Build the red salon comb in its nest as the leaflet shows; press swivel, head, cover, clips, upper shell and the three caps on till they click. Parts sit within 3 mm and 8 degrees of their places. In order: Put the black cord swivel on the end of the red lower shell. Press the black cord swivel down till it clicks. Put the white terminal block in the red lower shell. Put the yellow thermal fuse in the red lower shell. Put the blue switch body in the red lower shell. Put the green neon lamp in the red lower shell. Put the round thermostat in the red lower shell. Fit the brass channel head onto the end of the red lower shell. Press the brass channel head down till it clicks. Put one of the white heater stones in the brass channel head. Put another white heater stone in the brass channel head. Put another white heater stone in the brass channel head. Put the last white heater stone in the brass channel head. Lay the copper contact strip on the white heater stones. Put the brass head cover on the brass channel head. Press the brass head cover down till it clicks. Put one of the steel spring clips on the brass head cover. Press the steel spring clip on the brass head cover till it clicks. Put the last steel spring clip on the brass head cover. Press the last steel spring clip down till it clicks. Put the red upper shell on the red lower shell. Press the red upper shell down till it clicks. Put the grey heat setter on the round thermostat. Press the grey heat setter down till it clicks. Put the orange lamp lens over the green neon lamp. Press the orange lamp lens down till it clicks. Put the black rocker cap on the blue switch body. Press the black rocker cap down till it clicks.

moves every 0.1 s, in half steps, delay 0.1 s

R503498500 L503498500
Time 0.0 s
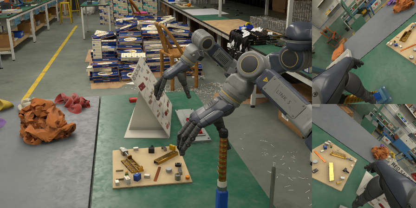C519 R511609600500600500400500495096t515488623i521606624m504606625r487607622l472604602e583606642 L526604477500600500600500505096t515512623i521394624m504394625r487393622l472396602e591591421

R503500500
L503494500
Re503498497 L502490499e498490501
Re507494497 L502484499e500484500
Re510492497 L503480500e500482500
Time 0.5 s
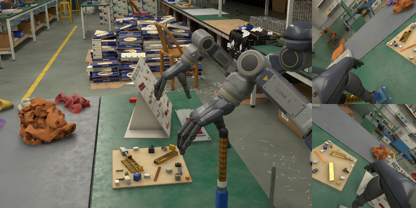C519 R511609600500600500400500495096t515488623i521606624m504606625r487607622l472604602e583606642 L526603477500600500600500505096t515512623i521394624m504394625r487393622l472396602e591590421

Re510492497 L503478500e498478501
Re512492496 L503474500e498474501
Re513490494 L503470500e500470500
Re516488495 L503466500e498466501
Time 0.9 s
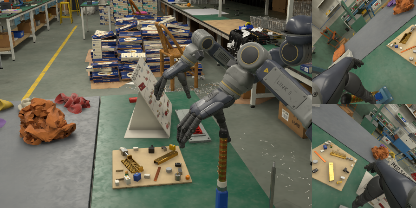C519 R511609600500600500400500495096t515488623i521606624m504606625r487607622l472604602e586604642 L526598477500600500600500505096t515512623i521394624m504394625r487393622l472396602e591585421

Re518486493 L502462499e498464501
R503502500e519486492 L502460499e498462501
Re518486491 L501460502e498460501
Re518484491 L501458502e498460501
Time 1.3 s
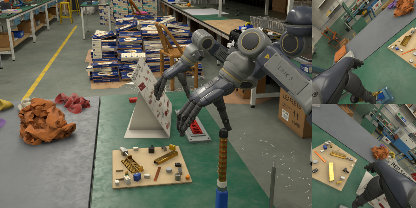C519 R511609600500600500400500495096t515488623i521606624m504606625r487607622l472604602e590601640 L526590477500600500600500505096t515512623i521394624m504394625r487393622l472396602e591577421

Re518482491 L503456500e498458501
Re518482491 L503456500e498458501
Re517482489 L503456500e498460501
R501498502e517480489 L503456500e498460501
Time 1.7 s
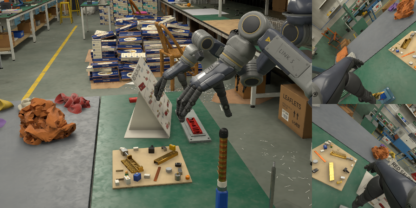C519 R511609600500600500400500495096t515488623i521606624m504606625r487607622l472604602e594597638 L526580477500600500600500505096t515512623i521394624m504394625r487393622l472396602e591567421

Re517478489 L502456499e498460501
Re518478488 L502458499e498460501
Re518478488 L503460500e500460500
Re517476489 L503464500e500462500
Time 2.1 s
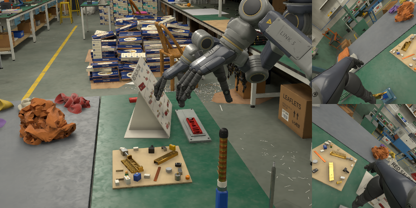C519 R511609600500600500400500495096t515488623i521606624m504606625r487607622l472604602e598593636 L526571477500600500600500505096t515512623i521394624m504394625r487393622l472396602e590558421

Re516476487 L503466500e503466500
R503498500e514476489 L503470500e503468500
Re511480491 L503474500e500472500
R502498499e507486492 L503478500e498478501
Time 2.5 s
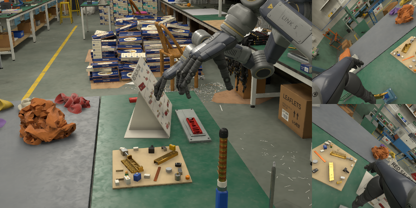C519 R511609600500600500400500495096t515488623i521606624m504606625r487607622l472604602e602588633 L526563477500600500600500505096t515512623i521394624m504394625r487393622l472396602e591550421

Re503490495 L503482500e498484501
L501486502e497490503
R503496500 L501490502e497494503
L503494500e498496501
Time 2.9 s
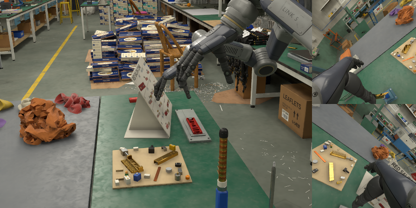C519 R511609600500600500400500495096t515488623i521606624m504606625r487607622l472604602e604585632 L526560477500600500600500505096t515512623i521394624m504394625r487393622l472396602e591547421

R503498500 Le498498501
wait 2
R503498503
R506498508 B500501502
R508498514500502500500 B501503504
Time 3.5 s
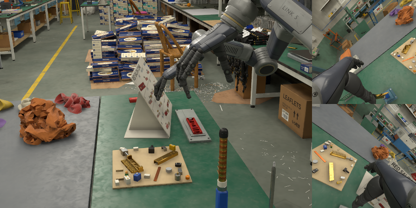C519 R511609600500600500400500495096t515488623i521606624m504606625r487607622l472604602e604585632 L526559477500600500600500505096t515512623i521394624m504394625r487393622l472396602e591546421

R511498520 B502505506
R513498526500504500500 B503506508
R515498532500504500500 B503507510
R517498537500504500500 B503508511
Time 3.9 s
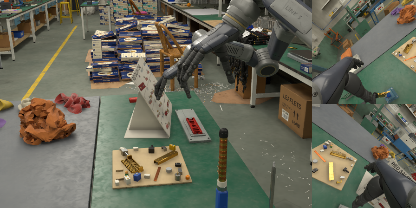C519 R511609601500600500400500495096t515488623i521606624m504606625r487607622l472604602e605586629 L526559474500600500600500506096t515512623i521394624m504394625r487393622l472396602e592546419

R521498545500506500500 B504510513
R524498550500506500500 B504511515
R525498554500506500500e532502508 B504512516
R528498557501508502500e535500508 B505513517
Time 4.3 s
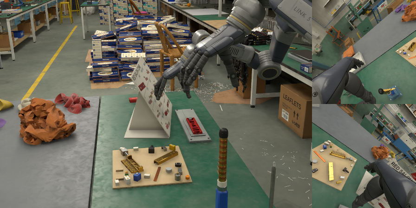C519 R511609601500600499400500495096t515488623i521606624m504606625r487607622l472604602e606587624 L528559465500600500599500510096t515512623i521394624m504394625r487393622l472396602e596546412

R529498561500508500500e534502504 B505513518
R529498564500508500500e531502501 B505514519
R531500567502508499500 B506515520
R532498569502508499500 B506515521
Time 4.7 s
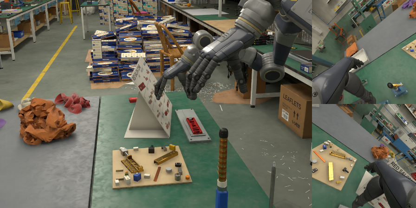C519 R511609601500600499400500496096t515488623i521606624m504606625r487607622l472604602e608588616 L530559452500600500599500516096t515512623i521394624m504394625r487393622l472396602e601546404

R531498567500508500500 B506515521
R531498567500508500500 B505515520
R532498569500508500500 L503498500 B505515520
R532500569500508500500e528494506 B506515520
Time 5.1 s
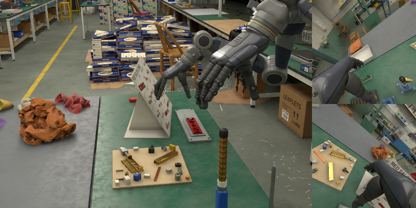C519 R511609601500600500400500496096t515488623i521606624m504606625r487607622l472604602e608588607 L533559438500600500598500522096t515512623i521394624m504394625r487393622l472396602e607546394

R530500566500508500500e525492508 B506514520
R527498563500508500500 B505513519
R526498558500508500500 B505513517
R525498557500506500500e511504494 B505512516
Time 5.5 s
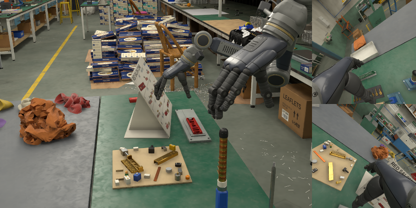C519 R511609601500600500400500495096t515488623i521606624m504606625r487607622l472604602e608588599 L538559425500600500596500528096t515512623i521394624m504394625r487393622l472396602e614546386

R523500551502506499500e502512483 B504511515
R521500542e498512481 B503510514
R519500539500504500500e499510486 B503509512
R515500534500504500500e497506490 B503507510
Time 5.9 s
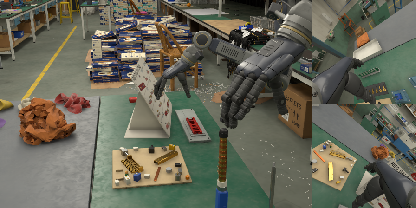C519 R511609601500600500400500495096t515488623i521606624m504606625r487607622l472604602e605589589 L542559415500600500595500533096t515512623i521394624m504394625r487393622l472396602e620546380

R513498528500504500500e498504494 B503506508
R510500522e499502496 B502504506
R507500515500502500500 B501503504
hold
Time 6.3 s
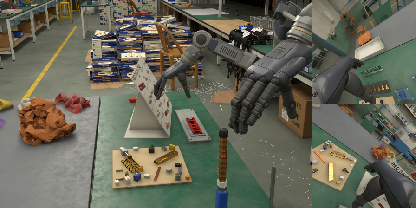C519 R511609601500600500400500495096t515488623i521606624m504606625r487607622l472604602e603591584 L544559409500600500594500535096t515512623i521394624m504394625r487393622l472396602e623546376

R504498505
hold
hold
R502500499
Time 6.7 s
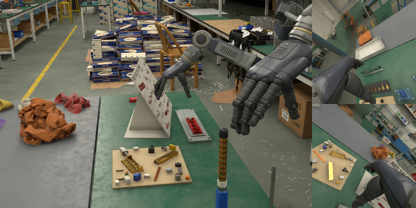C519 R511609601500600500400500495096t515488623i521606624m504606625r487607622l472604602e603590583 L544559409500600500594500535096t515512623i521394624m504394625r487393622l472396602e623546376

hold
hold
hold
Rm500498500
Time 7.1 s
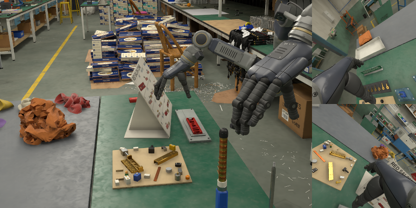C519 R511609601500600500400500495096t515488623i521606624m504606625r487607622l472604602e603590583 L544559409500600500594500535096t515512623i521394624m504394625r487393622l472396602e623546376

Ri498500500m500481499r500489501l500498501
Ri496500500m500456485r500458494l502476507
Ri495500500m502445462r502437467l506446496
Rm502460457r503450448l507440468
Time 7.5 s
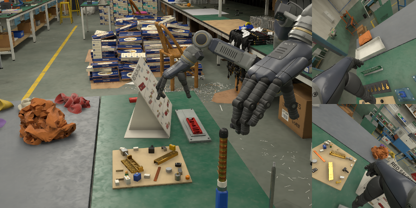C519 R511609601500600500400500495085t515488623i518605624m504571617r487576620l473588608e603590583 L544559409500600500594500535096t515512623i521394624m504394625r487393622l472396602e623546376

Ri498500500m502483470l505463455
Rl501490465
Rm500499494l500500486
Rt500501500i500499500m500500495r500501495l500501494
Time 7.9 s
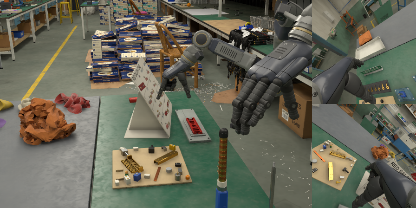C519 R511609601500600500400500495071t515488623i515605624m506543579r490539571l478539564e603590583 L544559409500600500594500535096t515512623i521394624m504394625r487393622l472396602e623546376

R488498489t500509501i500491501e486502496
R466498471500502500500t500514501i500488501e464508488
R445500454t500515501i500485501e447510479
R432500444500504500500t500513500i500486500e438506478
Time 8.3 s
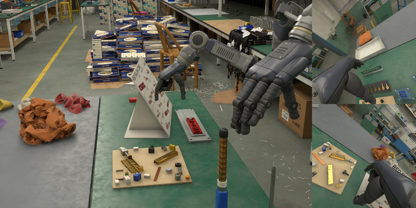C519 R506609597500600500400500496055t515499624i515594625m506543574r490540566l479539560e599591582 L544559409500600500594500535096t515512623i521394624m504394625r487393622l472396602e623546376

R431510443501506502500t500513500i500487500
R435528447501506502500t500513500i500488500
R454548462t500512500i500488500
R479568481501504502500t500510500i500495500
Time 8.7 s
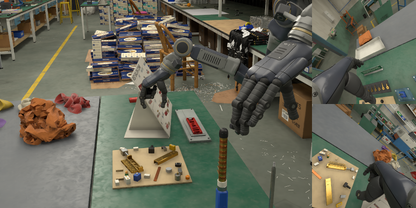C519 R490613585501600500400501499030t515515624i515577625m506543574r490540566l479539560e588592579 L544559409500600500594500535096t515512623i521394624m504394625r487393622l472396602e623546376

R495576494500506503500t500502500i500495500
R502574499t500502500
R503566500500504500500t500505499i500493499
R503558500t502524494i503477494m500500498r500500497l500500498
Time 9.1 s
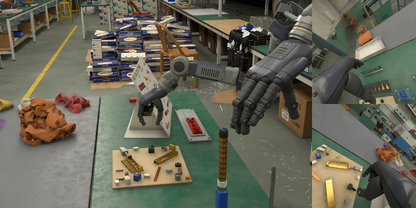C519 R489630584500600500400500503021t515521624i516571625m506543574r490540566l479539560e589594573 L544559409500600500594500535096t515512623i521394624m504394625r487393622l472396602e623546376

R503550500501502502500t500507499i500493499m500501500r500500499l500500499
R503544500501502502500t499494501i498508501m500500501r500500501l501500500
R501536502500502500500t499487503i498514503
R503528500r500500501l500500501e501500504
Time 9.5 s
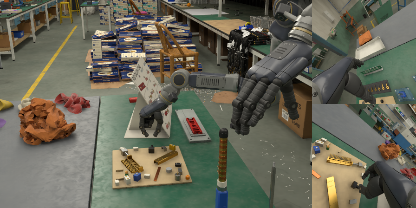C519 R489641584500600500400500505012t515528623i516566624m506544574r490540566l479539559e591596570 L544559409500600500594500535096t515512623i521394624m504394625r487393622l472396602e623546376

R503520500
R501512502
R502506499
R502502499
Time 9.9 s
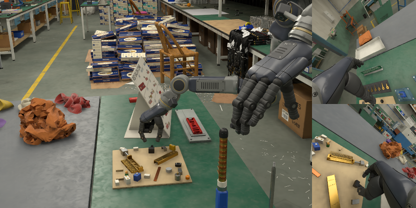C519 R489645584500600500400500505019t515523624i516570625m506543575r490540566l478539560e591596570 L544559409500600500594500535096t515512623i521394624m504394625r487393622l472396602e623546376

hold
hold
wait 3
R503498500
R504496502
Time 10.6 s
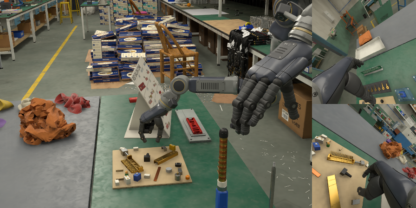C519 R489645584500600500400500505019t515523624i516570625m506543575r490540566l478539560e591596570 L544559409500600500594500535096t515512623i521394624m504394625r487393622l472396602e623546376

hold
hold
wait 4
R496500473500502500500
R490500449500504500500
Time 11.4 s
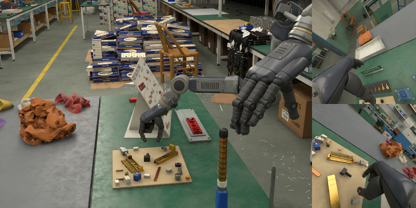C519 R489645584500600500400500505019t515523624i516570625m506543575r490540566l478539560e591596570 L544559409500600500594500535096t515512623i521394624m504394625r487393622l472396602e623546376

R488498443501504502500
R491496451501504502500
R493498459498504501500
R495500468
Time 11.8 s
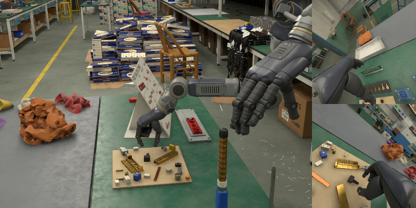C519 R486645573500600501400500508019t515523624i516570625m506543575r490540566l478539560e590597566 L544559409500600500594500535096t515512623i521394624m504394625r487393622l472396602e623546376

R495500478500502500500
R499500486
hold
hold
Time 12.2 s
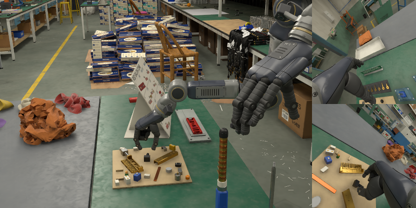C519 R485645567500600500400500509019t515523624i516570625m506543575r490540566l478539560e589597565 L544559409500600500594500535096t515512623i521394624m504394625r487393622l472396602e623546376

R501498502
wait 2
R503514500500496500500
R503530500500492500500
R503532500
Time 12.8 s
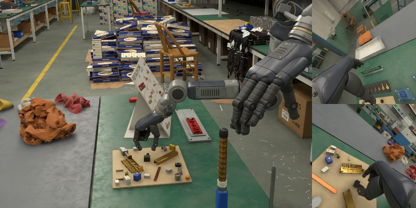C519 R485646567500600500400500508019t515523624i516570625m506543575r490540566l478539560e589597565 L544559409500600500594500535096t515512623i521394624m504394625r487393622l472396602e623546376

R501524502500498500500
R500518500
R503512500
R503504500
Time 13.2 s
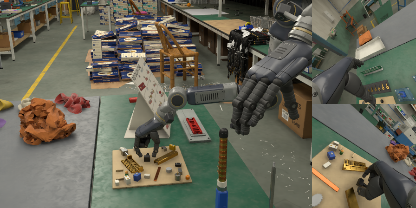C519 R485653567500600500400500506019t515523624i516570625m506543575r490540566l478539560e589597565 L544559409500600500594500535096t515512623i521394624m504394625r487393622l472396602e623546376

hold
hold
Rt500506500i500496500
hold
Rt500506500i500496500
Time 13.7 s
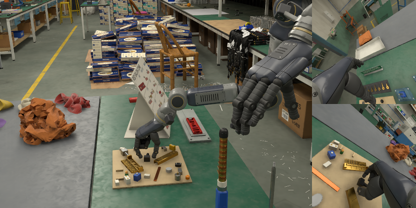C519 R485653567500600500400500506017t515524624i516570625m506543574r490540566l478539560e589597565 L544559409500600500594500535096t515512623i521394624m504394625r487393622l472396602e623546376

Rt500505500i500496500
Rt500504500i500496500
Rt500504500i500495500
Rt500503499i500496499
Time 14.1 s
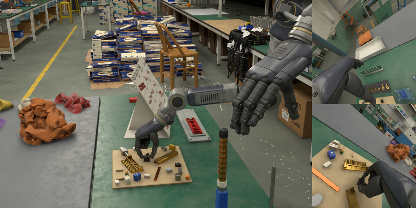C519 R485653567500600500400500506009t515530625i516565626m506543574r490540566l478539560e589597565 L544559409500600500594500535096t515512623i521394624m504394625r487393622l472396602e623546376

Rt501510497i501491497m500500497r500500498l501500498
Rt501516494i502485494r500500497
Rt501517494i502485494m500500497r500500497l501500497
Rt501517495i502484495m500500497r500500497
Rm500500497r500500497l500500497
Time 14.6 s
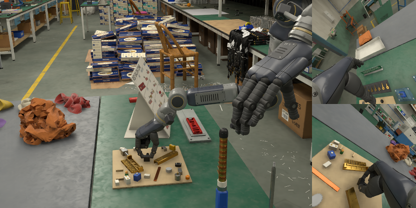C519 R485653567500600500400500506006t515532624i515563625m506543572r490540564l479539557e589597565 L544559409500600500594500535096t515512623i521394624m504394625r487393622l472396602e623546376

Rm500500497r500500497
Rm500500497r500500497l500500498
Rm500500497r500500497l500501498
R501486502500502500500
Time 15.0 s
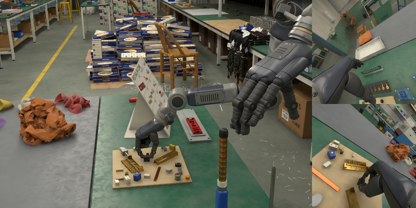C519 R485653567500600500400500506006t515532624i515564625m506544568r491540560l479539554e589597565 L544559409500600500594500535096t515512623i521394624m504394625r487393622l472396602e623546376

R501464502500508500500m500500497r500501498l500501498
R504454502500518500500
R508460504500528500500
R510466510500536500500m500501498r499501499l500501499
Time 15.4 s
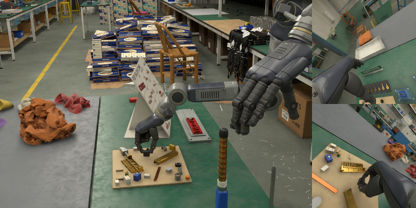C519 R485647567500600500401500513006t515532624i515564625m506544564r491540558l479541552e589598564 L544559409500600500594500535096t515512623i521394624m504394625r487393622l472396602e623546376

R515472516500538500500e505502493
R519478521500536500500
R522484524500536500500r500502499
R523490522500536500500
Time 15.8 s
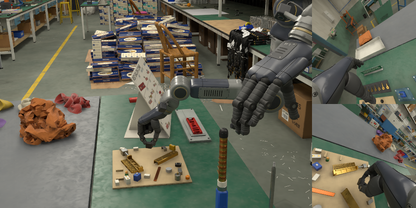C519 R488641570500600500408500539007t515532624i515564625m506545562r490541557l478542551e591598562 L544559409500600500594500535096t515512623i521394624m504394625r487393622l472396602e623546376

R524494524500536500500
R524498527500536500500
R524500527500536500500
R523500525500536500500
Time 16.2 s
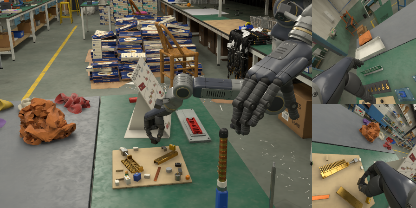C519 R493640576500600500422500563007t515532624i515564625m506545562r490543556l478542551e592599559 L544559409500600500594500535096t515512623i521394624m504394625r487393622l472396602e623546376

R524498524500536500500
R526500526500536500500
R526500526500536500500
R526500526500536497500
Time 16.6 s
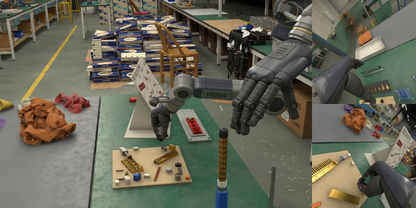C519 R498640581499600500443500582007t515532624i515564625m506545562r490543556l478542551e593600558 L544559409500600500594500535096t515512623i521394624m504394625r487393622l472396602e623546376

R524498527500536497500
R523498525500536500500
R523500525500536500500
R524500527500536500500e489494512
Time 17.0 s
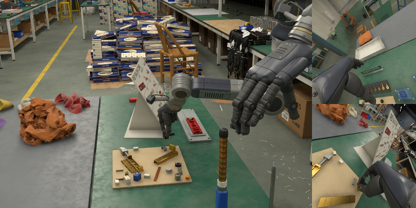C519 R503640587500600500468500595007t515532624i515564625m506545562r490543556l478542551e591599558 L544559409500600500594500535096t515512623i521394624m504394625r487393622l472396602e623546376

R526500526500534500500e488494514
R526498526500536500500
R524498527500536500500
R523500525500536500500
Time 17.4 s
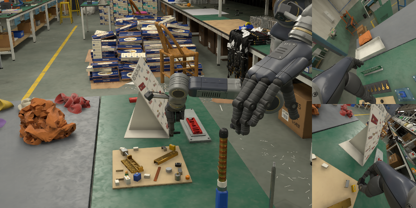C519 R509640592499600500495500600007t515532624i515564625m506545562r490543556l478542551e589598560 L544559409500600500594500535096t515512623i521394624m504394625r487393622l472396602e623546376

R524500524500536500500
R526498526499536498500
R524498527499536498500
R524500527500536500500
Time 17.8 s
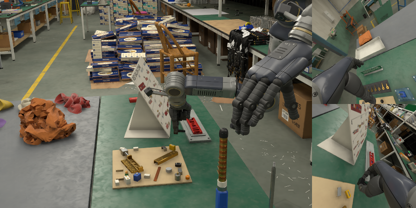C519 R514640598500600500523500597007t515532624i515564625m506545562r490543556l478542551e586597561 L544559409500600500594500535096t515512623i521394624m504394625r487393622l472396602e623546376

R526500526500536500500
R524498524500536500500
R523498525500536500500
R524500527500536500500
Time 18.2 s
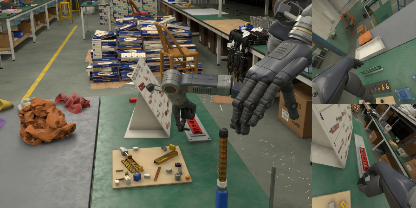C519 R519640603499600500549501587007t515532624i515564625m506545562r490543556l478542551e582596563 L544559409500600500594500535096t515512623i521394624m504394625r487393622l472396602e623546376

R526498526500536500500
R526498526499534498500
R526498526499534498500
R526500526500536500500
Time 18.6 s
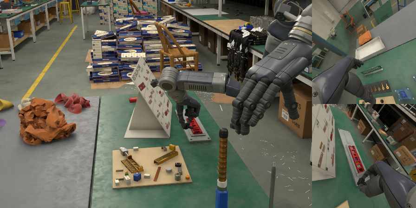C519 R524640609500600499571501571007t515532624i515564625m506545562r490543556l478542551e579595565 L544559409500600500594500535096t515512623i521394624m504394625r487393622l472396602e623546376

R523500525500536500500
R524500524500536500500
R526500526500536500500e486488521
R526504526500536500500
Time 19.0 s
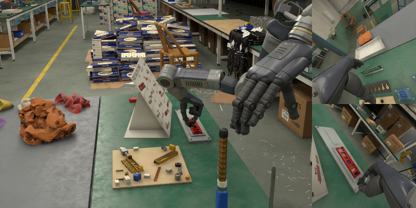C519 R529640615499600499587501548007t515532624i515564625m506545562r490543556l478542551e576593568 L544559409500600500594500535096t515512623i521394624m504394625r487393622l472396602e623546376

R523508525502536499500
R522514521500536500500
R518520519500534500500
R513524513500526500500
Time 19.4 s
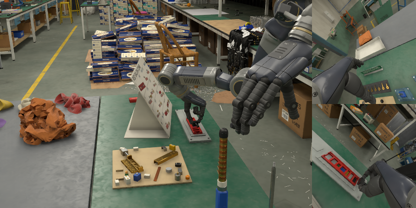C519 R534642620500600500598500522007t515532624i515564625m506545562r490543556l478542551e573590572 L544559409500600500594500535096t515512623i521394624m504394625r487393622l472396602e623546376

R508526507500512500500
R505522503
R503516500
R502508499
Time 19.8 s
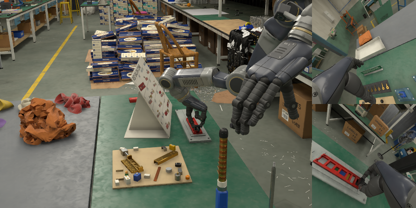C519 R536648622500600499599500510007t515532624i515564625m506545562r490543556l478542551e570588574 L544559409500600500594500535096t515512623i521394624m504394625r487393622l472396602e623546376

hold
hold
hold
hold
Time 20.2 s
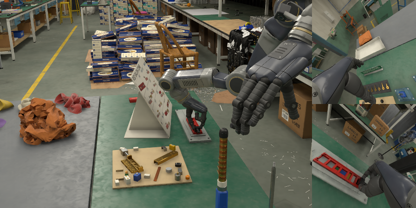C519 R536649622500600500599500511007t515532624i515564625m506545562r490543556l478542551e570588574 L544559409500600500594500535096t515512623i521394624m504394625r487393622l472396602e623546376

hold
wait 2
R504500502
R504500505498498501500
hold
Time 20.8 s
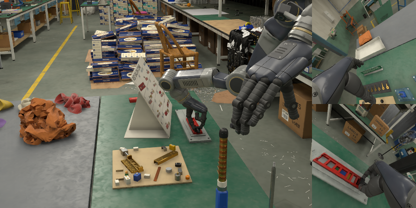C519 R536649622500600499599500511007t515532624i515564625m506545562r490543556l478542551e570588574 L544559409500600500594500535096t515512623i521394624m504394625r487393622l472396602e623546376

hold
hold
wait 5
R504500499504502502500
hold
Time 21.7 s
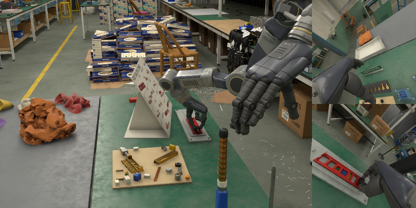C519 R536649622499600499599501512007t515532624i515564625m506545562r490543556l478542551e570588574 L544559409500600500594500535096t515512623i521394624m504394625r487393622l472396602e623546376

R503502497
R502502499
R502504499
hold
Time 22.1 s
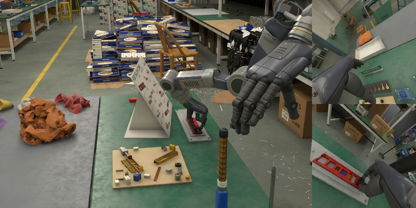C519 R536650622499600501599501511007t515532624i515564625m506545562r490543556l478542551e571589573 L544559409500600500594500535096t515512623i521394624m504394625r487393622l472396602e623546376

hold
hold
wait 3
Rt500508498i501491498
Rt500501500i500499500
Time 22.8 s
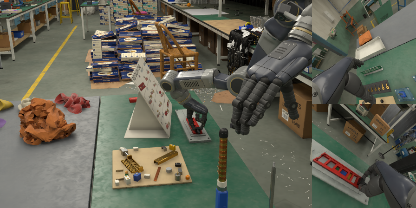C519 R536650622499600501599501511007t515532624i515564625m506545562r490543556l478542551e571589573 L544559409500600500594500535096t515512623i521394624m504394625r487393622l472396602e623546376

Rt500499500i500501500
Rt500498500i500503500
Rt500496500i500503500
Rt500494500i500504500m500499503r500499502l500499501
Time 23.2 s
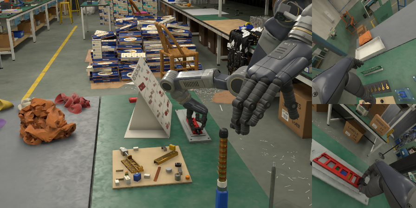C519 R536650622499600501599501511011t514530625i515567625m506545562r490543556l478542551e571589573 L544559409500600500594500535096t515512623i521394624m504394625r487393622l472396602e623546376

Ri500502500m500499507r500497503l500499503
Rm500499509r500498506l500499503
Rr500499504l501498506
Rt501500500m500500505l500500503
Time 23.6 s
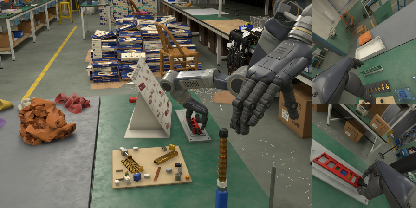C519 R536650622499600501599501511017t514524625i515569626m506543570r490540561l478540554e571589573 L544559409500600500594500535096t515512623i521394624m504394625r487393622l472396602e623546376

R501492502m500500502r500500502l500500503
R500482500m500501502r500500502
R492480499r500500502
R478486498499500498500r500500502l501500501
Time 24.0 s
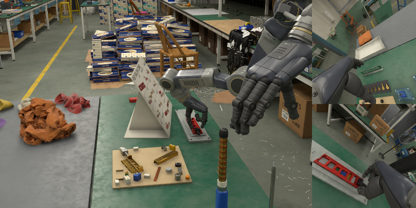C519 R536648622499600501599501511017t515524625i515569626m507543573r490540563l478540558e571589573 L544559409500600500594500535096t515512623i521394624m504394625r487393622l472396602e623546376

R473496496r500500502
R480504498r500500502
R490508498l500499501
R499512498500500500500
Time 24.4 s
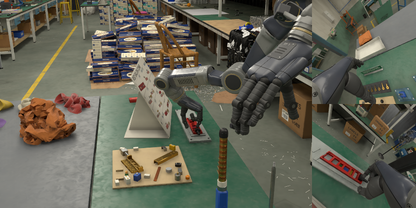C519 R530648622500600500599500511017t515524625i515569626m507544574r490540566l479540559e566585575 L544559409500600500594500535096t515512623i521394624m504394625r487393622l472396602e623546376

R503518497
R502520496
R503528495
R503534495i500502501
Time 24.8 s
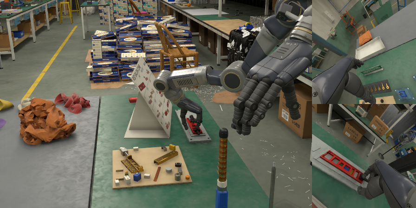C519 R531649621501600502599499511016t515524625i515567625m507544574r490540566l478539560e565584575 L545559409500600500594500535096t515512623i521394624m504394625r487393622l472396602e623546376

R501536494
R501536494i499504502
hold
hold
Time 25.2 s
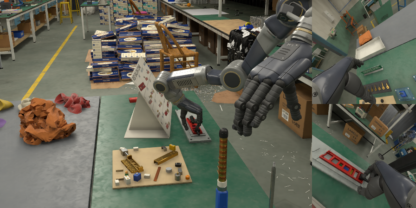C519 R531649621502600503599498511016t515524625i515568624m507544574r490540566l478539560e564584575 L545559408500600501594500535096t515512623i521394624m504394625r487393622l472396602e623546376

Ri499504502
hold
hold
R503504495494496505500t500496500i499508502
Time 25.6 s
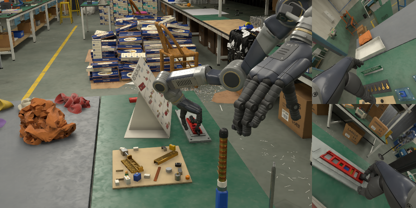C519 R530649621502600503599498511017t515524625i515569625m507544574r490540566l478539560e564584575 L545559408500600500594500535096t515512623i521394624m504394625r487393622l472396602e623546376

R502474493494492505500i500509502
R496446488497480503500i499508500
R487432474500468503500i500499499
R478450454500464503500i500496499e517514483
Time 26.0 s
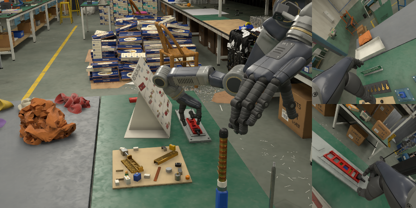C519 R529642619501600500598499522025t515521625i515577626m507544574r490540566l478539560e568587573 L544559410500600500594500535096t515512623i521394624m504394625r487393622l472396602e623546376

R467474439498464501500e509510482
R459490436500464500500
R457498434500464500500
R457500434500462500500
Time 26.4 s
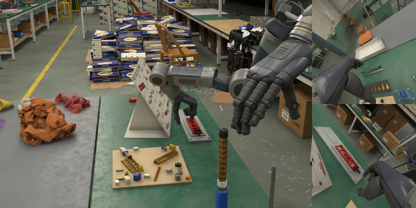C519 R521636606500600501588500548023t515521625i515574626m507544574r490540566l478539560e570590568 L544559409500600500594500535096t515512623i521394624m504394625r487393622l472396602e623546376

R457500434500462500500
R460500435498464501500
R460500435498464501500
R457500434500464500500
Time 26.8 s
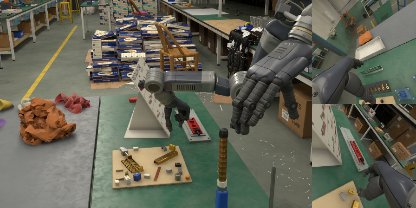C519 R511637591500600500571500571023t515521625i515573626m507544574r490540566l478539560e569591563 L544559409500600500594500535096t515512623i521394624m504394625r487393622l472396602e623546376

R457498434500464500500
R459498436500464500500
R459500436498464501500
R459500436498462501500
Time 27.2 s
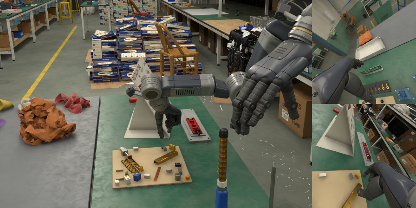C519 R501637577500600501548499588023t515521625i515573626m507544574r490540566l478539560e566591559 L544559409500600500594500535096t515512623i521394624m504394625r487393622l472396602e623546376

R459498436500462500500e477490490
R459498436500464500500
R459498436498464501500
R460500435498464501500
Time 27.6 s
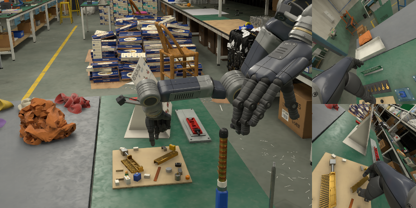C519 R491637562500600501521499598023t515521625i515573626m507544574r490540566l478539560e562589556 L544559409500600500594500535096t515512623i521394624m504394625r487393622l472396602e623546376

R459500436500464500500
R459498436500464500500
R459498436498464501500
R459500436498462501500
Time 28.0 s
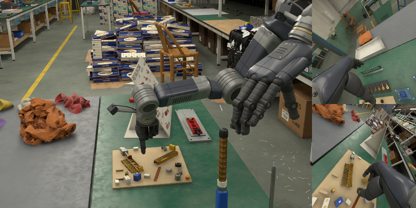C519 R482637548500600501494499600023t515521625i515573626m507544574r490540566l478539560e557586552 L544559409500600500594500535096t515512623i521394624m504394625r487393622l472396602e623546376

R460500437500464500500
R464502442500468500500
R467508449498470501500
R477520462498478501500
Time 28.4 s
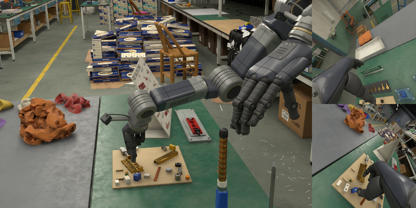C519 R473637534500600501468500595023t515520625i515573626m507544574r490540566l478539560e551582546 L544559409500600500594500535096t515512623i521394624m504394625r487393622l472396602e623546376

R486528476498488501500
R493528488498494501500
R497524497
R500518500
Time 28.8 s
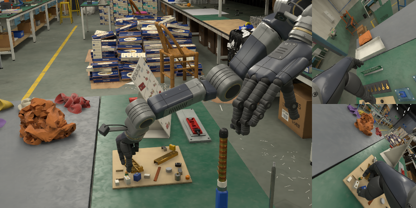C519 R469643529500600500459500591023t515520625i515573626m507544574r490540566l478539560e549580542 L544559409500600500594500535096t515512623i521394624m504394625r487393622l472396602e623546376

R503510500
R504504502
hold
hold
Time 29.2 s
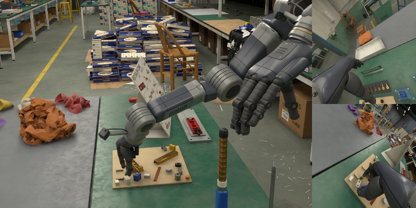C519 R469646529500600500459500591023t515521625i515573626m507544574r490540566l478539560e549580541 L544559409500600500594500535096t515512623i521394624m504394625r487393622l472396602e623546376

R501498502
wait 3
R501514502
R500530500
R500530500
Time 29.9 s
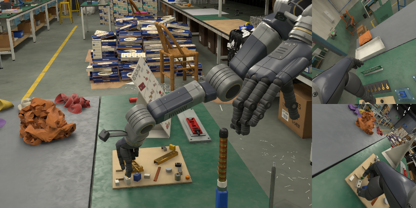C519 R469648529500600500459500591023t515521625i515573626m507544574r490540566l478539560e549580541 L544559409500600500594500535096t515512623i521394624m504394625r487393622l472396602e623546376

R501522502
R503516503
R503512500500498500500
hold
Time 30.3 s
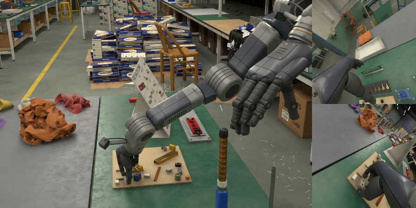C519 R469653529500600500459500591023t515521625i515573626m507544574r490540566l478539560e548579538 L544559409500600500594500535096t515512623i521394624m504394625r487393622l472396602e623546376

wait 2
Rt500505500i500493500
hold
Rt500505500i500493500
Rt500505500i501493500
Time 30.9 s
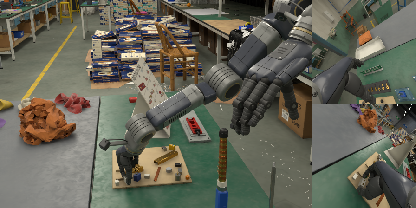C519 R469654529500600500459500591017t515524625i515569626m507544574r490540566l478539560e548579538 L544559409500600500594500535096t515512623i521394624m504394625r487393622l472396602e623546376

Rt500505500i501493500
Rt500500499i500497499
Rt500505499i500493498r500500499
Rt501511497i502489496m500500497r500500497l501501498
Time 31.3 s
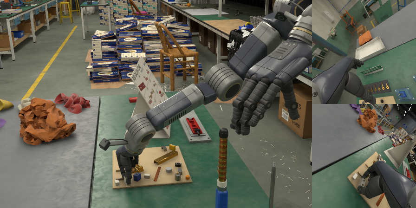C519 R469654529500600500459500591013t515526625i515564626m507544574r490540566l478539560e548579538 L544559409500600500594500535096t515512623i521394624m504394625r487393622l472396602e623546376

Rt501515496i502487496
Rm500500497r500500497l501501497
Ri502487496m500500497r500500497
Rt501513497m500500497r500500497l500500498
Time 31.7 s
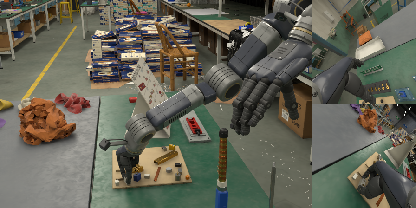C519 R469654529500600500459500591011t515527624i515563625m507544571r490540563l479540557e548579538 L544559409500600500594500535096t515512623i521394624m504394625r487393622l472396602e623546376

Rm500500497r500500497l500500498
hold
Rt501514496m500500497r500501497l500501498
R503482503
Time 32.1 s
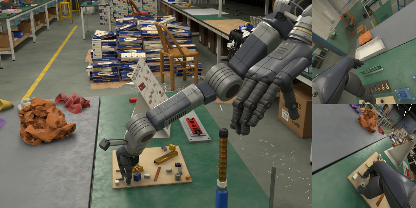C519 R469654529500600500459500591011t515527624i516563626m507544568r490540559l479540554e548579538 L544559409500600500594500535096t515512623i521394624m504394625r487393622l472396602e623546376

R505452506500498500500m500500497r500501498l500501498e504506527
R515438522500490500500
R531444545500480500500t502513497m500501498r499501499l500501498
R545460566500474500500
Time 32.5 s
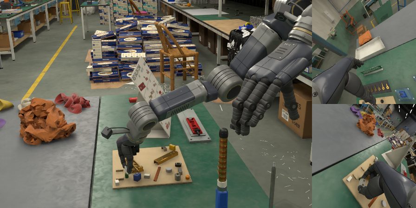C519 R471644532500600500454500589011t515527624i516563626m507544564r490541557l478541552e551581545 L544559409500600500594500535096t515512623i521394624m504394625r487393622l472396602e623546376

R554480580500472500500
R557496587500470500500t501514496m500500499r500501499
R560502588500468500500
R560500588502468499500
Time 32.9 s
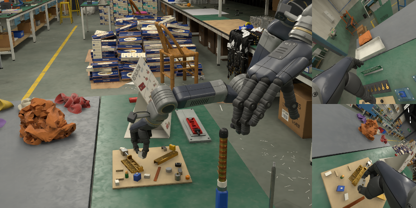C519 R482640549500600500435500576012t516527624i516563626m507545563r490542556l478542551e570593559 L544559409500600500594500535096t515512623i521394624m504394625r487393622l472396602e623546376

R560498588502470499500
R560498588500470500500
R560500588501468502500
R559500589501468502500
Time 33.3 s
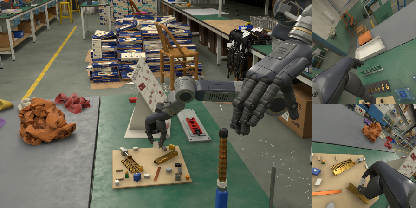C519 R495640568500600499419500559012t516527624i516563626m507545563r490543556l478542551e593600557 L544559409500600500594500535096t515512623i521394624m504394625r487393622l472396602e623546376

R559500589502470499500
R559500589502470499500
R559500589502468499500
R560500588502468499500
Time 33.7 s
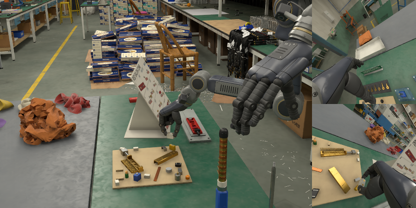C519 R508640587500600500408500539012t516527624i516563626m507545563r490543556l478542551e603601548 L544559409500600500594500535096t515512623i521394624m504394625r487393622l472396602e623546376

R560500588500468500500
R557500587500468500500
R555500581502470499500e479498535
R550500575502472499500e476496537
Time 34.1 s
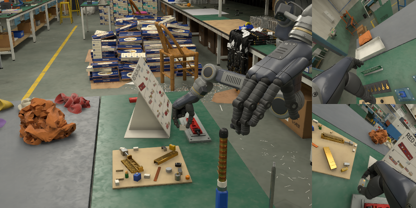C519 R521640607500600500401500517012t516527624i516563626m507545563r490543556l478542551e602601551 L544559409500600500594500535096t515512623i521394624m504394625r487393622l472396602e623546376

R545500566500474500500e476492540
R543502563500478500500e481490543
R538508554502480499500e481492541
R531514545502484499500e482492532
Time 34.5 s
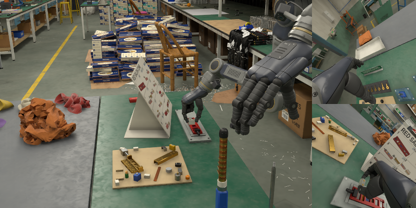C519 R531641621500600500400500498012t516527624i516563626m507545563r490543556l478542551e597599559 L544559409500600500594500535096t515512623i521394624m504394625r487393622l472396602e623546376

R521522529500490500500
R515528519
R509528511500498500500
R504522505
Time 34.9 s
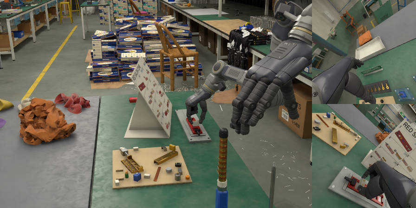C519 R535646627500600500400500492012t516527624i516563626m507545563r490543556l478542551e594598565 L544559409500600500594500535096t515512623i521394624m504394625r487393622l472396602e623546376

R503514500
R503508500t502513497
hold
hold
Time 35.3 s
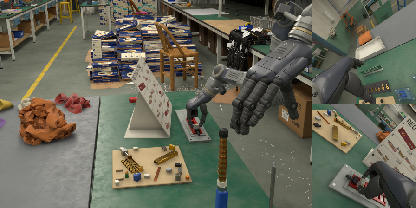C519 R535649627500600500400500491012t516527624i516563626m507545563r490543556l478542551e594598565 L544559409500600500594500535096t515512623i521394624m504394625r487393622l472396602e623546376

hold
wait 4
R502500499500498500500
R502502496499496498500
R502500496499496498500
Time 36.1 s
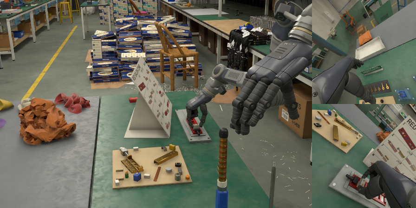C519 R535649627500600500400500491012t516527624i516563626m507545563r490543556l478542551e594598565 L544559409500600500594500535096t515512623i521394624m504394625r487393622l472396602e623546376

hold
hold
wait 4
R501500502
R501502502501500502500
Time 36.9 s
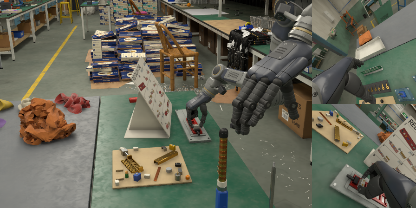C519 R535649627501600500401501489012t516527624i516563626m507545563r490543556l478542551e594598565 L544559409500600500594500535096t515512623i521394624m504394625r487393622l472396602e623546376

hold
R503502500
R503504500
hold
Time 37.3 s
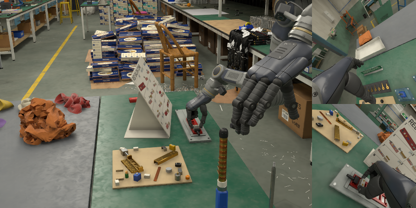C519 R535650627500600500401500489012t516527624i516563626m507545563r490543556l478542551e594598565 L544559409500600500594500535096t515512623i521394624m504394625r487393622l472396602e623546376

R502502499
R502504499
hold
hold
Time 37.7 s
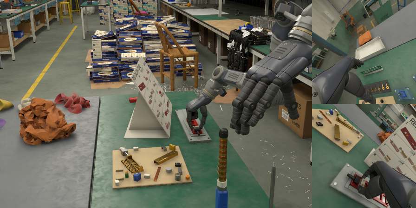C519 R535651627500600500401500489012t516527624i516563626m507545563r490543556l478542551e594598565 L544559409500600500594500535096t515512623i521394624m504394625r487393622l472396602e623546376

hold
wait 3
Rt500507498i500493498
Rt501500500i500499500
Rt500498500i500502500
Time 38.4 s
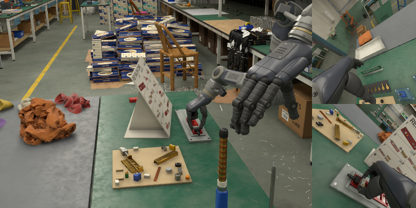C519 R535651627500600500401500489012t516526624i515563626m507545563r490543556l478542551e594598565 L544559409500600500594500535096t515512623i521394624m504394625r487393622l472396602e623546376

Rt500498500i500503500
Rt500497500i500504500
Rt500496500i500506500m500499503r500499502l500499501
Rt499498500m500499507r500497503l500500503
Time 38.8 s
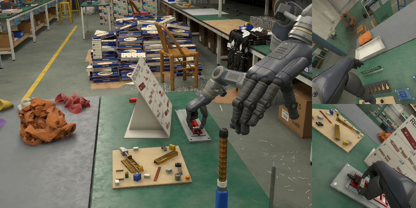C519 R535651627500600500401500489018t516523624i515567626m507545563r490543556l478542551e594598565 L544559409500600500594500535096t515512623i521394624m504394625r487393622l472396602e623546376

Rm500498507r500498506l500499503
Rm499499507r500499504l501498506
Rm499500505r500500503
Rm500500502r500500502l500500503
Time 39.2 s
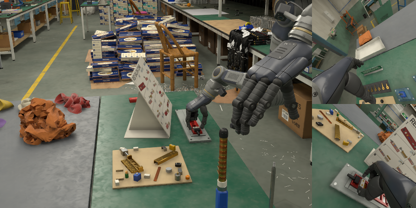C519 R535651627500600500401500489020t515522624i515571626m506543572r490540562l478540556e594598565 L544559409500600500594500535096t515512623i521394624m504394625r487393622l472396602e623546376

Rm500501502r500500502l500500502
Rr500500502
Rr500500502
Rr500500502
R500484500500504500500
R500456500500512500500
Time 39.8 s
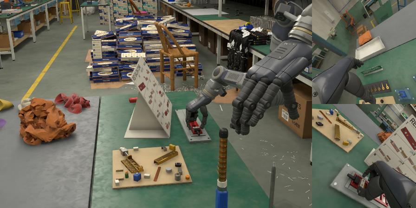C519 R535651627500600500401500489021t515522624i516571626m506544574r490540565l478540559e594598565 L544559409500600500594500535096t515512623i521394624m504394625r487393622l472396602e623546376

R495438491500520500500
R487440474500528500500
R476454460500532500500
R466474448500534500500
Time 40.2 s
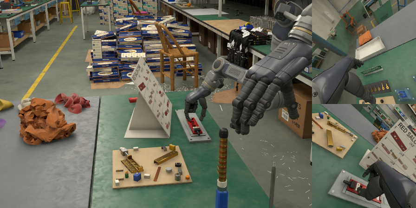C519 R533640625500600501400500504021t515522624i516571626m506544574r490540566l478540559e595599560 L544559409500600500594500535096t515512623i521394624m504394625r487393622l472396602e623546376

R462488440500534500500
R461496439500534500500
R460500437498534501500
R461500439498534501500
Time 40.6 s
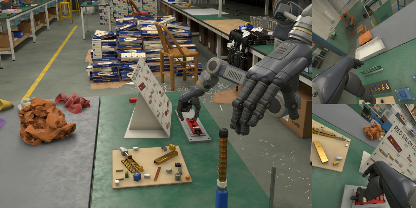C519 R525636612501600501404501529021t515522624i516571626m506544574r490540566l478540559e599601550 L544559409500600500594500535096t515512623i521394624m504394625r487393622l472396602e623546376

R460500440500534500500
R460500440501534502500
R463504445500532503500
R468510451498528501500
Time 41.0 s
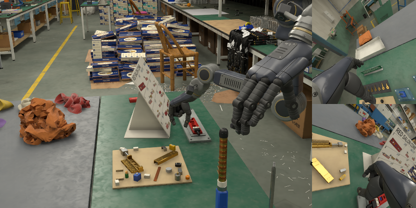C519 R516636599501600501415500553021t515522624i516571626m506544574r490540566l478540559e602601545 L544559409500600500594500535096t515512623i521394624m504394625r487393622l472396602e623546376

R476516460500526500500
R483524473500522500500
R489528483498516501500
R495526491498510501500
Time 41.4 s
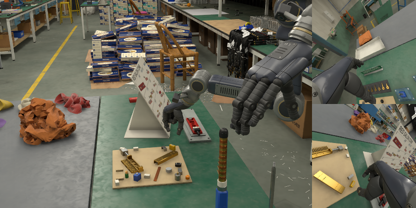C519 R510640590500600501427500568021t515522624i516571626m506544574r490540566l478540559e602601546 L544559409500600500594500535096t515512623i521394624m504394625r487393622l472396602e623546376

R500522497
R503516500
R501508502
R501502502
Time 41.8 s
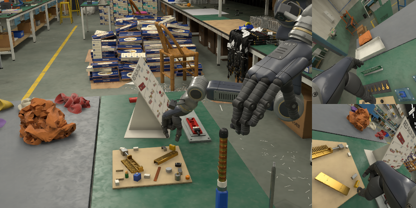C519 R509645588500600500430500571021t515522624i516571626m506544574r490540566l478540559e602601546 L544559409500600500594500535096t515512623i521394624m504394625r487393622l472396602e623546376

R501500502
hold
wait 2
R503514500
R500530500
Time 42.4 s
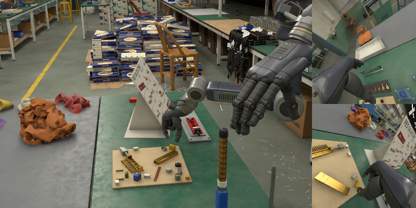C519 R509646588500600500430500571021t515522624i516571626m506544574r490540566l478540559e602601546 L544559409500600500594500535096t515512623i521394624m504394625r487393622l472396602e623546376

R500532500
R501524502
R503518500
R503512500
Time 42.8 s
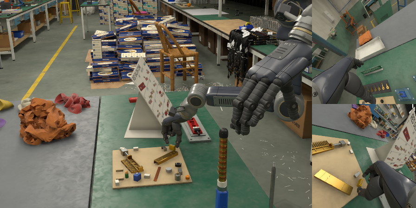C519 R509652588500600500430500571021t515522624i516571626m506544574r490540566l478540559e603601546 L544559409500600500594500535096t515512623i521394624m504394625r487393622l472396602e623546376

hold
R501500502
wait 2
Rt500505500i500494500
hold
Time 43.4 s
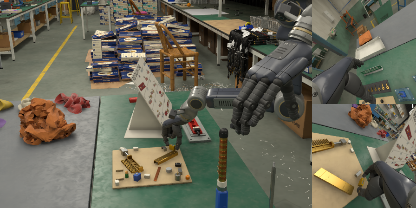C519 R509654588500600500430500571020t515522624i516571626m506544574r490540566l478540559e603601546 L544559409500600500594500535096t515512623i521394624m504394625r487393622l472396602e623546376

Rt500505500i500494500
Rt500504500i500494500
Rt500504500i500494500
Rt499500500i500497499
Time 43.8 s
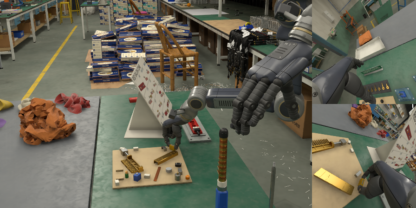C519 R509654588500600500430500571011t515527624i516564626m506544574r490540566l478540559e603601546 L544559409500600500594500535096t515512623i521394624m504394625r487393622l472396602e623546376

Rt500507498i501492497m500500499r500500499
Rt501514496i502487495m500500497r500500497l501500498
Rt502519494i502484494
Rt502518495m500500497r500500497l501500497
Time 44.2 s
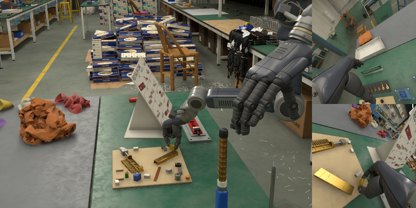C519 R509654588500600500430500571010t515528624i516562625m506544572r490540564l479540558e603601546 L544559409500600500594500535096t515512623i521394624m504394625r487393622l472396602e623546376

Rm500500497r500500497
Ri503484495m500500497l500500498
Rm500500497r500500497l500500498
hold
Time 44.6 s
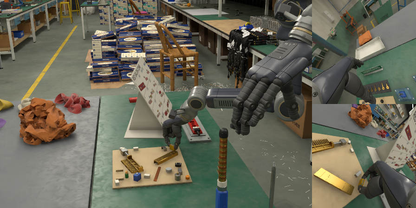C519 R509654588500600500430500571009t515529624i516562625m506544569r490540561l479540555e603601546 L544559409500600500594500535096t515512623i521394624m504394625r487393622l472396602e623546376

Rm500500497r500501497l500501498
R501484502500496500500
R503454503500488500500m500500497l500501498
R511438517500480500500
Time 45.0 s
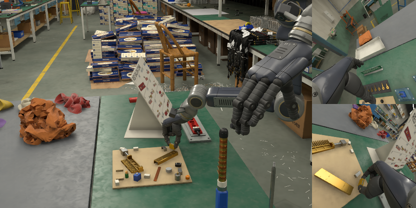C519 R509651588500600500428500570009t515529624i516562625m506544566r490540558l478541553e603601546 L544559409500600500594500535096t515512623i521394624m504394625r487393622l472396602e623546376

R522442534500472500500m500501498r500501499l500501498
R531460552500468500500
R537480565500466500500
R540494573500466500500m500500499r499501499
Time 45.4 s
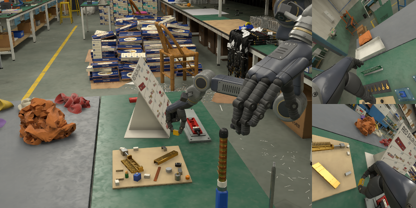C519 R514640597500600500415500553010t515529624i516562625m506545563r490541557l478542551e603601545 L544559409500600500594500535096t515512623i521394624m504394625r487393622l472396602e623546376

R543500573499464498500
R542500571500464500500
R541498570500466500500e479496545
R542498569500466500500
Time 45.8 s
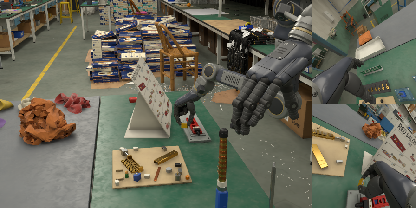C519 R523640612500600500404500529010t515529624i516562625m506545563r490542556l478542551e599601549 L544559409500600500594500535096t515512623i521394624m504394625r487393622l472396602e623546376

R541500567500468500500
R535502559500470500500
R531508552502472499500
R527516543503476500500
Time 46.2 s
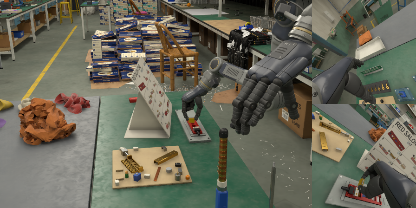C519 R531640626500600500400500505010t515529624i516562625m506545563r490542556l478542551e594599561 L544559409500600500594500535096t515512623i521394624m504394625r487393622l472396602e623546376

R519524531501480502500
R513526520500486500500
R508526509500492500500
R504522505
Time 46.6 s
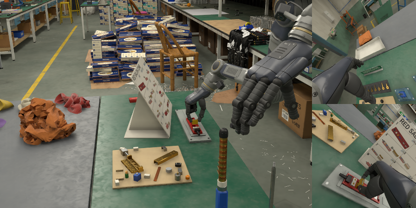C519 R535646633500600500400500492010t515529624i516562625m506545563r490542556l478542551e593596569 L544559409500600500594500535096t515512623i521394624m504394625r487393622l472396602e623546376

R501514502
R502506499
R502502499
hold
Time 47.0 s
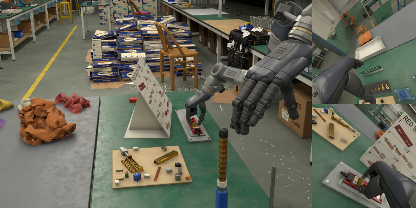C519 R535649633500600500400500491010t515529624i516562625m506545563r490542556l478542551e592596570 L544559409500600500594500535096t515512623i521394624m504394625r487393622l472396602e623546376

hold
hold
Rt503517495r500501500
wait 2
R503500500499500498500
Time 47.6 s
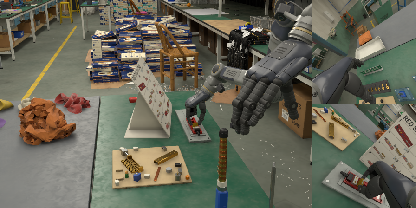C519 R535649633500600500400500491010t516529624i516562625m506545563r490543556l478542551e592596570 L544559409500600500594500535096t515512623i521394624m504394625r487393622l472396602e623546376

R503504500
R503504500
hold
R503500500498502501500
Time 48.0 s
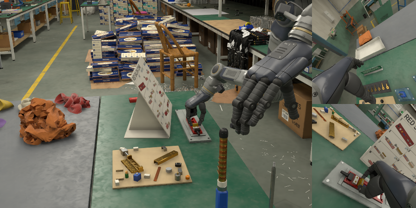C519 R535650633500600500400500491010t516529624i516562625m506545563r490543556l478542551e592596570 L544559409500600500594500535096t515512623i521394624m504394625r487393622l472396602e623546376

hold
R502502499500500500500
R502504499
R502504499
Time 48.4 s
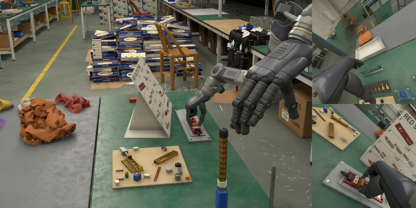C519 R535650633500600499400500492010t516529624i516562625m506545563r490543556l478542551e592596570 L544559409500600500594500535096t515512623i521394624m504394625r487393622l472396602e623546376

R503504500
hold
hold
hold
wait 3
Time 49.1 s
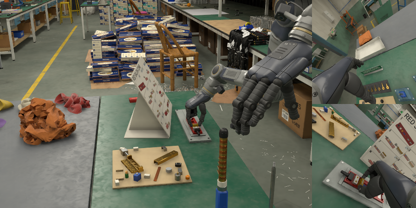C519 R535650633500600499400500492010t516529624i516562625m506545563r490543556l478542551e592596570 L544559409500600500594500535096t515512623i521394624m504394625r487393622l472396602e623546376

R503506500
R501508502
R502510499
R502512499
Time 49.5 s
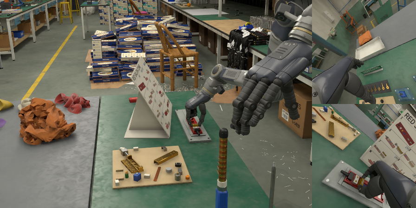C519 R535651633500600499400500492010t516529624i516562625m506545563r490543556l478542551e592596570 L544559409500600500594500535096t515512623i521394624m504394625r487393622l472396602e623546376

R502512499
R502514499
hold
R503512500
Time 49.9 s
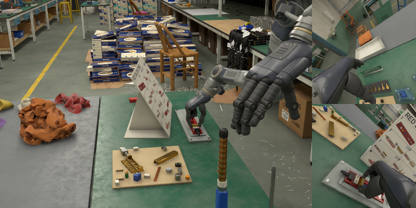C519 R535651633500600500400500492010t517529624i516562625m506545563r490543556l478542551e592596570 L544559409500600500594500535096t515512623i521394624m504394625r487393622l472396602e623546376

R503508500
R503502500
hold
R502502499
hold
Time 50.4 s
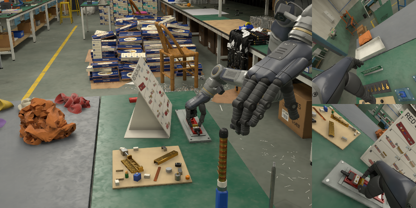C519 R535651633500600499400500492010t517529624i516562625m506545563r490543556l478542551e592596570 L544559409500600500594500535096t515512623i521394624m504394625r487393622l472396602e623546376

hold
Rt500513496i501488496
Rt500504499i500496499
R503502500t500499500i500501500
Rt500498500i500502500
Rt500497500i500503500
Rt500496500i500504500
Ri500505500m500499505r500499502l500498504
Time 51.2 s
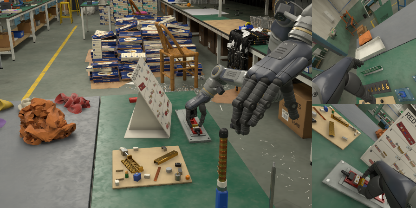C519 R535651633500600499400500492014t516526624i516565626m506545563r490543556l478542551e592596570 L544559409500600500594500535096t515512623i521394624m504394625r487393622l472396602e623546376

Rm500498507r500498506l500499503
Rt499499500m500498507r500499504l501498506
Rt499500500m500500506l501500503
R502496499i499500500m500500505r500500502l500500503
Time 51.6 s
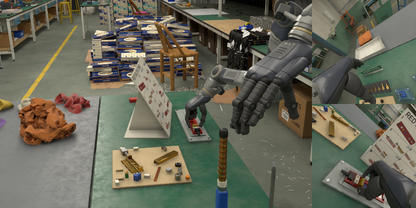C519 R535651633500600499400500492018t516523624i516570626m506543569r490541561l478540555e592596570 L544559409500600500594500535096t515512623i521394624m504394625r487393622l472396602e623546376

R502484499m500500502l500500502
R506474501m500500502r500500502
R518476503r500500502l501500501
R532486505r500500502l501500501
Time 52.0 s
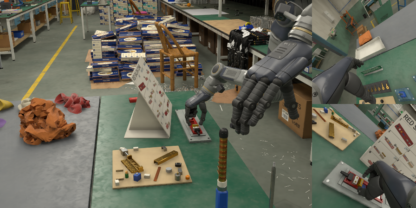C519 R535648633500600499400500492018t515523624i515570626m506543573r490541563l478540558e592596570 L544559409500600500594500535096t515512623i521394624m504394625r487393622l472396602e623546376

R532496505r500500502
R522504502l500499501
R513508500r500499501e495502494
R504512499r500499501
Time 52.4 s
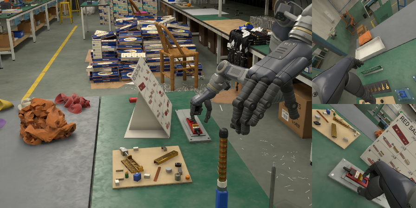C519 R541647634500600499400500492018t515523624i515570626m506543574r490541565l479539559e594596569 L544559409500600500594500535096t515512623i521394624m504394625r487393622l472396602e623546376

R500514497
R502518496502500499500i500501500
R503524497
R502524499
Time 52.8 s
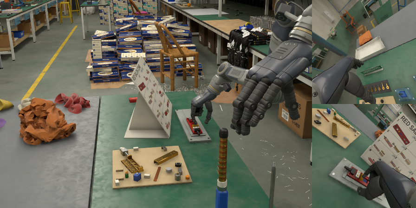C519 R541649633499600500400499492017t515523624i515568625m506543574r490540566l478539560e593597568 L544559409500600500594500535096t515512623i521394624m504394625r487393622l472396602e623546376

Ri499504501
Ri499505501
Ri499506502
R504520499i499507502
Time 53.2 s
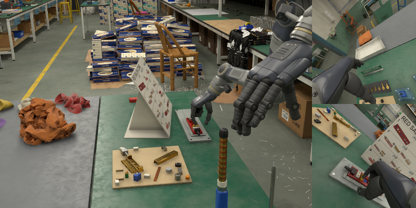C519 R541649633499600500400499492016t515523624i515567624m506543574r490540566l478539560e593597568 L544559408500600500594500535096t515512623i521394624m504394625r487393622l472396602e623546376

Ri499508502
Ri499508502
Ri499508502
Ri499509502
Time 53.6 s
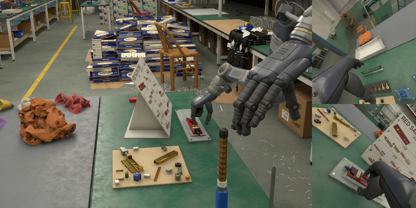C519 R541649633498600500400498492017t515523624i515568625m506543574r490540566l478539560e593597568 L544559408500600500594500535096t515512623i521394624m504394625r487393622l472396602e623546376

hold
R502510499
R502492499
R500484500
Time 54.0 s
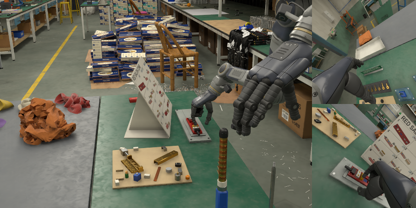C519 R541649633499600500400499492018t515523624i515571626m506543574r490540566l478539560e593597568 L544559409500600500594500535096t515512623i521394624m504394625r487393622l472396602e623546376

Ri500499500
Ri500495499
Ri500494499
hold
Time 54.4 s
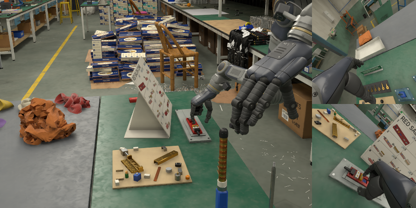C519 R541647633500600500400500492020t515523624i515574626m506543574r490540566l478539560e593597568 L544559409500600500594500535096t515512623i521394624m504394625r487393622l472396602e623546376

hold
hold
hold
R498468494i500497499
R493440485500502500500t500506499i501491498m500500499r500500499l501501499
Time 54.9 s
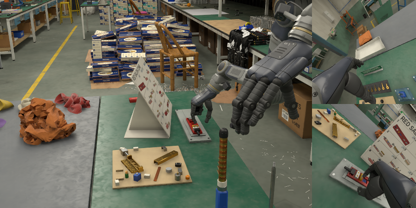C519 R541646633501600500400501492018t515523624i515571626m506543574r490540566l478539560e593597568 L544559409500600500594500535096t515512623i521394624m504394625r487393622l472396602e623546376

R477444459500508500500t500501500i500498500m500501500r500501500l501500500
R459464433500512500500t501506499i501494499m500500499r500500499l500500499
R449482418500514500500t500499501i500503501m500500501r500500501l500500501
R448494413498516501500t500504499i500496499m499500500r500500499l500501500
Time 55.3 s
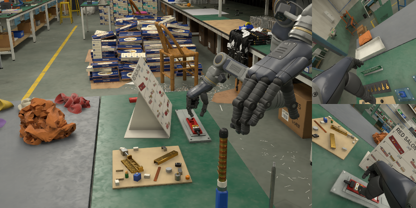C519 R534636622501600500400501499011t515528624i516564625m507543574r490540565l479539559e594599562 L544559409500600500594500535096t515512623i521394624m504394625r487393622l472396602e623546376

R448500413498516501500t499498501i499503501m500500501r500500501l500500501
R448500413500516500500t500498500
R448500413500514500500
R447498415500514503500t500499500
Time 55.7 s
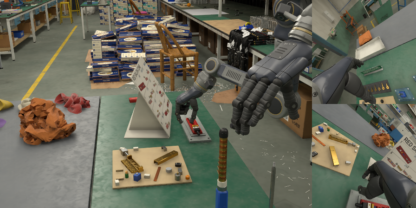C519 R522636603501600500401501511014t515526624i515567626m507543574r490540566l478539560e598601550 L544559409500600500594500535096t515512623i521394624m504394625r487393622l472396602e623546376

R447498415500516503500
R448500413500516500500
R447500412500516500500
R445500413498516501500
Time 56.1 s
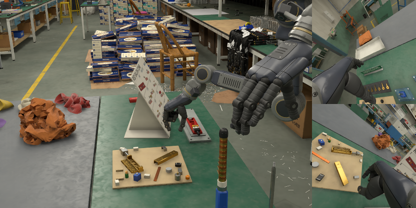C519 R510636584500600500402500522015t515526624i515567626m507543574r490540566l478539560e602601545 L544559409500600500594500535096t515512623i521394624m504394625r487393622l472396602e623546376

R447500415498516501500
R447498415500516500500
R447498415500516500500
R450500415498516501500
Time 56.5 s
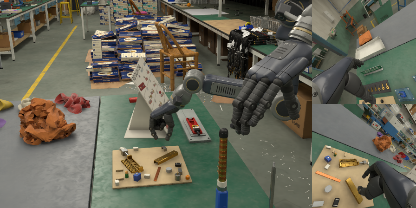C519 R497636564501600501406500533015t515526624i515567626m507543575r490540566l478539560e599601548 L544559409500600500594500535096t515512623i521394624m504394625r487393622l472396602e623546376

R450500419498514501500e446492523
R454498424498514501500e439490520
R459498433498514501500
R463500438500512500500
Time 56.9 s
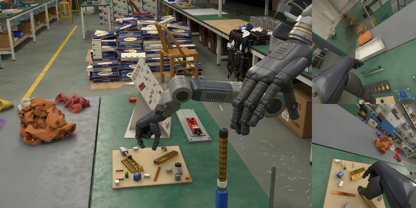C519 R486636547500600500410500543015t515526624i515567626m507543575r490540566l478539560e588599553 L544559409500600500594500535096t515512623i521394624m504394625r487393622l472396602e623546376

R467506447500510500500
R474514454498508501500
R482524468
R488530482500502500500
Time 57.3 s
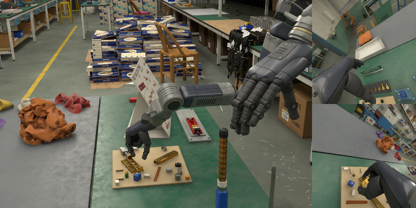C519 R479638535500600500413500550015t515526624i515568626m507543575r490540566l478539560e576596552 L544559409500600500594500535096t515512623i521394624m504394625r487393622l472396602e623546376

R494528492
R500524497
R503518500
R501510502
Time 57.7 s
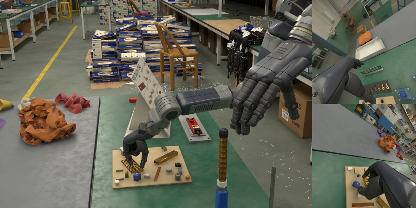C519 R478644533500600500413500550015t515526624i515567626m507543575r490540566l478539560e574596551 L544559409500600500594500535096t515512623i521394624m504394625r487393622l472396602e623546376

R501502502
R501500502
hold
hold
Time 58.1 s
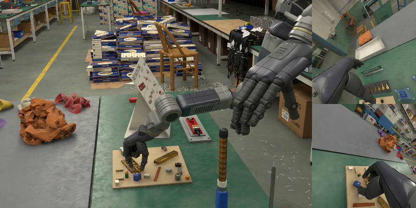C519 R477645533500600500413500550015t515526624i515567626m507543575r490540566l478539560e574596551 L544559409500600500594500535096t515512623i521394624m504394625r487393622l472396602e623546376

hold
R503514500
R503530500
R503532500
R503524500
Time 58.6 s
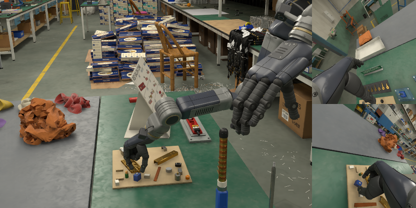C519 R478649533500600500413500550015t515526624i515568626m507543575r490540566l478539560e574596551 L544559409500600500594500535096t515512623i521394624m504394625r487393622l472396602e623546376

R503516500
R501512502
hold
hold
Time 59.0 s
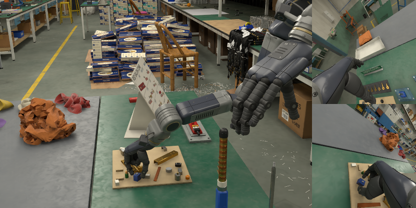C519 R478653533500600500413500550015t515526624i515567626m507543575r490540566l478539560e574596550 L544559409500600500594500535096t515512623i521394624m504394625r487393622l472396602e623546376

hold
Rt500505500i500494500
hold
Ri501493500
Rt500504500i501493500
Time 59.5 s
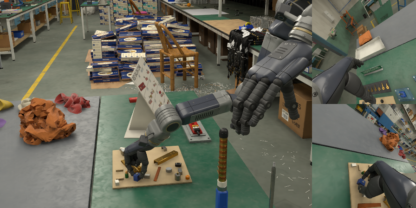C519 R478653533500600500413500550008t515530624i515562626m507543575r490540566l478539560e574596550 L544559409500600500594500535096t515512623i521394624m504394625r487393622l472396602e623546376

Ri501494500
Rt500499500i500498499
R503500500t501504499i501494498m500500499r500500499l501500499
Rt501510497i502490496m500500497r500500497l501500497
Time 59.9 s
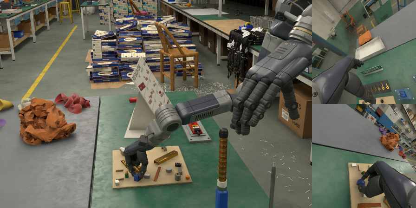C519 R478653533500600500413500550006t515530625i516559626m507543575r490540566l478539560e574596550 L544559409500600500594500535096t515512623i521394624m504394625r487393622l472396602e623546376

Rt501514496i502488496
Rm500500497r500500497l501500497
Rt501513496i501488496m500500497r500500497l501500497
Ri502488496m500500497r500500497
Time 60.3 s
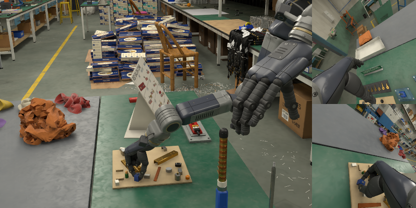C519 R478653533500600500413500550004t515532624i516558625m507543571r490540563l479539556e574596550 L544559409500600500594500535096t515512623i521394624m504394625r487393622l472396602e623546376

Rm500500497r500500497l500500498
Rm500500497r500500497l500500498
hold
R503482503i502487495m500500497r500501498l500501498
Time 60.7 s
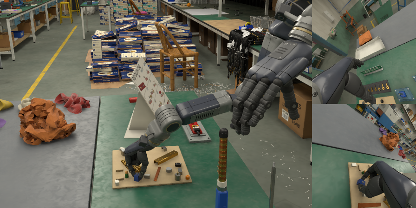C519 R478653533500600500413500550004t515532624i516558626m507544567r490540559l479539554e574596550 L544559409500600500594500535096t515512623i521394624m504394625r487393622l472396602e623546376

R504452505
R513436523498496501500m500500497r500501498
R529440551500490500500
R540460575500486500500t502512497m500501498r499501499l500501499
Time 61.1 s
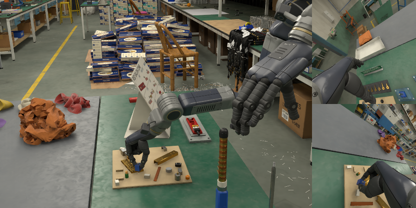C519 R480643537500600500412500548004t515532624i516557625m507544564r490541557l479540552e576597551 L544559409500600500594500535096t515512623i521394624m504394625r487393622l472396602e623546376

R546482589500484500500
R550498594500484500500
R550502594500486500500t502513496r500502499l500501500
R550500594500486500500
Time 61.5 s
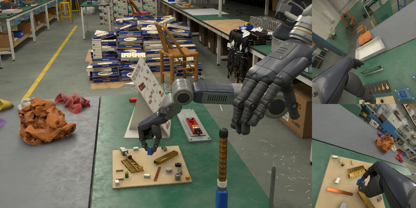C519 R490640556500600500407500538004t515531624i516557625m507545563r490541556l478541551e591600552 L544559409500600500594500535096t515512623i521394624m504394625r487393622l472396602e623546376

R550500594502484499500
R550500594502484499500
R550500594500484500500
R551500592500484500500
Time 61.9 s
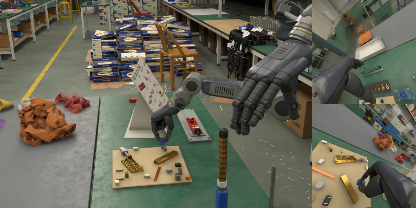C519 R501640576500600500404500527004t515532624i516557625m507545563r490543556l478542551e599601548 L544559409500600500594500535096t515512623i521394624m504394625r487393622l472396602e623546376

R550500594503486500500
R550500594503486500500
R551500595500484500500
R551500595499484498500e483496537
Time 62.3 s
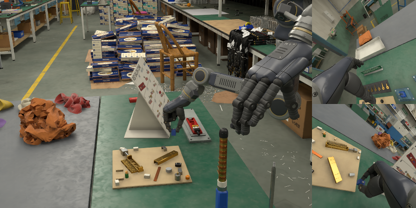C519 R512640597499600500401499516004t516532624i516557625m507545563r490543556l478542551e599601549 L544559409500600500594500535096t515512623i521394624m504394625r487393622l472396602e623546376

R550500594502484499500
R550500591502486499500
R546500586500486500500
R543498579500488500500
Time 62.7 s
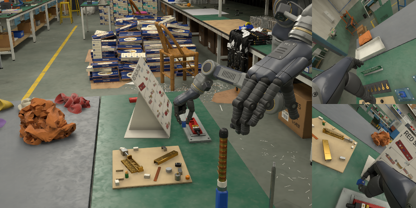C519 R522640617500600500400500505004t516532624i516557625m507545563r490543556l478542551e595600557 L544559409500600500594500535096t515512623i521394624m504394625r487393622l472396602e623546376

R539498571500488500500
R534502565500490500500
R531508557502492499500
R525518544502492499500
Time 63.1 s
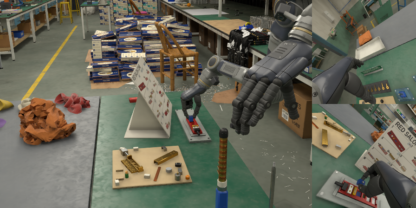C519 R530641633500600500400500497004t516532624i516557625m507545563r490543556l478542551e592596569 L544559409500600500594500535096t515512623i521394624m504394625r487393622l472396602e623546376

R519526531
R512528518501498502500
R506526508
R503520503500500500500
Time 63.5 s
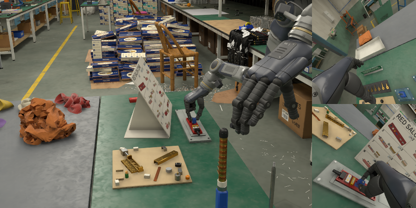C519 R534647639499600500400499493004t516532624i516557625m507545563r490543556l478542551e591594575 L544559409500600500594500535096t515512623i521394624m504394625r487393622l472396602e623546376

R503512500
R503506500t502513496i501488496
hold
hold
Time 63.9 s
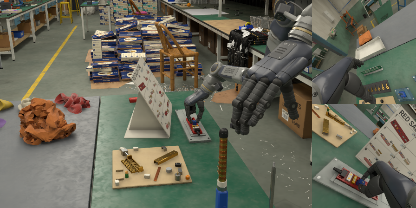C519 R534649639500600500400500493004t516532624i516558626m507545563r490543556l478542551e591594575 L544559409500600500594500535096t515512623i521394624m504394625r487393622l472396602e623546376

hold
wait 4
R502500499500498500500
R500500497500494500500
R502500499501492502500
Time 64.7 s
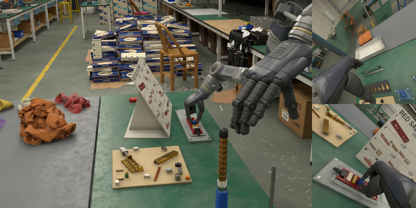C519 R534649639500600500400500493004t516532624i516558626m507545563r490543556l478542551e591594575 L544559409500600500594500535096t515512623i521394624m504394625r487393622l472396602e623546376

hold
hold
R502500499
R502502499
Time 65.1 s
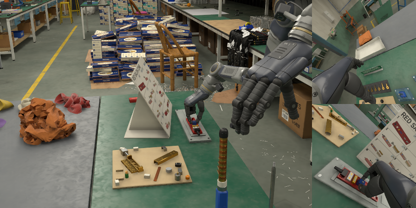C519 R534650639499600501401499489004t516532624i516558626m507545563r490543556l478542551e591594576 L544559409500600500594500535096t515512623i521394624m504394625r487393622l472396602e623546376

R502504499
R501504502
R501504502
hold
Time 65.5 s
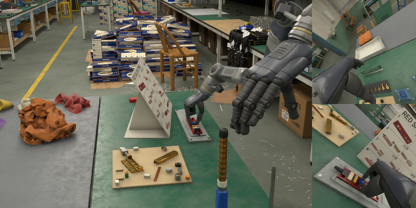C519 R534651639499600500401499489004t516532624i516558626m507545563r490543556l478542551e590593576 L544559409500600500594500535096t515512623i521394624m504394625r487393622l472396602e623546376

R502500499
hold
hold
hold
hold
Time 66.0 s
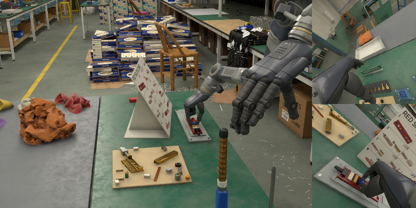C519 R534651639499600501401499489004t516532624i516558626m507545563r490543556l478542551e590593576 L544559409500600500594500535096t515512623i521394624m504394625r487393622l472396602e623546376

Rt500506498i501493498
Rt500499500i500499500
Rt500499500i500501500
Rt500498500i500503500
Rt500497500i499504500
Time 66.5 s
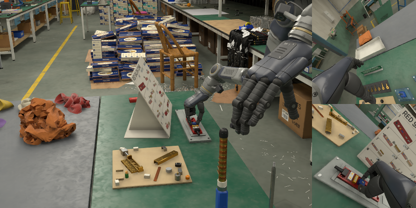C519 R534651639499600501401499489007t516530624i516559626m507545563r490543556l478542551e590593576 L544559409500600500594500535096t515512623i521394624m504394625r487393622l472396602e623546376

Rt500495500i499507499m500500502r500499502l500499501
Rt500497500m500497504r500497503l501498505
Rt499500500m500499507r500499505l500499503
Rt500501500i500501500m500500504r500499503l501498503
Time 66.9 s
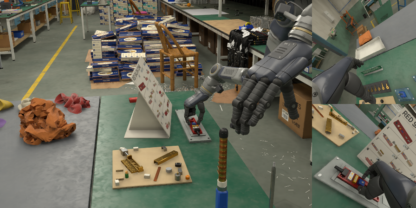C519 R534651639499600501401499489013t515526624i515566625m507543566r490541558l478540554e590593576 L544559409500600500594500535096t515512623i521394624m504394625r487393622l472396602e623546376

Rm500500503r500500502l501498503
Rm499500502r500500502
Rr500500502
Rm500500502r500500502l500500502
Rm500500502r500500502
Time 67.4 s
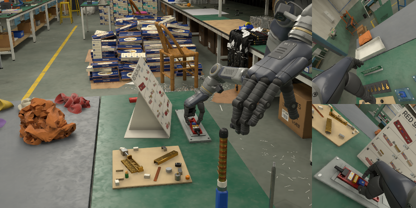C519 R534651639499600501401499489013t515527624i515567625m506543570r490541563l479538558e590593576 L544559409500600500594500535096t515512623i521394624m504394625r487393622l472396602e623546376

Rm500500502r500500502
R502482499t500501500i500499500m500501503r500500502l500501501
R502450499t500506499i501494499m500501501r500500501l500501500
R492432483t500501500i500499500m500501502r500500501l500501500
R476434458t500505499i500495499m500501500r500499500l501500499
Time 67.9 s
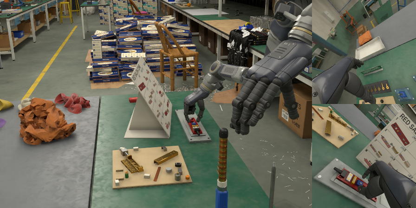C519 R534646639499600501401499489010t515529624i515565625m506543573r490541565l478539559e591594575 L544559409500600500594500535096t515512623i521394624m504394625r487393622l472396602e623546376

R460452432497500500500t500499500i499500500m500500501r500500501l501500500
R449478418t500504499i500495499m500500499r500500499l500500499
R444494411t500499500i500501500m500500501r500500501l500500501
R446498410t500504499i500496499m500500499r500500499l500500499
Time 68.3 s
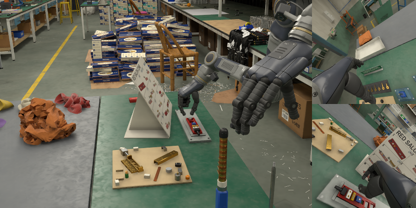C519 R525636625499600500401499489007t515531623i515562625m507544574r490540565l479539559e591597568 L544559409500600500594500535096t515512623i521394624m504394625r487393622l472396602e623546376

R446500410t500499501i500501501m500500501r500500501l500500501
R446500410t500503499i500496499m500500499r500500499l500500499e511508473
R444498411t500496501i500504501m500500501r500500501l500500501
R444498411500500500500
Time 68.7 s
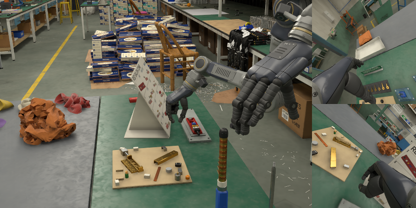C519 R512636605500600500401500489004t515533623i516561625m507543574r490540565l478539559e592599560 L544559409500600500594500535096t515512623i521394624m504394625r487393622l472396602e623546376

R446500410i499504501
R446500410
R444498411
R445498413
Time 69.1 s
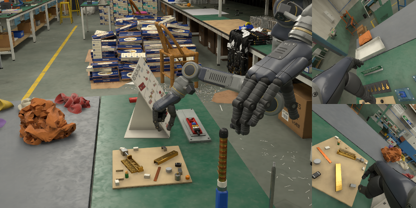C519 R500636585500600500401500489009t515529624i515564625m507544574r490540566l478539559e592600556 L544559409500600500594500535096t515512623i521394624m504394625r487393622l472396602e623546376

R445498413
R446498410
R447498412
R449498418
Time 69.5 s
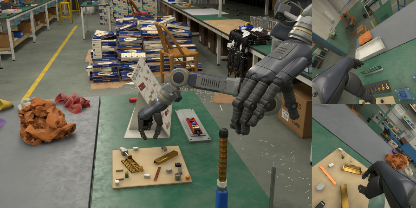C519 R487636566500600500401500489009t515529624i515564625m507544574r490540566l478539560e587599556 L544559409500600500594500535096t515512623i521394624m504394625r487393622l472396602e623546376

R453498422
R456498430
R463500438
R467506447
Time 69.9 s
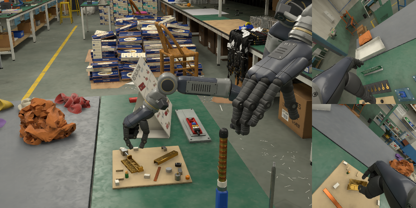C519 R476636548500600500401500489009t515529624i515564625m507544574r490540566l478539560e578596557 L544559409500600500594500535096t515512623i521394624m504394625r487393622l472396602e623546376

R475516459
R482524471
R491528482e487494503
R497526493
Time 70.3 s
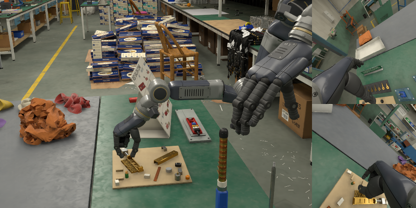C519 R469639538500600500401500489009t515529624i515564625m507544574r490540566l478539560e572594555 L544559409500600500594500535096t515512623i521394624m504394625r487393622l472396602e623546376

R502520499
R503514500
R501508502
hold
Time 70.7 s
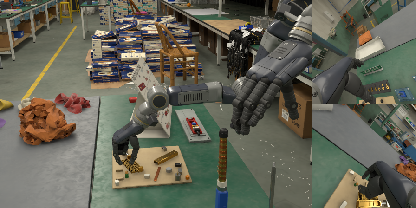C519 R469644537500600500401500489009t515529624i515564625m507544574r490540566l478539560e571594556 L544559409500600500594500535096t515512623i521394624m504394625r487393622l472396602e623546376

hold
hold
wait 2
R503514500
R503530500
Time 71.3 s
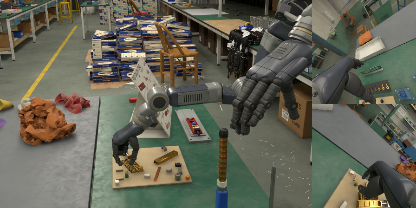C519 R469644537500600500401500489009t515529624i515564625m507544574r490540566l478539560e571594556 L544559409500600500594500535096t515512623i521394624m504394625r487393622l472396602e623546376

R503532500
R501524502
R501518502
R501512502
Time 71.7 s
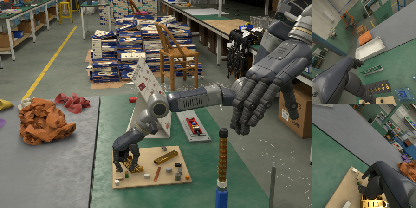C519 R469651537500600500401500489009t515529624i515564625m507544574r490540566l478539560e571594555 L544559409500600500594500535096t515512623i521394624m504394625r487393622l472396602e623546376

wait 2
R503498500
hold
Rt500503500i501496500
Rt500504500
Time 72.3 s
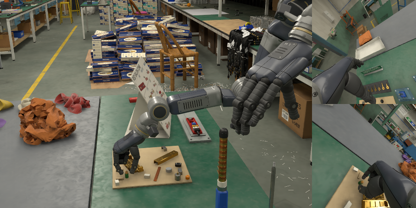C519 R469653537500600500401500489009t515529624i515564625m507544574r490540566l478539560e571594555 L544559409500600500594500535096t515512623i521394624m504394625r487393622l472396602e623546376

Rt500504500i501495500
Rt500503500i500496500
Rt500503500i500496500
Rt499503500i500495500
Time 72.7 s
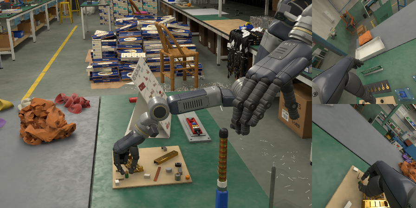C519 R469653537500600500401500489003t515533624i516559625m507544574r490540566l478539560e571594555 L544559409500600500594500535096t515512623i521394624m504394625r487393622l472396602e623546376

Rt500503500i501495500
Rt500501500i500499500
Rt501505499i501495498m500500499r500500499l501500499
Rt501508497i501492496m500500497r500500497l501500497
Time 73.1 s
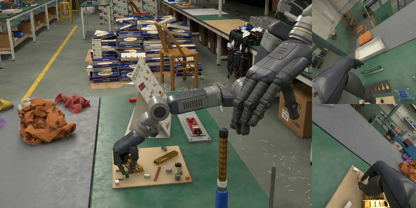C519 R469653537500600500401500489000t515535624i516556626m507544574r490540566l478539560e571594555 L544559409500600500594500535096t515512623i521394624m504394625r487393622l472396602e623546376

hold
Rt501509497i501492497m500500497r500500497l501500497
Ri501492498m500500497r500500497l501500498
Rm500500497r500500497l500500498
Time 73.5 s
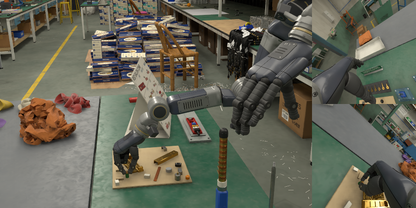C519 R469653537500600500401500489000t515536624i516555625m507544571r490540563l479539556e571594555 L544559409500600500594500535096t515512623i521394624m504394625r487393622l472396602e623546376

Rt501508498m500500497r500500497l500500498
R503494503
R507470505m500500497r500501497l500501498
R514444512
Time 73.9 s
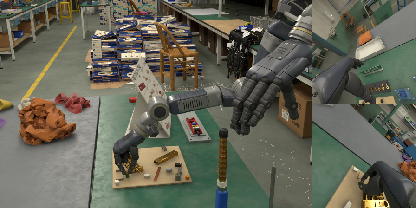C519 R469652538500600500401500489000t515536624i516555626m507544568r491540559l479539554e572594555 L544559409500600500594500535096t515512623i521394624m504394625r487393622l472396602e623546376

R534438529m500500497l500501498
R556448547m500500497r499501499
R570466559499500498500
R577484567
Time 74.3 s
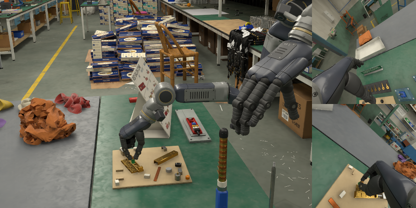C519 R476640543499600500401499489000t515536624i516555626m507544564r490541557l479540552e579597556 L544559409500600500594500535096t515512623i521394624m504394625r487393622l472396602e623546376

R576494569m500501499r500501499l500501499
R572498573
R567500577
R564500582
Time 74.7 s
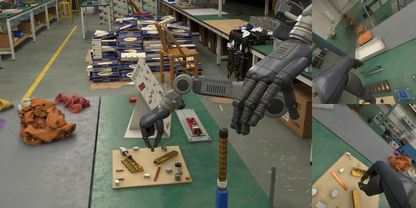C519 R492638558500600500401499489000t515536624i516555626m507545563r490542556l478541551e593600552 L544559409500600500594500535096t515512623i521394624m504394625r487393622l472396602e623546376

R556500586
R549500589
R544502593
R542502594
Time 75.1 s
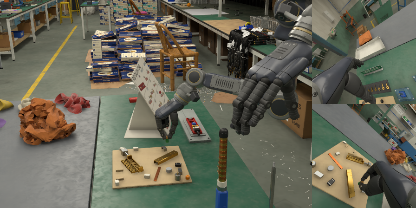C519 R505638577500600499401500489000t515536624i516555626m507545562r490542556l478541551e598601549 L544559409500600500594500535096t515512623i521394624m504394625r487393622l472396602e623546376

R541500595
R541500595
R540500594
R540500594e485492543
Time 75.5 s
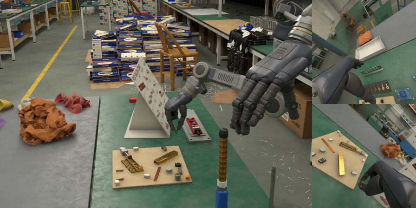C519 R514639598500600499401500489000t515536624i516555626m507545562r490542556l478541551e595600554 L544559409500600500594500535096t515512623i521394624m504394625r487393622l472396602e623546376

R540500594
R541502593
R539500587
R535500582
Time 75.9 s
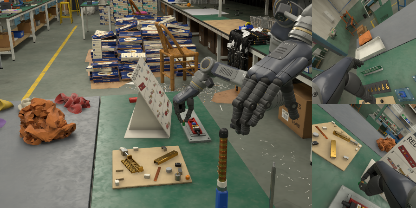C519 R522639619500600499401500489000t515536624i516555626m507545562r490542556l478541551e592598564 L544559409500600500594500535096t515512623i521394624m504394625r487393622l472396602e623546376

R532502575
R530504566
R525510557
R523514548
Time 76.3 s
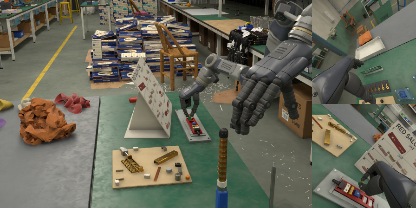C519 R529640635500600499401500489000t515536624i516555626m507545562r490542556l478541551e589594574 L544559409500600500594500535096t515512623i521394624m504394625r487393622l472396602e623546376

R517520537
R514524527
R508524514
R504522505
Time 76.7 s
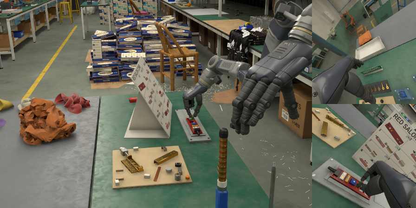C519 R533644644500600499401500489000t515536624i516555626m507545562r490542556l478541551e588590581 L544559409500600500594500535096t515512623i521394624m504394625r487393622l472396602e623546376

R501514502
R501508502
hold
hold
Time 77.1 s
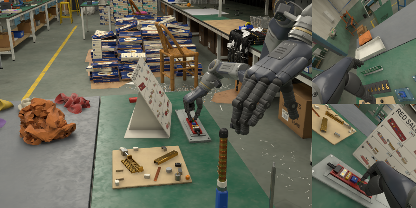C519 R533648645500600499401500489000t515536624i516555626m507545562r490542556l478541551e588590582 L544559409500600500594500535096t515512623i521394624m504394625r487393622l472396602e623546376

hold
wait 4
R502500499
R500500497500500503500
R500500497
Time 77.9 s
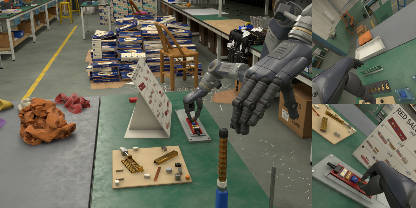C519 R533649645500600500401500489000t515536624i516555626m507545562r490542556l478541551e588590582 L544559409500600500594500535096t515512623i521394624m504394625r487393622l472396602e623546376

hold
R503500500
R503502500
R503504500
R503504500
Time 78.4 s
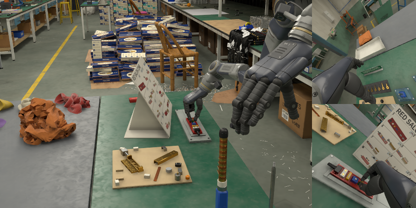C519 R533649644499600499401499489000t515536624i516555626m507545562r490542556l478541551e588590581 L544559409500600500594500535096t515512623i521394624m504394625r487393622l472396602e623546376

R502504499
R502504499
R502504499
hold
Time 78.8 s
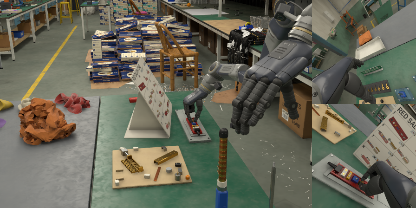C519 R533650644499600499401499489000t515536624i516555626m507545562r490542556l478541551e588590581 L544559409500600500594500535096t515512623i521394624m504394625r487393622l472396602e623546376

hold
hold
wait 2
Rt501504499i501496499
Rt501500500i500499500
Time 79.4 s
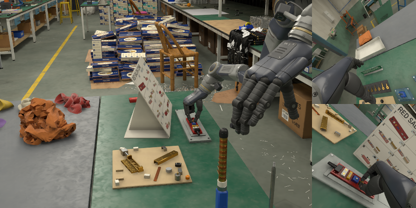C519 R533651645499600499401499489000t515536624i516555626m507545562r490542556l478541551e588590582 L544559409500600500594500535096t515512623i521394624m504394625r487393622l472396602e623546376

Rt500498500i500501500
Rt500497500i500502500
Rt500497500i500504500
Rt500496500i499506500m500500502r500499502l500499501
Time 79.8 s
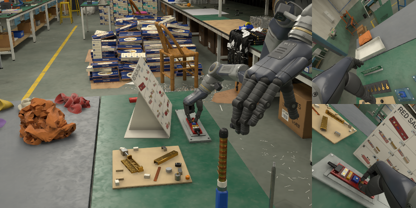C519 R533651645499600499401499489002t515534624i516556626m507545562r490542556l478541551e588590582 L544559409500600500594500535096t515512623i521394624m504394625r487393622l472396602e623546376

Rt500498500m500497504r500497503l501498505
Rm500500505r500499506l500499504
Rm500498506r500499504l500499503
Rm499500507r500500503l500499504
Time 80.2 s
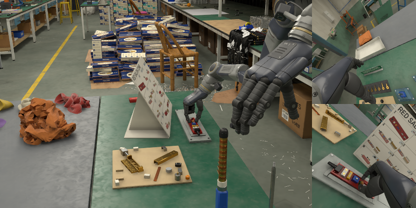C519 R533651644499600499401499489007t515531624i515562626m507543566r490540560l478540554e588590582 L544559409500600500594500535096t515512623i521394624m504394625r487393622l472396602e623546376

Rr500500502l501499504
Rr500500502
Rm500501502r500500502
Rr500500502l500500501
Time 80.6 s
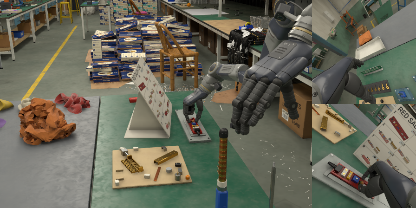C519 R533651644499600499401499489007t515531624i515562626m506543574r490540564l479539559e588590582 L544559409500600500594500535096t515512623i521394624m504394625r487393622l472396602e623546376

Rr500500502
R502482499t500494500i500506499
R500452497500498500500
R498436481500488500500
R495438455500474500500
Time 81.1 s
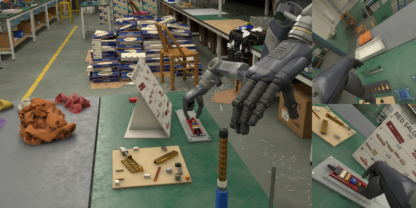C519 R533644644499600500401499488015t515526624i515567625m506544574r490540566l478539559e588590581 L544559409500600500594500535096t515512623i521394624m504394625r487393622l472396602e623546376

R490456433500468500500
R486480419500466500500
R485496412499464498500
R485500412497464500500
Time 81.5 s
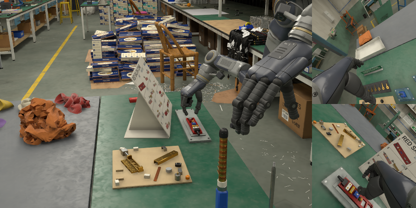C519 R530636629499600500407500464016t515525624i515568625m506544574r490540566l478539559e589593576 L544559409500600500594500535096t515512623i521394624m504394625r487393622l472396602e623546376

R485498412498466501500e511512473
R485498412500466500500
R485500412500466500500
R483500411498464501500
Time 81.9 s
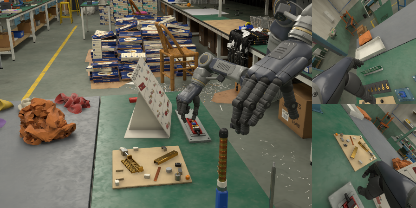C519 R526636609500600500420500440016t515525624i515568625m506544574r490540566l478539559e591596569 L544559409500600500594500535096t515512623i521394624m504394625r487393622l472396602e623546376

R485500412498464501500
R485500412500466500500
R485498412499466498500
R484498413499466498500
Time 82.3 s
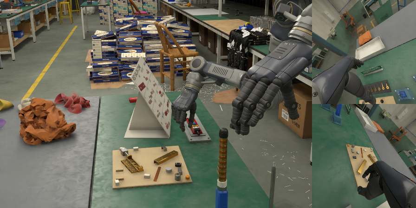C519 R522636589500600500439500421016t515525624i515568625m506544574r490540566l478539559e591598564 L544559409500600500594500535096t515512623i521394624m504394625r487393622l472396602e623546376

R484500413498466501500
R485500412498466501500
R487498413500466500500
R485498412500466500500
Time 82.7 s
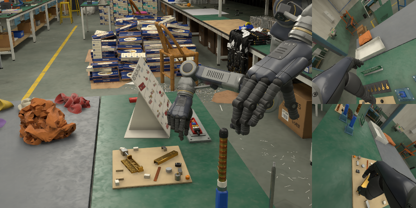C519 R518637569500600500462500408016t515525624i515568625m506544574r490540566l478539559e590598561 L544559409500600500594500535096t515512623i521394624m504394625r487393622l472396602e623546376

R484498413498466501500
R485500414498466501500
R486500419500468500500
R487498426500470500500
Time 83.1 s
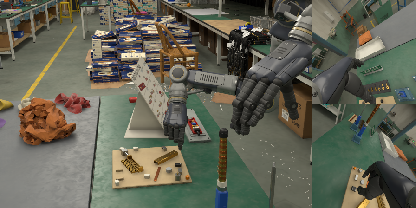C519 R515637550500600500487500401016t515525624i515568625m506544574r490540566l478539559e587598560 L544559409500600500594500535096t515512623i521394624m504394625r487393622l472396602e623546376

R490502433498474501500
R490508443498476501500
R494518454500482500500
R496526470500490500500
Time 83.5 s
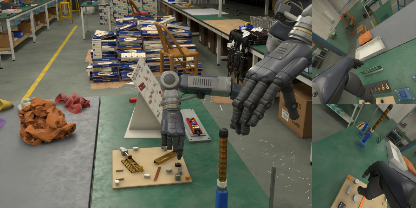C519 R512638536500600500507500400016t515525624i515568625m506544574r490540566l478539559e581597560 L544559409500600500594500535096t515512623i521394624m504394625r487393622l472396602e623546376

R499528483498494501500
R499526493
R500520497
R503512500
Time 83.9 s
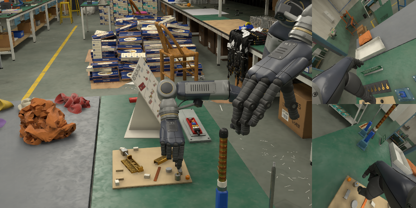C519 R511644532500600500511500401016t515525624i515568625m506544574r490540566l478539560e580596559 L544559409500600500594500535096t515512623i521394624m504394625r487393622l472396602e623546376

R501506502
R501502502
hold
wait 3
R504516502e501500507
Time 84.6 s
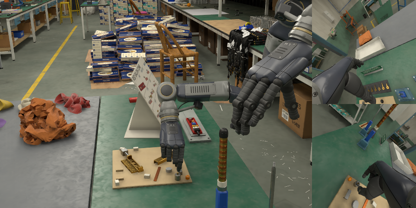C519 R511645532500600500511500401016t515525624i515568625m506544574r490540566l478539559e580596559 L544559409500600500594500535096t515512623i521394624m504394625r487393622l472396602e623546376

R503530503
R503530503
R503524500
R503518500
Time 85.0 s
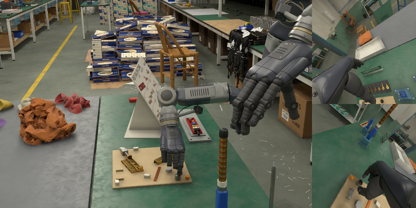C519 R511650532500600500511500401016t515525624i515568625m506544574r490540566l478539559e580596560 L544559409500600500594500535096t515512623i521394624m504394625r487393622l472396602e623546376

R501512502
hold
hold
hold
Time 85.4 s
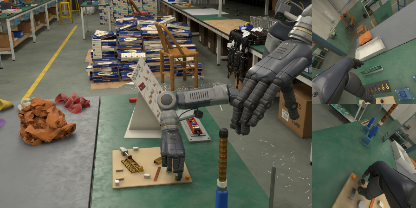C519 R511653533500600500511500401016t515525624i515568625m506544574r490540566l478539559e580596560 L544559409500600500594500535096t515512623i521394624m504394625r487393622l472396602e623546376

Rt500505500i500497500
hold
Rt500505500
Rt500504500i500497500
Rt500503500
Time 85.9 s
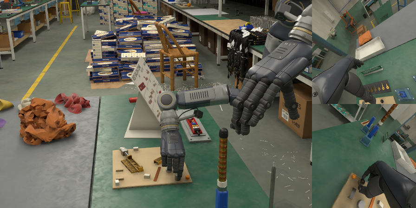C519 R511653533500600500511500401010t515530624i516566625m506544574r490540566l478539559e580596560 L544559409500600500594500535096t515512623i521394624m504394625r487393622l472396602e623546376

Rt500503500i500497500
Rt499500500i500501500
Rt500504499i500496499m500500499r500500499
Rt501509497i501491497m500500497r500500497l501501498
Rt501512496i501488496
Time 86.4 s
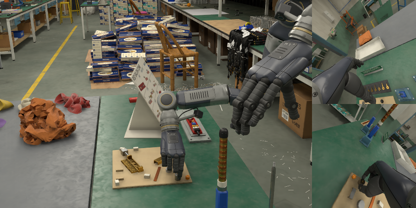C519 R511653533500600500511500401007t515532624i516565625m506544574r490540566l478539559e580596560 L544559409500600500594500535096t515512623i521394624m504394625r487393622l472396602e623546376

Rm500500497r500500497l501501497
Rm500500497r500500497
Rt500509497i501492498m500500497r500500497l500500498
Rt500505499i501496499m500500497r500500497l500500498
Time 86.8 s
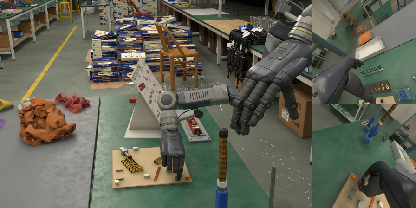C519 R511653533500600500511500401005t515533624i515563624m506544570r490540562l479540556e580596560 L544559409500600500594500535096t515512623i521394624m504394625r487393622l472396602e623546376

Rt500504499i501497499m500500497l500500498
R501482502500502500500m500500497r500501498l500501498
R503452503500504500500i500496499
R508438522500512500500r499502499
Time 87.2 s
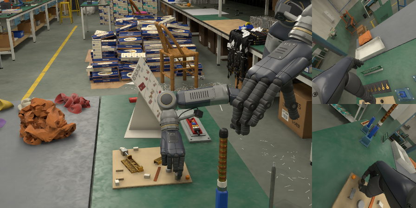C519 R511652533500600500510500401006t515533624i516564625m506544566r490540559l479540554e580597560 L544559409500600500594500535096t515512623i521394624m504394625r487393622l472396602e623546376

R512442550500524500500i500495499
R515460573500532500500t501506499i501493499
R517482589500534500500t500507498i501492498m500501499r500501499l500500499
R518496593500536500500t501509498i502491498m500501498r500501498l500501498
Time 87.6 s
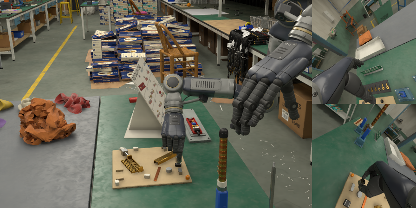C519 R513640542500600500494500400006t515533624i515564625m507544565r490542558l478541553e586598559 L544559409500600500594500535096t515512623i521394624m504394625r487393622l472396602e623546376

R518500593500536500500t501510497i502490497
R518500593502534499500t501511497i502489497
R518498596502534499500t500507498i500493498m500500499
R518498596500534500500t500503499i500496499
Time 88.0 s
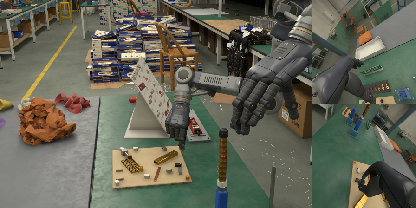C519 R517640563500600500467500406006t515533624i516563625m507545564r490543556l478542551e591599559 L544559409500600500594500535096t515512623i521394624m504394625r487393622l472396602e623546376

R518500593500534500500m500499501r500500501l501499501
R518500593500534500500m500499502
R518498593502536499500r500500502
R518498593502536499500
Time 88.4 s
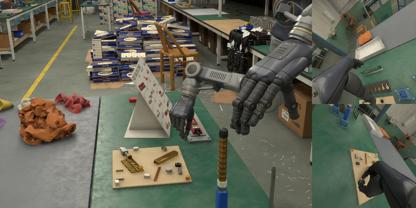C519 R521640584500600499443499418006t515532624i516563625m507544564r490542557l478541552e591599561 L544559409500600500594500535096t515512623i521394624m504394625r487393622l472396602e623546376

R518498593500534500500e500492528
R518500593500534500500
R518500593501536502500
R518498593503536500500
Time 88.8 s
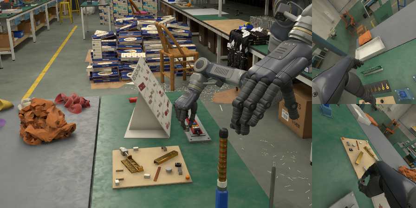C519 R525640604500600499423499436006t515532624i516563625m507544565r490542558l479541552e591597567 L544559409500600500594500535096t515512623i521394624m504394625r487393622l472396602e623546376

R518498593502534499500t501505499m500500501l500500501
R518498593500534500500t501506499
R519498590501534502500
R518498583501532502500i500494499
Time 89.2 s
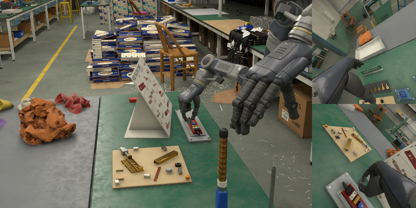C519 R529640625500600499409500459006t515532624i516564625m507544565r490543558l478541553e589594575 L544559409500600500594500535096t515512623i521394624m504394625r487393622l472396602e623546376

R516498577502528499500t500507498i501493498m500501499r500500499l500500499
R514502568502526499500t500508498i501491498r500500498
R512508560501524502500t500507498i501492498m500501498l500501499
R511518545500518500500t500508498i501491498l500501499
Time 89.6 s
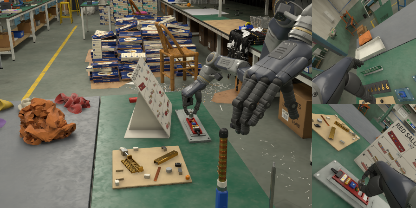C519 R532640643500600500402500480006t515533624i515563625m507545565r490542558l478541552e587590582 L544559409500600500594500535096t515512623i521394624m504394625r487393622l472396602e623546376

R508524532502510499500t501507498i501493498
R505528519503504500500t501508498i502492498r500501499
R505524509501502502500t501504499i501496499l501500500
R504518502t500504499m500499501r500500501
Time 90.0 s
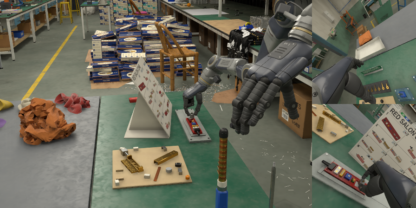C519 R533646651500600500401500489006t515533624i515563625m507545563r490543557l478542551e587587587 L544559409500600500594500535096t515512623i521394624m504394625r487393622l472396602e623546376

R502512499m500499502l501499501
R502506499r500499502
hold
hold
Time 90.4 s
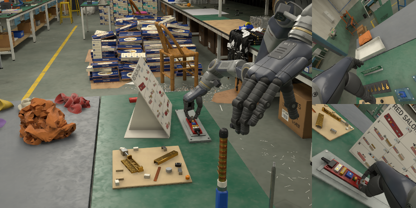C519 R534649651500600500401500490006t515533624i516564625m507544565r490543558l479541552e586586587 L544559409500600500594500535096t515512623i521394624m504394625r487393622l472396602e623546376

hold
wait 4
R499500498
R499500498499500498500
R499500498
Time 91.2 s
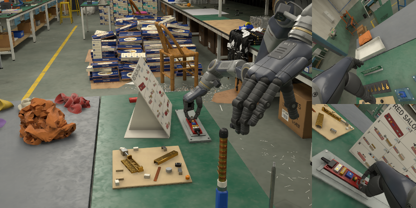C519 R533649651500600500401500490006t515533624i516564625m507544565r490542558l479541552e586586587 L544559409500600500594500535096t515512623i521394624m504394625r487393622l472396602e623546376

hold
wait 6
R503498500501500502500
R503500500
R503502500
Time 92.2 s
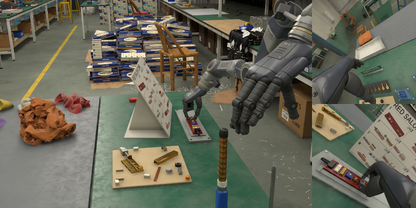C519 R533649651500600500401500490006t515533624i516564625m507544565r490542558l479541552e586586587 L544559409500600500594500535096t515512623i521394624m504394625r487393622l472396602e623546376

R502504499498500501500
R502504499
hold
R503500500
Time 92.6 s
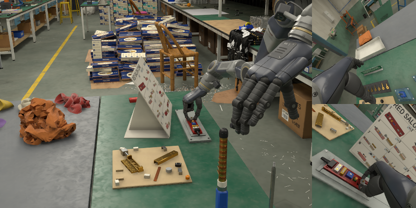C519 R533650651499600499401499490006t515533624i516564625m507544565r490542558l479541552e586586588 L544559409500600500594500535096t515512623i521394624m504394625r487393622l472396602e623546376

hold
hold
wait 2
Rt500502499i500497499
Rt501500500i500499500
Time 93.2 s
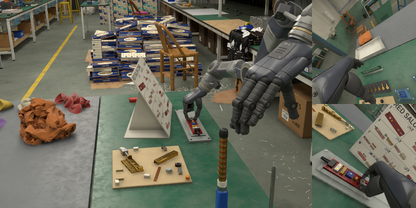C519 R533651651499600499401499490006t515533624i516564625m507544565r490542558l479541552e586586588 L544559409500600500594500535096t515512623i521394624m504394625r487393622l472396602e623546376

Rt500499500i500502500
Rt500497500i500503500
Rt500496500i500504500
Rt500495500m500500502r500499502l500499501
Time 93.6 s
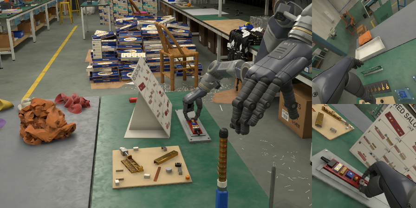C519 R533651651499600499401499490010t515530624i516566625m507544565r490542558l479541552e586586588 L544559409500600500594500535096t515512623i521394624m504394625r487393622l472396602e623546376

Rt500496500i500501500m500499505r500500503l500500503
Rm500500506r500501504l500499503
Rm500500506r500500503
Rm500499503l500500502
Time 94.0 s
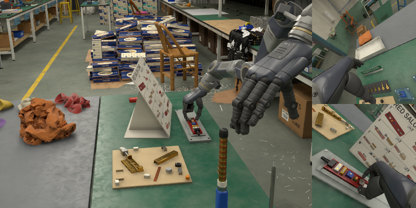C519 R533651651499600499401499490015t515526624i516568625m507543571r490542562l478540555e586586588 L544559409500600500594500535096t515512623i521394624m504394625r487393622l472396602e623546376

Rm499500502r500500502l500500502
Rm499500501r500500502
Rm500501501l500500502
R502490499i499500500r500499501
R502472499m500500501
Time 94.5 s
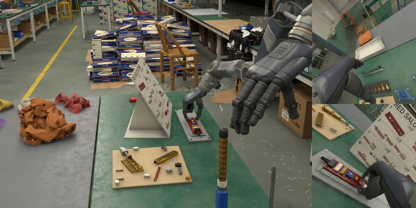C519 R533650651499600499401499490015t515526624i516568625m506543574r490542565l478540558e586586588 L544559409500600500594500535096t515512623i521394624m504394625r487393622l472396602e623546376

R502458499r500499501l501500501
R502452499
R503462500l501499501
R503482500
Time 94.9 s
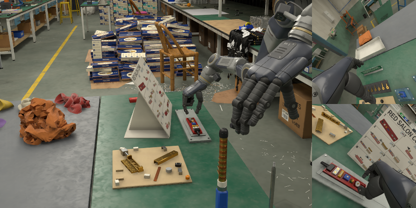C519 R533642651499600500401499490015t515526624i515568625m506543574r490541566l479540559e586586587 L544559409500600500594500535096t515512623i521394624m504394625r487393622l472396602e623546376

hold
R502498499
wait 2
Rt500499501i500502501m500500501
Rt500491502i501511502m499501512
Rt500478502i503523502m499510532
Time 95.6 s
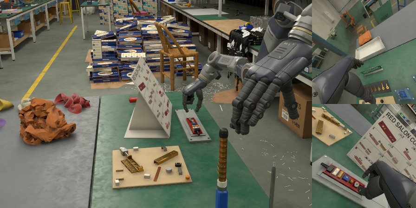C519 R533641651499600499401499490016t515525625i515569626m506543574r490541566l479539560e586587587 L544559409500600500594500535096t515512623i521394624m504394625r487393622l472396602e623546376

Rt500469499i506529499m498538546
Rt500472496i505524496m501559536
Ri506514496m501546516
Rm502528502
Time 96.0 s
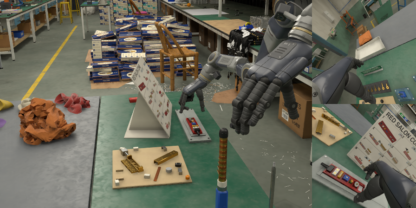C519 R533641651499600499401499490078t515495625i520600626m505578623r490541566l479539560e586587587 L544559409500600500594500535096t515512623i521394624m504394625r487393622l472396602e623546376

hold
hold
hold
R506498501
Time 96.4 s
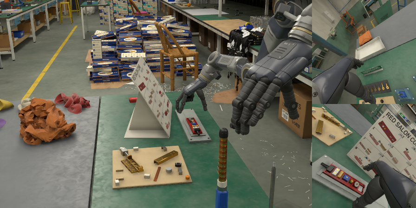C519 R533641651499600499401499490096t515488623i524602626m507606625r490541566l479539560e586587587 L544559409500600500594500535096t515512623i521394624m504394625r487393622l472396602e623546376

R510498500 B502498501
R514498499 B503496502
R517500496500502500500 B504494503
R523502497 B505493504
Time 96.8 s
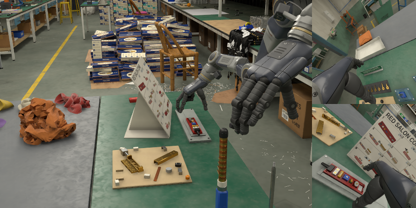C519 R533640651499600499401499490096t515488623i524602626m507606625r490541566l479539560e586587587 L543559409500600500593500536096t515512623i521394624m504394625r487393622l472396602e622546376

R529500497500502500500 B506492505
R533498496 B507491506
R536500494500502500500 B508490506
R539498494500504500500e521510488 B508489506
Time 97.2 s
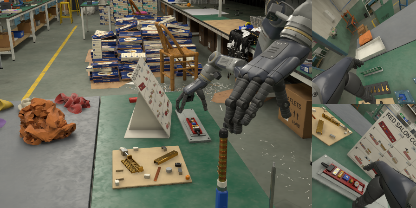C519 R533640651499600500401499489096t515488623i524602626m507606625r490541566l479539560e584589586 L541559410500600500593500537096t515512623i521394624m504394625r487393622l472396602e621546378

R542500495 B508488506
R542500495500502500500 B509487507
R542500495500502500500 B510487508
R542498495500504500500 B510487508
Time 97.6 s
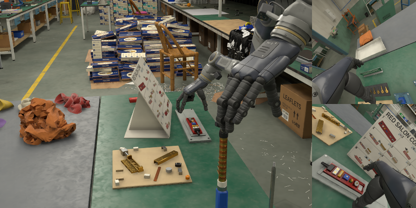C519 R534640651499600500401499490096t515488623i524602626m507606625r490541566l479539560e581592585 L537559412500600500592500539096t515512623i521394624m504394625r487393622l472396602e618546382

R542498492 B509488507
R542498495500502500500i500504499 B509488506
R542500495499502498500 B508489506
R537498496500502500500 B508489506
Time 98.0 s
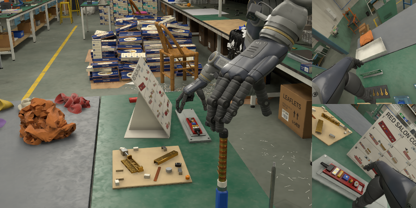C519 R533640651499600500401499490096t515488623i524604625m507606625r490541566l479539560e576594584 L533559414500600500591500541096t515512623i521394624m504394625r487393622l472396602e615546385

R533500494500502500500 B507490506
R530500496500502500500 B507491505
R526500497500502500500 B506493504
R522498495 B504494504
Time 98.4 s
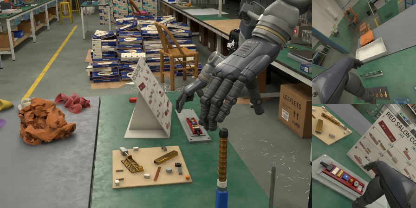C519 R533641651499600500401499490096t515488623i524606624m507606625r490541566l479539560e572595584 L530559415500600500590500543096t515512623i521394624m504394625r487393622l472396602e612546388

R517498496 B503495503
R513498500
R506498501500502500500 B501499501
hold
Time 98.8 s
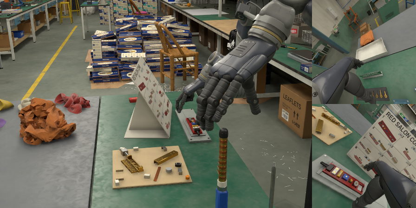C519 R533641651499600500401499489096t515488623i524606624m507606625r490541566l479539560e570595584 L529559415500600500590500543096t515512623i521394624m504394625r487393622l472396602e611546389

hold
hold
R503500500
hold
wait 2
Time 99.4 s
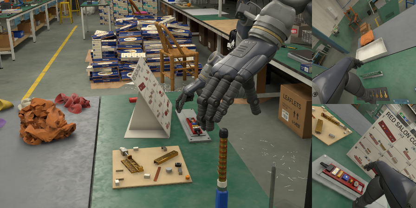C519 R533641651500600500401500490096t515488623i524606624m507606625r490541566l479539560e570595583 L529559415500600500590500543096t515512623i521394624m504394625r487393622l472396602e611546389

hold
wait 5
R495472491t500512502i500493501m500495500e488502494
R487444477500498500500t500518502i500486501m500488500e476504486
R474442454500494500500t500517501i500486500m500488500e470506473
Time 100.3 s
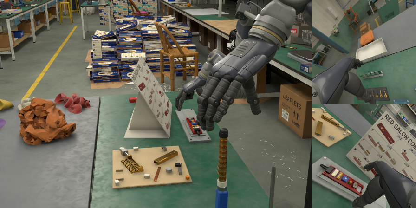C519 R532636650499600500401499490092t515494624i524601625m507603625r490541566l479539560e569595583 L529559415500600500590500543096t515512623i521394624m504394625r487393622l472396602e611546389

R462452433500490500500t500512500i500489500m500488500e476510460
R456460423500490500500t500512500i500488500m500488500
R454468417500490500500t500514500i500487500m500488500
R451472416497488500500t500513500i500488500m500488500
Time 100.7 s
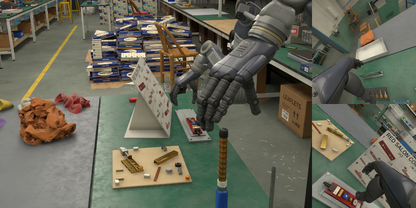C519 R523626635500600501401500483057t515512624i524583625m507586625r490541566l479539560e565598574 L529559415500600500590500543096t515512623i521394624m504394625r487393622l472396602e611546389

R451474416497488500500i500490500m500488500
R449476418500490500500t500502500i500495500m500495500
R448480419500490500500t500501500i500497500m500495500
R442486421498490501500t501501500i500498500m500498500
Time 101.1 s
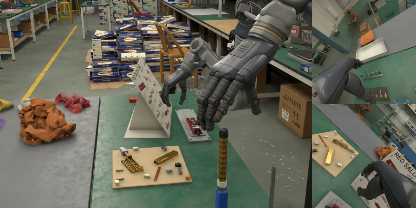C519 R512621616500600501403501475036t515522624i524572625m507574625r490541566l479539560e567600565 L529559415500600500590500543096t515512623i521394624m504394625r487393622l472396602e611546389

R436496423498490501500t501507499i500496499m500496499r500500498l500501498
R429508431498488501500t500502500i500499500m500498500r500499500l500500499
R426520439498488501500t500499500i500501500r500500501l500500501
R425530448500490500500l500500501
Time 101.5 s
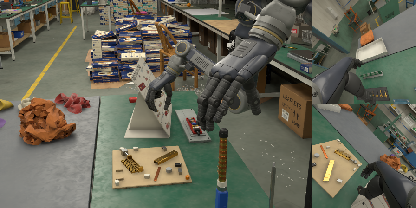C519 R496621600500600500406500467029t515526624i524570625m507571625r490540565l479539559e568600562 L529559415500600500590500543096t515512623i521394624m504394625r487393622l472396602e611546389

R424536453501490502500e487498513
R425538458501490502500e483496517
R432536463498492501500
R438534465500492503500
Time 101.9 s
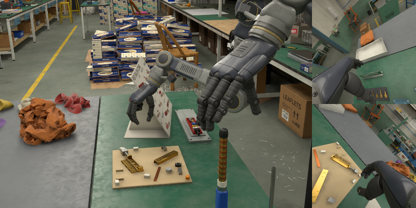C519 R479629590501600501409501460032t515523624i524571625m507571625r490540566l479539560e564600564 L529559415500600500590500543096t515512623i521394624m504394625r487393622l472396602e611546389

R445534470501492502500
R454534475501494502500
R462534479500494503500
R475534484
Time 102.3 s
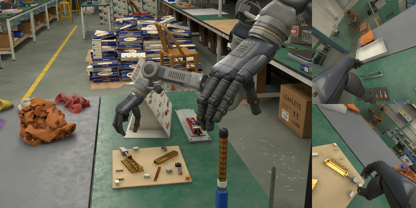C519 R467637583500600501411501455032t515523624i524571625m507571625r490540566l479539560e558598567 L529559415500600500590500543096t515512623i521394624m504394625r487393622l472396602e611546389

R482532491500498500500
R491528495
R496522498
R500516500
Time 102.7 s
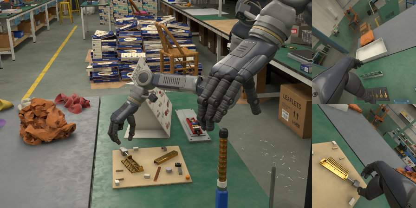C519 R464644581501600500412501453032t515523624i524571625m507571625r490540566l479539560e556597568 L529559415500600500590500543096t515512623i521394624m504394625r487393622l472396602e611546389

R501510502
R503504500
hold
hold
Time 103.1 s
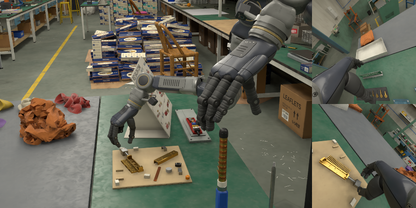C519 R463646581500600501412501453032t515523624i524571625m507571625r490540566l479539560e556597567 L529559415500600500590500543096t515512623i521394624m504394625r487393622l472396602e611546389

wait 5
R501514502500502500500
R501528502498506501500
R503530500
R503524500500502500500
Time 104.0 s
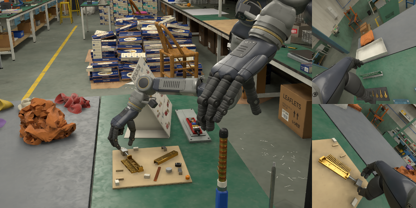C519 R463649581500600500411500455032t515523624i524571625m507571625r490540566l479539560e556598567 L529559415500600500590500543096t515512623i521394624m504394625r487393622l472396602e611546389

R503516500
R501510502
R501504502
hold
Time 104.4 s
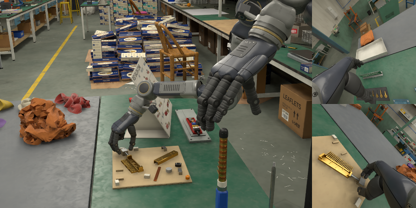C519 R464654581500600500410500456032t515523624i524571625m507571625r490540566l479539560e556598567 L529559415500600500590500543096t515512623i521394624m504394625r487393622l472396602e611546389

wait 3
R502500499
R503500497
hold
hold
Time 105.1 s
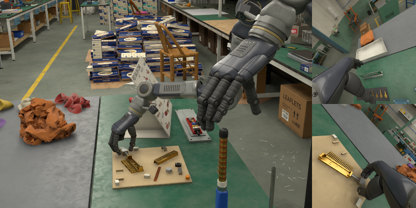C519 R464654581500600500410500456032t515523624i524571625m507571625r490540566l479539560e556598567 L529559415500600500590500543096t515512623i521394624m504394625r487393622l472396602e611546389

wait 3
Rt500505500i500496500m500495500
hold
Ri500496500m500494500
Rt500504500i500496500m500494500
Rt500504500i500496500m500494500
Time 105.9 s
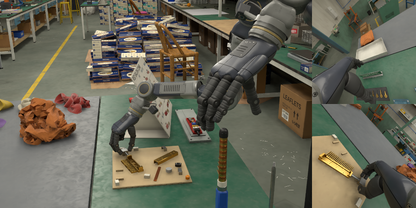C519 R464654581500600500410500456024t515528624i524567625m507566626r490540566l479539560e557598567 L529559415500600500590500543096t515512623i521394624m504394625r487393622l472396602e611546389

Rt500501500i500495500m500499499
Rt500499500i500495500m500500499
Rt500502500i500500499m500498499
Rt500507498i500499499m500495499r500500499l500500499
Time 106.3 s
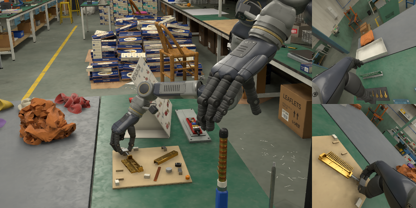C519 R464654581500600500410500456020t515528625i524563626m507563625r490540566l479539560e557598567 L529559415500600500590500543096t515512623i521394624m504394625r487393622l472396602e611546389

Rt501512497i499497499m499494498r500500497l500500497
Rt501512497l501500497
Ri499496499m499494498r500500497
Rr500500497l501501498
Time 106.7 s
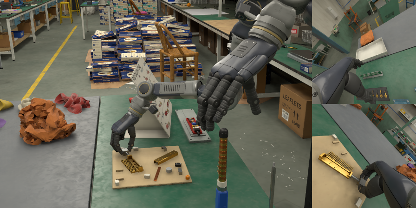C519 R464654581500600500410500456018t515529624i523563625m506562625r490540564l479539557e557598567 L529559415500600500590500543096t515512623i521394624m504394625r487393622l472396602e611546389

Rl500500498
Rt501510497m500494498r500500497l500500498
Rt502519494i499492498m500490496r500500497l500500498
Rt503531488i498486495m499484493
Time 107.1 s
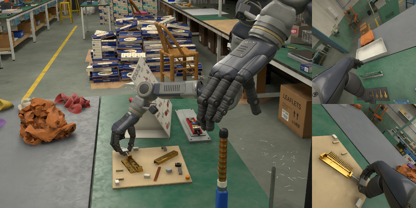C519 R464654581500600500410500456017t515530624i523563625m506562625r491540560l479540554e557598567 L529559415500600500590500543096t515512623i521394624m504394625r487393622l472396602e611546389

Rt504536484i498483494m499481491r499501498l500501498
Rt504536483i498483493
Rt504536483r500501498
Ri497483493m499481490r500501498l500501499
hold
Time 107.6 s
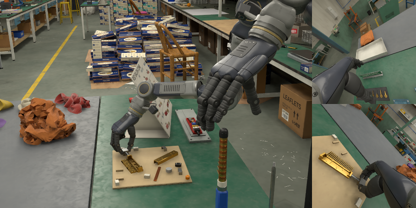C519 R464654581500600500410500456015t515531624i524562625m507561625r490541558l479541552e557598567 L529559415500600500590500543096t515512623i521394624m504394625r487393622l472396602e611546389

R503490500
R503476500r500501499
R502460496500504500500
R503446485497512500500
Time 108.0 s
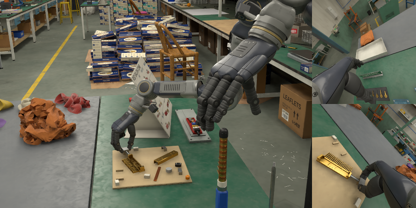C519 R464652581500600500410500456015t516530624i523561625m511561625r490542556l478542551e557598566 L529559415500600500590500543096t515512623i521394624m504394625r487393622l472396602e611546389

R504444476497522500500
R504450476497530500500
R505462478496534498500
R504472479496536498500
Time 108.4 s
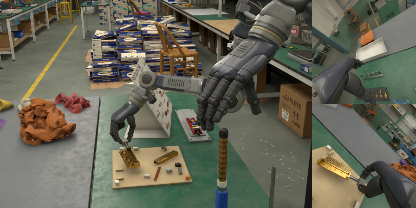C519 R464641577500600499404500470015t516530624i523561625m511561625r490543556l478542551e560599563 L529559415500600500590500543096t515512623i521394624m504394625r487393622l472396602e611546389

R504482479497536500500i498485494m494480490
R504490479497536500500
R502494480496536498500
R503496482494536499500
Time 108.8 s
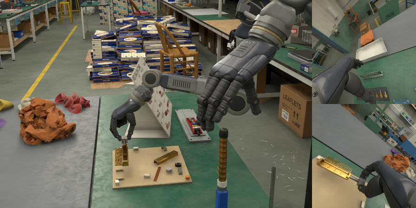C519 R465637572500600497400500498015t516530624i524561625m510561625r490543556l478542551e565600560 L529559415500600500590500543096t515512623i521394624m504394625r487393622l472396602e611546389

R506498485496536501500
R506500488496536501500
R506498488497536500500t504537482m495479489
R507498487497536500500
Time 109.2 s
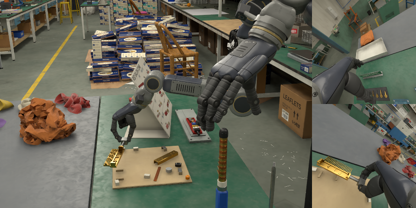C519 R465637568499600494403501525015t516530624i524561625m510561625r490543556l478542551e567600558 L529559415500600500590500543096t515512623i521394624m504394625r487393622l472396602e611546389

R508498488497536500500t505537483m498480490
R511498491500536500500m504485493
R512500493500536500500t497527486i498489496m504480489
R513500494500536500500t495526487i497489496m500479489
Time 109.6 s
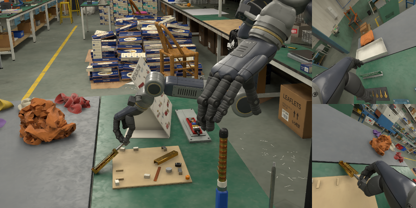C519 R467636565498600494413501550007t523538622i525557624m505563626r490543556l478542551e568601557 L529559415500600500590500543096t515512623i521394624m504394625r487393622l472396602e611546389

R516498495500536500500t495525488m502476487
R519498495500536500500t495527487i497489496m503474486
R522498495500536500500m500476488
R525500496500536500500t494528486m500475487
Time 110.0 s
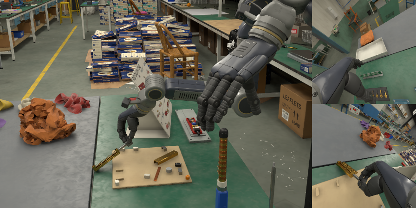C519 R470636564496600495430501572007t521538623i525556624m505563626r490543556l478542551e568601557 L529559415500600500590500543096t515512623i521394624m504394625r487393622l472396602e611546389

R529500497499536498500m501473485
R532500498499536498500
R536498500500536500500t495528486i497491496m501475487
R540500501500536500500
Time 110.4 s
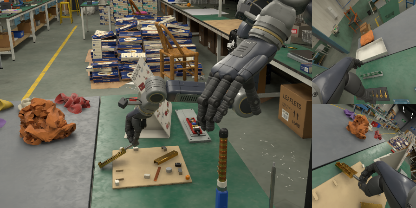C519 R476637563495600496453501588007t519537623i524555624m505564627r490543556l478542551e568601556 L529559415500600500590500543096t515512623i521394624m504394625r487393622l472396602e611546389

R542500502499536498500
R544498503499536498500
R549498507497536500500t497527487m501471484
R553500509492536499500i498492497m500470483
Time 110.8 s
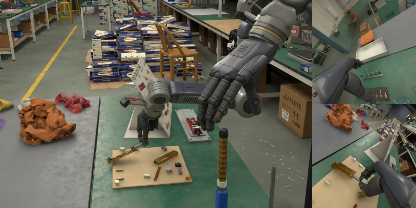C519 R484637563494600497479501598007t515538623i524555624m504566627r490543556l478542551e569601556 L529559415500600500590500543096t515512623i521394624m504394625r487393622l472396602e611546389

R556500512489536499500
R558500515489534499500
R562500520489534499500i498495498m499472485
R562500522487536500500
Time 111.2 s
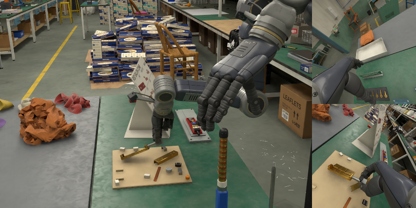C519 R497637565492599492506508599008t513536623i524553623m507566627r490543556l478542551e575601556 L529559415500600500590500543096t515512623i521394624m504394625r487393622l472396602e611546389

R564498525488536502500t503529486i499497498m498468481
R567498529491534502500
R566500534491534502500
R566500537493536503500
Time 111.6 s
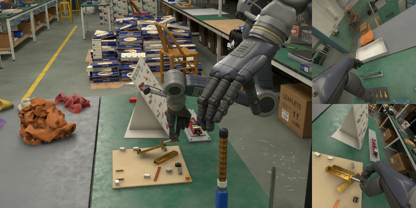C519 R510637570488598486532517593008t511536623i523553623m506566627r490543556l478542551e584600555 L529559415500600500590500543096t515512623i521394624m504394625r487393622l472396602e611546389

R564500541494536502500t504529487i499497499e541492480
R562500545494536502500
R560500549496536501500
R558500553497536503500t505529486i499498499m499467479
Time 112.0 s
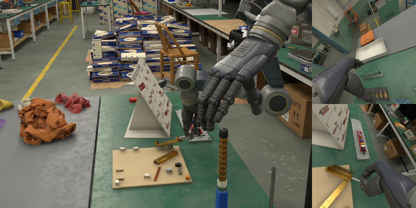C519 R524637579481597485556523580008t512536623i523552623m506566627r490543556l478542551e594598551 L530559415500600500590500543096t515512623i521394624m504394625r487393622l472396602e611546389

R555500559497536503500
R550500562498536501500t504526488i499500500m499470482
R545500566500536500500t505530486i499498499m499469481
R541500570502536499500m499468480
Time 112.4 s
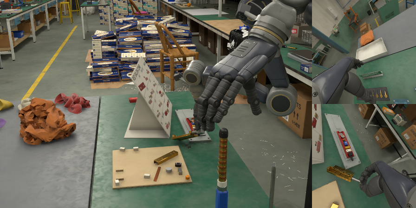C519 R536637591476596489575526561008t512536623i523552623m505565627r490543556l478542551e597597547 L530559415500600500590500543096t515512623i521394624m504394625r487393622l472396602e611546389

R534500571502536499500i499499500m499469481
R528500573500536497500t509529486i499500500
R520500576500538497500
R516500580502538496500t514528488i499493496m498468481
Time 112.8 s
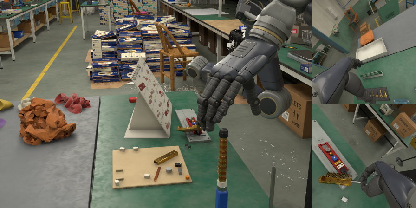C519 R543637606474596496588526539007t506536622i522551622m507567627r490543556l478542551e588599547 L529559415500600500590500543096t515512623i521394624m504394625r487393622l472396602e611546389

R510502582502536493500t519529489
R501504584504532492500t524527490m497468481
R492504586505522491500
R484504582502508490500t509521489i499498500m498484493
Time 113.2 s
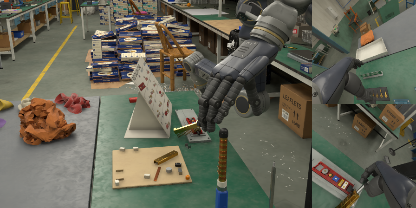C519 R546636623476597503596523515000t509548619i521544619m506555623r490543556l478542551e571601555 L530559414500600500590500543096t515512623i521394624m504394625r487393622l472396602e611546389

R479502579501502492500
R481500559502500493500t504492506i502509506m498497502r500498510l501497508
R491498528t504492506i503508506m496494501
Rt504495504i503506504m496494499
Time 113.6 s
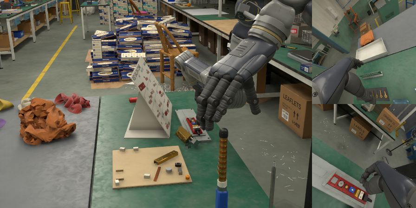C519 R542637640483598504598517511000t511548620i521546621m510557626r490542558l479540553e557598566 L529559415500600500590500543096t515512623i521394624m504394625r487393622l472396602e611546389

Rt504502500i501501500m498493497
R502500499500500500500t504519492i498491496m499488493r500500498l500501499
R497500500t505530485i496486494m498484491r500500497l501500497 B499500499
R492500496500498500500t503520491i498491496m499488494r500500497l501501497 B499500496
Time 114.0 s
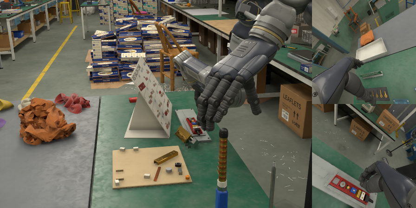C519 R542637640483598504598516511000t514544624i524551624m506551625r490541565l479539559e557598566 L530559415500600500590500543096t515512623i521394624m504394625r487393622l472396602e611546389

R488500492t502510496i499496499m498494497r500500497l501501497 B498500494
R484500490500496500500t501501499i501500500m497498499r500500497 B497500492
R480498488t500500499m497499499r500500497l500500498 B496500491
R476498483498496501500r500501497l500500498 B496499489
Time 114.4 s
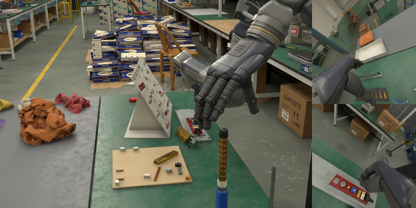C519 R541637641484599505598516512000t515544623i524552625m507551626r490541561l479540555e558598567 L528559417500600500591500542096t515512623i521394624m504394625r487393622l472396602e610546389

R471500483498494501500r499501499l500501499 B496499487
R467500481500494500500 B495500485
R463500476500494500500m500498500r500500501l500500501 B494500484
R462498474500492500500r500500501 B493500482
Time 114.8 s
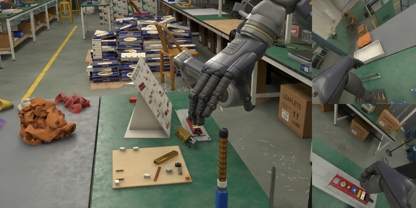C519 R541637641483599504598516512000t515543623i524552625m506551625r490541559l479541554e561598569 L526559421500600500592500538096t515512623i521394624m504394625r487393622l472396602e606546391

R460498473500492500500 B493500481
R456500471498492501500m500498499 B493500480
R453500471498492501500t501503500 B493499479
R451500470500492500500 B492499478
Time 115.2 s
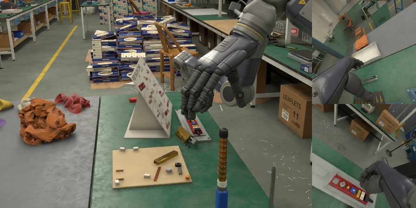C519 R542637640483599504598516512000t515543623i524552625m506551626r490541560l478540554e566598572 L524559428500600500594500533096t515512623i521394624m504394625r487393622l472396602e602546393

R449500469500490500500i499499500 B492499477
R448500467500490503500 B491500477
R448498467500490503500 B491500476
R450498466500490500500 B491500476
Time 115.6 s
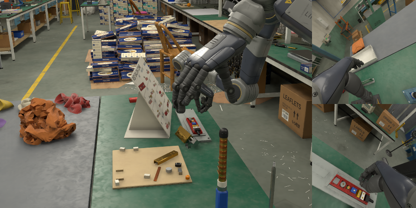C519 R541637641483598504598516512000t515543624i524552625m506551626r490541560l478540554e571598576 L521559436500600500597500526096t515512623i521394624m504394625r487393622l472396602e596546396

R450498466500492500500 B492499477
R448500467500492500500 B492499477
R449500469500490500500 B492500477
R451500470498490501500 B492500478
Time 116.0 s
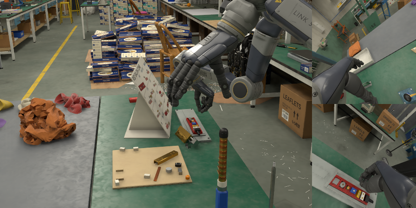C519 R542637641483599505598516511000t515543624i523552625m506551626r490541560l478540554e576597580 L519559445500600500598500519096t515512623i521394624m504394625r487393622l472396602e591546399

R456498471498492501500t500503499m500497498 B493500479
R457498473500492500500 B493499480
R459498474500492500500 B493500481
R462500474498494501500m500498499 B493500483
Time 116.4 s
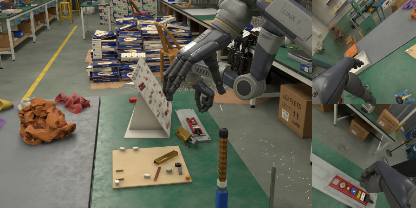C519 R542637641483599505598516511000t515543624i523552625m506550625r490541560l478540554e579596583 L517559453500600500599500512096t515512623i521394624m504394625r487393622l472396602e586546403

R466500476498494501500 B494500484
R468498479500494500500t501503499 B495499485
R473498483500496500500 B496499487
R476500486500496500500 B496500489
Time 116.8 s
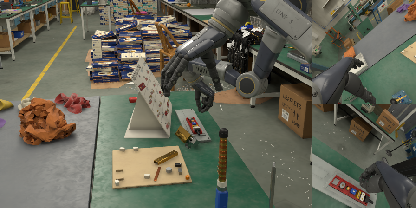C519 R542637641483599504598516511000t515543624i523552625m506551625r490541560l478540554e582595586 L517559459500600500600500507096t515512623i521394624m504394625r487393622l472396602e583546405

R480500488500496500500 B497500491
R487498490 B497500493
R492498493501498502500 B498500495
R496498495 B499500497
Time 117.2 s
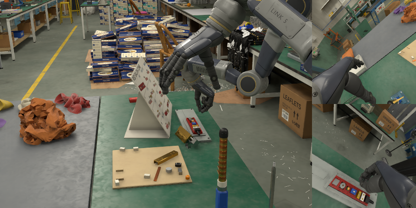C519 R542637641484599504598516511000t515543624i523552625m506551625r490541560l478540554e583594587 L516559463500600500600500505096t515512623i521394624m504394625r487393622l472396602e581546407

hold
R500500500m500498499
hold
hold
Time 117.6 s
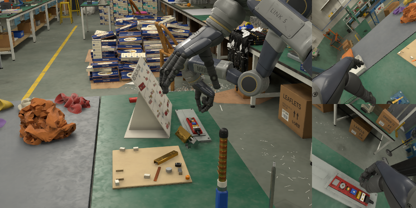C519 R542637641483598505598516511000t515543624i523552625m506551625r490541560l478540554e584594587 L516559464500600500600500504096t515512623i521394624m504394625r487393622l472396602e581546407

hold
R502498493500484500500t501502499m500499499
R500498487499470498500t501496500i500504500m500504500r500500502l500500502
R499500483500464497500t500487500i501511500m500513500
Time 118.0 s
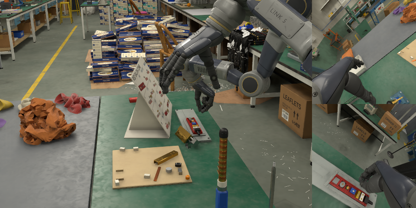C519 R542637640483599503597516519000t515543624i523552625m506551625r490541560l478540554e584594587 L516559464500600500600500504096t515512623i521394624m504394625r487393622l472396602e581546407

R499500483500464497500t500482500i501516500m500517500r500500502
R500498484499464498500i500513500m500514500r500500502l500500502
R499498486500464500500t500492501m500507500r500500502
R499498486502464499500r500500502l500500502
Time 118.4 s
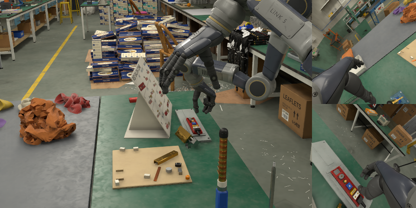C519 R542637636485599499588514545027t515526624i524568625m506568625r490541563l478540557e590597584 L516559464500600500600500504096t515512623i521394624m504394625r487393622l472396602e581546407

R500498484500464497500r500500502
R499500483500464497500
R499500483502464499500r500499501l501499501
R499498486502464499500r500499501
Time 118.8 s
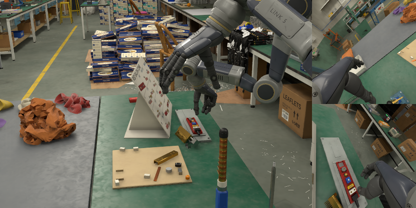C519 R541637633487599495573512567030t515524625i524569625m506569625r490541565l478540559e595598582 L516559464500600500600500504096t515512623i521394624m504394625r487393622l472396602e581546407

R499498486500464500500
R499500483500464500500
R499500483502464499500
R499498486502464499500
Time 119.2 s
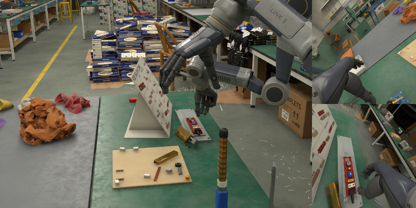C519 R541637629490599493551512585030t515524625i524569625m506569625r490540566l479539559e602600579 L516559464500600500600500504096t515512623i521394624m504394625r487393622l472396602e581546407

R499498486502464499500
R500500484502466499500
R500500484502466499500
R499498483502464499500
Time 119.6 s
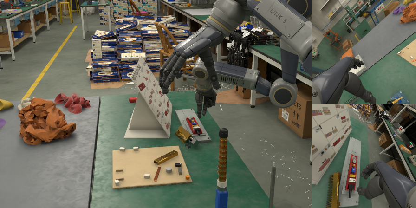C519 R540637625493599492527510596030t515524625i524569625m506569625r490540566l479539559e608601577 L516559464500600500600500504096t515512623i521394624m504394625r487393622l472396602e581546407

R499498483502464499500
R499500486502464499500
R499500486503464500500
R500498484501464502500
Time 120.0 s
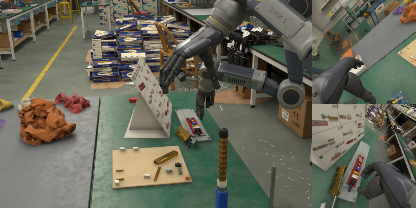C519 R540637622497600492499508600030t515524625i524569625m506569625r490540566l479539559e614601575 L516559464500600500600500504096t515512623i521394624m504394625r487393622l472396602e581546407

R499498483501464502500
R500498484503464500500
R500500484502464499500
R499500483502466499500
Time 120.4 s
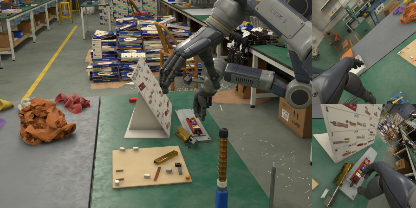C519 R539636618499600493471507596030t515524625i524569625m506569625r490540566l479539559e620600572 L516559464500600500600500504096t515512623i521394624m504394625r487393622l472396602e581546407

R497500484501466502500
R500500484501464502500
R500498484503464500500
R500498484504464502500
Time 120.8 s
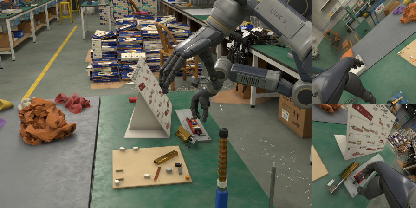C519 R539636614501600494447506584030t515524625i524569625m506569625r490540566l479539559e625600570 L516559464500600500600500504096t515512623i521394624m504394625r487393622l472396602e581546407

R500500484503464503500
R499500483503464503500
R499500483503464503500
R500502484503464503500
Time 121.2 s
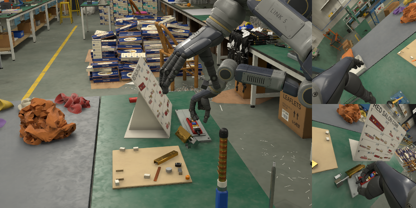C519 R538636611501600497425502566030t515524625i524569625m506569625r490540566l479539559e629599568 L516559464500600500600500504096t515512623i521394624m504394625r487393622l472396602e581546407

R500502484504464505500
R500500484504466505500
R500500484502466506500
R503502485502464506500
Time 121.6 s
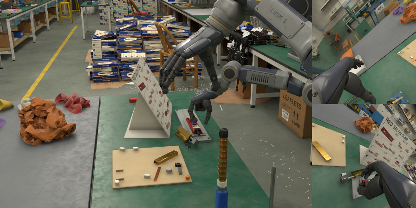C519 R537637607498600500410499544030t515524625i524569625m506569625r490540566l479539559e633598567 L516559464500600500600500504096t515512623i521394624m504394625r487393622l472396602e581546407

R503504485502464506500
R500504484502464509500
R500506484503466510500
R503506487503466513500
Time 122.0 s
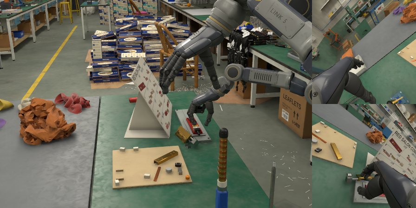C519 R537637603492600500402492518030t515524625i524569625m506569625r490540566l479539559e635597566 L516559464500600500600500504096t515512623i521394624m504394625r487393622l472396602e581546407

R503508487501466514500
R503510487499468518500e504498492
R504512489498472522500
R505514493496476527500
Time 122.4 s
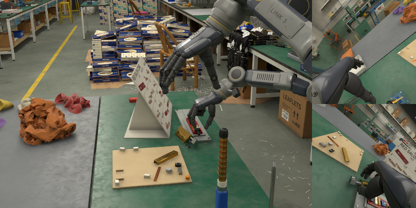C519 R537640600480598498402480494030t515524625i524569625m506569625r490540566l479539559e637596565 L516559464500600500600500504096t515512623i521394624m504394625r487393622l472396602e581546407

R506518495495482529500
R507520497495486532500
R507522499494486533500
R506522501491486533500
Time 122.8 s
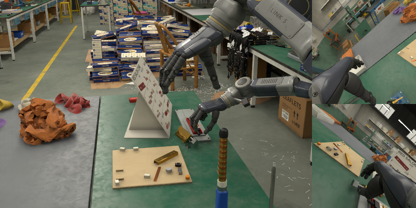C519 R537644599460591490411459482030t515524625i524569625m506569625r490540566l479539559e639595564 L516559464500600500600500504096t515512623i521394624m504394625r487393622l472396602e581546407

R504520499491488533500
R504520499491488533500
R503518500490490529500
R501510502494494518500
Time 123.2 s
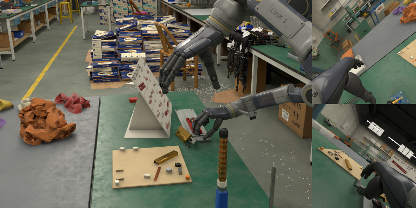C519 R537648598440577480426437478030t515524625i524569625m506569625r490540566l479539559e634597564 L516559464500600500600500504096t515512623i521394624m504394625r487393622l472396602e581546407

hold
hold
hold
hold
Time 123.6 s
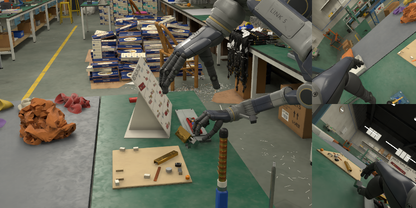C519 R537649598436574477429433478030t515524625i524569625m506569625r490540566l479539559e630598565 L516559464500600500600500504096t515512623i521394624m504394625r487393622l472396602e581546407

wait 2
R496508498
R489518496
R485520497
R487516497
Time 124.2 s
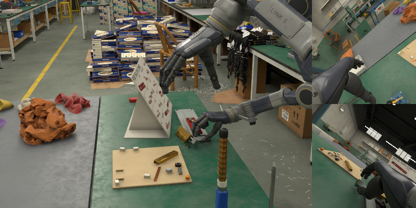C519 R536651598437574477429433478030t515524625i524569625m506569625r490540566l479539559e629599566 L516559464500600500600500504096t515512623i521394624m504394625r487393622l472396602e581546407

R492510496
R496508498
hold
hold
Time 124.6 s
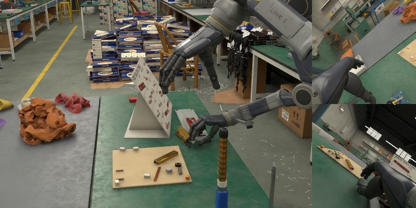C519 R533653597437574477429433478030t515524625i524569625m506569625r490540566l479539559e627599567 L516559464500600500600500504096t515512623i521394624m504394625r487393622l472396602e581546407

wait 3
Rt500506500i500495500m500495500
hold
Rt500506500i500495500m500495500
Rt500505500i500495500m500495500
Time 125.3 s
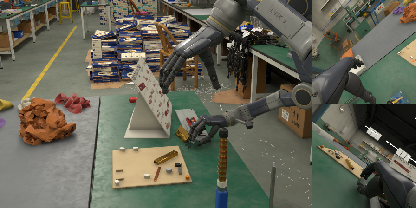C519 R533654597437574477429433478022t515528625i524565625m506566625r490540566l479539559e627599567 L516559464500600500600500504096t515512623i521394624m504394625r487393622l472396602e581546407

Rt500505500i500495500m500495500
Rt500502500i500499500m500499500
Rt500506498i500498499m500498499r500500499
Rt501511496i499496498m500496497r500500497l500500497
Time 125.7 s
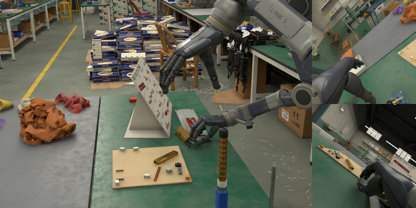C519 R533654597437574477429433478017t515530625i524563626m506563626r490540566l479539559e627599567 L516559464500600500600500504096t515512623i521394624m504394625r487393622l472396602e581546407

R500500500t501511496i499495498m500495497l501500497
Rt501511497i499494499m500494498r500500497
Rr500500497l501501498
Rl501500498
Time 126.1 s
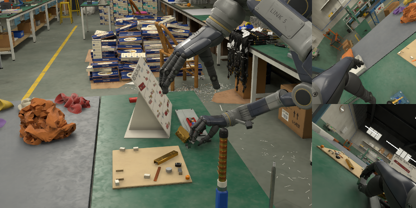C519 R533654597437574477429433478016t515532624i524562626m506563625r490540563l479539557e627599567 L516559464500600500600500504096t515512623i521394624m504394625r487393622l472396602e581546407

Rr500500497l500500498
Rt502521493i498490496m499490496l500500498
Rt504534485i497483493m499484492r500501498
Rt505541479i497480491m499481490r500501498l500501498
Rm499481490
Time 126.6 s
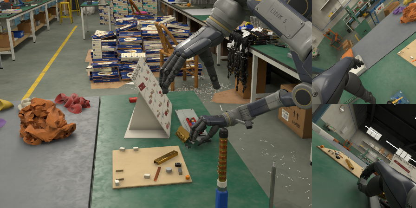C519 R533654597437574477429433478014t515532624i523561625m506562625r490540559l479540554e627599567 L516559464500600500600500504096t515512623i521394624m504394625r487393622l472396602e581546407

Rr499501498
Rl500501499
Rr500501499
R503494500
R503488500r500501499
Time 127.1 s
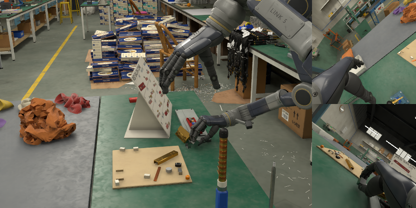C519 R533654597437574477429433478013t516533624i524561625m508561625r490542557l478541552e627599567 L516559464500600500600500504096t515512623i521394624m504394625r487393622l472396602e581546407

R503480500
R501472502
R501468502
R500468500
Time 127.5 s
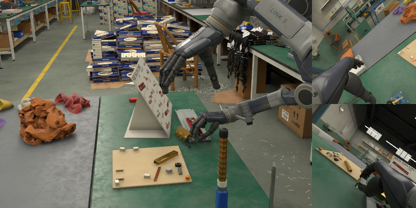C519 R533649597437574477429433478013t517533624i524561625m508561625r490542556l478541551e629599566 L516559464500600500600500504096t515512623i521394624m504394625r487393622l472396602e581546407

R502472499501500502500
R503480500
R501488502
R501494502
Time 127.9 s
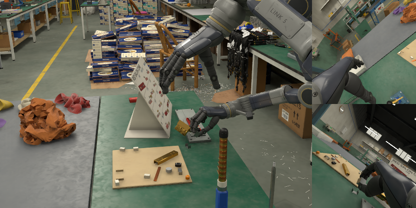C519 R533644597437574478429433478013t517533624i524561625m508561625r490542556l478541551e631598565 L516559464500600500600500504096t515512623i521394624m504394625r487393622l472396602e581546407

hold
R503498500
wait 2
R501478489502500493500
R501460476506500485500
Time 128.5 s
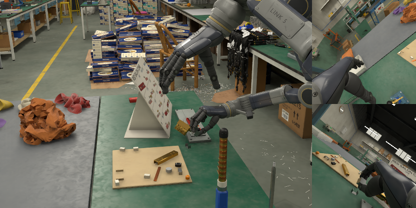C519 R533643597437575478429433478013t517533624i524561625m508561625r490542556l478541551e631598565 L516559464500600500600500504096t515512623i521394624m504394625r487393622l472396602e581546407

R504456466510500477500
R504462463510502471500
R501474466511504468500
R501484469511504468500
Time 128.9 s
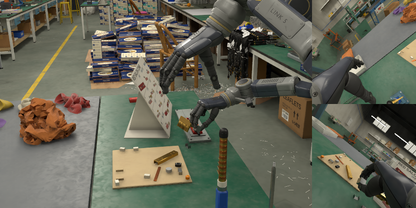C519 R534635589453587483417450475013t517533624i524561625m508561625r490542556l478541551e640595565 L516559464500600500600500504096t515512623i521394624m504394625r487393622l472396602e581546407

R503492472511504468500
R504494473511504468500
R503496475511504468500
R503498475512504467500
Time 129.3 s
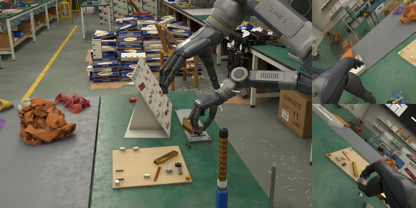C519 R535634583475597491407474474013t517533624i524561625m508561625r490542556l478541551e642595567 L516559464500600500600500504096t515512623i521394624m504394625r487393622l472396602e581546407

R503500475511504466500
R503502475509504467500
R503500475509504467500
R503500475509504467500
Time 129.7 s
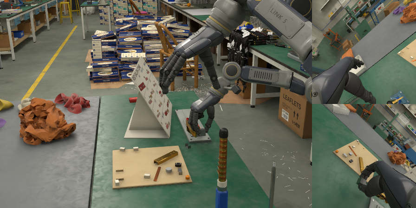C519 R536635577501600499403500476013t516533624i524561625m508562625r490542556l478541551e635597570 L516559464500600500600500504096t515512623i521394624m504394625r487393622l472396602e581546407

R503502475509506467500
R503504472509504467500m497480489r500501499
R505504471509504467500
R505504471509504467500
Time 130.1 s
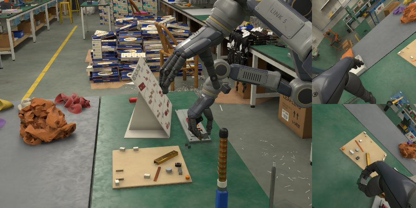C519 R537635572526596505406527480013t516533624i524561625m509562625r490543556l478541551e624600574 L516559464500600500600500504096t515512623i521394624m504394625r487393622l472396602e581546407

R506506469508504465500
R508508468508506465500t507540479i496482493m495478489
R508510468506506467500
R509512467506506467500
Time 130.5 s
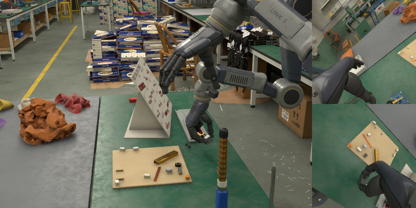C519 R539637565551586509416552486013t514533624i524561625m507563626r490543556l478541551e610601575 L516559464500600500600500504096t515512623i521394624m504394625r487393622l472396602e581546407

R511514463506506467500
R513516462505506468500i498480492m499480489
R514520463504506466500
R512524464505506468500
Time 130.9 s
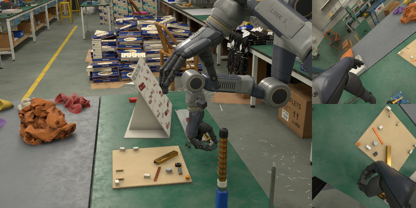C519 R542640556572569509431572492011t515535624i525562625m501559624r490543556l478541551e598599574 L516559464500600500600500504096t515512623i521394624m504394625r487393622l472396602e581546407

R510532471503506475500i495479491m506487493
R509540480502504483500
R507540492501502492500t506537480i494478490m504485492
R502534499t504535482i494476490m500482491
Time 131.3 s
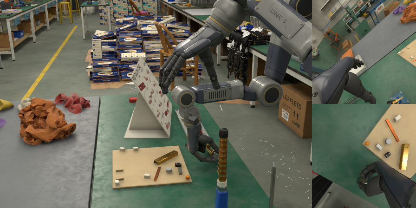C519 R545647550583555508445584496010t518536623i526564626m506560624r490543556l478541551e590597572 L516559463500600500600500504096t515512623i521394624m504394625r487393622l472396602e581546407

R501528502
R503520503i498474489m501485492
R503510503
Rt500536481m501487494
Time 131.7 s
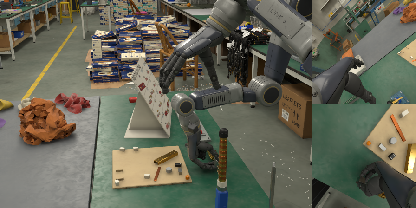C519 R545653551583555508446584496009t521535624i530563626m506556623r490543556l478541551e590597572 L516559464500600500600500504096t515512623i521394624m504394625r487393622l472396602e581546407

Rt497538480i489478491m499490495
hold
hold
Ri490476490
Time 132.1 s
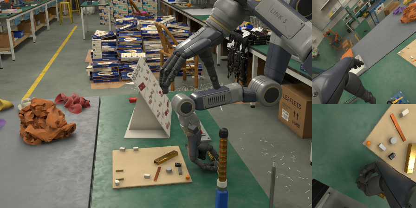C519 R545653551583555508445584497010t521535624i530563626m506556623r490543556l478541551e590597572 L516559463500600500600500504096t515512623i521394624m504394625r487393622l472396602e581546407

hold
Rt498536481i493474489
hold
hold
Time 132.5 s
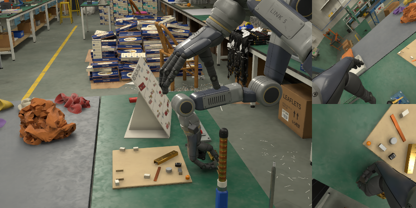C519 R545653550583555508445584496010t520536624i517564626m505557623r490543556l478541551e590597572 L516559463500600500600500504096t515512623i521394624m504394625r487393622l472396602e581546407

R501500502499500498500t497535481i503472488m500489495
R503500503
Rt495535481
R501498502
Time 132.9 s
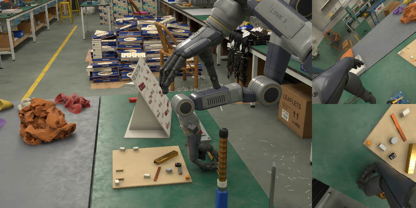C519 R545653551584554507446584496009t520536624i522564626m505557623r490543556l478541551e590597572 L516559463500600500600500504096t515512623i521394624m504394625r487393622l472396602e581546407

Rt494535481i498473488
hold
Rt496519493i501486496m500495498
Rt501500500i504499500m501500500
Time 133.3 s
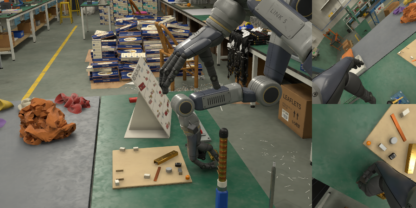C519 R545653551584554508446584496010t519536624i517564626m505557623r490543556l478541551e590597572 L516559463500600500600500504096t515512623i521394624m504394625r487393622l472396602e581546407

Rt501498500i502501500m501501500
Rt501498500i501502500m500503500
Rt500497500i501503500m500504500
Rt499492500i501505499m500508500r500499502l500499502
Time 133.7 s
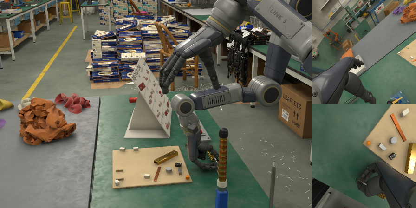C519 R545653551584554507446584496015t520533624i522568626m506559624r490543556l478541551e590597572 L516559464500600500600500504096t515512623i521394624m504394625r487393622l472396602e581546407

Rt497493500i501504499m500508501r500497503l500499504
Rt496495500i502502499r500498506l500499503
Ri501498500m501504502r500499504l501499505
Ri501497500m501504502l501499504
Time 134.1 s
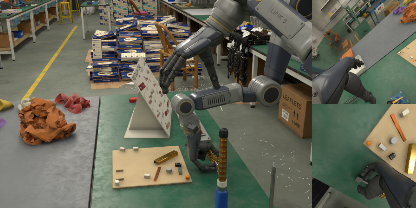C519 R545653551584554507446584496027t517526624i524572625m506565624r490540560l478540555e590597572 L516559463500600500600500504096t515512623i521394624m504394625r487393622l472396602e581546407

Rt499499500i500497500m501504502r500500502l501499504
Rm501505501r500500502l500500502
Rr500500502
Rm501506501r500500502
Rr500500502
R497500500r500500502
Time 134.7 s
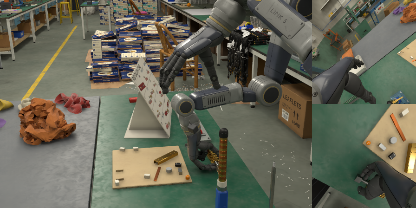C519 R545653551584554507446584496027t516525624i524569625m506566625r490540564l478539559e590597572 L516559464500600500600500504096t515512623i521394624m504394625r487393622l472396602e581546407

R494498499m500507501
R494498499m500507502
R494498499
R493498501
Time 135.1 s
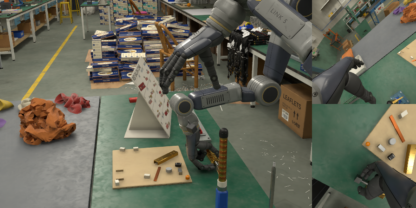C519 R544653551584554507446584496028t516525624i524569625m506568625r490540566l478539559e589597572 L516559463500600500600500504096t515512623i521394624m504394625r487393622l472396602e581546407

R494498502m500505501
R494498502
R493496501
R492494499m500503500
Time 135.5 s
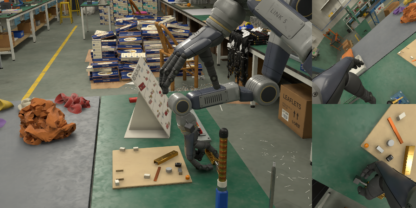C519 R542652551584554507446584496029t516525624i524569625m506571626r490540566l478539559e587596571 L516559463500600500600500504096t515512623i521394624m504394625r487393622l472396602e581546407

R490494500m500501500
R487494500m500498499
R490494500m500496499
hold
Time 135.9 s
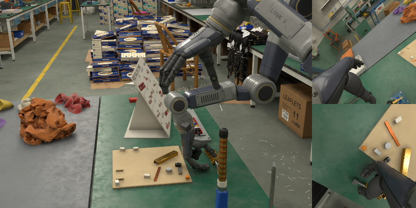C519 R539651550584554507446584496030t516525624i524569625m506571626r490540566l478539559e584595571 L516559463500600500600500504096t515512623i521394624m504394625r487393622l472396602e581546407

hold
Rm500499500
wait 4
R506492501498500514500t499498500i500502500m500502500
R510484500497498528500
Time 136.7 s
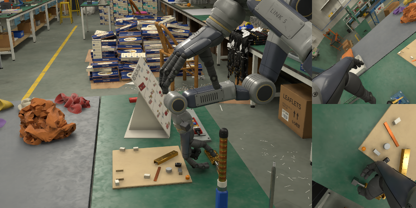C519 R539651550584554507446584496028t516525624i524569625m506569625r490540566l478539559e584595571 L516559464500600500600500504096t515512623i521394624m504394625r487393622l472396602e581546407

R514480499498496532500
R514480499498496532500
R514484499495498532500
R514488499495498532500
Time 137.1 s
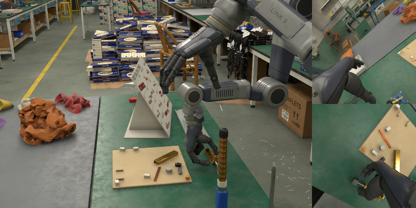C519 R540648550569572508428569493032t515523624i524570625m506570625r490540566l478539559e597599573 L516559464500600500600500504096t515512623i521394624m504394625r487393622l472396602e581546407

R514492499497496531500
R517494499497496531500
R518496501495496532500
R518500501495496532500
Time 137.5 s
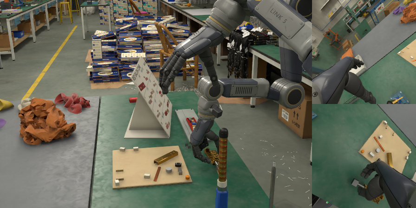C519 R543646549549587507414549489032t515523624i524571625m506571625r490540566l478539559e612601575 L516559464500600500600500504096t515512623i521394624m504394625r487393622l472396602e581546407

R517502499494498531500
R517502499494498531500
R518504501495496532500
R518504501495496532500
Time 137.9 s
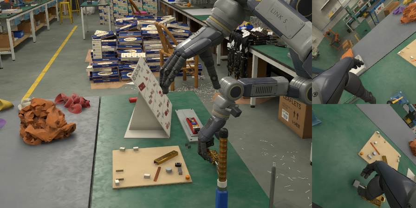C519 R545647549526596504405526486032t515523624i524571625m506571625r490540566l478539559e629599578 L516559464500600500600500504096t515512623i521394624m504394625r487393622l472396602e581546407

R517504502495498532500
R517502502494498531500
R511502501
R504500502498498507500
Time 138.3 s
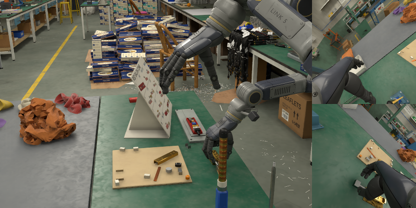C519 R548648549502600501402503483032t515523624i524571625m506571625r490540566l478539559e646593581 L516559464500600500600500504096t515512623i521394624m504394625r487393622l472396602e581546407

hold
R502500499500500500500
hold
hold
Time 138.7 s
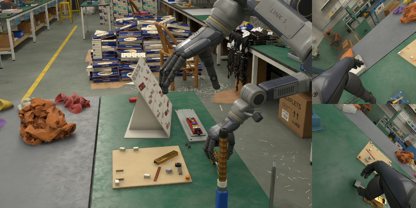C519 R548648548499600500402500482032t515523624i524571625m506571625r490540566l478539559e647592581 L516559464500600500600500504096t515512623i521394624m504394625r487393622l472396602e580546407

hold
R504514502
R503530500
R503532500
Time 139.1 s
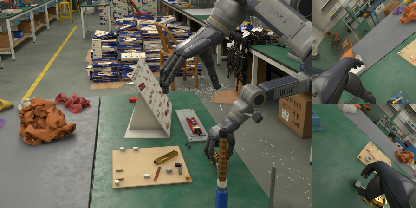C519 R548649548500600500402500482032t515523624i524571625m506571625r490540566l478539559e647592581 L516559464500600500600500504096t515512623i521394624m504394625r487393622l472396602e581546407

R503524500
R503518500
R501512502
R501504502
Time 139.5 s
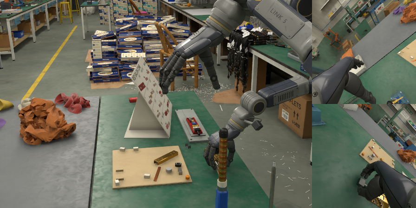C519 R549655548500600500402500482032t515523624i524571625m506571625r490540566l478539559e647593581 L516559464500600500600500504096t515512623i521394624m504394625r487393622l472396602e581546407

hold
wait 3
Rt500504500i500495500m500495500
hold
Rt500504500i500495500m500495500
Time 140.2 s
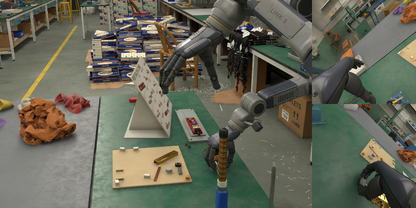C519 R549656548500600500402500482028t515525624i524568625m506568625r490540566l478539559e647593581 L516559464500600500600500504096t515512623i521394624m504394625r487393622l472396602e581546407

Rt500503500i500495500m500495500
Rt500503500i500495500m500495500
Rt500503501i500494500m500494500
Rt501500500i500499500m500499500
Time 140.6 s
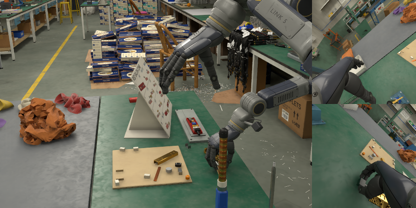C519 R549656548500600500402500482020t515528624i524562626m506563626r490540566l478539559e647593581 L516559464500600500600500504096t515512623i521394624m504394625r487393622l472396602e581546407

Rt501505499i499498499m500498499r500500499
Rt501510497i499497499m500497498r500500497l501500497
Rt501511497i499496498m499496497
Rt501511497i499494498m499494497r500500497
Rm500494498r500500497l501500498
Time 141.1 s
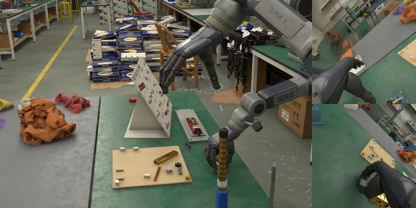C519 R549656548500600500402500482018t515529624i524562625m506562625r490540563l479539557e647593581 L516559464500600500600500504096t515512623i521394624m504394625r487393622l472396602e581546407

Rl500500498
Rr500500497l500500498
Rr500500497l500500498
Rt502519494i499490497m499490496r500501498l500501498
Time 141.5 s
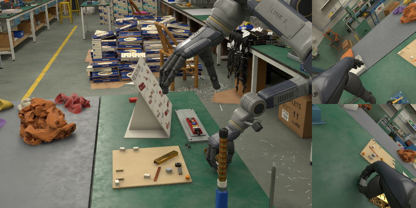C519 R549656548500600500402500482018t515529624i523561625m507562625r490540560l479539555e647593581 L516559464500600500600500504096t515512623i521394624m504394625r487393622l472396602e581546407

Rt503531488i498484495m499485493
Rt504536484i497482493m498482491r499501499l500501499
Rt504537483r499501498l500501499
Ri497482492m499482491
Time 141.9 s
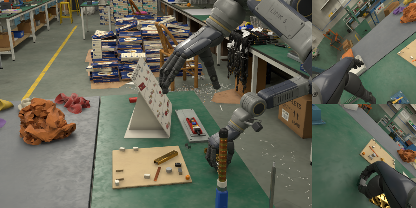C519 R549656548500600500402500482016t515530624i523560625m505561625r490541558l479541553e647593581 L516559464500600500600500504096t515512623i521394624m504394625r487393622l472396602e581546407

Rr500501499l500501499
Rr500501499
R503492500
R503480500503504500500
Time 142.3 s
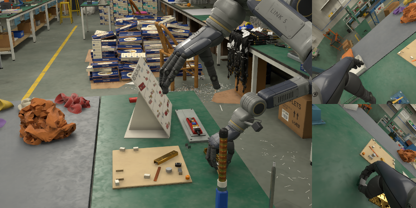C519 R549656548500600500402500482015t515530624i524560625m508561625r490542556l478542552e647593581 L516559464500600500600500504096t515512623i521394624m504394625r487393622l472396602e581546407

R500466500504506502500
R500454500507508502500
R501452502507508502500
R503460500505506503500
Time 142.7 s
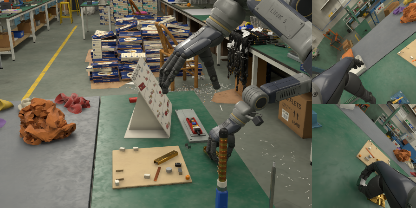C519 R549648548499600504401499487015t514530624i525560625m508561626r490542556l478542551e647592580 L516559464500600500600500504096t515512623i521394624m504394625r487393622l472396602e581546407

R502472499504504502500
hold
Rt506537483i496483493m497481490r500501499l500500499
hold
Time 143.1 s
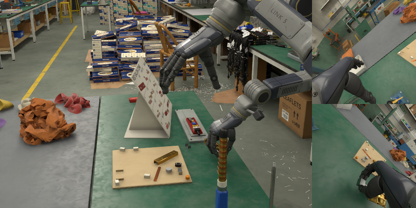C519 R549643548498600506401499490015t514530624i524560625m509561626r490542556l478542551e647592580 L516559464500600500600500504096t515512623i521394624m504394625r487393622l472396602e581546407

hold
hold
R501490520
R499482540503502500500
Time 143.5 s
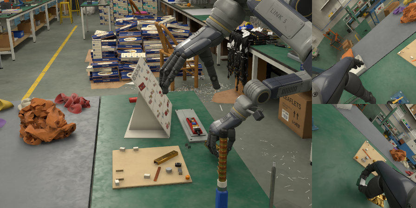C519 R548643549498600506401499489015t514530624i524560625m511561625r490543555l478542551e647592580 L516559464500600500600500504096t515512623i521394624m504394625r487393622l472396602e581546407

R495478558t507537483i497483494m494480490
R494478569503504500500
R491480579
R491484587501504502500t503535483i497477490m505492496
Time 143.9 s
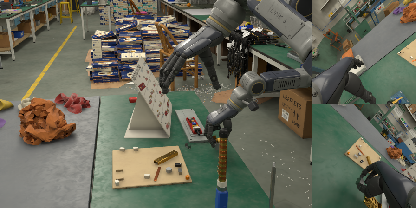C519 R547639562498600507400499492006t518535623i524566627m503548620r490543555l478542551e650591580 L516559464500600500600500504096t515512623i521394624m504394625r487393622l472396602e581546407

R487490592503506500500t504528487i495468487m501498500
R486494594503506500500
R486498594503504500500
R490508608507506499500t502529485i496470489m500498499
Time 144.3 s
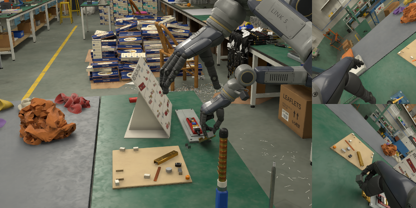C519 R543635579497600507400497494001t519539622i523569627m505543618r490543555l478542551e649592578 L516559463500600500600500504096t515512623i521394624m504394625r487393622l472396602e581546407

R489516611504508499500
R486506598t501518490i498481493m500498500
R487500590500502500500t497485507i500502501m502513508r500499502l501499502
R493498552503502500500t498489507i499497501m502508508r500497511l501497509
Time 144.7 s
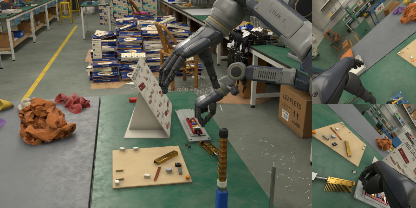C519 R541637603498600509400498498000t516552617i525553625m505542618r490543556l478542551e642595575 L516559464500600500600500504096t515512623i521394624m504394625r487393622l472396602e580546408

Rt498491506i499496500
R503498500t498496503r500499507
R503498500500500500500t499505498i498493497m500498499r500501500l500501500
Rt498500500i498496499m500501500r500500497l501500497
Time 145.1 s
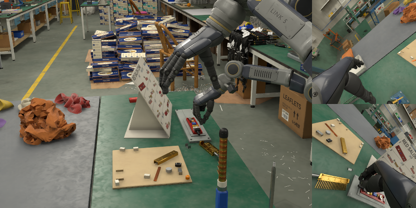C519 R540637607498599511400498499000t517545623i525554626m506548624r490540566l479539559e637597574 L516559463500600500600500504096t515512623i521394624m504394625r487393622l472396602e581546407

Rt498500500i498496499m500501500r500500497l501500497
R505500493500496500500t499498500i499497499m500503501r500500498
R512500470496488501500t498488502i500506501m500512503r500500501l500500501
R520504451493480501500t498474502i501520501m501527503r500500502
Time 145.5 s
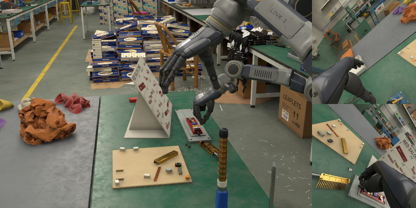C519 R540637605498599510400498497000t517545623i524554626m506548624r490540563l479539556e638597574 L516559464500600500600500504096t515512623i521394624m504394625r487393622l472396602e581546407

R523510443493476501500t498468501i501527499m500530501l500500503
R522516444493476501500i499521498m499522499r500500502l500500502
R518522452494478499500m500510498
R514526463494482499500t500496500
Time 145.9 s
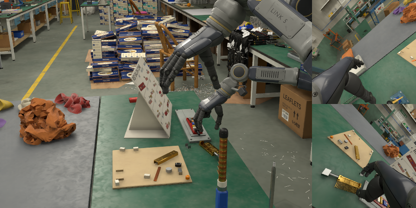C519 R545640593496600504402497479051t515514624i524580626m506580626r490540565l479539559e644594576 L516559464500600500600500504096t515512623i521394624m504394625r487393622l472396602e581546407

R511528473494484499500m500501500
R509528480494486499500
R507526487497488500500
R505520491497490500500
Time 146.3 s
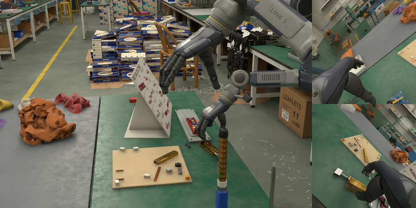C519 R547646587496600500405497468055t515512624i524582625m506582625r490540566l479539559e647593578 L516559464500600500600500504096t515512623i521394624m504394625r487393622l472396602e581546407

R505514493497494500500
R503510497
R502504499500498500500
hold
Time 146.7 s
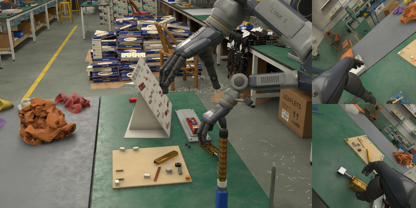C519 R547649586497600499407497464055t515512625i524582625m506582625r490540566l479539559e646593579 L516559464500600500600500504096t515512623i521394624m504394625r487393622l472396602e581546407

hold
hold
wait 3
R506512498
R509526498
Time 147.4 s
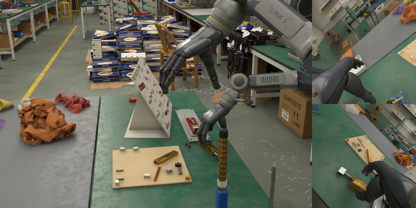C519 R547649585497600499407496464055t515512625i524582625m506582625r490540566l479539559e646593579 L516559464500600500600500504096t515512623i521394624m504394625r487393622l472396602e581546407

R509530498
R507526499
R504522499
R503518500
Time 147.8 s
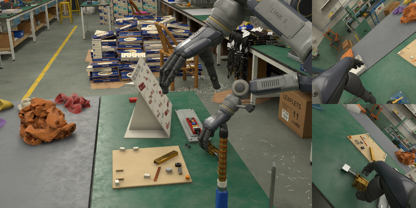C519 R548655585497600499407497464055t515512625i524582625m506582625r490540566l479539559e647593579 L516559464500600500600500504096t515512623i521394624m504394625r487393622l472396602e581546407

R501512502
R501508502
hold
hold
hold
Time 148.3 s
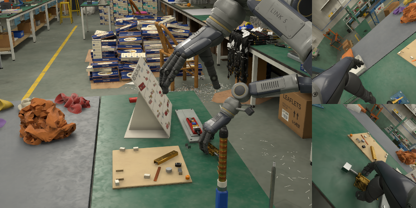C519 R548657585497600499407497464055t515511624i524582625m506582625r490540566l479539559e646593579 L516559464500600500600500504096t515512623i521394624m504394625r487393622l472396602e581546407

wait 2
Rt500505500i500495500m500495500
hold
R503502500498500501500i500495500m500495500
Rt500505500i500495500m500495500
Ri500495500m500495500
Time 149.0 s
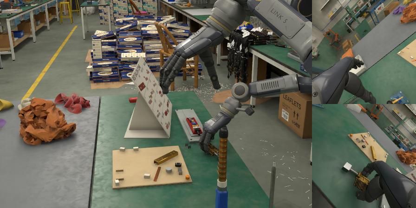C519 R549657585497600499407497464050t515512625i524577625m506577625r490540566l479539559e646593579 L516559464500600500600500504096t515512623i521394624m504394625r487393622l472396602e581546407

Rt500501500i500495500m501500500
Rt500504500i500499500m500499500
Rt501513498i499496499m500495498r500500498l500500499
Rt502525496i499491498m499489497r500500497l501500497
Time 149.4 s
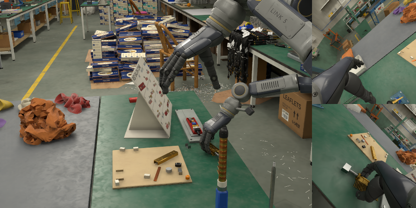C519 R548657585497600499407497464047t515512625i524573625m506575625r490540566l479539559e646593579 L516559464500600500600500504096t515512623i521394624m504394625r487393622l472396602e580546407

Rt502530493i499487497m500487496r500500497
Rt502524495i499489498m500489497r500500497l501501497
Rt501519496m500490498r500500497
Rr500500497l500500498
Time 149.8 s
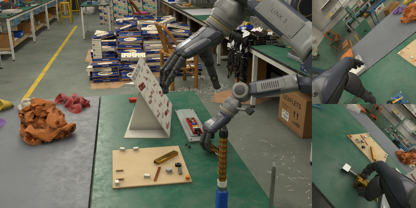C519 R548657585496600499407496464030t515523623i523567624m506569624r490540562l479539556e646593579 L516559464500600500600500504096t515512623i521394624m504394625r487393622l472396602e580546407

Rt501516497l500500498
Rt502517496m500492497r500501498
hold
Rt502519495i499493498m500491497l500501499
R503500500t502518496i499494499m499492498
R503482497t501511498i500498500m500496499r500500502l500500502
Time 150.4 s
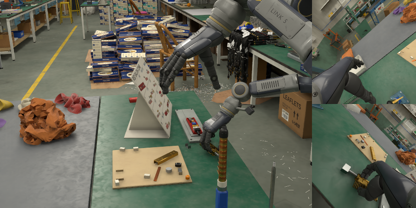C519 R548657585496600498407496464029t515523624i523566624m506568624r490541559l479540553e646593579 L516559464500600500600500504096t515512623i521394624m504394625r487393622l472396602e580546407

R503472487493500495500t500503500i501503501m500501500r500499506l500499504
R504474473481500489500t500499501i501504501m500502500l500499503
R505484465473498486500i501504501r499500504
R505492468476498486500l500500502
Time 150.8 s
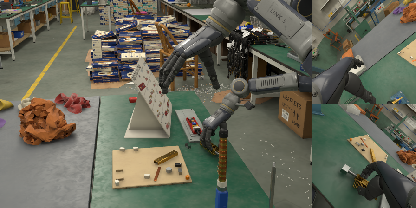C519 R549653581501600492407498464029t515525624i524569625m506570625r491540564l478540556e646593579 L516559464500600500600500504096t515512623i521394624m504394625r487393622l472396602e580546407

R503498475481498489500i500501500r500500502
R503500482487500493500
R504500489493500495500l500500501
R502498496497500497500
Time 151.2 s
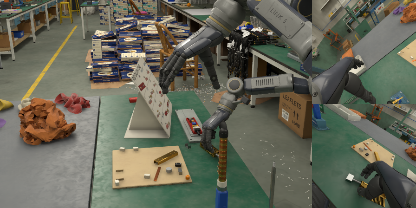C519 R550652575509597477407500463033t515523625i524571626m506571625r490540566l478540558e642595578 L516559464500600500600500504096t515512623i521394624m504394625r487393622l472396602e581546407

Rl501500501
hold
hold
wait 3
R505508493498498501500t500503499i500498499
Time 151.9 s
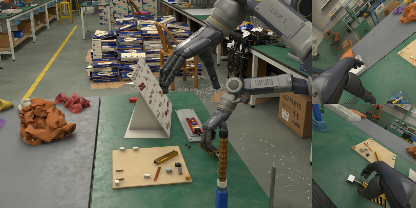C519 R550652574510597476407501463033t515523625i524571626m506571625r490540566l479540559e641595578 L516559464500600500600500504096t515512623i521394624m504394625r487393622l472396602e581546407

R507518487500496503500t501510498i499495499m500497499r500500499l500500499
R506520488t500504500i500496500m500497500l500499500
R505518493498498501500t500505499i500498500m500497499
R503514497t501514496i499493498m500493498r500500497l500500498
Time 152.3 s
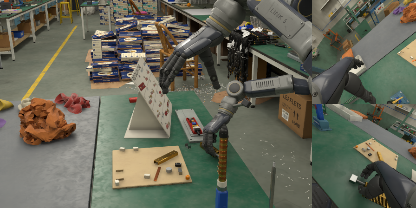C519 R550655572510597476408500462023t515529624i523567625m506569625r490540566l479539559e642595578 L516559464500600500600500504096t515512623i521394624m504394625r487393622l472396602e581546407

R502510499t500502500i500499500m500499500r499500500l500500501
Rt501508498i499495499m500496499r500500499l500501499
Rt499490503i501503502m500502502r500500502l500500502
Ri501503501
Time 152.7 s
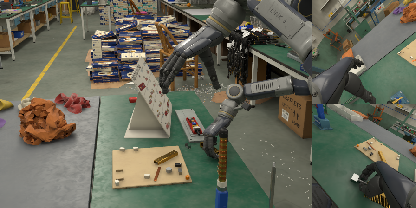C519 R550657571510597476408499461014t515535623i523563624m506565624r490540565l479539559e642595579 L516559464500600500600500504096t515512623i521394624m504394625r487393622l472396602e581546407

Rt499491502
Rt500497500
hold
hold
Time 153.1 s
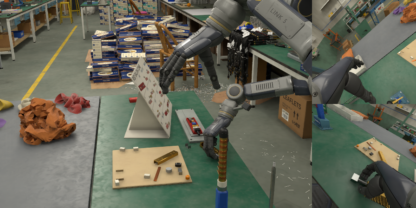C519 R550657572510597476408499461024t515527624i524566625m506566625r490540566l479539560e642595579 L516559464500600500600500504096t515512623i521394624m504394625r487393622l472396602e581546407

hold
R501500502
hold
R501500502
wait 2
R501500502t500505500i500495500m500495500
hold
Rt500505500i500494500m500494500
Rt500504500i500494500m500494500
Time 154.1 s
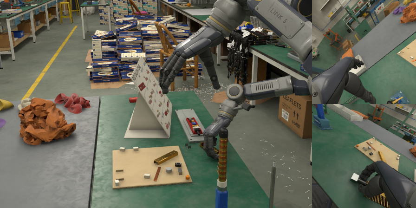C519 R550657572510597476408499461016t515531624i524562626m506562626r490540566l479539560e642595578 L516559464500600500600500504096t515512623i521394624m504394625r487393622l472396602e581546407

Rt500504500i500494500m500494500
Rt500504500i500494500m500494500
Rt500504500i499499499m500494499
Rt500502499i499498499m500498499
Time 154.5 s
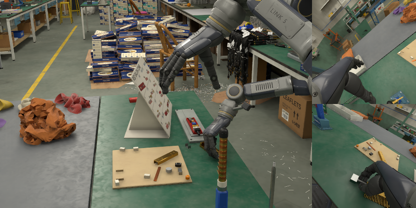C519 R550657572509597476408499461007t515534625i525556626m506557626r490540566l479539560e642595578 L516559464500600500600500504096t515512623i521394624m504394625r487393622l472396602e581546407

Rt501507498i499496499m500497498r500500498l500500498
Rt501510496i499494498m499495497r500500497l501500497
Rr500500497
Rt501509497i499495498r500500497l501501497
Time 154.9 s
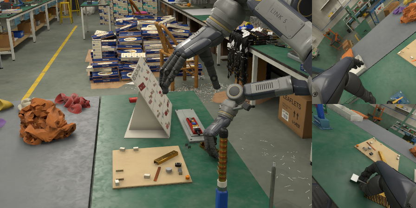C519 R550657572510597476408499461005t515535624i524555625m506556625r490540564l479539558e642595578 L516559464500600500600500504096t515512623i521394624m504394625r487393622l472396602e581546407

Rt501507498i499496499m500496498r500500497
Rr500500497l500500498
Rm500496499r500500497l500500498
Rt501514496i499493498m500493498r500501498
Rt502523492i498489496m499489495l500501499
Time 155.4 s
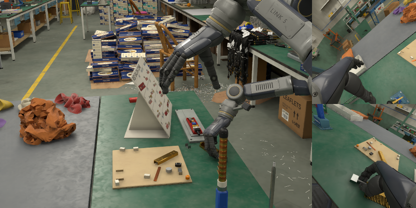C519 R550657572510597476408499461005t515535624i524555626m506556625r490540560l479540554e642595578 L516559464500600500600500504096t515512623i521394624m504394625r487393622l472396602e581546407

Rt503527489i497487495m499487493r500501498l500501499
Rl500501498
Rt503527488m499487493r500501498
hold
Ri497487494r499501499l500501499
R501498502
R501494502
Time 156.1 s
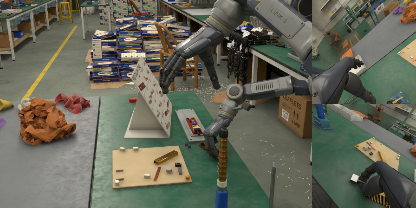C519 R550657572510596476408499461004t515536624i523555626m507555625r490542557l478541551e642595578 L516559464500600500600500504096t515512623i521394624m504394625r487393622l472396602e581546407

R501488502
R501484502i498487495r500501499
R503482500
R503480500
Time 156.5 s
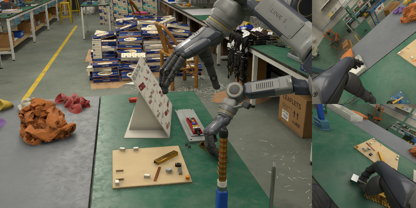C519 R550655572510597476408499461004t515536624i523555625m507555626r490542556l478542551e642595578 L516559464500600500600500504096t515512623i521394624m504394625r487393622l472396602e581546407

R500480500t504530486i497485494m497484491
R501484502t505533484i497484493m497482490
R501488502t506536481i496483492m496481488
Ri495485493m495480488
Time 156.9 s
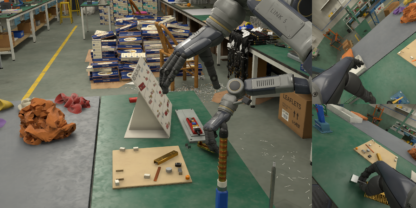C519 R550651572510596476408499461003t514536624i525553625m510556626r490543556l478542551e642595578 L516559464500600500600500504096t515512623i521394624m504394625r487393622l472396602e581546407

hold
R503500500t506527486i497485493m499485492
Rt506525486
hold
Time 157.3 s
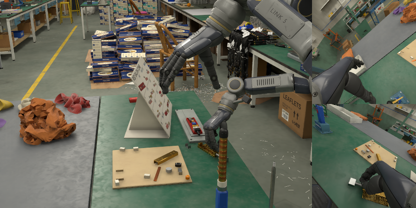C519 R550651572510597476408499461000t514547621i522551624m505550623r490543556l478542551e642595578 L516559464500600500600500504096t515512623i521394624m504394625r487393622l472396602e581546407

Rt505526485i495485492m499485491
Ri495486493
hold
R503490497501500502500t504525486
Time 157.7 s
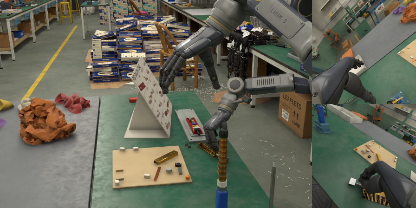C519 R550651572510597476408499461000t515548621i524549624m506550624r490543556l478542551e643595578 L516559464500600500600500504096t515512623i521394624m504394625r487393622l472396602e581546407

R506476495505498503500t503517491i497489496m498490495r500501498l500501498
R510470490511494504500t503509495i498493497m498494497
R512472486515492506500t502501499i499497500m500498500r500501498
R513476482518492509500t501493502i500501501m502504502r500501499l500500499
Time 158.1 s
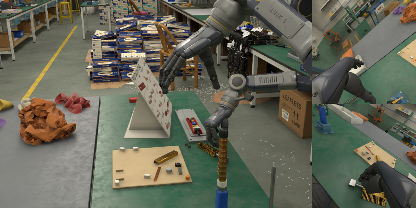C519 R551647571508598480409499459000t515548620i525549625m503547623r490543554l478543549e645594579 L516559464500600500600500504096t515512623i521394624m504394625r487393622l472396602e581546407

R515480480519492511500r500500502l501499502
R515480480518492509500t500495501r500499504l501498504
R515482480518492509500r500498505l501498504
R510488487512494506500l501499503
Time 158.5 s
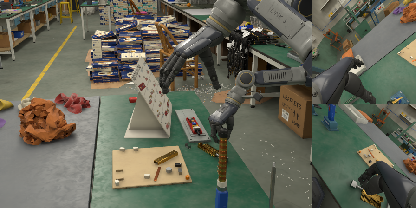C519 R554642567502600494411500454000t515543622i525551626m505551625r490543556l478542551e651590582 L516559464500600500600500504096t515512623i521394624m504394625r487393622l472396602e581546407

R505494496t501508497i499496498m500496498r500499503l501499502
Rt503521490i497489495m499489494r500500501
R501500502t505530484i495485492m499485491r500501499l500500499
Rt503519491i496491496m502491495r500501497l500501498
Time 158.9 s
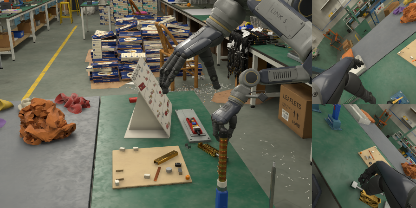C519 R555640565500600500413500451000t515545621i525548625m503548624r490542560l479540554e653589583 L516559464500600500600500504096t515512623i521394624m504394625r487393622l472396602e580546407

Rt502505497i499495498m502499499
Rt501501498i501496499m499500500l500500499
Rt499495500i500506502m498499499l500500499
Rt498475506i500527504m498492482r500499501l501500500
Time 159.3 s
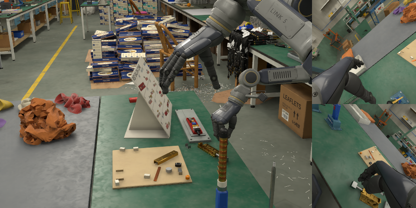C519 R555640565500600500413500451000t517551618i526549625m505545622r490542557l478541552e653589583 L516559464500600500600500504096t515512623i521394624m504394625r487393622l472396602e581546407

Rt496455507i496546501m500494465r500499504l501499502
Rt495443503i494545498m500501461l500499503
Rt499459498i494529495r500498504l500499506
Rt502479497i496514496r500498504l500499505
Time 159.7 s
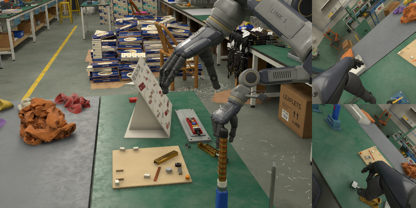C519 R555640565500600500413500451041t513509625i523592628m504539587r490541560l479540554e653589583 L516559464500600500600500504096t515512623i521394624m504394625r487393622l472396602e581546407

Rt502492498i495506498m501502496l500499504
Rt503498500m501502496r500500502l500500502
Rt500503501i497496501m501501497r500501502
R503510500t500517501i499488502
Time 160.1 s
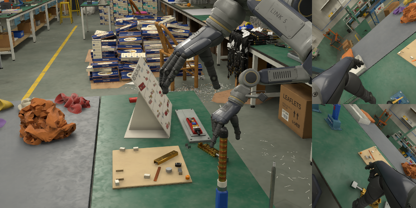C519 R555640565500600500413500451072t515488622i517607623m506544576r490539564l478539559e653589583 L516559464500600500600500504096t515512623i521394624m504394625r487393622l472396602e581546407

R503526500t499518501i499489502
R503530500t500515501i499486500
R501526502t500513501i499489500
R501520502t500512501i500490500
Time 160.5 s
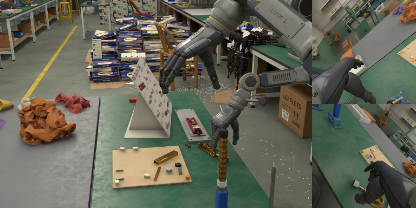C519 R555645565500600500413500451048t515506624i515593626m506544574r490540566l478539560e653589583 L516559464500600500600500504096t515512623i521394624m504394625r487393622l472396602e581546407

R501514502t500509500i500488500
R502506499t500508500i500489500
R503502500t500503500
Rt501510498i501490498m500500498r500500499l500500499
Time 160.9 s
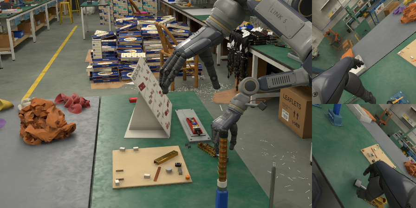C519 R555648565500600500413500451027t515518625i515577626m506544574r490540566l478539560e653589583 L516559464500600500600500504096t515512623i521394624m504394625r487393622l472396602e581546407

R501500502t500502500i500496500m500499500r499500500l501500500
Rt501507499i501491499m500500499
Rt499497501i499502501m500500501r500500501
Rt499498500i499502500
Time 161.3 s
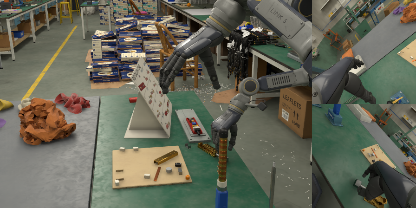C519 R555648565500600500413500451017t515524624i516570625m506543574r490540566l479539559e653589583 L516559464500600500600500504096t515512623i521394624m504394625r487393622l472396602e581546407

hold
Rt500499500
hold
hold
R503510500
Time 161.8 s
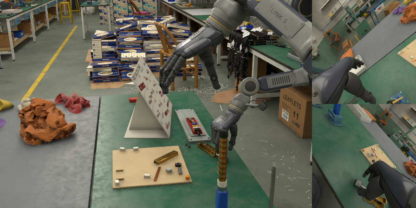C519 R555648565500600500413500451020t515522624i515571625m506544574r490540566l479539560e653589583 L516559464500600500600500504096t515512623i521394624m504394625r487393622l472396602e581546407

R503526500501500502500
R502530499
R502528499
R501520502
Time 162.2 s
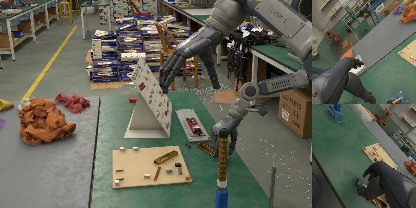C519 R555654565500600500413500451020t515522624i515571625m506544574r490540566l479539560e653589583 L516559464500600500600500504096t515512623i521394624m504394625r487393622l472396602e581546407

R501514502
hold
R503502500
hold
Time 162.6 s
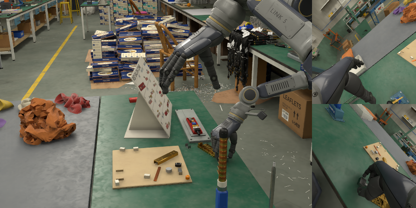C519 R555656565500600500413500451020t515522624i515571625m506544574r490540566l479539560e652589584 L516559464500600500600500504096t515512623i521394624m504394625r487393622l472396602e581546407

hold
hold
R501500502498500501500
R501500502497500503500
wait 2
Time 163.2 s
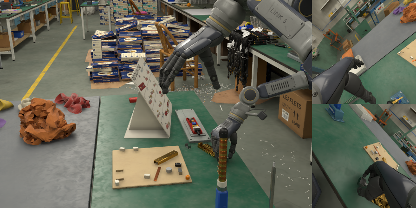C519 R555656565499600499413498451020t515522624i515571625m506544574r490540566l479539560e652589584 L516559464500600500600500504096t515512623i521394624m504394625r487393622l472396602e581546407

hold
Rt500505500i500496500
hold
Rt500505500i500496500
Rt500504500i500496500
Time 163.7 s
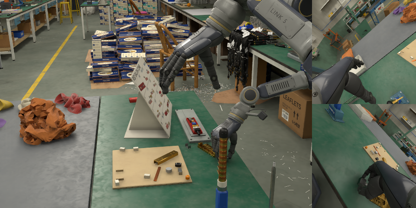C519 R555656565499600499413498451015t515526624i515568625m506544574r490540566l479539560e652589584 L516559464500600500600500504096t515512623i521394624m504394625r487393622l472396602e581546407

Rt500504500i500496500
Rt500504500i500495500
Rt500504500i500495500
Rt500504499i500495499
Rt501515495i502485495m500500498r500500498l500500498
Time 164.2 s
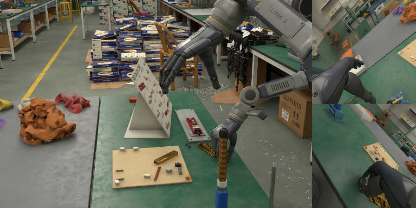C519 R555656565499600499413498451009t515530625i515564626m506544574r490540566l479539560e652589584 L516559464500600500600500504096t515512623i521394624m504394625r487393622l472396602e581546407

Rt503526490i505475489m500500497r500500497
Rt503529487i505472487m500500497l500500497
Rt503530488i504471487m500500497r500500497
Rm500500497r500500497l501500498
Rm500500497r500500497l501501498
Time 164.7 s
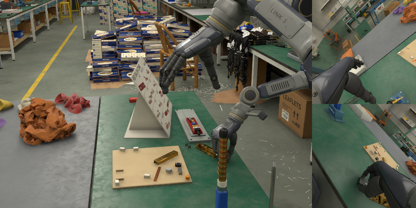C519 R555657565499600499413498451006t515532624i518562625m506544571r490540563l479539557e652589584 L516559464500600500600500504096t515512623i521394624m504394625r487393622l472396602e581546407

Rt505530487m500500497r500500497l501501498
R501496502
R501492502t506530487m500500497r500501497l500500498
R503486503
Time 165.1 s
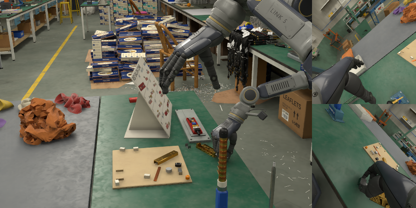C519 R555656565499600499413498451006t514532624i515562625m506544567r491540559l479540554e652589584 L516559464500600500600500504096t515512623i521394624m504394625r487393622l472396602e581546407

R501478504m500500497l500500498
R498474504
R499472506m500501498r499501499l500501499
R499472506
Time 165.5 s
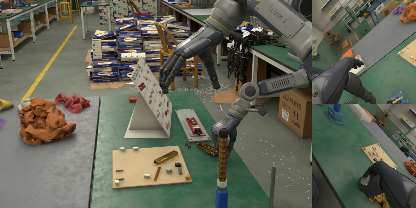C519 R555652566499600499413498451006t515532624i515562625m506544564r491541557l479540552e653589584 L516559464500600500600500504096t515512623i521394624m504394625r487393622l472396602e581546407

R499476506
R498484504r500501499l500501499
hold
R501496502501500502500
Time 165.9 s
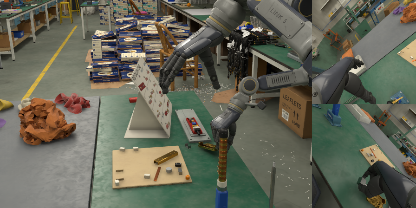C519 R554648567499600499413498451007t516532624i515562625m506545563r490542556l478541551e653589584 L516559464500600500600500504096t515512623i521394624m504394625r487393622l472396602e581546407

R503498500
hold
hold
hold
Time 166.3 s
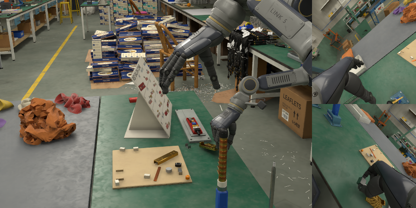C519 R554647567498600499413498451007t516532624i515562625m506545563r490542556l478542551e653589584 L516559464500600500600500504096t515512623i521394624m504394625r487393622l472396602e581546407

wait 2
R501488504
R498478507t502529487r500501500
R496470511
R493464516
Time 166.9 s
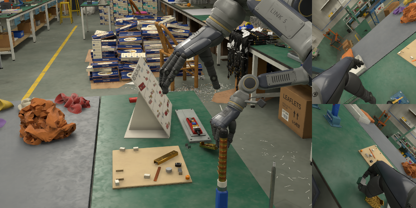C519 R554645567498600499413498451007t517532624i515562625m506545563r490543556l478542551e653589584 L516559464500600500600500504096t515512623i521394624m504394625r487393622l472396602e581546407

R493462516
R492462519
R491464520
R491468520
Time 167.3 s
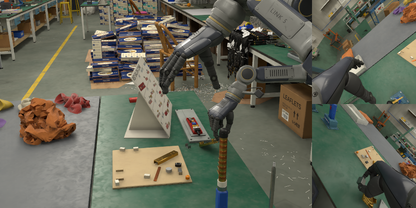C519 R552637571498600499413498451006t516532624i515562625m506545563r490543556l478542551e651590583 L516559464500600500600500504096t515512623i521394624m504394625r487393622l472396602e581546407

R492472519
R494480515
R498488510
hold
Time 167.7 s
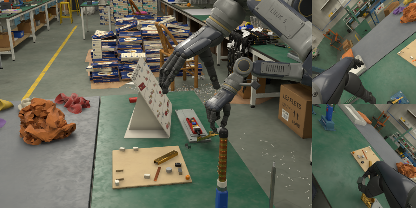C519 R550632575498600499413498451006t516532624i515562625m506545563r490543556l478542551e648592581 L516559464500600500600500504096t515512623i521394624m504394625r487393622l472396602e581546407

hold
hold
hold
Rt501529488
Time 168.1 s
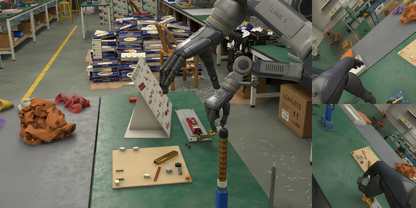C519 R550631575498600499413498451006t516532624i515562625m506545563r490543556l478542551e647592581 L516559464500600500600500504096t515512623i521394624m504394625r487393622l472396602e581546407

hold
hold
R503488500
R501476502
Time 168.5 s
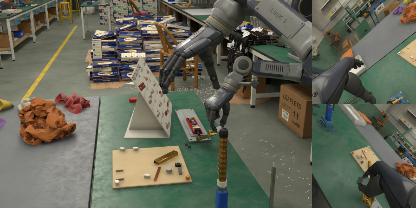C519 R550631575498600499413498451007t516532624i515562625m506545563r490543556l478542551e647592581 L516559464500600500600500504096t515512623i521394624m504394625r487393622l472396602e581546407

R501464502
R501458502
R501452507500502500500
R498446517500504500500
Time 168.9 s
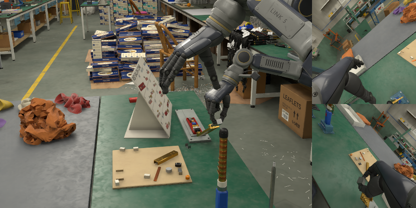C519 R550623575498600499413498451007t515532624i515562625m506545563r490543556l478542551e645593580 L516559464500600500600500504096t515512623i521394624m504394625r487393622l472396602e581546407

R493450536500506500500
R489460553502508499500
R486476565502508499500
R484490572500508500500
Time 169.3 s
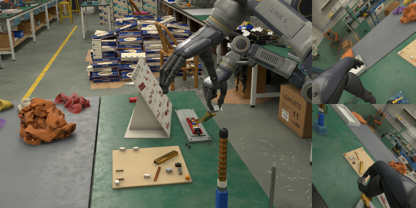C519 R547613584498600499410498456007t515532624i515562625m506545563r490543556l478542551e636597577 L516559464500600500600500504096t515512623i521394624m504394625r487393622l472396602e581546407

R483496575500510500500
R486498575502510499500
R486498575502508499500
R483498575502508499500
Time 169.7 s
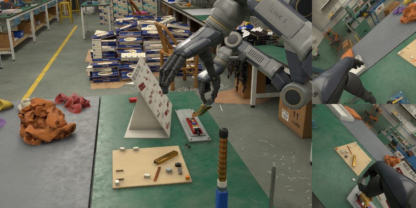C519 R544613601499600499407499462007t515532624i515562625m506545563r490543556l478542551e619601572 L516559464500600500600500504096t515512623i521394624m504394625r487393622l472396602e581546407

R483498575503510500500
R483498575503510500500
R483498575502510499500
R483498575502510499500
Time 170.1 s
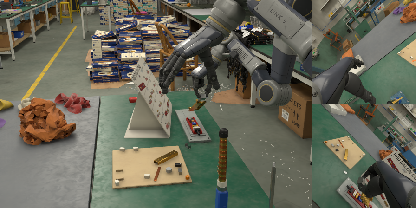C519 R540613617499600499405499469007t515532624i515562625m506545563r490543556l478542551e598599571 L516559464500600500600500504096t515512623i521394624m504394625r487393622l472396602e581546407

R485498574502508499500
R485498574503508500500
R485498574503510500500
R485498574502510499500e450472540
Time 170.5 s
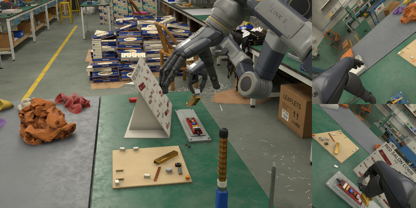C519 R536613634500600499403500475007t515532624i515562625m506545563r490543556l478542551e583595579 L516559464500600500600500504096t515512623i521394624m504394625r487393622l472396602e581546407

R486500572502510499500e456472541
R488504568503508500500e469474541
R492508563503506500500
R495508558503504500500
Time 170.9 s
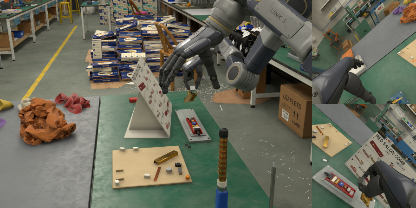C519 R533614650501600500402501482007t515532624i515562625m506545563r490543556l478542551e574588588 L516559464500600500600500504096t515512623i521394624m504394625r487393622l472396602e581546407

R497508551
R498510542
R499510537
R499508531
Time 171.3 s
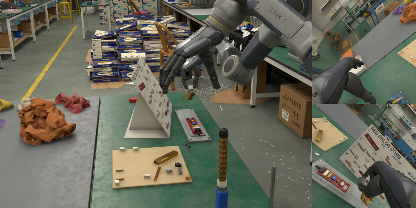C519 R532617661501600500401501483007t515532624i515562625m506545563r490543556l478542551e571584597 L516559464500600500600500504096t515512623i521394624m504394625r487393622l472396602e581546407

R500506526
R502504522
R501502514
R502500509
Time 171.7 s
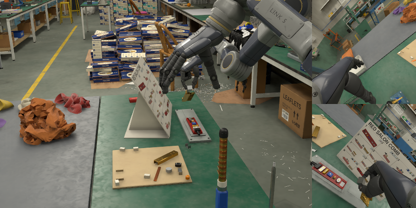C519 R531619667501600500401501483007t515532624i515562625m506545563r490543556l478542551e571582602 L516559464500600500600500504096t515512623i521394624m504394625r487393622l472396602e581546407

hold
R502498499
R502498499
hold
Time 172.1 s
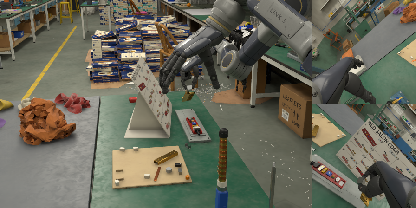C519 R531619668501600500401501483007t515532624i515562625m506545563r490543556l478542551e571581603 L516559464500600500600500504096t515512623i521394624m504394625r487393622l472396602e581546407

hold
hold
hold
hold
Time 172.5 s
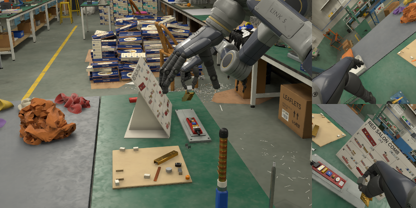C519 R531619668501600500401501483007t515532624i515562625m506545563r490543556l478542551e571581603 L516559464500600500600500504096t515512623i521394624m504394625r487393622l472396602e581546407

hold
R502496496
hold
hold
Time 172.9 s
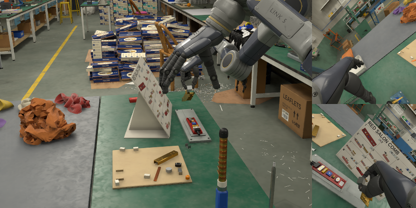C519 R531619667501600500401501483007t515532624i515562625m506545563r490543556l478542551e571581603 L516559464500600500600500504096t515512623i521394624m504394625r487393622l472396602e581546407

hold
hold
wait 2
R503510497500502500500
R504522499
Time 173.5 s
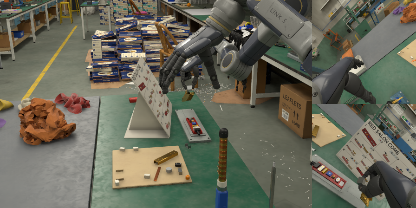C519 R531619667501600500401501483007t515532624i515562625m506545563r490543556l478542551e571581603 L516559464500600500600500504096t515512623i521394624m504394625r487393622l472396602e581546407

R504528499502502499500
R504526499502504499500
R504524499
R504522499
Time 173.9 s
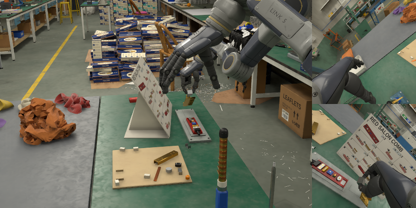C519 R532625667502600500401502485007t515532624i515562625m506545563r490543556l478542551e572583601 L516559464500600500600500504096t515512623i521394624m504394625r487393622l472396602e581546407

R503516497
R502510499
R500508497
R503508495
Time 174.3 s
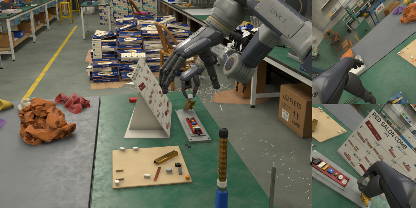C519 R532629667502600500401502486007t515532624i515562625m506545563r490543556l478542551e573584601 L516559464500600500600500504096t515512623i521394624m504394625r487393622l472396602e581546407

R504508492
R502510490
R502514486
R503516485
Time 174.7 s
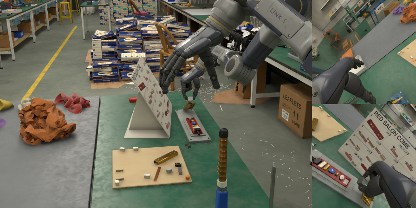C519 R532632666502600500401502486007t515532624i515562625m506545563r490543556l478542551e574585600 L516559464500600500600500504096t515512623i521394624m504394625r487393622l472396602e581546407

R503520485
R503524485
R502524486
R503526487
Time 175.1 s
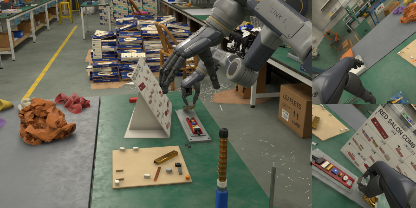C519 R532637662502600500401502486007t515532624i515562625m506545563r490543556l478542551e576587597 L516559464500600500600500504096t515512623i521394624m504394625r487393622l472396602e581546407

R501526489
R502526490e498502491
R502524490
R502520493
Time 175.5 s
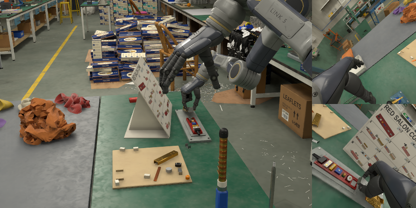C519 R532643660502600501401502486007t515532624i515562625m506545563r490543556l478542551e577589594 L516559464500600500600500504096t515512623i521394624m504394625r487393622l472396602e581546407

R502518496
R502514496
R502512496
R502508499
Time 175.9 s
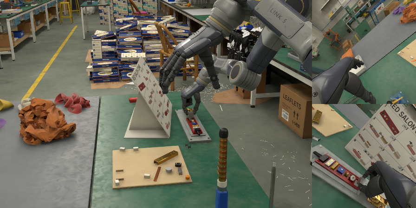C519 R532647659502600501401502486007t515532624i515562625m506545563r490543556l478542551e577589593 L516559464500600500600500504096t515512623i521394624m504394625r487393622l472396602e581546407

R502504499
hold
hold
hold
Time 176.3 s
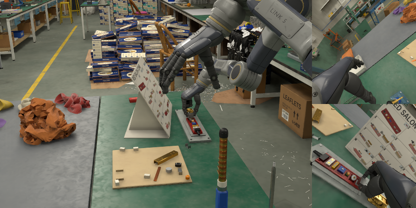C519 R532649659502600501401502486007t515532624i515562625m506545563r490543556l478542551e578589593 L516559464500600500600500504096t515512623i521394624m504394625r487393622l472396602e581546407

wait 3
R502498499497500500500
R503500497498502501500
hold
R503502497498500501500
R502502499
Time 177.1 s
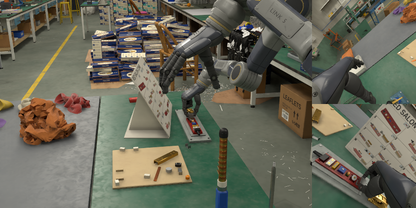C519 R532649658501600500401501487007t515532624i515562625m506545563r490543556l478542551e578590593 L516559464500600500600500504096t515512623i521394624m504394625r487393622l472396602e581546407

R502504499
R502504499
R503504500
R503504500
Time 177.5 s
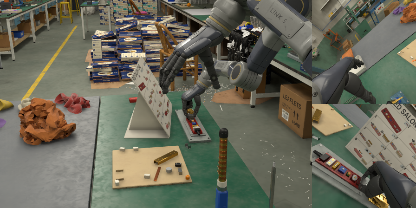C519 R532650658501600500401501487007t515532624i515562625m506545563r490543556l478542551e578590593 L516559464500600500600500504096t515512623i521394624m504394625r487393622l472396602e581546407

R502504499
hold
hold
hold
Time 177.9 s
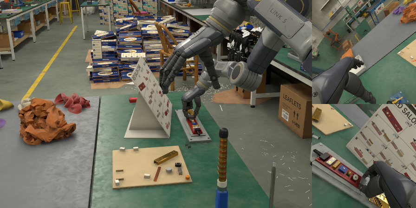C519 R533651658501600500401501487007t515532624i515562625m506545563r490543556l478542551e578590593 L516559464500600500600500504096t515512623i521394624m504394625r487393622l472396602e581546407

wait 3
R502498499508502501500
R502498499514502502500
hold
R502498499503500500500
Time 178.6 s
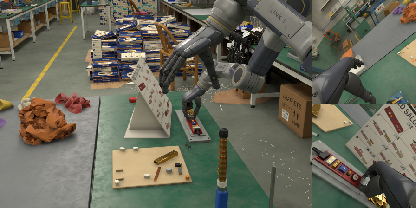C519 R533651658500600506401501487007t515532624i515562625m506545563r490543556l478542551e579591590 L516559464500600500600500504096t515512623i521394624m504394625r487393622l472396602e581546407

hold
hold
hold
hold
R502500499506502501500
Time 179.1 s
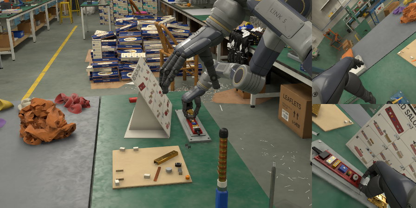C519 R532651658500600507401501488007t515532624i515562625m506545563r490543556l478542551e580592590 L516559464500600500600500504096t515512623i521394624m504394625r487393622l472396602e581546407

R503500497510504502500
R503500497507504502500
hold
hold
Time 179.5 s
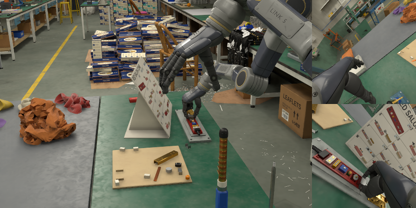C519 R533651658499599512401500490006t514532624i515562625m506545563r490543556l478542551e582593587 L516559464500600500600500504096t515512623i521394624m504394625r487393622l472396602e581546407

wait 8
Rt502515495i503485495
Rt500499500i500499500
Rt500499500i500501500
Rt500498500i500503500
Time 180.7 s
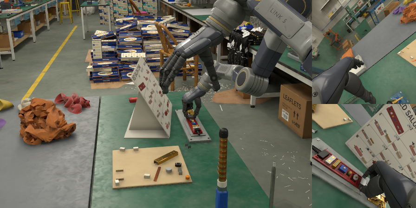C519 R532651658499599512401500490008t514530624i516563625m506545563r490543556l478542551e582593587 L516559464500600500600500504096t515512623i521394624m504394625r487393622l472396602e581546407

R501500502t500498500i500504500
Rt500495500i500506500m500500502r500499502l500499501
Rm500499507r500497504l501497503
Rt501497500i500502500m500498508r500499505l500499504
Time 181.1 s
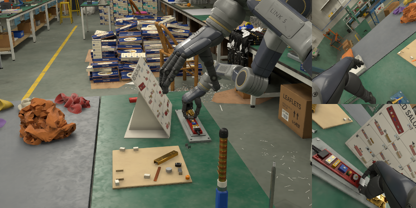C519 R532651658499599511401500490014t514527624i515568625m506545563r490543556l478542551e582593587 L516559464500600500600500504096t515512623i521394624m504394625r487393622l472396602e581546407

Rm500499507r500499503l500499503
Rm500500502r500500502l500499505
Rm500500502r500500502
Rm500500502r500500502l501500504
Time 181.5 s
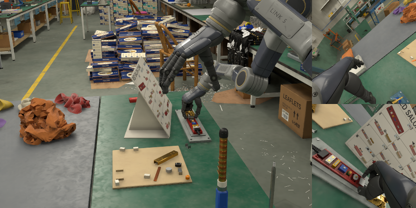C519 R532651658499599511401501490017t515524624i515570625m507543571r490541561l478539556e582593587 L516559464500600500600500504096t515512623i521394624m504394625r487393622l472396602e581546407

Rr500500502l501500502
Rm500501502r500500502
Rr500500502
R502488509503500500500
R500466526508500501500r500499501
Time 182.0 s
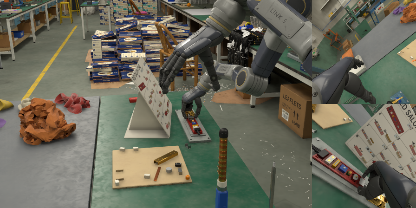C519 R532651658499599511401501490017t515524624i515570625m507544574r490541564l479539560e582593587 L516559464500600500600500504096t515512623i521394624m504394625r487393622l472396602e581546407

R499462550511500501500r500499501
R496478575515500503500
R495492586517500502500
R494498582517500502500
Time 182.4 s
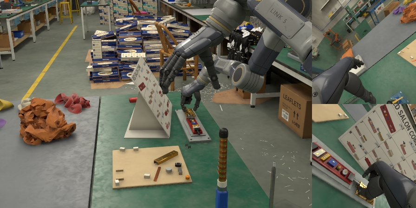C519 R532645669498598520401500490017t515524624i515570625m507544574r490540566l479539560e579590593 L516559464500600500600500504096t515512623i521394624m504394625r487393622l472396602e581546407

R495500573515500503500
R496500565514500502500
R498504555514500502500
R499512544511500501500
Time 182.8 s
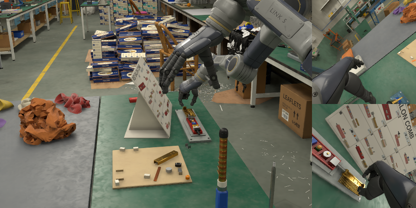C519 R530646686497595530401500490017t515524624i515570625m507544574r490540566l479539560e576584604 L516559464500600500600500504096t515512623i521394624m504394625r487393622l472396602e581546407

R499518531508500501500
R499522518507500502500
R501522507
R501516502
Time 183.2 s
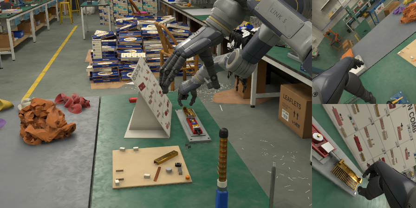C519 R530650694497593537401500490017t515524624i515570625m507544574r490540566l479539560e577581611 L516559464500600500600500504096t515512623i521394624m504394625r487393622l472396602e581546407

R502506499
hold
hold
R502498499
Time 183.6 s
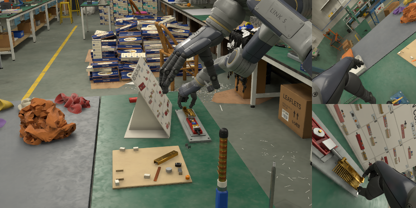C519 R530652695496593537401500490017t515524624i515570625m507544574r490540566l479539560e578581612 L516559464500600500600500504096t515512623i521394624m504394625r487393622l472396602e581546407

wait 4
R504498499
R507498499
R507500499
R507500499
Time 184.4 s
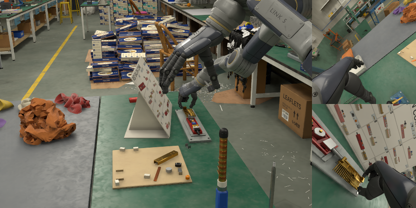C519 R530652695496593537401500490017t515524624i515570625m507544574r490540566l479539560e578581612 L516559464500600500600500504096t515512623i521394624m504394625r487393622l472396602e581546407

hold
R504498499
Ri499499500
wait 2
Ri500498500
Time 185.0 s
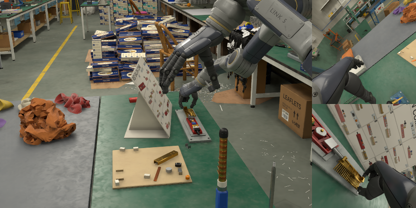C519 R531652695496593537401500490017t515524624i515570626m507544574r490540566l479539560e578581612 L516559464500600500600500504096t515512623i521394624m504394625r487393622l472396602e581546407

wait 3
R502480496
R500462487497500500500e485502481
R505462465489500499500
R514472440478500498500i500501500
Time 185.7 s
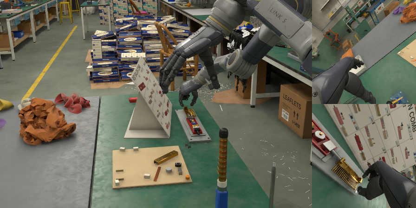C519 R531648694496593536401500490017t515524624i515569626m507544574r490540566l479539560e577582610 L516559464500600500600500504096t515512623i521394624m504394625r487393622l472396602e581546407

R518482424472500497500
R520488420469500497500
R520492422472498497500
R519494431475500497500
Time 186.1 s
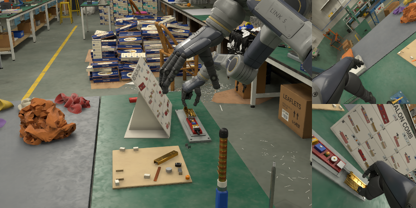C519 R534644678498598518401500490017t515524624i515570626m507544574r490540566l479539560e577586601 L516559464500600500600500504096t515512623i521394624m504394625r487393622l472396602e581546407

R516496441478500498500
R513498449482500499500
R510504458489500499500
R509510470
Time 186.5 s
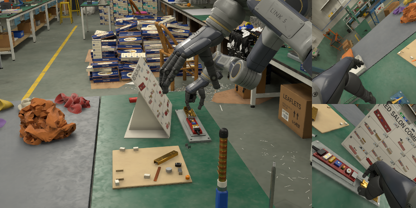C519 R537643664500600502401500490017t515524624i515570626m507544574r490540566l479539560e579589595 L516559464500600500600500504096t515512623i521394624m504394625r487393622l472396602e581546407

R506516482
R502516493
hold
hold
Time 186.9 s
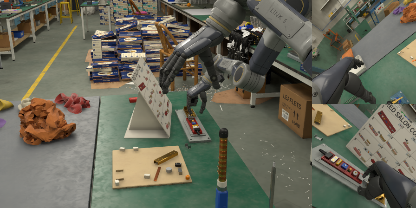C519 R538646659500600500401500489017t515524624i515570626m507544574r490540566l479539560e580591592 L516559464500600500600500504096t515512623i521394624m504394625r487393622l472396602e581546407

hold
R503498500
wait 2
R503504500
R501508502
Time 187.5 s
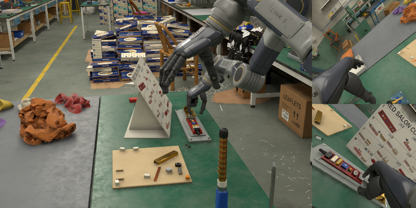C519 R538647659500600500401500489017t515524624i515570626m507544574r490540566l479539560e580591592 L516559464500600500600500504096t515512623i521394624m504394625r487393622l472396602e581546407

R502512499
R500516497
R501520494
R503528495e496502495
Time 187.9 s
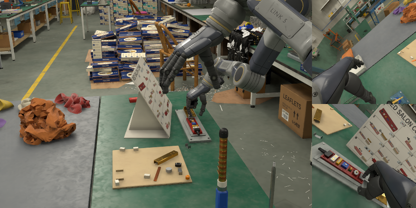C519 R538649659499600500401499490016t515524624i515568625m507544574r490540566l479539560e581591592 L516559464500600500600500504096t515512623i521394624m504394625r487393622l472396602e581546407

R505534493e497502497
R507540492499498496500
R508542494i500505502
R509540492i500507502
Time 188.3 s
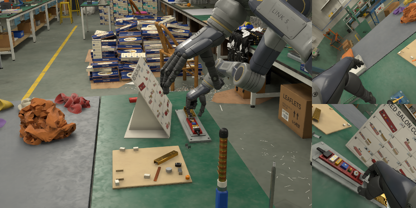C519 R537650659497600501401497490015t515524624i515565624m507544574r490540566l479539560e580591592 L516559463500600500600500504096t515512623i521394624m504394625r487393622l472396602e581546407

Ri500508503
Ri500509503
Ri500510503
hold
Ri500511503
Ri500512504
R509532492t500503500i499505503
R509506492t500505499i500502501
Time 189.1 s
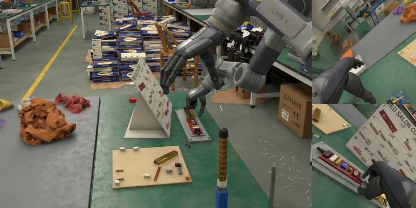C519 R537649659496600501401496490015t515524624i516565624m507544574r490540566l479539560e580591592 L516559463500600500600500504096t515512623i521394624m504394625r487393622l472396602e580546408

R508474491498500491500t501515497i501490497m500500498r500501498l500501498
R501438492499512496500t502525493i504476492m500500497r500500497l500500497
R499412486500526497500t503527490i504474489m500500497l501500497
R496424457499534498500t499489503i498510503m500500502r500500502l500500502
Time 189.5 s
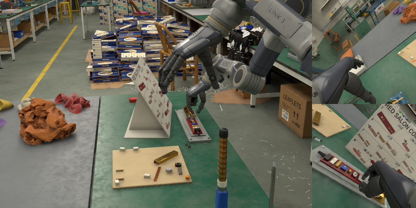C519 R537643658499600500400499494000t516539621i517555622m507544572r490541564l479539558e580592589 L515559464500600500600500504096t515512623i521394624m504394625r487393622l472396602e580546407

R488446430500536500500t499485504m500500502r500500502l500500502e535522423
R478472415500536500500
R474490410499536498500m499500501r500500501l500500501
R477496411497536500500
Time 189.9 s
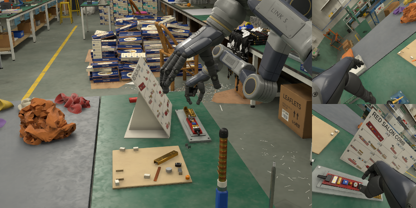C519 R534631645500600501402500520009t515530624i515564625m507544574r491540565l479539559e589597574 L516559463500600500600500504096t515512623i521394624m504394625r487393622l472396602e581546407

R477496411498536501500
R476494409500536503500
R476494406500536503500
R476494406498538501500
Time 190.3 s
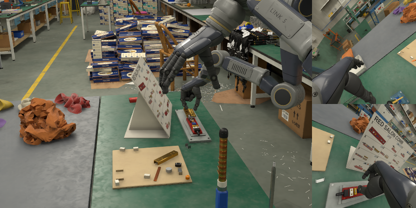C519 R529629625500600501411500546012t515528624i515565625m506544574r491540566l479539560e612601570 L516559464500600500600500504096t515512623i521394624m504394625r487393622l472396602e581546407

R474494410497538500500
R478496418497534500500
R482496430498528501500
R490496459498516501500
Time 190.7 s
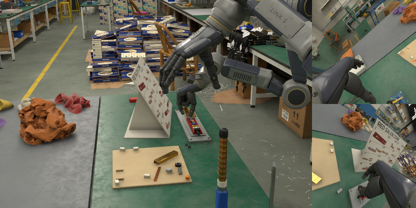C519 R523628605500600501426500568012t515528624i515565625m506544574r491540566l479539560e617601573 L516559464500600500600500504096t515512623i521394624m504394625r487393622l472396602e581546407

R498500488500506500500
hold
hold
hold
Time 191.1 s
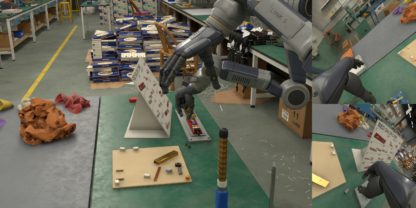C519 R522628600500600501432499573012t515528624i515565625m506544574r491540566l479539560e615601572 L516559464500600500600500504096t515512623i521394624m504394625r487393622l472396602e581546407

hold
hold
hold
hold
B503498504
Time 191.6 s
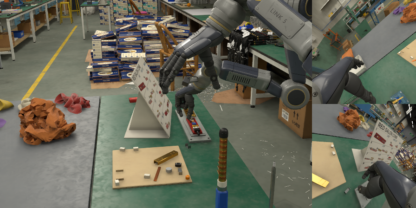C519 R522628600500600501432499573012t515528624i515565625m506544574r491540566l479539560e615601572 L516559464500600500600500504096t515512623i521394624m504394625r487393622l472396602e581546407

B511493518
B522486535
R495504504499500498500 B531480550
B537476559
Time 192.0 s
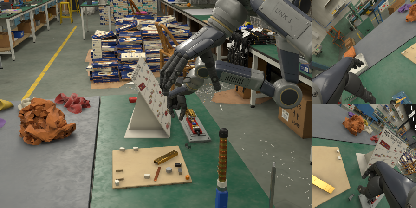C519 R511627595499600501426499568012t515528624i515565625m506544574r491540566l479539560e607601574 L515559458500600500599500511096t515512623i521394624m504394625r487393622l472396602e582546407

Ri500501501 B539475561
B536477556
B528482546
B518489531
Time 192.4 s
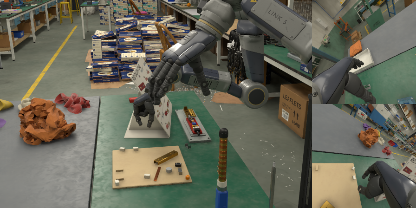C519 R481629582501600500416500554012t515528624i515566626m506544574r491540566l479539560e581601577 L509559448501600500596499529096t515512623i521394624m504394625r487393622l472396602e586546409

R510494497i500500499 B507496513
hold
hold
hold
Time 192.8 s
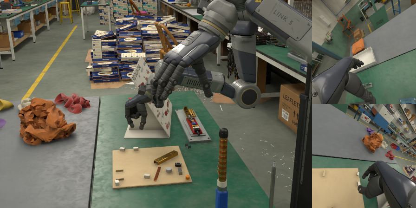C519 R477628577500600501414500550012t515527625i515566625m506544575r491540566l479539560e574601577 L511559445500600500595500533096t515512623i521394624m504394625r487393622l472396602e588546409

hold
hold
hold
hold
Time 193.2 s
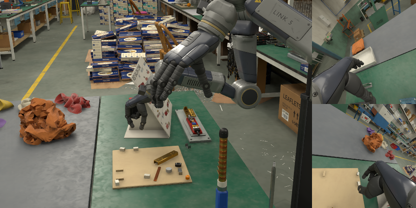C519 R476628577500600500414500551012t515527625i515566625m506544575r491540566l479539560e574601576 L510559445500600500595500532096t515512623i521394624m504394625r487393622l472396602e588546409

hold
hold
R497500518500512500500
R492500535500524500500
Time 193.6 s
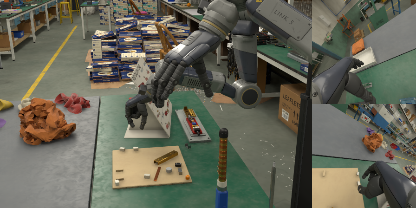C519 R477628578500600501414500551012t515527625i515566625m506544575r491540566l479539560e574601577 L510559445500600500595500532096t515512623i521394624m504394625r487393622l472396602e588546409

R493502539500530500500
R493504536500532500500
R495510532500534500500
R497518528500536500500
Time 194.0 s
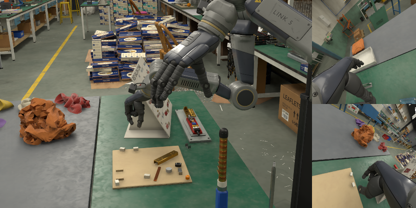C519 R474629586500600500428500570012t515527625i515566625m506544575r491540566l479539560e570601572 L510559445500600500595500532096t515512623i521394624m504394625r487393622l472396602e588546409

R498526520500536500500
R500532513500534500500
R501534507500534500500
R501534504501534502500
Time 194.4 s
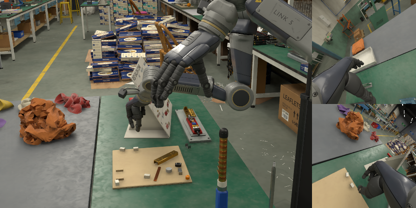C519 R474635589500600500450500587012t515527625i515566625m506544575r491540566l479539560e566600568 L510559445500600500595500532096t515512623i521394624m504394625r487393622l472396602e588546409

R501534502501534502500
R501534502500534500500
R501532502500532500500
R501528502500526500500
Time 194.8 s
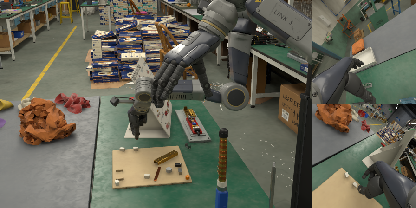C519 R474643589500600500474500597012t515527625i515566625m506544575r491540566l479539560e561598563 L510559445500600500595500532096t515512623i521394624m504394625r487393622l472396602e588546409

R501520502500514500500
R501512502
R503506500
R503502500498500501500
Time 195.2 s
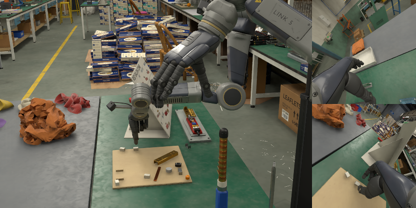C519 R474647589500600500483500599012t515527625i515566625m506544575r491540566l479539560e558597561 L510559445500600500595500532096t515512623i521394624m504394625r487393622l472396602e588546409

hold
R501498502
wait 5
R503498503
hold
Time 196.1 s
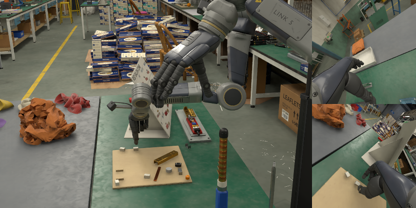C519 R474647589500600500483500599012t515527625i515566625m506544575r491540566l479539560e558598561 L510559445500600500595500532096t515512623i521394624m504394625r487393622l472396602e588546409

hold
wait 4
R500516500500498500500
R500532500502496499500
R498532501
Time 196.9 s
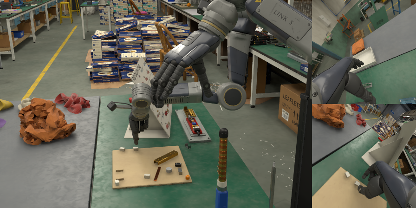C519 R474648589500600500483500598012t515527625i515566625m506544575r491540566l479539560e558598561 L510559445500600500595500532096t515512623i521394624m504394625r487393622l472396602e588546409

R500524503
R501518502
R501512502
R501504502
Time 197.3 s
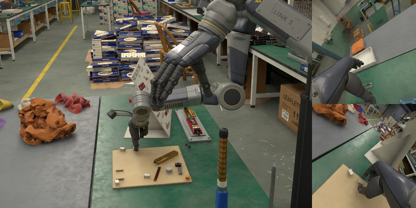C519 R474655589500600501482500598012t515527625i515566625m506544575r491540566l479539560e558598562 L510559445500600500595500532096t515512623i521394624m504394625r487393622l472396602e588546409

hold
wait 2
R501500502t500505500i500497501
hold
Rt500505500i500495500
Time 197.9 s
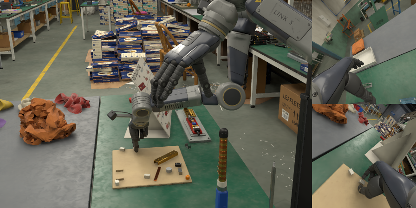C519 R473655589500600501481499598011t515528625i515565625m506544574r491540566l479539560e558598562 L510559445500600500595500532096t515512623i521394624m504394625r487393622l472396602e588546409

Rt500505500i501493500
Rt500505500i501493500
Rt500505500i501494500
Rt500503499i500496498
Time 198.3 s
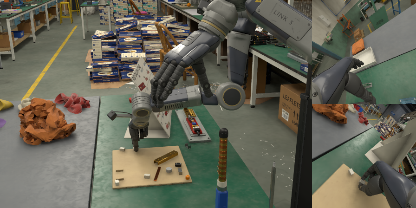C519 R473655589500600501482499598002t515534625i516559626m506544574r491540566l479539560e558598562 L510559445500600500595500532096t515512623i521394624m504394625r487393622l472396602e588546409

Rt500507498i501492497m501500498r500500498l500500498
Rt500509496i501490496m501500497r500500497l501500497
Rt501509497i501491497m500500497
Rt501510497i501490497m500500497r500500497l501501497
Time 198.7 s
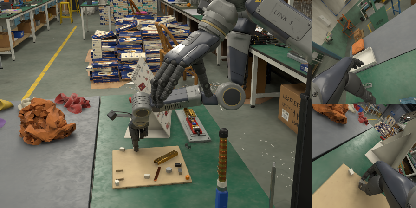C519 R473655589500600501482499598001t515535625i516558626m506544573r491540564l479539558e558598562 L510559445500600500595500532096t515512623i521394624m504394625r487393622l472396602e588546409

Rm500500497r499500497
Rm500500497l500500498
Rm500500497r500500497l500500498
hold
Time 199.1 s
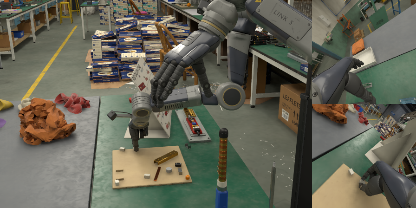C519 R473655589500600501482499598001t515535624i516557626m506544569r490540560l479540555e558598562 L510559445500600500595500532096t515512623i521394624m504394625r487393622l472396602e588546409

R501482502m500500497r500501497l500501498
R501450502
R501422502498494501500m500500497l500501498
R501406502500486500500
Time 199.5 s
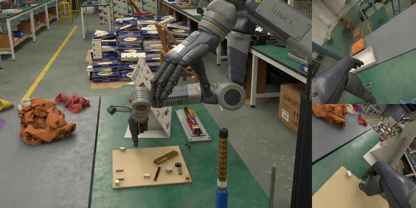C519 R473648589500600500481500598001t515535624i516557626m506544566r490541557l478541552e558598561 L510559445500600500595500532096t515512623i521394624m504394625r487393622l472396602e588546409

R503398500500480500500t502509497m500501497r500501499l500501499e502498493
R503394500499476498500
R501394502499474498500
R501396502500474500500r499502499
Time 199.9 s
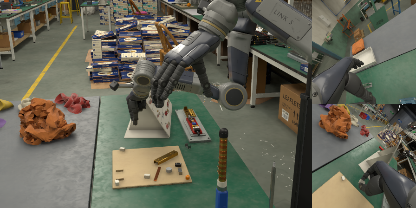C519 R474625589500600500465500594001t515535624i516557626m507545563r490542556l478542551e559598561 L510559445500600500595500532096t515512623i521394624m504394625r487393622l472396602e588546409

R503396507500474500500
R507398515500474500500
R518408532500476500500
R531424555500476500500
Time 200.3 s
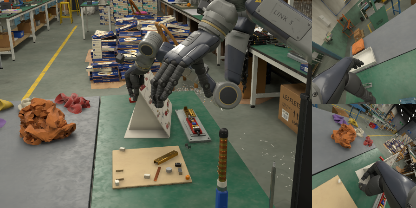C519 R474603591500600500448500585001t515535624i516557626m507546562r489543556l478542551e553596558 L510559445500600500595500532096t515512623i521394624m504394625r487393622l472396602e588546409

R540446575500474500500
R547470588502474499500
R551490592502474499500
R551504592500474500500
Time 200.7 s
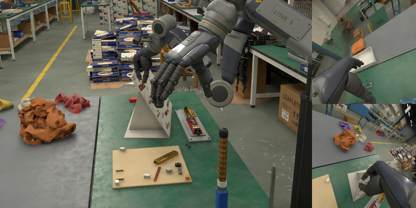C519 R484592608500600500432500574001t515535624i516557626m507546562r489543556l478542551e549595561 L510559445500600500595500532096t515512623i521394624m504394625r487393622l472396602e588546409

R551516592501474502500
R550528591501476502500e504506527
R546538586500476500500
R545548582500474500500
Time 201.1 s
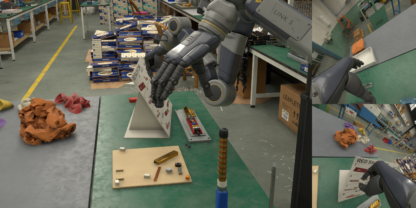C519 R494597628500600500420500559001t515535624i516557626m507546562r489543556l478542551e550597568 L510559445500600500595500532096t515512623i521394624m504394625r487393622l472396602e588546409

R544554580500474500500
R545556579500474500500
R543554579501474502500
R543554579503474500500
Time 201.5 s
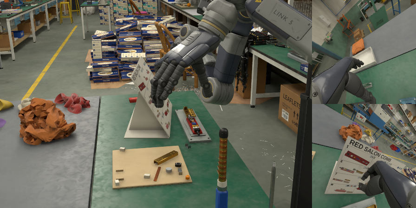C519 R504609646500600499409500542001t515535624i516557626m507546562r489543556l478542551e549597575 L510559445500600500595500532096t515512623i521394624m504394625r487393622l472396602e588546409

R543556579502474499500
R545556579500474500500
R545554579501476502500
R545554579503476500500
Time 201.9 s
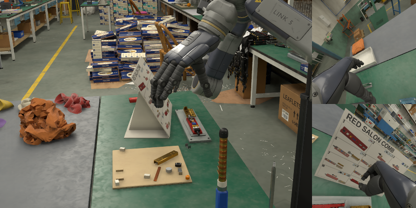C519 R513622663500600499403500524001t515535624i516557626m507546562r489543556l478542551e541594587 L510559445500600500595500532096t515512623i521394624m504394625r487393622l472396602e588546409

R543552576502476499500
R542550571502476499500
R539546564503478500500
R534544555501482502500
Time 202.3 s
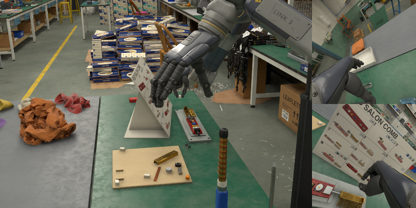C519 R522633679500600500400500505001t515535624i516557626m507546562r489543556l478542551e540589605 L510559445500600500595500532096t515512623i521394624m504394625r487393622l472396602e588546409

R528542547500484500500
R523542538502488499500
R518540529502492499500
R512536518
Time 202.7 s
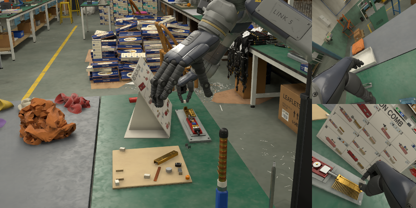C519 R528643689500600500400500494001t515535624i516557626m507546562r489543556l478542551e545583620 L510559445500600500595500532096t515512623i521394624m504394625r487393622l472396602e588546409

R509530511501500502500
R504524505
R503518500
R503512500
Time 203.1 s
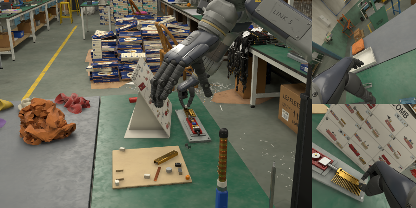C519 R529650691499600500400499494001t516535624i516557626m507546562r489543556l478542551e548581624 L510559445500600500595500532096t515512623i521394624m504394625r487393622l472396602e588546409

hold
hold
hold
hold
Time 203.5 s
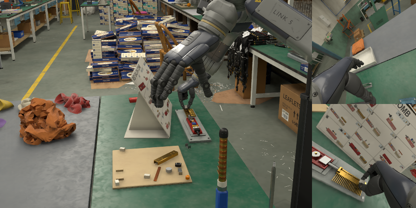C519 R529651691499600500400499494001t516535624i516557626m507546562r489543556l478542551e549581625 L510559445500600500595500532096t515512623i521394624m504394625r487393622l472396602e588546409

R502500499t500509498
hold
hold
hold
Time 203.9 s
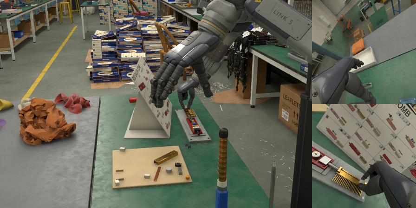C519 R529651691499600500400499494001t516535625i516557626m507546562r489543556l478542551e549581624 L510559445500600500595500532096t515512623i521394624m504394625r487393622l472396602e588546409

R502498499
R502494496
R502490496
R503488495
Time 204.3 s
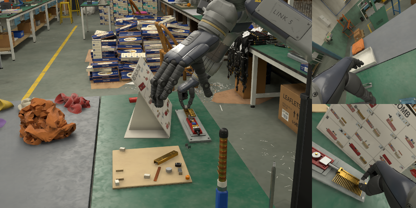C519 R529650691499600500400499494001t515535625i516557626m507546562r489543556l478542551e548581624 L510559445500600500595500532096t515512623i521394624m504394625r487393622l472396602e588546409

R503486495
R502488496
hold
hold
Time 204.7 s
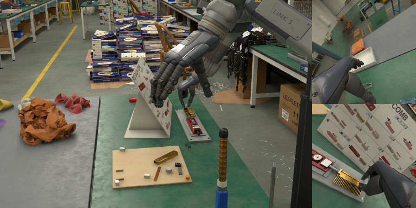C519 R529648690499600500400499494001t515535625i516557626m507546562r489543556l478542551e547582622 L510559445500600500595500532096t515512623i521394624m504394625r487393622l472396602e588546409

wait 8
R503498497
hold
Rt500510497i502491497
hold
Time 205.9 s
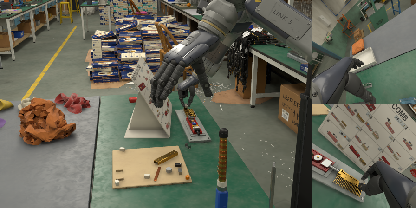C519 R529648690499600500400499494001t515535625i516557626m507546562r489543556l478542551e547582622 L510559445500600500595500532096t515512623i521394624m504394625r487393622l472396602e588546409

R502496499
R503486487
R505476471e482514468
R507480448
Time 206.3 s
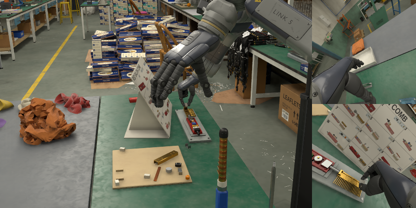C519 R529646689499600500400499494001t515535625i517557626m507546562r489543556l478542551e547583621 L510559445500600500595500532096t515512623i521394624m504394625r487393622l472396602e588546409

R507490433
R509496426
R511498427
R509500434
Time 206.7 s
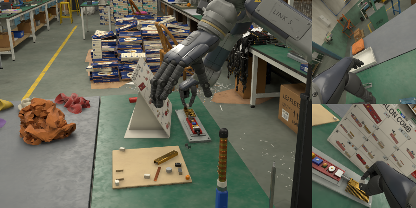C519 R530644676499600501400500494001t515535625i517557626m507546562r489543556l478542551e545590607 L510559445500600500595500532096t515512623i521394624m504394625r487393622l472396602e588546409

R506500441
R505502449
R506504457
R505510468
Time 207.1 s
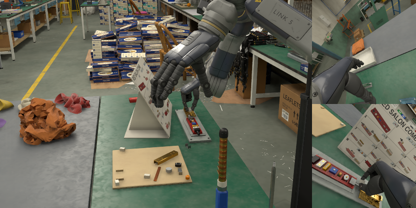C519 R532644662500600501400500494001t515535625i517557626m507546562r489543556l478542551e549596593 L510559445500600500595500532096t515512623i521394624m504394625r487393622l472396602e588546409

R504514479
R502514490
R503512497
R503510500
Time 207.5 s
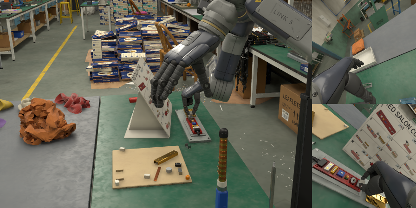C519 R532646657499600500400500494001t515535625i517557626m507546562r489543556l478542551e553598588 L510559445500600500595500532096t515512623i521394624m504394625r487393622l472396602e588546409

R501506502t502510497
R501504502
R501502504
R501502504
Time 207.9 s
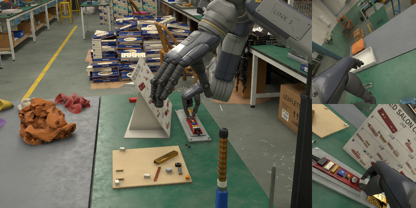C519 R532648657499600500400499494001t515535625i517557626m507546562r489543556l478542551e553598588 L510559445500600500595500532096t515512623i521394624m504394625r487393622l472396602e588546409

R501502504
R501504504
R501504504
hold
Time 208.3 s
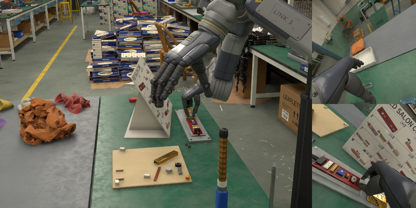C519 R532649658499600500400499494001t515535625i517557626m507546562r489543556l478542551e552598589 L510559445500600500595500532096t515512623i521394624m504394625r487393622l472396602e588546409

R501502502
hold
hold
hold
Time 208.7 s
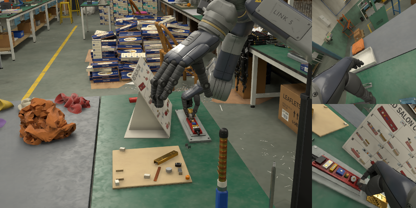C519 R532649658499600500400499494001t515535625i517557626m507546562r489543556l478542551e552597589 L510559445500600500595500532096t515512623i521394624m504394625r487393622l472396602e588546409

hold
hold
Rt501505499i500495499
Rt499500500i500499500
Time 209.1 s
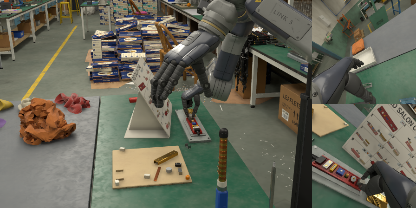C519 R532649658499600500400499494001t515535625i517557626m507546562r489543556l478542551e552598589 L510559445500600500595500532096t515512623i521394624m504394625r487393622l472396602e588546409

Rt500498500i500501500
Rt500497500i500502500
R503500500t501497500i500504500
Rt500496500i499506500m500500502r500499502l500499501
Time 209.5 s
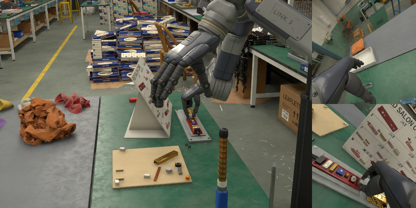C519 R532649658499600500400499494005t515532625i516559626m507545562r489543556l478542551e552598589 L510559445500600500595500532096t515512623i521394624m504394625r487393622l472396602e588546409

Ri499504499m500497504r501496503l500500503
Rt500499499m500497506r500499505l500499504
Rm500499505r500499503
Rm500500504r500500502l501498505
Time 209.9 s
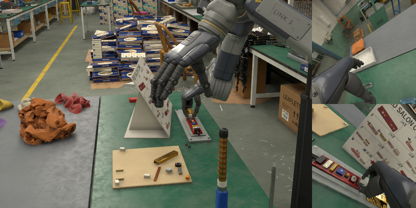C519 R532649658499600500400499494009t515530624i516564625m507543567r490541560l478541554e552598589 L510559445500600500595500532096t515512623i521394624m504394625r487393622l472396602e588546409

Rr500501504l501498503
Rm500500502r500501504l501499503
Rm500500502
Rm500500502r500500502
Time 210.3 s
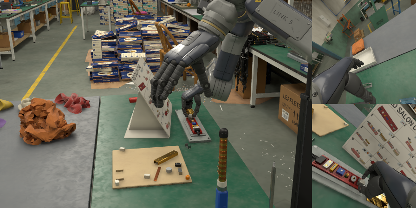C519 R532649658499600500400499494009t515530624i515564625m507543571r490541564l479539559e552598589 L510559445500600500595500532096t515512623i521394624m504394625r487393622l472396602e588546409

Rm500500502r500499501l500500501
R503498500500496500500m500500502
R503496500499492498500r500499501
R503496500499492498500m499501502
R503498500500494500500
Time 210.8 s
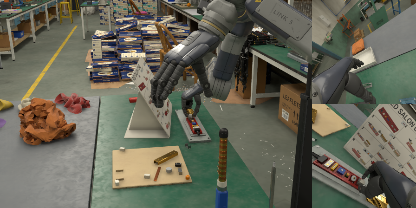C519 R532649658500600500400500490009t515530624i515564625m507543573r490540566l478539560e551597590 L510559445500600500595500532096t515512623i521394624m504394625r487393622l472396602e588546409

hold
hold
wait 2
Rt499503500i500496500
hold
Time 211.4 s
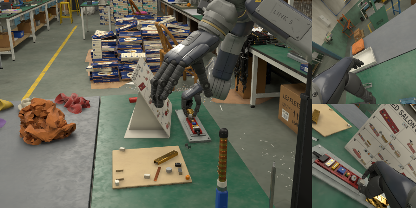C519 R532648658500600500401500488009t515530624i516564625m506543574r490540566l478539560e551597591 L510559445500600500595500532096t515512623i521394624m504394625r487393622l472396602e588546409

Rt500503500i500495500
Rt500503500i500495500
Ri500495500
Rt500503500
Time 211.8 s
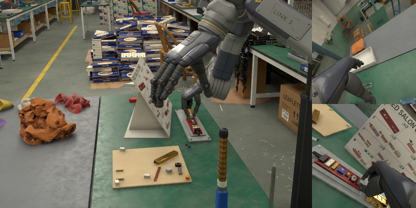C519 R532649658500600500401500488003t515533624i516559626m506544575r490540566l478539560e551597591 L510559445500600500595500532096t515512623i521394624m504394625r487393622l472396602e588546409

Rt501502500i501497499m500500499
Rt501506498i501493497m500500497r500500497l501500498
Rt501508498i502492497
Rt500509497i501491497m500500497r500500497l501501497
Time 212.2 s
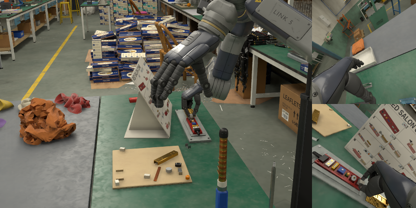C519 R532648658500600500401500488001t515534624i516557625m506544573r490540565l479539559e551597591 L510559445500600500595500532096t515512623i521394624m504394625r487393622l472396602e588546409

Ri501492498m500500497r500500497
Rt501509498m500500497r500500497l501500498
Rt501508498m500500497r500500497l500500498
R500492513500502500500
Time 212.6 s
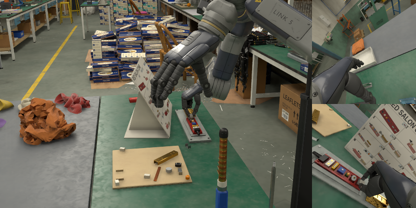C519 R532648658500600500401500488001t515534624i516557626m506544569r490540561l479540556e551597591 L510559445500600500595500532096t515512623i521394624m504394625r487393622l472396602e588546409

R498480530m500500497r500501497l500500498
R495478551500502500500
R494486569500504500500m500500497r500501497l500501498
R495494573500504500500
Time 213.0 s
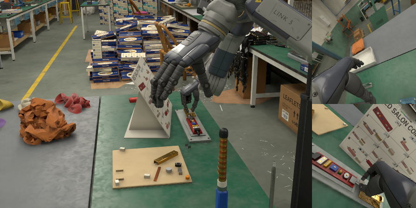C519 R531645666500600500401500490001t515534624i516557626m506544566r490541558l479540553e548595597 L510559445500600500595500532096t515512623i521394624m504394625r487393622l472396602e588546409

R497498569500504500500m500500497r500501498l500501498
R496498562500504500500
R495498555
R496500547503502500500t502508497m500501499r499502499l500501499
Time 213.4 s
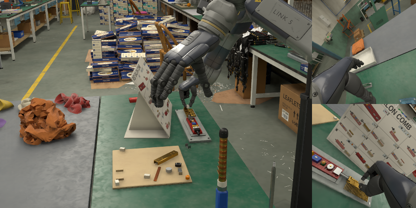C519 R530645681500600499400500493001t515534624i516557626m506544563r490542556l478541551e545588612 L510559445500600500595500532096t515512623i521394624m504394625r487393622l472396602e588546409

R499504540503504500500
R499508531
R498510522500502500500
R500510516
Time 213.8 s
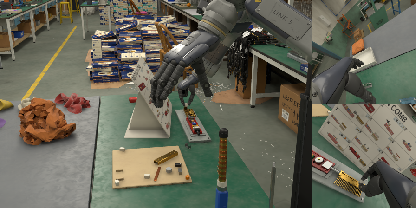C519 R529646690500600500400500495002t515534624i516557626m506545563r490543555l478542551e547583621 L510559445500600500595500532096t515512623i521394624m504394625r487393622l472396602e588546409

R502510506
R501508502
R502502499
hold
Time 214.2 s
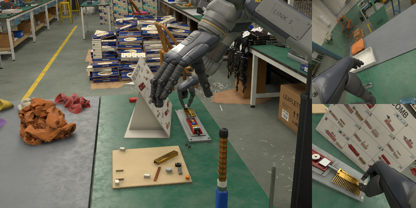C519 R529649691500600499400500495002t515534624i516557626m506545563r490543555l478542551e548581624 L510559445500600500595500532096t515512623i521394624m504394625r487393622l472396602e588546409

hold
R502500499
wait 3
R502498499500498500500
R502498499501496502500
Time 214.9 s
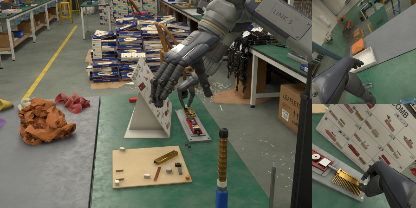C519 R529649691500600500400500495002t515534624i516557626m506545563r490543555l478542551e548581623 L510559445500600500595500532096t515512623i521394624m504394625r487393622l472396602e588546409

R502500499
R502504499
R502506499
R503506500
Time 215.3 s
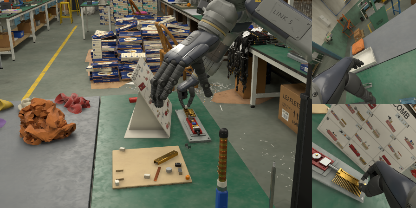C519 R529649691500600500400500493002t515534624i516557626m506545563r490543555l478542551e548581624 L510559445500600500595500532096t515512623i521394624m504394625r487393622l472396602e588546409

R503504500
R503504500
hold
R502500499
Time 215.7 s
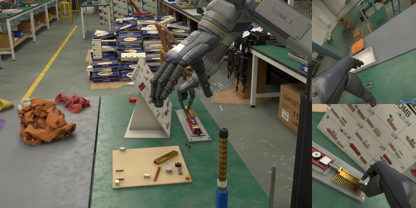C519 R529651691500600500400500493002t515534624i516557626m506545563r490543555l478542551e548581624 L510559445500600500595500532096t515512623i521394624m504394625r487393622l472396602e588546409

hold
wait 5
R503502500497498500500
R503504500
R503502500
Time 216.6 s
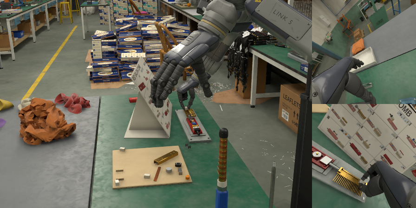C519 R529651691500600499400500492002t515534624i516557626m506545563r490543555l478542551e549581625 L510559445500600500595500532096t515512623i521394624m504394625r487393622l472396602e588546409

R503500500
R502502499t500508498i501491497
hold
hold
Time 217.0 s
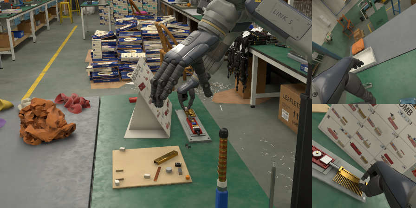C519 R529652691500600499400500492002t515534624i516557626m506545563r490543555l478542551e549580625 L510559445500600500595500532096t515512623i521394624m504394625r487393622l472396602e588546409

hold
hold
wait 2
Rt501504499i501496498
Rt501500500i500499500
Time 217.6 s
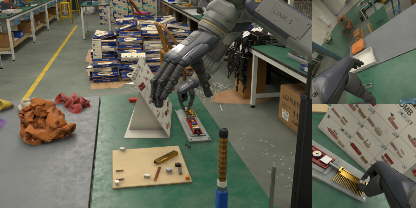C519 R529652691500600499400500492002t515534624i516557626m506545563r490543555l478542551e549581625 L510559445500600500595500532096t515512623i521394624m504394625r487393622l472396602e588546409

Rt500499500i500502500
Rt500497500i500503500
Rt500496500i500504500
Rt500496500i499506500m500500502r500499502l500499501
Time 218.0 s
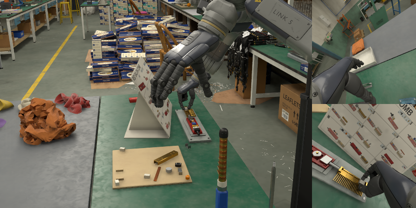C519 R529652691500600499400500492005t515532624i516559626m506545563r490543555l478542551e549581625 L510559445500600500595500532096t515512623i521394624m504394625r487393622l472396602e588546409

Rt500498500m500498506r500498506l501497503
Rm500499504r500499504l500499504
Rm500499507r500499506l501499503
Rr500499505l501499505
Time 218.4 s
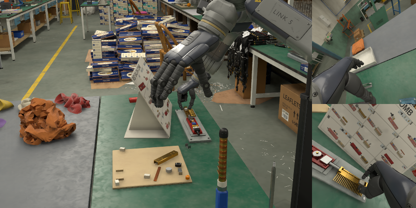C519 R529652691500600499400500492010t515529624i515565626m506544567r490542560l478540554e549581625 L510559445500600500595500532096t515512623i521394624m504394625r487393622l472396602e588546409

Rm500500505
Rr500499503l500500504
Rm500500502
R500482497t500499500i500501499
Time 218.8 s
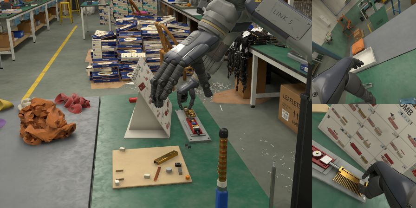C519 R529652691500600499400500492010t515529624i515565626m506543573r490540565l478539559e549581625 L510559445500600500595500532096t515512623i521394624m504394625r487393622l472396602e588546409

R499450493m500500501e475502484
R492428481500508500500i500501500
R483424460500522500500
R472428440500532500500
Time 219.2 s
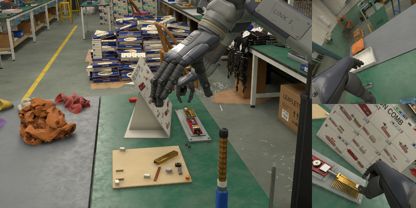C519 R527641688500600499400500497012t515528624i515566625m506543574r490540566l478539560e544582621 L510559445500600500595500532096t515512623i521394624m504394625r487393622l472396602e588546409

R467436427500536500500
R463444419498536501500
R462450415498536501500
R461452416497538500500
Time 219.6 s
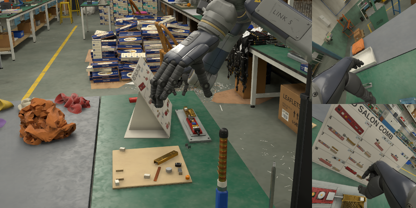C519 R519627672500600500403500524012t515528624i515566625m506543574r490540566l478539560e539590599 L510559445500600500595500532096t515512623i521394624m504394625r487393622l472396602e588546409

R461452416497538500500e535526403
R461452416500536500500e549522414
R461452416500536500500
R461452416498536501500
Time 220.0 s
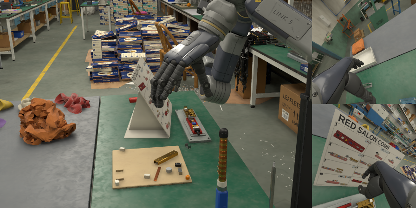C519 R510617653500600500414500550012t515528624i515566625m506543574r490540566l478539560e547597578 L510559445500600500595500532096t515512623i521394624m504394625r487393622l472396602e588546409

R459452417498536501500
R458452419498536501500
R459452417498538501500
R459452417498538501500
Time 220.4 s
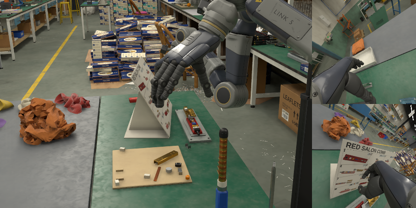C519 R501606635500600501431499572012t515528624i515566625m506543574r490540566l478539560e560599570 L510559445500600500595500532096t515512623i521394624m504394625r487393622l472396602e588546409

R458454416497536500500
R458456416497536500500
R459458417499538498500
R456474420500538500500
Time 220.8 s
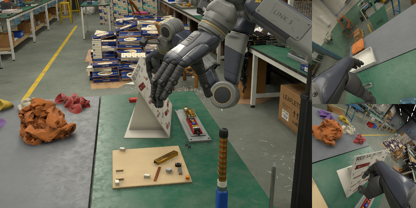C519 R491596616499600500454500589012t515528624i515566625m506543574r490540566l478539560e554597562 L510559445500600500595500532096t515512623i521394624m504394625r487393622l472396602e588546409

R449502423500536500500
R447534435499536498500
R450562453499538498500
R454582468500538500500
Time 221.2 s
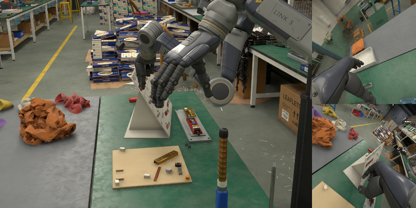C519 R480599600500600500480500598012t515528624i515566625m506543574r490540566l478539560e547591552 L510559445500600500595500532096t515512623i521394624m504394625r487393622l472396602e588546409

R457590475500536500500
R460590479498536501500
R461586480498536501500
R465580482500532500500
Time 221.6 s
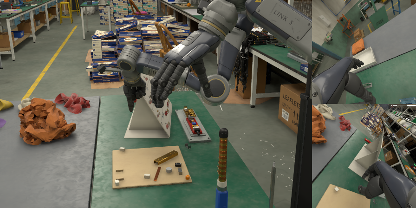C519 R470618594500600500508500600012t515528624i515566625m506543574r490540566l478539560e543589549 L510559445500600500595500532096t515512623i521394624m504394625r487393622l472396602e588546409

R469574484501530502500
R475568484500526503500
R480562488498522501500
R485554491498516501500
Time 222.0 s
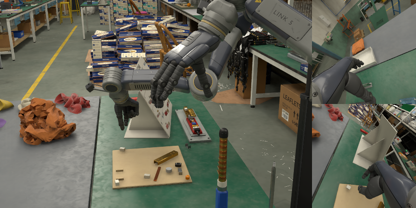C519 R463635590500600500529500596012t515528624i515566625m506543574r490540566l478539560e534584549 L510559445500600500595500532096t515512623i521394624m504394625r487393622l472396602e588546409

R491546495
R496538498
R497528500
R500520500
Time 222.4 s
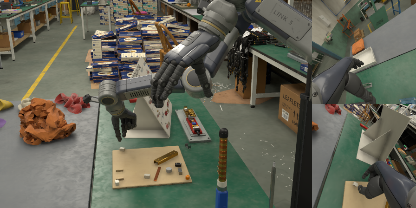C519 R461645589500600500534500594012t515528624i515566625m506543574r490540566l478539560e529582551 L510559445500600500595500532096t515512623i521394624m504394625r487393622l472396602e588546409

R501512502
R501506502
hold
hold
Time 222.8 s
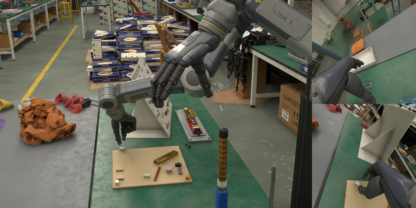C519 R461647589500600500534500594012t515528624i515566625m506543574r490540566l478539560e529582552 L510559445500600500595500532096t515512623i521394624m504394625r487393622l472396602e588546409

hold
hold
R504500502
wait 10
R500514503500496500500e492494499
R498530504500494500500
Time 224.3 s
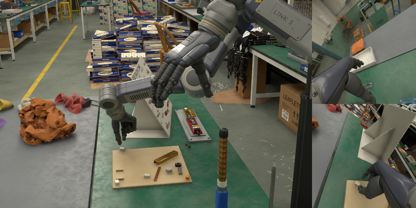C519 R461647589500600500534500594012t515528624i515566625m506543574r490540566l478539560e529582552 L510559445500600500595500532096t515512623i521394624m504394625r487393622l472396602e588546409

R500530503500496500500
R501524502500498500500
R501518502
R501512502
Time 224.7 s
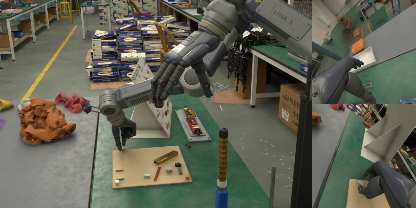C519 R460654590500600500531500595012t515528624i515566625m506543574r490540566l478539560e528581554 L510559445500600500595500532096t515512623i521394624m504394625r487393622l472396602e588546409

hold
hold
hold
Rt500504500i500495500
hold
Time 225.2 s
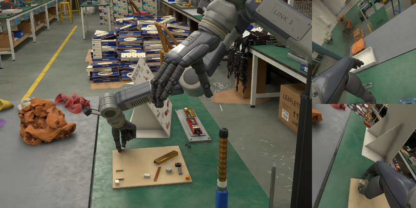C519 R460655590500600500531500595012t515528624i515566625m506543574r490540566l478539560e527581554 L510559445500600500595500532096t515512623i521394624m504394625r487393622l472396602e588546409

Rt500504500i500495500
Rt500504500i500495500
Ri501495500
Rt500503500i501494500
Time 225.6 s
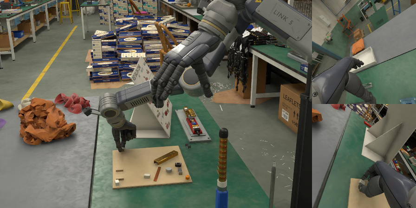C519 R460655590500600500531500595004t515533624i516560626m506543574r490540566l478539560e527581554 L510559445500600500595500532096t515512623i521394624m504394625r487393622l472396602e588546409

Rt500501500i500498499
Rt501505499i501494498m500500499r500500499l501500499
Rt501509497i501492496m500500497r500500497l501500497
Ri501492497
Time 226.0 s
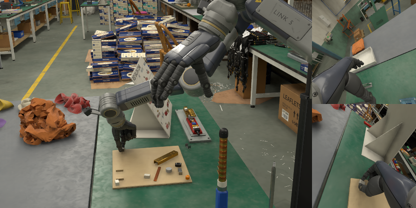C519 R460655590500600500531500595002t515533625i516557626m506543574r490540566l478539559e527581554 L510559445500600500595500532096t515512623i521394624m504394625r487393622l472396602e588546409

Rt501509497m500500497r500500497l501500497
Ri501491498m500500497r500500497l501500498
Rm500500497l501500498
Rm500500497r500500497l500500498
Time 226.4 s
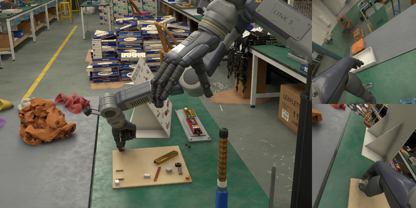C519 R460655590500600500531500595001t515535624i516557625m506544570r490540562l479539556e527581554 L510559445500600500595500532096t515512623i521394624m504394625r487393622l472396602e588546409

hold
R501482502m500500497r500501497l500500498
R501452502
R503424500500492500500
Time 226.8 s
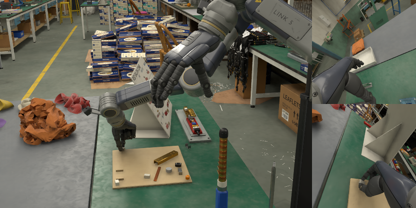C519 R460654590500600500531500595001t515534624i516557626m506544567r490540559l479539553e527581554 L510559445500600500595500532096t515512623i521394624m504394625r487393622l472396602e588546409

R503408500500478500500m500500497r500501499l500501499
R504402502500468500500
R508400504500464500500
R519404508500464500500m500501499r499501499l500501499e533514486
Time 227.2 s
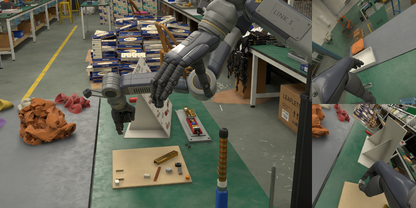C519 R460635590500600500517500599001t515534624i516557626m507544563r490541557l478540552e534584549 L510559445500600500595500532096t515512623i521394624m504394625r487393622l472396602e588546409

R537412514500464500500
R559432522500464497500
R578454530500464497500r500502499
R592472534500464500500
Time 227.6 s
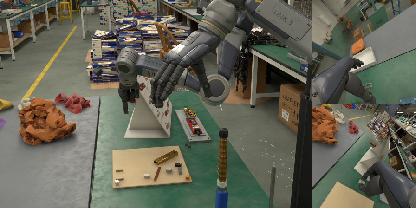C519 R468616592500600500489500599001t515534624i516557626m507545563r490542556l478541551e545589549 L510559445500600500595500532096t515512623i521394624m504394625r487393622l472396602e588546409

R596484536500464500500
R588492539500468500500
R577498541500470500500
R569502544500470500500
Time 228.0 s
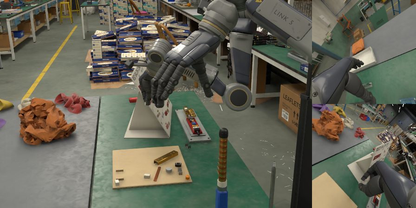C519 R488612599500600500463500593001t515534624i516557626m507545563r490543556l478541551e566599564 L510559445500600500595500532096t515512623i521394624m504394625r487393622l472396602e588546409

R562508555500470500500
R560514568499470498500e601472619
R554522577499468498500e603458589
R545530582497464500500e599450566
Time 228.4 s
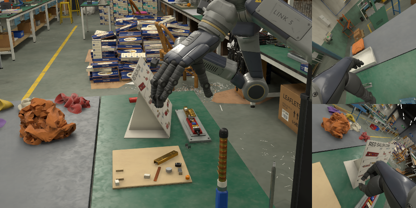C519 R502614611500600501442499582001t515534624i516557626m507545563r490543556l478541551e588598593 L510559445500600500595500532096t515512623i521394624m504394625r487393622l472396602e588546409

R538534585497464500500e585446552
R535534588500464500500e572444545
R531534590500464500500e562442548
R531534590498464501500e549436555
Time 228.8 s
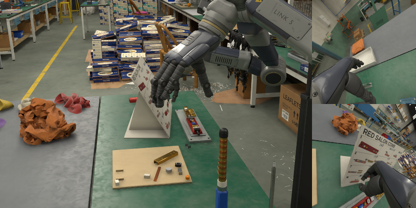C519 R510621630501600500422501563001t515534624i516557626m507545563r490543556l478541551e607586606 L510559445500600500595500532096t515512623i521394624m504394625r487393622l472396602e588546409

R530534589498464501500
R531532590498466501500e524438555
R531532590501466502500e506466533
R532532587501464502500e491490520
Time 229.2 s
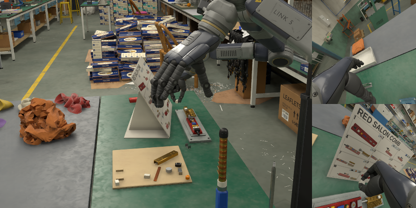C519 R517628650501600499408501540001t515534624i516557626m507545563r490543556l478541551e616572618 L510559445500600500595500532096t515512623i521394624m504394625r487393622l472396602e588546409

R531532583498464501500e481492528
R530532581498466501500e472490535
R527530576501468502500
R524530568501472502500
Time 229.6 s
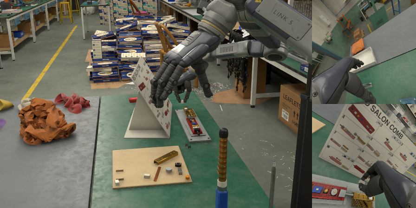C519 R524635669501600499401501515001t515534624i516557626m507545563r490543556l478541551e612569625 L510559445500600500595500532096t515512623i521394624m504394625r487393622l472396602e588546409

R521532555501476502500
R518532545501480502500
R515532534500486500500
R512532524
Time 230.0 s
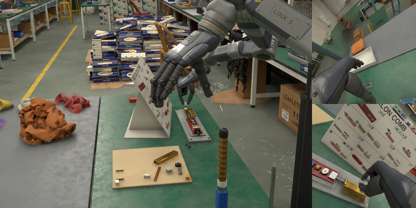C519 R528642682500600500400500496001t515534624i516557626m507545563r490543556l478541551e603570631 L510559445500600500595500532096t515512623i521394624m504394625r487393622l472396602e588546409

R508530514502500499500
R504524505
R503518500
R503510500
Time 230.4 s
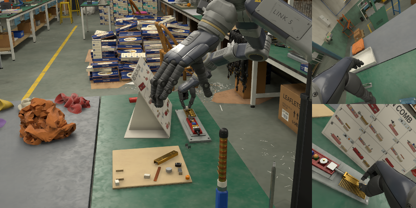C519 R530649685500600500400500494001t515534624i516557626m507545563r490543556l478541551e597571633 L510559445500600500595500532096t515512623i521394624m504394625r487393622l472396602e588546409

R503504500
hold
hold
hold
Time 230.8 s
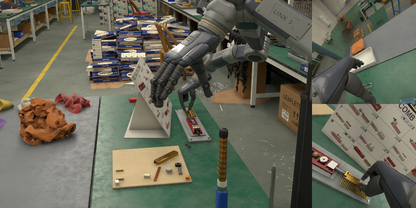C519 R530651686500600500400500494001t515534624i516557626m507545563r490543556l478541551e596572633 L510559445500600500595500532096t515512623i521394624m504394625r487393622l472396602e588546409

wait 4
R502500499
R503502497
hold
hold
R502500499
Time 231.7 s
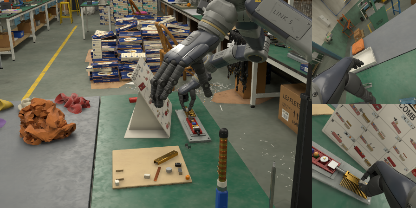C519 R530651685500600500400500494001t515534624i516557626m507545563r490543556l478541551e597572632 L510559445500600500595500532096t515512623i521394624m504394625r487393622l472396602e588546409

R502502499
hold
R501502502
hold
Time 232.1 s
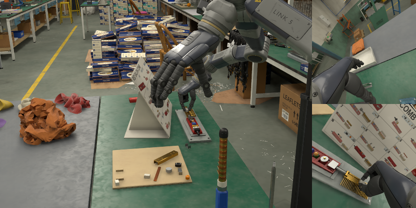C519 R530652685500600500400500494001t515534624i516557626m507545563r490543556l478541551e596572632 L510559445500600500595500532096t515512623i521394624m504394625r487393622l472396602e588546409

hold
hold
hold
hold
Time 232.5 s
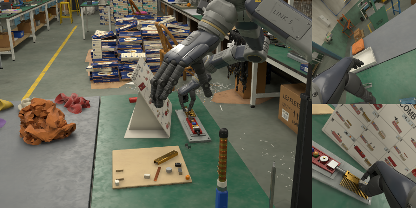C519 R530652685500600500400500494001t515534624i516557626m507545563r490543556l478541551e596572632 L510559445500600500595500532096t515512623i521394624m504394625r487393622l472396602e588546409

Rt500504499i501494498
Rt500501500i500499500
Rt500499500i500501500
Rt500498500i500503500
Rt500497500i499504500
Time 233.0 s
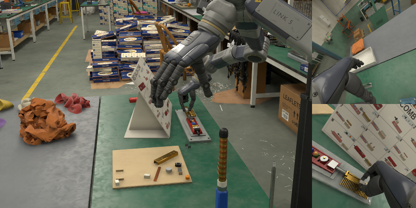C519 R530652685500600500400500494003t515533624i516558626m507545563r490543556l478541551e596572632 L510559445500600500595500532096t515512623i521394624m504394625r487393622l472396602e588546409

Rt500495500i499507500m500500502r500499501l500499501
Rt500497500r500500503l501498503
Rt500499500i500503499m500499507r500499504l501498505
Rm500499504r500498507
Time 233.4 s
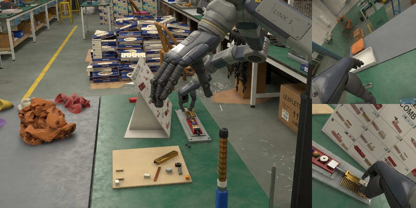C519 R530652685500600500400500494011t515529624i515564626m507545564r490543557l478540552e596572632 L510559445500600500595500532096t515512623i521394624m504394625r487393622l472396602e588546409

Rm500499507
Rm500500505r500500503l500500502
Rm499500505r500500502
Rr500500502l500500502
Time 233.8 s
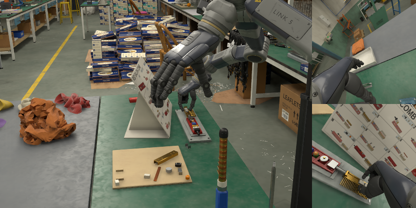C519 R530652685500600500400500494010t515529624i515565625m507543572r490541564l479539557e596572632 L510559445500600500595500532096t515512623i521394624m504394625r487393622l472396602e588546409

hold
Rr500499501l501500502
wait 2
R503498497
hold
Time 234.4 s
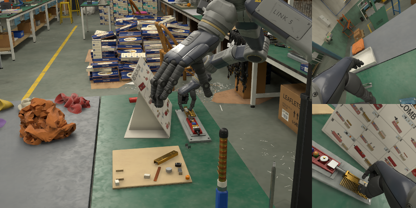C519 R530652685500600500400500494010t515529624i515565625m506543574r490540566l479539559e596572632 L510559445500600500595500532096t515512623i521394624m504394625r487393622l472396602e588546409

hold
hold
R499468493t500499500i499501500
R496438483
R492430458501498502500i500501500
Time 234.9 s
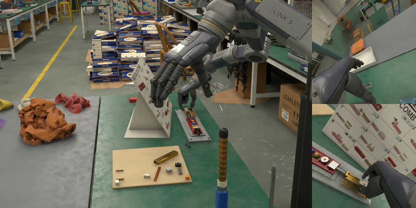C519 R529649685500600500400500494010t515529624i515565625m506543574r490540566l479539560e598571632 L510559445500600500595500532096t515512623i521394624m504394625r487393622l472396602e588546409

R485438430
R478454412498496501500
R476470404e528518462
R474480400e522526457
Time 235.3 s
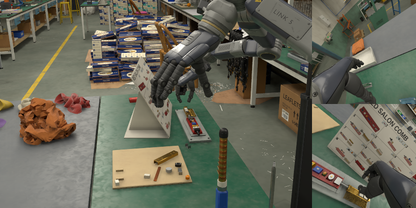C519 R526636671500600501400500492011t515528624i515566625m506544574r490540566l479539560e609569627 L510559445500600500595500532096t515512623i521394624m504394625r487393622l472396602e588546409

R472482402500496500500e519518467
R474480400
R474480400498496501500
R474482400
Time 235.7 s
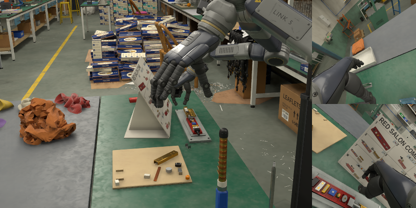C519 R520632649500600501401500490011t515528624i515566625m506544574r490540566l479539560e613573619 L510559445500600500595500532096t515512623i521394624m504394625r487393622l472396602e588546409

R474482400499496498500
R474482400499496498500
R474482400
R475482402498498501500
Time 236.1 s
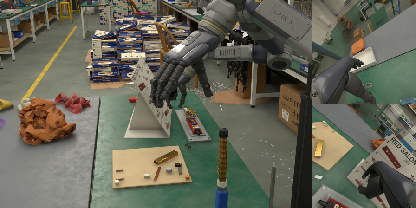C519 R513628627500600500401500487011t515528624i515566625m506544574r490540566l479539560e614576615 L510559445500600500595500532096t515512623i521394624m504394625r487393622l472396602e588546409

R475482402500496500500
R472486402500496500500
R469490401
R464496404500496500500
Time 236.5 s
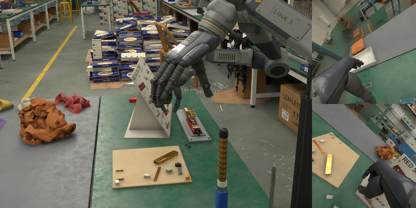C519 R507625605500600500401500485011t515528624i515566625m506544574r490540566l479539560e609582611 L510559445500600500595500532096t515512623i521394624m504394625r487393622l472396602e588546409

R460500406
R454508408500496500500
R451514411
R450518412498498501500
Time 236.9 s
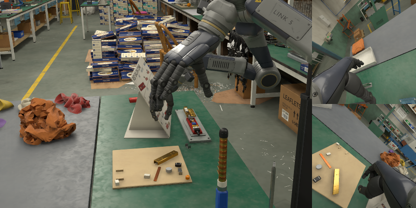C519 R497625584500600500402500483011t515528624i515566625m506544574r490540566l479539560e597592604 L510559445500600500595500532096t515512623i521394624m504394625r487393622l472396602e588546409

R448518413498496501500
R448520413
R450520415500498500500
R448518416500496500500
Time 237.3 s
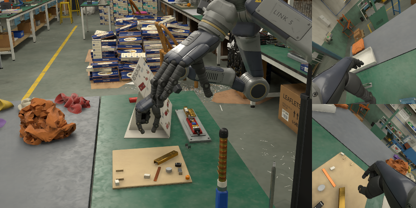C519 R485629564500600500402500481011t515528624i515566625m506544574r490540566l479539560e583599590 L510559445500600500595500532096t515512623i521394624m504394625r487393622l472396602e588546409

R448518416
R452518421500498503500
R454518427500498503500
R460518435
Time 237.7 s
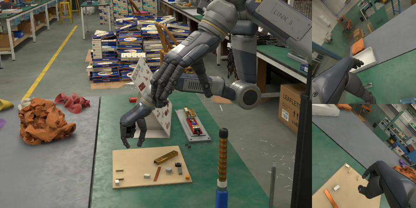C519 R474634545500600500402500479012t515528624i515566625m506544574r490540566l479539560e572601573 L510559445500600500595500532096t515512623i521394624m504394625r487393622l472396602e588546409

R464518442500498500500
R468522451e473486450
R476526460500498503500
R483528470
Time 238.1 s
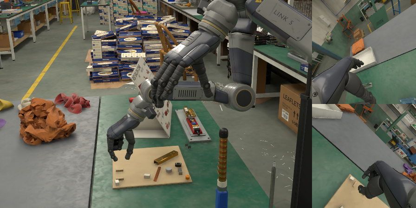C519 R465638532500600500403501477012t515528624i515566625m506544574r490540566l479539560e564598561 L510559445500600500595500532096t515512623i521394624m504394625r487393622l472396602e588546409

R488528482
R494526492
R499522498
R501514502
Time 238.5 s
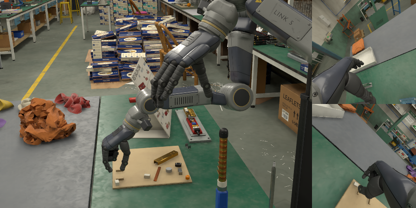C519 R462645527500600500403500476012t515528624i515566625m506544574r490540566l479539560e561597558 L510559445500600500595500532096t515512623i521394624m504394625r487393622l472396602e588546409

R501508502
R501502502
hold
hold
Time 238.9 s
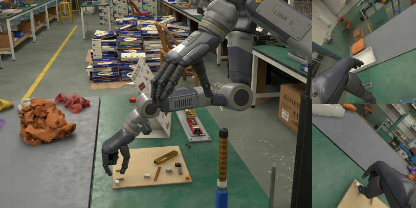C519 R462647527499600500403499476012t515528624i515566625m506544574r490540566l479539560e561597558 L510559445500600500595500532096t515512623i521394624m504394625r487393622l472396602e588546409

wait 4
R501500504
hold
hold
hold
R501498502
hold
hold
R501514502499500498500
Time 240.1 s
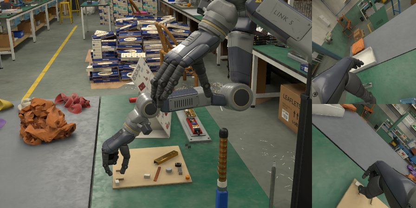C519 R462647527499600500403499476012t515528624i515566625m506544574r490540566l479539560e562597558 L510559445500600500595500532096t515512623i521394624m504394625r487393622l472396602e588546409

R504530502
R504532502
R503526503
R500518503
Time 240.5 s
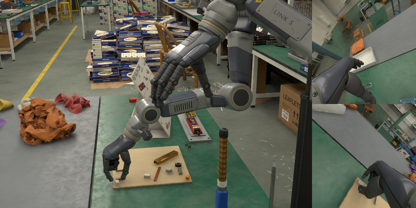C519 R462653527500600500403500476012t515528624i515566625m506544574r490540566l479539560e561597558 L510559445500600500595500532096t515512623i521394624m504394625r487393622l472396602e588546409

R501512502
hold
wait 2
Rt500505500i500496500
hold
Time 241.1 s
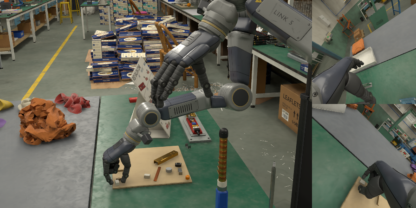C519 R462655527500600500403500476012t515528624i515566625m506544574r490540566l479539560e561597558 L510559445500600500595500532096t515512623i521394624m504394625r487393622l472396602e588546409

Ri500496500
Rt500504500i500495500
Rt500504500
Rt500504500i500495500
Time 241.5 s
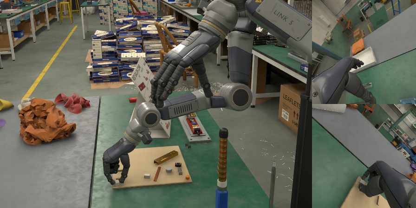C519 R462655527500600500403500476004t515533624i516561625m506544574r490540566l479539560e561597558 L510559445500600500595500532096t515512623i521394624m504394625r487393622l472396602e588546409

Rt500501500i500498500
Rt501504498i501494498m500500499r500500499l500500499
Rt501508497i502491497m500500497r500500497l500500497
Ri501492497l501500497
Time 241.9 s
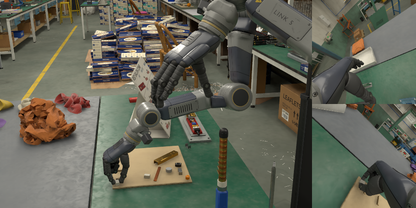C519 R462655527500600500403500476001t515535624i516559626m506544574r490540566l479539559e561597558 L510559445500600500595500532096t515512623i521394624m504394625r487393622l472396602e588546409

Rt501509498m500500497r500500497
Rm500500497r500500497l501501497
Rm500500497
Rm500500497r500500497l500500498
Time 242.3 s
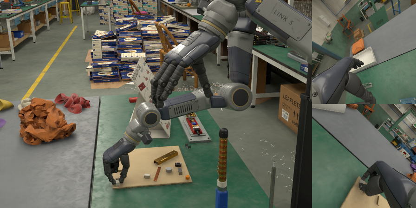C519 R462655527500600500403500476001t515535624i516558625m506544570r490540562l479539556e561597558 L510559445500600500595500532096t515512623i521394624m504394625r487393622l472396602e588546409

Rm500500497r500500497l500500498
R502482506
R506454511m500500497r500501498l500501498
R514436524500502500500
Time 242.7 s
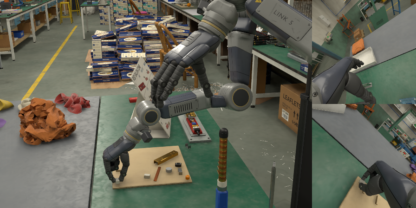C519 R462652527500600500403500477001t515536624i516558625m506544567r490540558l479540553e561597558 L510559445500600500595500532096t515512623i521394624m504394625r487393622l472396602e588546409

R530434547m500500497l500501499
R544446567500502500500m500501498r499501499l500501499
R551462582500502500500
R553476588
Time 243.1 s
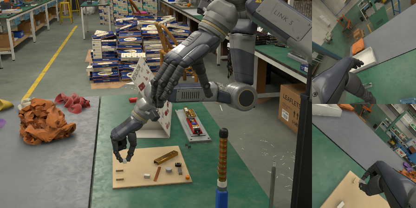C519 R469639538499600500402499478001t515536624i516558625m506545563r490541557l478541551e567600566 L510559445500600500595500532096t515512623i521394624m504394625r487393622l472396602e588546409

R553482588499504498500m500500499r500502499
R553482588
R553482588502502499500
R553482588502502499500e550484578
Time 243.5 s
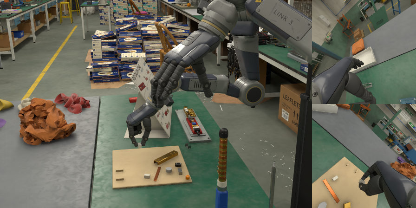C519 R481635558500600500402500480001t515536624i516558625m506545563r490543556l478541551e578600583 L510559445500600500595500532096t515512623i521394624m504394625r487393622l472396602e588546409

R555484587500504500500
R555482587
R555482587499504498500
R555484587
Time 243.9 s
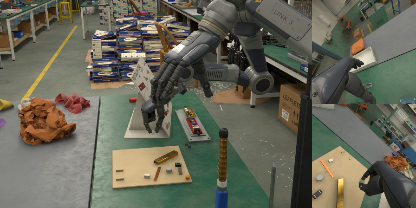C519 R493631577499600500402499482001t515536624i516558625m506545563r490543556l478541551e591595601 L510559445500600500595500532096t515512623i521394624m504394625r487393622l472396602e588546409

R555484587500502500500
R553484588500502500500
R551488590500504500500
R547494593
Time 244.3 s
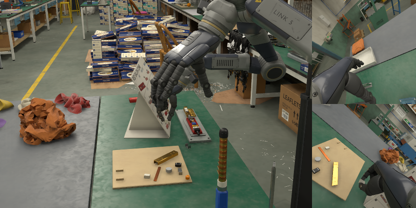C519 R505628596500600500401500485001t515536624i516558625m506545563r490543556l478541551e605585611 L510559445500600500595500532096t515512623i521394624m504394625r487393622l472396602e588546409

R542498594502502499500
R538506595500504500500e532448531
R534512596500504500500e524458524
R531516599e513488500
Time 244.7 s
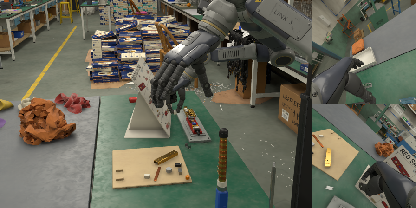C519 R514628617500600500401500487001t515536624i516558625m506545563r490543556l478541551e616573617 L510559445500600500595500532096t515512623i521394624m504394625r487393622l472396602e588546409

R528520598500502500500e503500495
R526520597500504500500
R526520597500504500500
R526522597
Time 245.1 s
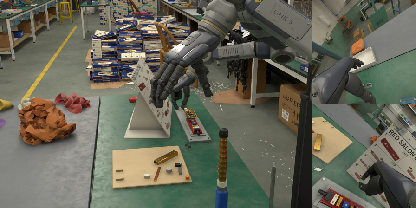C519 R520632639500600500401500489001t515536624i516558625m506545563r490543556l478541551e617570618 L510559445500600500595500532096t515512623i521394624m504394625r487393622l472396602e588546409

R526520597500502500500
R526520592500504500500
R525518585
R523518576502502499500
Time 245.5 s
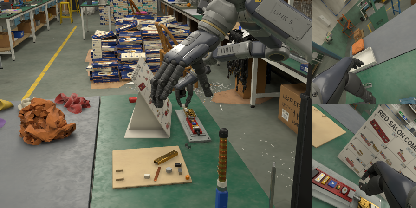C519 R525637659500600499400500492001t515536624i516558625m506545563r490543556l478541551e614569623 L510559445500600500595500532096t515512623i521394624m504394625r487393622l472396602e588546409

R521520571502502499500
R518522560
R516524551501502502500
R511528540
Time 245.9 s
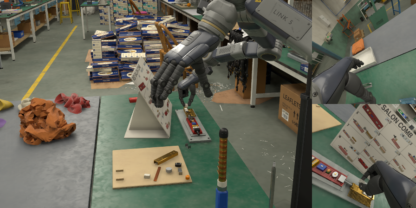C519 R529642674500600499400500493001t515536624i516558625m506545563r490543556l478541551e608570628 L510559445500600500595500532096t515512623i521394624m504394625r487393622l472396602e588546409

R510530528
R507528515
R505524506
R503516503
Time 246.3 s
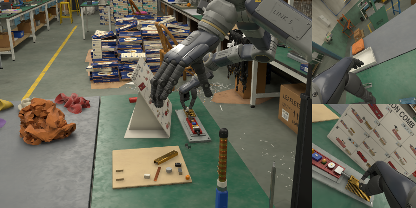C519 R530648680500600500400500493001t515536624i516558625m506545563r490543556l478541551e603572629 L510559445500600500595500532096t515512623i521394624m504394625r487393622l472396602e588546409

R501510502
hold
hold
hold
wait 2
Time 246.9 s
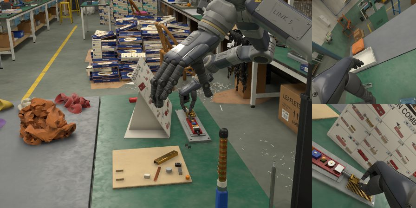C519 R530650680500600500400500493001t515536624i516558625m506545562r490543556l478541551e601573629 L510559445500600500595500532096t515512623i521394624m504394625r487393622l472396602e588546409

hold
hold
R502500499
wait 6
R503498497
hold
Rt500508497
hold
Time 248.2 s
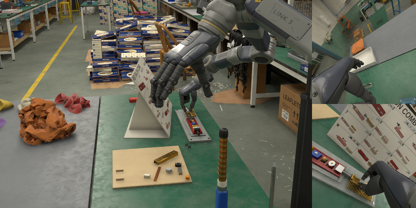C519 R531650680500600500400500493001t515536624i516558625m506545562r490543556l478541551e602573629 L510559445500600500595500532096t515512623i521394624m504394625r487393622l472396602e588546409

hold
hold
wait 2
R503500500
R503504500500502500500
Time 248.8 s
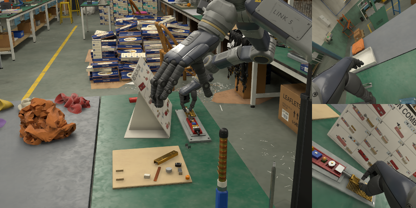C519 R531650680500600500400500493001t515536624i516558625m506545563r490543556l478541551e602573629 L510559445500600500595500532096t515512623i521394624m504394625r487393622l472396602e588546409

R500504500
R500504500
R503502500
R503502500
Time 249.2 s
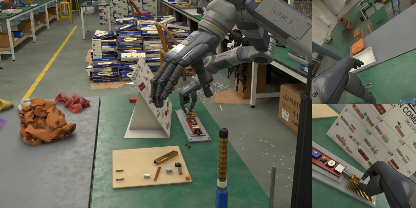C519 R530651680500600500400500494001t515536624i516558625m506545563r490543556l478541551e601573629 L510559445500600500595500532096t515512623i521394624m504394625r487393622l472396602e588546409

hold
hold
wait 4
Rt501504499i501496499
Rt499500500i500499500
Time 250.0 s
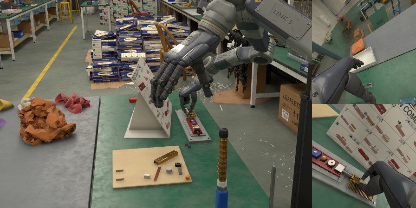C519 R531652680500600500400500494001t515536624i516558625m506545563r490543556l478541551e601573629 L510559445500600500595500532096t515512623i521394624m504394625r487393622l472396602e588546409

Rt500498500i500501500
Rt500497500i499503500
Rt500497500i499504500
Rt500497500
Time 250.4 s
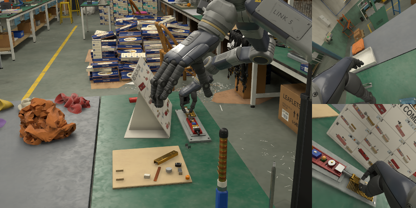C519 R531652680500600500400500494005t514533624i515561626m506545562r490543556l478541551e601573629 L510559445500600500595500532096t515512623i521394624m504394625r487393622l472396602e588546409

Ri500502500m500499505r500498503l500500503
Rt501498500i500501500m500499504r500498506l500499503
Rm500499508r500500505l501498506
Rm500500505r500500502
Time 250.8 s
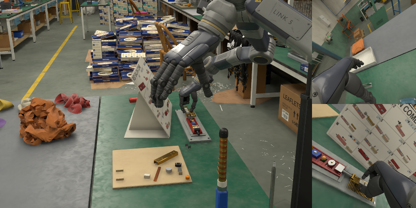C519 R531652680500600500400500494008t515530624i515564626m506544566r490541560l478541554e601573629 L510559445500600500595500532096t515512623i521394624m504394625r487393622l472396602e588546409

Rm500500503r500500502l500500503
Rm500500502r500500502l500500502
Rm500500502r500500502l500500502
Rm500500502r500500502
Rm500500502
Rm500500502r500499501
Rr500499501e492518486
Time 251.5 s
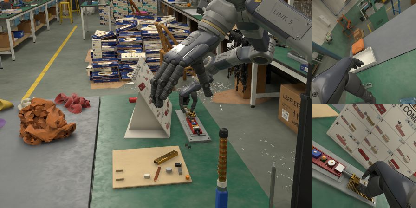C519 R531652680500600500400500494009t515530624i515564626m506543573r490541564l478539559e601573629 L510559445500600500595500532096t515512623i521394624m504394625r487393622l472396602e588546409

Re486532476
Rr500500501e482534474
Rr500500501e481532477
Re480530478
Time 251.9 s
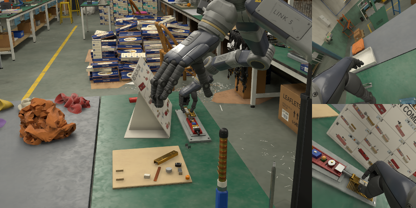C519 R531652680500600500400500494009t515530624i515564626m506543574r490540565l478539559e598579625 L510559445500600500595500532096t515512623i521394624m504394625r487393622l472396602e588546409

Re475528479
Re474524480
Re474522480
R502496499t500498501i500502500e475522482
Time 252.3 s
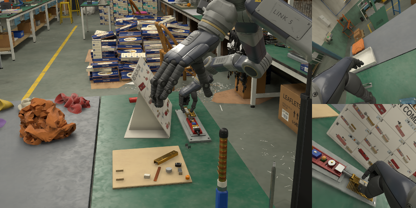C519 R531652680500600500400500494009t515530624i515564626m506543574r490540566l479540559e593585620 L510559445500600500595500532096t515512623i521394624m504394625r487393622l472396602e588546409

R501472494e489514483
R496442485t500498500
R490432459500492500500
R482440433500480500500
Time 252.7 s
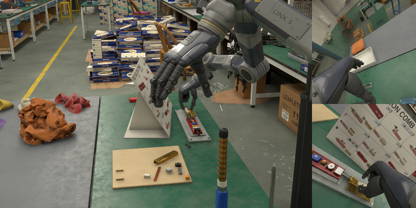C519 R530646678500600500400500494011t515528625i515566626m506544574r490540566l479540559e591588616 L510559445500600500595500532096t515512623i521394624m504394625r487393622l472396602e588546409

R477456414499474498500
R472472404497474500500e495522458
R471482400498474501500
R471486400500474500500
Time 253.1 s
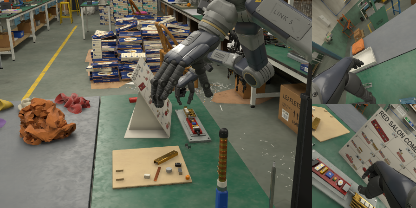C519 R525635661500600500403500477012t515527624i515566626m506544574r490540566l479540559e592592608 L510559445500600500595500532096t515512623i521394624m504394625r487393622l472396602e588546409

R471486400500474500500
R471486400497474500500
R471486400497474500500e478518456
R471486400498474501500e474518452
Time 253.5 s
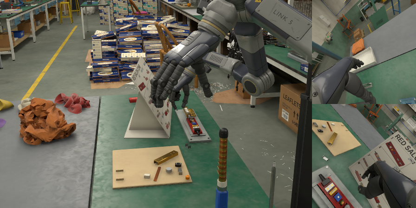C519 R518632638500600500409500458012t515527624i515566626m506544574r490540566l479540559e590596598 L510559445500600500595500532096t515512623i521394624m504394625r487393622l472396602e588546409

R469486401500474500500e474514454
R471486400499474498500e472510456
R471486400497474500500e467510449
R472486402498474501500e466508448
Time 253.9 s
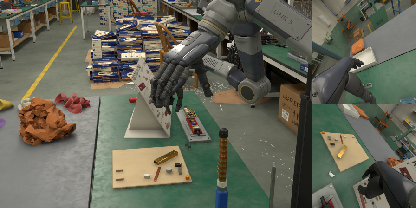C519 R510629616500600500419501441012t515527624i515566626m506544574r490540566l479540559e584599586 L510559445500600500595500532096t515512623i521394624m504394625r487393622l472396602e588546409

R472484402500474500500
R472484402500474500500
R474486400498474501500
R471488400498474501500
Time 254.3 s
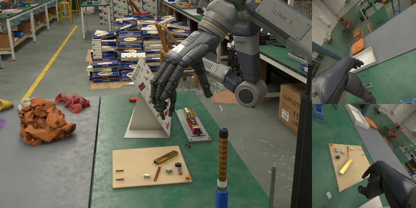C519 R503626594500600501433501426012t515527624i515566626m506544574r490540566l479540559e580600581 L510559445500600500595500532096t515512623i521394624m504394625r487393622l472396602e588546409

R471490400500474500500
R470496399499474498500
R469506401497474500500
R472516404498474501500
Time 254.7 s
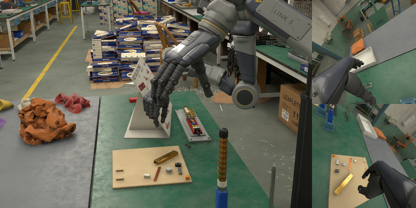C519 R496624572501600500449501414012t515527624i515566626m506544574r490540566l479540559e573601574 L510559445500600500595500532096t515512623i521394624m504394625r487393622l472396602e588546409

R475526412500476500500
R478532418500478500500
R481536428498478501500
R481540438500480503500
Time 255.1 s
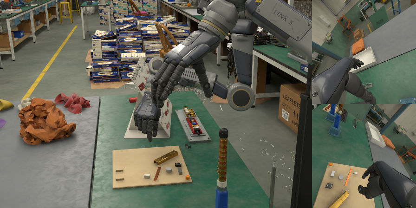C519 R490630551501600500466501406012t515527624i515566626m506544574r490540566l479540559e567600566 L510559445500600500595500532096t515512623i521394624m504394625r487393622l472396602e588546409

R484540449500484503500e482492471
R489538460498488501500
R493536472498492501500
R495534481
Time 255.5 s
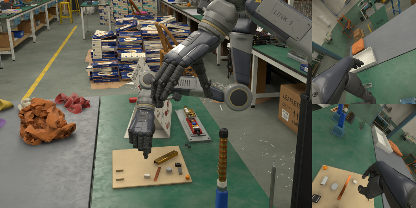C519 R486639539500600500478500402012t515527624i515566626m506544574r490540566l479540559e563598560 L510559445500600500595500532096t515512623i521394624m504394625r487393622l472396602e588546409

R497530490500500500500
R500524497
R501516502
R501510502
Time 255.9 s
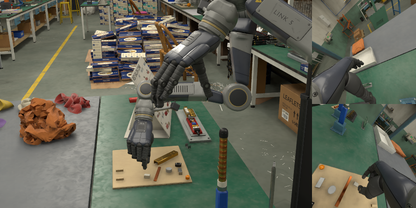C519 R485646536500600500480500402012t515527624i515566626m506544574r490540566l479540559e563598560 L510559445500600500595500532096t515512623i521394624m504394625r487393622l472396602e588546409

hold
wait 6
R503500503
hold
hold
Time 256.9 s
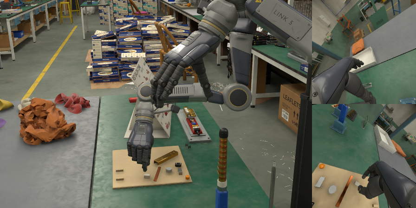C519 R485647536500600500479500402012t515527624i515566626m506544574r490540566l479540559e563598560 L510559445500600500595500532096t515512623i521394624m504394625r487393622l472396602e588546409

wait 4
R503514503
R503530503500502500500
R503532503
R503524503
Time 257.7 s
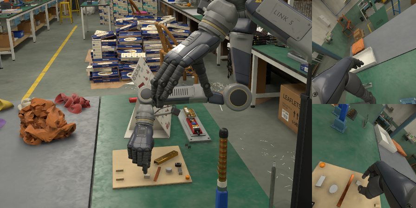C519 R486651536500600500479500402012t515527624i515566626m506544574r490540566l479540559e563598561 L510559445500600500595500532096t515512623i521394624m504394625r487393622l472396602e588546409

R503518503
R501512502
R501506502
hold
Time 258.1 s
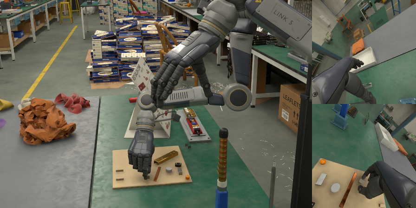C519 R486655537500600500479500402012t515527624i515566626m506544574r490540566l479540559e563598561 L510559445500600500595500532096t515512623i521394624m504394625r487393622l472396602e588546409

hold
R503498500
Rt500505500i500495500
Ri500494500
Rt500505500i500494500
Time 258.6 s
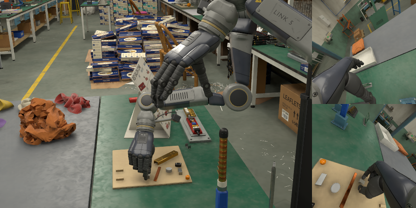C519 R486655536500600500479500402009t515530624i515563626m506544574r490540566l479540559e563598561 L510559445500600500595500532096t515512623i521394624m504394625r487393622l472396602e588546409

Rt500504500i501493500
Rt500504500i501494500
Rt500504500i501495500
Rt500504499i500495498r500500499
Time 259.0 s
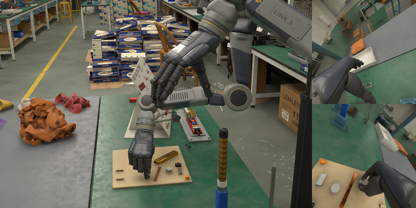C519 R486655536500600500479500402002t515533625i516558627m506544574r490540566l479540559e563598561 L510559445500600500595500532096t515512623i521394624m504394625r487393622l472396602e588546409

Rt501508497i502491496m500500497r500500497l500500498
Rt501509497i502490496l501500497
Rt501510497i502490497m500500497r500500497
Rm500500497r500500497l501501498
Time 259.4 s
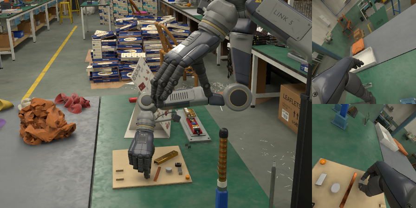C519 R486655536500600500479500402001t515534624i517556626m506544571r490540563l479540557e563598561 L510559445500600500595500532096t515512623i521394624m504394625r487393622l472396602e588546409

Rm500500497r500500497l500500498
Rm500500497r500500497l500500498
R503494503
R506468508498502501500m500500497r500501497l500501498
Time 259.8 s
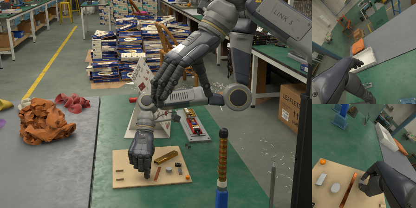C519 R486655537500600500479500402001t515534624i517556626m506544568r490540560l479540554e563598561 L510559445500600500595500532096t515512623i521394624m504394625r487393622l472396602e588546409

R511442517498504501500
R528438541500512500500m500500497r500501498l500501498
R545450566500522500500
R555472584500526500500m500501498r499501498l500501498
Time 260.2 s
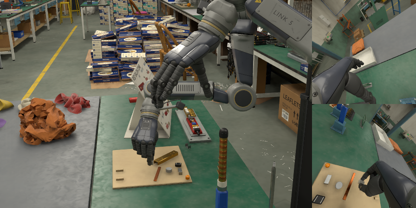C519 R490644543500600500472500404001t515534624i517556626m506544565r490541557l478541552e568600566 L510559444500600500595500532096t515512623i521394624m504394625r487393622l472396602e588546409

R558486592499528498500
R558494594499528498500
R558498592499526498500e580458618
R554500593499526498500
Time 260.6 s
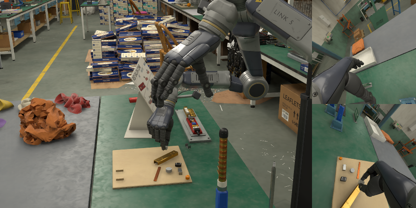C519 R503641562500600500453500412001t515534624i517556626m506545563r490542556l478542551e585598595 L510559445500600500595500532096t515512623i521394624m504394625r487393622l472396602e588546409

R548500595500528500500
R541500598500528500500
R535502600500526500500
R527502604500526500500t503510498m500500499r500501500
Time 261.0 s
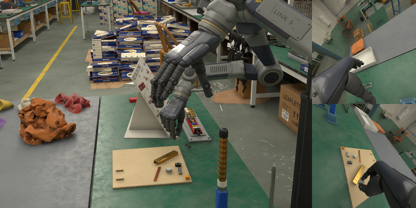C519 R512641583500600499435499424001t515534624i517556626m506545563r490542556l478542551e602588607 L510559445500600500595500532096t515512623i521394624m504394625r487393622l472396602e588546409

R524502606500526500500
R521502606502526499500
R521502606502528499500
R521500606500528500500
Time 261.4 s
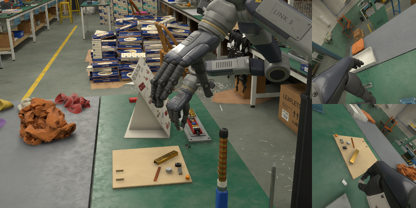C519 R517641607500600500421500439001t517534625i517556626m506545563r490543556l478542551e609584607 L510559445500600500595500532096t515512623i521394624m504394625r487393622l472396602e588546409

R520500605500526500500
R520502605500526500500
R523502605500526500500t500510497e498492520
R523502605502528499500
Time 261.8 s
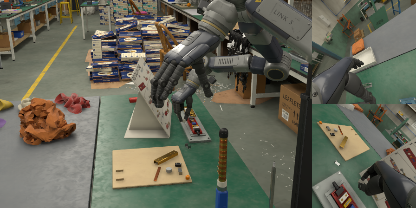C519 R522642630500600499410499456001t517534625i517556626m506545562r490543556l478542551e610584607 L510559445500600500595500532096t515512623i521394624m504394625r487393622l472396602e588546409

R520502605502528499500
R519500600500526500500
R518500593501524502500
R518502586503522500500
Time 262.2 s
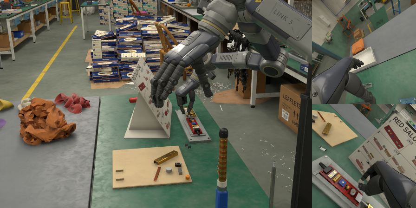C519 R526642653500600499403500476001t516534625i517556626m506545562r490543556l478542551e609582613 L510559445500600500595500532096t515512623i521394624m504394625r487393622l472396602e588546409

R517504576502520499500
R515510567500518500500
R512516557501514502500
R509522544501508502500
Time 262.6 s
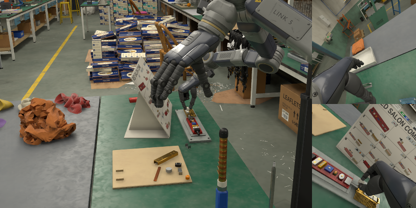C519 R530644669500600499401500490001t516534625i517556626m506545562r490543556l478542551e606579619 L510559445500600500595500532096t515512623i521394624m504394625r487393622l472396602e588546409

R508524532502504499500
R507524518
R503522507
R501518502
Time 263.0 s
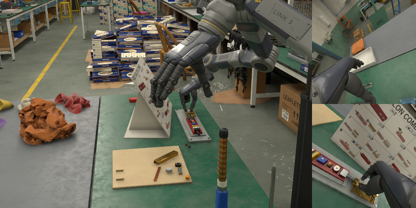C519 R531649675501600499400501493001t516534625i517556626m506545562r490543556l478542551e602579622 L510559445500600500595500532096t515512623i521394624m504394625r487393622l472396602e588546409

R502510499
hold
R503500500
hold
hold
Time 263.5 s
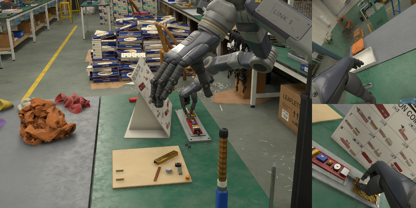C519 R531651675501600499400501493001t516534625i517556626m506545562r490543556l478542551e601580622 L510559445500600500595500532096t515512623i521394624m504394625r487393622l472396602e588546409

hold
hold
hold
hold
hold
R503500497
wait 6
R502496499501502502500
R499494498
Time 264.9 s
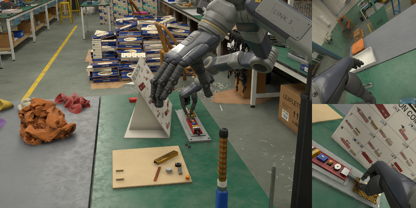C519 R531651675501600499400501493001t516534625i517556626m506545562r490543556l478542551e601580622 L510559445500600500595500532096t515512623i521394624m504394625r487393622l472396602e588546409

hold
hold
hold
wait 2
Rt502510497
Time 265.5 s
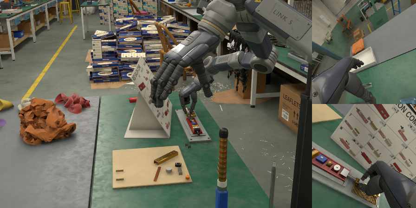C519 R530651675500600500400500494001t516534625i517556626m506545562r490543556l478542551e602580621 L510559445500600500595500532096t515512623i521394624m504394625r487393622l472396602e588546409

hold
hold
R503500500500502500500
R503502500
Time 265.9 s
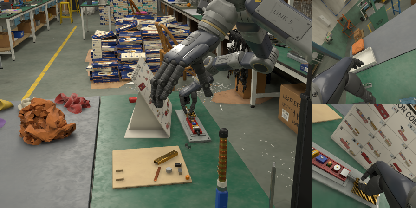C519 R530651675500600500400500494001t517534625i517557626m506545562r490543556l478542551e601580621 L510559445500600500595500532096t515512623i521394624m504394625r487393622l472396602e588546409

R502504499500502500500
R502504499
hold
R503502500
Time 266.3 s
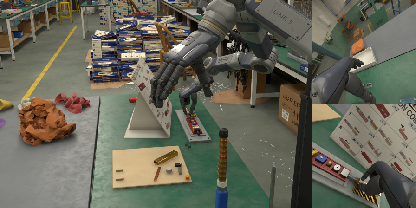C519 R530652675500600500400500495001t517534625i517557626m506545562r490543556l478542551e601580621 L510559445500600500595500532096t515512623i521394624m504394625r487393622l472396602e588546409

hold
R502502499
hold
hold
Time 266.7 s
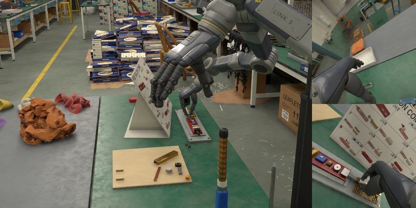C519 R530652675500600500400500495001t516534625i517557626m506545562r490543556l478542551e601580621 L510559445500600500595500532096t515512623i521394624m504394625r487393622l472396602e588546409

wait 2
Rt500505499i500495499
Rt500501500i500499500
Rt500498500i500501500
Rt500497500i500503500
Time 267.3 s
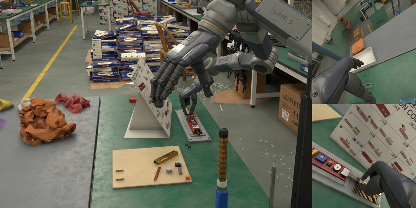C519 R530652674500600500400500495002t516534625i516557627m506545562r490543556l478542551e601580621 L510559445500600500595500532096t515512623i521394624m504394625r487393622l472396602e588546409

Rt501496500i500504500
Rt500494499i499508499m500500502r500499502l500499501
Rt499494499i499505499m500499507r500497503l501497503
Rm500499505r500498506l500499504
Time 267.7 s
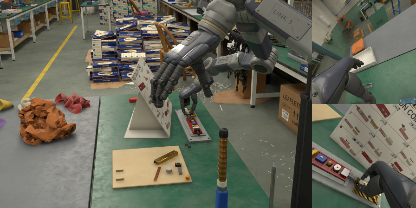C519 R530652674500600500400500495008t516530625i516562626m506545563r490542556l478542551e601580621 L510559445500600500595500532096t515512623i521394624m504394625r487393622l472396602e588546409

Rt499501500m500498505r500499504l500499503
Rm500498504r500500503l501499506
Rr500500502
Rt500502500m500500502r500500502
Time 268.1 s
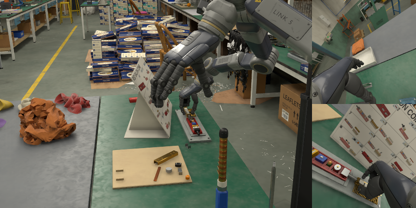C519 R530652674500600500400500495011t515528624i516565626m507542570r490540562l478539556e601580621 L510559445500600500595500532096t515512623i521394624m504394625r487393622l472396602e588546409

Rt500501500m500501502r500500502
Rr500500502
Rr500500502
R503488500m500501501
R503468500m500501501
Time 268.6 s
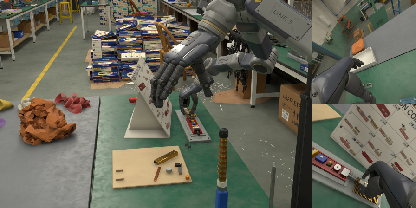C519 R530652674500600500400500495009t515529624i516565626m507543573r490540565l479539559e601580621 L510559445500600500595500532096t515512623i521394624m504394625r487393622l472396602e588546409

R503452500
R503446500
R501456502
R502480499
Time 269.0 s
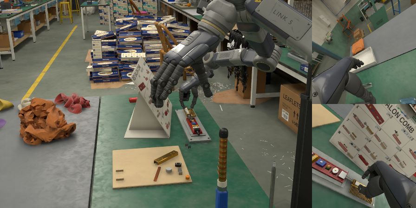C519 R531643675500600500400500495010t515529624i516565626m507543574r490540566l479539559e605578621 L510559445500600500595500532096t515512623i521394624m504394625r487393622l472396602e588546409

hold
hold
R501498502
Rt499499500i499501500
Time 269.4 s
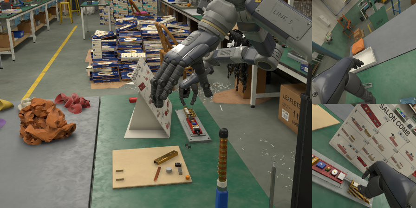C519 R530641675500600500400500495010t515529624i516565626m507543574r490540566l479539559e605577622 L510559445500600500595500532096t515512623i521394624m504394625r487393622l472396602e588546409

Rt500491502i499512502
Rt500476502i499526501
Rt500466499i500534498
Rt500469497i501528496
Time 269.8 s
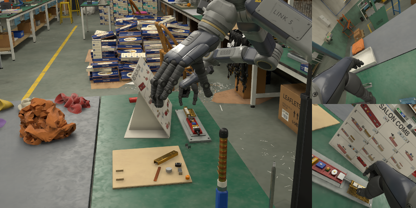C519 R530640675500600500400500495035t515513626i514584627m507543574r490540566l479539559e605577622 L510559445500600500595500532096t515512623i521394624m504394625r487393622l472396602e588546409

hold
hold
hold
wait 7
R491480476t500508501i500486502
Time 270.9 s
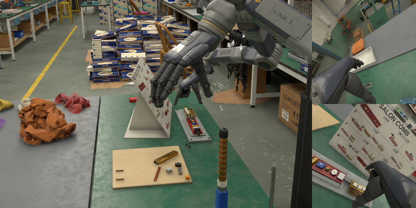C519 R530640675500600500400500495071t515488623i515606624m507543574r490540566l479539559e605577622 L510559445500600500595500532096t515512623i521394624m504394625r487393622l472396602e588546409

R481462451t500511501i500482498
R472456430500502500500t500513500i500485495
R464456416498504501500t500511496i500488485
R461458410498506501500t500512490i501489486
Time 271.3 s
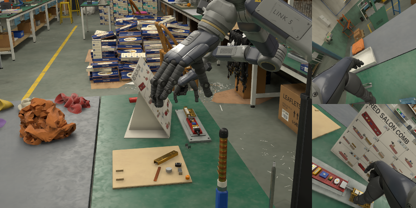C519 R526634665500600500400500496051t515499624i515588622m507543574r490540566l479539559e609578618 L510559445500600500595500532096t515512623i521394624m504394625r487393622l472396602e588546409

R461460410499506498500t501512484i501489490
R460460409499504498500t501510486i501490496
R460460409498504501500t501511492i501490499
R461460410498506501500t501510497i501495500
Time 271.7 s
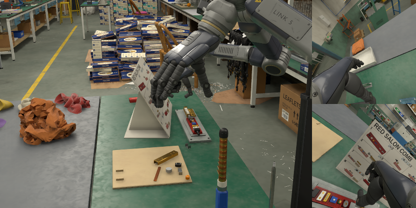C519 R517625645501600500400501499028t516515609i516573608m507543574r490540566l479539559e610580613 L510559445500600500595500532096t515512623i521394624m504394625r487393622l472396602e588546409

R461460410t501511499i501495500
R461462410500504500500t499500499i500498499
R462464408500506500500t499497500i500498500
R463468406t500500501
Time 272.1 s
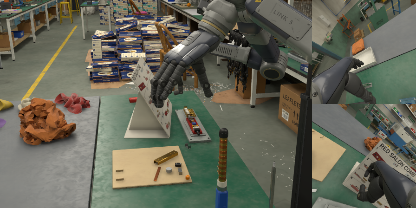C519 R508616625500600500400500503014t517526606i518566608m507543574r490540566l479539559e607584610 L510559445500600500595500532096t515512623i521394624m504394625r487393622l472396602e588546409

R465476405498504501500t501503500
R472494402500506500500t501505500
R478510399500506500500t500501499i500498499
R485526402500504500500t500503499i500496499m500500498r500500499l500501499
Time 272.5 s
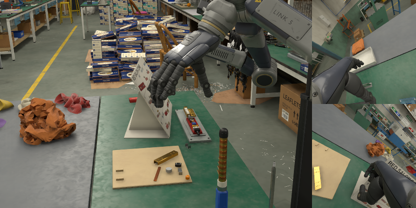C519 R500612604500600500400500507013t517526606i517565608m507543574r490540566l479539559e597591606 L510559445500600500595500532096t515512623i521394624m504394625r487393622l472396602e588546409

R490540405500504500500t500500499i500499500m499500500r500500501l500501500e485506494
R494548407498506501500t500503499i500498499m500500499r500500499l500500499e484504500
R496550408498506501500t500501501i499502501m500500502r500500501l500500501e481508495
R496552408500504500500i500502501e472512487
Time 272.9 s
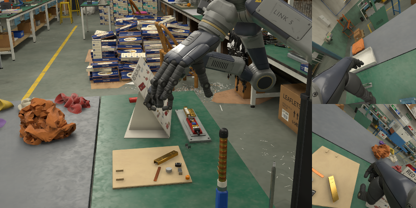C519 R497620582500600500401500511010t517528605i518563607m506543573r490540566l479539559e593593604 L510559445500600500595500532096t515512623i521394624m504394625r487393622l472396602e588546409

R496550408500504500500
R495548411500506500500
R496546418
R498544427498504501500
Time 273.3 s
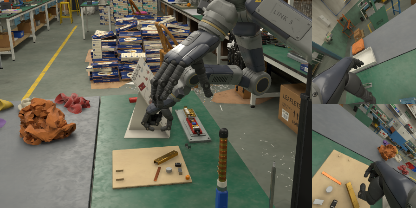C519 R495631562500600500401500515010t517529607i518565608m506543575r490540566l479539560e587596599 L510559445500600500595500532096t515512623i521394624m504394625r487393622l472396602e588546409

R499542434498504501500
R497540446
R499540457500502500500
R501538469
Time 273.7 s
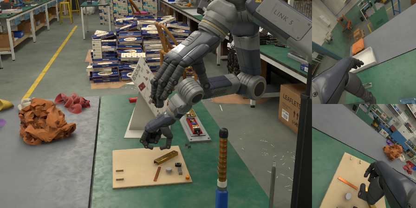C519 R494641547500600500402500517010t517529607i518565608m506543575r490540566l479539560e581599593 L510559445500600500595500532096t515512623i521394624m504394625r487393622l472396602e588546409

R501536479
R500530490
R500524497
R502518499
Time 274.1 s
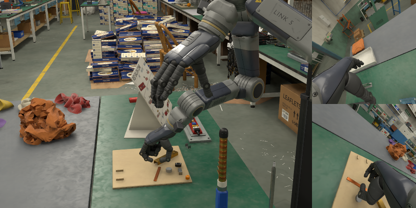C519 R494649541500600500402500518010t517529607i518565608m506543575r490540566l479539560e579600590 L510559445500600500595500532096t515512623i521394624m504394625r487393622l472396602e588546409

R501510502
hold
hold
R501500502
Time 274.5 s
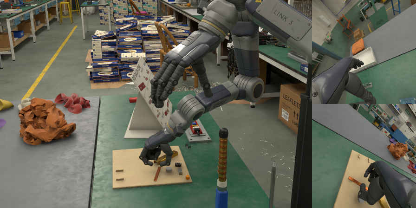C519 R494652541500600500402500518010t517529607i518565608m506543575r490540566l479539560e579600590 L510559445500600500595500532096t515512623i521394624m504394625r487393622l472396602e588546409

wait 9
R501498504
hold
R501500502
hold
R501502502
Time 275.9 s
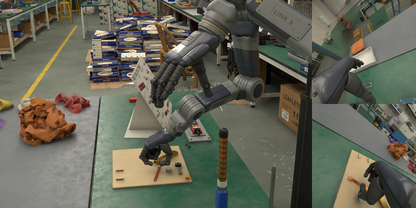C519 R494652541500600500402500518010t517529607i518565608m506543575r490540566l479539560e579600590 L510559445500600500595500532096t515512623i521394624m504394625r487393622l472396602e588546409

R501516504
R501530504
R501532504
R501526502499498498500
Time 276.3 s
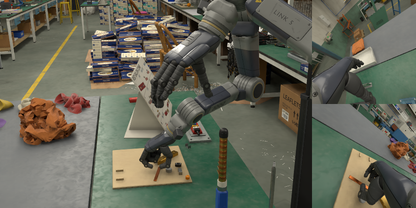C519 R494655542500600500402500518010t517529607i518565608m506543575r490540566l479539560e579600590 L510559445500600500595500532096t515512623i521394624m504394625r487393622l472396602e588546409

R501518502
R501512502
hold
hold
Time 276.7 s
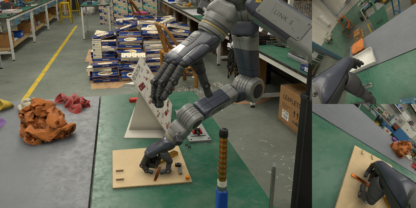C519 R494660542501600500402501517010t517529607i518565608m506543575r490540566l479539560e579600590 L510559445500600500595500532096t515512623i521394624m504394625r487393622l472396602e588546409

hold
R501500502
R501502502
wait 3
Rt500505500i500495500
hold
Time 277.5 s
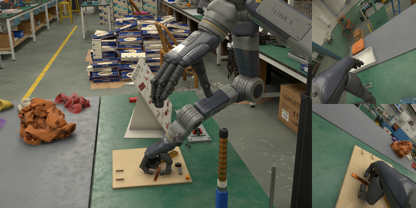C519 R494660542501600500402501517010t517529607i518565608m506543575r490540566l479539560e579600590 L510559445500600500595500532096t515512623i521394624m504394625r487393622l472396602e588546409

Ri500495500
Ri501495500
Ri501495500
Rt501502500i501495500
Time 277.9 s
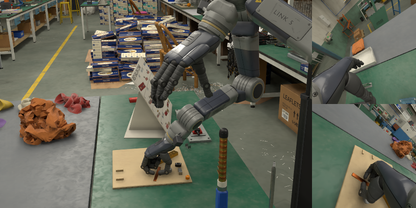C519 R494660542501600500402501517002t517534607i518559608m506543575r490540566l479539560e579600590 L510559445500600500595500532096t515512623i521394624m504394625r487393622l472396602e588546409

Rt500503500i500495500
Rt500499499i500499499
Rt500502498i500497498m500500498r500500498l500500498
Rt501503497i501496497m500500497r500500497
Rt501504498m500500497r500500497l501500497
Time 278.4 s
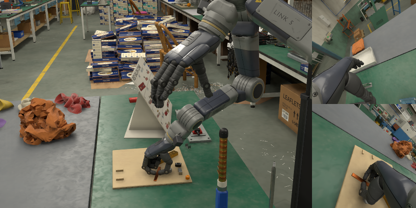C519 R494660542501600500402501517000t517534606i519555608m507543573r490540565l478539559e579600590 L510559445500600500595500532096t515512623i521394624m504394625r487393622l472396602e588546409

Ri501496498m500500497r500500497
Rm500500497r500500497l501501498
Rm500500497r500500497l500500498
Rm500500497r500500497l500500498
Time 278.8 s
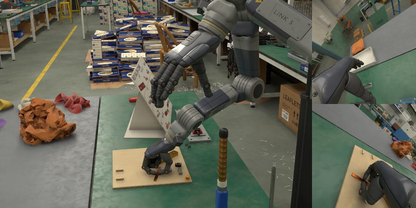C519 R494660542501600500402501517000t518534606i519555608m507544569r490540561l479540556e579600590 L510559445500600500595500532096t515512623i521394624m504394625r487393622l472396602e588546409

R501482502
R501450502m500500497r500501498l500501498
R501422502
R501406502498498501500
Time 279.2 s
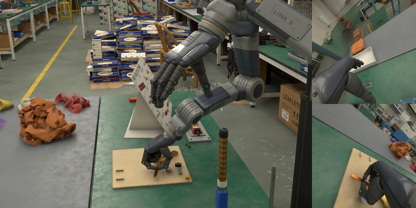C519 R494653542500600499402501517000t518534606i519555608m507544566r490540559l479540553e579600590 L510559445500600500595500532096t515512623i521394624m504394625r487393622l472396602e588546409

R504398505498496501500m500501499r500501499l500501499
R505396509500496500500
R505400522500496500500
R511410542500494500500
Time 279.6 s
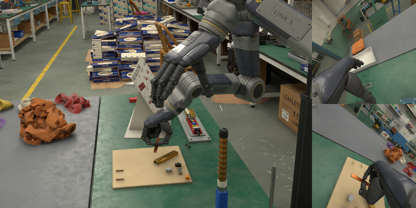C519 R494631543500600499401500515000t518534606i519555608m507544565r490541558l478541552e579600589 L510559445500600500595500532096t515512623i521394624m504394625r487393622l472396602e588546409

R517428566499494498500
R522450585497496500500e529488543
R525466598498496501500
R526478602500494500500
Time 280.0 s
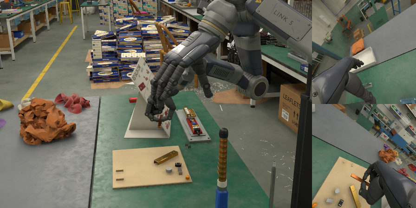C519 R498617558500600498401500511000t518534606i519555608m507545565r490541558l478541552e584598594 L510559445500600500595500532096t515512623i521394624m504394625r487393622l472396602e588546409

R526486602500496500500
R527492601500496500500
R527500601499496498500
R526508602497496500500e564452535
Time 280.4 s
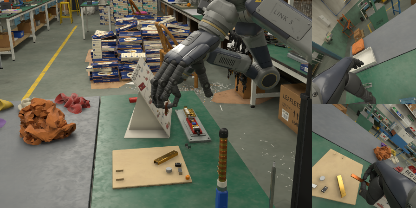C519 R504614581500600498400500507000t518534606i519555608m507545565r490541558l478541552e597591605 L510559445500600500595500532096t515512623i521394624m504394625r487393622l472396602e588546409

R525518601498494501500
R526524600500494500500
R528528598499496498500
R526530597498496501500
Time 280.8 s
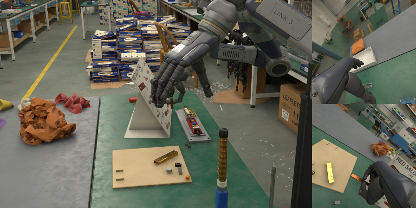C519 R509618603501600497400501503000t518534606i519555608m507545565r490541558l478541552e611580612 L510559445500600500595500532096t515512623i521394624m504394625r487393622l472396602e588546409

R526530597498496501500
R525530598498496501500
R525530598500496500500e506486511
R526530597500496500500e498498504
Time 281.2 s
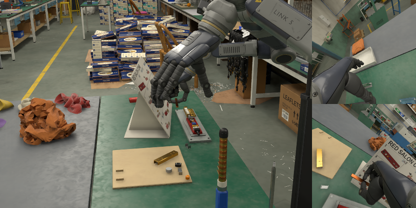C519 R515625625500600496400500500000t518534606i519555608m507545565r490541558l478541552e617571618 L510559445500600500595500532096t515512623i521394624m504394625r487393622l472396602e588546409

R525530595498494501500e493498511
R526530597e481514505
R526530597500496500500e475518507
R527530594500494500500
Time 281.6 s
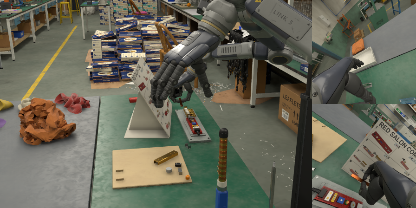C519 R520632646500600495400500497000t518534606i519555608m507545565r490541558l478541552e616571619 L510559445500600500595500532096t515512623i521394624m504394625r487393622l472396602e588546409

R526530592500494500500
R525528588500496500500
R521526581500496500500
R519526572500496500500
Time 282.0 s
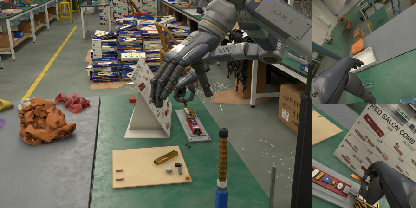C519 R526638666500600494400500493000t518534606i519555608m507545565r490541558l478541552e609572625 L510559445500600500595500532096t515512623i521394624m504394625r487393622l472396602e588546409

R519528562
R516530551502498499500
R511532540
R510532528
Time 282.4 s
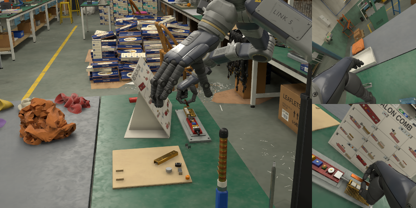C519 R529645679501600494400500491000t518534606i519555608m507545565r490541558l478541552e601571631 L510559445500600500595500532096t515512623i521394624m504394625r487393622l472396602e588546409

R508530517500500500500
R505524506
R503518500
R503510500
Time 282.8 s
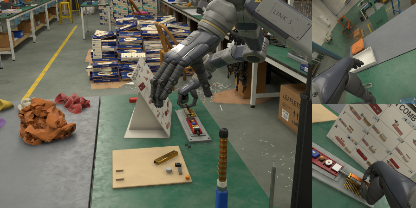C519 R530651682501600493400500490000t518534606i519555608m507545565r490541558l478541552e595572633 L510559445500600500595500532096t515512623i521394624m504394625r487393622l472396602e588546409

R503504500
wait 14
R502498499
hold
hold
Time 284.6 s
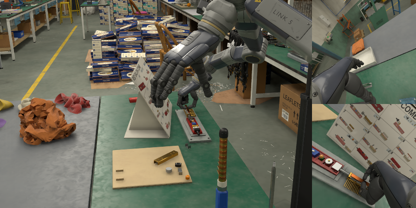C519 R530652682501600494400500491000t518534606i519555608m507545565r490541558l478541552e594573633 L510559445500600500595500532096t515512623i521394624m504394625r487393622l472396602e588546409

R502500499
hold
R502502499
R502504499
R502504499
R503502500
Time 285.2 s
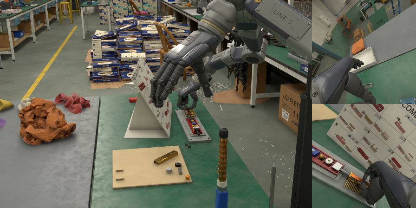C519 R530653682501600494400500491000t518534606i519555608m507545565r490541558l478541552e594573633 L510559445500600500595500532096t515512623i521394624m504394625r487393622l472396602e588546409

R503502500t499504498r499501500
R502504499
R502504499
R502506499
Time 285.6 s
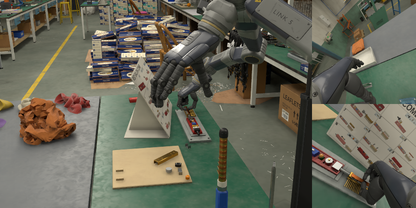C519 R530654682501600494400500491000t517534606i519555608m507545565r490542558l478541552e594573633 L510559445500600500595500532096t515512623i521394624m504394625r487393622l472396602e588546409

hold
hold
R501500502
hold
hold
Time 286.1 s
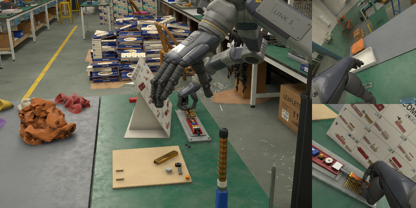C519 R530654682501600494400500491000t517535606i519555608m507545565r490542558l478541552e593573633 L510559445500600500595500532096t515512623i521394624m504394625r487393622l472396602e588546409

hold
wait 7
Rt501503499i501495497
hold
hold
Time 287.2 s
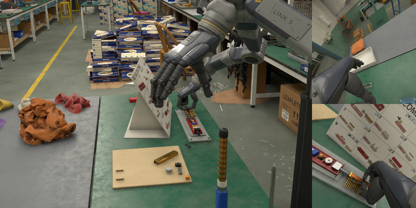C519 R529654682501600494400500491000t517534606i519555608m507545565r490542558l478541552e593573633 L510559445500600500595500532096t515512623i521394624m504394625r487393622l472396602e588546409

R503502500
R502504499
R502506499500502500500
hold
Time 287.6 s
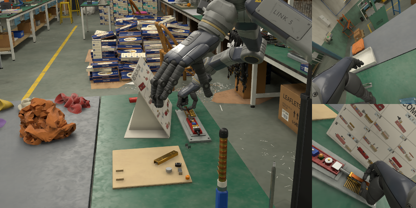C519 R529654682501600494400500491000t517534606i519555608m507545565r490542558l478541552e593573633 L510559445500600500595500532096t515512623i521394624m504394625r487393622l472396602e588546409

hold
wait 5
R504506499500502500500
hold
R503506497500502500500
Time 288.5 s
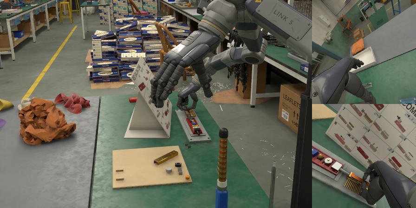C519 R530654682501600494400500492000t517534606i519555608m507545565r490542558l478541552e594574633 L510559445500600500595500532096t515512623i521394624m504394625r487393622l472396602e588546409

R502508499
hold
R504510499
R502512499
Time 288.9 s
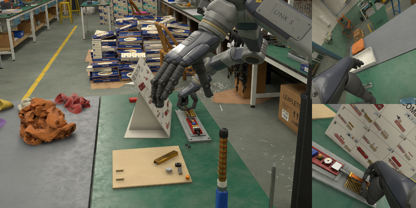C519 R530654682501600494400500493000t517535606i519555607m507545565r490542558l478541552e594574632 L510559445500600500595500532096t515512623i521394624m504394625r487393622l472396602e588546409

R502512499
hold
hold
hold
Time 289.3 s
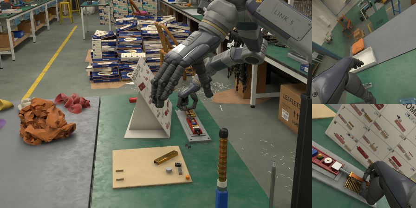C519 R530654682501600494400500493000t517535605i519555607m507545565r490542558l478541552e593574632 L510559445500600500595500532096t515512623i521394624m504394625r487393622l472396602e588546409

hold
hold
R501500502
hold
hold
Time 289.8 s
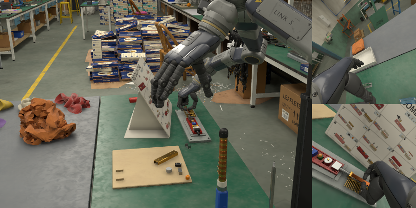C519 R530654683501600494400500493000t517535606i520553606m507545565r490542558l478541552e593574632 L510559445500600500595500532096t515512623i521394624m504394625r487393622l472396602e588546409

hold
R502502499
R503498500
hold
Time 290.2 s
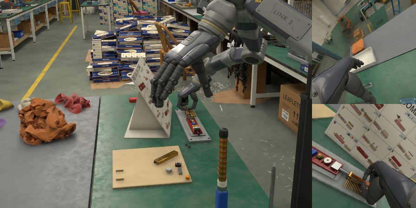C519 R530654683501600494400500493000t517535606i520553606m507545565r490542558l478541552e593574633 L510559445500600500595500532096t515512623i521394624m504394625r487393622l472396602e588546409

Rt501504499i500498500
hold
hold
hold
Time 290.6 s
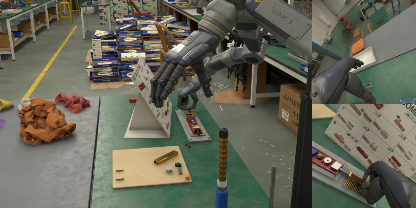C519 R530654683501600494400500493000t517535607i519553607m507545565r490542558l478541552e594574633 L510559445500600500595500532096t515512623i521394624m504394625r487393622l472396602e588546409

hold
hold
hold
Rt500502499i500499500
Rt500499500i500501500
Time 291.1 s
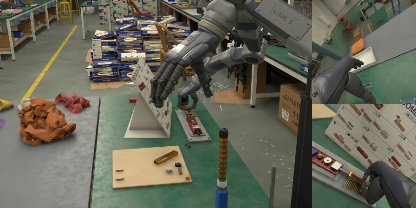C519 R530654683501600494400500493000t517535607i519553607m507545565r490542558l478541552e594573633 L510559445500600500595500532096t515512623i521394624m504394625r487393622l472396602e588546409

Rt500498500i500502500
Rt500496500i500503500
Rt500495500i499504500
Rt500496500i499508500m500499503r500500502l500499502
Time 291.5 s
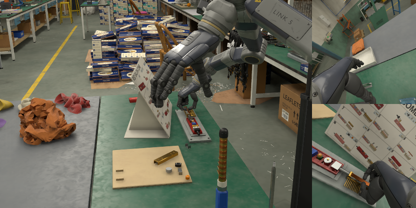C519 R530654683501600494400501493002t517533607i519555607m507545565r490542558l478541552e594574632 L510559445500600500595500532096t515512623i521394624m504394625r487393622l472396602e588546409

Rt500499500m500499506r500500504l501498503
Rm500499507l500499502
Rm500500506r500500503l501498503
Ri499501501l501498503
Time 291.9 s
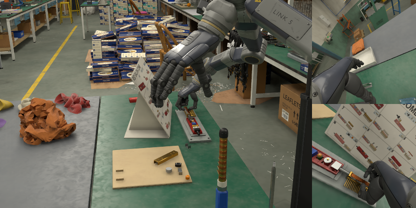C519 R530654683501600494400500493008t517530607i518563607m507543570r490542561l478540555e594574632 L510559445500600500595500532096t515512623i521394624m504394625r487393622l472396602e588546409

Rr500500502l501499503
Rr500500502
hold
R500502497l500501501
R499508496m500500501r500499501
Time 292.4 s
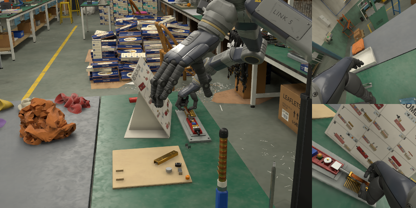C519 R530654683501600494400500493008t517530607i518564608m507543573r490542564l479538558e594574632 L510559445500600500595500532096t515512623i521394624m504394625r487393622l472396602e588546409

R499510496
R499504498l500500501
Rr500499501
R500498500
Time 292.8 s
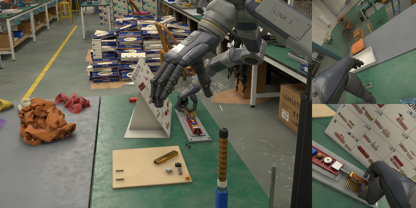C519 R529656682501600494400500493008t517530607i518564608m507543574r490541565l478539559e593574632 L510559445500600500595500532096t515512623i521394624m504394625r487393622l472396602e588546409

hold
hold
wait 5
R506498501
R508498501
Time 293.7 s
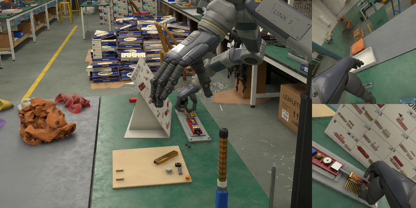C519 R529656682501600494400500493009t517530607i518564608m507543574r490540566l478539560e593574632 L510559445500600500595500532096t515512623i521394624m504394625r487393622l472396602e588546409

R507494499
R504486499
R504474499
R503462497
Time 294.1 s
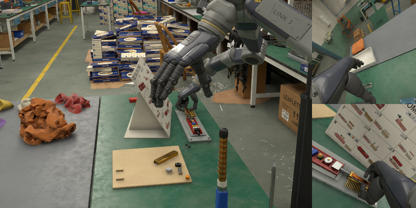C519 R530654682501600494400500493009t517530607i518564608m507543574r490540566l478539560e594574632 L510559445500600500595500532096t515512623i521394624m504394625r487393622l472396602e588546409

R500450490
R498446481
R500454477
R502468478
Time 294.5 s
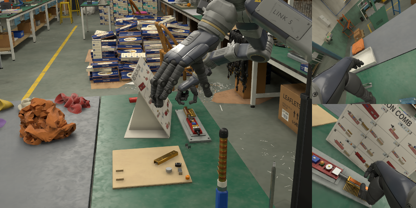C519 R529645680501600494400500493009t517530607i518564608m507543574r490540566l478539560e600571631 L510559445500600500595500532096t515512623i521394624m504394625r487393622l472396602e588546409

R502484486
R502494496
hold
hold
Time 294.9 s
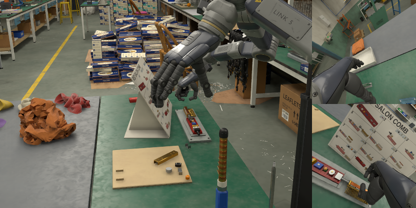C519 R529640677501600494400500493009t517530607i518564608m507543574r490540566l478539560e604571630 L510559445500600500595500532096t515512623i521394624m504394625r487393622l472396602e588546409

hold
Rt501497504i500504506m499500504
Rt501486514i498516515m499502521
Rt502470517i502530516m497529544
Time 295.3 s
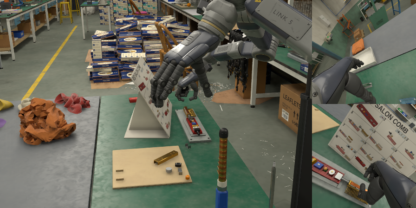C519 R529640677501600494400500493012t518528609i517567613m506543577r490540566l478539560e604571630 L510559445500600500595500532096t515512623i521394624m504394625r487393622l472396602e588546409

Rt498466511i504531508m500552543
Rt498473503i505520502m500556526
Rt497486499i505511499m503536506
Ri503505499m501516500
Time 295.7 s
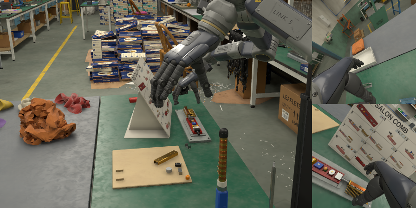C519 R529640677501600494400500493094t517490624i521602625m505597626r490540566l478539560e604571630 L510559445500600500595500532096t515512623i521394624m504394625r487393622l472396602e588546409

hold
R500494497t499503501i501495501m500495500
R496474485500502500500t499512501i501489500m500488500
R489452470500506500500t500515501m500488500
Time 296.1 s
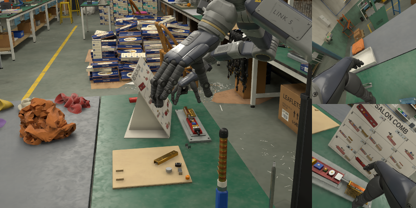C519 R529639677501600494400500493095t515490624i523599626m506602625r490540566l478539560e604570630 L510559445500600500595500532096t515512623i521394624m504394625r487393622l472396602e588546409

R479450448500518500500t500512500i500494499m500488500e535506470
R470458427503528500500t500510500i500492499m500488500e531526449
R462466415503534500500t500512500i500489500m500488500e527528447
R460472412501534502500t500513500i500489500m500488500e519524454
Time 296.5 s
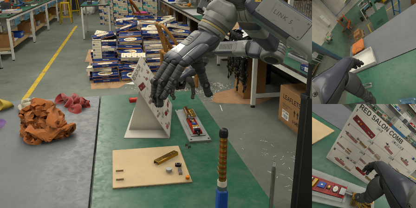C519 R523629664500600495400501509064t515507625i524587625m506585625r490540566l478539560e610572623 L510559445500600500595500532096t515512623i521394624m504394625r487393622l472396602e588546409

R460476412501534502500t500511500i500488500m500488500e508530455
R460476412502534499500t500509500i500489500m500495500e494538454
R460476412502534499500t500502500i500494500m500495500
R461476413502534499500t500503500i500497500
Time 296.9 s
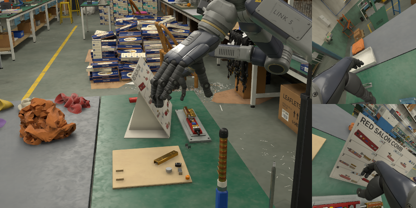C519 R514624644499600497406500534038t515520625i524573626m506574625r490540566l478539560e612579613 L510559445500600500595500532096t515512623i521394624m504394625r487393622l472396602e588546409

R465480412502536499500i500498500m500498500
R468486413502536499500t500507499i500495499m500497499r500500498l501500498
R473494409502534499500t500502500i500499500m500499500r501500500l501500500
R479504407503532497500i500501500r500500501e462526472
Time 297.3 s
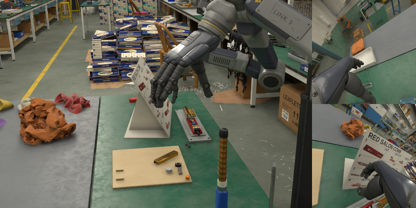C519 R505621624499600498418500558030t515524624i524569625m506570625r490540565l479539559e604590601 L510559445500600500595500532096t515512623i521394624m504394625r487393622l472396602e588546409

R487514408502526499500r500500501l500500501e474514493
R493524405500516500500
R499532406
R500536408500502500500
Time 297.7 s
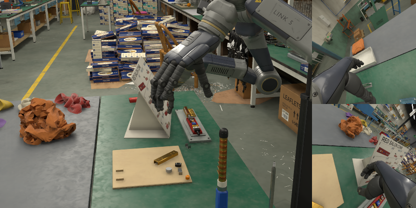C519 R502624603499600500429500570032t515523625i524570625m506570625r490540566l479539560e598594598 L510559445500600500595500532096t515512623i521394624m504394625r487393622l472396602e588546409

R501536412
R502534416
R503532423
R503532433
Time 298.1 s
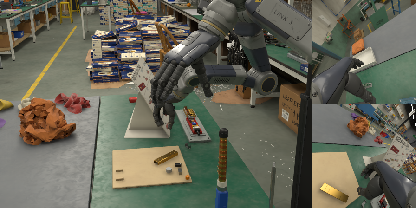C519 R502632583499600500429499570032t515523625i524571625m506570625r490540566l479539560e593595598 L510559445500600500595500532096t515512623i521394624m504394625r487393622l472396602e588546409

R502534445
R502534455
R502534468
R500532477
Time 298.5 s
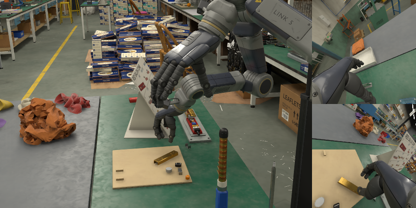C519 R502640572499600500429500570032t515523625i524571625m506570625r490540566l479539560e588597596 L510559445500600500595500532096t515512623i521394624m504394625r487393622l472396602e588546409

R502530486
R502524496
R503516500
R501510502
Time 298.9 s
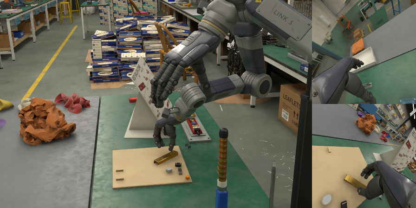C519 R502646569499600500429500570032t515523625i524571625m506570625r490540566l479539560e587597595 L510559445500600500595500532096t515512623i521394624m504394625r487393622l472396602e588546409

hold
hold
R501500502
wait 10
R501516504
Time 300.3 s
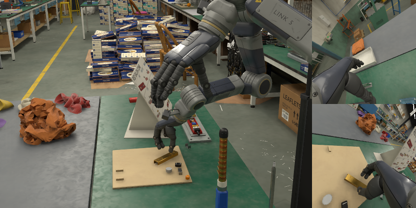C519 R502647569500600500429500570032t515523625i524571625m506570625r490540566l479539560e587597595 L510559445500600500595500532096t515512623i521394624m504394625r487393622l472396602e588546409

R502532506
R504532505
R501524502500500500500
R501518502
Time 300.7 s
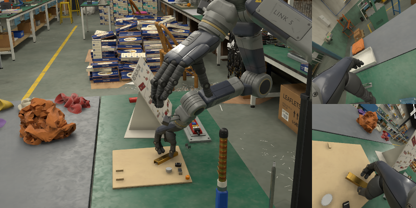C519 R502653570500600500429500570032t515523625i524571625m506570625r490540566l479539560e588597595 L510559445500600500595500532096t515512623i521394624m504394625r487393622l472396602e588546409

R501512502
R501506502
hold
hold
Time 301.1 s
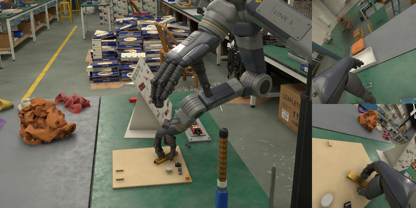C519 R502655570500600500429500570032t515523625i524571625m506570625r490540566l479539560e587597595 L510559445500600500595500532096t515512623i521394624m504394625r487393622l472396602e588546409

Rt500505500i500496500m500496500
Rt500506500i500495500m500495500
Rt500506500i500495500m500495500
Rt500505500i500495500m500495500
Rt500505500i500495500m500495500
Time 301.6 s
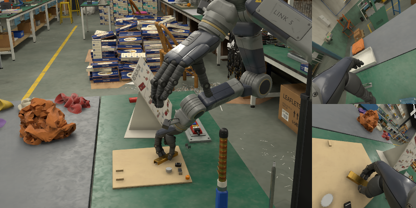C519 R502655570500600500429500570021t515529625i524565625m506565625r490540566l479539560e587597595 L510559445500600500595500532096t515512623i521394624m504394625r487393622l472396602e588546409

Rt500501500i500495500m500499500
Rt501508497i499497499m500497498r500500499l500500499
Rt501517494i499494497m500493496r500500497l500500497
Rt502524492i498491497m500490496l501500497
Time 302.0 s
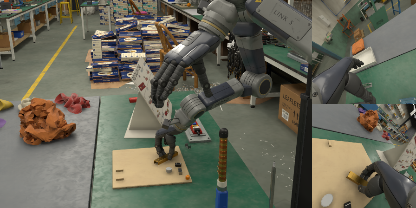C519 R502655570500600500429500570018t515530625i524563626m506563625r490540565l479539559e587597595 L510559445500600500595500532096t515512623i521394624m504394625r487393622l472396602e588546409

Rt502521493i498490497r500500497
Rr500500497l501501497
hold
Rr500500497l500500498
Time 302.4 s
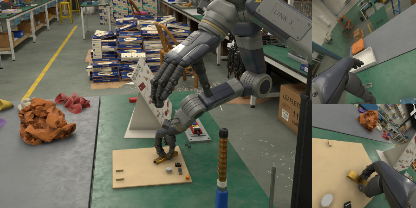C519 R502655570500600500429500570016t515532624i523563625m506563625r490540561l479540555e587597595 L510559445500600500595500532096t515512623i521394624m504394625r487393622l472396602e588546409

R501494502r500500497l500500498e494502505
R503468503e495500507
R502440509
R503422529m499490496r500501498l500501498
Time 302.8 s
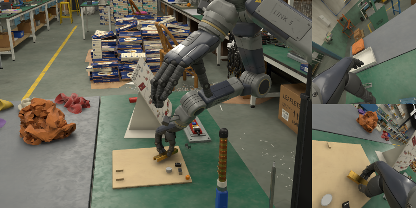C519 R502650570500600500429500570016t515532624i523563625m506563625r490540558l479540553e587597596 L510559445500600500595500532096t515512623i521394624m504394625r487393622l472396602e588546409

R504418546
R504426566
R506438580r499501499l500501499
R505448589
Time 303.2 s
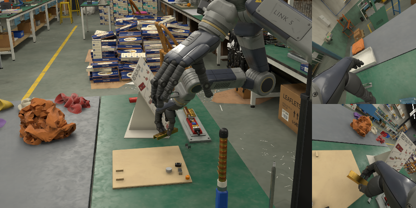C519 R503634581500600500429500570016t515532624i523564625m506563625r490541557l478541551e591596598 L510559445500600500595500532096t515512623i521394624m504394625r487393622l472396602e588546409

R504454592
R506456593t501520493r500502499e520492499
R506456593e513496494
R504456592500496500500e504502486
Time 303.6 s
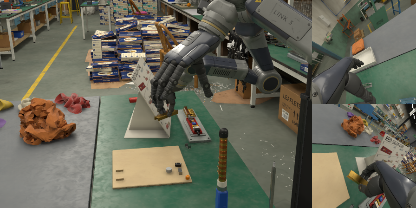C519 R504624601500600499429500570016t515532624i523563625m506563625r490542556l478542551e597594599 L510559445500600500595500532096t515512623i521394624m504394625r487393622l472396602e588546409

R506456593500492500500
R508458593501482502500
R510464595503472500500e485508491
R515478598502470499500e486502508
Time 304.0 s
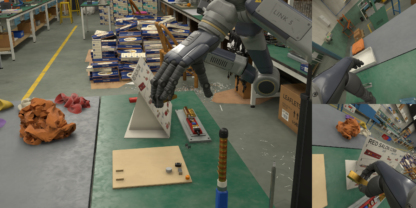C519 R505614622500600499422500563016t515532624i523563625m506563625r490543555l478542551e597595595 L510559445500600500595500532096t515512623i521394624m504394625r487393622l472396602e588546409

R521492599500468500500e502490534
R529508597501468502500
R537524594501470502500
R540536588501470502500
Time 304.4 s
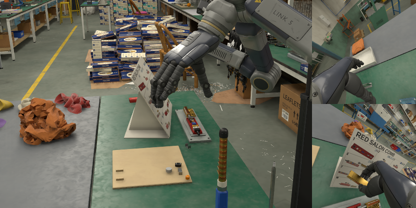C519 R510614643501600500409501542016t515532624i523563625m506563625r490543555l478542551e598592601 L510559445500600500595500532096t515512623i521394624m504394625r487393622l472396602e588546409

R540544581500470500500
R541548577500470500500
R541548577501470502500
R539546574501472502500e499478537
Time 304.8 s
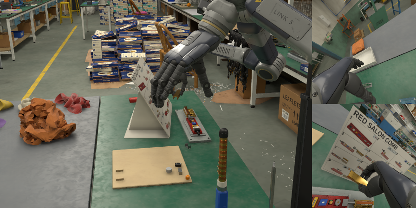C519 R519625661501600499402501520016t515532624i523563625m506563625r490543555l478542551e605585611 L510559445500600500595500532096t515512623i521394624m504394625r487393622l472396602e588546409

R535542566501472502500e487482538
R532540559500474500500
R529540551500478500500
R525540541501482502500
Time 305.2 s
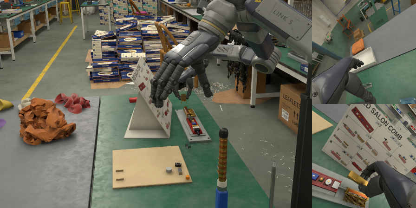C519 R526634675500600499400500500016t515532624i523563625m506563625r490543555l478542551e603580620 L510559445500600500595500532096t515512623i521394624m504394625r487393622l472396602e588546409

R522538534501484502500
R516536526500490500500
R512532518
R508528509
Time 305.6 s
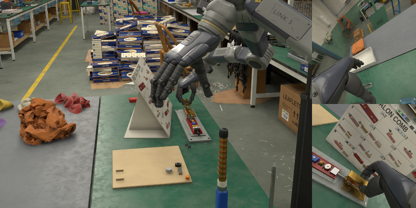C519 R530643682500600499400500491016t515532624i523563625m506563625r490543555l478542551e598578626 L510559445500600500595500532096t515512623i521394624m504394625r487393622l472396602e588546409

R504522502
R502514499
R503508500
hold
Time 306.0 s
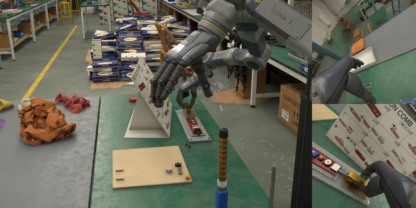C519 R530648683500600499400500491016t515532624i523563625m506563625r490543555l478542551e596578627 L510559445500600500595500532096t515512623i521394624m504394625r487393622l472396602e588546409

hold
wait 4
Rt500519493i499489496
hold
hold
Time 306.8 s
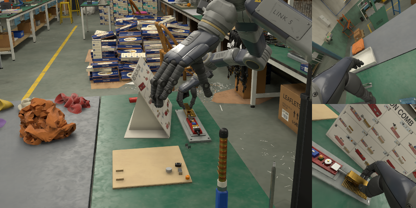C519 R530648683500600499400500491016t514532624i523563625m506563625r490543555l478542551e596578627 L510559445500600500595500532096t515512623i521394624m504394625r487393622l472396602e588546409

hold
R502498499
R503498497
Rt503520493i499491497
hold
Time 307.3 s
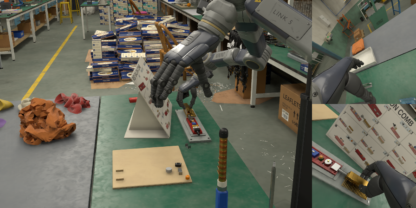C519 R530648683500600499400500491016t513532624i523562625m506563625r490543555l478542551e596578627 L510559445500600500595500532096t515512623i521394624m504394625r487393622l472396602e588546409

hold
hold
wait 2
R500500497
R497500497
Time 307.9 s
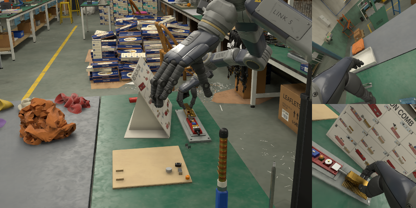C519 R530648683500600499400500491016t514532624i524563625m506563625r490543555l478542551e596578627 L510559445500600500595500532096t515512623i521394624m504394625r487393622l472396602e588546409

R499500498500502500500
hold
R502498499
hold
hold
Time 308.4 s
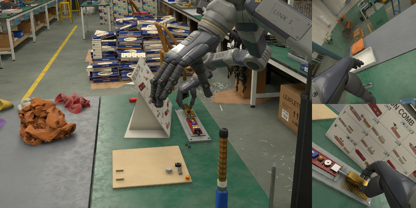C519 R530648683500600499400500492016t514532624i524563625m506563625r490543555l478542551e596579627 L510559445500600500595500532096t515512623i521394624m504394625r487393622l472396602e588546409

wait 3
R503500500
R503502500
R502502499
R502504499
R503504500t504520493m500490495
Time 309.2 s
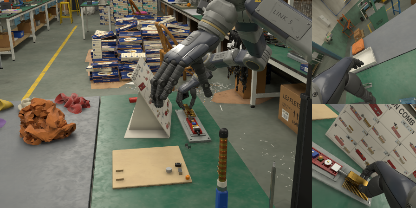C519 R530649683500600499400500492016t514532624i524563625m506563625r490543555l478542551e596579627 L510559445500600500595500532096t515512623i521394624m504394625r487393622l472396602e588546409

R503504500
R504504499
R502504499
R502504499
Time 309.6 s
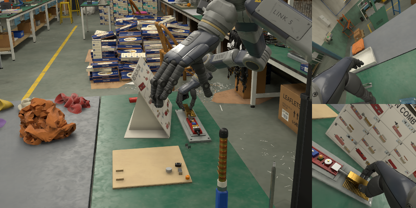C519 R530650683500600499400500492016t515532624i524563625m506563624r490543555l478542551e595579626 L510559445500600500595500532096t515512623i521394624m504394625r487393622l472396602e588546409

R502502499
R503502500
R503502500
R502500499
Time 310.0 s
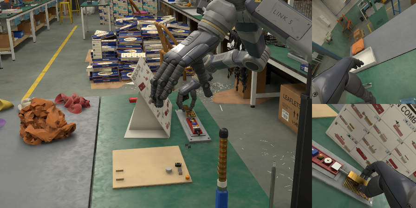C519 R530651683500600499400500492016t515531624i524563625m506563624r490543555l478542551e595579627 L510559445500600500595500532096t515512623i521394624m504394625r487393622l472396602e588546409

hold
hold
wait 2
Rt501510497i499495498m500495498
Rt500501500i500499500m500499500
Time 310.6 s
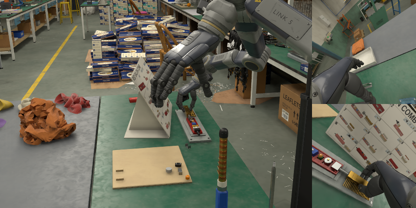C519 R530651683500600499400500492016t515531624i524563625m506563624r490543555l478542551e595579627 L510559445500600500595500532096t515512623i521394624m504394625r487393622l472396602e588546409

Rt500499500i500502500m500501500
Rt500498500i500503500m500503500
Rt500497500i500504500m500504500
Rt500497500m500504500
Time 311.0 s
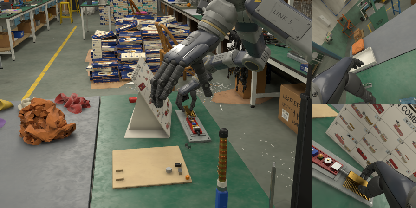C519 R530651683500600499400500492022t515529624i524565625m506565625r490543555l478542551e595579627 L510559445500600500595500532096t515512623i521394624m504394625r487393622l472396602e588546409

Rt500497500m500502500r500499501l500499501
R503500500i500501500m500501500r500499502
Rt500498500i500501500r500499505l500499504
Ri500501500r500499504
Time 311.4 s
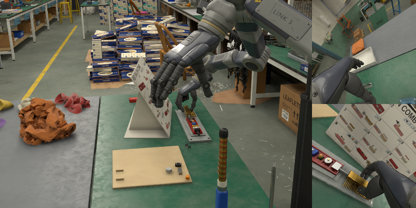C519 R530651683500600499400500492027t515526624i524568625m506568625r490542557l478541552e595579626 L510559445500600500595500532096t515512623i521394624m504394625r487393622l472396602e588546409

R502490499m500501500r500499506l501499506
R502478499r500499505
R511474504r500499505l501499504
R526480513501498502500r500500502
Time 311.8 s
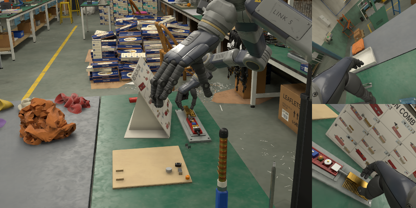C519 R530648682500600499400500492029t515525624i524569625m506569625r490541564l478539558e596579626 L510559445500600500595500532096t515512623i521394624m504394625r487393622l472396602e588546409

R529490517r500500501
R524500514500500500500
R516508507
R507514502
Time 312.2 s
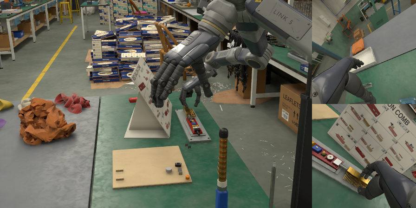C519 R535647686500600500400500491029t515525624i524569625m506569625r490540566l479539559e597577627 L510559445500600500595500532096t515512623i521394624m504394625r487393622l472396602e588546409

R502518496
R501520494
R503528495i500502501m500501501
R503536495500500497500
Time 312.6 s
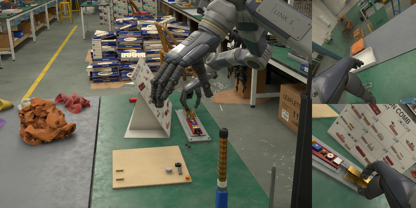C519 R535649685498600500400498491027t515525624i523566624m506568624r490540566l479539559e596578627 L510559444500600500595500532096t515512623i521394624m504394625r487393622l472396602e588546409

R505538493i501504502
Ri501506502
Ri501507503m501504502
hold
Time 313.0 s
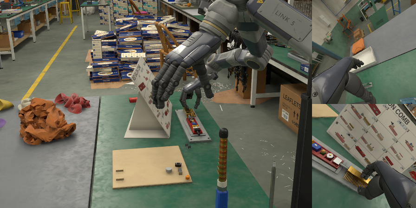C519 R535649685497600501400497492026t515524624i523565624m506567624r490540566l479539559e596578627 L511559444500600500595500532096t515512623i521394624m504394625r487393622l472396602e588546409

Ri501508503m501505503
Ri502509503
Ri502510503m501505503
Ri502510503m501505503
Ri502511503m501506503
R502526493
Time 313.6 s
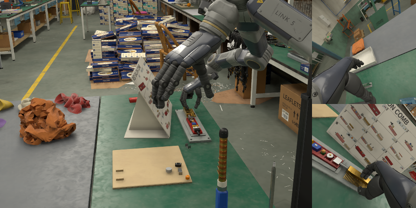C519 R535649686496600501400496492027t515524624i523566625m507568625r490540566l479539559e596578627 L511559444500600500595500532096t515512623i521394624m504394625r487393622l472396602e588546409

R502504493i502512502m500506502
R499480493
R499454496
R502450499i499495499m500498499
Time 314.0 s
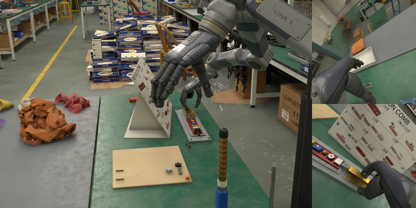C519 R535647685499600500400499491035t515524624i525577627m507573627r490540566l479539559e598578626 L510559445500600500595500532096t515512623i521394624m504394625r487393622l472396602e588546409

R505474496i498492499m500496499
Rm500496499
Ri499496499m500498499
R501500502
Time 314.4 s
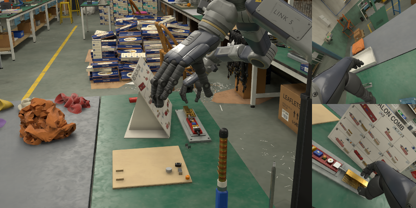C519 R535641684500600500400500491031t515524624i524571626m507570626r490540566l479539559e600576626 L510559445500600500595500532096t515512623i521394624m504394625r487393622l472396602e588546409

hold
Ri500501500
Rt500496501i500506502m499496498
Rt500485502i498518503m498483486
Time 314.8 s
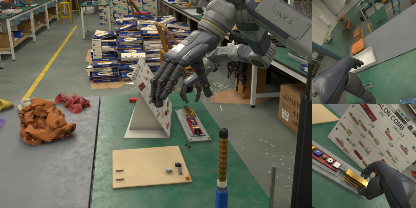C519 R535641685500600500400500491030t515524625i523569625m507569625r490540566l479539559e600576626 L510559445500600500595500532096t515512623i521394624m504394625r487393622l472396602e588546409

Rt500473500i495528500m499477470
Rt501470498i493528497m501481460
Rt501478497i494518496m501492466
Rm501497484
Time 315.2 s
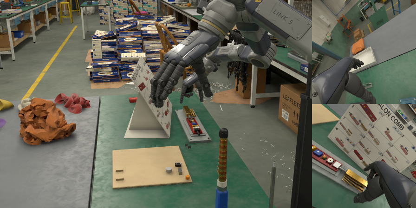C519 R535641685500600500400500491063t515494625i518601625m506544587r490540566l479539559e600576626 L510559445500600500595500532096t515512623i521394624m504394625r487393622l472396602e588546409

Rm500499494
Rm500500497
R500496497t500508501i500497501
R496474485t500516501i500489501
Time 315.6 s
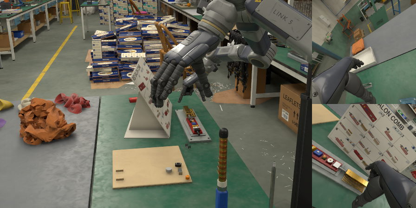C519 R535641685500600500400500491071t515488623i515605624m506543575r490540566l479539559e600576626 L510559445500600500595500532096t515512623i521394624m504394625r487393622l472396602e588546409

R491454466500502500500t500515501i500489501
R482454440500512500500t500512500i500487500e529520453
R472468414500524500500t499513500i499487500
R466478404500530500500t499514500i499487500
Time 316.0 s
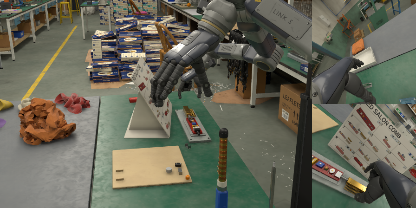C519 R532633675500600501400500498045t515506625i515590625m506544575r490540566l479539559e605578621 L510559445500600500595500532096t515512623i521394624m504394625r487393622l472396602e588546409

R464482401500532500500t500512500i500487500
R464484401498532501500t501500500i500498500
R465486402498532501500t501506499i501492499m500500498r500500499l500500499
R465486402499532498500t500502500i500495500m500500499r500500501l500500501
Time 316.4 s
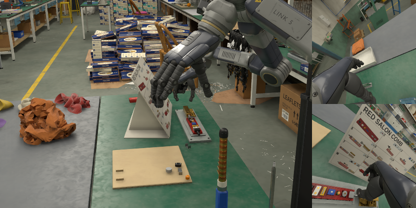C519 R524629653500600501402500522029t515517625i515578625m506544575r490540566l479539559e607587602 L510559445500600500595500532096t515512623i521394624m504394625r487393622l472396602e588546409

R465484402499532498500r500500501l500500501
R466486404500532500500t500505499i500495499r499500500l501500500
R466488404500532500500t499500500i500500501m500500501r499500500
R465488402497530500500t500508499i501493499m500500499r500500499l500500499
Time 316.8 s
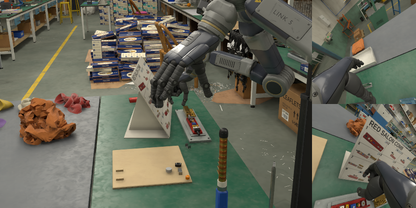C519 R515626631500600501411500546020t515522624i515571625m506543574r490540566l479539560e605592585 L510559445500600500595500532096t515512623i521394624m504394625r487393622l472396602e588546409

R465488402497530500500t500498500i500501500m500500501r501500500
R465488402499532498500
R465488402500532500500l500500501
R465486402500532500500
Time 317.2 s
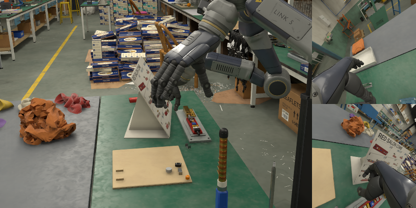C519 R507623610500600500424500565021t515522624i516572625m506543574r490540566l478539559e603594583 L510559445500600500595500532096t515512623i521394624m504394625r487393622l472396602e588546409

R465486402500532500500
R468488403498532501500
R474494403498532501500
R485502402499532498500
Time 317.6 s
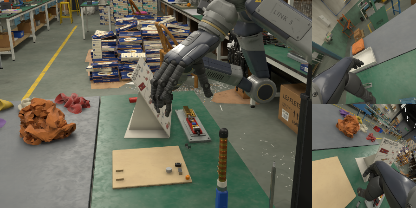C519 R499620588499600500442499582022t515521624i515572625m506543575r491540566l478539560e588599584 L510559445500600500595500532096t515512623i521394624m504394625r487393622l472396602e588546409

R499512400499532498500
R519526405500532500500
R532534415500530500500
R527528445497520500500e481502482
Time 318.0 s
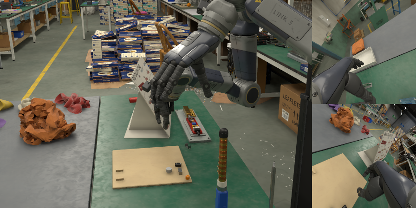C519 R500624566500600501464499593022t515521624i515572625m506543575r491540566l478539560e573601580 L510559445500600500595500532096t515512623i521394624m504394625r487393622l472396602e588546409

R517518473497512500500e498502481
R513512484499508498500e505500481
R512510486499506498500e508498478
R512510486498506501500e511498478
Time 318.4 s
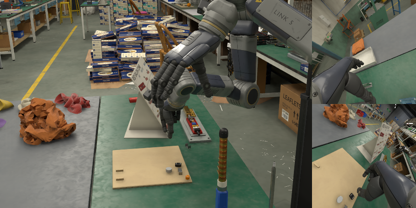C519 R504628559500600501473499596022t515521624i515572625m506543575r491540566l478539560e572601577 L510559445500600500595500532096t515512623i521394624m504394625r487393622l472396602e588546409

R513512484500506500500e511498478
R513510484500506500500e508498478
R513510484500508500500e508498478
R521522472500514500500e512496470
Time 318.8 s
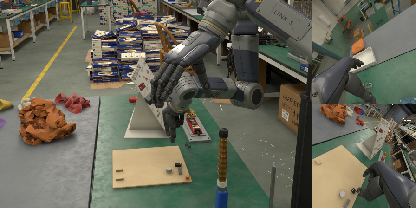C519 R507631555500600500478499598022t515521624i515572625m506543575r491540566l478539560e574601572 L510559445500600500595500532096t515512623i521394624m504394625r487393622l472396602e588546409

R530534458500518500500e514494460
R532540457500518500500e511494463
R527540463500516500500
R518538475497510500500
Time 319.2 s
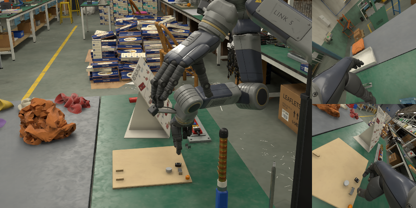C519 R512638546500600501491499600022t515521624i515572625m506543575r491540566l478539560e577600566 L510559445500600500595500532096t515512623i521394624m504394625r487393622l472396602e588546409

R513536484497504500500
R508530494
R505524496
R503516500
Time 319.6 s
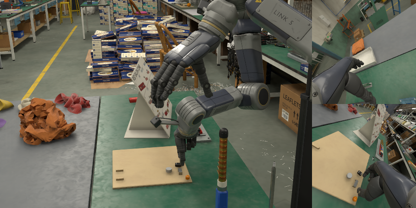C519 R515646543500600500494500600022t515521624i515572625m506543575r491540566l478539560e577599564 L510559445500600500595500532096t515512623i521394624m504394625r487393622l472396602e588546409

R501510502
hold
hold
hold
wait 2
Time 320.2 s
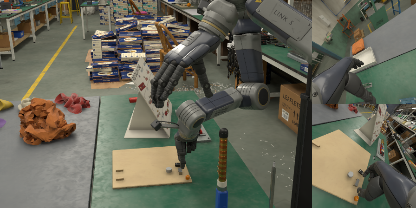C519 R515648542500600500494500600022t515521624i515572625m506543575r491540566l478539560e577599564 L510559445500600500595500532096t515512623i521394624m504394625r487393622l472396602e588546409

hold
hold
R501500504
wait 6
R497514503
R493528503
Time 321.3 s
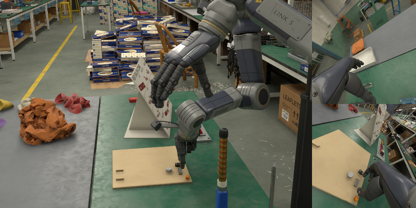C519 R515648543500600500494500600022t515521624i515572625m506543575r491540566l478539560e577599565 L510559445500600500595500532096t515512623i521394624m504394625r487393622l472396602e588546409

R494530502
R498524501
R500518503
R500512503
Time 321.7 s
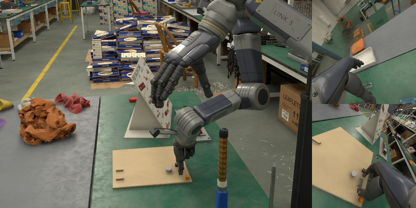C519 R513654543500600500494500600022t515521624i515572625m506543575r491540566l478539560e577599563 L510559445500600500595500532096t515512623i521394624m504394625r487393622l472396602e588546409

hold
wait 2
Rt500504500i500497500
hold
Rt500504500
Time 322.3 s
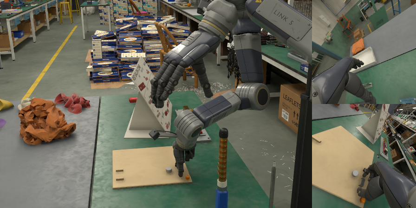C519 R513655543500600500494500600021t515521624i515572625m506543575r491540566l478539560e577599563 L510559445500600500595500532096t515512623i521394624m504394625r487393622l472396602e588546409

Rt500503500i500497500
Rt500503500
Ri500497500
Rt499503500i499497500
Ri499497500
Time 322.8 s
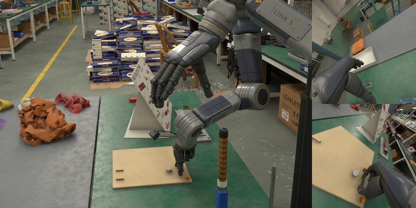C519 R513655543500600500494500600013t515527624i516567625m506543575r491540566l478539560e577599563 L510559445500600500595500532096t515512623i521394624m504394625r487393622l472396602e588546409

Rt500503500i500496500
Rt501501500i501498500m500500499l501500499
Rt501506498i501494498m500500498r500500498l501500498
Rt501511497i501489497m500500497r500500497l501500497
Rt501512497i501489497m500500497
Rm500500497r500500497l501500497
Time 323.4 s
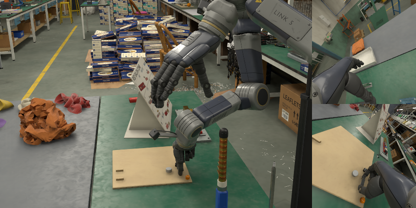C519 R513655543500600500494500600010t515529624i515565625m506543573r491540564l479539558e577599563 L510559445500600500595500532096t515512623i521394624m504394625r487393622l472396602e588546409

Rt501512497i502489497m500500497r499500497
Rm500500497l500500498
Rm500500497r500500497l500500498
R501482504
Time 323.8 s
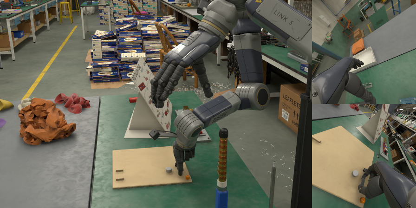C519 R513655543500600500494500600010t515529624i516565625m506544569r490540561l479539555e577599563 L510559445500600500595500532096t515512623i521394624m504394625r487393622l472396602e588546409

R501450507m500500497r500501497l500501498
R501430517
R501430533m500500497l500501498
R499434547e512500508
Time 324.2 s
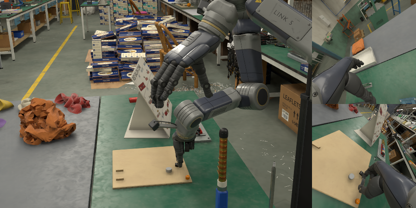C519 R513646544500600500494500600010t515529624i516565625m506544565r490541558l479540553e577600565 L510559444500600500595500532096t515512623i521394624m504394625r487393622l472396602e588546409

R498440568m500501498r500501499l500501499e525498506
R498448587e527500514
R497458592e518502526
R496464591t501511497m500501500r499501499l500501499e523498507
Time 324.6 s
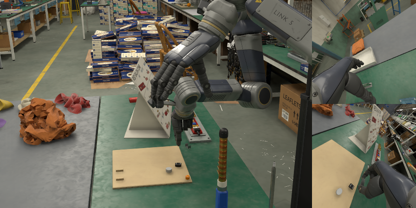C519 R512633558500600499493501600010t515529624i516565625m506544563r490541557l478541551e581600569 L510559445500600500595500532096t515512623i521394624m504394625r487393622l472396602e588546409

R496466591e538488461
R499466598e536482440
R500464602e516484443
R497462605e494490451
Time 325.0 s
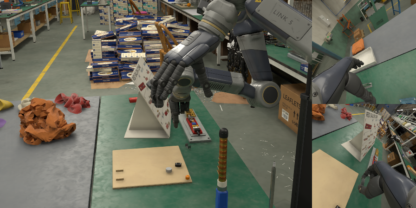C519 R511625578500600499493501600011t515529624i516565625m506545563r490542556l478542551e587598564 L510559445500600500595500532096t515512623i521394624m504394625r487393622l472396602e588546409

R496464601503494500500e481492457
R496468593501484502500e480492465
R496472585500476500500e481500489
R497472579500468500500e483508514
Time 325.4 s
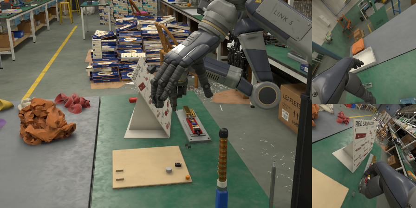C519 R511617600500600500488500599011t515529624i516565625m506545563r490542556l478542550e584596554 L510559445500600500595500532096t515512623i521394624m504394625r487393622l472396602e588546409

R499474578501464502500e483510524
R501480578501462502500e478510518
R504488579500462500500e469508512
R507496579500464500500e467506516
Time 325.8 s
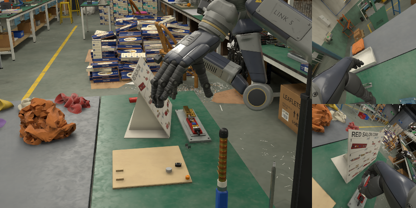C519 R510612617500600500462500593011t515529624i516565625m506545563r490542556l478542550e580598558 L510559445500600500595500532096t515512623i521394624m504394625r487393622l472396602e588546409

R510504579501464502500e470508524
R514514578501462502500e476510534
R519520575501462502500e485510543
R519526572501462502500e496508549
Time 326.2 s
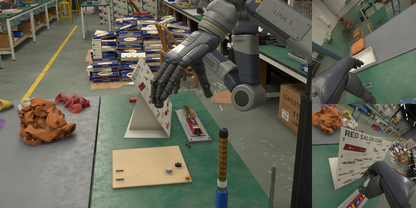C519 R512612634500600500438501579011t515529624i516565625m506545563r490542556l478542550e573600565 L510559445500600500595500532096t515512623i521394624m504394625r487393622l472396602e588546409

R521530571500462500500
R521532571500462500500
R522532569501464502500e541496580
R521532568501464502500
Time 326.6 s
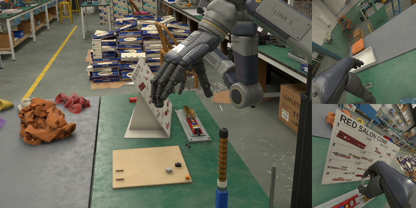C519 R517619650501600500418501558011t515529624i516565625m506545563r490542556l478542550e575601579 L510559445500600500595500532096t515512623i521394624m504394625r487393622l472396602e588546409

R524534568500464500500e560478590
R521532568498462501500
R524532568498464501500
R521532568501464502500
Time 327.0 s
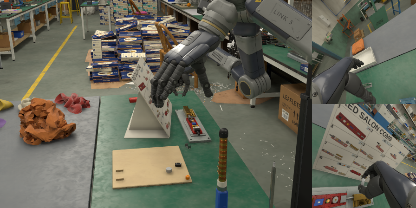C519 R522626665501600500405501533011t515529624i516565625m506545563r490542556l478542550e588596599 L510559445500600500595500532096t515512623i521394624m504394625r487393622l472396602e588546409

R520534566501464502500
R519534565501464502500
R518534560501466502500e499450578
R519536552500472500500e490454567
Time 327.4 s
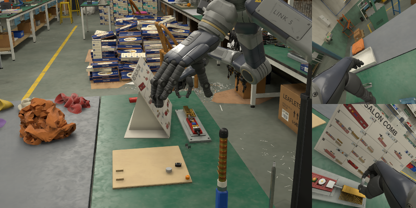C519 R526634680500600500400500505011t515529624i516565625m506545563r490542556l478542550e592587617 L510559445500600500595500532096t515512623i521394624m504394625r487393622l472396602e588546409

R517538540500482500500
R511536527501492502500
R508532517
R505528506
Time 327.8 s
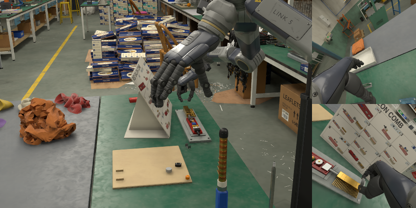C519 R529642690500600500400500490011t515529624i516565625m506545563r490542556l478542550e588580628 L510559445500600500595500532096t515512623i521394624m504394625r487393622l472396602e588546409

R503520503
R503512500
R503506500
hold
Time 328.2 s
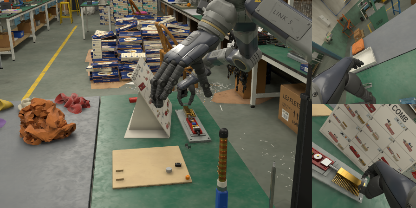C519 R529647691500600500400500491011t515529624i516565625m506545563r490542556l478542550e586579629 L510559445500600500595500532096t515512623i521394624m504394625r487393622l472396602e588546409

hold
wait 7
R503498497
hold
R503498497
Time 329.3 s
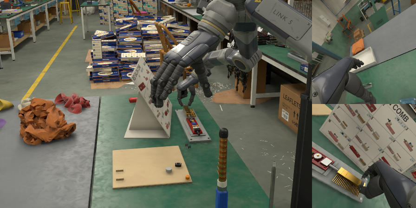C519 R529647691500600500400500491011t515529624i516565625m506545563r490542556l478542550e586580629 L510559445500600500595500532096t515512623i521394624m504394625r487393622l472396602e588546409

hold
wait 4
R502500499
R504504499500504500500
R504504499500506500500
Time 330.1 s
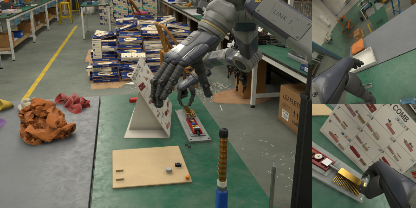C519 R529647690500600500400500491011t515529624i516565625m506545563r490542556l478542550e586580629 L510559445500600500595500532096t515512623i521394624m504394625r487393622l472396602e588546409

hold
R502500499
R503502500
R503504500
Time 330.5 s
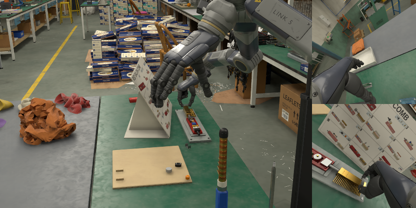C519 R529648690500600500400500493011t515529624i516565625m506545563r490542556l478542550e587580628 L510559445500600500595500532096t515512623i521394624m504394625r487393622l472396602e588546409

R503504500
R502502499
R502502499
R503504500
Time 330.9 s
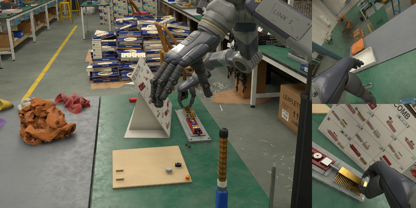C519 R529649690500600500400500493011t515529624i516565625m506545563r490542556l478542550e586580628 L510559445500600500595500532096t515512623i521394624m504394625r487393622l472396602e588546409

R503504500
R502502499
R502504499
hold
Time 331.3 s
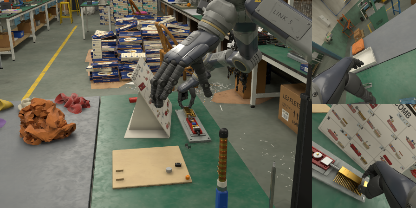C519 R529650690500600500400500493011t515529624i516565625m506545563r490542556l478542550e586581628 L510559445500600500595500532096t515512623i521394624m504394625r487393622l472396602e588546409

hold
hold
hold
hold
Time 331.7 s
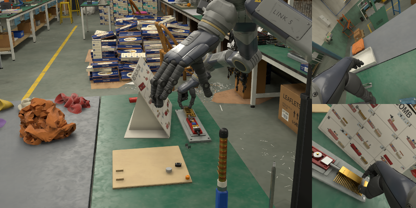C519 R529651690500600500400500493011t515529624i516565625m506545563r490542556l478542550e586581628 L510559445500600500595500532096t515512623i521394624m504394625r487393622l472396602e588546409

hold
Rt501506499i500494499
Rt501500500i500499500
Rt500498500i500501500
Rt500497500i501503500
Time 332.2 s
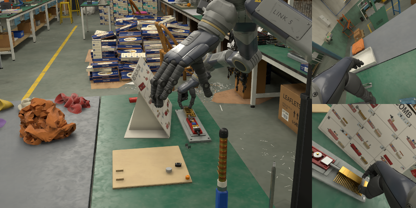C519 R529651690500600500400500493012t516528624i515566625m506545563r490542556l478542550e586581628 L510559445500600500595500532096t515512623i521394624m504394625r487393622l472396602e588546409

Rt500497500i501504500
Ri500503500
Rt500497500m500499505r500498503l500499501
Ri499501500m500499506r500498506l501498505
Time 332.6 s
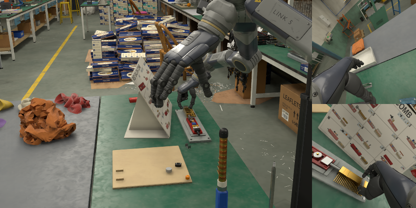C519 R529651690500600500400500493017t515525624i516570625m506545563r490542556l478542551e586581628 L510559445500600500595500532096t515512623i521394624m504394625r487393622l472396602e588546409

R503492500i499501500m500500506r500499505l501498504
R503478500m500500506l501499506
R511474501t500499500i500501500m500499504r500500502
R529480505m500499504l500500504
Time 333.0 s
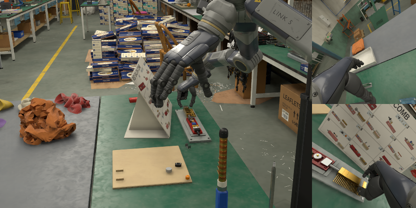C519 R529648690500600500400500493019t515523624i515571625m506544571r490541562l479539557e587580628 L510559445500600500595500532096t515512623i521394624m504394625r487393622l472396602e588546409

R533492506r500500502l500500502
R527500504r500500502
R517510502r500500502
R507518499r500500502
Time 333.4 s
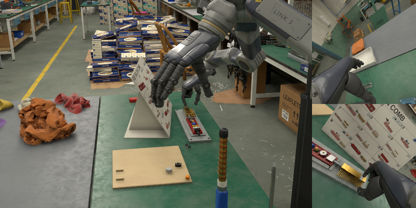C519 R535647691500600500400500493020t515523624i515571625m506543574r490540564l478539559e590580628 L510559445500600500595500532096t515512623i521394624m504394625r487393622l472396602e588546409

R502522499
R502528496
R503538495e495496507
R505546496e492498506
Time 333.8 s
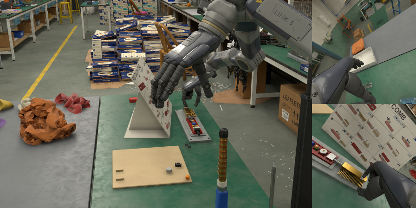C519 R535649691498600501400498493018t515523624i515568624m506543574r490540566l478539559e588580628 L510559444500600500595500532096t515512623i521394624m504394625r487393622l472396602e588546409

R507548497i499505502
hold
R509548495i499507503
hold
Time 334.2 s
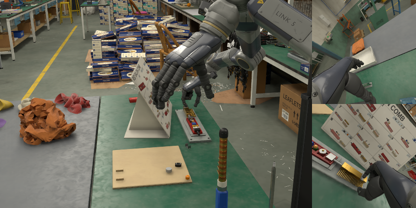C519 R535649691495600501400496493018t515522624i515567623m507543574r490540566l478539559e588579629 L511560444500600501595500532096t515512623i521394624m504394625r487393622l472396602e588546409

Ri499509504
Ri499510504
hold
R506550495i499511503
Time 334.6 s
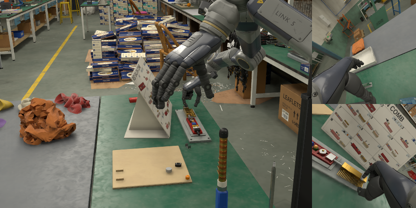C519 R535649691495600501400495493018t515522624i515568625m506543574r490540566l478539559e588579629 L511559444500600501595500532096t515512623i521394624m504394625r487393622l472396602e588546409

Ri499512503
hold
R505550496i499513502e501496504
Ri499514502e506488511
Ri499515502e505488509
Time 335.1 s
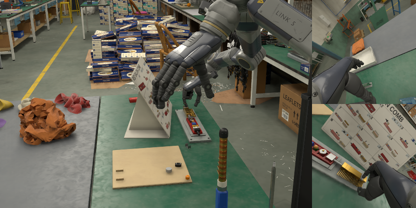C519 R535648691495600501400495493018t515522624i515567626m506543574r490540566l478539559e589578630 L511559444500600501595500532096t515512623i521394624m504394625r487393622l472396602e587546409

Re503490507
R505536496498498488500t500498500i499518501
R503512495501496489500i499519501
R501480492504500489500
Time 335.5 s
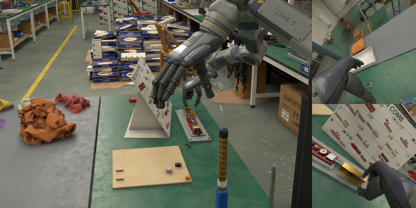C519 R536648692496600501400496493019t515522624i515570626m506543574r490540566l478539559e592574632 L511559444500600501595500532096t515512623i521394624m504394625r487393622l472396602e588546409

R496444485505506493500i499515500
R499428470507516497500i500495499
R500444443509526498500i500488499
R498466424507532499500i501488499e559524424
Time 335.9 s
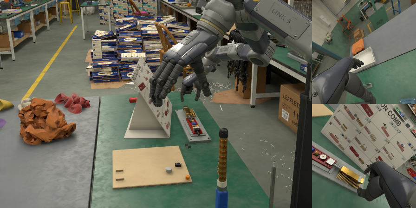C519 R535639689501600505400501498028t515521624i514585626m506543574r490540566l478539559e602575627 L510559446500600500595500532096t515512623i521394624m504394625r487393622l472396602e588546409

R493480421506534501500
R491490422506534501500
R491496422506536498500i500499500
R493498421506536498500
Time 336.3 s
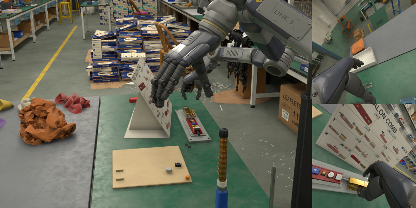C519 R534634672503599510403500523023t515520624i515573625m506543574r490540566l478539559e612581608 L510559445500600500595500532096t515512623i521394624m504394625r487393622l472396602e588546409

R493498421506534498500
R494498423505534496500
R494498423505534496500
R491502422506534495500
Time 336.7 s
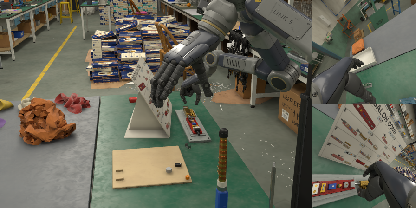C519 R532633654507599514412500548023t515521624i515573625m506543574r490540566l478539559e611589587 L510559445500600500595500532096t515512623i521394624m504394625r487393622l472396602e588546409

R490504421507534492500
R489506419508532488500
R486510419510530487500
R483512419513528484500
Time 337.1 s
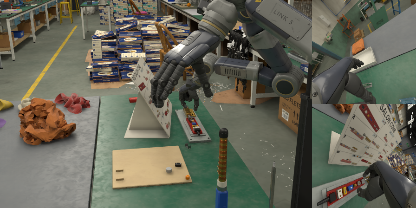C519 R530634637516597517428500569023t515521624i515573625m506543574r490540566l478539559e610590575 L510559445500600500595500532096t515512623i521394624m504394625r487393622l472396602e588546409

R480512421515526483500
R478516425517524479500
R475520428517520476500
R475520430516518475500
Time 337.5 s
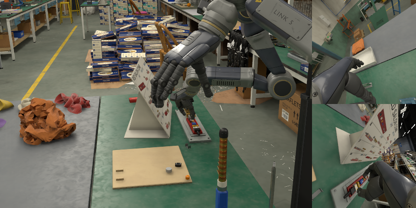C519 R526636619532592523443500582023t515521624i515573625m506543574r490540566l478539559e603594578 L510559445500600500595500532096t515512623i521394624m504394625r487393622l472396602e588546409

R476522432514518473500
R477524434513516472500
R478524438511516473500
R481526448508514478500
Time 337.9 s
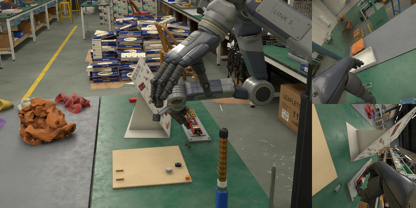C519 R521640604553580528454499589023t515521624i515573625m506543574r490540566l478539559e583600580 L510559445500600500595500532096t515512623i521394624m504394625r487393622l472396602e588546409

R486530463507510484500
R494534477504506489500e461500483
R500536490499504496500e483500483
R503532497
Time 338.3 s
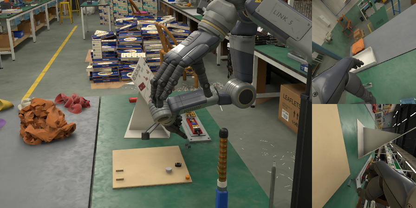C519 R518647595565570528462499592023t515521624i515573625m506543574r490540566l478539559e569601578 L510559445500600500595500532096t515512623i521394624m504394625r487393622l472396602e588546409

R503524503
R501516502
hold
hold
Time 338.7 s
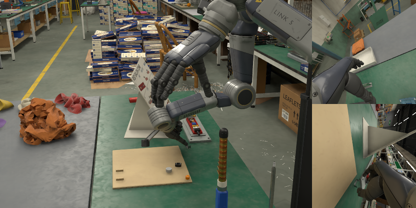C519 R518652594566571527462500593023t515521624i515573625m506543574r490540566l478539559e568601577 L510559445500600500595500532096t515512623i521394624m504394625r487393622l472396602e588546409

hold
hold
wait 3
R500502503
hold
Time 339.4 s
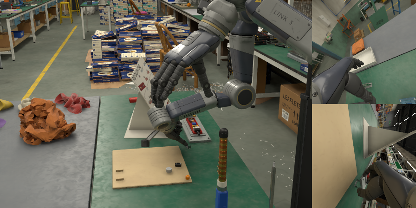C519 R518652594565571527462500593023t515521624i515573625m506543574r490540566l478539559e569601577 L510559445500600500595500532096t515512623i521394624m504394625r487393622l472396602e588546409

hold
hold
R501498502
hold
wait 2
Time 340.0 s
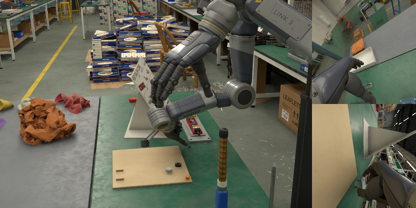C519 R518652595565571527462500593023t515521624i515573625m506543574r490540566l478539559e568601577 L510559445500600500595500532096t515512623i521394624m504394625r487393622l472396602e588546409

R513512507
R523522512
R523522512
R518516509
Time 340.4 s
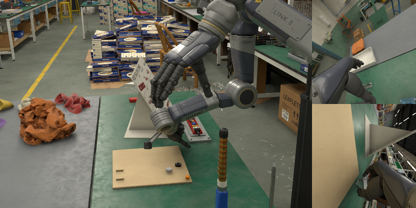C519 R521656596566571527462500593023t515521624i515573625m506543574r490540566l478539559e570601578 L510559445500600500595500532096t515512623i521394624m504394625r487393622l472396602e588546409

R515512506
R511508504
R505504503
hold
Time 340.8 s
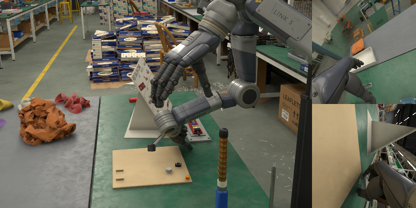C519 R523658597566571527462500593023t515521624i515573625m506543574r490540566l478539559e573601579 L510559445500600500595500532096t515512623i521394624m504394625r487393622l472396602e588546409

R501500502
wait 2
Rt500504500i500496500
hold
Ri500496500
Rt500503500i500496500
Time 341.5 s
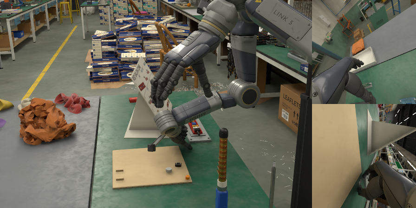C519 R523658597565571527462500593018t515524624i515570625m506543574r490540566l478539559e573601579 L510559445500600500595500532096t515512623i521394624m504394625r487393622l472396602e588546409

Rt500503500i500496500
Rt500503500i500495500
Rt500503500i500495500
Rt500504500i500495500
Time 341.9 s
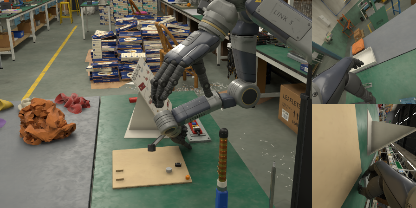C519 R523658597565571527462500593013t515526624i515565626m506543574r490540566l478539559e573601579 L510559445500600500595500532096t515512623i521394624m504394625r487393622l472396602e588546409

Rt500503499i500497499
Rt500507498i501493497m500500498r500500498l501500498
Rt501512497i502488496m500500497r500500497
Rm500500497l501500497
Rt501512497m500500497r500500497
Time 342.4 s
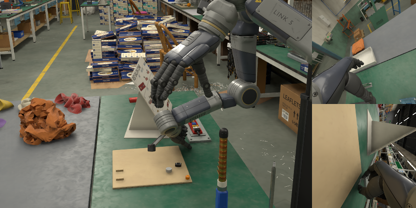C519 R523658597565571527462500593011t515527624i515563625m507544572r490540564l479540558e573601579 L510559445500600500595500532096t515512623i521394624m504394625r487393622l472396602e588546409

Rm500500497r500500497l501500498
Rm500500497l500500498
Rm500500497r500501497l500500498
hold
R501486502498496501500m500500497r500501497l500501498
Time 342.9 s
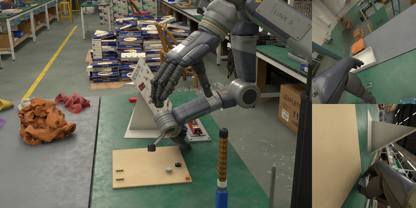C519 R523658597565571527462500593011t515528624i516564625m507544567r490541559l479540554e573601579 L510559445500600500595500532096t515512623i521394624m504394625r487393622l472396602e588546409

R503464500498488504500
R503452497496480508500m500500497r500501498l500501498
R501454494494474512500
R498466491491472515500
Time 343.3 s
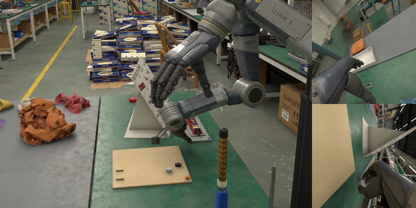C519 R523650597559574532452500588011t515528624i516564625m507544564r490542557l478541552e578601581 L510559445500600500595500532096t515512623i521394624m504394625r487393622l472396602e588546409

R496478488488472517500m500501499r500501499l500501499
R493486488487472518500
R493490488485472517500
R493494488484472515500
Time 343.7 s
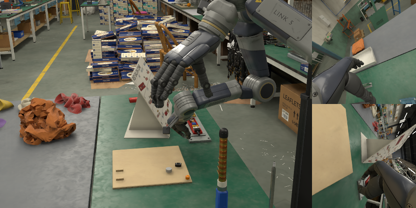C519 R521646594541584536434500575011t515528624i516564625m507545563r490542556l478542551e588599586 L510559445500600500595500532096t515512623i521394624m504394625r487393622l472396602e588546409

R493496488484472515500
R494496489483472514500
R494494489483472514500
R494496489480472513500
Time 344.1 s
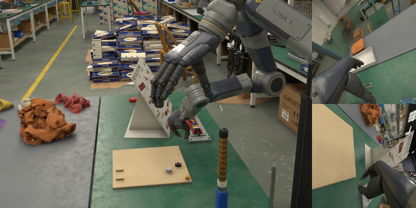C519 R518645591524592532419501559011t515528624i516564625m507545563r490543556l478542551e598595592 L510559445500600500595500532096t515512623i521394624m504394625r487393622l472396602e588546409

R491498489479474512500
R491498489477476513500
R492498491476476512500
R492500491475476510500
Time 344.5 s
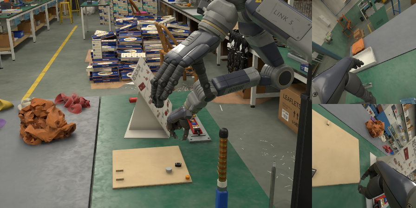C519 R515645588510598520409501542011t515528624i516564625m507545563r490543556l478542551e607590596 L510559445500600500595500532096t515512623i521394624m504394625r487393622l472396602e588546409

R490500490473478511500e523476528
R490502490470480511500
R491504492469482509500
R491506492469484507500
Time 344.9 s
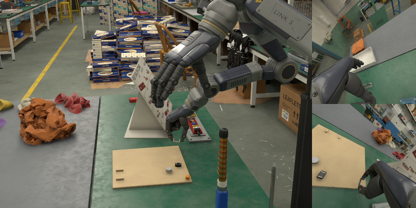C519 R513646585500600499404501526011t515528624i516564625m507545563r490543556l478542551e612585602 L510559445500600500595500532096t515512623i521394624m504394625r487393622l472396602e588546409

R490506490468486508500
R490506490467486506500
R490506490467486506500
R490508490465486505500
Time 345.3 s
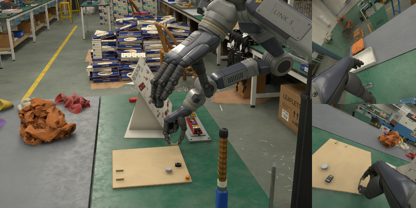C519 R510647581497597475401501514011t515528624i516564625m507545563r490543556l478542551e611580612 L510559445500600500595500532096t515512623i521394624m504394625r487393622l472396602e588546409

R490510490467486504500
R491510489468488502500
R492510491473490501500
R495512494477490500500
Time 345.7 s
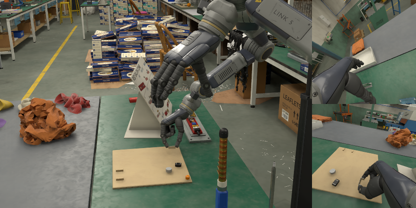C519 R507649578498588453400500504011t515528624i516564625m507545563r490543556l478542551e598571633 L510559445500600500595500532096t515512623i521394624m504394625r487393622l472396602e588546409

R495518497480492501500
R493526501483492501500
R496528501487492500500
R499522498490494500500
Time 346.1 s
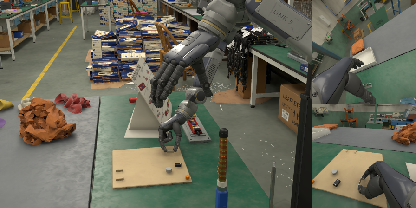C519 R506654578502581441400501497011t515528624i516564625m507545563r490543556l478542551e566555648 L510559445500600500595500532096t515512623i521394624m504394625r487393622l472396602e588546409

R503514497
hold
hold
hold
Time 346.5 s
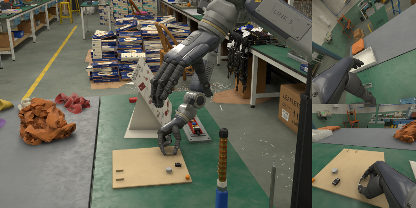C519 R506656578503579439400500496011t516528624i516564625m507545563r490543556l478542551e556554647 L510559445500600500595500532096t515512623i521394624m504394625r487393622l472396602e588546409

hold
hold
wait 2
Rt501506499i501494499
Rt500499500i500499500
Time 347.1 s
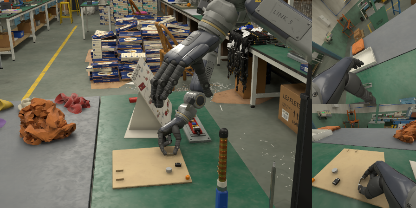C519 R506656578503579439400500495011t516528624i516564625m507545563r490543556l478542551e557554647 L510559445500600500595500532096t515512623i521394624m504394625r487393622l472396602e588546409

Rt500498500i500501500
Rt500498500i500503500
Rt500497500i500504500
Rt500495500i500507500m500499503r500499502l500499501
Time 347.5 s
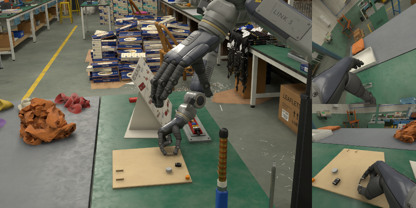C519 R506656577503579439400500495014t516526624i516565625m507545563r490543556l478542551e557554647 L510559445500600500595500532096t515512623i521394624m504394625r487393622l472396602e588546409

Rt499494500i499508500m500499506r500497503l501497503
Rt499494500i499508500m500500506r500498506l500499504
Rt498495500i499506500m500500506r500499504l501499503
Rm499500505r500500503l500501504
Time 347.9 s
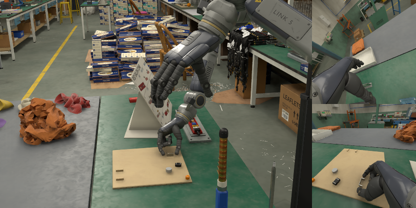C519 R506656577503579439400500495022t516521624i515572625m507544568r490540559l478540554e557554647 L510559445500600500595500532096t515512623i521394624m504394625r487393622l472396602e588546409

Rt499499500m499500505r500500505l501499505
Rt500506500i501496500m500500502r500500504l501499503
Rt500511499i501490499m500500498r500501500l501500499
Rt500514498i501487498r500500497
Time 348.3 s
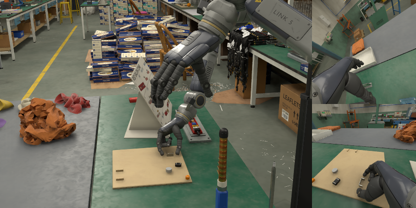C519 R506656577503579439400500496025t516519624i515575625m506544574r490540565l479539559e557554647 L510559445500600500595500532096t515512623i521394624m504394625r487393622l472396602e588546409

Rt500511498i501489498m500500497r500500497l501500497
Rt499492501i499507501m500500502r500500502l500500502
Rt499490502i499509502r500500502l500500502
R503498497t499489501i499509501l500500503
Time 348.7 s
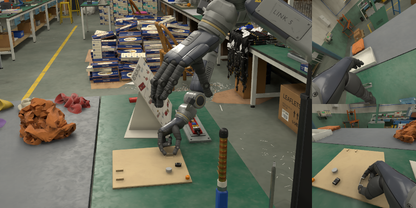C519 R506656577503579439400500495012t516528623i516567624m506543571r490540563l479539557e557554647 L510559445500600500595500532096t515512623i521394624m504394625r487393622l472396602e588546409

Rt498492501m500500502r500500502
R502500499i499502500m500500501
Ri500499500
Ri500498500
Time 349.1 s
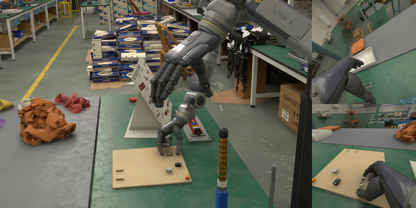C519 R506656577503579439400500496027t515518625i515575625m506543574r490540566l479539559e557554647 L510559445500600500595500532096t515512623i521394624m504394625r487393622l472396602e588546409

R503498500503500500500t499499500i500498500
R503486497511500501500t499500500i500498500
R502474493520500502500t499501500
R502474490522498502500t500503500
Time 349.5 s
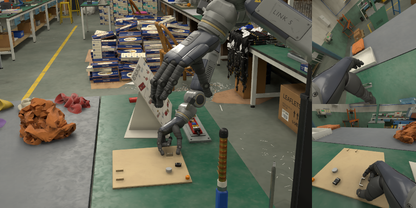C519 R506655577503581442400500496026t515517625i515574626m506543574r490540566l479539560e562555647 L510559445500600500595500532096t515512623i521394624m504394625r487393622l472396602e588546409

R504482492522498502500
R503490495527498501500
R499494496532500502500t501502500
R499496496535500502500
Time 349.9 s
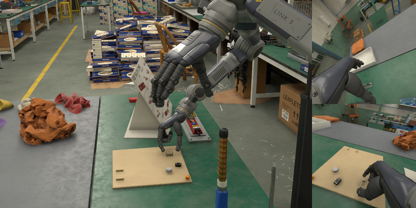C519 R506651576502590457400500494023t515520625i515573626m506543574r490540566l479539560e593572634 L511559445500600500595500532096t515512623i521394624m504394625r487393622l472396602e588546409

R501498494537500501500
R501498494537500501500
R501498494535500502500
R503498495535500502500
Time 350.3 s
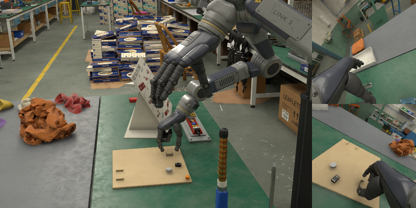C519 R506651575501599483400500495022t515521625i515573626m506543574r490540566l479539560e602584615 L510559445500600500595500532096t515512623i521394624m504394625r487393622l472396602e588546409

R502498493535500502500
R501500494535498502500
R501502494535498502500
R501502494535500502500e476518486
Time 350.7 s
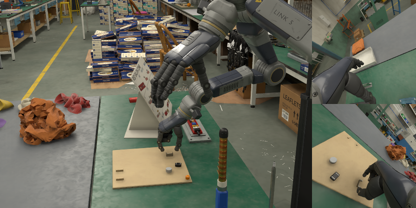C519 R506651575499599510400500495022t515521625i515573626m506543574r490540566l479539560e602589606 L510559445500600500595500532096t515512623i521394624m504394625r487393622l472396602e588546409

R502502496535500502500
R502504496535500502500
R502504496535500502500
R502504496536500500500
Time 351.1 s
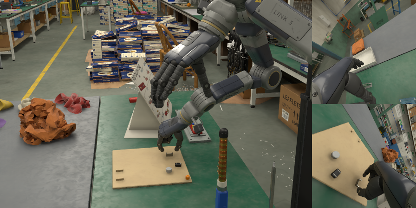C519 R506651575498593536400500495022t515521625i515573626m506543574r490540566l479539560e597592603 L510559445500600500595500532096t515512623i521394624m504394625r487393622l472396602e588546409

R502506496534500501500
R502506496535500502500
R502506496535500502500
R500504497530500502500
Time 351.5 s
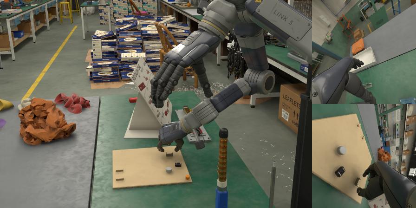C519 R506652574497580560400500495022t515521625i515573626m506543574r490540566l479539560e590596599 L510559445500600500595500532096t515512623i521394624m504394625r487393622l472396602e588546409

R502502499517500502500
hold
R503500503
hold
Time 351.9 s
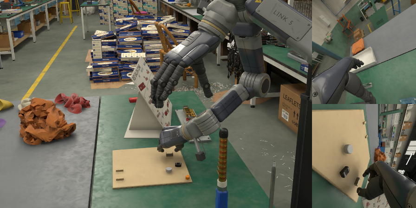C519 R506652574496570571400499495022t515521625i515573626m506543574r490540566l479539560e587598596 L510559445500600500595500532096t515512623i521394624m504394625r487393622l472396602e588546409

hold
hold
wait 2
R500500503
hold
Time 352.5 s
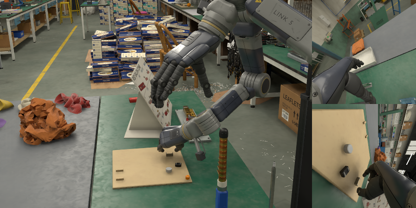C519 R506652574496571571400500495022t515521625i515573626m506543574r490540566l479539560e587598596 L510559445500600500595500532096t515512623i521394624m504394625r487393622l472396602e588546409

hold
R503510500
R504518502
R501518502
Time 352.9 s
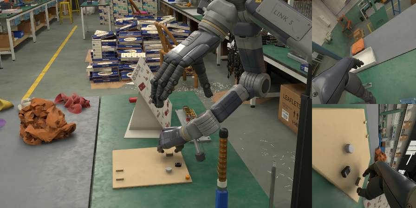C519 R506654575496571571400500495022t515521625i515573626m506543574r490540566l479539560e587598596 L510559445500600500595500532096t515512623i521394624m504394625r487393622l472396602e588546409

R501512502
R501506502
hold
hold
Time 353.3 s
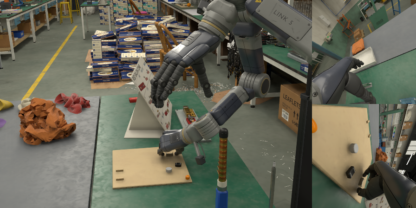C519 R506656575496571571400500495022t515521625i515573626m506543574r490540566l479539560e586598595 L510559445500600500595500532096t515512623i521394624m504394625r487393622l472396602e588546409

Rt500506500i500495500
hold
Rt500507500i500494500
Rt500506500i500494500
Rt500506500i500494500
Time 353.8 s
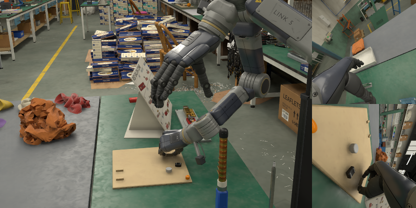C519 R506656575496571571400500495013t515527625i515568626m506543574r490540566l479539560e586598595 L510559445500600500595500532096t515512623i521394624m504394625r487393622l472396602e588546409

Rt500502499i500498499
Rt501506498i501494498m500500499r500500499l500500499
Rt501511497i501489497m500500497r500500497l500500497
Rt502514496i502487496
Rt501514496m500500497r500500497l501500497
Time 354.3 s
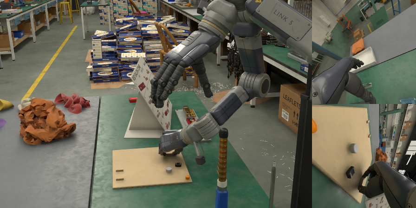C519 R506656575496571571400500495010t515529625i515565625m506544573r490540565l479539558e586598595 L510559445500600500595500532096t515512623i521394624m504394625r487393622l472396602e588546409

Ri502487496m500500497r500500497
Rm500500497l500500498
Rm500500497r500500497l500500498
hold
Rm500500497r499500497l500501498
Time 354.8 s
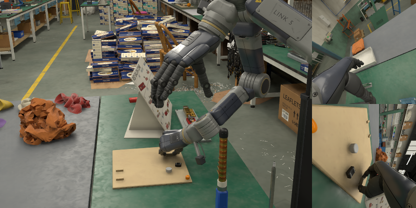C519 R506656575496571571400500495010t515530624i515565625m506544568r491540560l479539554e586598595 L510559445500600500595500532096t515512623i521394624m504394625r487393622l472396602e588546409

R501494502493500498500
R501484504480500498500m500500497r500501498l500501498
R502480509470500498500
R502484509468500498500
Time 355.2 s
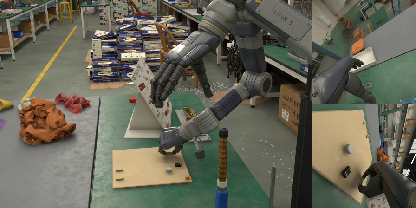C519 R506654575497577563400500495010t515530624i515565625m506544565r490540558l479541552e588597597 L510559445500600500595500532096t515512623i521394624m504394625r487393622l472396602e588546409

R502490509465500498500m500501498r499501499l500501499
R500494510465500498500
R500496510466500499500
R502496509468498498500r500502499
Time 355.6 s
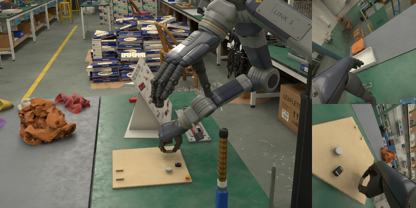C519 R506653576499591541400501495010t515530624i515565625m506545563r490541557l478542551e596594601 L510559445500600500595500532096t515512623i521394624m504394625r487393622l472396602e588546409

R500496510468498498500
R500498510466500499500
R502498509466500499500e513484523
R502498509466500499500e510482528
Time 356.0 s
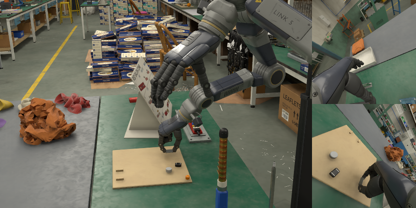C519 R506653576500599517400501494010t515530624i515565625m506545562r490543556l478542551e601590604 L510559445500600500595500532096t515512623i521394624m504394625r487393622l472396602e588546409

R502500509465500498500
R500500510466500496500
R501500507465500498500
R502500509465500498500
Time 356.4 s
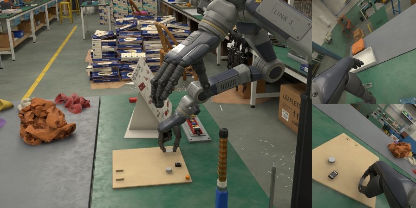C519 R506652577501600491400501493010t515530624i515565625m506545562r490543556l478542551e603586611 L510559445500600500595500532096t515512623i521394624m504394625r487393622l472396602e588546409

R502502509468500498500
R502502506465500498500
R502502506465500498500
R503502503470500498500e433436589
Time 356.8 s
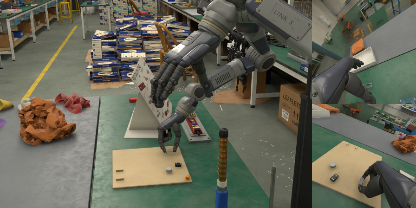C519 R506653578503594465400500493010t515530624i515565625m506545562r490543556l478542551e599579625 L510559445500600500595500532096t515512623i521394624m504394625r487393622l472396602e588546409

R504504505475500497500
R503516516483504495500e444460545
R501516514486506496500e536534466
R501502494483500501500e566558439
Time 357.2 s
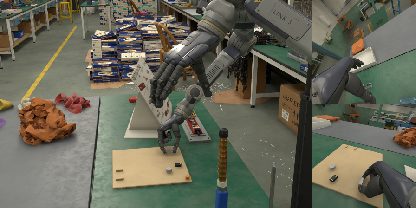C519 R506655580505587451400502494010t515530624i515565625m506545562r490543556l478542551e584566641 L510559445500600500595500532096t515512623i521394624m504394625r487393622l472396602e588546409

hold
R501498494497498503500
hold
hold
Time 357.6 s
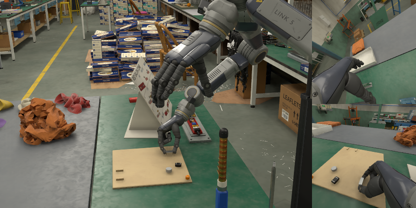C519 R506655578504584446400500493010t515530624i515565625m506545562r490543556l478542551e592574633 L510559445500600500595500532096t515512623i521394624m504394625r487393622l472396602e588546409

R501500502
hold
R503500500
R503502500
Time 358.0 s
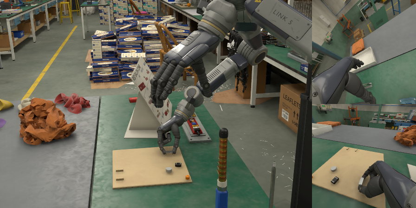C519 R505655578504584446400500493010t515530624i515565625m506545562r490543556l478542551e592574633 L510559445500600500595500532096t515512623i521394624m504394625r487393622l472396602e588546409

hold
R501502502
hold
hold
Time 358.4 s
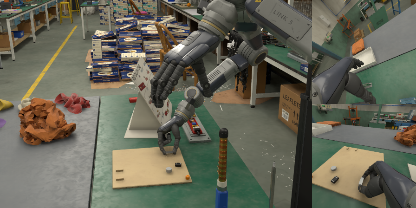C519 R506656579504584446400500493010t515530624i515565625m506545562r490543556l478542551e592574632 L510559445500600500595500532096t515512623i521394624m504394625r487393622l472396602e588546409

hold
Rt500507498i501493498
Rt501500500i500499500
Rt500499500i500502500
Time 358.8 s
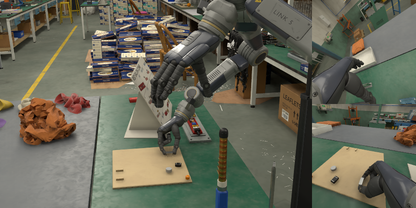C519 R506656579504584446400500493011t515529624i515565625m506545562r490543556l478542551e592575632 L510559445500600500595500532096t515512623i521394624m504394625r487393622l472396602e588546409

Rt500498500i500503500
Rt500497500i500504500
Rt500493500i500505500m500499503r500499502l500499501
Rt500494500i500503500m500499507r500497503l501497503
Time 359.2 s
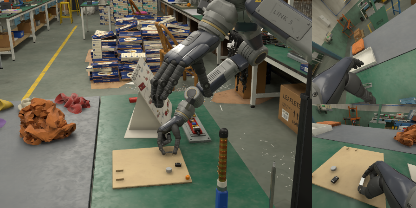C519 R506656579504584446400500493016t515526625i515569625m506545562r490543556l478542551e592574632 L510559445500600500595500532096t515512623i521394624m504394625r487393622l472396602e588546409

Rm500498507r500498506l501498505
Rt500499500m500500506r500499504
Rm500500505l500500502
Ri500501500r500500502l500500502
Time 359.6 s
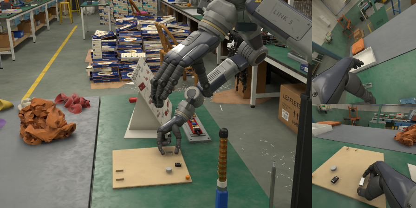C519 R506656579504584446400500493021t515521625i515572625m507543571r490540561l479539556e592574632 L510559445500600500595500532096t515512623i521394624m504394625r487393622l472396602e588546409

hold
Rm500500501r500500502
Rr500500502l500500502
Rr500500502
Rr500500502e507506492
Rl501500501e520520474
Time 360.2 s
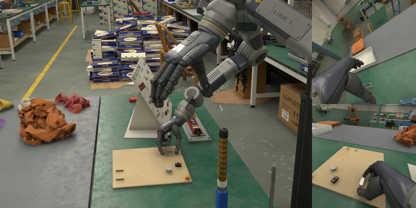C519 R506656579504584446400500493022t515521625i515573625m507543574r490540565l478539559e592574632 L510559445500600500595500532096t515512623i521394624m504394625r487393622l472396602e588546409

Re529530456
Re530532448
Re526532446
Re523532443
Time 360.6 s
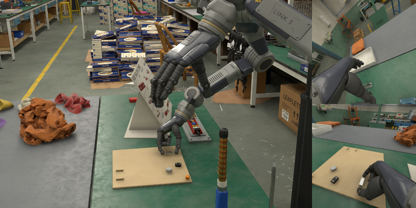C519 R506656579504584446400500493021t515521625i515573625m507543574r490540566l479539559e598580624 L510559445500600500595500532096t515512623i521394624m504394625r487393622l472396602e588546409

Re518530439
Re512528439
Re510526438
Re505526439
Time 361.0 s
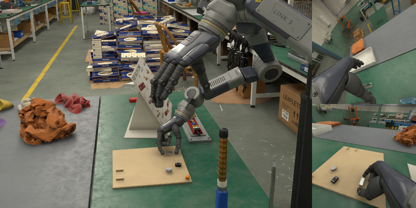C519 R506656579504584446400500493021t515521625i515573625m507543574r490540566l479539559e602587610 L510559445500600500595500532096t515512623i521394624m504394625r487393622l472396602e588546409

Re501524440
Re496520441
Re493518444
Re490516446
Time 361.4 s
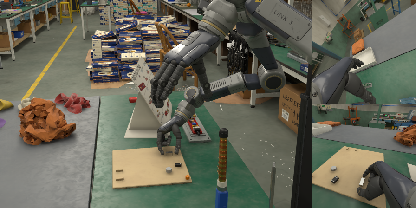C519 R506656578504584446400500493021t515521625i515573625m507543574r490540566l479539559e602592597 L510559445500600500595500532096t515512623i521394624m504394625r487393622l472396602e588546409

Re490514449
Re488512453
Re486510457
Re486510460
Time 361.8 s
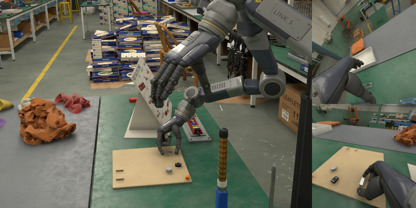C519 R506656578504584446400500493021t515521625i515573625m507543574r490540566l479539559e600595586 L510559445500600500595500532096t515512623i521394624m504394625r487393622l472396602e588546409

Re486508463
Re485506466
Re485504468
Re485504471
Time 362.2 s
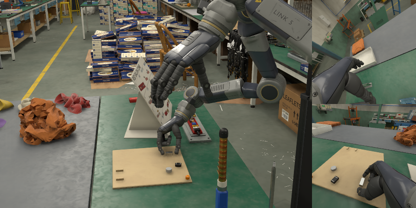C519 R506656578504584446400500493021t515521625i515573625m507543574r490540566l479539559e597597578 L510559445500600500595500532096t515512623i521394624m504394625r487393622l472396602e588546409

Re486504473
Re486504476
Re486502476
R502496499506500501500
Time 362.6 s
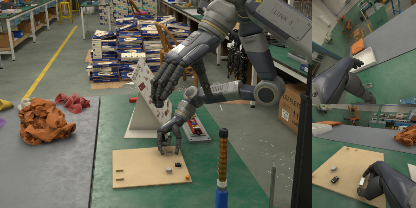C519 R506656578504584446400500493021t515521625i515573625m507543574r490540566l479539559e594597572 L510559445500600500595500532096t515512623i521394624m504394625r487393622l472396602e588546409

R502488499518496501500e511494488
R502482496524488501500
R500486497518478503500
R499494498511470504500
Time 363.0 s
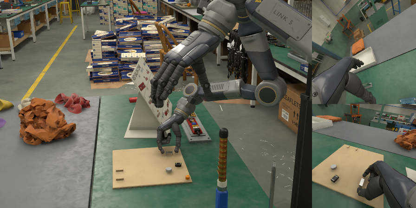C519 R506654578505590456401501489021t515521625i515573625m507543574r490540566l479539559e594597569 L510559445500600500595500532096t515512623i521394624m504394625r487393622l472396602e588546409

R498496501508466504500
R500496500507464502500
R500498500506464501500
R500498500504466502500
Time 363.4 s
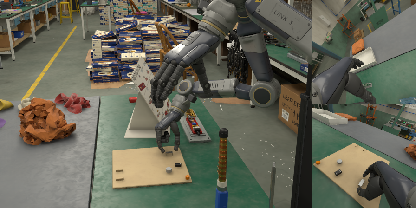C519 R506653578513593465406500465021t515521625i515573625m507543574r490540566l479539559e589598572 L510559445500600500595500532096t515512623i521394624m504394625r487393622l472396602e588546409

R499496498505466503500
R500498500505464503500
R500498500505464503500
R502498499503466503500
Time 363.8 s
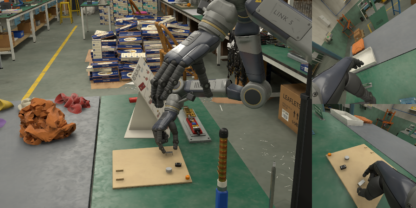C519 R506652578520594473419500441021t515521625i515573625m507543574r490540566l479539559e582600575 L510559445500600500595500532096t515512623i521394624m504394625r487393622l472396602e588546409

R500498497503466503500
R500498500503464503500
R502498499504464505500
R502498499504466505500
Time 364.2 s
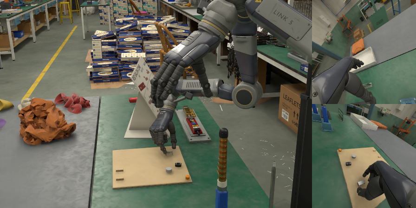C519 R505652578523596482438500422021t515521625i515573625m507543574r490540566l479539559e575601577 L510559445500600500595500532096t515512623i521394624m504394625r487393622l472396602e588546409

R502498499503466503500
R502498499501464504500
R502498499501464504500
R502498499501464504500
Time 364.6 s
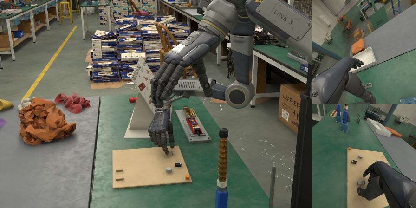C519 R506652578524597490461500408021t515521625i515573625m507543574r490540566l479539559e569601578 L510559445500600500595500532096t515512623i521394624m504394625r487393622l472396602e588546409

R502498499501466504500
R502498499501466504500
R502498499501464504500
R503498500501464504500
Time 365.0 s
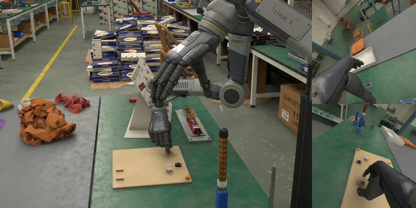C519 R506652578522597497488500401021t515521625i515573625m507543574r490540566l479539559e564601580 L510559445500600500595500532096t515512623i521394624m504394625r487393622l472396602e588546409

R501498502500466503500
R502500499498466504500
R502500499499464506500
R504498499498464504500
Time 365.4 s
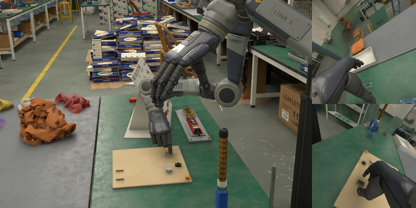C519 R505652578519598503515500401021t515521625i515573625m507543574r490540566l479539559e560600581 L510559445500600500595500532096t515512623i521394624m504394625r487393622l472396602e588546409

R503498500498466504500
R503498500498466504500
R503498500498464504500
R500498500498464504500
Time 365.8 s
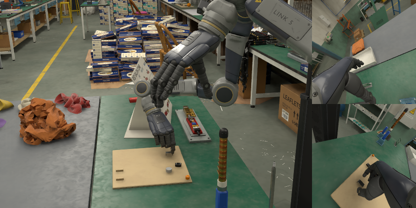C519 R506652578514599506541500409021t515521625i515573625m507543574r490540566l479539559e557600581 L510559445500600500595500532096t515512623i521394624m504394625r487393622l472396602e588546409

R500498500498466504500e489498522
R503498500497466503500e493496539
R504500502497466503500e491494543
R504500502495464504500e489492540
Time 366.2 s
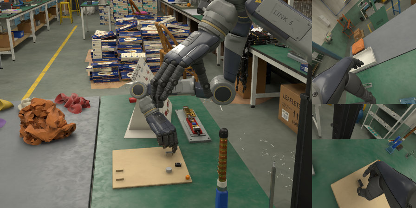C519 R505651577510599508564500423021t515521625i515573625m507543574r490540566l479539559e555599586 L510559445500600500595500532096t515512623i521394624m504394625r487393622l472396602e588546409

R503498500495464504500e489492537
R503498500497466503500e486490534
R503500500497466503500e484488531
R503498500496464501500e483488527
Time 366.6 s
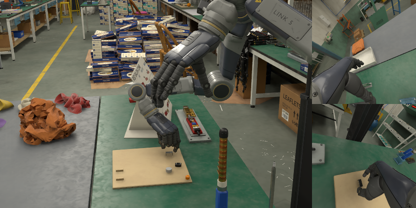C519 R506651577505600507582500443021t515521625i515573625m507543574r490540566l479539559e553597594 L510559445500600500595500532096t515512623i521394624m504394625r487393622l472396602e588546409

R503498500496464501500e482488525
R501498502496466501500
R501498502494466502500e483488521
R503500500494464502500
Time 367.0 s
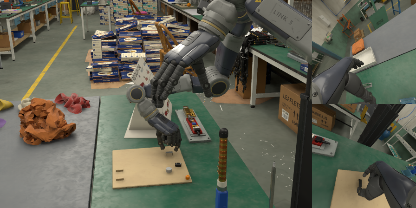C519 R506651578502600505595500467021t515521625i515573625m507543574r490540566l479539559e550595599 L510559445500600500595500532096t515512623i521394624m504394625r487393622l472396602e588546409

R501498502496464501500e482488519
R503498500496464501500
R501498502496466501500e481486518
R501498502497472500500
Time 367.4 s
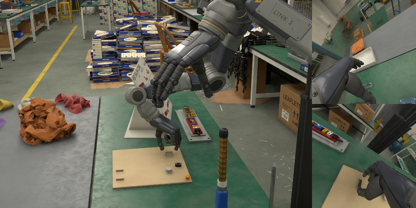C519 R506651577500600502600500495021t515521625i515573625m507543574r490540566l479539559e547593603 L510559445500600500595500532096t515512623i521394624m504394625r487393622l472396602e588546409

R501498502497484500500
R503500500
R503500500500500500500
hold
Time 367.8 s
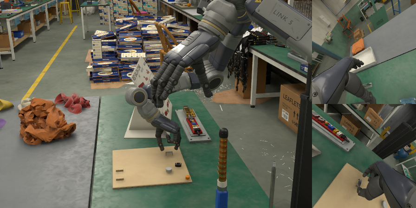C519 R506651577500600500600500509021t515521625i515573625m507543574r490540566l479539559e545591605 L510559445500600500595500532096t515512623i521394624m504394625r487393622l472396602e588546409

hold
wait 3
R500512503500504500500e491494508
R498522504500506500500e488492510
R498520504e489492506
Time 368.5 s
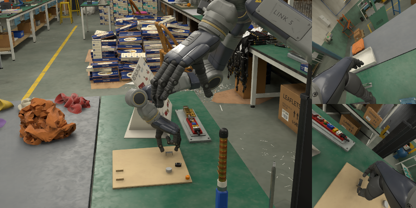C519 R505653577500600500600500507021t515521625i515573625m507543574r490540566l479539559e544591606 L510559445500600500595500532096t515512623i521394624m504394625r487393622l472396602e588546409

R501512502e491494505
R503506500e495496504
hold
hold
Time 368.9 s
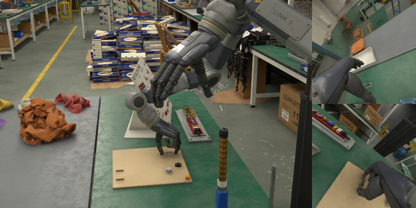C519 R505655578500600500600500506021t515521625i515573625m507543574r490540566l479539559e543590607 L510559445500600500595500532096t515512623i521394624m504394625r487393622l472396602e588546409

hold
Rt500506500i500496500
hold
Rt500505500i500495500
Rt500505500i500495500
Rt500505500i500495500
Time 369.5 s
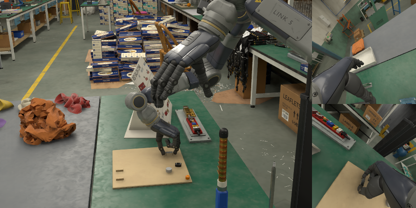C519 R505655578500600500600500506014t515527625i515569625m507543574r490540566l479539559e543590607 L510559445500600500595500532096t515512623i521394624m504394625r487393622l472396602e588546409

Rt500505500i500495500
Rt500503499i500497499
Rt500508497i501492497m500501498r500500498l500500498
Rt501513496i502488496m500500497r500500497
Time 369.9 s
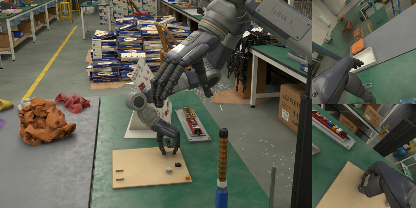C519 R505655578500600500600500506011t515529625i515566625m507543574r490540566l479539559e543590607 L510559445500600500595500532096t515512623i521394624m504394625r487393622l472396602e588546409

Rm500500497r500500497l501500497
Ri502488497m500500497r500500497
Rm500500497r500500497l501501497
Rm500500497r500500497
hold
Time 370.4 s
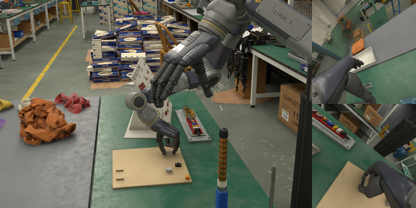C519 R505655578500600500600500506010t515530624i516565625m507544569r490540561l479539556e543590607 L510559445500600500595500532096t515512623i521394624m504394625r487393622l472396602e588546409

Rm500500497r500501497l500500498
R501486502500504500500
R501464502500510500500m500500497r500501497l500500498e497490518
R501456502500520500500e494484528
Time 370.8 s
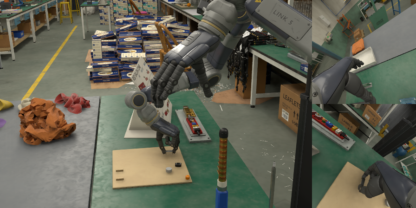C519 R505653578500600500600500503010t515530624i516565625m507544565r490541558l479540553e543590607 L510559445500600500595500532096t515512623i521394624m504394625r487393622l472396602e588546409

R501464502500530500500e498484530
R501476502500534500500m500501499r499501499l500501499e501484530
R501482502500536500500e501484530
R501486502500536500500e504482530
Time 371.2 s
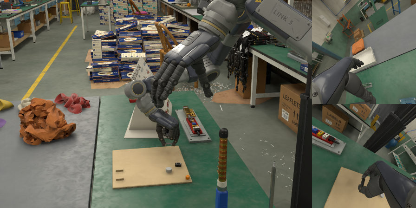C519 R505646578500600500598500481010t515530624i516565625m507544564r490542556l479541551e543586614 L510559445500600500595500532096t515512623i521394624m504394625r487393622l472396602e588546409

R501488502500536500500e507482531
R503488503498538501500e509482531
R503488503498538501500e518492522
R501490502500536500500
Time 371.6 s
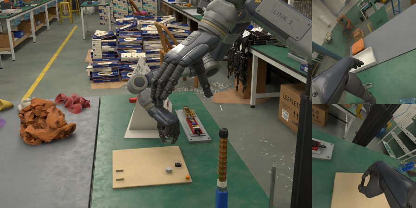C519 R505644578500600500589500454010t515530624i516565625m507544563r490542556l478541551e545583621 L510559445500600500595500532096t515512623i521394624m504394625r487393622l472396602e588546409

R502492499499536498500
R501490502500536500500
R501490502500536500500
R501490502500536500500
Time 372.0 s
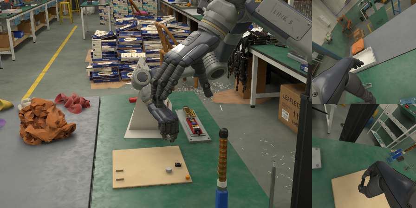C519 R505642578500600500572500431010t515530624i516565625m507544563r490542556l478541551e552585621 L510559445500600500595500532096t515512623i521394624m504394625r487393622l472396602e588546409

R501490502498536501500
R503490503498536501500
R503492503500536500500
R502492506501538502500e537512491
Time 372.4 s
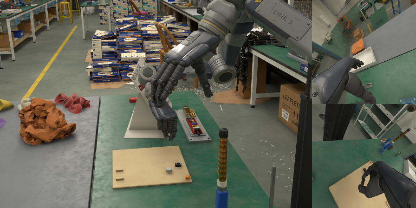C519 R505640579500600500550500414010t515530624i516565625m507544563r490542556l478541551e560588619 L510559445500600500595500532096t515512623i521394624m504394625r487393622l472396602e588546409

R505492509500536500500
R507492512500536500500
R508492517500536500500
R508492517500534500500
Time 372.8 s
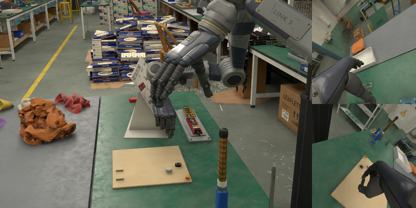C519 R506638581500600500524500403010t515530624i516565625m507544563r490542556l478541551e569591616 L510559445500600500595500532096t515512623i521394624m504394625r487393622l472396602e588546409

R504492517501526502500e525532432
R507496518500522500500t502513496i501489497m500501499r500501500l500501500e509544387
R511498520500526497500e505534388
R515496529502530499500e503520408
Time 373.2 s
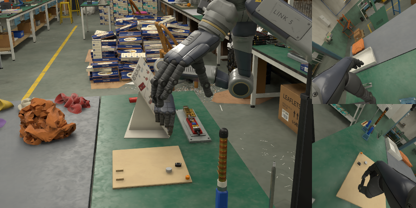C519 R507637585500600499503499400010t516530624i515566625m507545563r490542556l478542551e575598601 L510559445500600500595500532096t515512623i521394624m504394625r487393622l472396602e588546409

R519496539500534500500e501512422
R520498548500536500500e500506439
R524498558502536499500e496504457
R528500567502536499500
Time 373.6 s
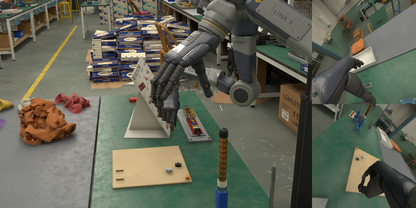C519 R511636594500600500476500403010t516530624i515566625m507545562r490543556l478542551e575601583 L510559445500600500595500532096t515512623i521394624m504394625r487393622l472396602e588546409

R530500576500536500500
R533500586500536500500
R536502592502536499500
R537502594502536499500e484500515
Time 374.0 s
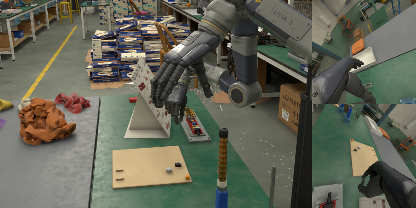C519 R518636611500600500450500413010t516530624i515566625m507545562r490543556l478542551e574601580 L510559445500600500595500532096t515512623i521394624m504394625r487393622l472396602e588546409

R535502595500536500500e479498522
R535502595500538500500e479498528
R535502595502538499500t501511497i502488497e478498530
R530502591502536499500e479496535
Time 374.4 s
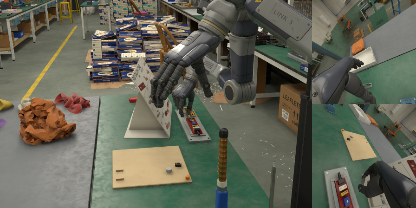C519 R525637632500600499428500431010t516530624i515566625m507545562r490543556l478542551e571601585 L510559445500600500595500532096t515512623i521394624m504394625r487393622l472396602e588546409

R525502588503536500500e483494539
R522502585501538502500e483492537
R518502580500538500500e482490538
R510502577502536499500
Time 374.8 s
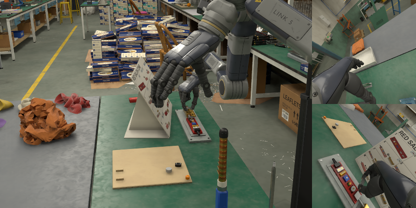C519 R530638651499600499411499454010t516530624i515566625m507545562r490543556l478542551e566599594 L510559445500600500595500532096t515512623i521394624m504394625r487393622l472396602e588546409

R505502573502536499500
R502502570502536499500
R501506566501534502500
R501514556501530502500
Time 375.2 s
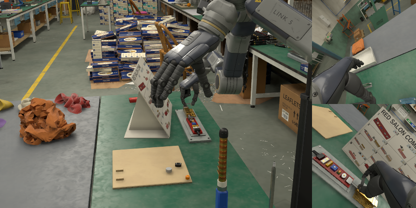C519 R531639667500600499402500480010t516530624i515566625m507545562r490543556l478542551e564597602 L510559445500600500595500532096t515512623i521394624m504394625r487393622l472396602e588546409

R503522542502522499500
R502528522502512499500
R502532506
R500526500501500502500
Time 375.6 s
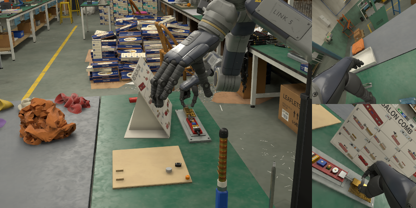C519 R531644675500600499400500494010t516530624i515566625m507545562r490543556l478542551e563596606 L510559445500600500595500532096t515512623i521394624m504394625r487393622l472396602e588546409

R502516499
R502508499
Rt500511497
hold
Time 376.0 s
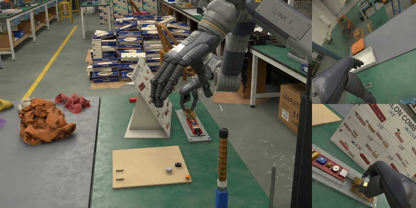C519 R531648675500600500400500494010t516530624i515566625m507545562r490543556l478542551e563596605 L510559445500600500595500532096t515512623i521394624m504394625r487393622l472396602e588546409

hold
hold
hold
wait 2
R504502499
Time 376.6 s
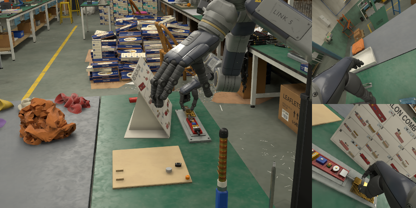C519 R531648675500600500400500494010t516530624i515566625m507545562r490543556l478542551e563596605 L510559445500600500595500532096t515512623i521394624m504394625r487393622l472396602e588546409

R503502497503500500500
hold
R502500499
R503502500
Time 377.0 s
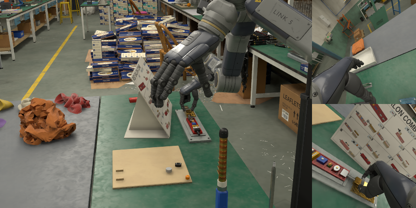C519 R531648674500600501400500494010t516530624i515566625m507545562r490543556l478542551e563596604 L510559445500600500595500532096t515512623i521394624m504394625r487393622l472396602e588546409

R503504500
R501504502
R501504502
R503504500
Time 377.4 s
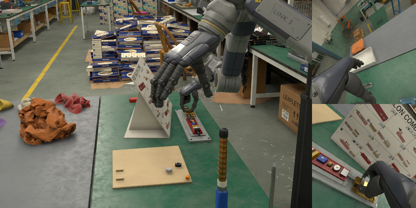C519 R531649675500600501400500494010t515530624i515566625m507545562r490543556l478542551e563596604 L510559445500600500595500532096t515512623i521394624m504394625r487393622l472396602e588546409

R503504500
R502504499
R502504499
R502504499
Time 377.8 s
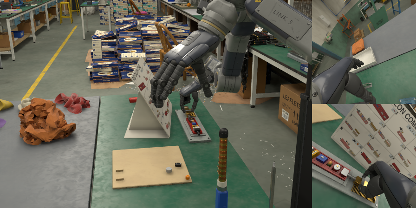C519 R531650675500600501400500494010t515530624i515566625m507545562r490543556l478542551e563596604 L510559445500600500595500532096t515512623i521394624m504394625r487393622l472396602e588546409

R503504500
hold
hold
hold
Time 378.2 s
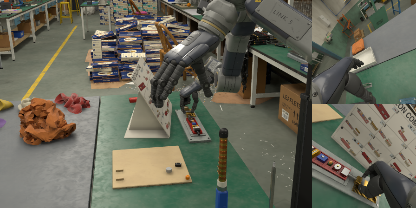C519 R531651674500600501400500494010t515530624i515566625m507545562r490543556l478542551e563596604 L510559445500600500595500532096t515512623i521394624m504394625r487393622l472396602e588546409

hold
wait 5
Rt501507498i501492498
Rt500501500i500499500
Rt500499500i500501500
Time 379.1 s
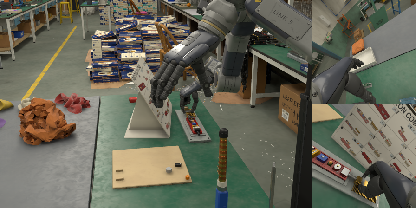C519 R531651674500600501400500494010t515530624i515566625m507545562r490543556l478542551e563596604 L510559445500600500595500532096t515512623i521394624m504394625r487393622l472396602e588546409

Rt500498500i500502500
R502498499t500496500i500503500
Rt500496500i500504500
Rt500496500i500503500m500500501r500500501l500500501
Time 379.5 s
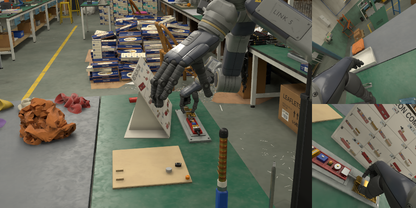C519 R531651674500600501400500494014t515528624i515569625m507545562r490543556l478542551e563596604 L510559445500600500595500532096t515512623i521394624m504394625r487393622l472396602e588546409

Rt500497500i500501500m500499505r500499502l501498503
Rm500499506r500498506l501497504
Rt500498500m500500506r500499504l500499504
R503494500m499500506l500500503
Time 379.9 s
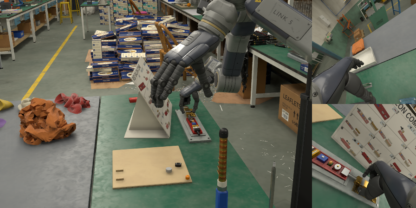C519 R531651674500600501400500494019t515524624i515571625m507544567r490541559l478540554e563596604 L510559445500600500595500532096t515512623i521394624m504394625r487393622l472396602e588546409

R503482500m499499505r500500502l500500503
R508474501m500499504
R522478502497500500500r500500502e495498507
R532490505m500500501r500500502l501500501e492496509
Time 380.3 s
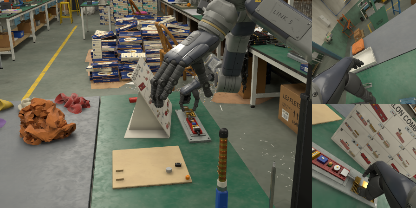C519 R532647674500600501400500494020t515522624i515571626m506543573r490541563l478540558e563596604 L510559445500600500595500532096t515512623i521394624m504394625r487393622l472396602e588546409

R528500506r500500502l501500501e492496506
R518508503e495498504
R508514501r500499501
R504520499r500499501
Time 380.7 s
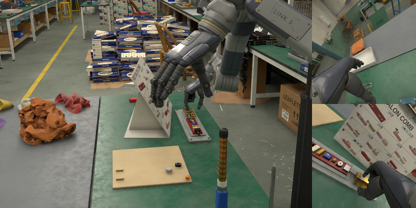C519 R537647675500600500400500494020t515522624i515571626m506543574r490541565l479539559e562595606 L510559445500600500595500532096t515512623i521394624m504394625r487393622l472396602e588546409

R503524497
R503532497
R505540496
R505544496
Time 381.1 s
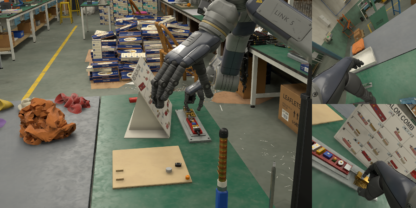C519 R537648675498600501400498494019t515522624i515570625m506543574r490540566l479539559e562595606 L510559444500600501595500532096t515512623i521394624m504394625r487393622l472396602e588546409

R505544496i499502501
Ri499503502
hold
Ri499504503
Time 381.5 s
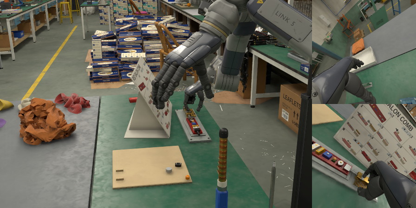C519 R536649675496600501400496493019t515522624i515569624m506543574r490540566l479539559e562595606 L511559444500600501595500532096t515512623i521394624m504394625r487393622l472396602e588546409

Ri499505503
Ri499506503
hold
Ri499507502
R505534496i499507502
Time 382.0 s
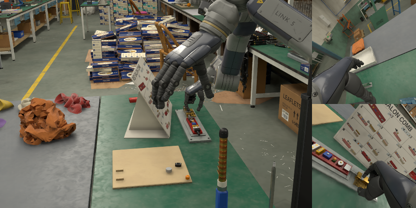C519 R537649675495600501400495493019t515522624i515569625m506543574r490540566l479539559e562595607 L511559444500600501595500532096t515512623i521394624m504394625r487393622l472396602e588546409

R505504496497498490500i499508502
R501472492498492491500i499507502
R491436482501486494500
R486424467502482496500i500497499
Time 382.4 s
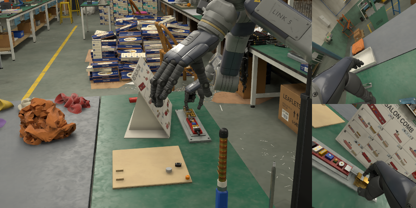C519 R537644674499600500401499489023t515522624i514577627m506543574r490540566l479539559e562596606 L510559446500600500595500532096t515512623i521394624m504394625r487393622l472396602e588546409

R481450448499482498500i500495498
R481478448497486500500
R490494472i500498499
R498500494500498500500
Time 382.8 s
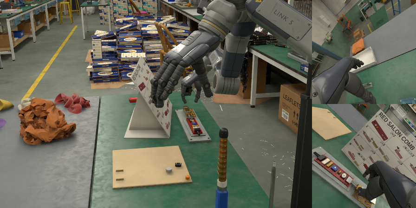C519 R532635664500600500402500478020t515522624i515572625m506543574r490540566l479539559e561597601 L510559444500600500595500533096t515512623i521394624m504394625r487393622l472396602e588546409

hold
hold
hold
hold
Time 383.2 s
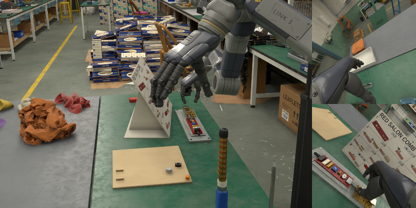C519 R532635665500600500403500478020t515522624i515571625m506543574r490540566l479539559e561597601 L510559445500600500595500532096t515512623i521394624m504394625r487393622l472396602e588546409

Rt500498501i500504502m500500503
Rt500489502i502514502m499502517
Rt500477501i505524501m498521540
Rt500471498i504525498m499551545
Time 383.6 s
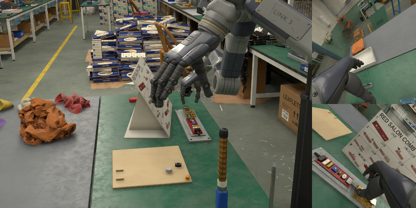C519 R532635665500600500403500478032t515515626i516581627m506543586r490540566l479539559e561597601 L510559445500600500595500532096t515512623i521394624m504394625r487393622l472396602e588546409

Rt501477497i507519497m500554531
Rm502539509
Rt500495499m502519501
hold
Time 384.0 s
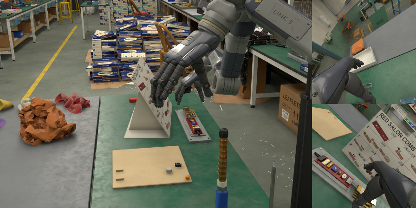C519 R532635665500600500403500478096t515488623i523605625m506601625r490540566l479539559e561597601 L510559445500600500595500532096t515512623i521394624m504394625r487393622l472396602e588546409

Ri500501500m500504500
B499497500
B498492500
B496484500
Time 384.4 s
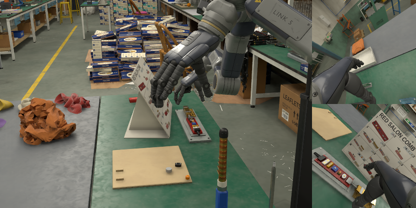C519 R532635665500600500403500478096t515488623i524606624m506606626r490540566l479539559e561597601 L510559445500600500595500532096t515512623i521394624m504394625r487393622l472396602e588546410

B494477499
B493470499
B492464499
B490458499
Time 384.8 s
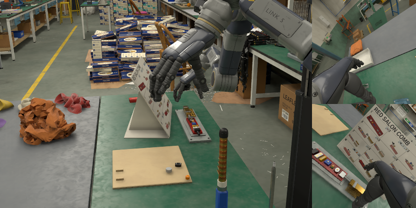C519 R532635677500600500402500478096t515488623i524605624m506607625r490540566l479539559e561597611 L509559457500600500595500532096t515512623i521394624m504394625r487393622l472396602e587546419

B488454498
B487449498
B486445498
B485441499
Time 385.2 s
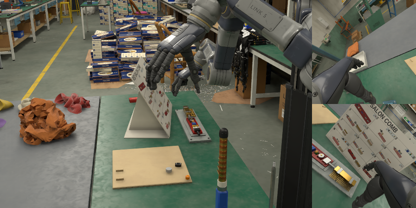C519 R530635699500600500402500478096t515488623i524605624m506607625r490540566l479539559e559597632 L507559479500600500595500532096t515512623i521394624m504394625r487393622l472396602e584546440

B485438498
B485436498
B484435498
B483434498
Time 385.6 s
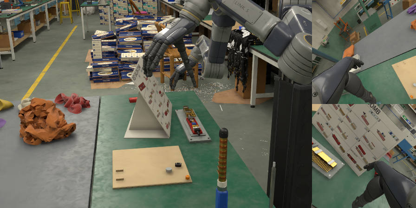C519 R529635728500600500402500479096t515488623i524605624m506607625r490540566l479539559e557597660 L504559509500600500595500531096t515512623i521394624m504394625r487393622l472396602e581546468

B484435498
B484436498
B485438498
B485440498
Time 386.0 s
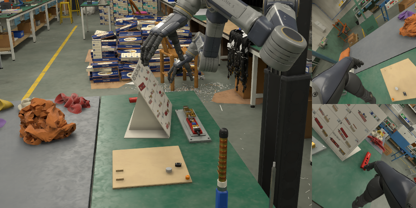C519 R527635758500600500402500480096t515488623i524605624m506607625r490540566l479539559e555597690 L501559539500600500595500531096t515512623i521394624m504394625r487393622l472396602e578546498

B486444499
B487448499
B488452498
B489457498
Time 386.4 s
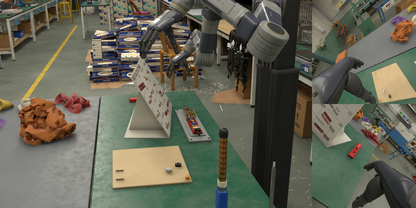C519 R526635784500600500402500480096t515488623i524605624m506607625r490540566l479539559e554597716 L499559565500600500595500530096t515512623i521394624m504394625r487393622l472396602e576546524

B491463499
B493470500
B494476499
B496482499
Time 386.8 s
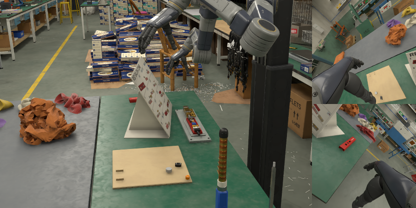C519 R525635800500600500402500480096t515488623i524605624m506607625r490540566l479539559e553597734 L497559582500600500595500530096t515512623i521394624m504394625r487393622l472396602e575546542

B498489500
hold
hold
hold
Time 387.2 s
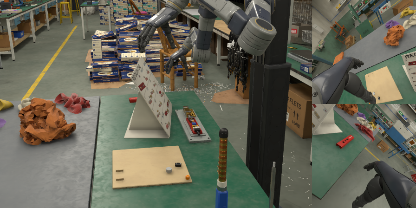C519 R525635804500600500402500480096t515488623i524605624m506607625r490540566l479539559e553597739 L497559585500600500595500530096t515512623i521394624m504394625r487393622l472396602e574546547

hold
hold
R497502500t500503501i500499501m500499500
R478502479t500514502i500490501m500491500
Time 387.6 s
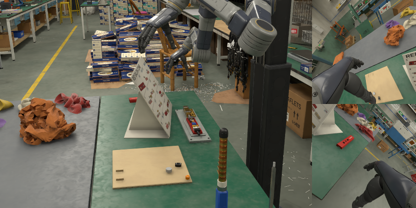C519 R525635804500600500402500480096t515488623i524605625m506607625r490540566l479539559e553597739 L497559585500600500595500530096t515512623i521394624m504394625r487393622l472396602e574546547

R459504456t500516501i500488501m500488500
R448506445500494500500t500513500i500488500m500489500
R448506445500486500500t500509500i500489500m500488500
R458504457500476500500t500512500i500489500m500488500
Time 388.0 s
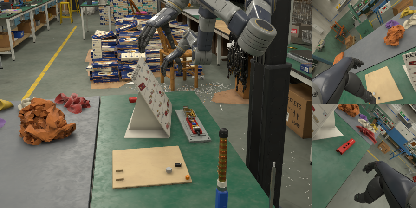C519 R515636794501600500403501477073t515504624i524591626m506594625r490540566l479539559e553599733 L497559585500600500595500530096t515512623i521394624m504394625r487393622l472396602e574546547

R469502468498468501500t500507500i500490500m500488500
R473504473498466501500t500504500i500496500m500495500
R473504473500464503500t500503500i500497500m500495500
R473502473501464502500m500499500
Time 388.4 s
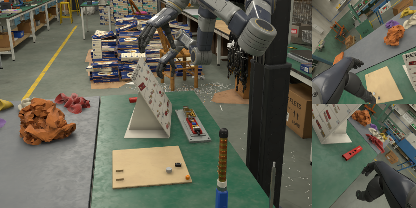C519 R508637787500600500411500455053t515513625i524580626m506582626r490540566l479539559e552599732 L497559585500600500595500530096t515512623i521394624m504394625r487393622l472396602e574546547

R473502470500464500500t500501500i500498500m500497500
R473502470500464500500t500503500i500497500
R473502473500464500500t500501500i500499500
R473502473498464501500
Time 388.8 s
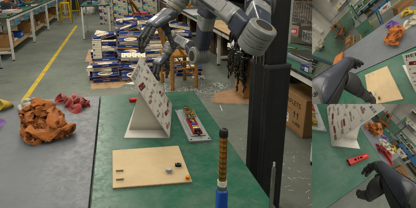C519 R501638781500600500427500432047t515516625i524578626m506579626r490540566l479539559e550598734 L497559585500600500595500530096t515512623i521394624m504394625r487393622l472396602e574546547

R473502473498466501500t500499500i500501500
R473502473500466500500
R475502472500464500500
R473502470500464500500
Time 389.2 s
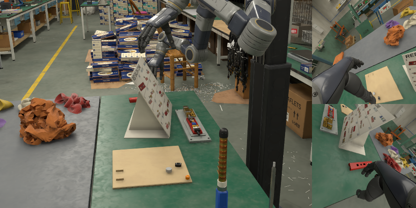C519 R495639774500600500448500415048t515515625i524578626m506578626r490540566l479539559e547597737 L497559585500600500595500530096t515512623i521394624m504394625r487393622l472396602e574546547

R472502471500464500500
R473504473498466501500
R475504472498466501500
R476504470500464500500
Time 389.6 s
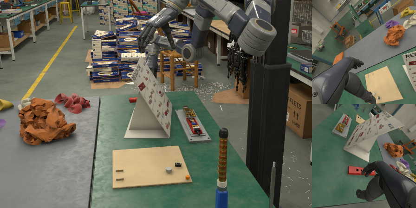C519 R488640768500600500473500404048t515515625i524578626m506578626r490540566l479539559e543595740 L497559585500600500595500530096t515512623i521394624m504394625r487393622l472396602e574546547

R476506470500464500500
R478508469500464500500
R478510469500464500500
R481514467498466501500
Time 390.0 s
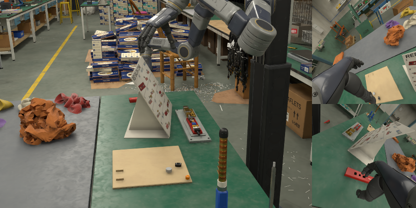C519 R483641761500600500501500400048t515515625i524578626m506578626r490540566l479539559e538593742 L497559585500600500595500530096t515512623i521394624m504394625r487393622l472396602e574546547

R484516467500468503500
R486518467501480502500
R488520469500492500500
R492518471
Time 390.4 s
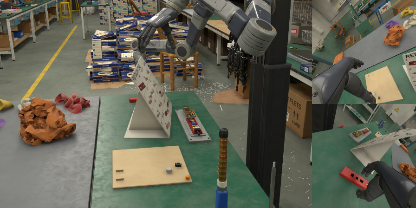C519 R479646754500600500520500402048t515515625i524578626m506578626r490540566l479539559e534591742 L497559585500600500595500530096t515512623i521394624m504394625r487393622l472396602e574546547

R494516477
R497512484
R501508492
R502502496
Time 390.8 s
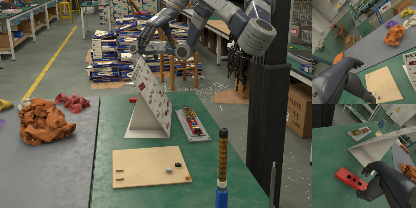C519 R477649750500600500521500402048t515515625i524578626m506578626r490540566l479539559e533592740 L497559585500600500595500530096t515512623i521394624m504394625r487393622l472396602e574546547

hold
hold
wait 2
R504516502
R505530503
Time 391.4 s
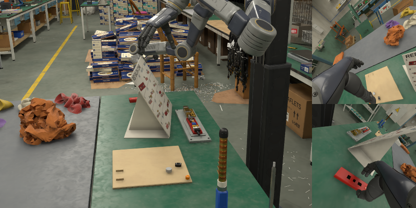C519 R477650749500600500521500402048t515515625i524578626m506578626r490540566l479539559e533592739 L497559585500600500595500530096t515512623i521394624m504394625r487393622l472396602e574546547

R504530505
R503524503
R501518502
R500510500
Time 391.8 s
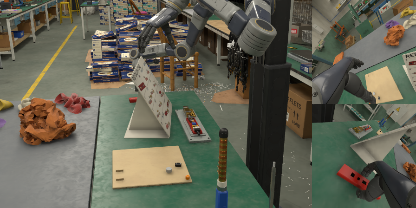C519 R478656750500600500520500402048t515515625i524578626m506578626r490540566l479539559e533591740 L497559585500600500595500530096t515512623i521394624m504394625r487393622l472396602e574546547

R502504499
hold
hold
hold
Rt500505500i500494500m500495500
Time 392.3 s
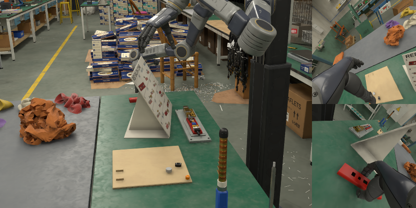C519 R478657750500600500521500402048t515515625i524578626m506578626r490540566l479539559e533591740 L497559585500600500595500530096t515512623i521394624m504394625r487393622l472396602e574546547

hold
Rt500505500i500494500m500495500
Rt500505500i500494500m500494500
Rt500505500i500494500m500495500
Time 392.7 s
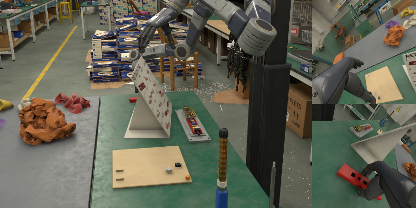C519 R478657750500600500520500402037t515520625i524572626m506573626r490540566l479539559e533591740 L497559585500600500595500530096t515512623i521394624m504394625r487393622l472396602e574546547

Rt500500499i500499500m500497500
Rt501509498i500496499m500497499
Rt501518496i499492498m500494497r500500497l500500498
Rt502524494i499489497m500491496
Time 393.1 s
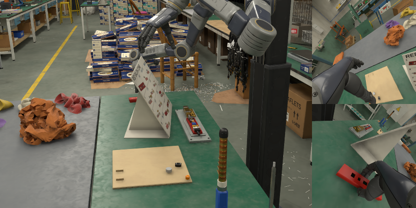C519 R478657750500600500520500402034t515521624i524570626m506570626r490540566l479539559e533591740 L497559585500600500595500530096t515512623i521394624m504394625r487393622l472396602e574546547

Rt502522494m500490496r500500497l501500497
Ri499488497m500489497r500500497
Rt502522495l501501498
Ri498488497r500500497l500500498
hold
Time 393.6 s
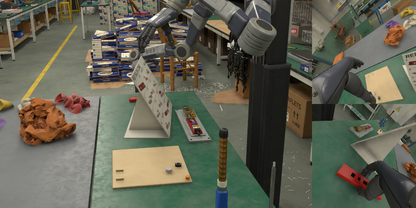C519 R478657750500600500520500402032t515522624i524570626m507570625r490540561l479540555e533591740 L497559585500600500595500530096t515512623i521394624m504394625r487393622l472396602e574546547

Rt502522494r500501497l500500498
R503486500
R503462500
R513448503500490500500r500501498l500501498
R530444509499476498500
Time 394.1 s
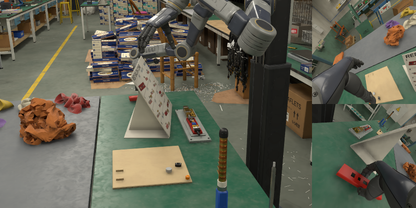C519 R478654750500600500521500402032t515522624i524570626m507570625r490541558l479540553e533592740 L497559585500600500595500530096t515512623i521394624m504394625r487393622l472396602e574546547

R537454511499472496500
R530468509500476497500r499502499l500501499e512498518
R522478508499480498500e522492544
R521480507499484498500e528486560
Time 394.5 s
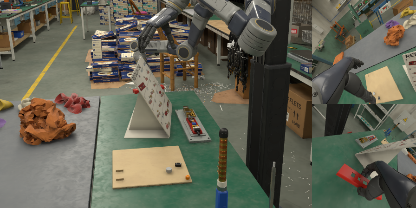C519 R484644752501600500538499407032t515522624i524570626m507570625r490542556l478541551e536592741 L497559585500600500595500530096t515512623i521394624m504394625r487393622l472396602e574546547

R525480508500482497500e527480563
R530474509500476497500e527470568
R536470510499472498500e528462573
R543468512497468497500e526454574
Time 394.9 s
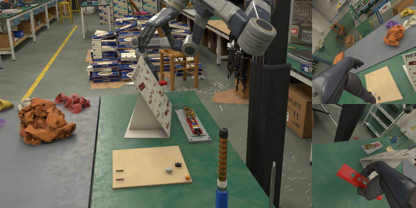C519 R489639754502600500552499414032t515522624i524570626m507570625r490543556l478542551e543588755 L497559585500600500595500530096t515512623i521394624m504394625r487393622l472396602e574546547

R546466512499464496500e521448571
R546466512501464494500e516446564
R546466512499464496500e515444557
R547464508499462496500e513446548
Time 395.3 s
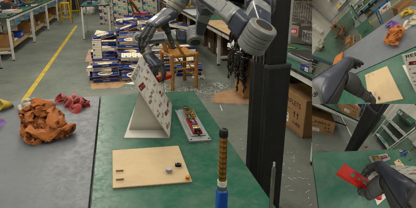C519 R498632756505600501572497431032t515522624i524570626m507570625r490543556l478542551e548577770 L497559585500600500595500530096t515512623i521394624m504394625r487393622l472396602e574546547

R547464501500462497500e513448541
R550468488500464497500e512454534
R551470474500464497500e509454531
R550474454500466500500e497452528
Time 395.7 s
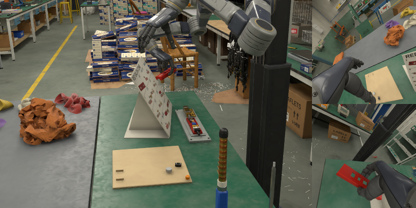C519 R509624756506600503588496454032t515522624i524570626m507570625r490543556l478542551e552566780 L497559585500600500595500530096t515512623i521394624m504394625r487393622l472396602e574546547

R547482434498472501500e483448524
R541490421497480500500e464452516
R532498412497486500500e445456508
R524506409497492503500e439476495
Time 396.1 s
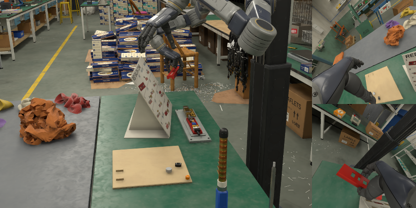C519 R519620743505600504596496474032t515522624i524570626m507570625r490543556l478542551e549555785 L497559585500600500595500530096t515512623i521394624m504394625r487393622l472396602e574546547

R519508408495496504500e448504483
R517510407495498504500e457530473
R517512407495500504500e460540466
R517512407495500504500e457542460
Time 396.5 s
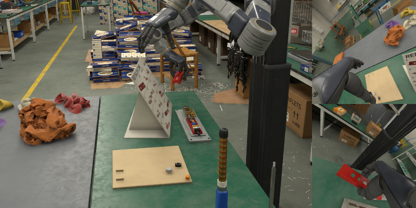C519 R523622723503600502598497479032t515522624i524570626m507570625r490543556l478542551e538555782 L497559585500600500595500530096t515512623i521394624m504394625r487393622l472396602e574546547

R517512409495500504500t503522494m499489496e456542455
R516512408495498504500
R514512409
R517512409497496503500
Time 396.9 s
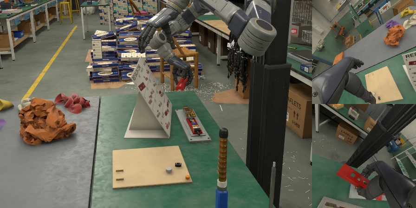C519 R526625702501600499598499480032t516522624i524570626m506570625r490543556l478542551e528564773 L497559585500600500595500530096t515512623i521394624m504394625r487393622l472396602e574546547

R517514409497494503500
R515516411497494503500e466542422
R514516409497492503500
R514518409498488501500
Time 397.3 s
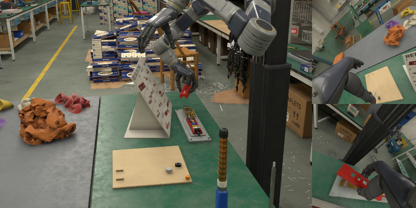C519 R529629681500600498599500483032t516522624i524570626m506570625r490543556l478542551e518573757 L497559585500600500595500530096t515512623i521394624m504394625r487393622l472396602e574546547

R515520411500486500500
R512522413500484500500
R511522414500484500500
R511522422501484502500
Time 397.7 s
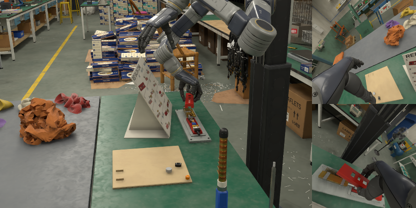C519 R532633661500600499600500494032t516522624i524570626m506570625r490543556l478542551e510578735 L497559585500600500595500530096t515512623i521394624m504394625r487393622l472396602e574546547

R512520429501486502500e481490410
R509522441500488500500e487490423
R507524451497490500500e497494436
R503528469498492501500
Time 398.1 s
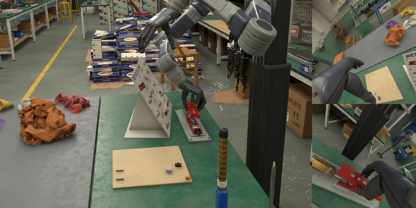C519 R534638645500600501600500505032t516522624i524570626m506570625r490543556l478542551e506577715 L497559584500600500595500530096t515512623i521394624m504394625r487393622l472396602e574546547

R501530489
R502528499
R501522502499500498500t501522494i499488497m500490497
R503512503
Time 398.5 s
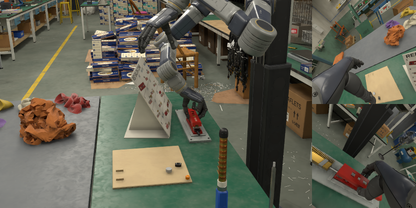C519 R534645640500600500600500508032t516522624i524570626m506570625r490543556l478542551e508577708 L497559584500600500595500530096t515512623i521394624m504394625r487393622l472396602e574546547

hold
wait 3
R500500503
hold
hold
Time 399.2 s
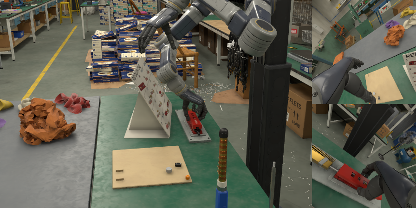C519 R534647640501600500600499508032t515522624i524570626m506570625r490543556l478542551e508578708 L497559585500600500595500530096t515512623i521394624m504394625r487393622l472396602e574546547

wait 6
R500498503
hold
hold
hold
R504504505500498500500
R503508507500496500500
R502504506500496500500
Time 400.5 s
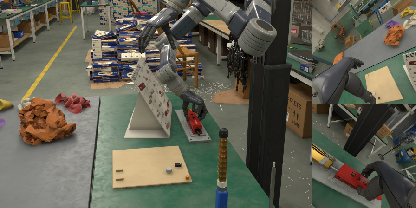C519 R534647641501600500600499509032t515522624i524570626m506570625r490543556l478542551e508578708 L497559585500600500595500530096t515512623i521394624m504394625r487393622l472396602e574546547

hold
hold
R501500502
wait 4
R501502502
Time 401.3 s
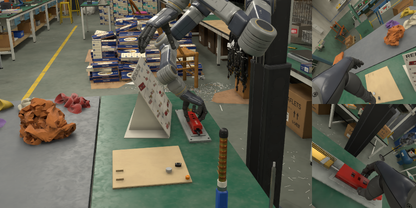C519 R534648641501600500599499510032t515522624i524570626m506570625r490543556l478542551e509578708 L497559585500600500595500530096t515512623i521394624m504394625r487393622l472396602e574546547

R501504502
R501504502
R501504502
R503504503
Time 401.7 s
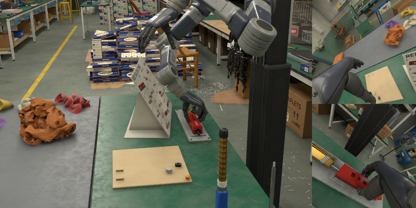C519 R534649641501600500599499510032t515522624i524570626m506570625r490543556l478542551e509578707 L497559585500600500595500530096t515512623i521394624m504394625r487393622l472396602e574546547

R503504503
R500504503
R500504503
R503504503
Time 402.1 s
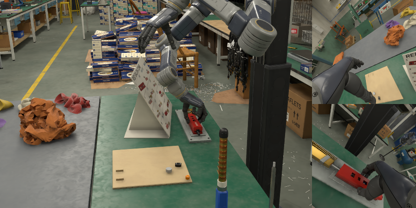C519 R534650641501600500599499510032t515522624i524570626m506570625r490543556l478542551e509579707 L497559585500600500595500530096t515512623i521394624m504394625r487393622l472396602e574546547

hold
hold
R500500503
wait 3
Rt501511498i499494499m500495498
Rt500499500i500499500m500499500
Rt500498500i500501500m500501500
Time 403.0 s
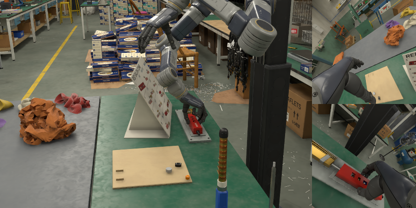C519 R534651641501600500599499510033t515522624i524570626m506570625r490543556l478542551e509579707 L497559585500600500595500530096t515512623i521394624m504394625r487393622l472396602e574546547

Rt500498500i500503500m500503500
Rt500497500i500504500m500504500
Rt500495500i500506500m500506500r500499502l500499501
Rt500497500m500504500r501497503l501497503
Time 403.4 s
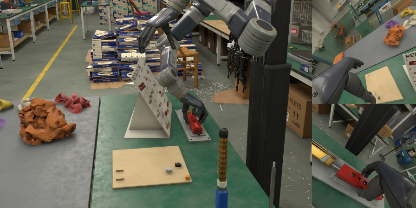C519 R534651641501600500599499510041t515518625i524574626m506574626r490543556l478542551e509579707 L497559585500600500595500530096t515512623i521394624m504394625r487393622l472396602e574546547

Rr500499505l500499504
Rr500499503l501499503
Rr499501505l501499506
R503492503r500499505
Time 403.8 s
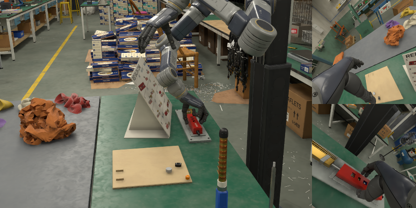C519 R534651641501600500599499510046t515516625i524578626m507577626r490541561l478540555e509579707 L497559585500600500595500530096t515512623i521394624m504394625r487393622l472396602e574546547

R503478503498500501500r500499505
R496470495t500501500r500500502
R485472481i500499500r500500501
R477480472
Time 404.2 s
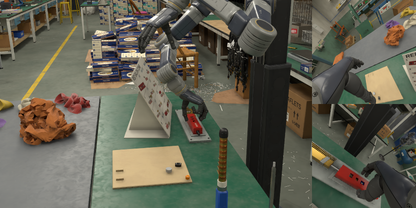C519 R534646640500600500599500510046t515516625i524578626m507577626r490540566l479539559e508578708 L497559585500600500595500530096t515512623i521394624m504394625r487393622l472396602e574546547

R472492469
R475500472e494482464
R485506481
R491508492
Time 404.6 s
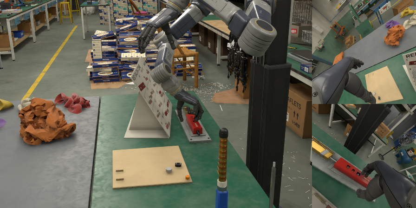C519 R528645633500600500599500510045t515517625i524577626m507577626r490540566l479539559e507574700 L497559584500600500595500530096t515512623i521394624m504394625r487393622l472396602e574546547

R497512500
R501516504
R502520506
R502526509i500501500
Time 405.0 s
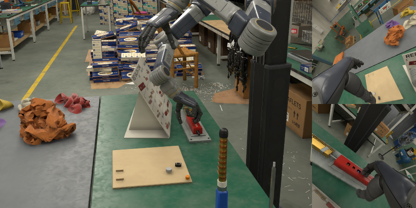C519 R527647632501600500599499510044t515517625i524576625m506576625r490540566l479539559e507574698 L497559585500600500595500530096t515512623i521394624m504394625r487393622l472396602e574546547

R500532510
R499534508
Ri500504501m500503501
Rm500504502
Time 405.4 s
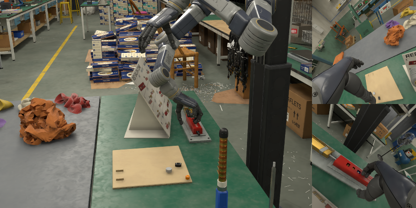C519 R528647633503600500599497510042t515517625i524574624m506574624r490540566l479539559e508574697 L498559585500600500595500530096t515512623i521394624m504394625r487393622l472396602e574546547

Ri500506502m500505502
hold
Ri500506503m501505503
Ri500507503m501506503
hold
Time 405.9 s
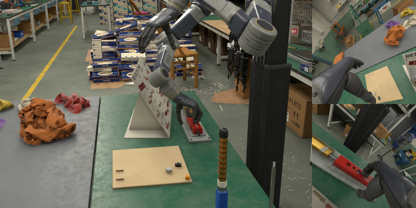C519 R528647633504600500599496510043t515517625i523575624m506575624r490540566l479539559e508575697 L497559585500600500595500530096t515512623i521394624m504394625r487393622l472396602e574546547

Ri501507502m501506502
R500516510500502510500i501508502
R500488510500506510500m501506502
R505460506499514508500i501507501e484494534
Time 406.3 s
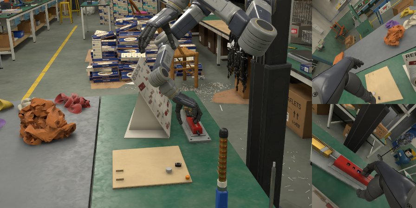C519 R527647633503600500600497509045t515517625i523576626m506578626r490540566l479539559e508574698 L497559585500600500595500530096t515512623i521394624m504394625r487393622l472396602e574546547

R506436498498526504500i500499499m500500499e481490541
R510438487498534501500i500495499m499496499e488494530
R519454469498536501500i500495499m499496499
R518472468500528500500
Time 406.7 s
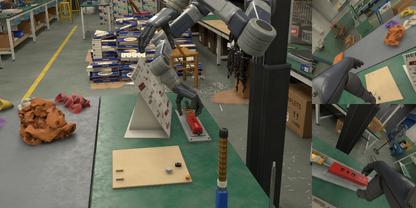C519 R528636632500600500600500491048t515517625i524580626m507580626r490540566l479539559e505574705 L497559585500600500595500530096t515512623i521394624m504394625r487393622l472396602e574546547

R510488484500514500500
hold
hold
hold
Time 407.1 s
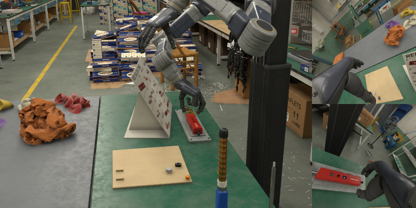C519 R530633627500600500598500478045t515517625i524577626m506577626r490540566l479539559e505574705 L497559584500600500595500530096t515512623i521394624m504394625r487393622l472396602e574546547

hold
R501500502
Rt500497501i499504501m500495498
Rt500488501i497514501m499480487
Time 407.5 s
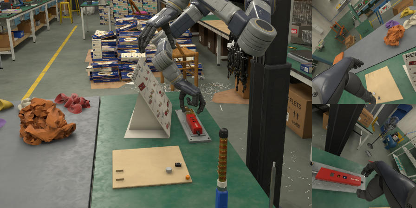C519 R530633627500600500598500479045t515517625i524577626m506577626r490540566l479539559e505574705 L497559585500600500595500530096t515512623i521394624m504394625r487393622l472396602e574546547

Rt500479500i494522499m499472471
Rt500476498i494522497m500474458
Rt500483497i494514497m501487465
Rt500491498m501498483
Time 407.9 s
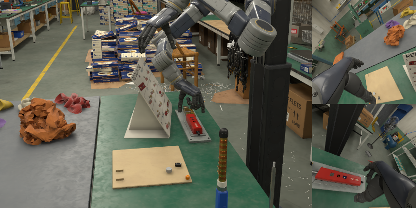C519 R530633627500600500598500479062t515497625i519599626m505548595r490540566l479539559e505574705 L497559585500600500595500530096t515512623i521394624m504394625r487393622l472396602e574546547

Rm501499494
Rm500499497
Rm500499497
B500504499
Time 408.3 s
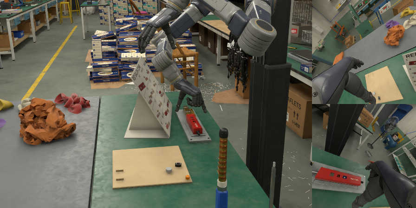C519 R530633627500600500598500479072t515487623i515606624m506544576r490540566l479539559e505574705 L497559585500600500595500530096t515512623i521394624m504394625r487393622l472396602e574546547

B499509498
B497516497
B496522495
B495528494
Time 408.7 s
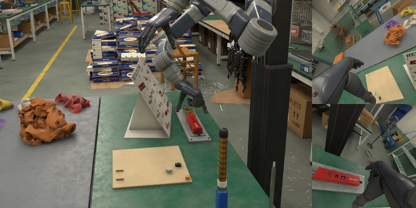C519 R531633625500600499598500478072t515488623i515606624m506544574r490540566l479539559e507574702 L498559583500600500596500529096t515512623i521394624m504394625r487393622l472396602e575546544

B495534493
B494539492
B493543490
B492548489
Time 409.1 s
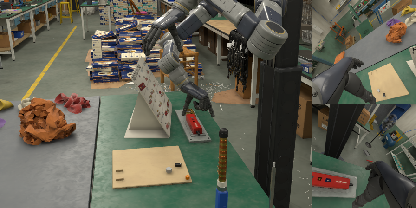C519 R537633613500600500597500476072t515488623i515606624m506543574r490540566l479539559e514574691 L503559571500600500596500527096t515512623i521394624m504394625r487393622l472396602e579546531

B492552488
B492555488
B491558488
B491561487
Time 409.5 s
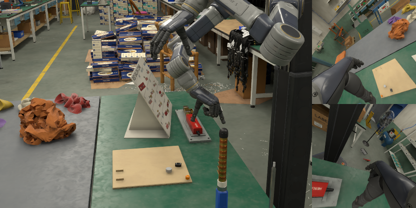C519 R545633594500600500596500472072t515488623i515606624m506544574r490540566l479539559e525574673 L509559554500600500597500524096t515512623i521394624m504394625r487393622l472396602e584546511

B491562486
B490562486
B490563486
B490563486
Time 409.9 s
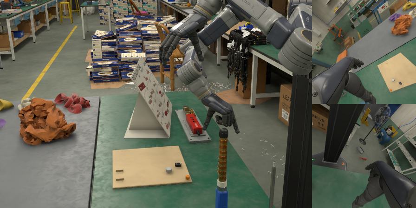C519 R554633571500600500595500468072t515488623i515606624m506544574r490540566l479539559e537574651 L516559532500600500598500520096t515512623i521394624m504394625r487393622l472396602e589546487

B491561487
B491559487
B491557487
B492554488
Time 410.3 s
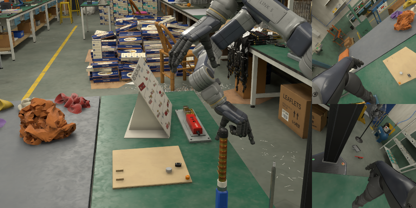C519 R562633548500600500594500465072t515488623i515606624m506544574r490540566l479539559e548574629 L523559510500600500599500516096t515512623i521394624m504394625r487393622l472396602e593546463

B492551489
B493547490
B493542491
B494536492
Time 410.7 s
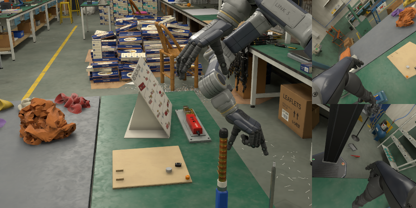C519 R567633528500600500592500461072t515488623i515606624m506544574r490540566l479539559e557574610 L527559492500600500599500512096t515512623i521394624m504394625r487393622l472396602e595546442

B495531493
B496526494
B497520496
B498513497
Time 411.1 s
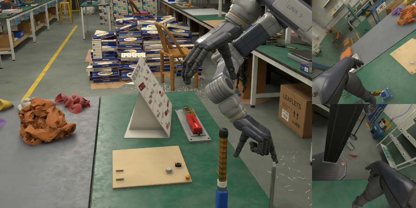C519 R570633516500600500591500459072t515488623i515606624m506544574r490540566l479539559e562574598 L529559481500600500600500510096t515512623i521394624m504394625r487393622l472396602e597546429

B499507498
hold
hold
hold
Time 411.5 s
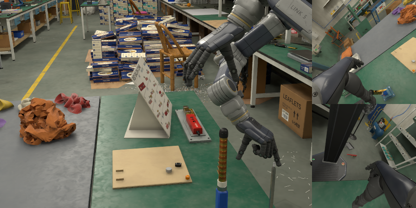C519 R571633513500600500591500459072t515488623i515606624m506544574r490540566l479539559e563574594 L530559478500600500600500509096t515512623i521394624m504394625r487393622l472396602e597546426

hold
hold
R476498512500506500500t500504501i500496501
R452498526500514500500t500512502i500489502
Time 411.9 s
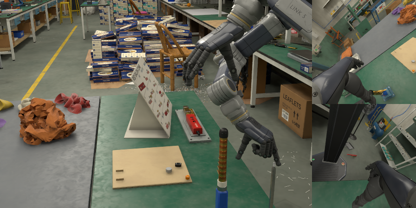C519 R571633513500600500591500459072t515488623i515606624m506544574r490540566l479539559e563574594 L530559478500600500600500509096t515512623i521394624m504394625r487393622l472396602e597546426

R444498532500526500500i500488501
R445500531500534500500t500513500i500487500
R446500528500536500500t500510500i500489500
R447498527500536500500t500509499i500488500e505500535
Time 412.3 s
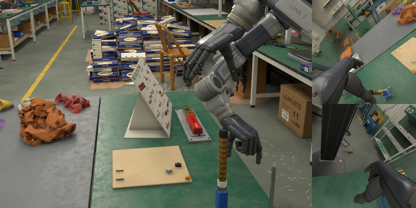C519 R559633519500600500582500443051t515501625i515591625m506544574r490540566l479539559e564575601 L530559478500600500600500509096t515512623i521394624m504394625r487393622l472396602e597546426

R447498527498536501500t500511500i500488500
R447498527500536503500t500511500i500488500
R447500527501536502500t500511500i500495500
R446500528500536500500t500509500i500495500
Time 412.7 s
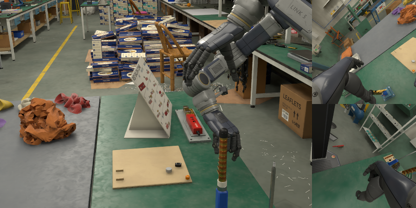C519 R547633524500600500563500422031t515514625i515576625m506543574r490540566l479539559e566575609 L530559478500600500600500509096t515512623i521394624m504394625r487393622l472396602e597546426

R446498528500536500500t500500499i500496500
R446498528500536500500t501506499i501487498m500500498r500500498l500501499
R444498527500536500500t500501500i500498500m500501500r500500501l500501500e502496519
R446500525501536502500t500509499i500493498m500500499r500500499l500500499e501494517
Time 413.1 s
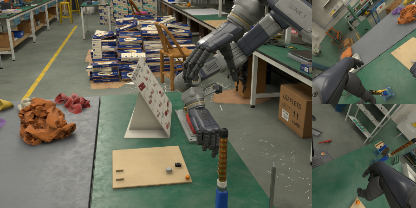C519 R535632530500600500539500408020t515521624i516568625m506543574r490540566l479539559e568576613 L530559478500600500600500509096t515512623i521394624m504394625r487393622l472396602e597546426

R447498527501536502500t499501501i499505501m500500501r500500501l500500501e503496513
R447498527498536501500e504498512
R446500528498536501500
R447498527500536500500t500499500
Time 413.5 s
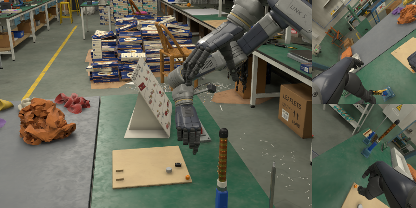C519 R522633536500600500512500401016t515525625i515569625m506544574r490540566l478539559e569575617 L530559478500600500600500509096t515512623i521394624m504394625r487393622l472396602e597546426

R447500527501536502500
R447506527501536502500
R455520524500536500500
R464532519500534500500
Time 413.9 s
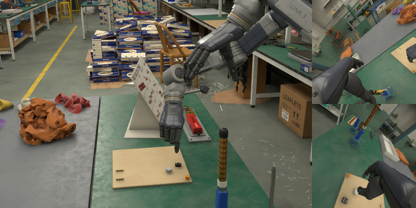C519 R510633542500600500484500401018t515524625i515570626m506544574r490540566l478539560e569575618 L530559478500600500600500509096t515512623i521394624m504394625r487393622l472396602e597546426

R479540512500530503500
R491542505500526503500
R500538503500516500500e506508495
R501528502500506500500
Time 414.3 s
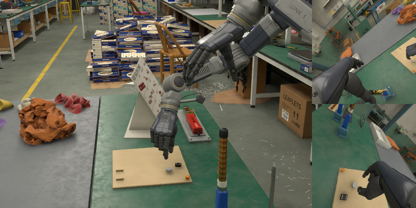C519 R504642545500600500461500408018t515524625i515570626m506544574r490540566l478539560e572579617 L530559478500600500600500509096t515512623i521394624m504394625r487393622l472396602e597546426

R501520502
R503512500
hold
hold
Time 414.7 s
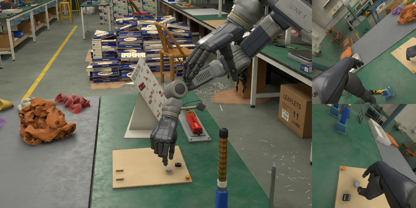C519 R504647545500600500459500409018t515524625i515570626m506544574r490540566l478539560e572579616 L530559478500600500600500509096t515512623i521394624m504394625r487393622l472396602e597546426

R503498500
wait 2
R503514500
R504530502
R504532502
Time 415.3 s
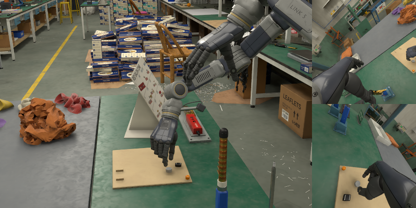C519 R504648545500600500459500409018t515524625i515570626m506544574r490540566l478539560e572580615 L530559478500600500600500509096t515512623i521394624m504394625r487393622l472396602e597546426

R503524503
R503516500
R503510500
R501504502
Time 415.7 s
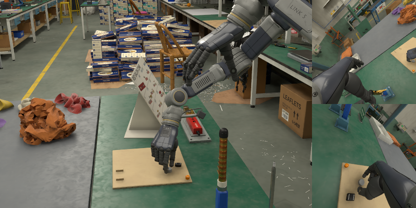C519 R504654545500600500459500409018t515524625i515570626m506544574r490540566l478539560e573581613 L530559478500600500600500509096t515512623i521394624m504394625r487393622l472396602e597546426

hold
hold
Rt500505500i500495500
Rt500506500i500494500
Rt500506500i500494500
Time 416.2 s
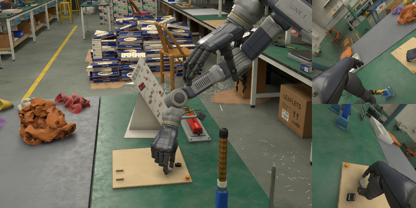C519 R504655545500600500459500409017t515525625i515569626m506544574r490540566l478539560e573581612 L530559478500600500600500509096t515512623i521394624m504394625r487393622l472396602e597546426

Rt500505500i500494500
Rt500504500i500494500
Rt500502499i500497499
Rt501506498i501493498m500500499r500500499l501500499
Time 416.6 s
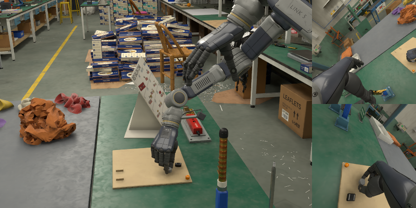C519 R504655545500600500459500409008t515530625i515563626m506544574r490540566l478539560e573581612 L530559478500600500600500509096t515512623i521394624m504394625r487393622l472396602e597546426

Rt501511496i502490496m500500497r500500497l501500497
Rt501512496i502489496
Rt501512497i502488497m500500497r500500497l501500497
Ri502488497m500500497r500500497l501500498
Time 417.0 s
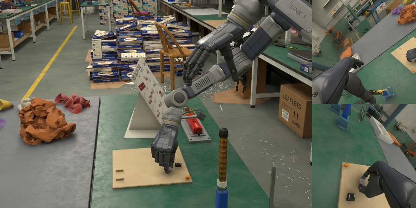C519 R504655545500600500459500409007t515531624i516562625m506544572r490540564l479539557e573581612 L530559478500600500600500509096t515512623i521394624m504394625r487393622l472396602e597546426

Rm500500497l500500498
Rm500500497r500500497l500500498
R503494500
R503468500500502500500m500500497r500501497l500501498
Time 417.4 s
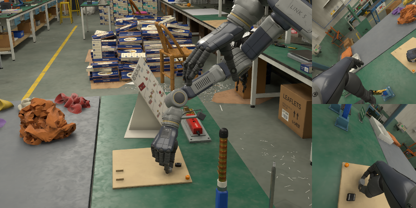C519 R504655545500600500459500409007t515531624i516562626m506544568r490540561l479539555e573581612 L530559478500600500600500509096t515512623i521394624m504394625r487393622l472396602e597546426

R504438505500504500500
R505420516500512500500m500500497r500501498l500501498e507486543
R512418534500522500500e517490553
R519442562500526500500e541504557
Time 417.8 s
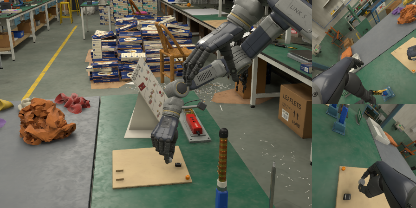C519 R505644546500600500455500411007t515531624i516562626m506544565r490541558l479541552e574580618 L530559478500600500600500509096t515512623i521394624m504394625r487393622l472396602e597546426

R525474588500526500500m500501498r499501499l500501499e561518554
R528492598500526500500e573524546
R529498600500526500500e576522537
R529500600500526497500r500502499
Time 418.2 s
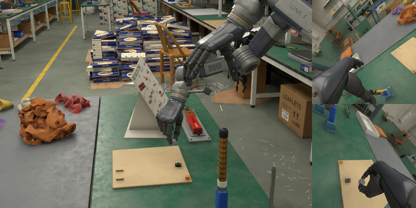C519 R509636563499600500438499422007t515531624i516562626m507545563r490542557l478542551e587583630 L530559479500600500600500509096t515512623i521394624m504394625r487393622l472396602e597546426

R528500598500526497500
R528500598500524500500
R528500598500524500500e568512512
R529500600502526499500e563506508
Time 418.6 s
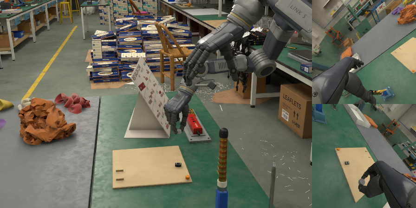C519 R515636585499600500424499436007t515531624i516562626m507545562r490543556l478542551e605588635 L530559479500600500600500509096t515512623i521394624m504394625r487393622l472396602e597546426

R527500601502526499500e559504504
R528500598500526500500e554504500
R528500598500526500500
R528498598502526499500
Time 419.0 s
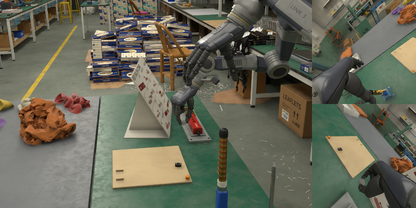C519 R521636607499600500412499452007t515531624i516562626m507545562r490543556l478542551e619589635 L530559479500600500600500509096t515512623i521394624m504394625r487393622l472396602e597546426

R528500598502526499500
R527500594500524500500
R525500588500522500500e523492507
R523498579502520499500
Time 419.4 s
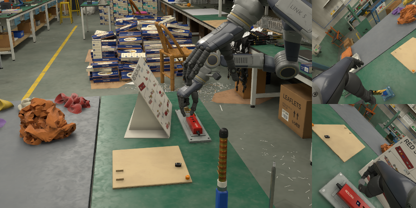C519 R527636629499600500405499470007t515531624i516562626m507545562r490543556l478542551e629589634 L530559479500600500600500509096t515512623i521394624m504394625r487393622l472396602e597546426

R521500571502518499500
R519506562500518500500
R514512553500514500500
R512522537500510500500
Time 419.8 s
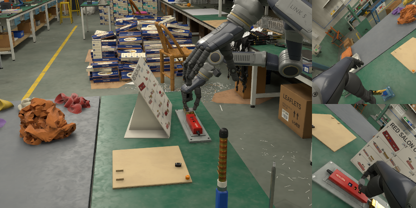C519 R531636645500600500401500485007t515531624i516562626m507545562r490543556l478542551e632588635 L530559479500600500600500509096t515512623i521394624m504394625r487393622l472396602e597546426

R507528525
R506528513t502512497i501488496
R504522505
R503516500
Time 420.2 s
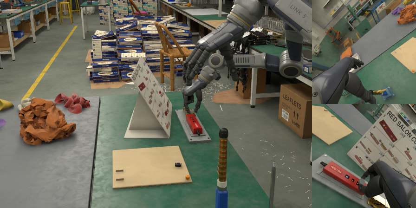C519 R533642651500600500401500489007t515531624i516562626m507545562r490543556l478542551e633589634 L530559479500600500600500509096t515512623i521394624m504394625r487393622l472396602e597546426

R502510499
hold
hold
hold
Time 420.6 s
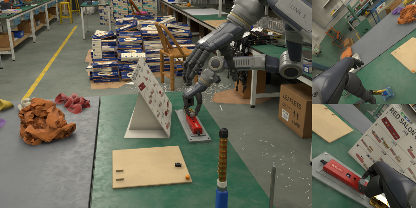C519 R533645651500600500401500489007t516531624i515562626m507545562r490543556l478542551e632589634 L530559479500600500600500509096t515512623i521394624m504394625r487393622l472396602e597546426

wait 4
R503500500
R500504500
R500506500
R502504499
R502502499t500511497
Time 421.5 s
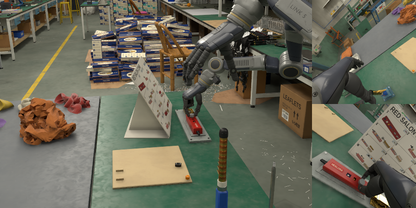C519 R533646651500600500401500489007t516531624i515562626m507545562r490543556l478542551e632589634 L530559479500600500600500509096t515512623i521394624m504394625r487393622l472396602e597546426

hold
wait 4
Rt500506498i501494498
Rt501500500i500499500
Rt500499500i500501500
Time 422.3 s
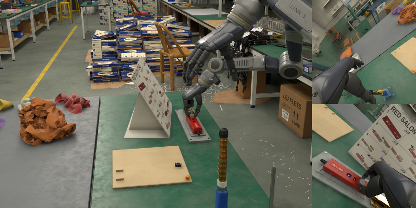C519 R533646651500600500401500489008t516531624i515562626m507545562r490543556l478542551e632589633 L530559479500600500600500509096t515512623i521394624m504394625r487393622l472396602e597546426

Rt500498500i500503500
Rt500496500i500504500
Rt500495500i500506500m500500502r500499502l500499501
Rt500497500i500504500m500497504r500498505l501497503
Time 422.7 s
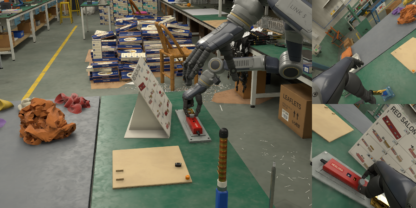C519 R533646651500600500401500489012t516528625i515565626m507545562r490543556l478542551e632589633 L530559479500600500600500509096t515512623i521394624m504394625r487393622l472396602e597546426

Rt499499500m500499508r500499504l501498505
Rm500499507r500497504
Rm500500503r500498504l500500502
R503492500m500500502l500500502
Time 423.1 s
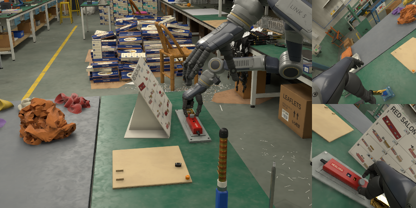C519 R533646651500600500401500489016t515525625i515569626m507543570r490541561l479539555e632589633 L530559479500600500600500509096t515512623i521394624m504394625r487393622l472396602e597546426

R503478500m500500502r500500502e502492512
R511474501r500500502l500500502e506502498
R522478502m500500502r500500502e496534444
R529490505m500501502l501500502e484548413
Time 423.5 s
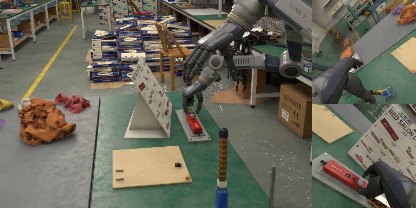C519 R534643651500600500401500489016t515525625i515569626m507543572r490540564l478539557e633589634 L530559479500600500600500509096t515512623i521394624m504394625r487393622l472396602e597546426

R527504501e485532433
R517512499e491514463
R507514499e492508481
R503518500e490506485
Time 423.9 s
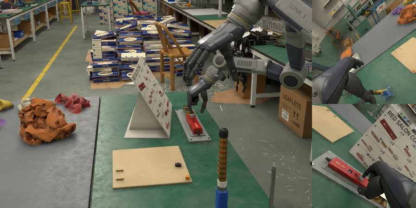C519 R539643652500600500401500489016t515525625i515569626m507544574r490540566l479539559e631597619 L530559478500600500600500509096t515512623i521394624m504394625r487393622l472396602e597546426

R502524499e492506486
R503532497e492506486
R505536496i499501500e493506488
R505540496e494504492
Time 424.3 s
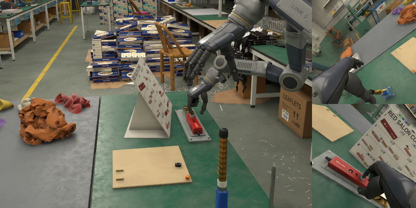C519 R538644652497600500401497489015t515525625i515567625m507544574r490540566l479539559e629598616 L530559478500600500600500509096t515512623i521394624m504394625r487393622l472396602e597546426

Ri500502501
Ri500503502
Ri500504503
Ri500505503
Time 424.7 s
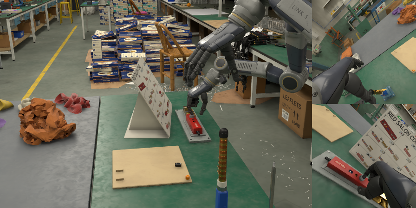C519 R538644651496600501401496489015t515525625i515566623m507544574r490540566l479539559e628598614 L530559478500600500600500509096t515512623i521394624m504394625r487393622l472396602e597546426

Ri500506503
hold
Ri499507503
hold
R506540498i499508503
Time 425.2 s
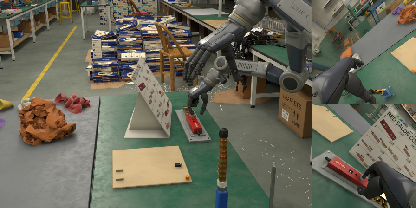C519 R538644651495600501401495489015t515525625i515566625m507544574r490540566l479539559e628598614 L531559478500600500600500509096t515512623i521394624m504394625r487393622l472396602e597546426

hold
R505532496t500502500i500507502
R502504490e490504488
R497480474e481508469
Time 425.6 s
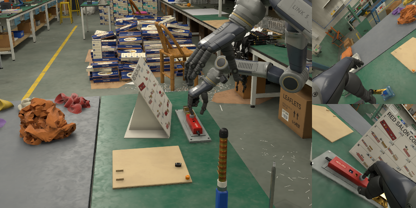C519 R539644651496600501401497489015t515526625i515568626m507544574r490540566l479539559e628598614 L531559478500600500600500509096t515512623i521394624m504394625r487393622l472396602e597546426

R489466442e480512447
R489464414i500497499e485510430
R491480399i500495498e494506425
R489494396
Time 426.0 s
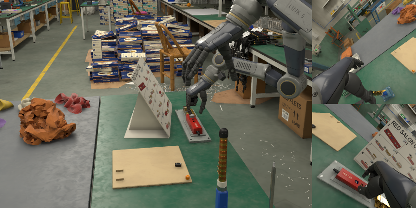C519 R536638637500600500401500489015t515527625i515570627m507544574r490540566l479539559e624601603 L530559479500600500600500509096t515512623i521394624m504394625r487393622l472396602e597546426

R485500399i500498499
R485500399
R484500400
R484500397
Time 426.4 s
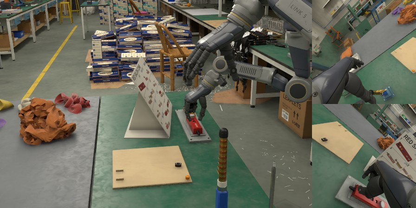C519 R533638614500600500401500489014t515527625i515567625m507544574r490540566l479539559e626601588 L530559478500600500600500509096t515512623i521394624m504394625r487393622l472396602e597546426

R486500396e511496473
R486500396e509498482
R485500399e506500501
R486500403e501502517
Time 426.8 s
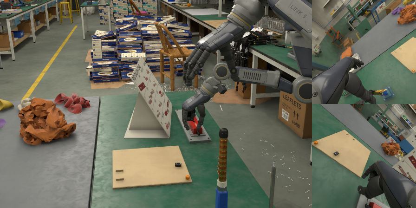C519 R529638591500600500401500489013t515527625i515567625m507544574r490540566l479539559e629600582 L530559478500600500600500509096t515512623i521394624m504394625r487393622l472396602e597546426

R487500420e494504533
R491500435e481508572
R494502441e456504628
R494502438e432494632
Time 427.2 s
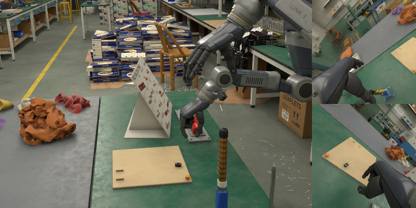C519 R526638573500600501401500489013t515527625i515567625m507544574r490540566l479539559e627601591 L530559478500600500600500509096t515512623i521394624m504394625r487393622l472396602e597546426

R493502437e416484596
R488498428e412482553
R487498420e408482520
R488498412e409480499
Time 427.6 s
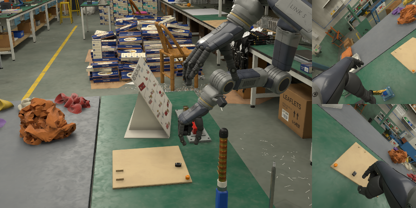C519 R523638558500600501401500489013t515527625i515567625m507544574r490540566l479539559e611598612 L530559479500600500600500509096t515512623i521394624m504394625r487393622l472396602e597546426

R489498414
R491500422
R493506434
R495514445
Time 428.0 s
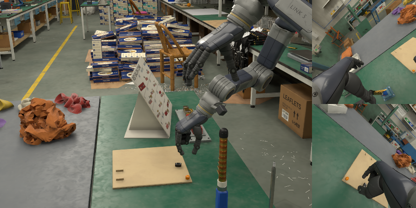C519 R520639540500600500401500489013t515527625i515567625m507544574r490540566l479539559e593594609 L530559478500600500600500509096t515512623i521394624m504394625r487393622l472396602e597546426

R497524461
R500532477
R500530490
R502524499
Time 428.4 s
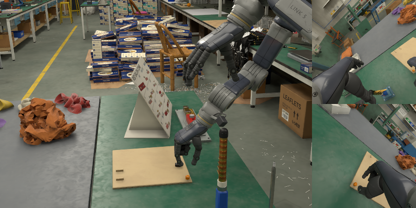C519 R519644532500600500401500489013t515527625i515567625m507544574r490540566l479539559e586592604 L530559478500600500600500509096t515512623i521394624m504394625r487393622l472396602e597546426

R501516502
R501510502
hold
hold
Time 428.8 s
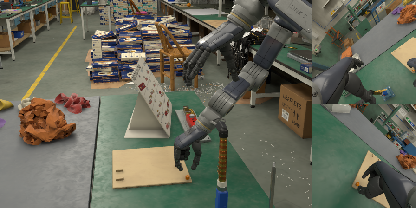C519 R519648532500600500401500489013t515527625i515567625m507544574r490540566l479539559e587592603 L530559478500600500600500509096t515512623i521394624m504394625r487393622l472396602e597546426

hold
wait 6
R504516502500502500500e494498499
R504530502
R503530503
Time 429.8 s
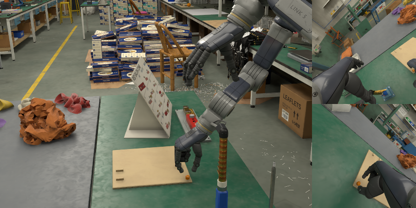C519 R519650532500600500401500490013t515527625i515567625m507544574r490540566l479539559e586592603 L530559478500600500600500509096t515512623i521394624m504394625r487393622l472396602e597546426

R504524502
R503518500
R501512502
R501504502
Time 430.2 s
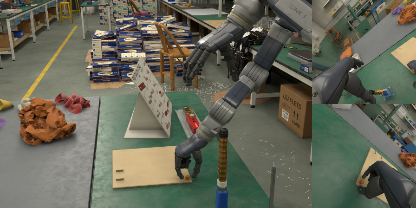C519 R519655532500600500401500490013t515527625i515567625m507544574r490540566l479539559e587593602 L530559478500600500600500509096t515512623i521394624m504394625r487393622l472396602e597546426

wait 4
R503500503
hold
hold
Rt500505500i500496500
Rt500506500
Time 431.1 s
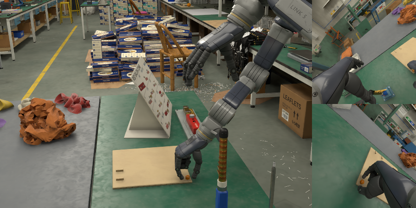C519 R519656532500600500401500490013t515527625i515567625m507544574r490540566l479539559e587593602 L530559478500600500600500509096t515512623i521394624m504394625r487393622l472396602e597546426

Ri500495500
Rt500505500i501494500
Rt500505500i501494500
Rt500505500i501494500
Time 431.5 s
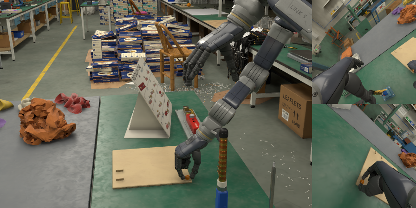C519 R519656532500600500401500490004t515534625i515562626m507544574r490540566l479539559e587593602 L530559478500600500600500509096t515512623i521394624m504394625r487393622l472396602e597546426

Rt500502499i500497499
Rt500506498i501493498m500500499r500501499l500500499
Rt501509496i502490496m500500497r500500497l500500497
Rt501509497
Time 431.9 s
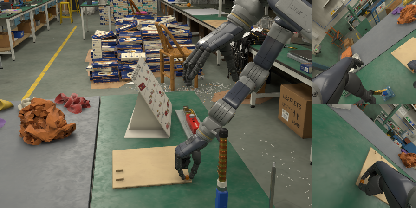C519 R519656532500600500401500490002t515535624i516560626m507544574r490540565l479539559e587593602 L530559478500600500600500509096t515512623i521394624m504394625r487393622l472396602e597546426

Ri502490497m500500497r500500497l501500497
Rt501509498m500500497r500500497
Rm500500497r500500497l501501498
R503496500i501491497m500500497r500500497l500501498
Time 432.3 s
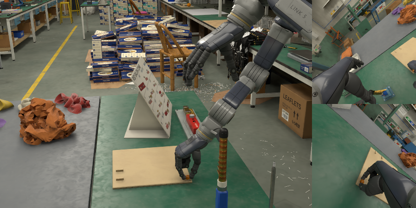C519 R519656532500600500401500490001t515535624i517560626m507544569r490540561l479539555e587593602 L530559478500600500600500509096t515512623i521394624m504394625r487393622l472396602e597546426

R503468500
R501436504m500500497r500501497l500500498
R502420522t501506498i500493498m500500497r500501498l500501498e500496523
R505420542i500494498r499502499l500501499
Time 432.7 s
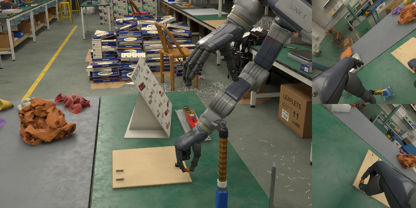C519 R519647533500600500401500490001t515535625i516560626m507544566r490540558l479540553e587593603 L530559478500600500600500509096t515512623i521394624m504394625r487393622l472396602e597546426

R511446571t501507498m499500500l500501501
R514478594t501508498i501493498l500500501
R516494606t501509498i501492498r500501500e588522529
R514498607t501510497i501491497m500501499r500501499l500500499e592520516
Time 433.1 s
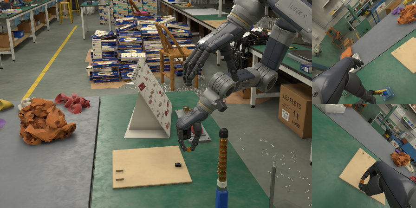C519 R522637550500600500401500490002t515535624i516560626m506544565r490542558l478541553e598596611 L530559478500600500600500509096t515512623i521394624m504394625r487393622l472396602e597546426

R514500607t501509497m500501498e601522478
R514500604i502490497r500501499e608522421
R513498605r500501499l500500499
R515500608e554502395
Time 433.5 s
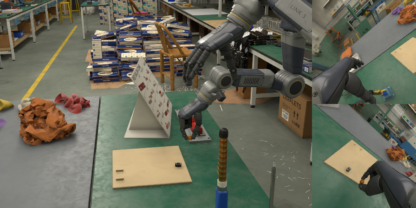C519 R524637572500600499401500490002t515535624i516560626m506545564r490543557l478541552e621601604 L530559479500600500600500509096t515512623i521394624m504394625r487393622l472396602e597546426

R515502608
R517502607
R515500608
R515500608
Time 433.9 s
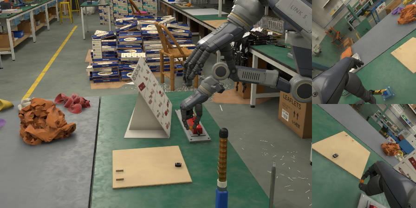C519 R527637595500600500401500490002t515535624i516560626m506545563r490543556l478541551e628601587 L530559478500600500600500509096t515512623i521394624m504394625r487393622l472396602e597546426

R514500607
R516500603
R515498598
R514498594
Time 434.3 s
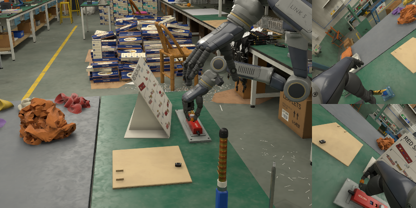C519 R531637619500600500401500490002t515535624i516560626m506545563r490543556l478541551e625601592 L530559478500600500600500509096t515512623i521394624m504394625r487393622l472396602e597546426

R511500586
R511502578e494496553
R511506568
R511512558
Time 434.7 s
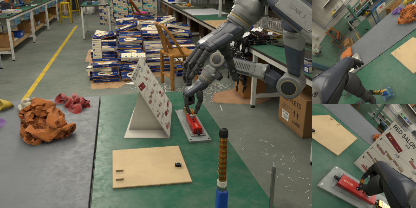C519 R533637637500600500401500490002t515535624i516560626m506545563r490543556l478541551e623601603 L530559479500600500600500509096t515512623i521394624m504394625r487393622l472396602e597546426

R507520541
R504528527
R504528515
R502524506
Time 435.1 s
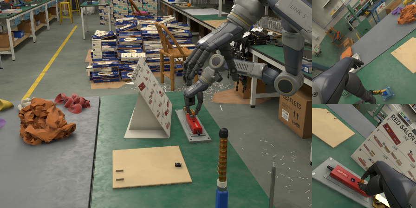C519 R534642645500600500401500490002t515535624i516560626m506545563r490543556l478541551e623600608 L530559479500600500600500509096t515512623i521394624m504394625r487393622l472396602e597546426

R501518502
R502510499
R502504499
hold
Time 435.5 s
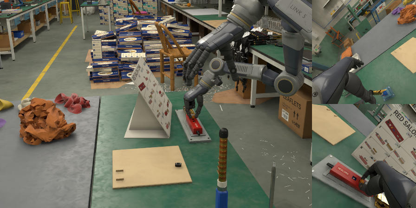C519 R534646646500600500401500490002t515535624i516560626m506545563r490543556l478541551e623600608 L530559479500600500600500509096t515512623i521394624m504394625r487393622l472396602e597546426

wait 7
R503498497
Rt502509497m500500499
hold
hold
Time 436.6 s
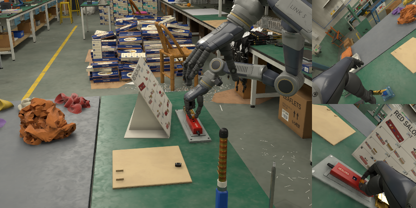C519 R534646645500600500401500490002t516535624i516560626m506545563r490543556l478541551e623600608 L530559479500600500600500509096t515512623i521394624m504394625r487393622l472396602e597546426

hold
hold
hold
R500500500
R500502500
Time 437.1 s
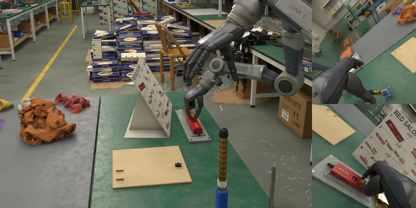C519 R534646645500600500401500490002t516535624i516560626m506545563r490543556l478541551e623600608 L530559479500600500600500509096t515512623i521394624m504394625r487393622l472396602e597546426

R500504500
hold
R503500500
R503500500
hold
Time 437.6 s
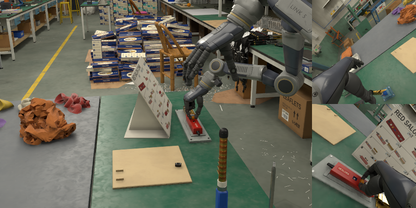C519 R534647645500600500401500490002t516535624i516560626m506545563r490543556l478541551e623600608 L530559479500600500600500509096t515512623i521394624m504394625r487393622l472396602e597546426

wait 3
Rt500505499i500495499
Rt500499500i500499500
Rt500499500i500502500
Rt500498500i500503500
Rt500497500i500504500
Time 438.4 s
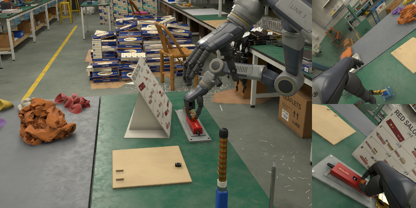C519 R534647645500600500401500490004t516533625i516560626m506545563r490543556l478541551e623600608 L530559479500600500600500509096t515512623i521394624m504394625r487393622l472396602e597546426

Rt500495500i499505500m500500502r500499502l500500501
Ri499506500m500497504r500498506l501499504
Ri499504500m500500505r500499504l501499503
Rt499499500i499500500m500498505r500497504l501498505
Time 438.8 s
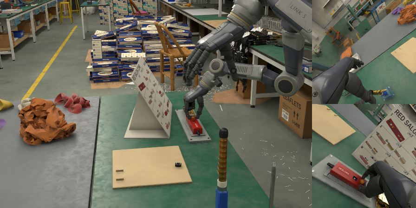C519 R534647645500600500401500490010t516529625i516565626m506544565r490542559l478541553e623600608 L530559479500600500600500509096t515512623i521394624m504394625r487393622l472396602e597546426

Rm500500507r500498504l500500503
R503492500l500500503
R503480500i500499500m500501504
R508474501r500501502l501500501
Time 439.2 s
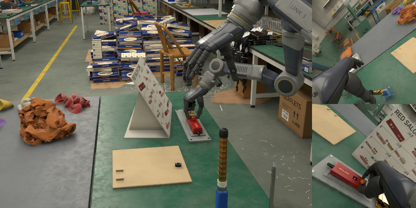C519 R534646645500600500401500490011t515528625i515566626m506543572r490539564l478540557e623600608 L530559479500600500600500509096t515512623i521394624m504394625r487393622l472396602e597546426

R518478503l501500501
R525488503m500500501
R521500504l500499501
R514510502
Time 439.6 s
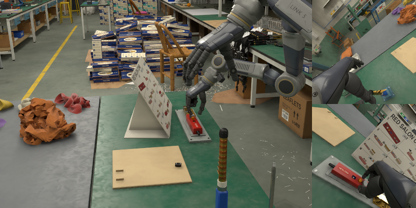C519 R537642646500600500401500490011t515528625i515566626m506543574r490540566l479540559e623600606 L530559479500600500600500509096t515512623i521394624m504394625r487393622l472396602e597546426

R507516499
R503520500
R502526499
R503536497
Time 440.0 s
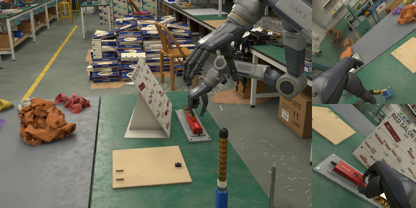C519 R538644646499600500401499490011t515528625i515564625m506543574r490540566l478539559e624601604 L530559478500600500600500509096t515512623i521394624m504394625r487393622l472396602e597546426

R506542498
R506544498i500503501
R507544497i499504502
Ri499506502
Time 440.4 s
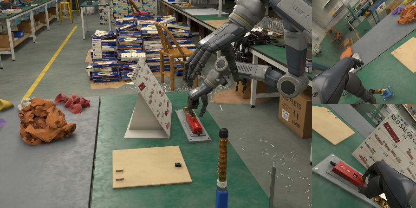C519 R537644646496600501401496490009t515528625i516562624m506543574r490540566l478539560e624601603 L531559478500600501600500509096t515512623i521394624m504394625r487393622l472396602e597546426

Ri499507503
hold
Ri499508503
Ri499509504
Ri499509504
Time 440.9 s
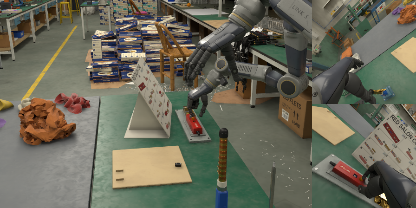C519 R538644646495600501401496490009t515528625i516562624m506543574r490540566l478539560e624601603 L531559478500600500600500509096t515512623i521394624m504394625r487393622l472396602e597546426

Ri499510504
Ri499511503
Ri499512502
R506534495498498488500t500498500i499515502
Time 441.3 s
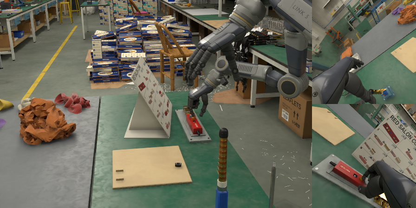C519 R538644646495600501401495490009t515528625i515562626m506543574r490540566l478539560e624601603 L531559478500600500600500509096t515512623i521394624m504394625r487393622l472396602e597546426

R504504489498494488500i499516502
R496482473498484491500t500498500i499515501
R485464453500474497500i500503499
R483464431502468499500i500493499
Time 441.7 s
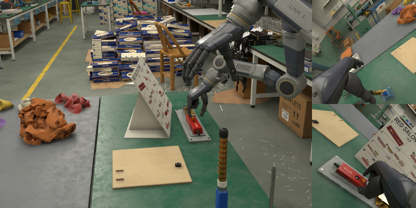C519 R537642642499600500402499482019t515526625i514577627m506543574r490540566l478539559e624601604 L529559479500600500600500509096t515512623i521394624m504394625r487393622l472396602e597546426

R483480419500464500500i500491499
R482494417499464498500
R479500419499464498500
R478502418500466500500
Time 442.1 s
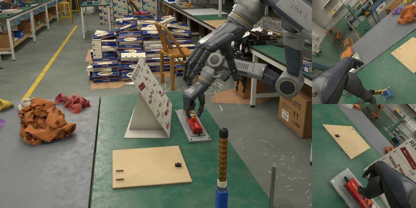C519 R533638624500600500410500456015t515526625i515569626m506543574r490540566l478539560e622601605 L530559478500600500600500509096t515512623i521394624m504394625r487393622l472396602e597546426

R478502418500466500500
R479500419498464501500
R480498418498464501500
R479498417498466501500
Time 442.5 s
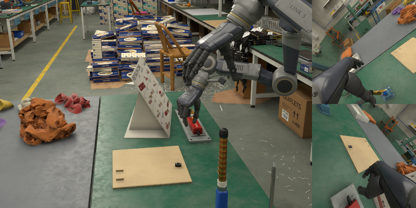C519 R527638606500600500425500434015t515526625i515569626m506543574r490540566l478539560e619600610 L530559479500600500600500509096t515512623i521394624m504394625r487393622l472396602e597546426

R479500417500466500500
R480500418500466500500
R479500419498466501500
R479500419498464501500
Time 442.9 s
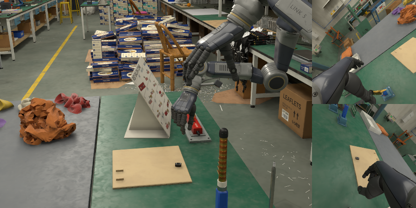C519 R522638587501600501445501416015t515526625i515569626m506543574r490540566l478539560e611597617 L530559479500600500600500509096t515512623i521394624m504394625r487393622l472396602e597546426

R479498419498464501500e429474521
R480498421498466501500e428472512
R481500425498468501500e428472499
R483502431498472501500
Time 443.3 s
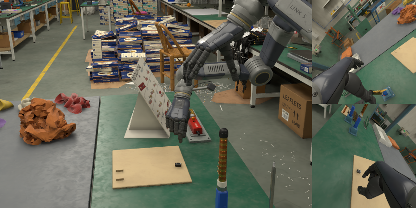C519 R517638569500600500470501405015t515526625i515569626m506543574r490540566l478539560e596592621 L530559479500600500600500509096t515512623i521394624m504394625r487393622l472396602e597546426

R485506440498474501500
R488514450500478500500
R492524465500484500500
R497528480498490501500
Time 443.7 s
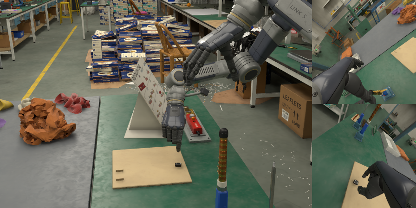C519 R513641557501600501488501401015t515526625i515569626m506543574r490540566l478539560e582587617 L530559478500600500600500509096t515512623i521394624m504394625r487393622l472396602e597546426

R500526490
R500522497
R503516500
R504508502
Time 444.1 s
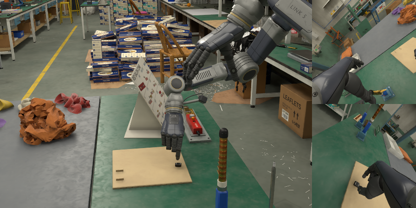C519 R513647554500600500491500400015t515526625i515569626m506543574r490540566l478539560e580586614 L530559478500600500600500509096t515512623i521394624m504394625r487393622l472396602e597546426

hold
R501500502
hold
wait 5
R503514503
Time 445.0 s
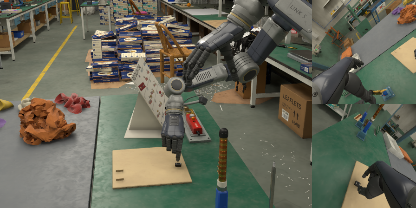C519 R513647554500600500491500400015t515526625i515569626m506543574r490540566l478539560e580586614 L530559478500600500600500509096t515512623i521394624m504394625r487393622l472396602e597546426

R503528503
R503530503
R501524502
R501518502
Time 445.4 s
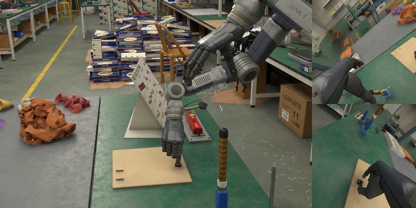C519 R513653555500600500491500400015t515526625i515569626m506543574r490540566l478539559e580587613 L530559478500600500600500509096t515512623i521394624m504394625r487393622l472396602e597546426

R503512500
hold
hold
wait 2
Rt500504500i500494500
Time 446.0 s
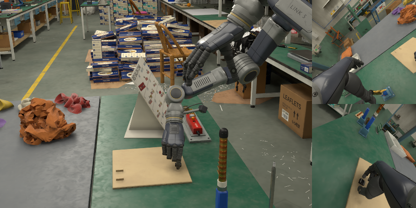C519 R513655555500600500491500400015t515526625i515569626m506543574r490540566l478539559e580587612 L530559478500600500600500509096t515512623i521394624m504394625r487393622l472396602e597546426

Rt500505500i501493500
Rt500505500i501493500
Rt500505500i501493500
Rt500505500i501493500
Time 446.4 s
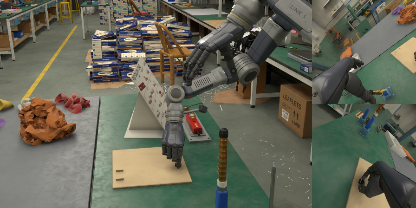C519 R513655555500600500491500400006t515531625i516561626m506543574r490540566l478539560e580587612 L530559478500600500600500509096t515512623i521394624m504394625r487393622l472396602e597546426

Rt500501499i500496499
Rt501505498i501494497m500500499r500500499
Rt501510497i501490496m500500497r500500497l501501498
Rt501513496i502489496
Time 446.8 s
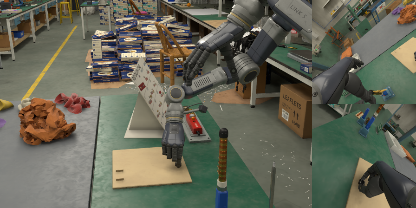C519 R513655555500600500491500400005t515531624i516558625m506543574r490540566l478539559e580587612 L530559478500600500600500509096t515512623i521394624m504394625r487393622l472396602e597546426

Rm500500497r500500497l501500497
Rm500500497r500500497l500500498
Rm500500497r500500497l500500498
Rm500500497r500500497l500500498
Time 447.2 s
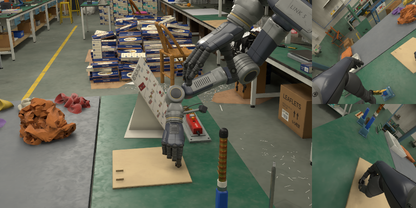C519 R513655555500600500491500400003t515532624i516558625m506544570r490540562l479540556e580587612 L530559478500600500600500509096t515512623i521394624m504394625r487393622l472396602e597546426

R501494502
R501468502500504500500m500500497r500501497l501501498
R503438503500510500500e509498524
R507424512500522500500m500500497r500501498l500501498
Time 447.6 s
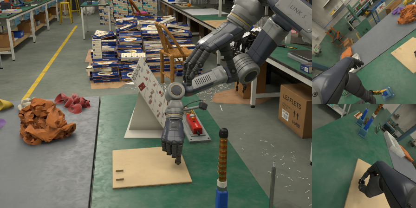C519 R513651555500600500489500401003t515532624i516558625m506544566r490541559l479540554e580587613 L530559478500600500600500509096t515512623i521394624m504394625r487393622l472396602e597546426

R508426527500532500500
R514448550500534500500
R520470569500534500500t502511497m500501498r499501499l500501499
R523488579500536500500
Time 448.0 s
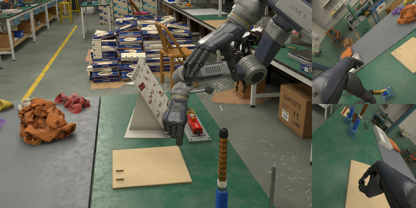C519 R515637563499600500466500406003t515532624i516558625m507544564r490541557l479541552e589590619 L530559478500600500600500509096t515512623i521394624m504394625r487393622l472396602e597546426

R522498582502536499500
R521500583502534499500r500501499l500500499
R521500583500534500500
R522500582500536500500
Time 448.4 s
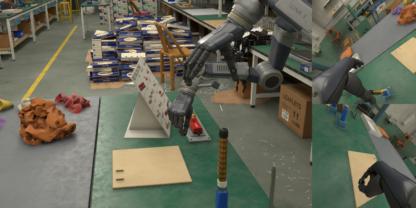C519 R519636581500600500442500419004t515532624i516558625m507545563r490542556l478542551e605596618 L530559479500600500600500509096t515512623i521394624m504394625r487393622l472396602e597546426

R522500582500536500500e546512478
R522500582502534499500
R522500582502534499500
R522498582500534500500
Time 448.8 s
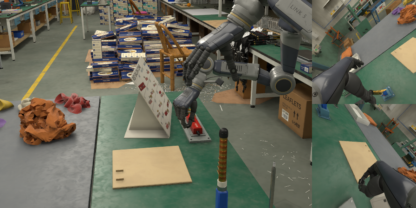C519 R524636599500600500422500437004t515532624i516558625m507545563r490543556l478542551e617599612 L530559479500600500600500509096t515512623i521394624m504394625r487393622l472396602e597546426

R521498583500534500500
R521500583502536499500
R522500582502536499500
R521500578500534500500
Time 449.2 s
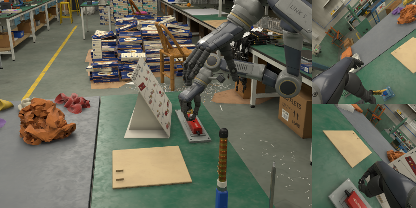C519 R529637618500600500408500461004t515532624i516558625m507545563r490543556l478542551e622601605 L530559479500600500600500509096t515512623i521394624m504394625r487393622l472396602e597546426

R520500573500530500500
R518504567500528500500
R515512557500526500500
R511522542502520499500
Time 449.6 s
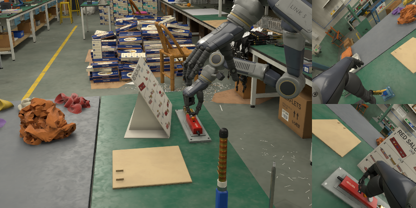C519 R533637633500600499401500483004t515532624i516558625m507545563r490543556l478542551e623601602 L530559479500600500600500509096t515512623i521394624m504394625r487393622l472396602e597546426

R508528529502514499500
R505528516
R505524506
R503516500
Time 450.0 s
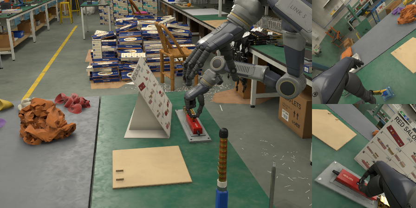C519 R534643639500600500400500492004t515532624i516558625m507545563r490543556l478542551e623601602 L530559479500600500600500509096t515512623i521394624m504394625r487393622l472396602e597546426

R502510499
R500504500
hold
hold
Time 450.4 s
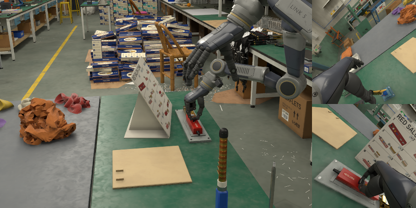C519 R534645639500600500400500492004t515532624i516558625m507545563r490543556l478542551e623601601 L530559479500600500600500509096t515512623i521394624m504394625r487393622l472396602e597546426

R503500500
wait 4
R502502499500500503500
R503504497
R504502499
hold
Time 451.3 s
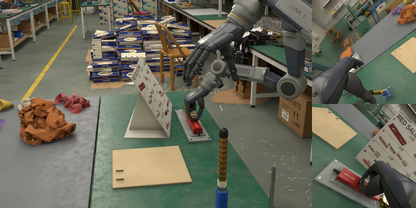C519 R534646639499600500400499492004t515532624i516558625m507545563r490543556l478542551e623601600 L530559479500600500600500509096t515512623i521394624m504394625r487393622l472396602e597546426

R501500502
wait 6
Rt501506498i501494498
Rt500499500i500499500
Rt500498500i500501500
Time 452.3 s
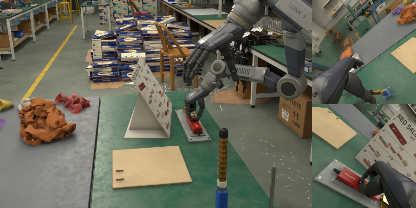C519 R534646639499600500400499492005t515532624i516559625m507545563r490543556l478542551e623601600 L530559479500600500600500509096t515512623i521394624m504394625r487393622l472396602e597546426

Rt500498500i500503500
Rt500497500i499504500
Rt500496500i499506500m500500502r500499502l500499501
Rt500498500m500497504r500497503l501497503
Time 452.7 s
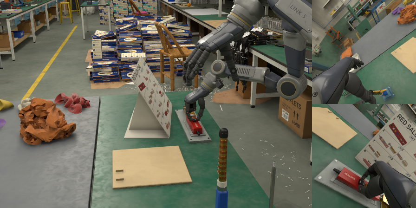C519 R534646639499600500400499492010t515528624i516562626m507545563r490543556l478542551e623601600 L530559479500600500600500509096t515512623i521394624m504394625r487393622l472396602e597546426

Rm500499507r500498506l501498505
Rm500500504r500499504
Rm500500503r500500503
R503492500m500500502r500500502l500501503
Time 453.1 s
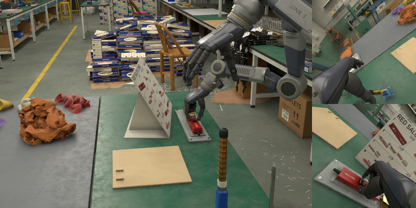C519 R534646639499600500400499492013t515527624i515566626m507543569r490540561l478539556e623601600 L530559479500600500600500509096t515512623i521394624m504394625r487393622l472396602e597546426

R503482500r500500502
R510478502m500500502r500500502l500500502
R522482505m500500502r500500502l500500501
R529492505m500500502r500500502
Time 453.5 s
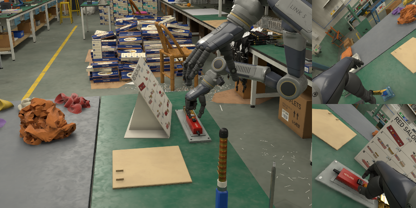C519 R536643639499600500400499492012t515527624i515566626m507543571r490540564l478540558e623601600 L530559479500600500600500509096t515512623i521394624m504394625r487393622l472396602e597546426

R524502504m499500502r500500502l501500501
R514510502m499500502
R506516501500500497500m500501502
R500520500l500499500
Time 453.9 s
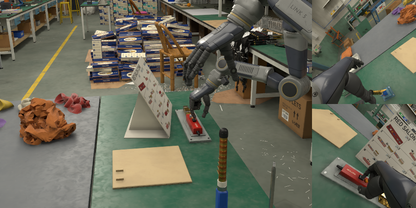C519 R540644640499600500400499492012t515527624i515566626m506543573r490540566l479540559e624601596 L530559478500600500600500509096t515512623i521394624m504394625r487393622l472396602e597546426

R502526499
R504534499
R504540499i499504501
R506542498
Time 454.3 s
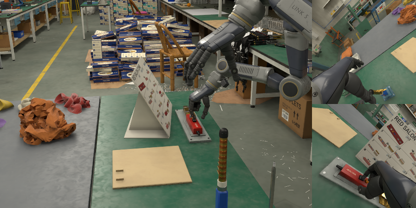C519 R539645639497600501400497492011t515527624i516562624m507544574r490540566l479539559e624601596 L530559478500600500600500509096t515512623i521394624m504394625r487393622l472396602e597546426

Ri499507502
Ri499508503
R509540498i499509503
Ri498510504
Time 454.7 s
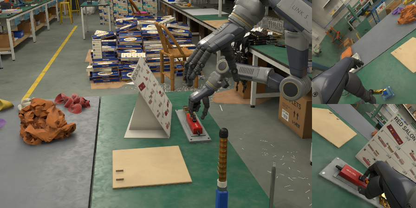C519 R538645640496600501400496492010t515527624i516562623m507544574r490540566l479539559e624601596 L530559478500600500600500509096t515512623i521394624m504394625r487393622l472396602e597546426

Ri498511504
Ri498512504
Ri498513504
Ri498514504
Ri498515504
Ri498516503
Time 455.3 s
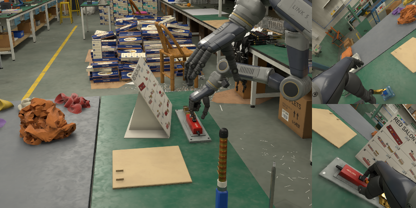C519 R539645639496600501400496492011t515527624i515562625m507544574r490540566l479539559e624601596 L531559478500600500600500509096t515512623i521394624m504394625r487393622l472396602e597546426

hold
Ri498517502
Ri498518502
Ri498518503
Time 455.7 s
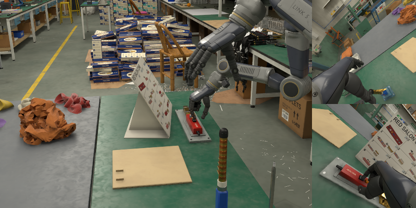C519 R539645639496600501400496492011t515527624i515563625m507544575r490540566l479539559e624601596 L531559478500600500600500509096t515512623i521394624m504394625r487393622l472396602e597546426

Ri498518503
Ri498519503
L495500507
Ri497519503
Ri497520502
hold
Ri497521502
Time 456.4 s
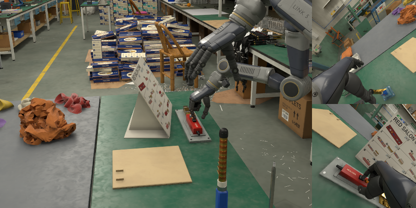C519 R539645639496600501400496492011t515527624i515564625m507544575r490540566l479539559e624601596 L531559478500600500600500509096t515512623i521394624m504394625r487393622l472396602e597546426

hold
hold
hold
hold
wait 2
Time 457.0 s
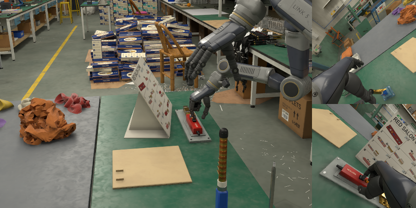C519 R539645639496600501400496492012t515527624i515564625m507544575r490540566l479539559e624601596 L531559478500600500600500509096t515512623i521394624m504394625r487393622l472396602e597546426

Ri498521502
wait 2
Ri497521503
hold
Ri497520503
hold
Ri498521502
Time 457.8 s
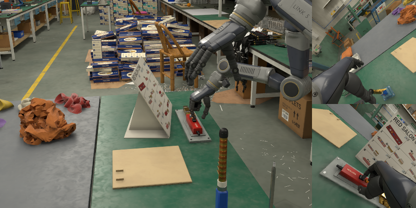C519 R539645639496600501400496492012t515527624i515565625m507544574r490540566l479539559e624601596 L531559478500600500600500509096t515512623i521394624m504394625r487393622l472396602e597546426

hold
R502540499t500496500i498526501
R502518499t500488500i498536498
R502488499t500480500i499547494
R502454509t500480500i501547490
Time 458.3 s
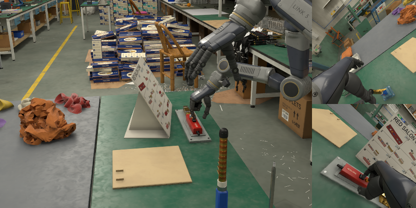C519 R540645640498600500400498492021t515523624i515573626m507544575r490540566l479539559e624601596 L531559478500600500600500509096t515512623i521394624m504394625r487393622l472396602e597546426

R513424520i501503500
R529418533500500500500i501483505
R538426544i500478506
R536440548
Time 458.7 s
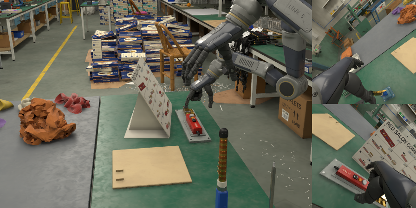C519 R542631644500600500400500492055t515503624i515603623m507544574r490540566l479539559e623601600 L529559479500600500600500509096t515512623i521394624m504394625r487393622l472396602e597546426

R532452546
R524462540
R520470528i500499500
R514484514
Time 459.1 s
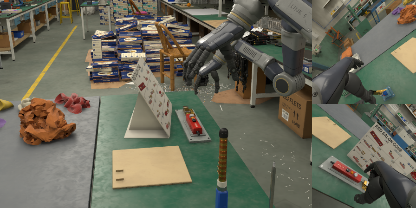C519 R549620653500600500400500492050t515503624i515591625m507544574r490540566l479539559e622600608 L530559479500600500600500509096t515512623i521394624m504394625r487393622l472396602e597546426

R507496505
R503500500
hold
hold
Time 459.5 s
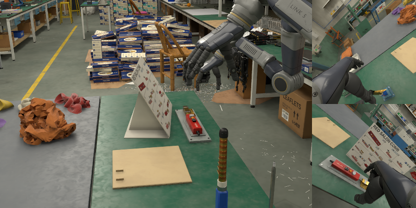C519 R551618655500600500400500492050t515502624i515591625m507544574r490540566l479539559e622600610 L530559479500600500600500509096t515512623i521394624m504394625r487393622l472396602e597546426

hold
hold
hold
hold
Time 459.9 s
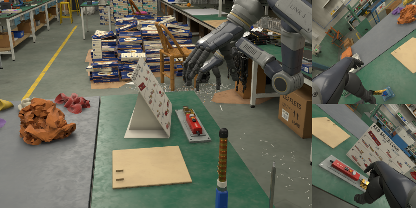C519 R551618655500600500400500492050t515502624i515591625m507544574r490540566l479539559e622600610 L530559479500600500600500509096t515512623i521394624m504394625r487393622l472396602e597546426

hold
hold
hold
hold
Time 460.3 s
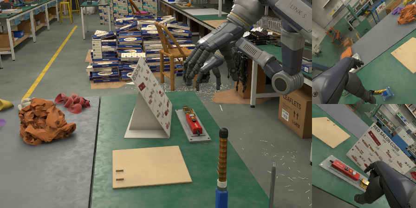C519 R551618655500600500400500492050t515502624i515591625m507544574r490540566l479539559e622600610 L530559479500600500600500509096t515512623i521394624m504394625r487393622l472396602e597546426

done
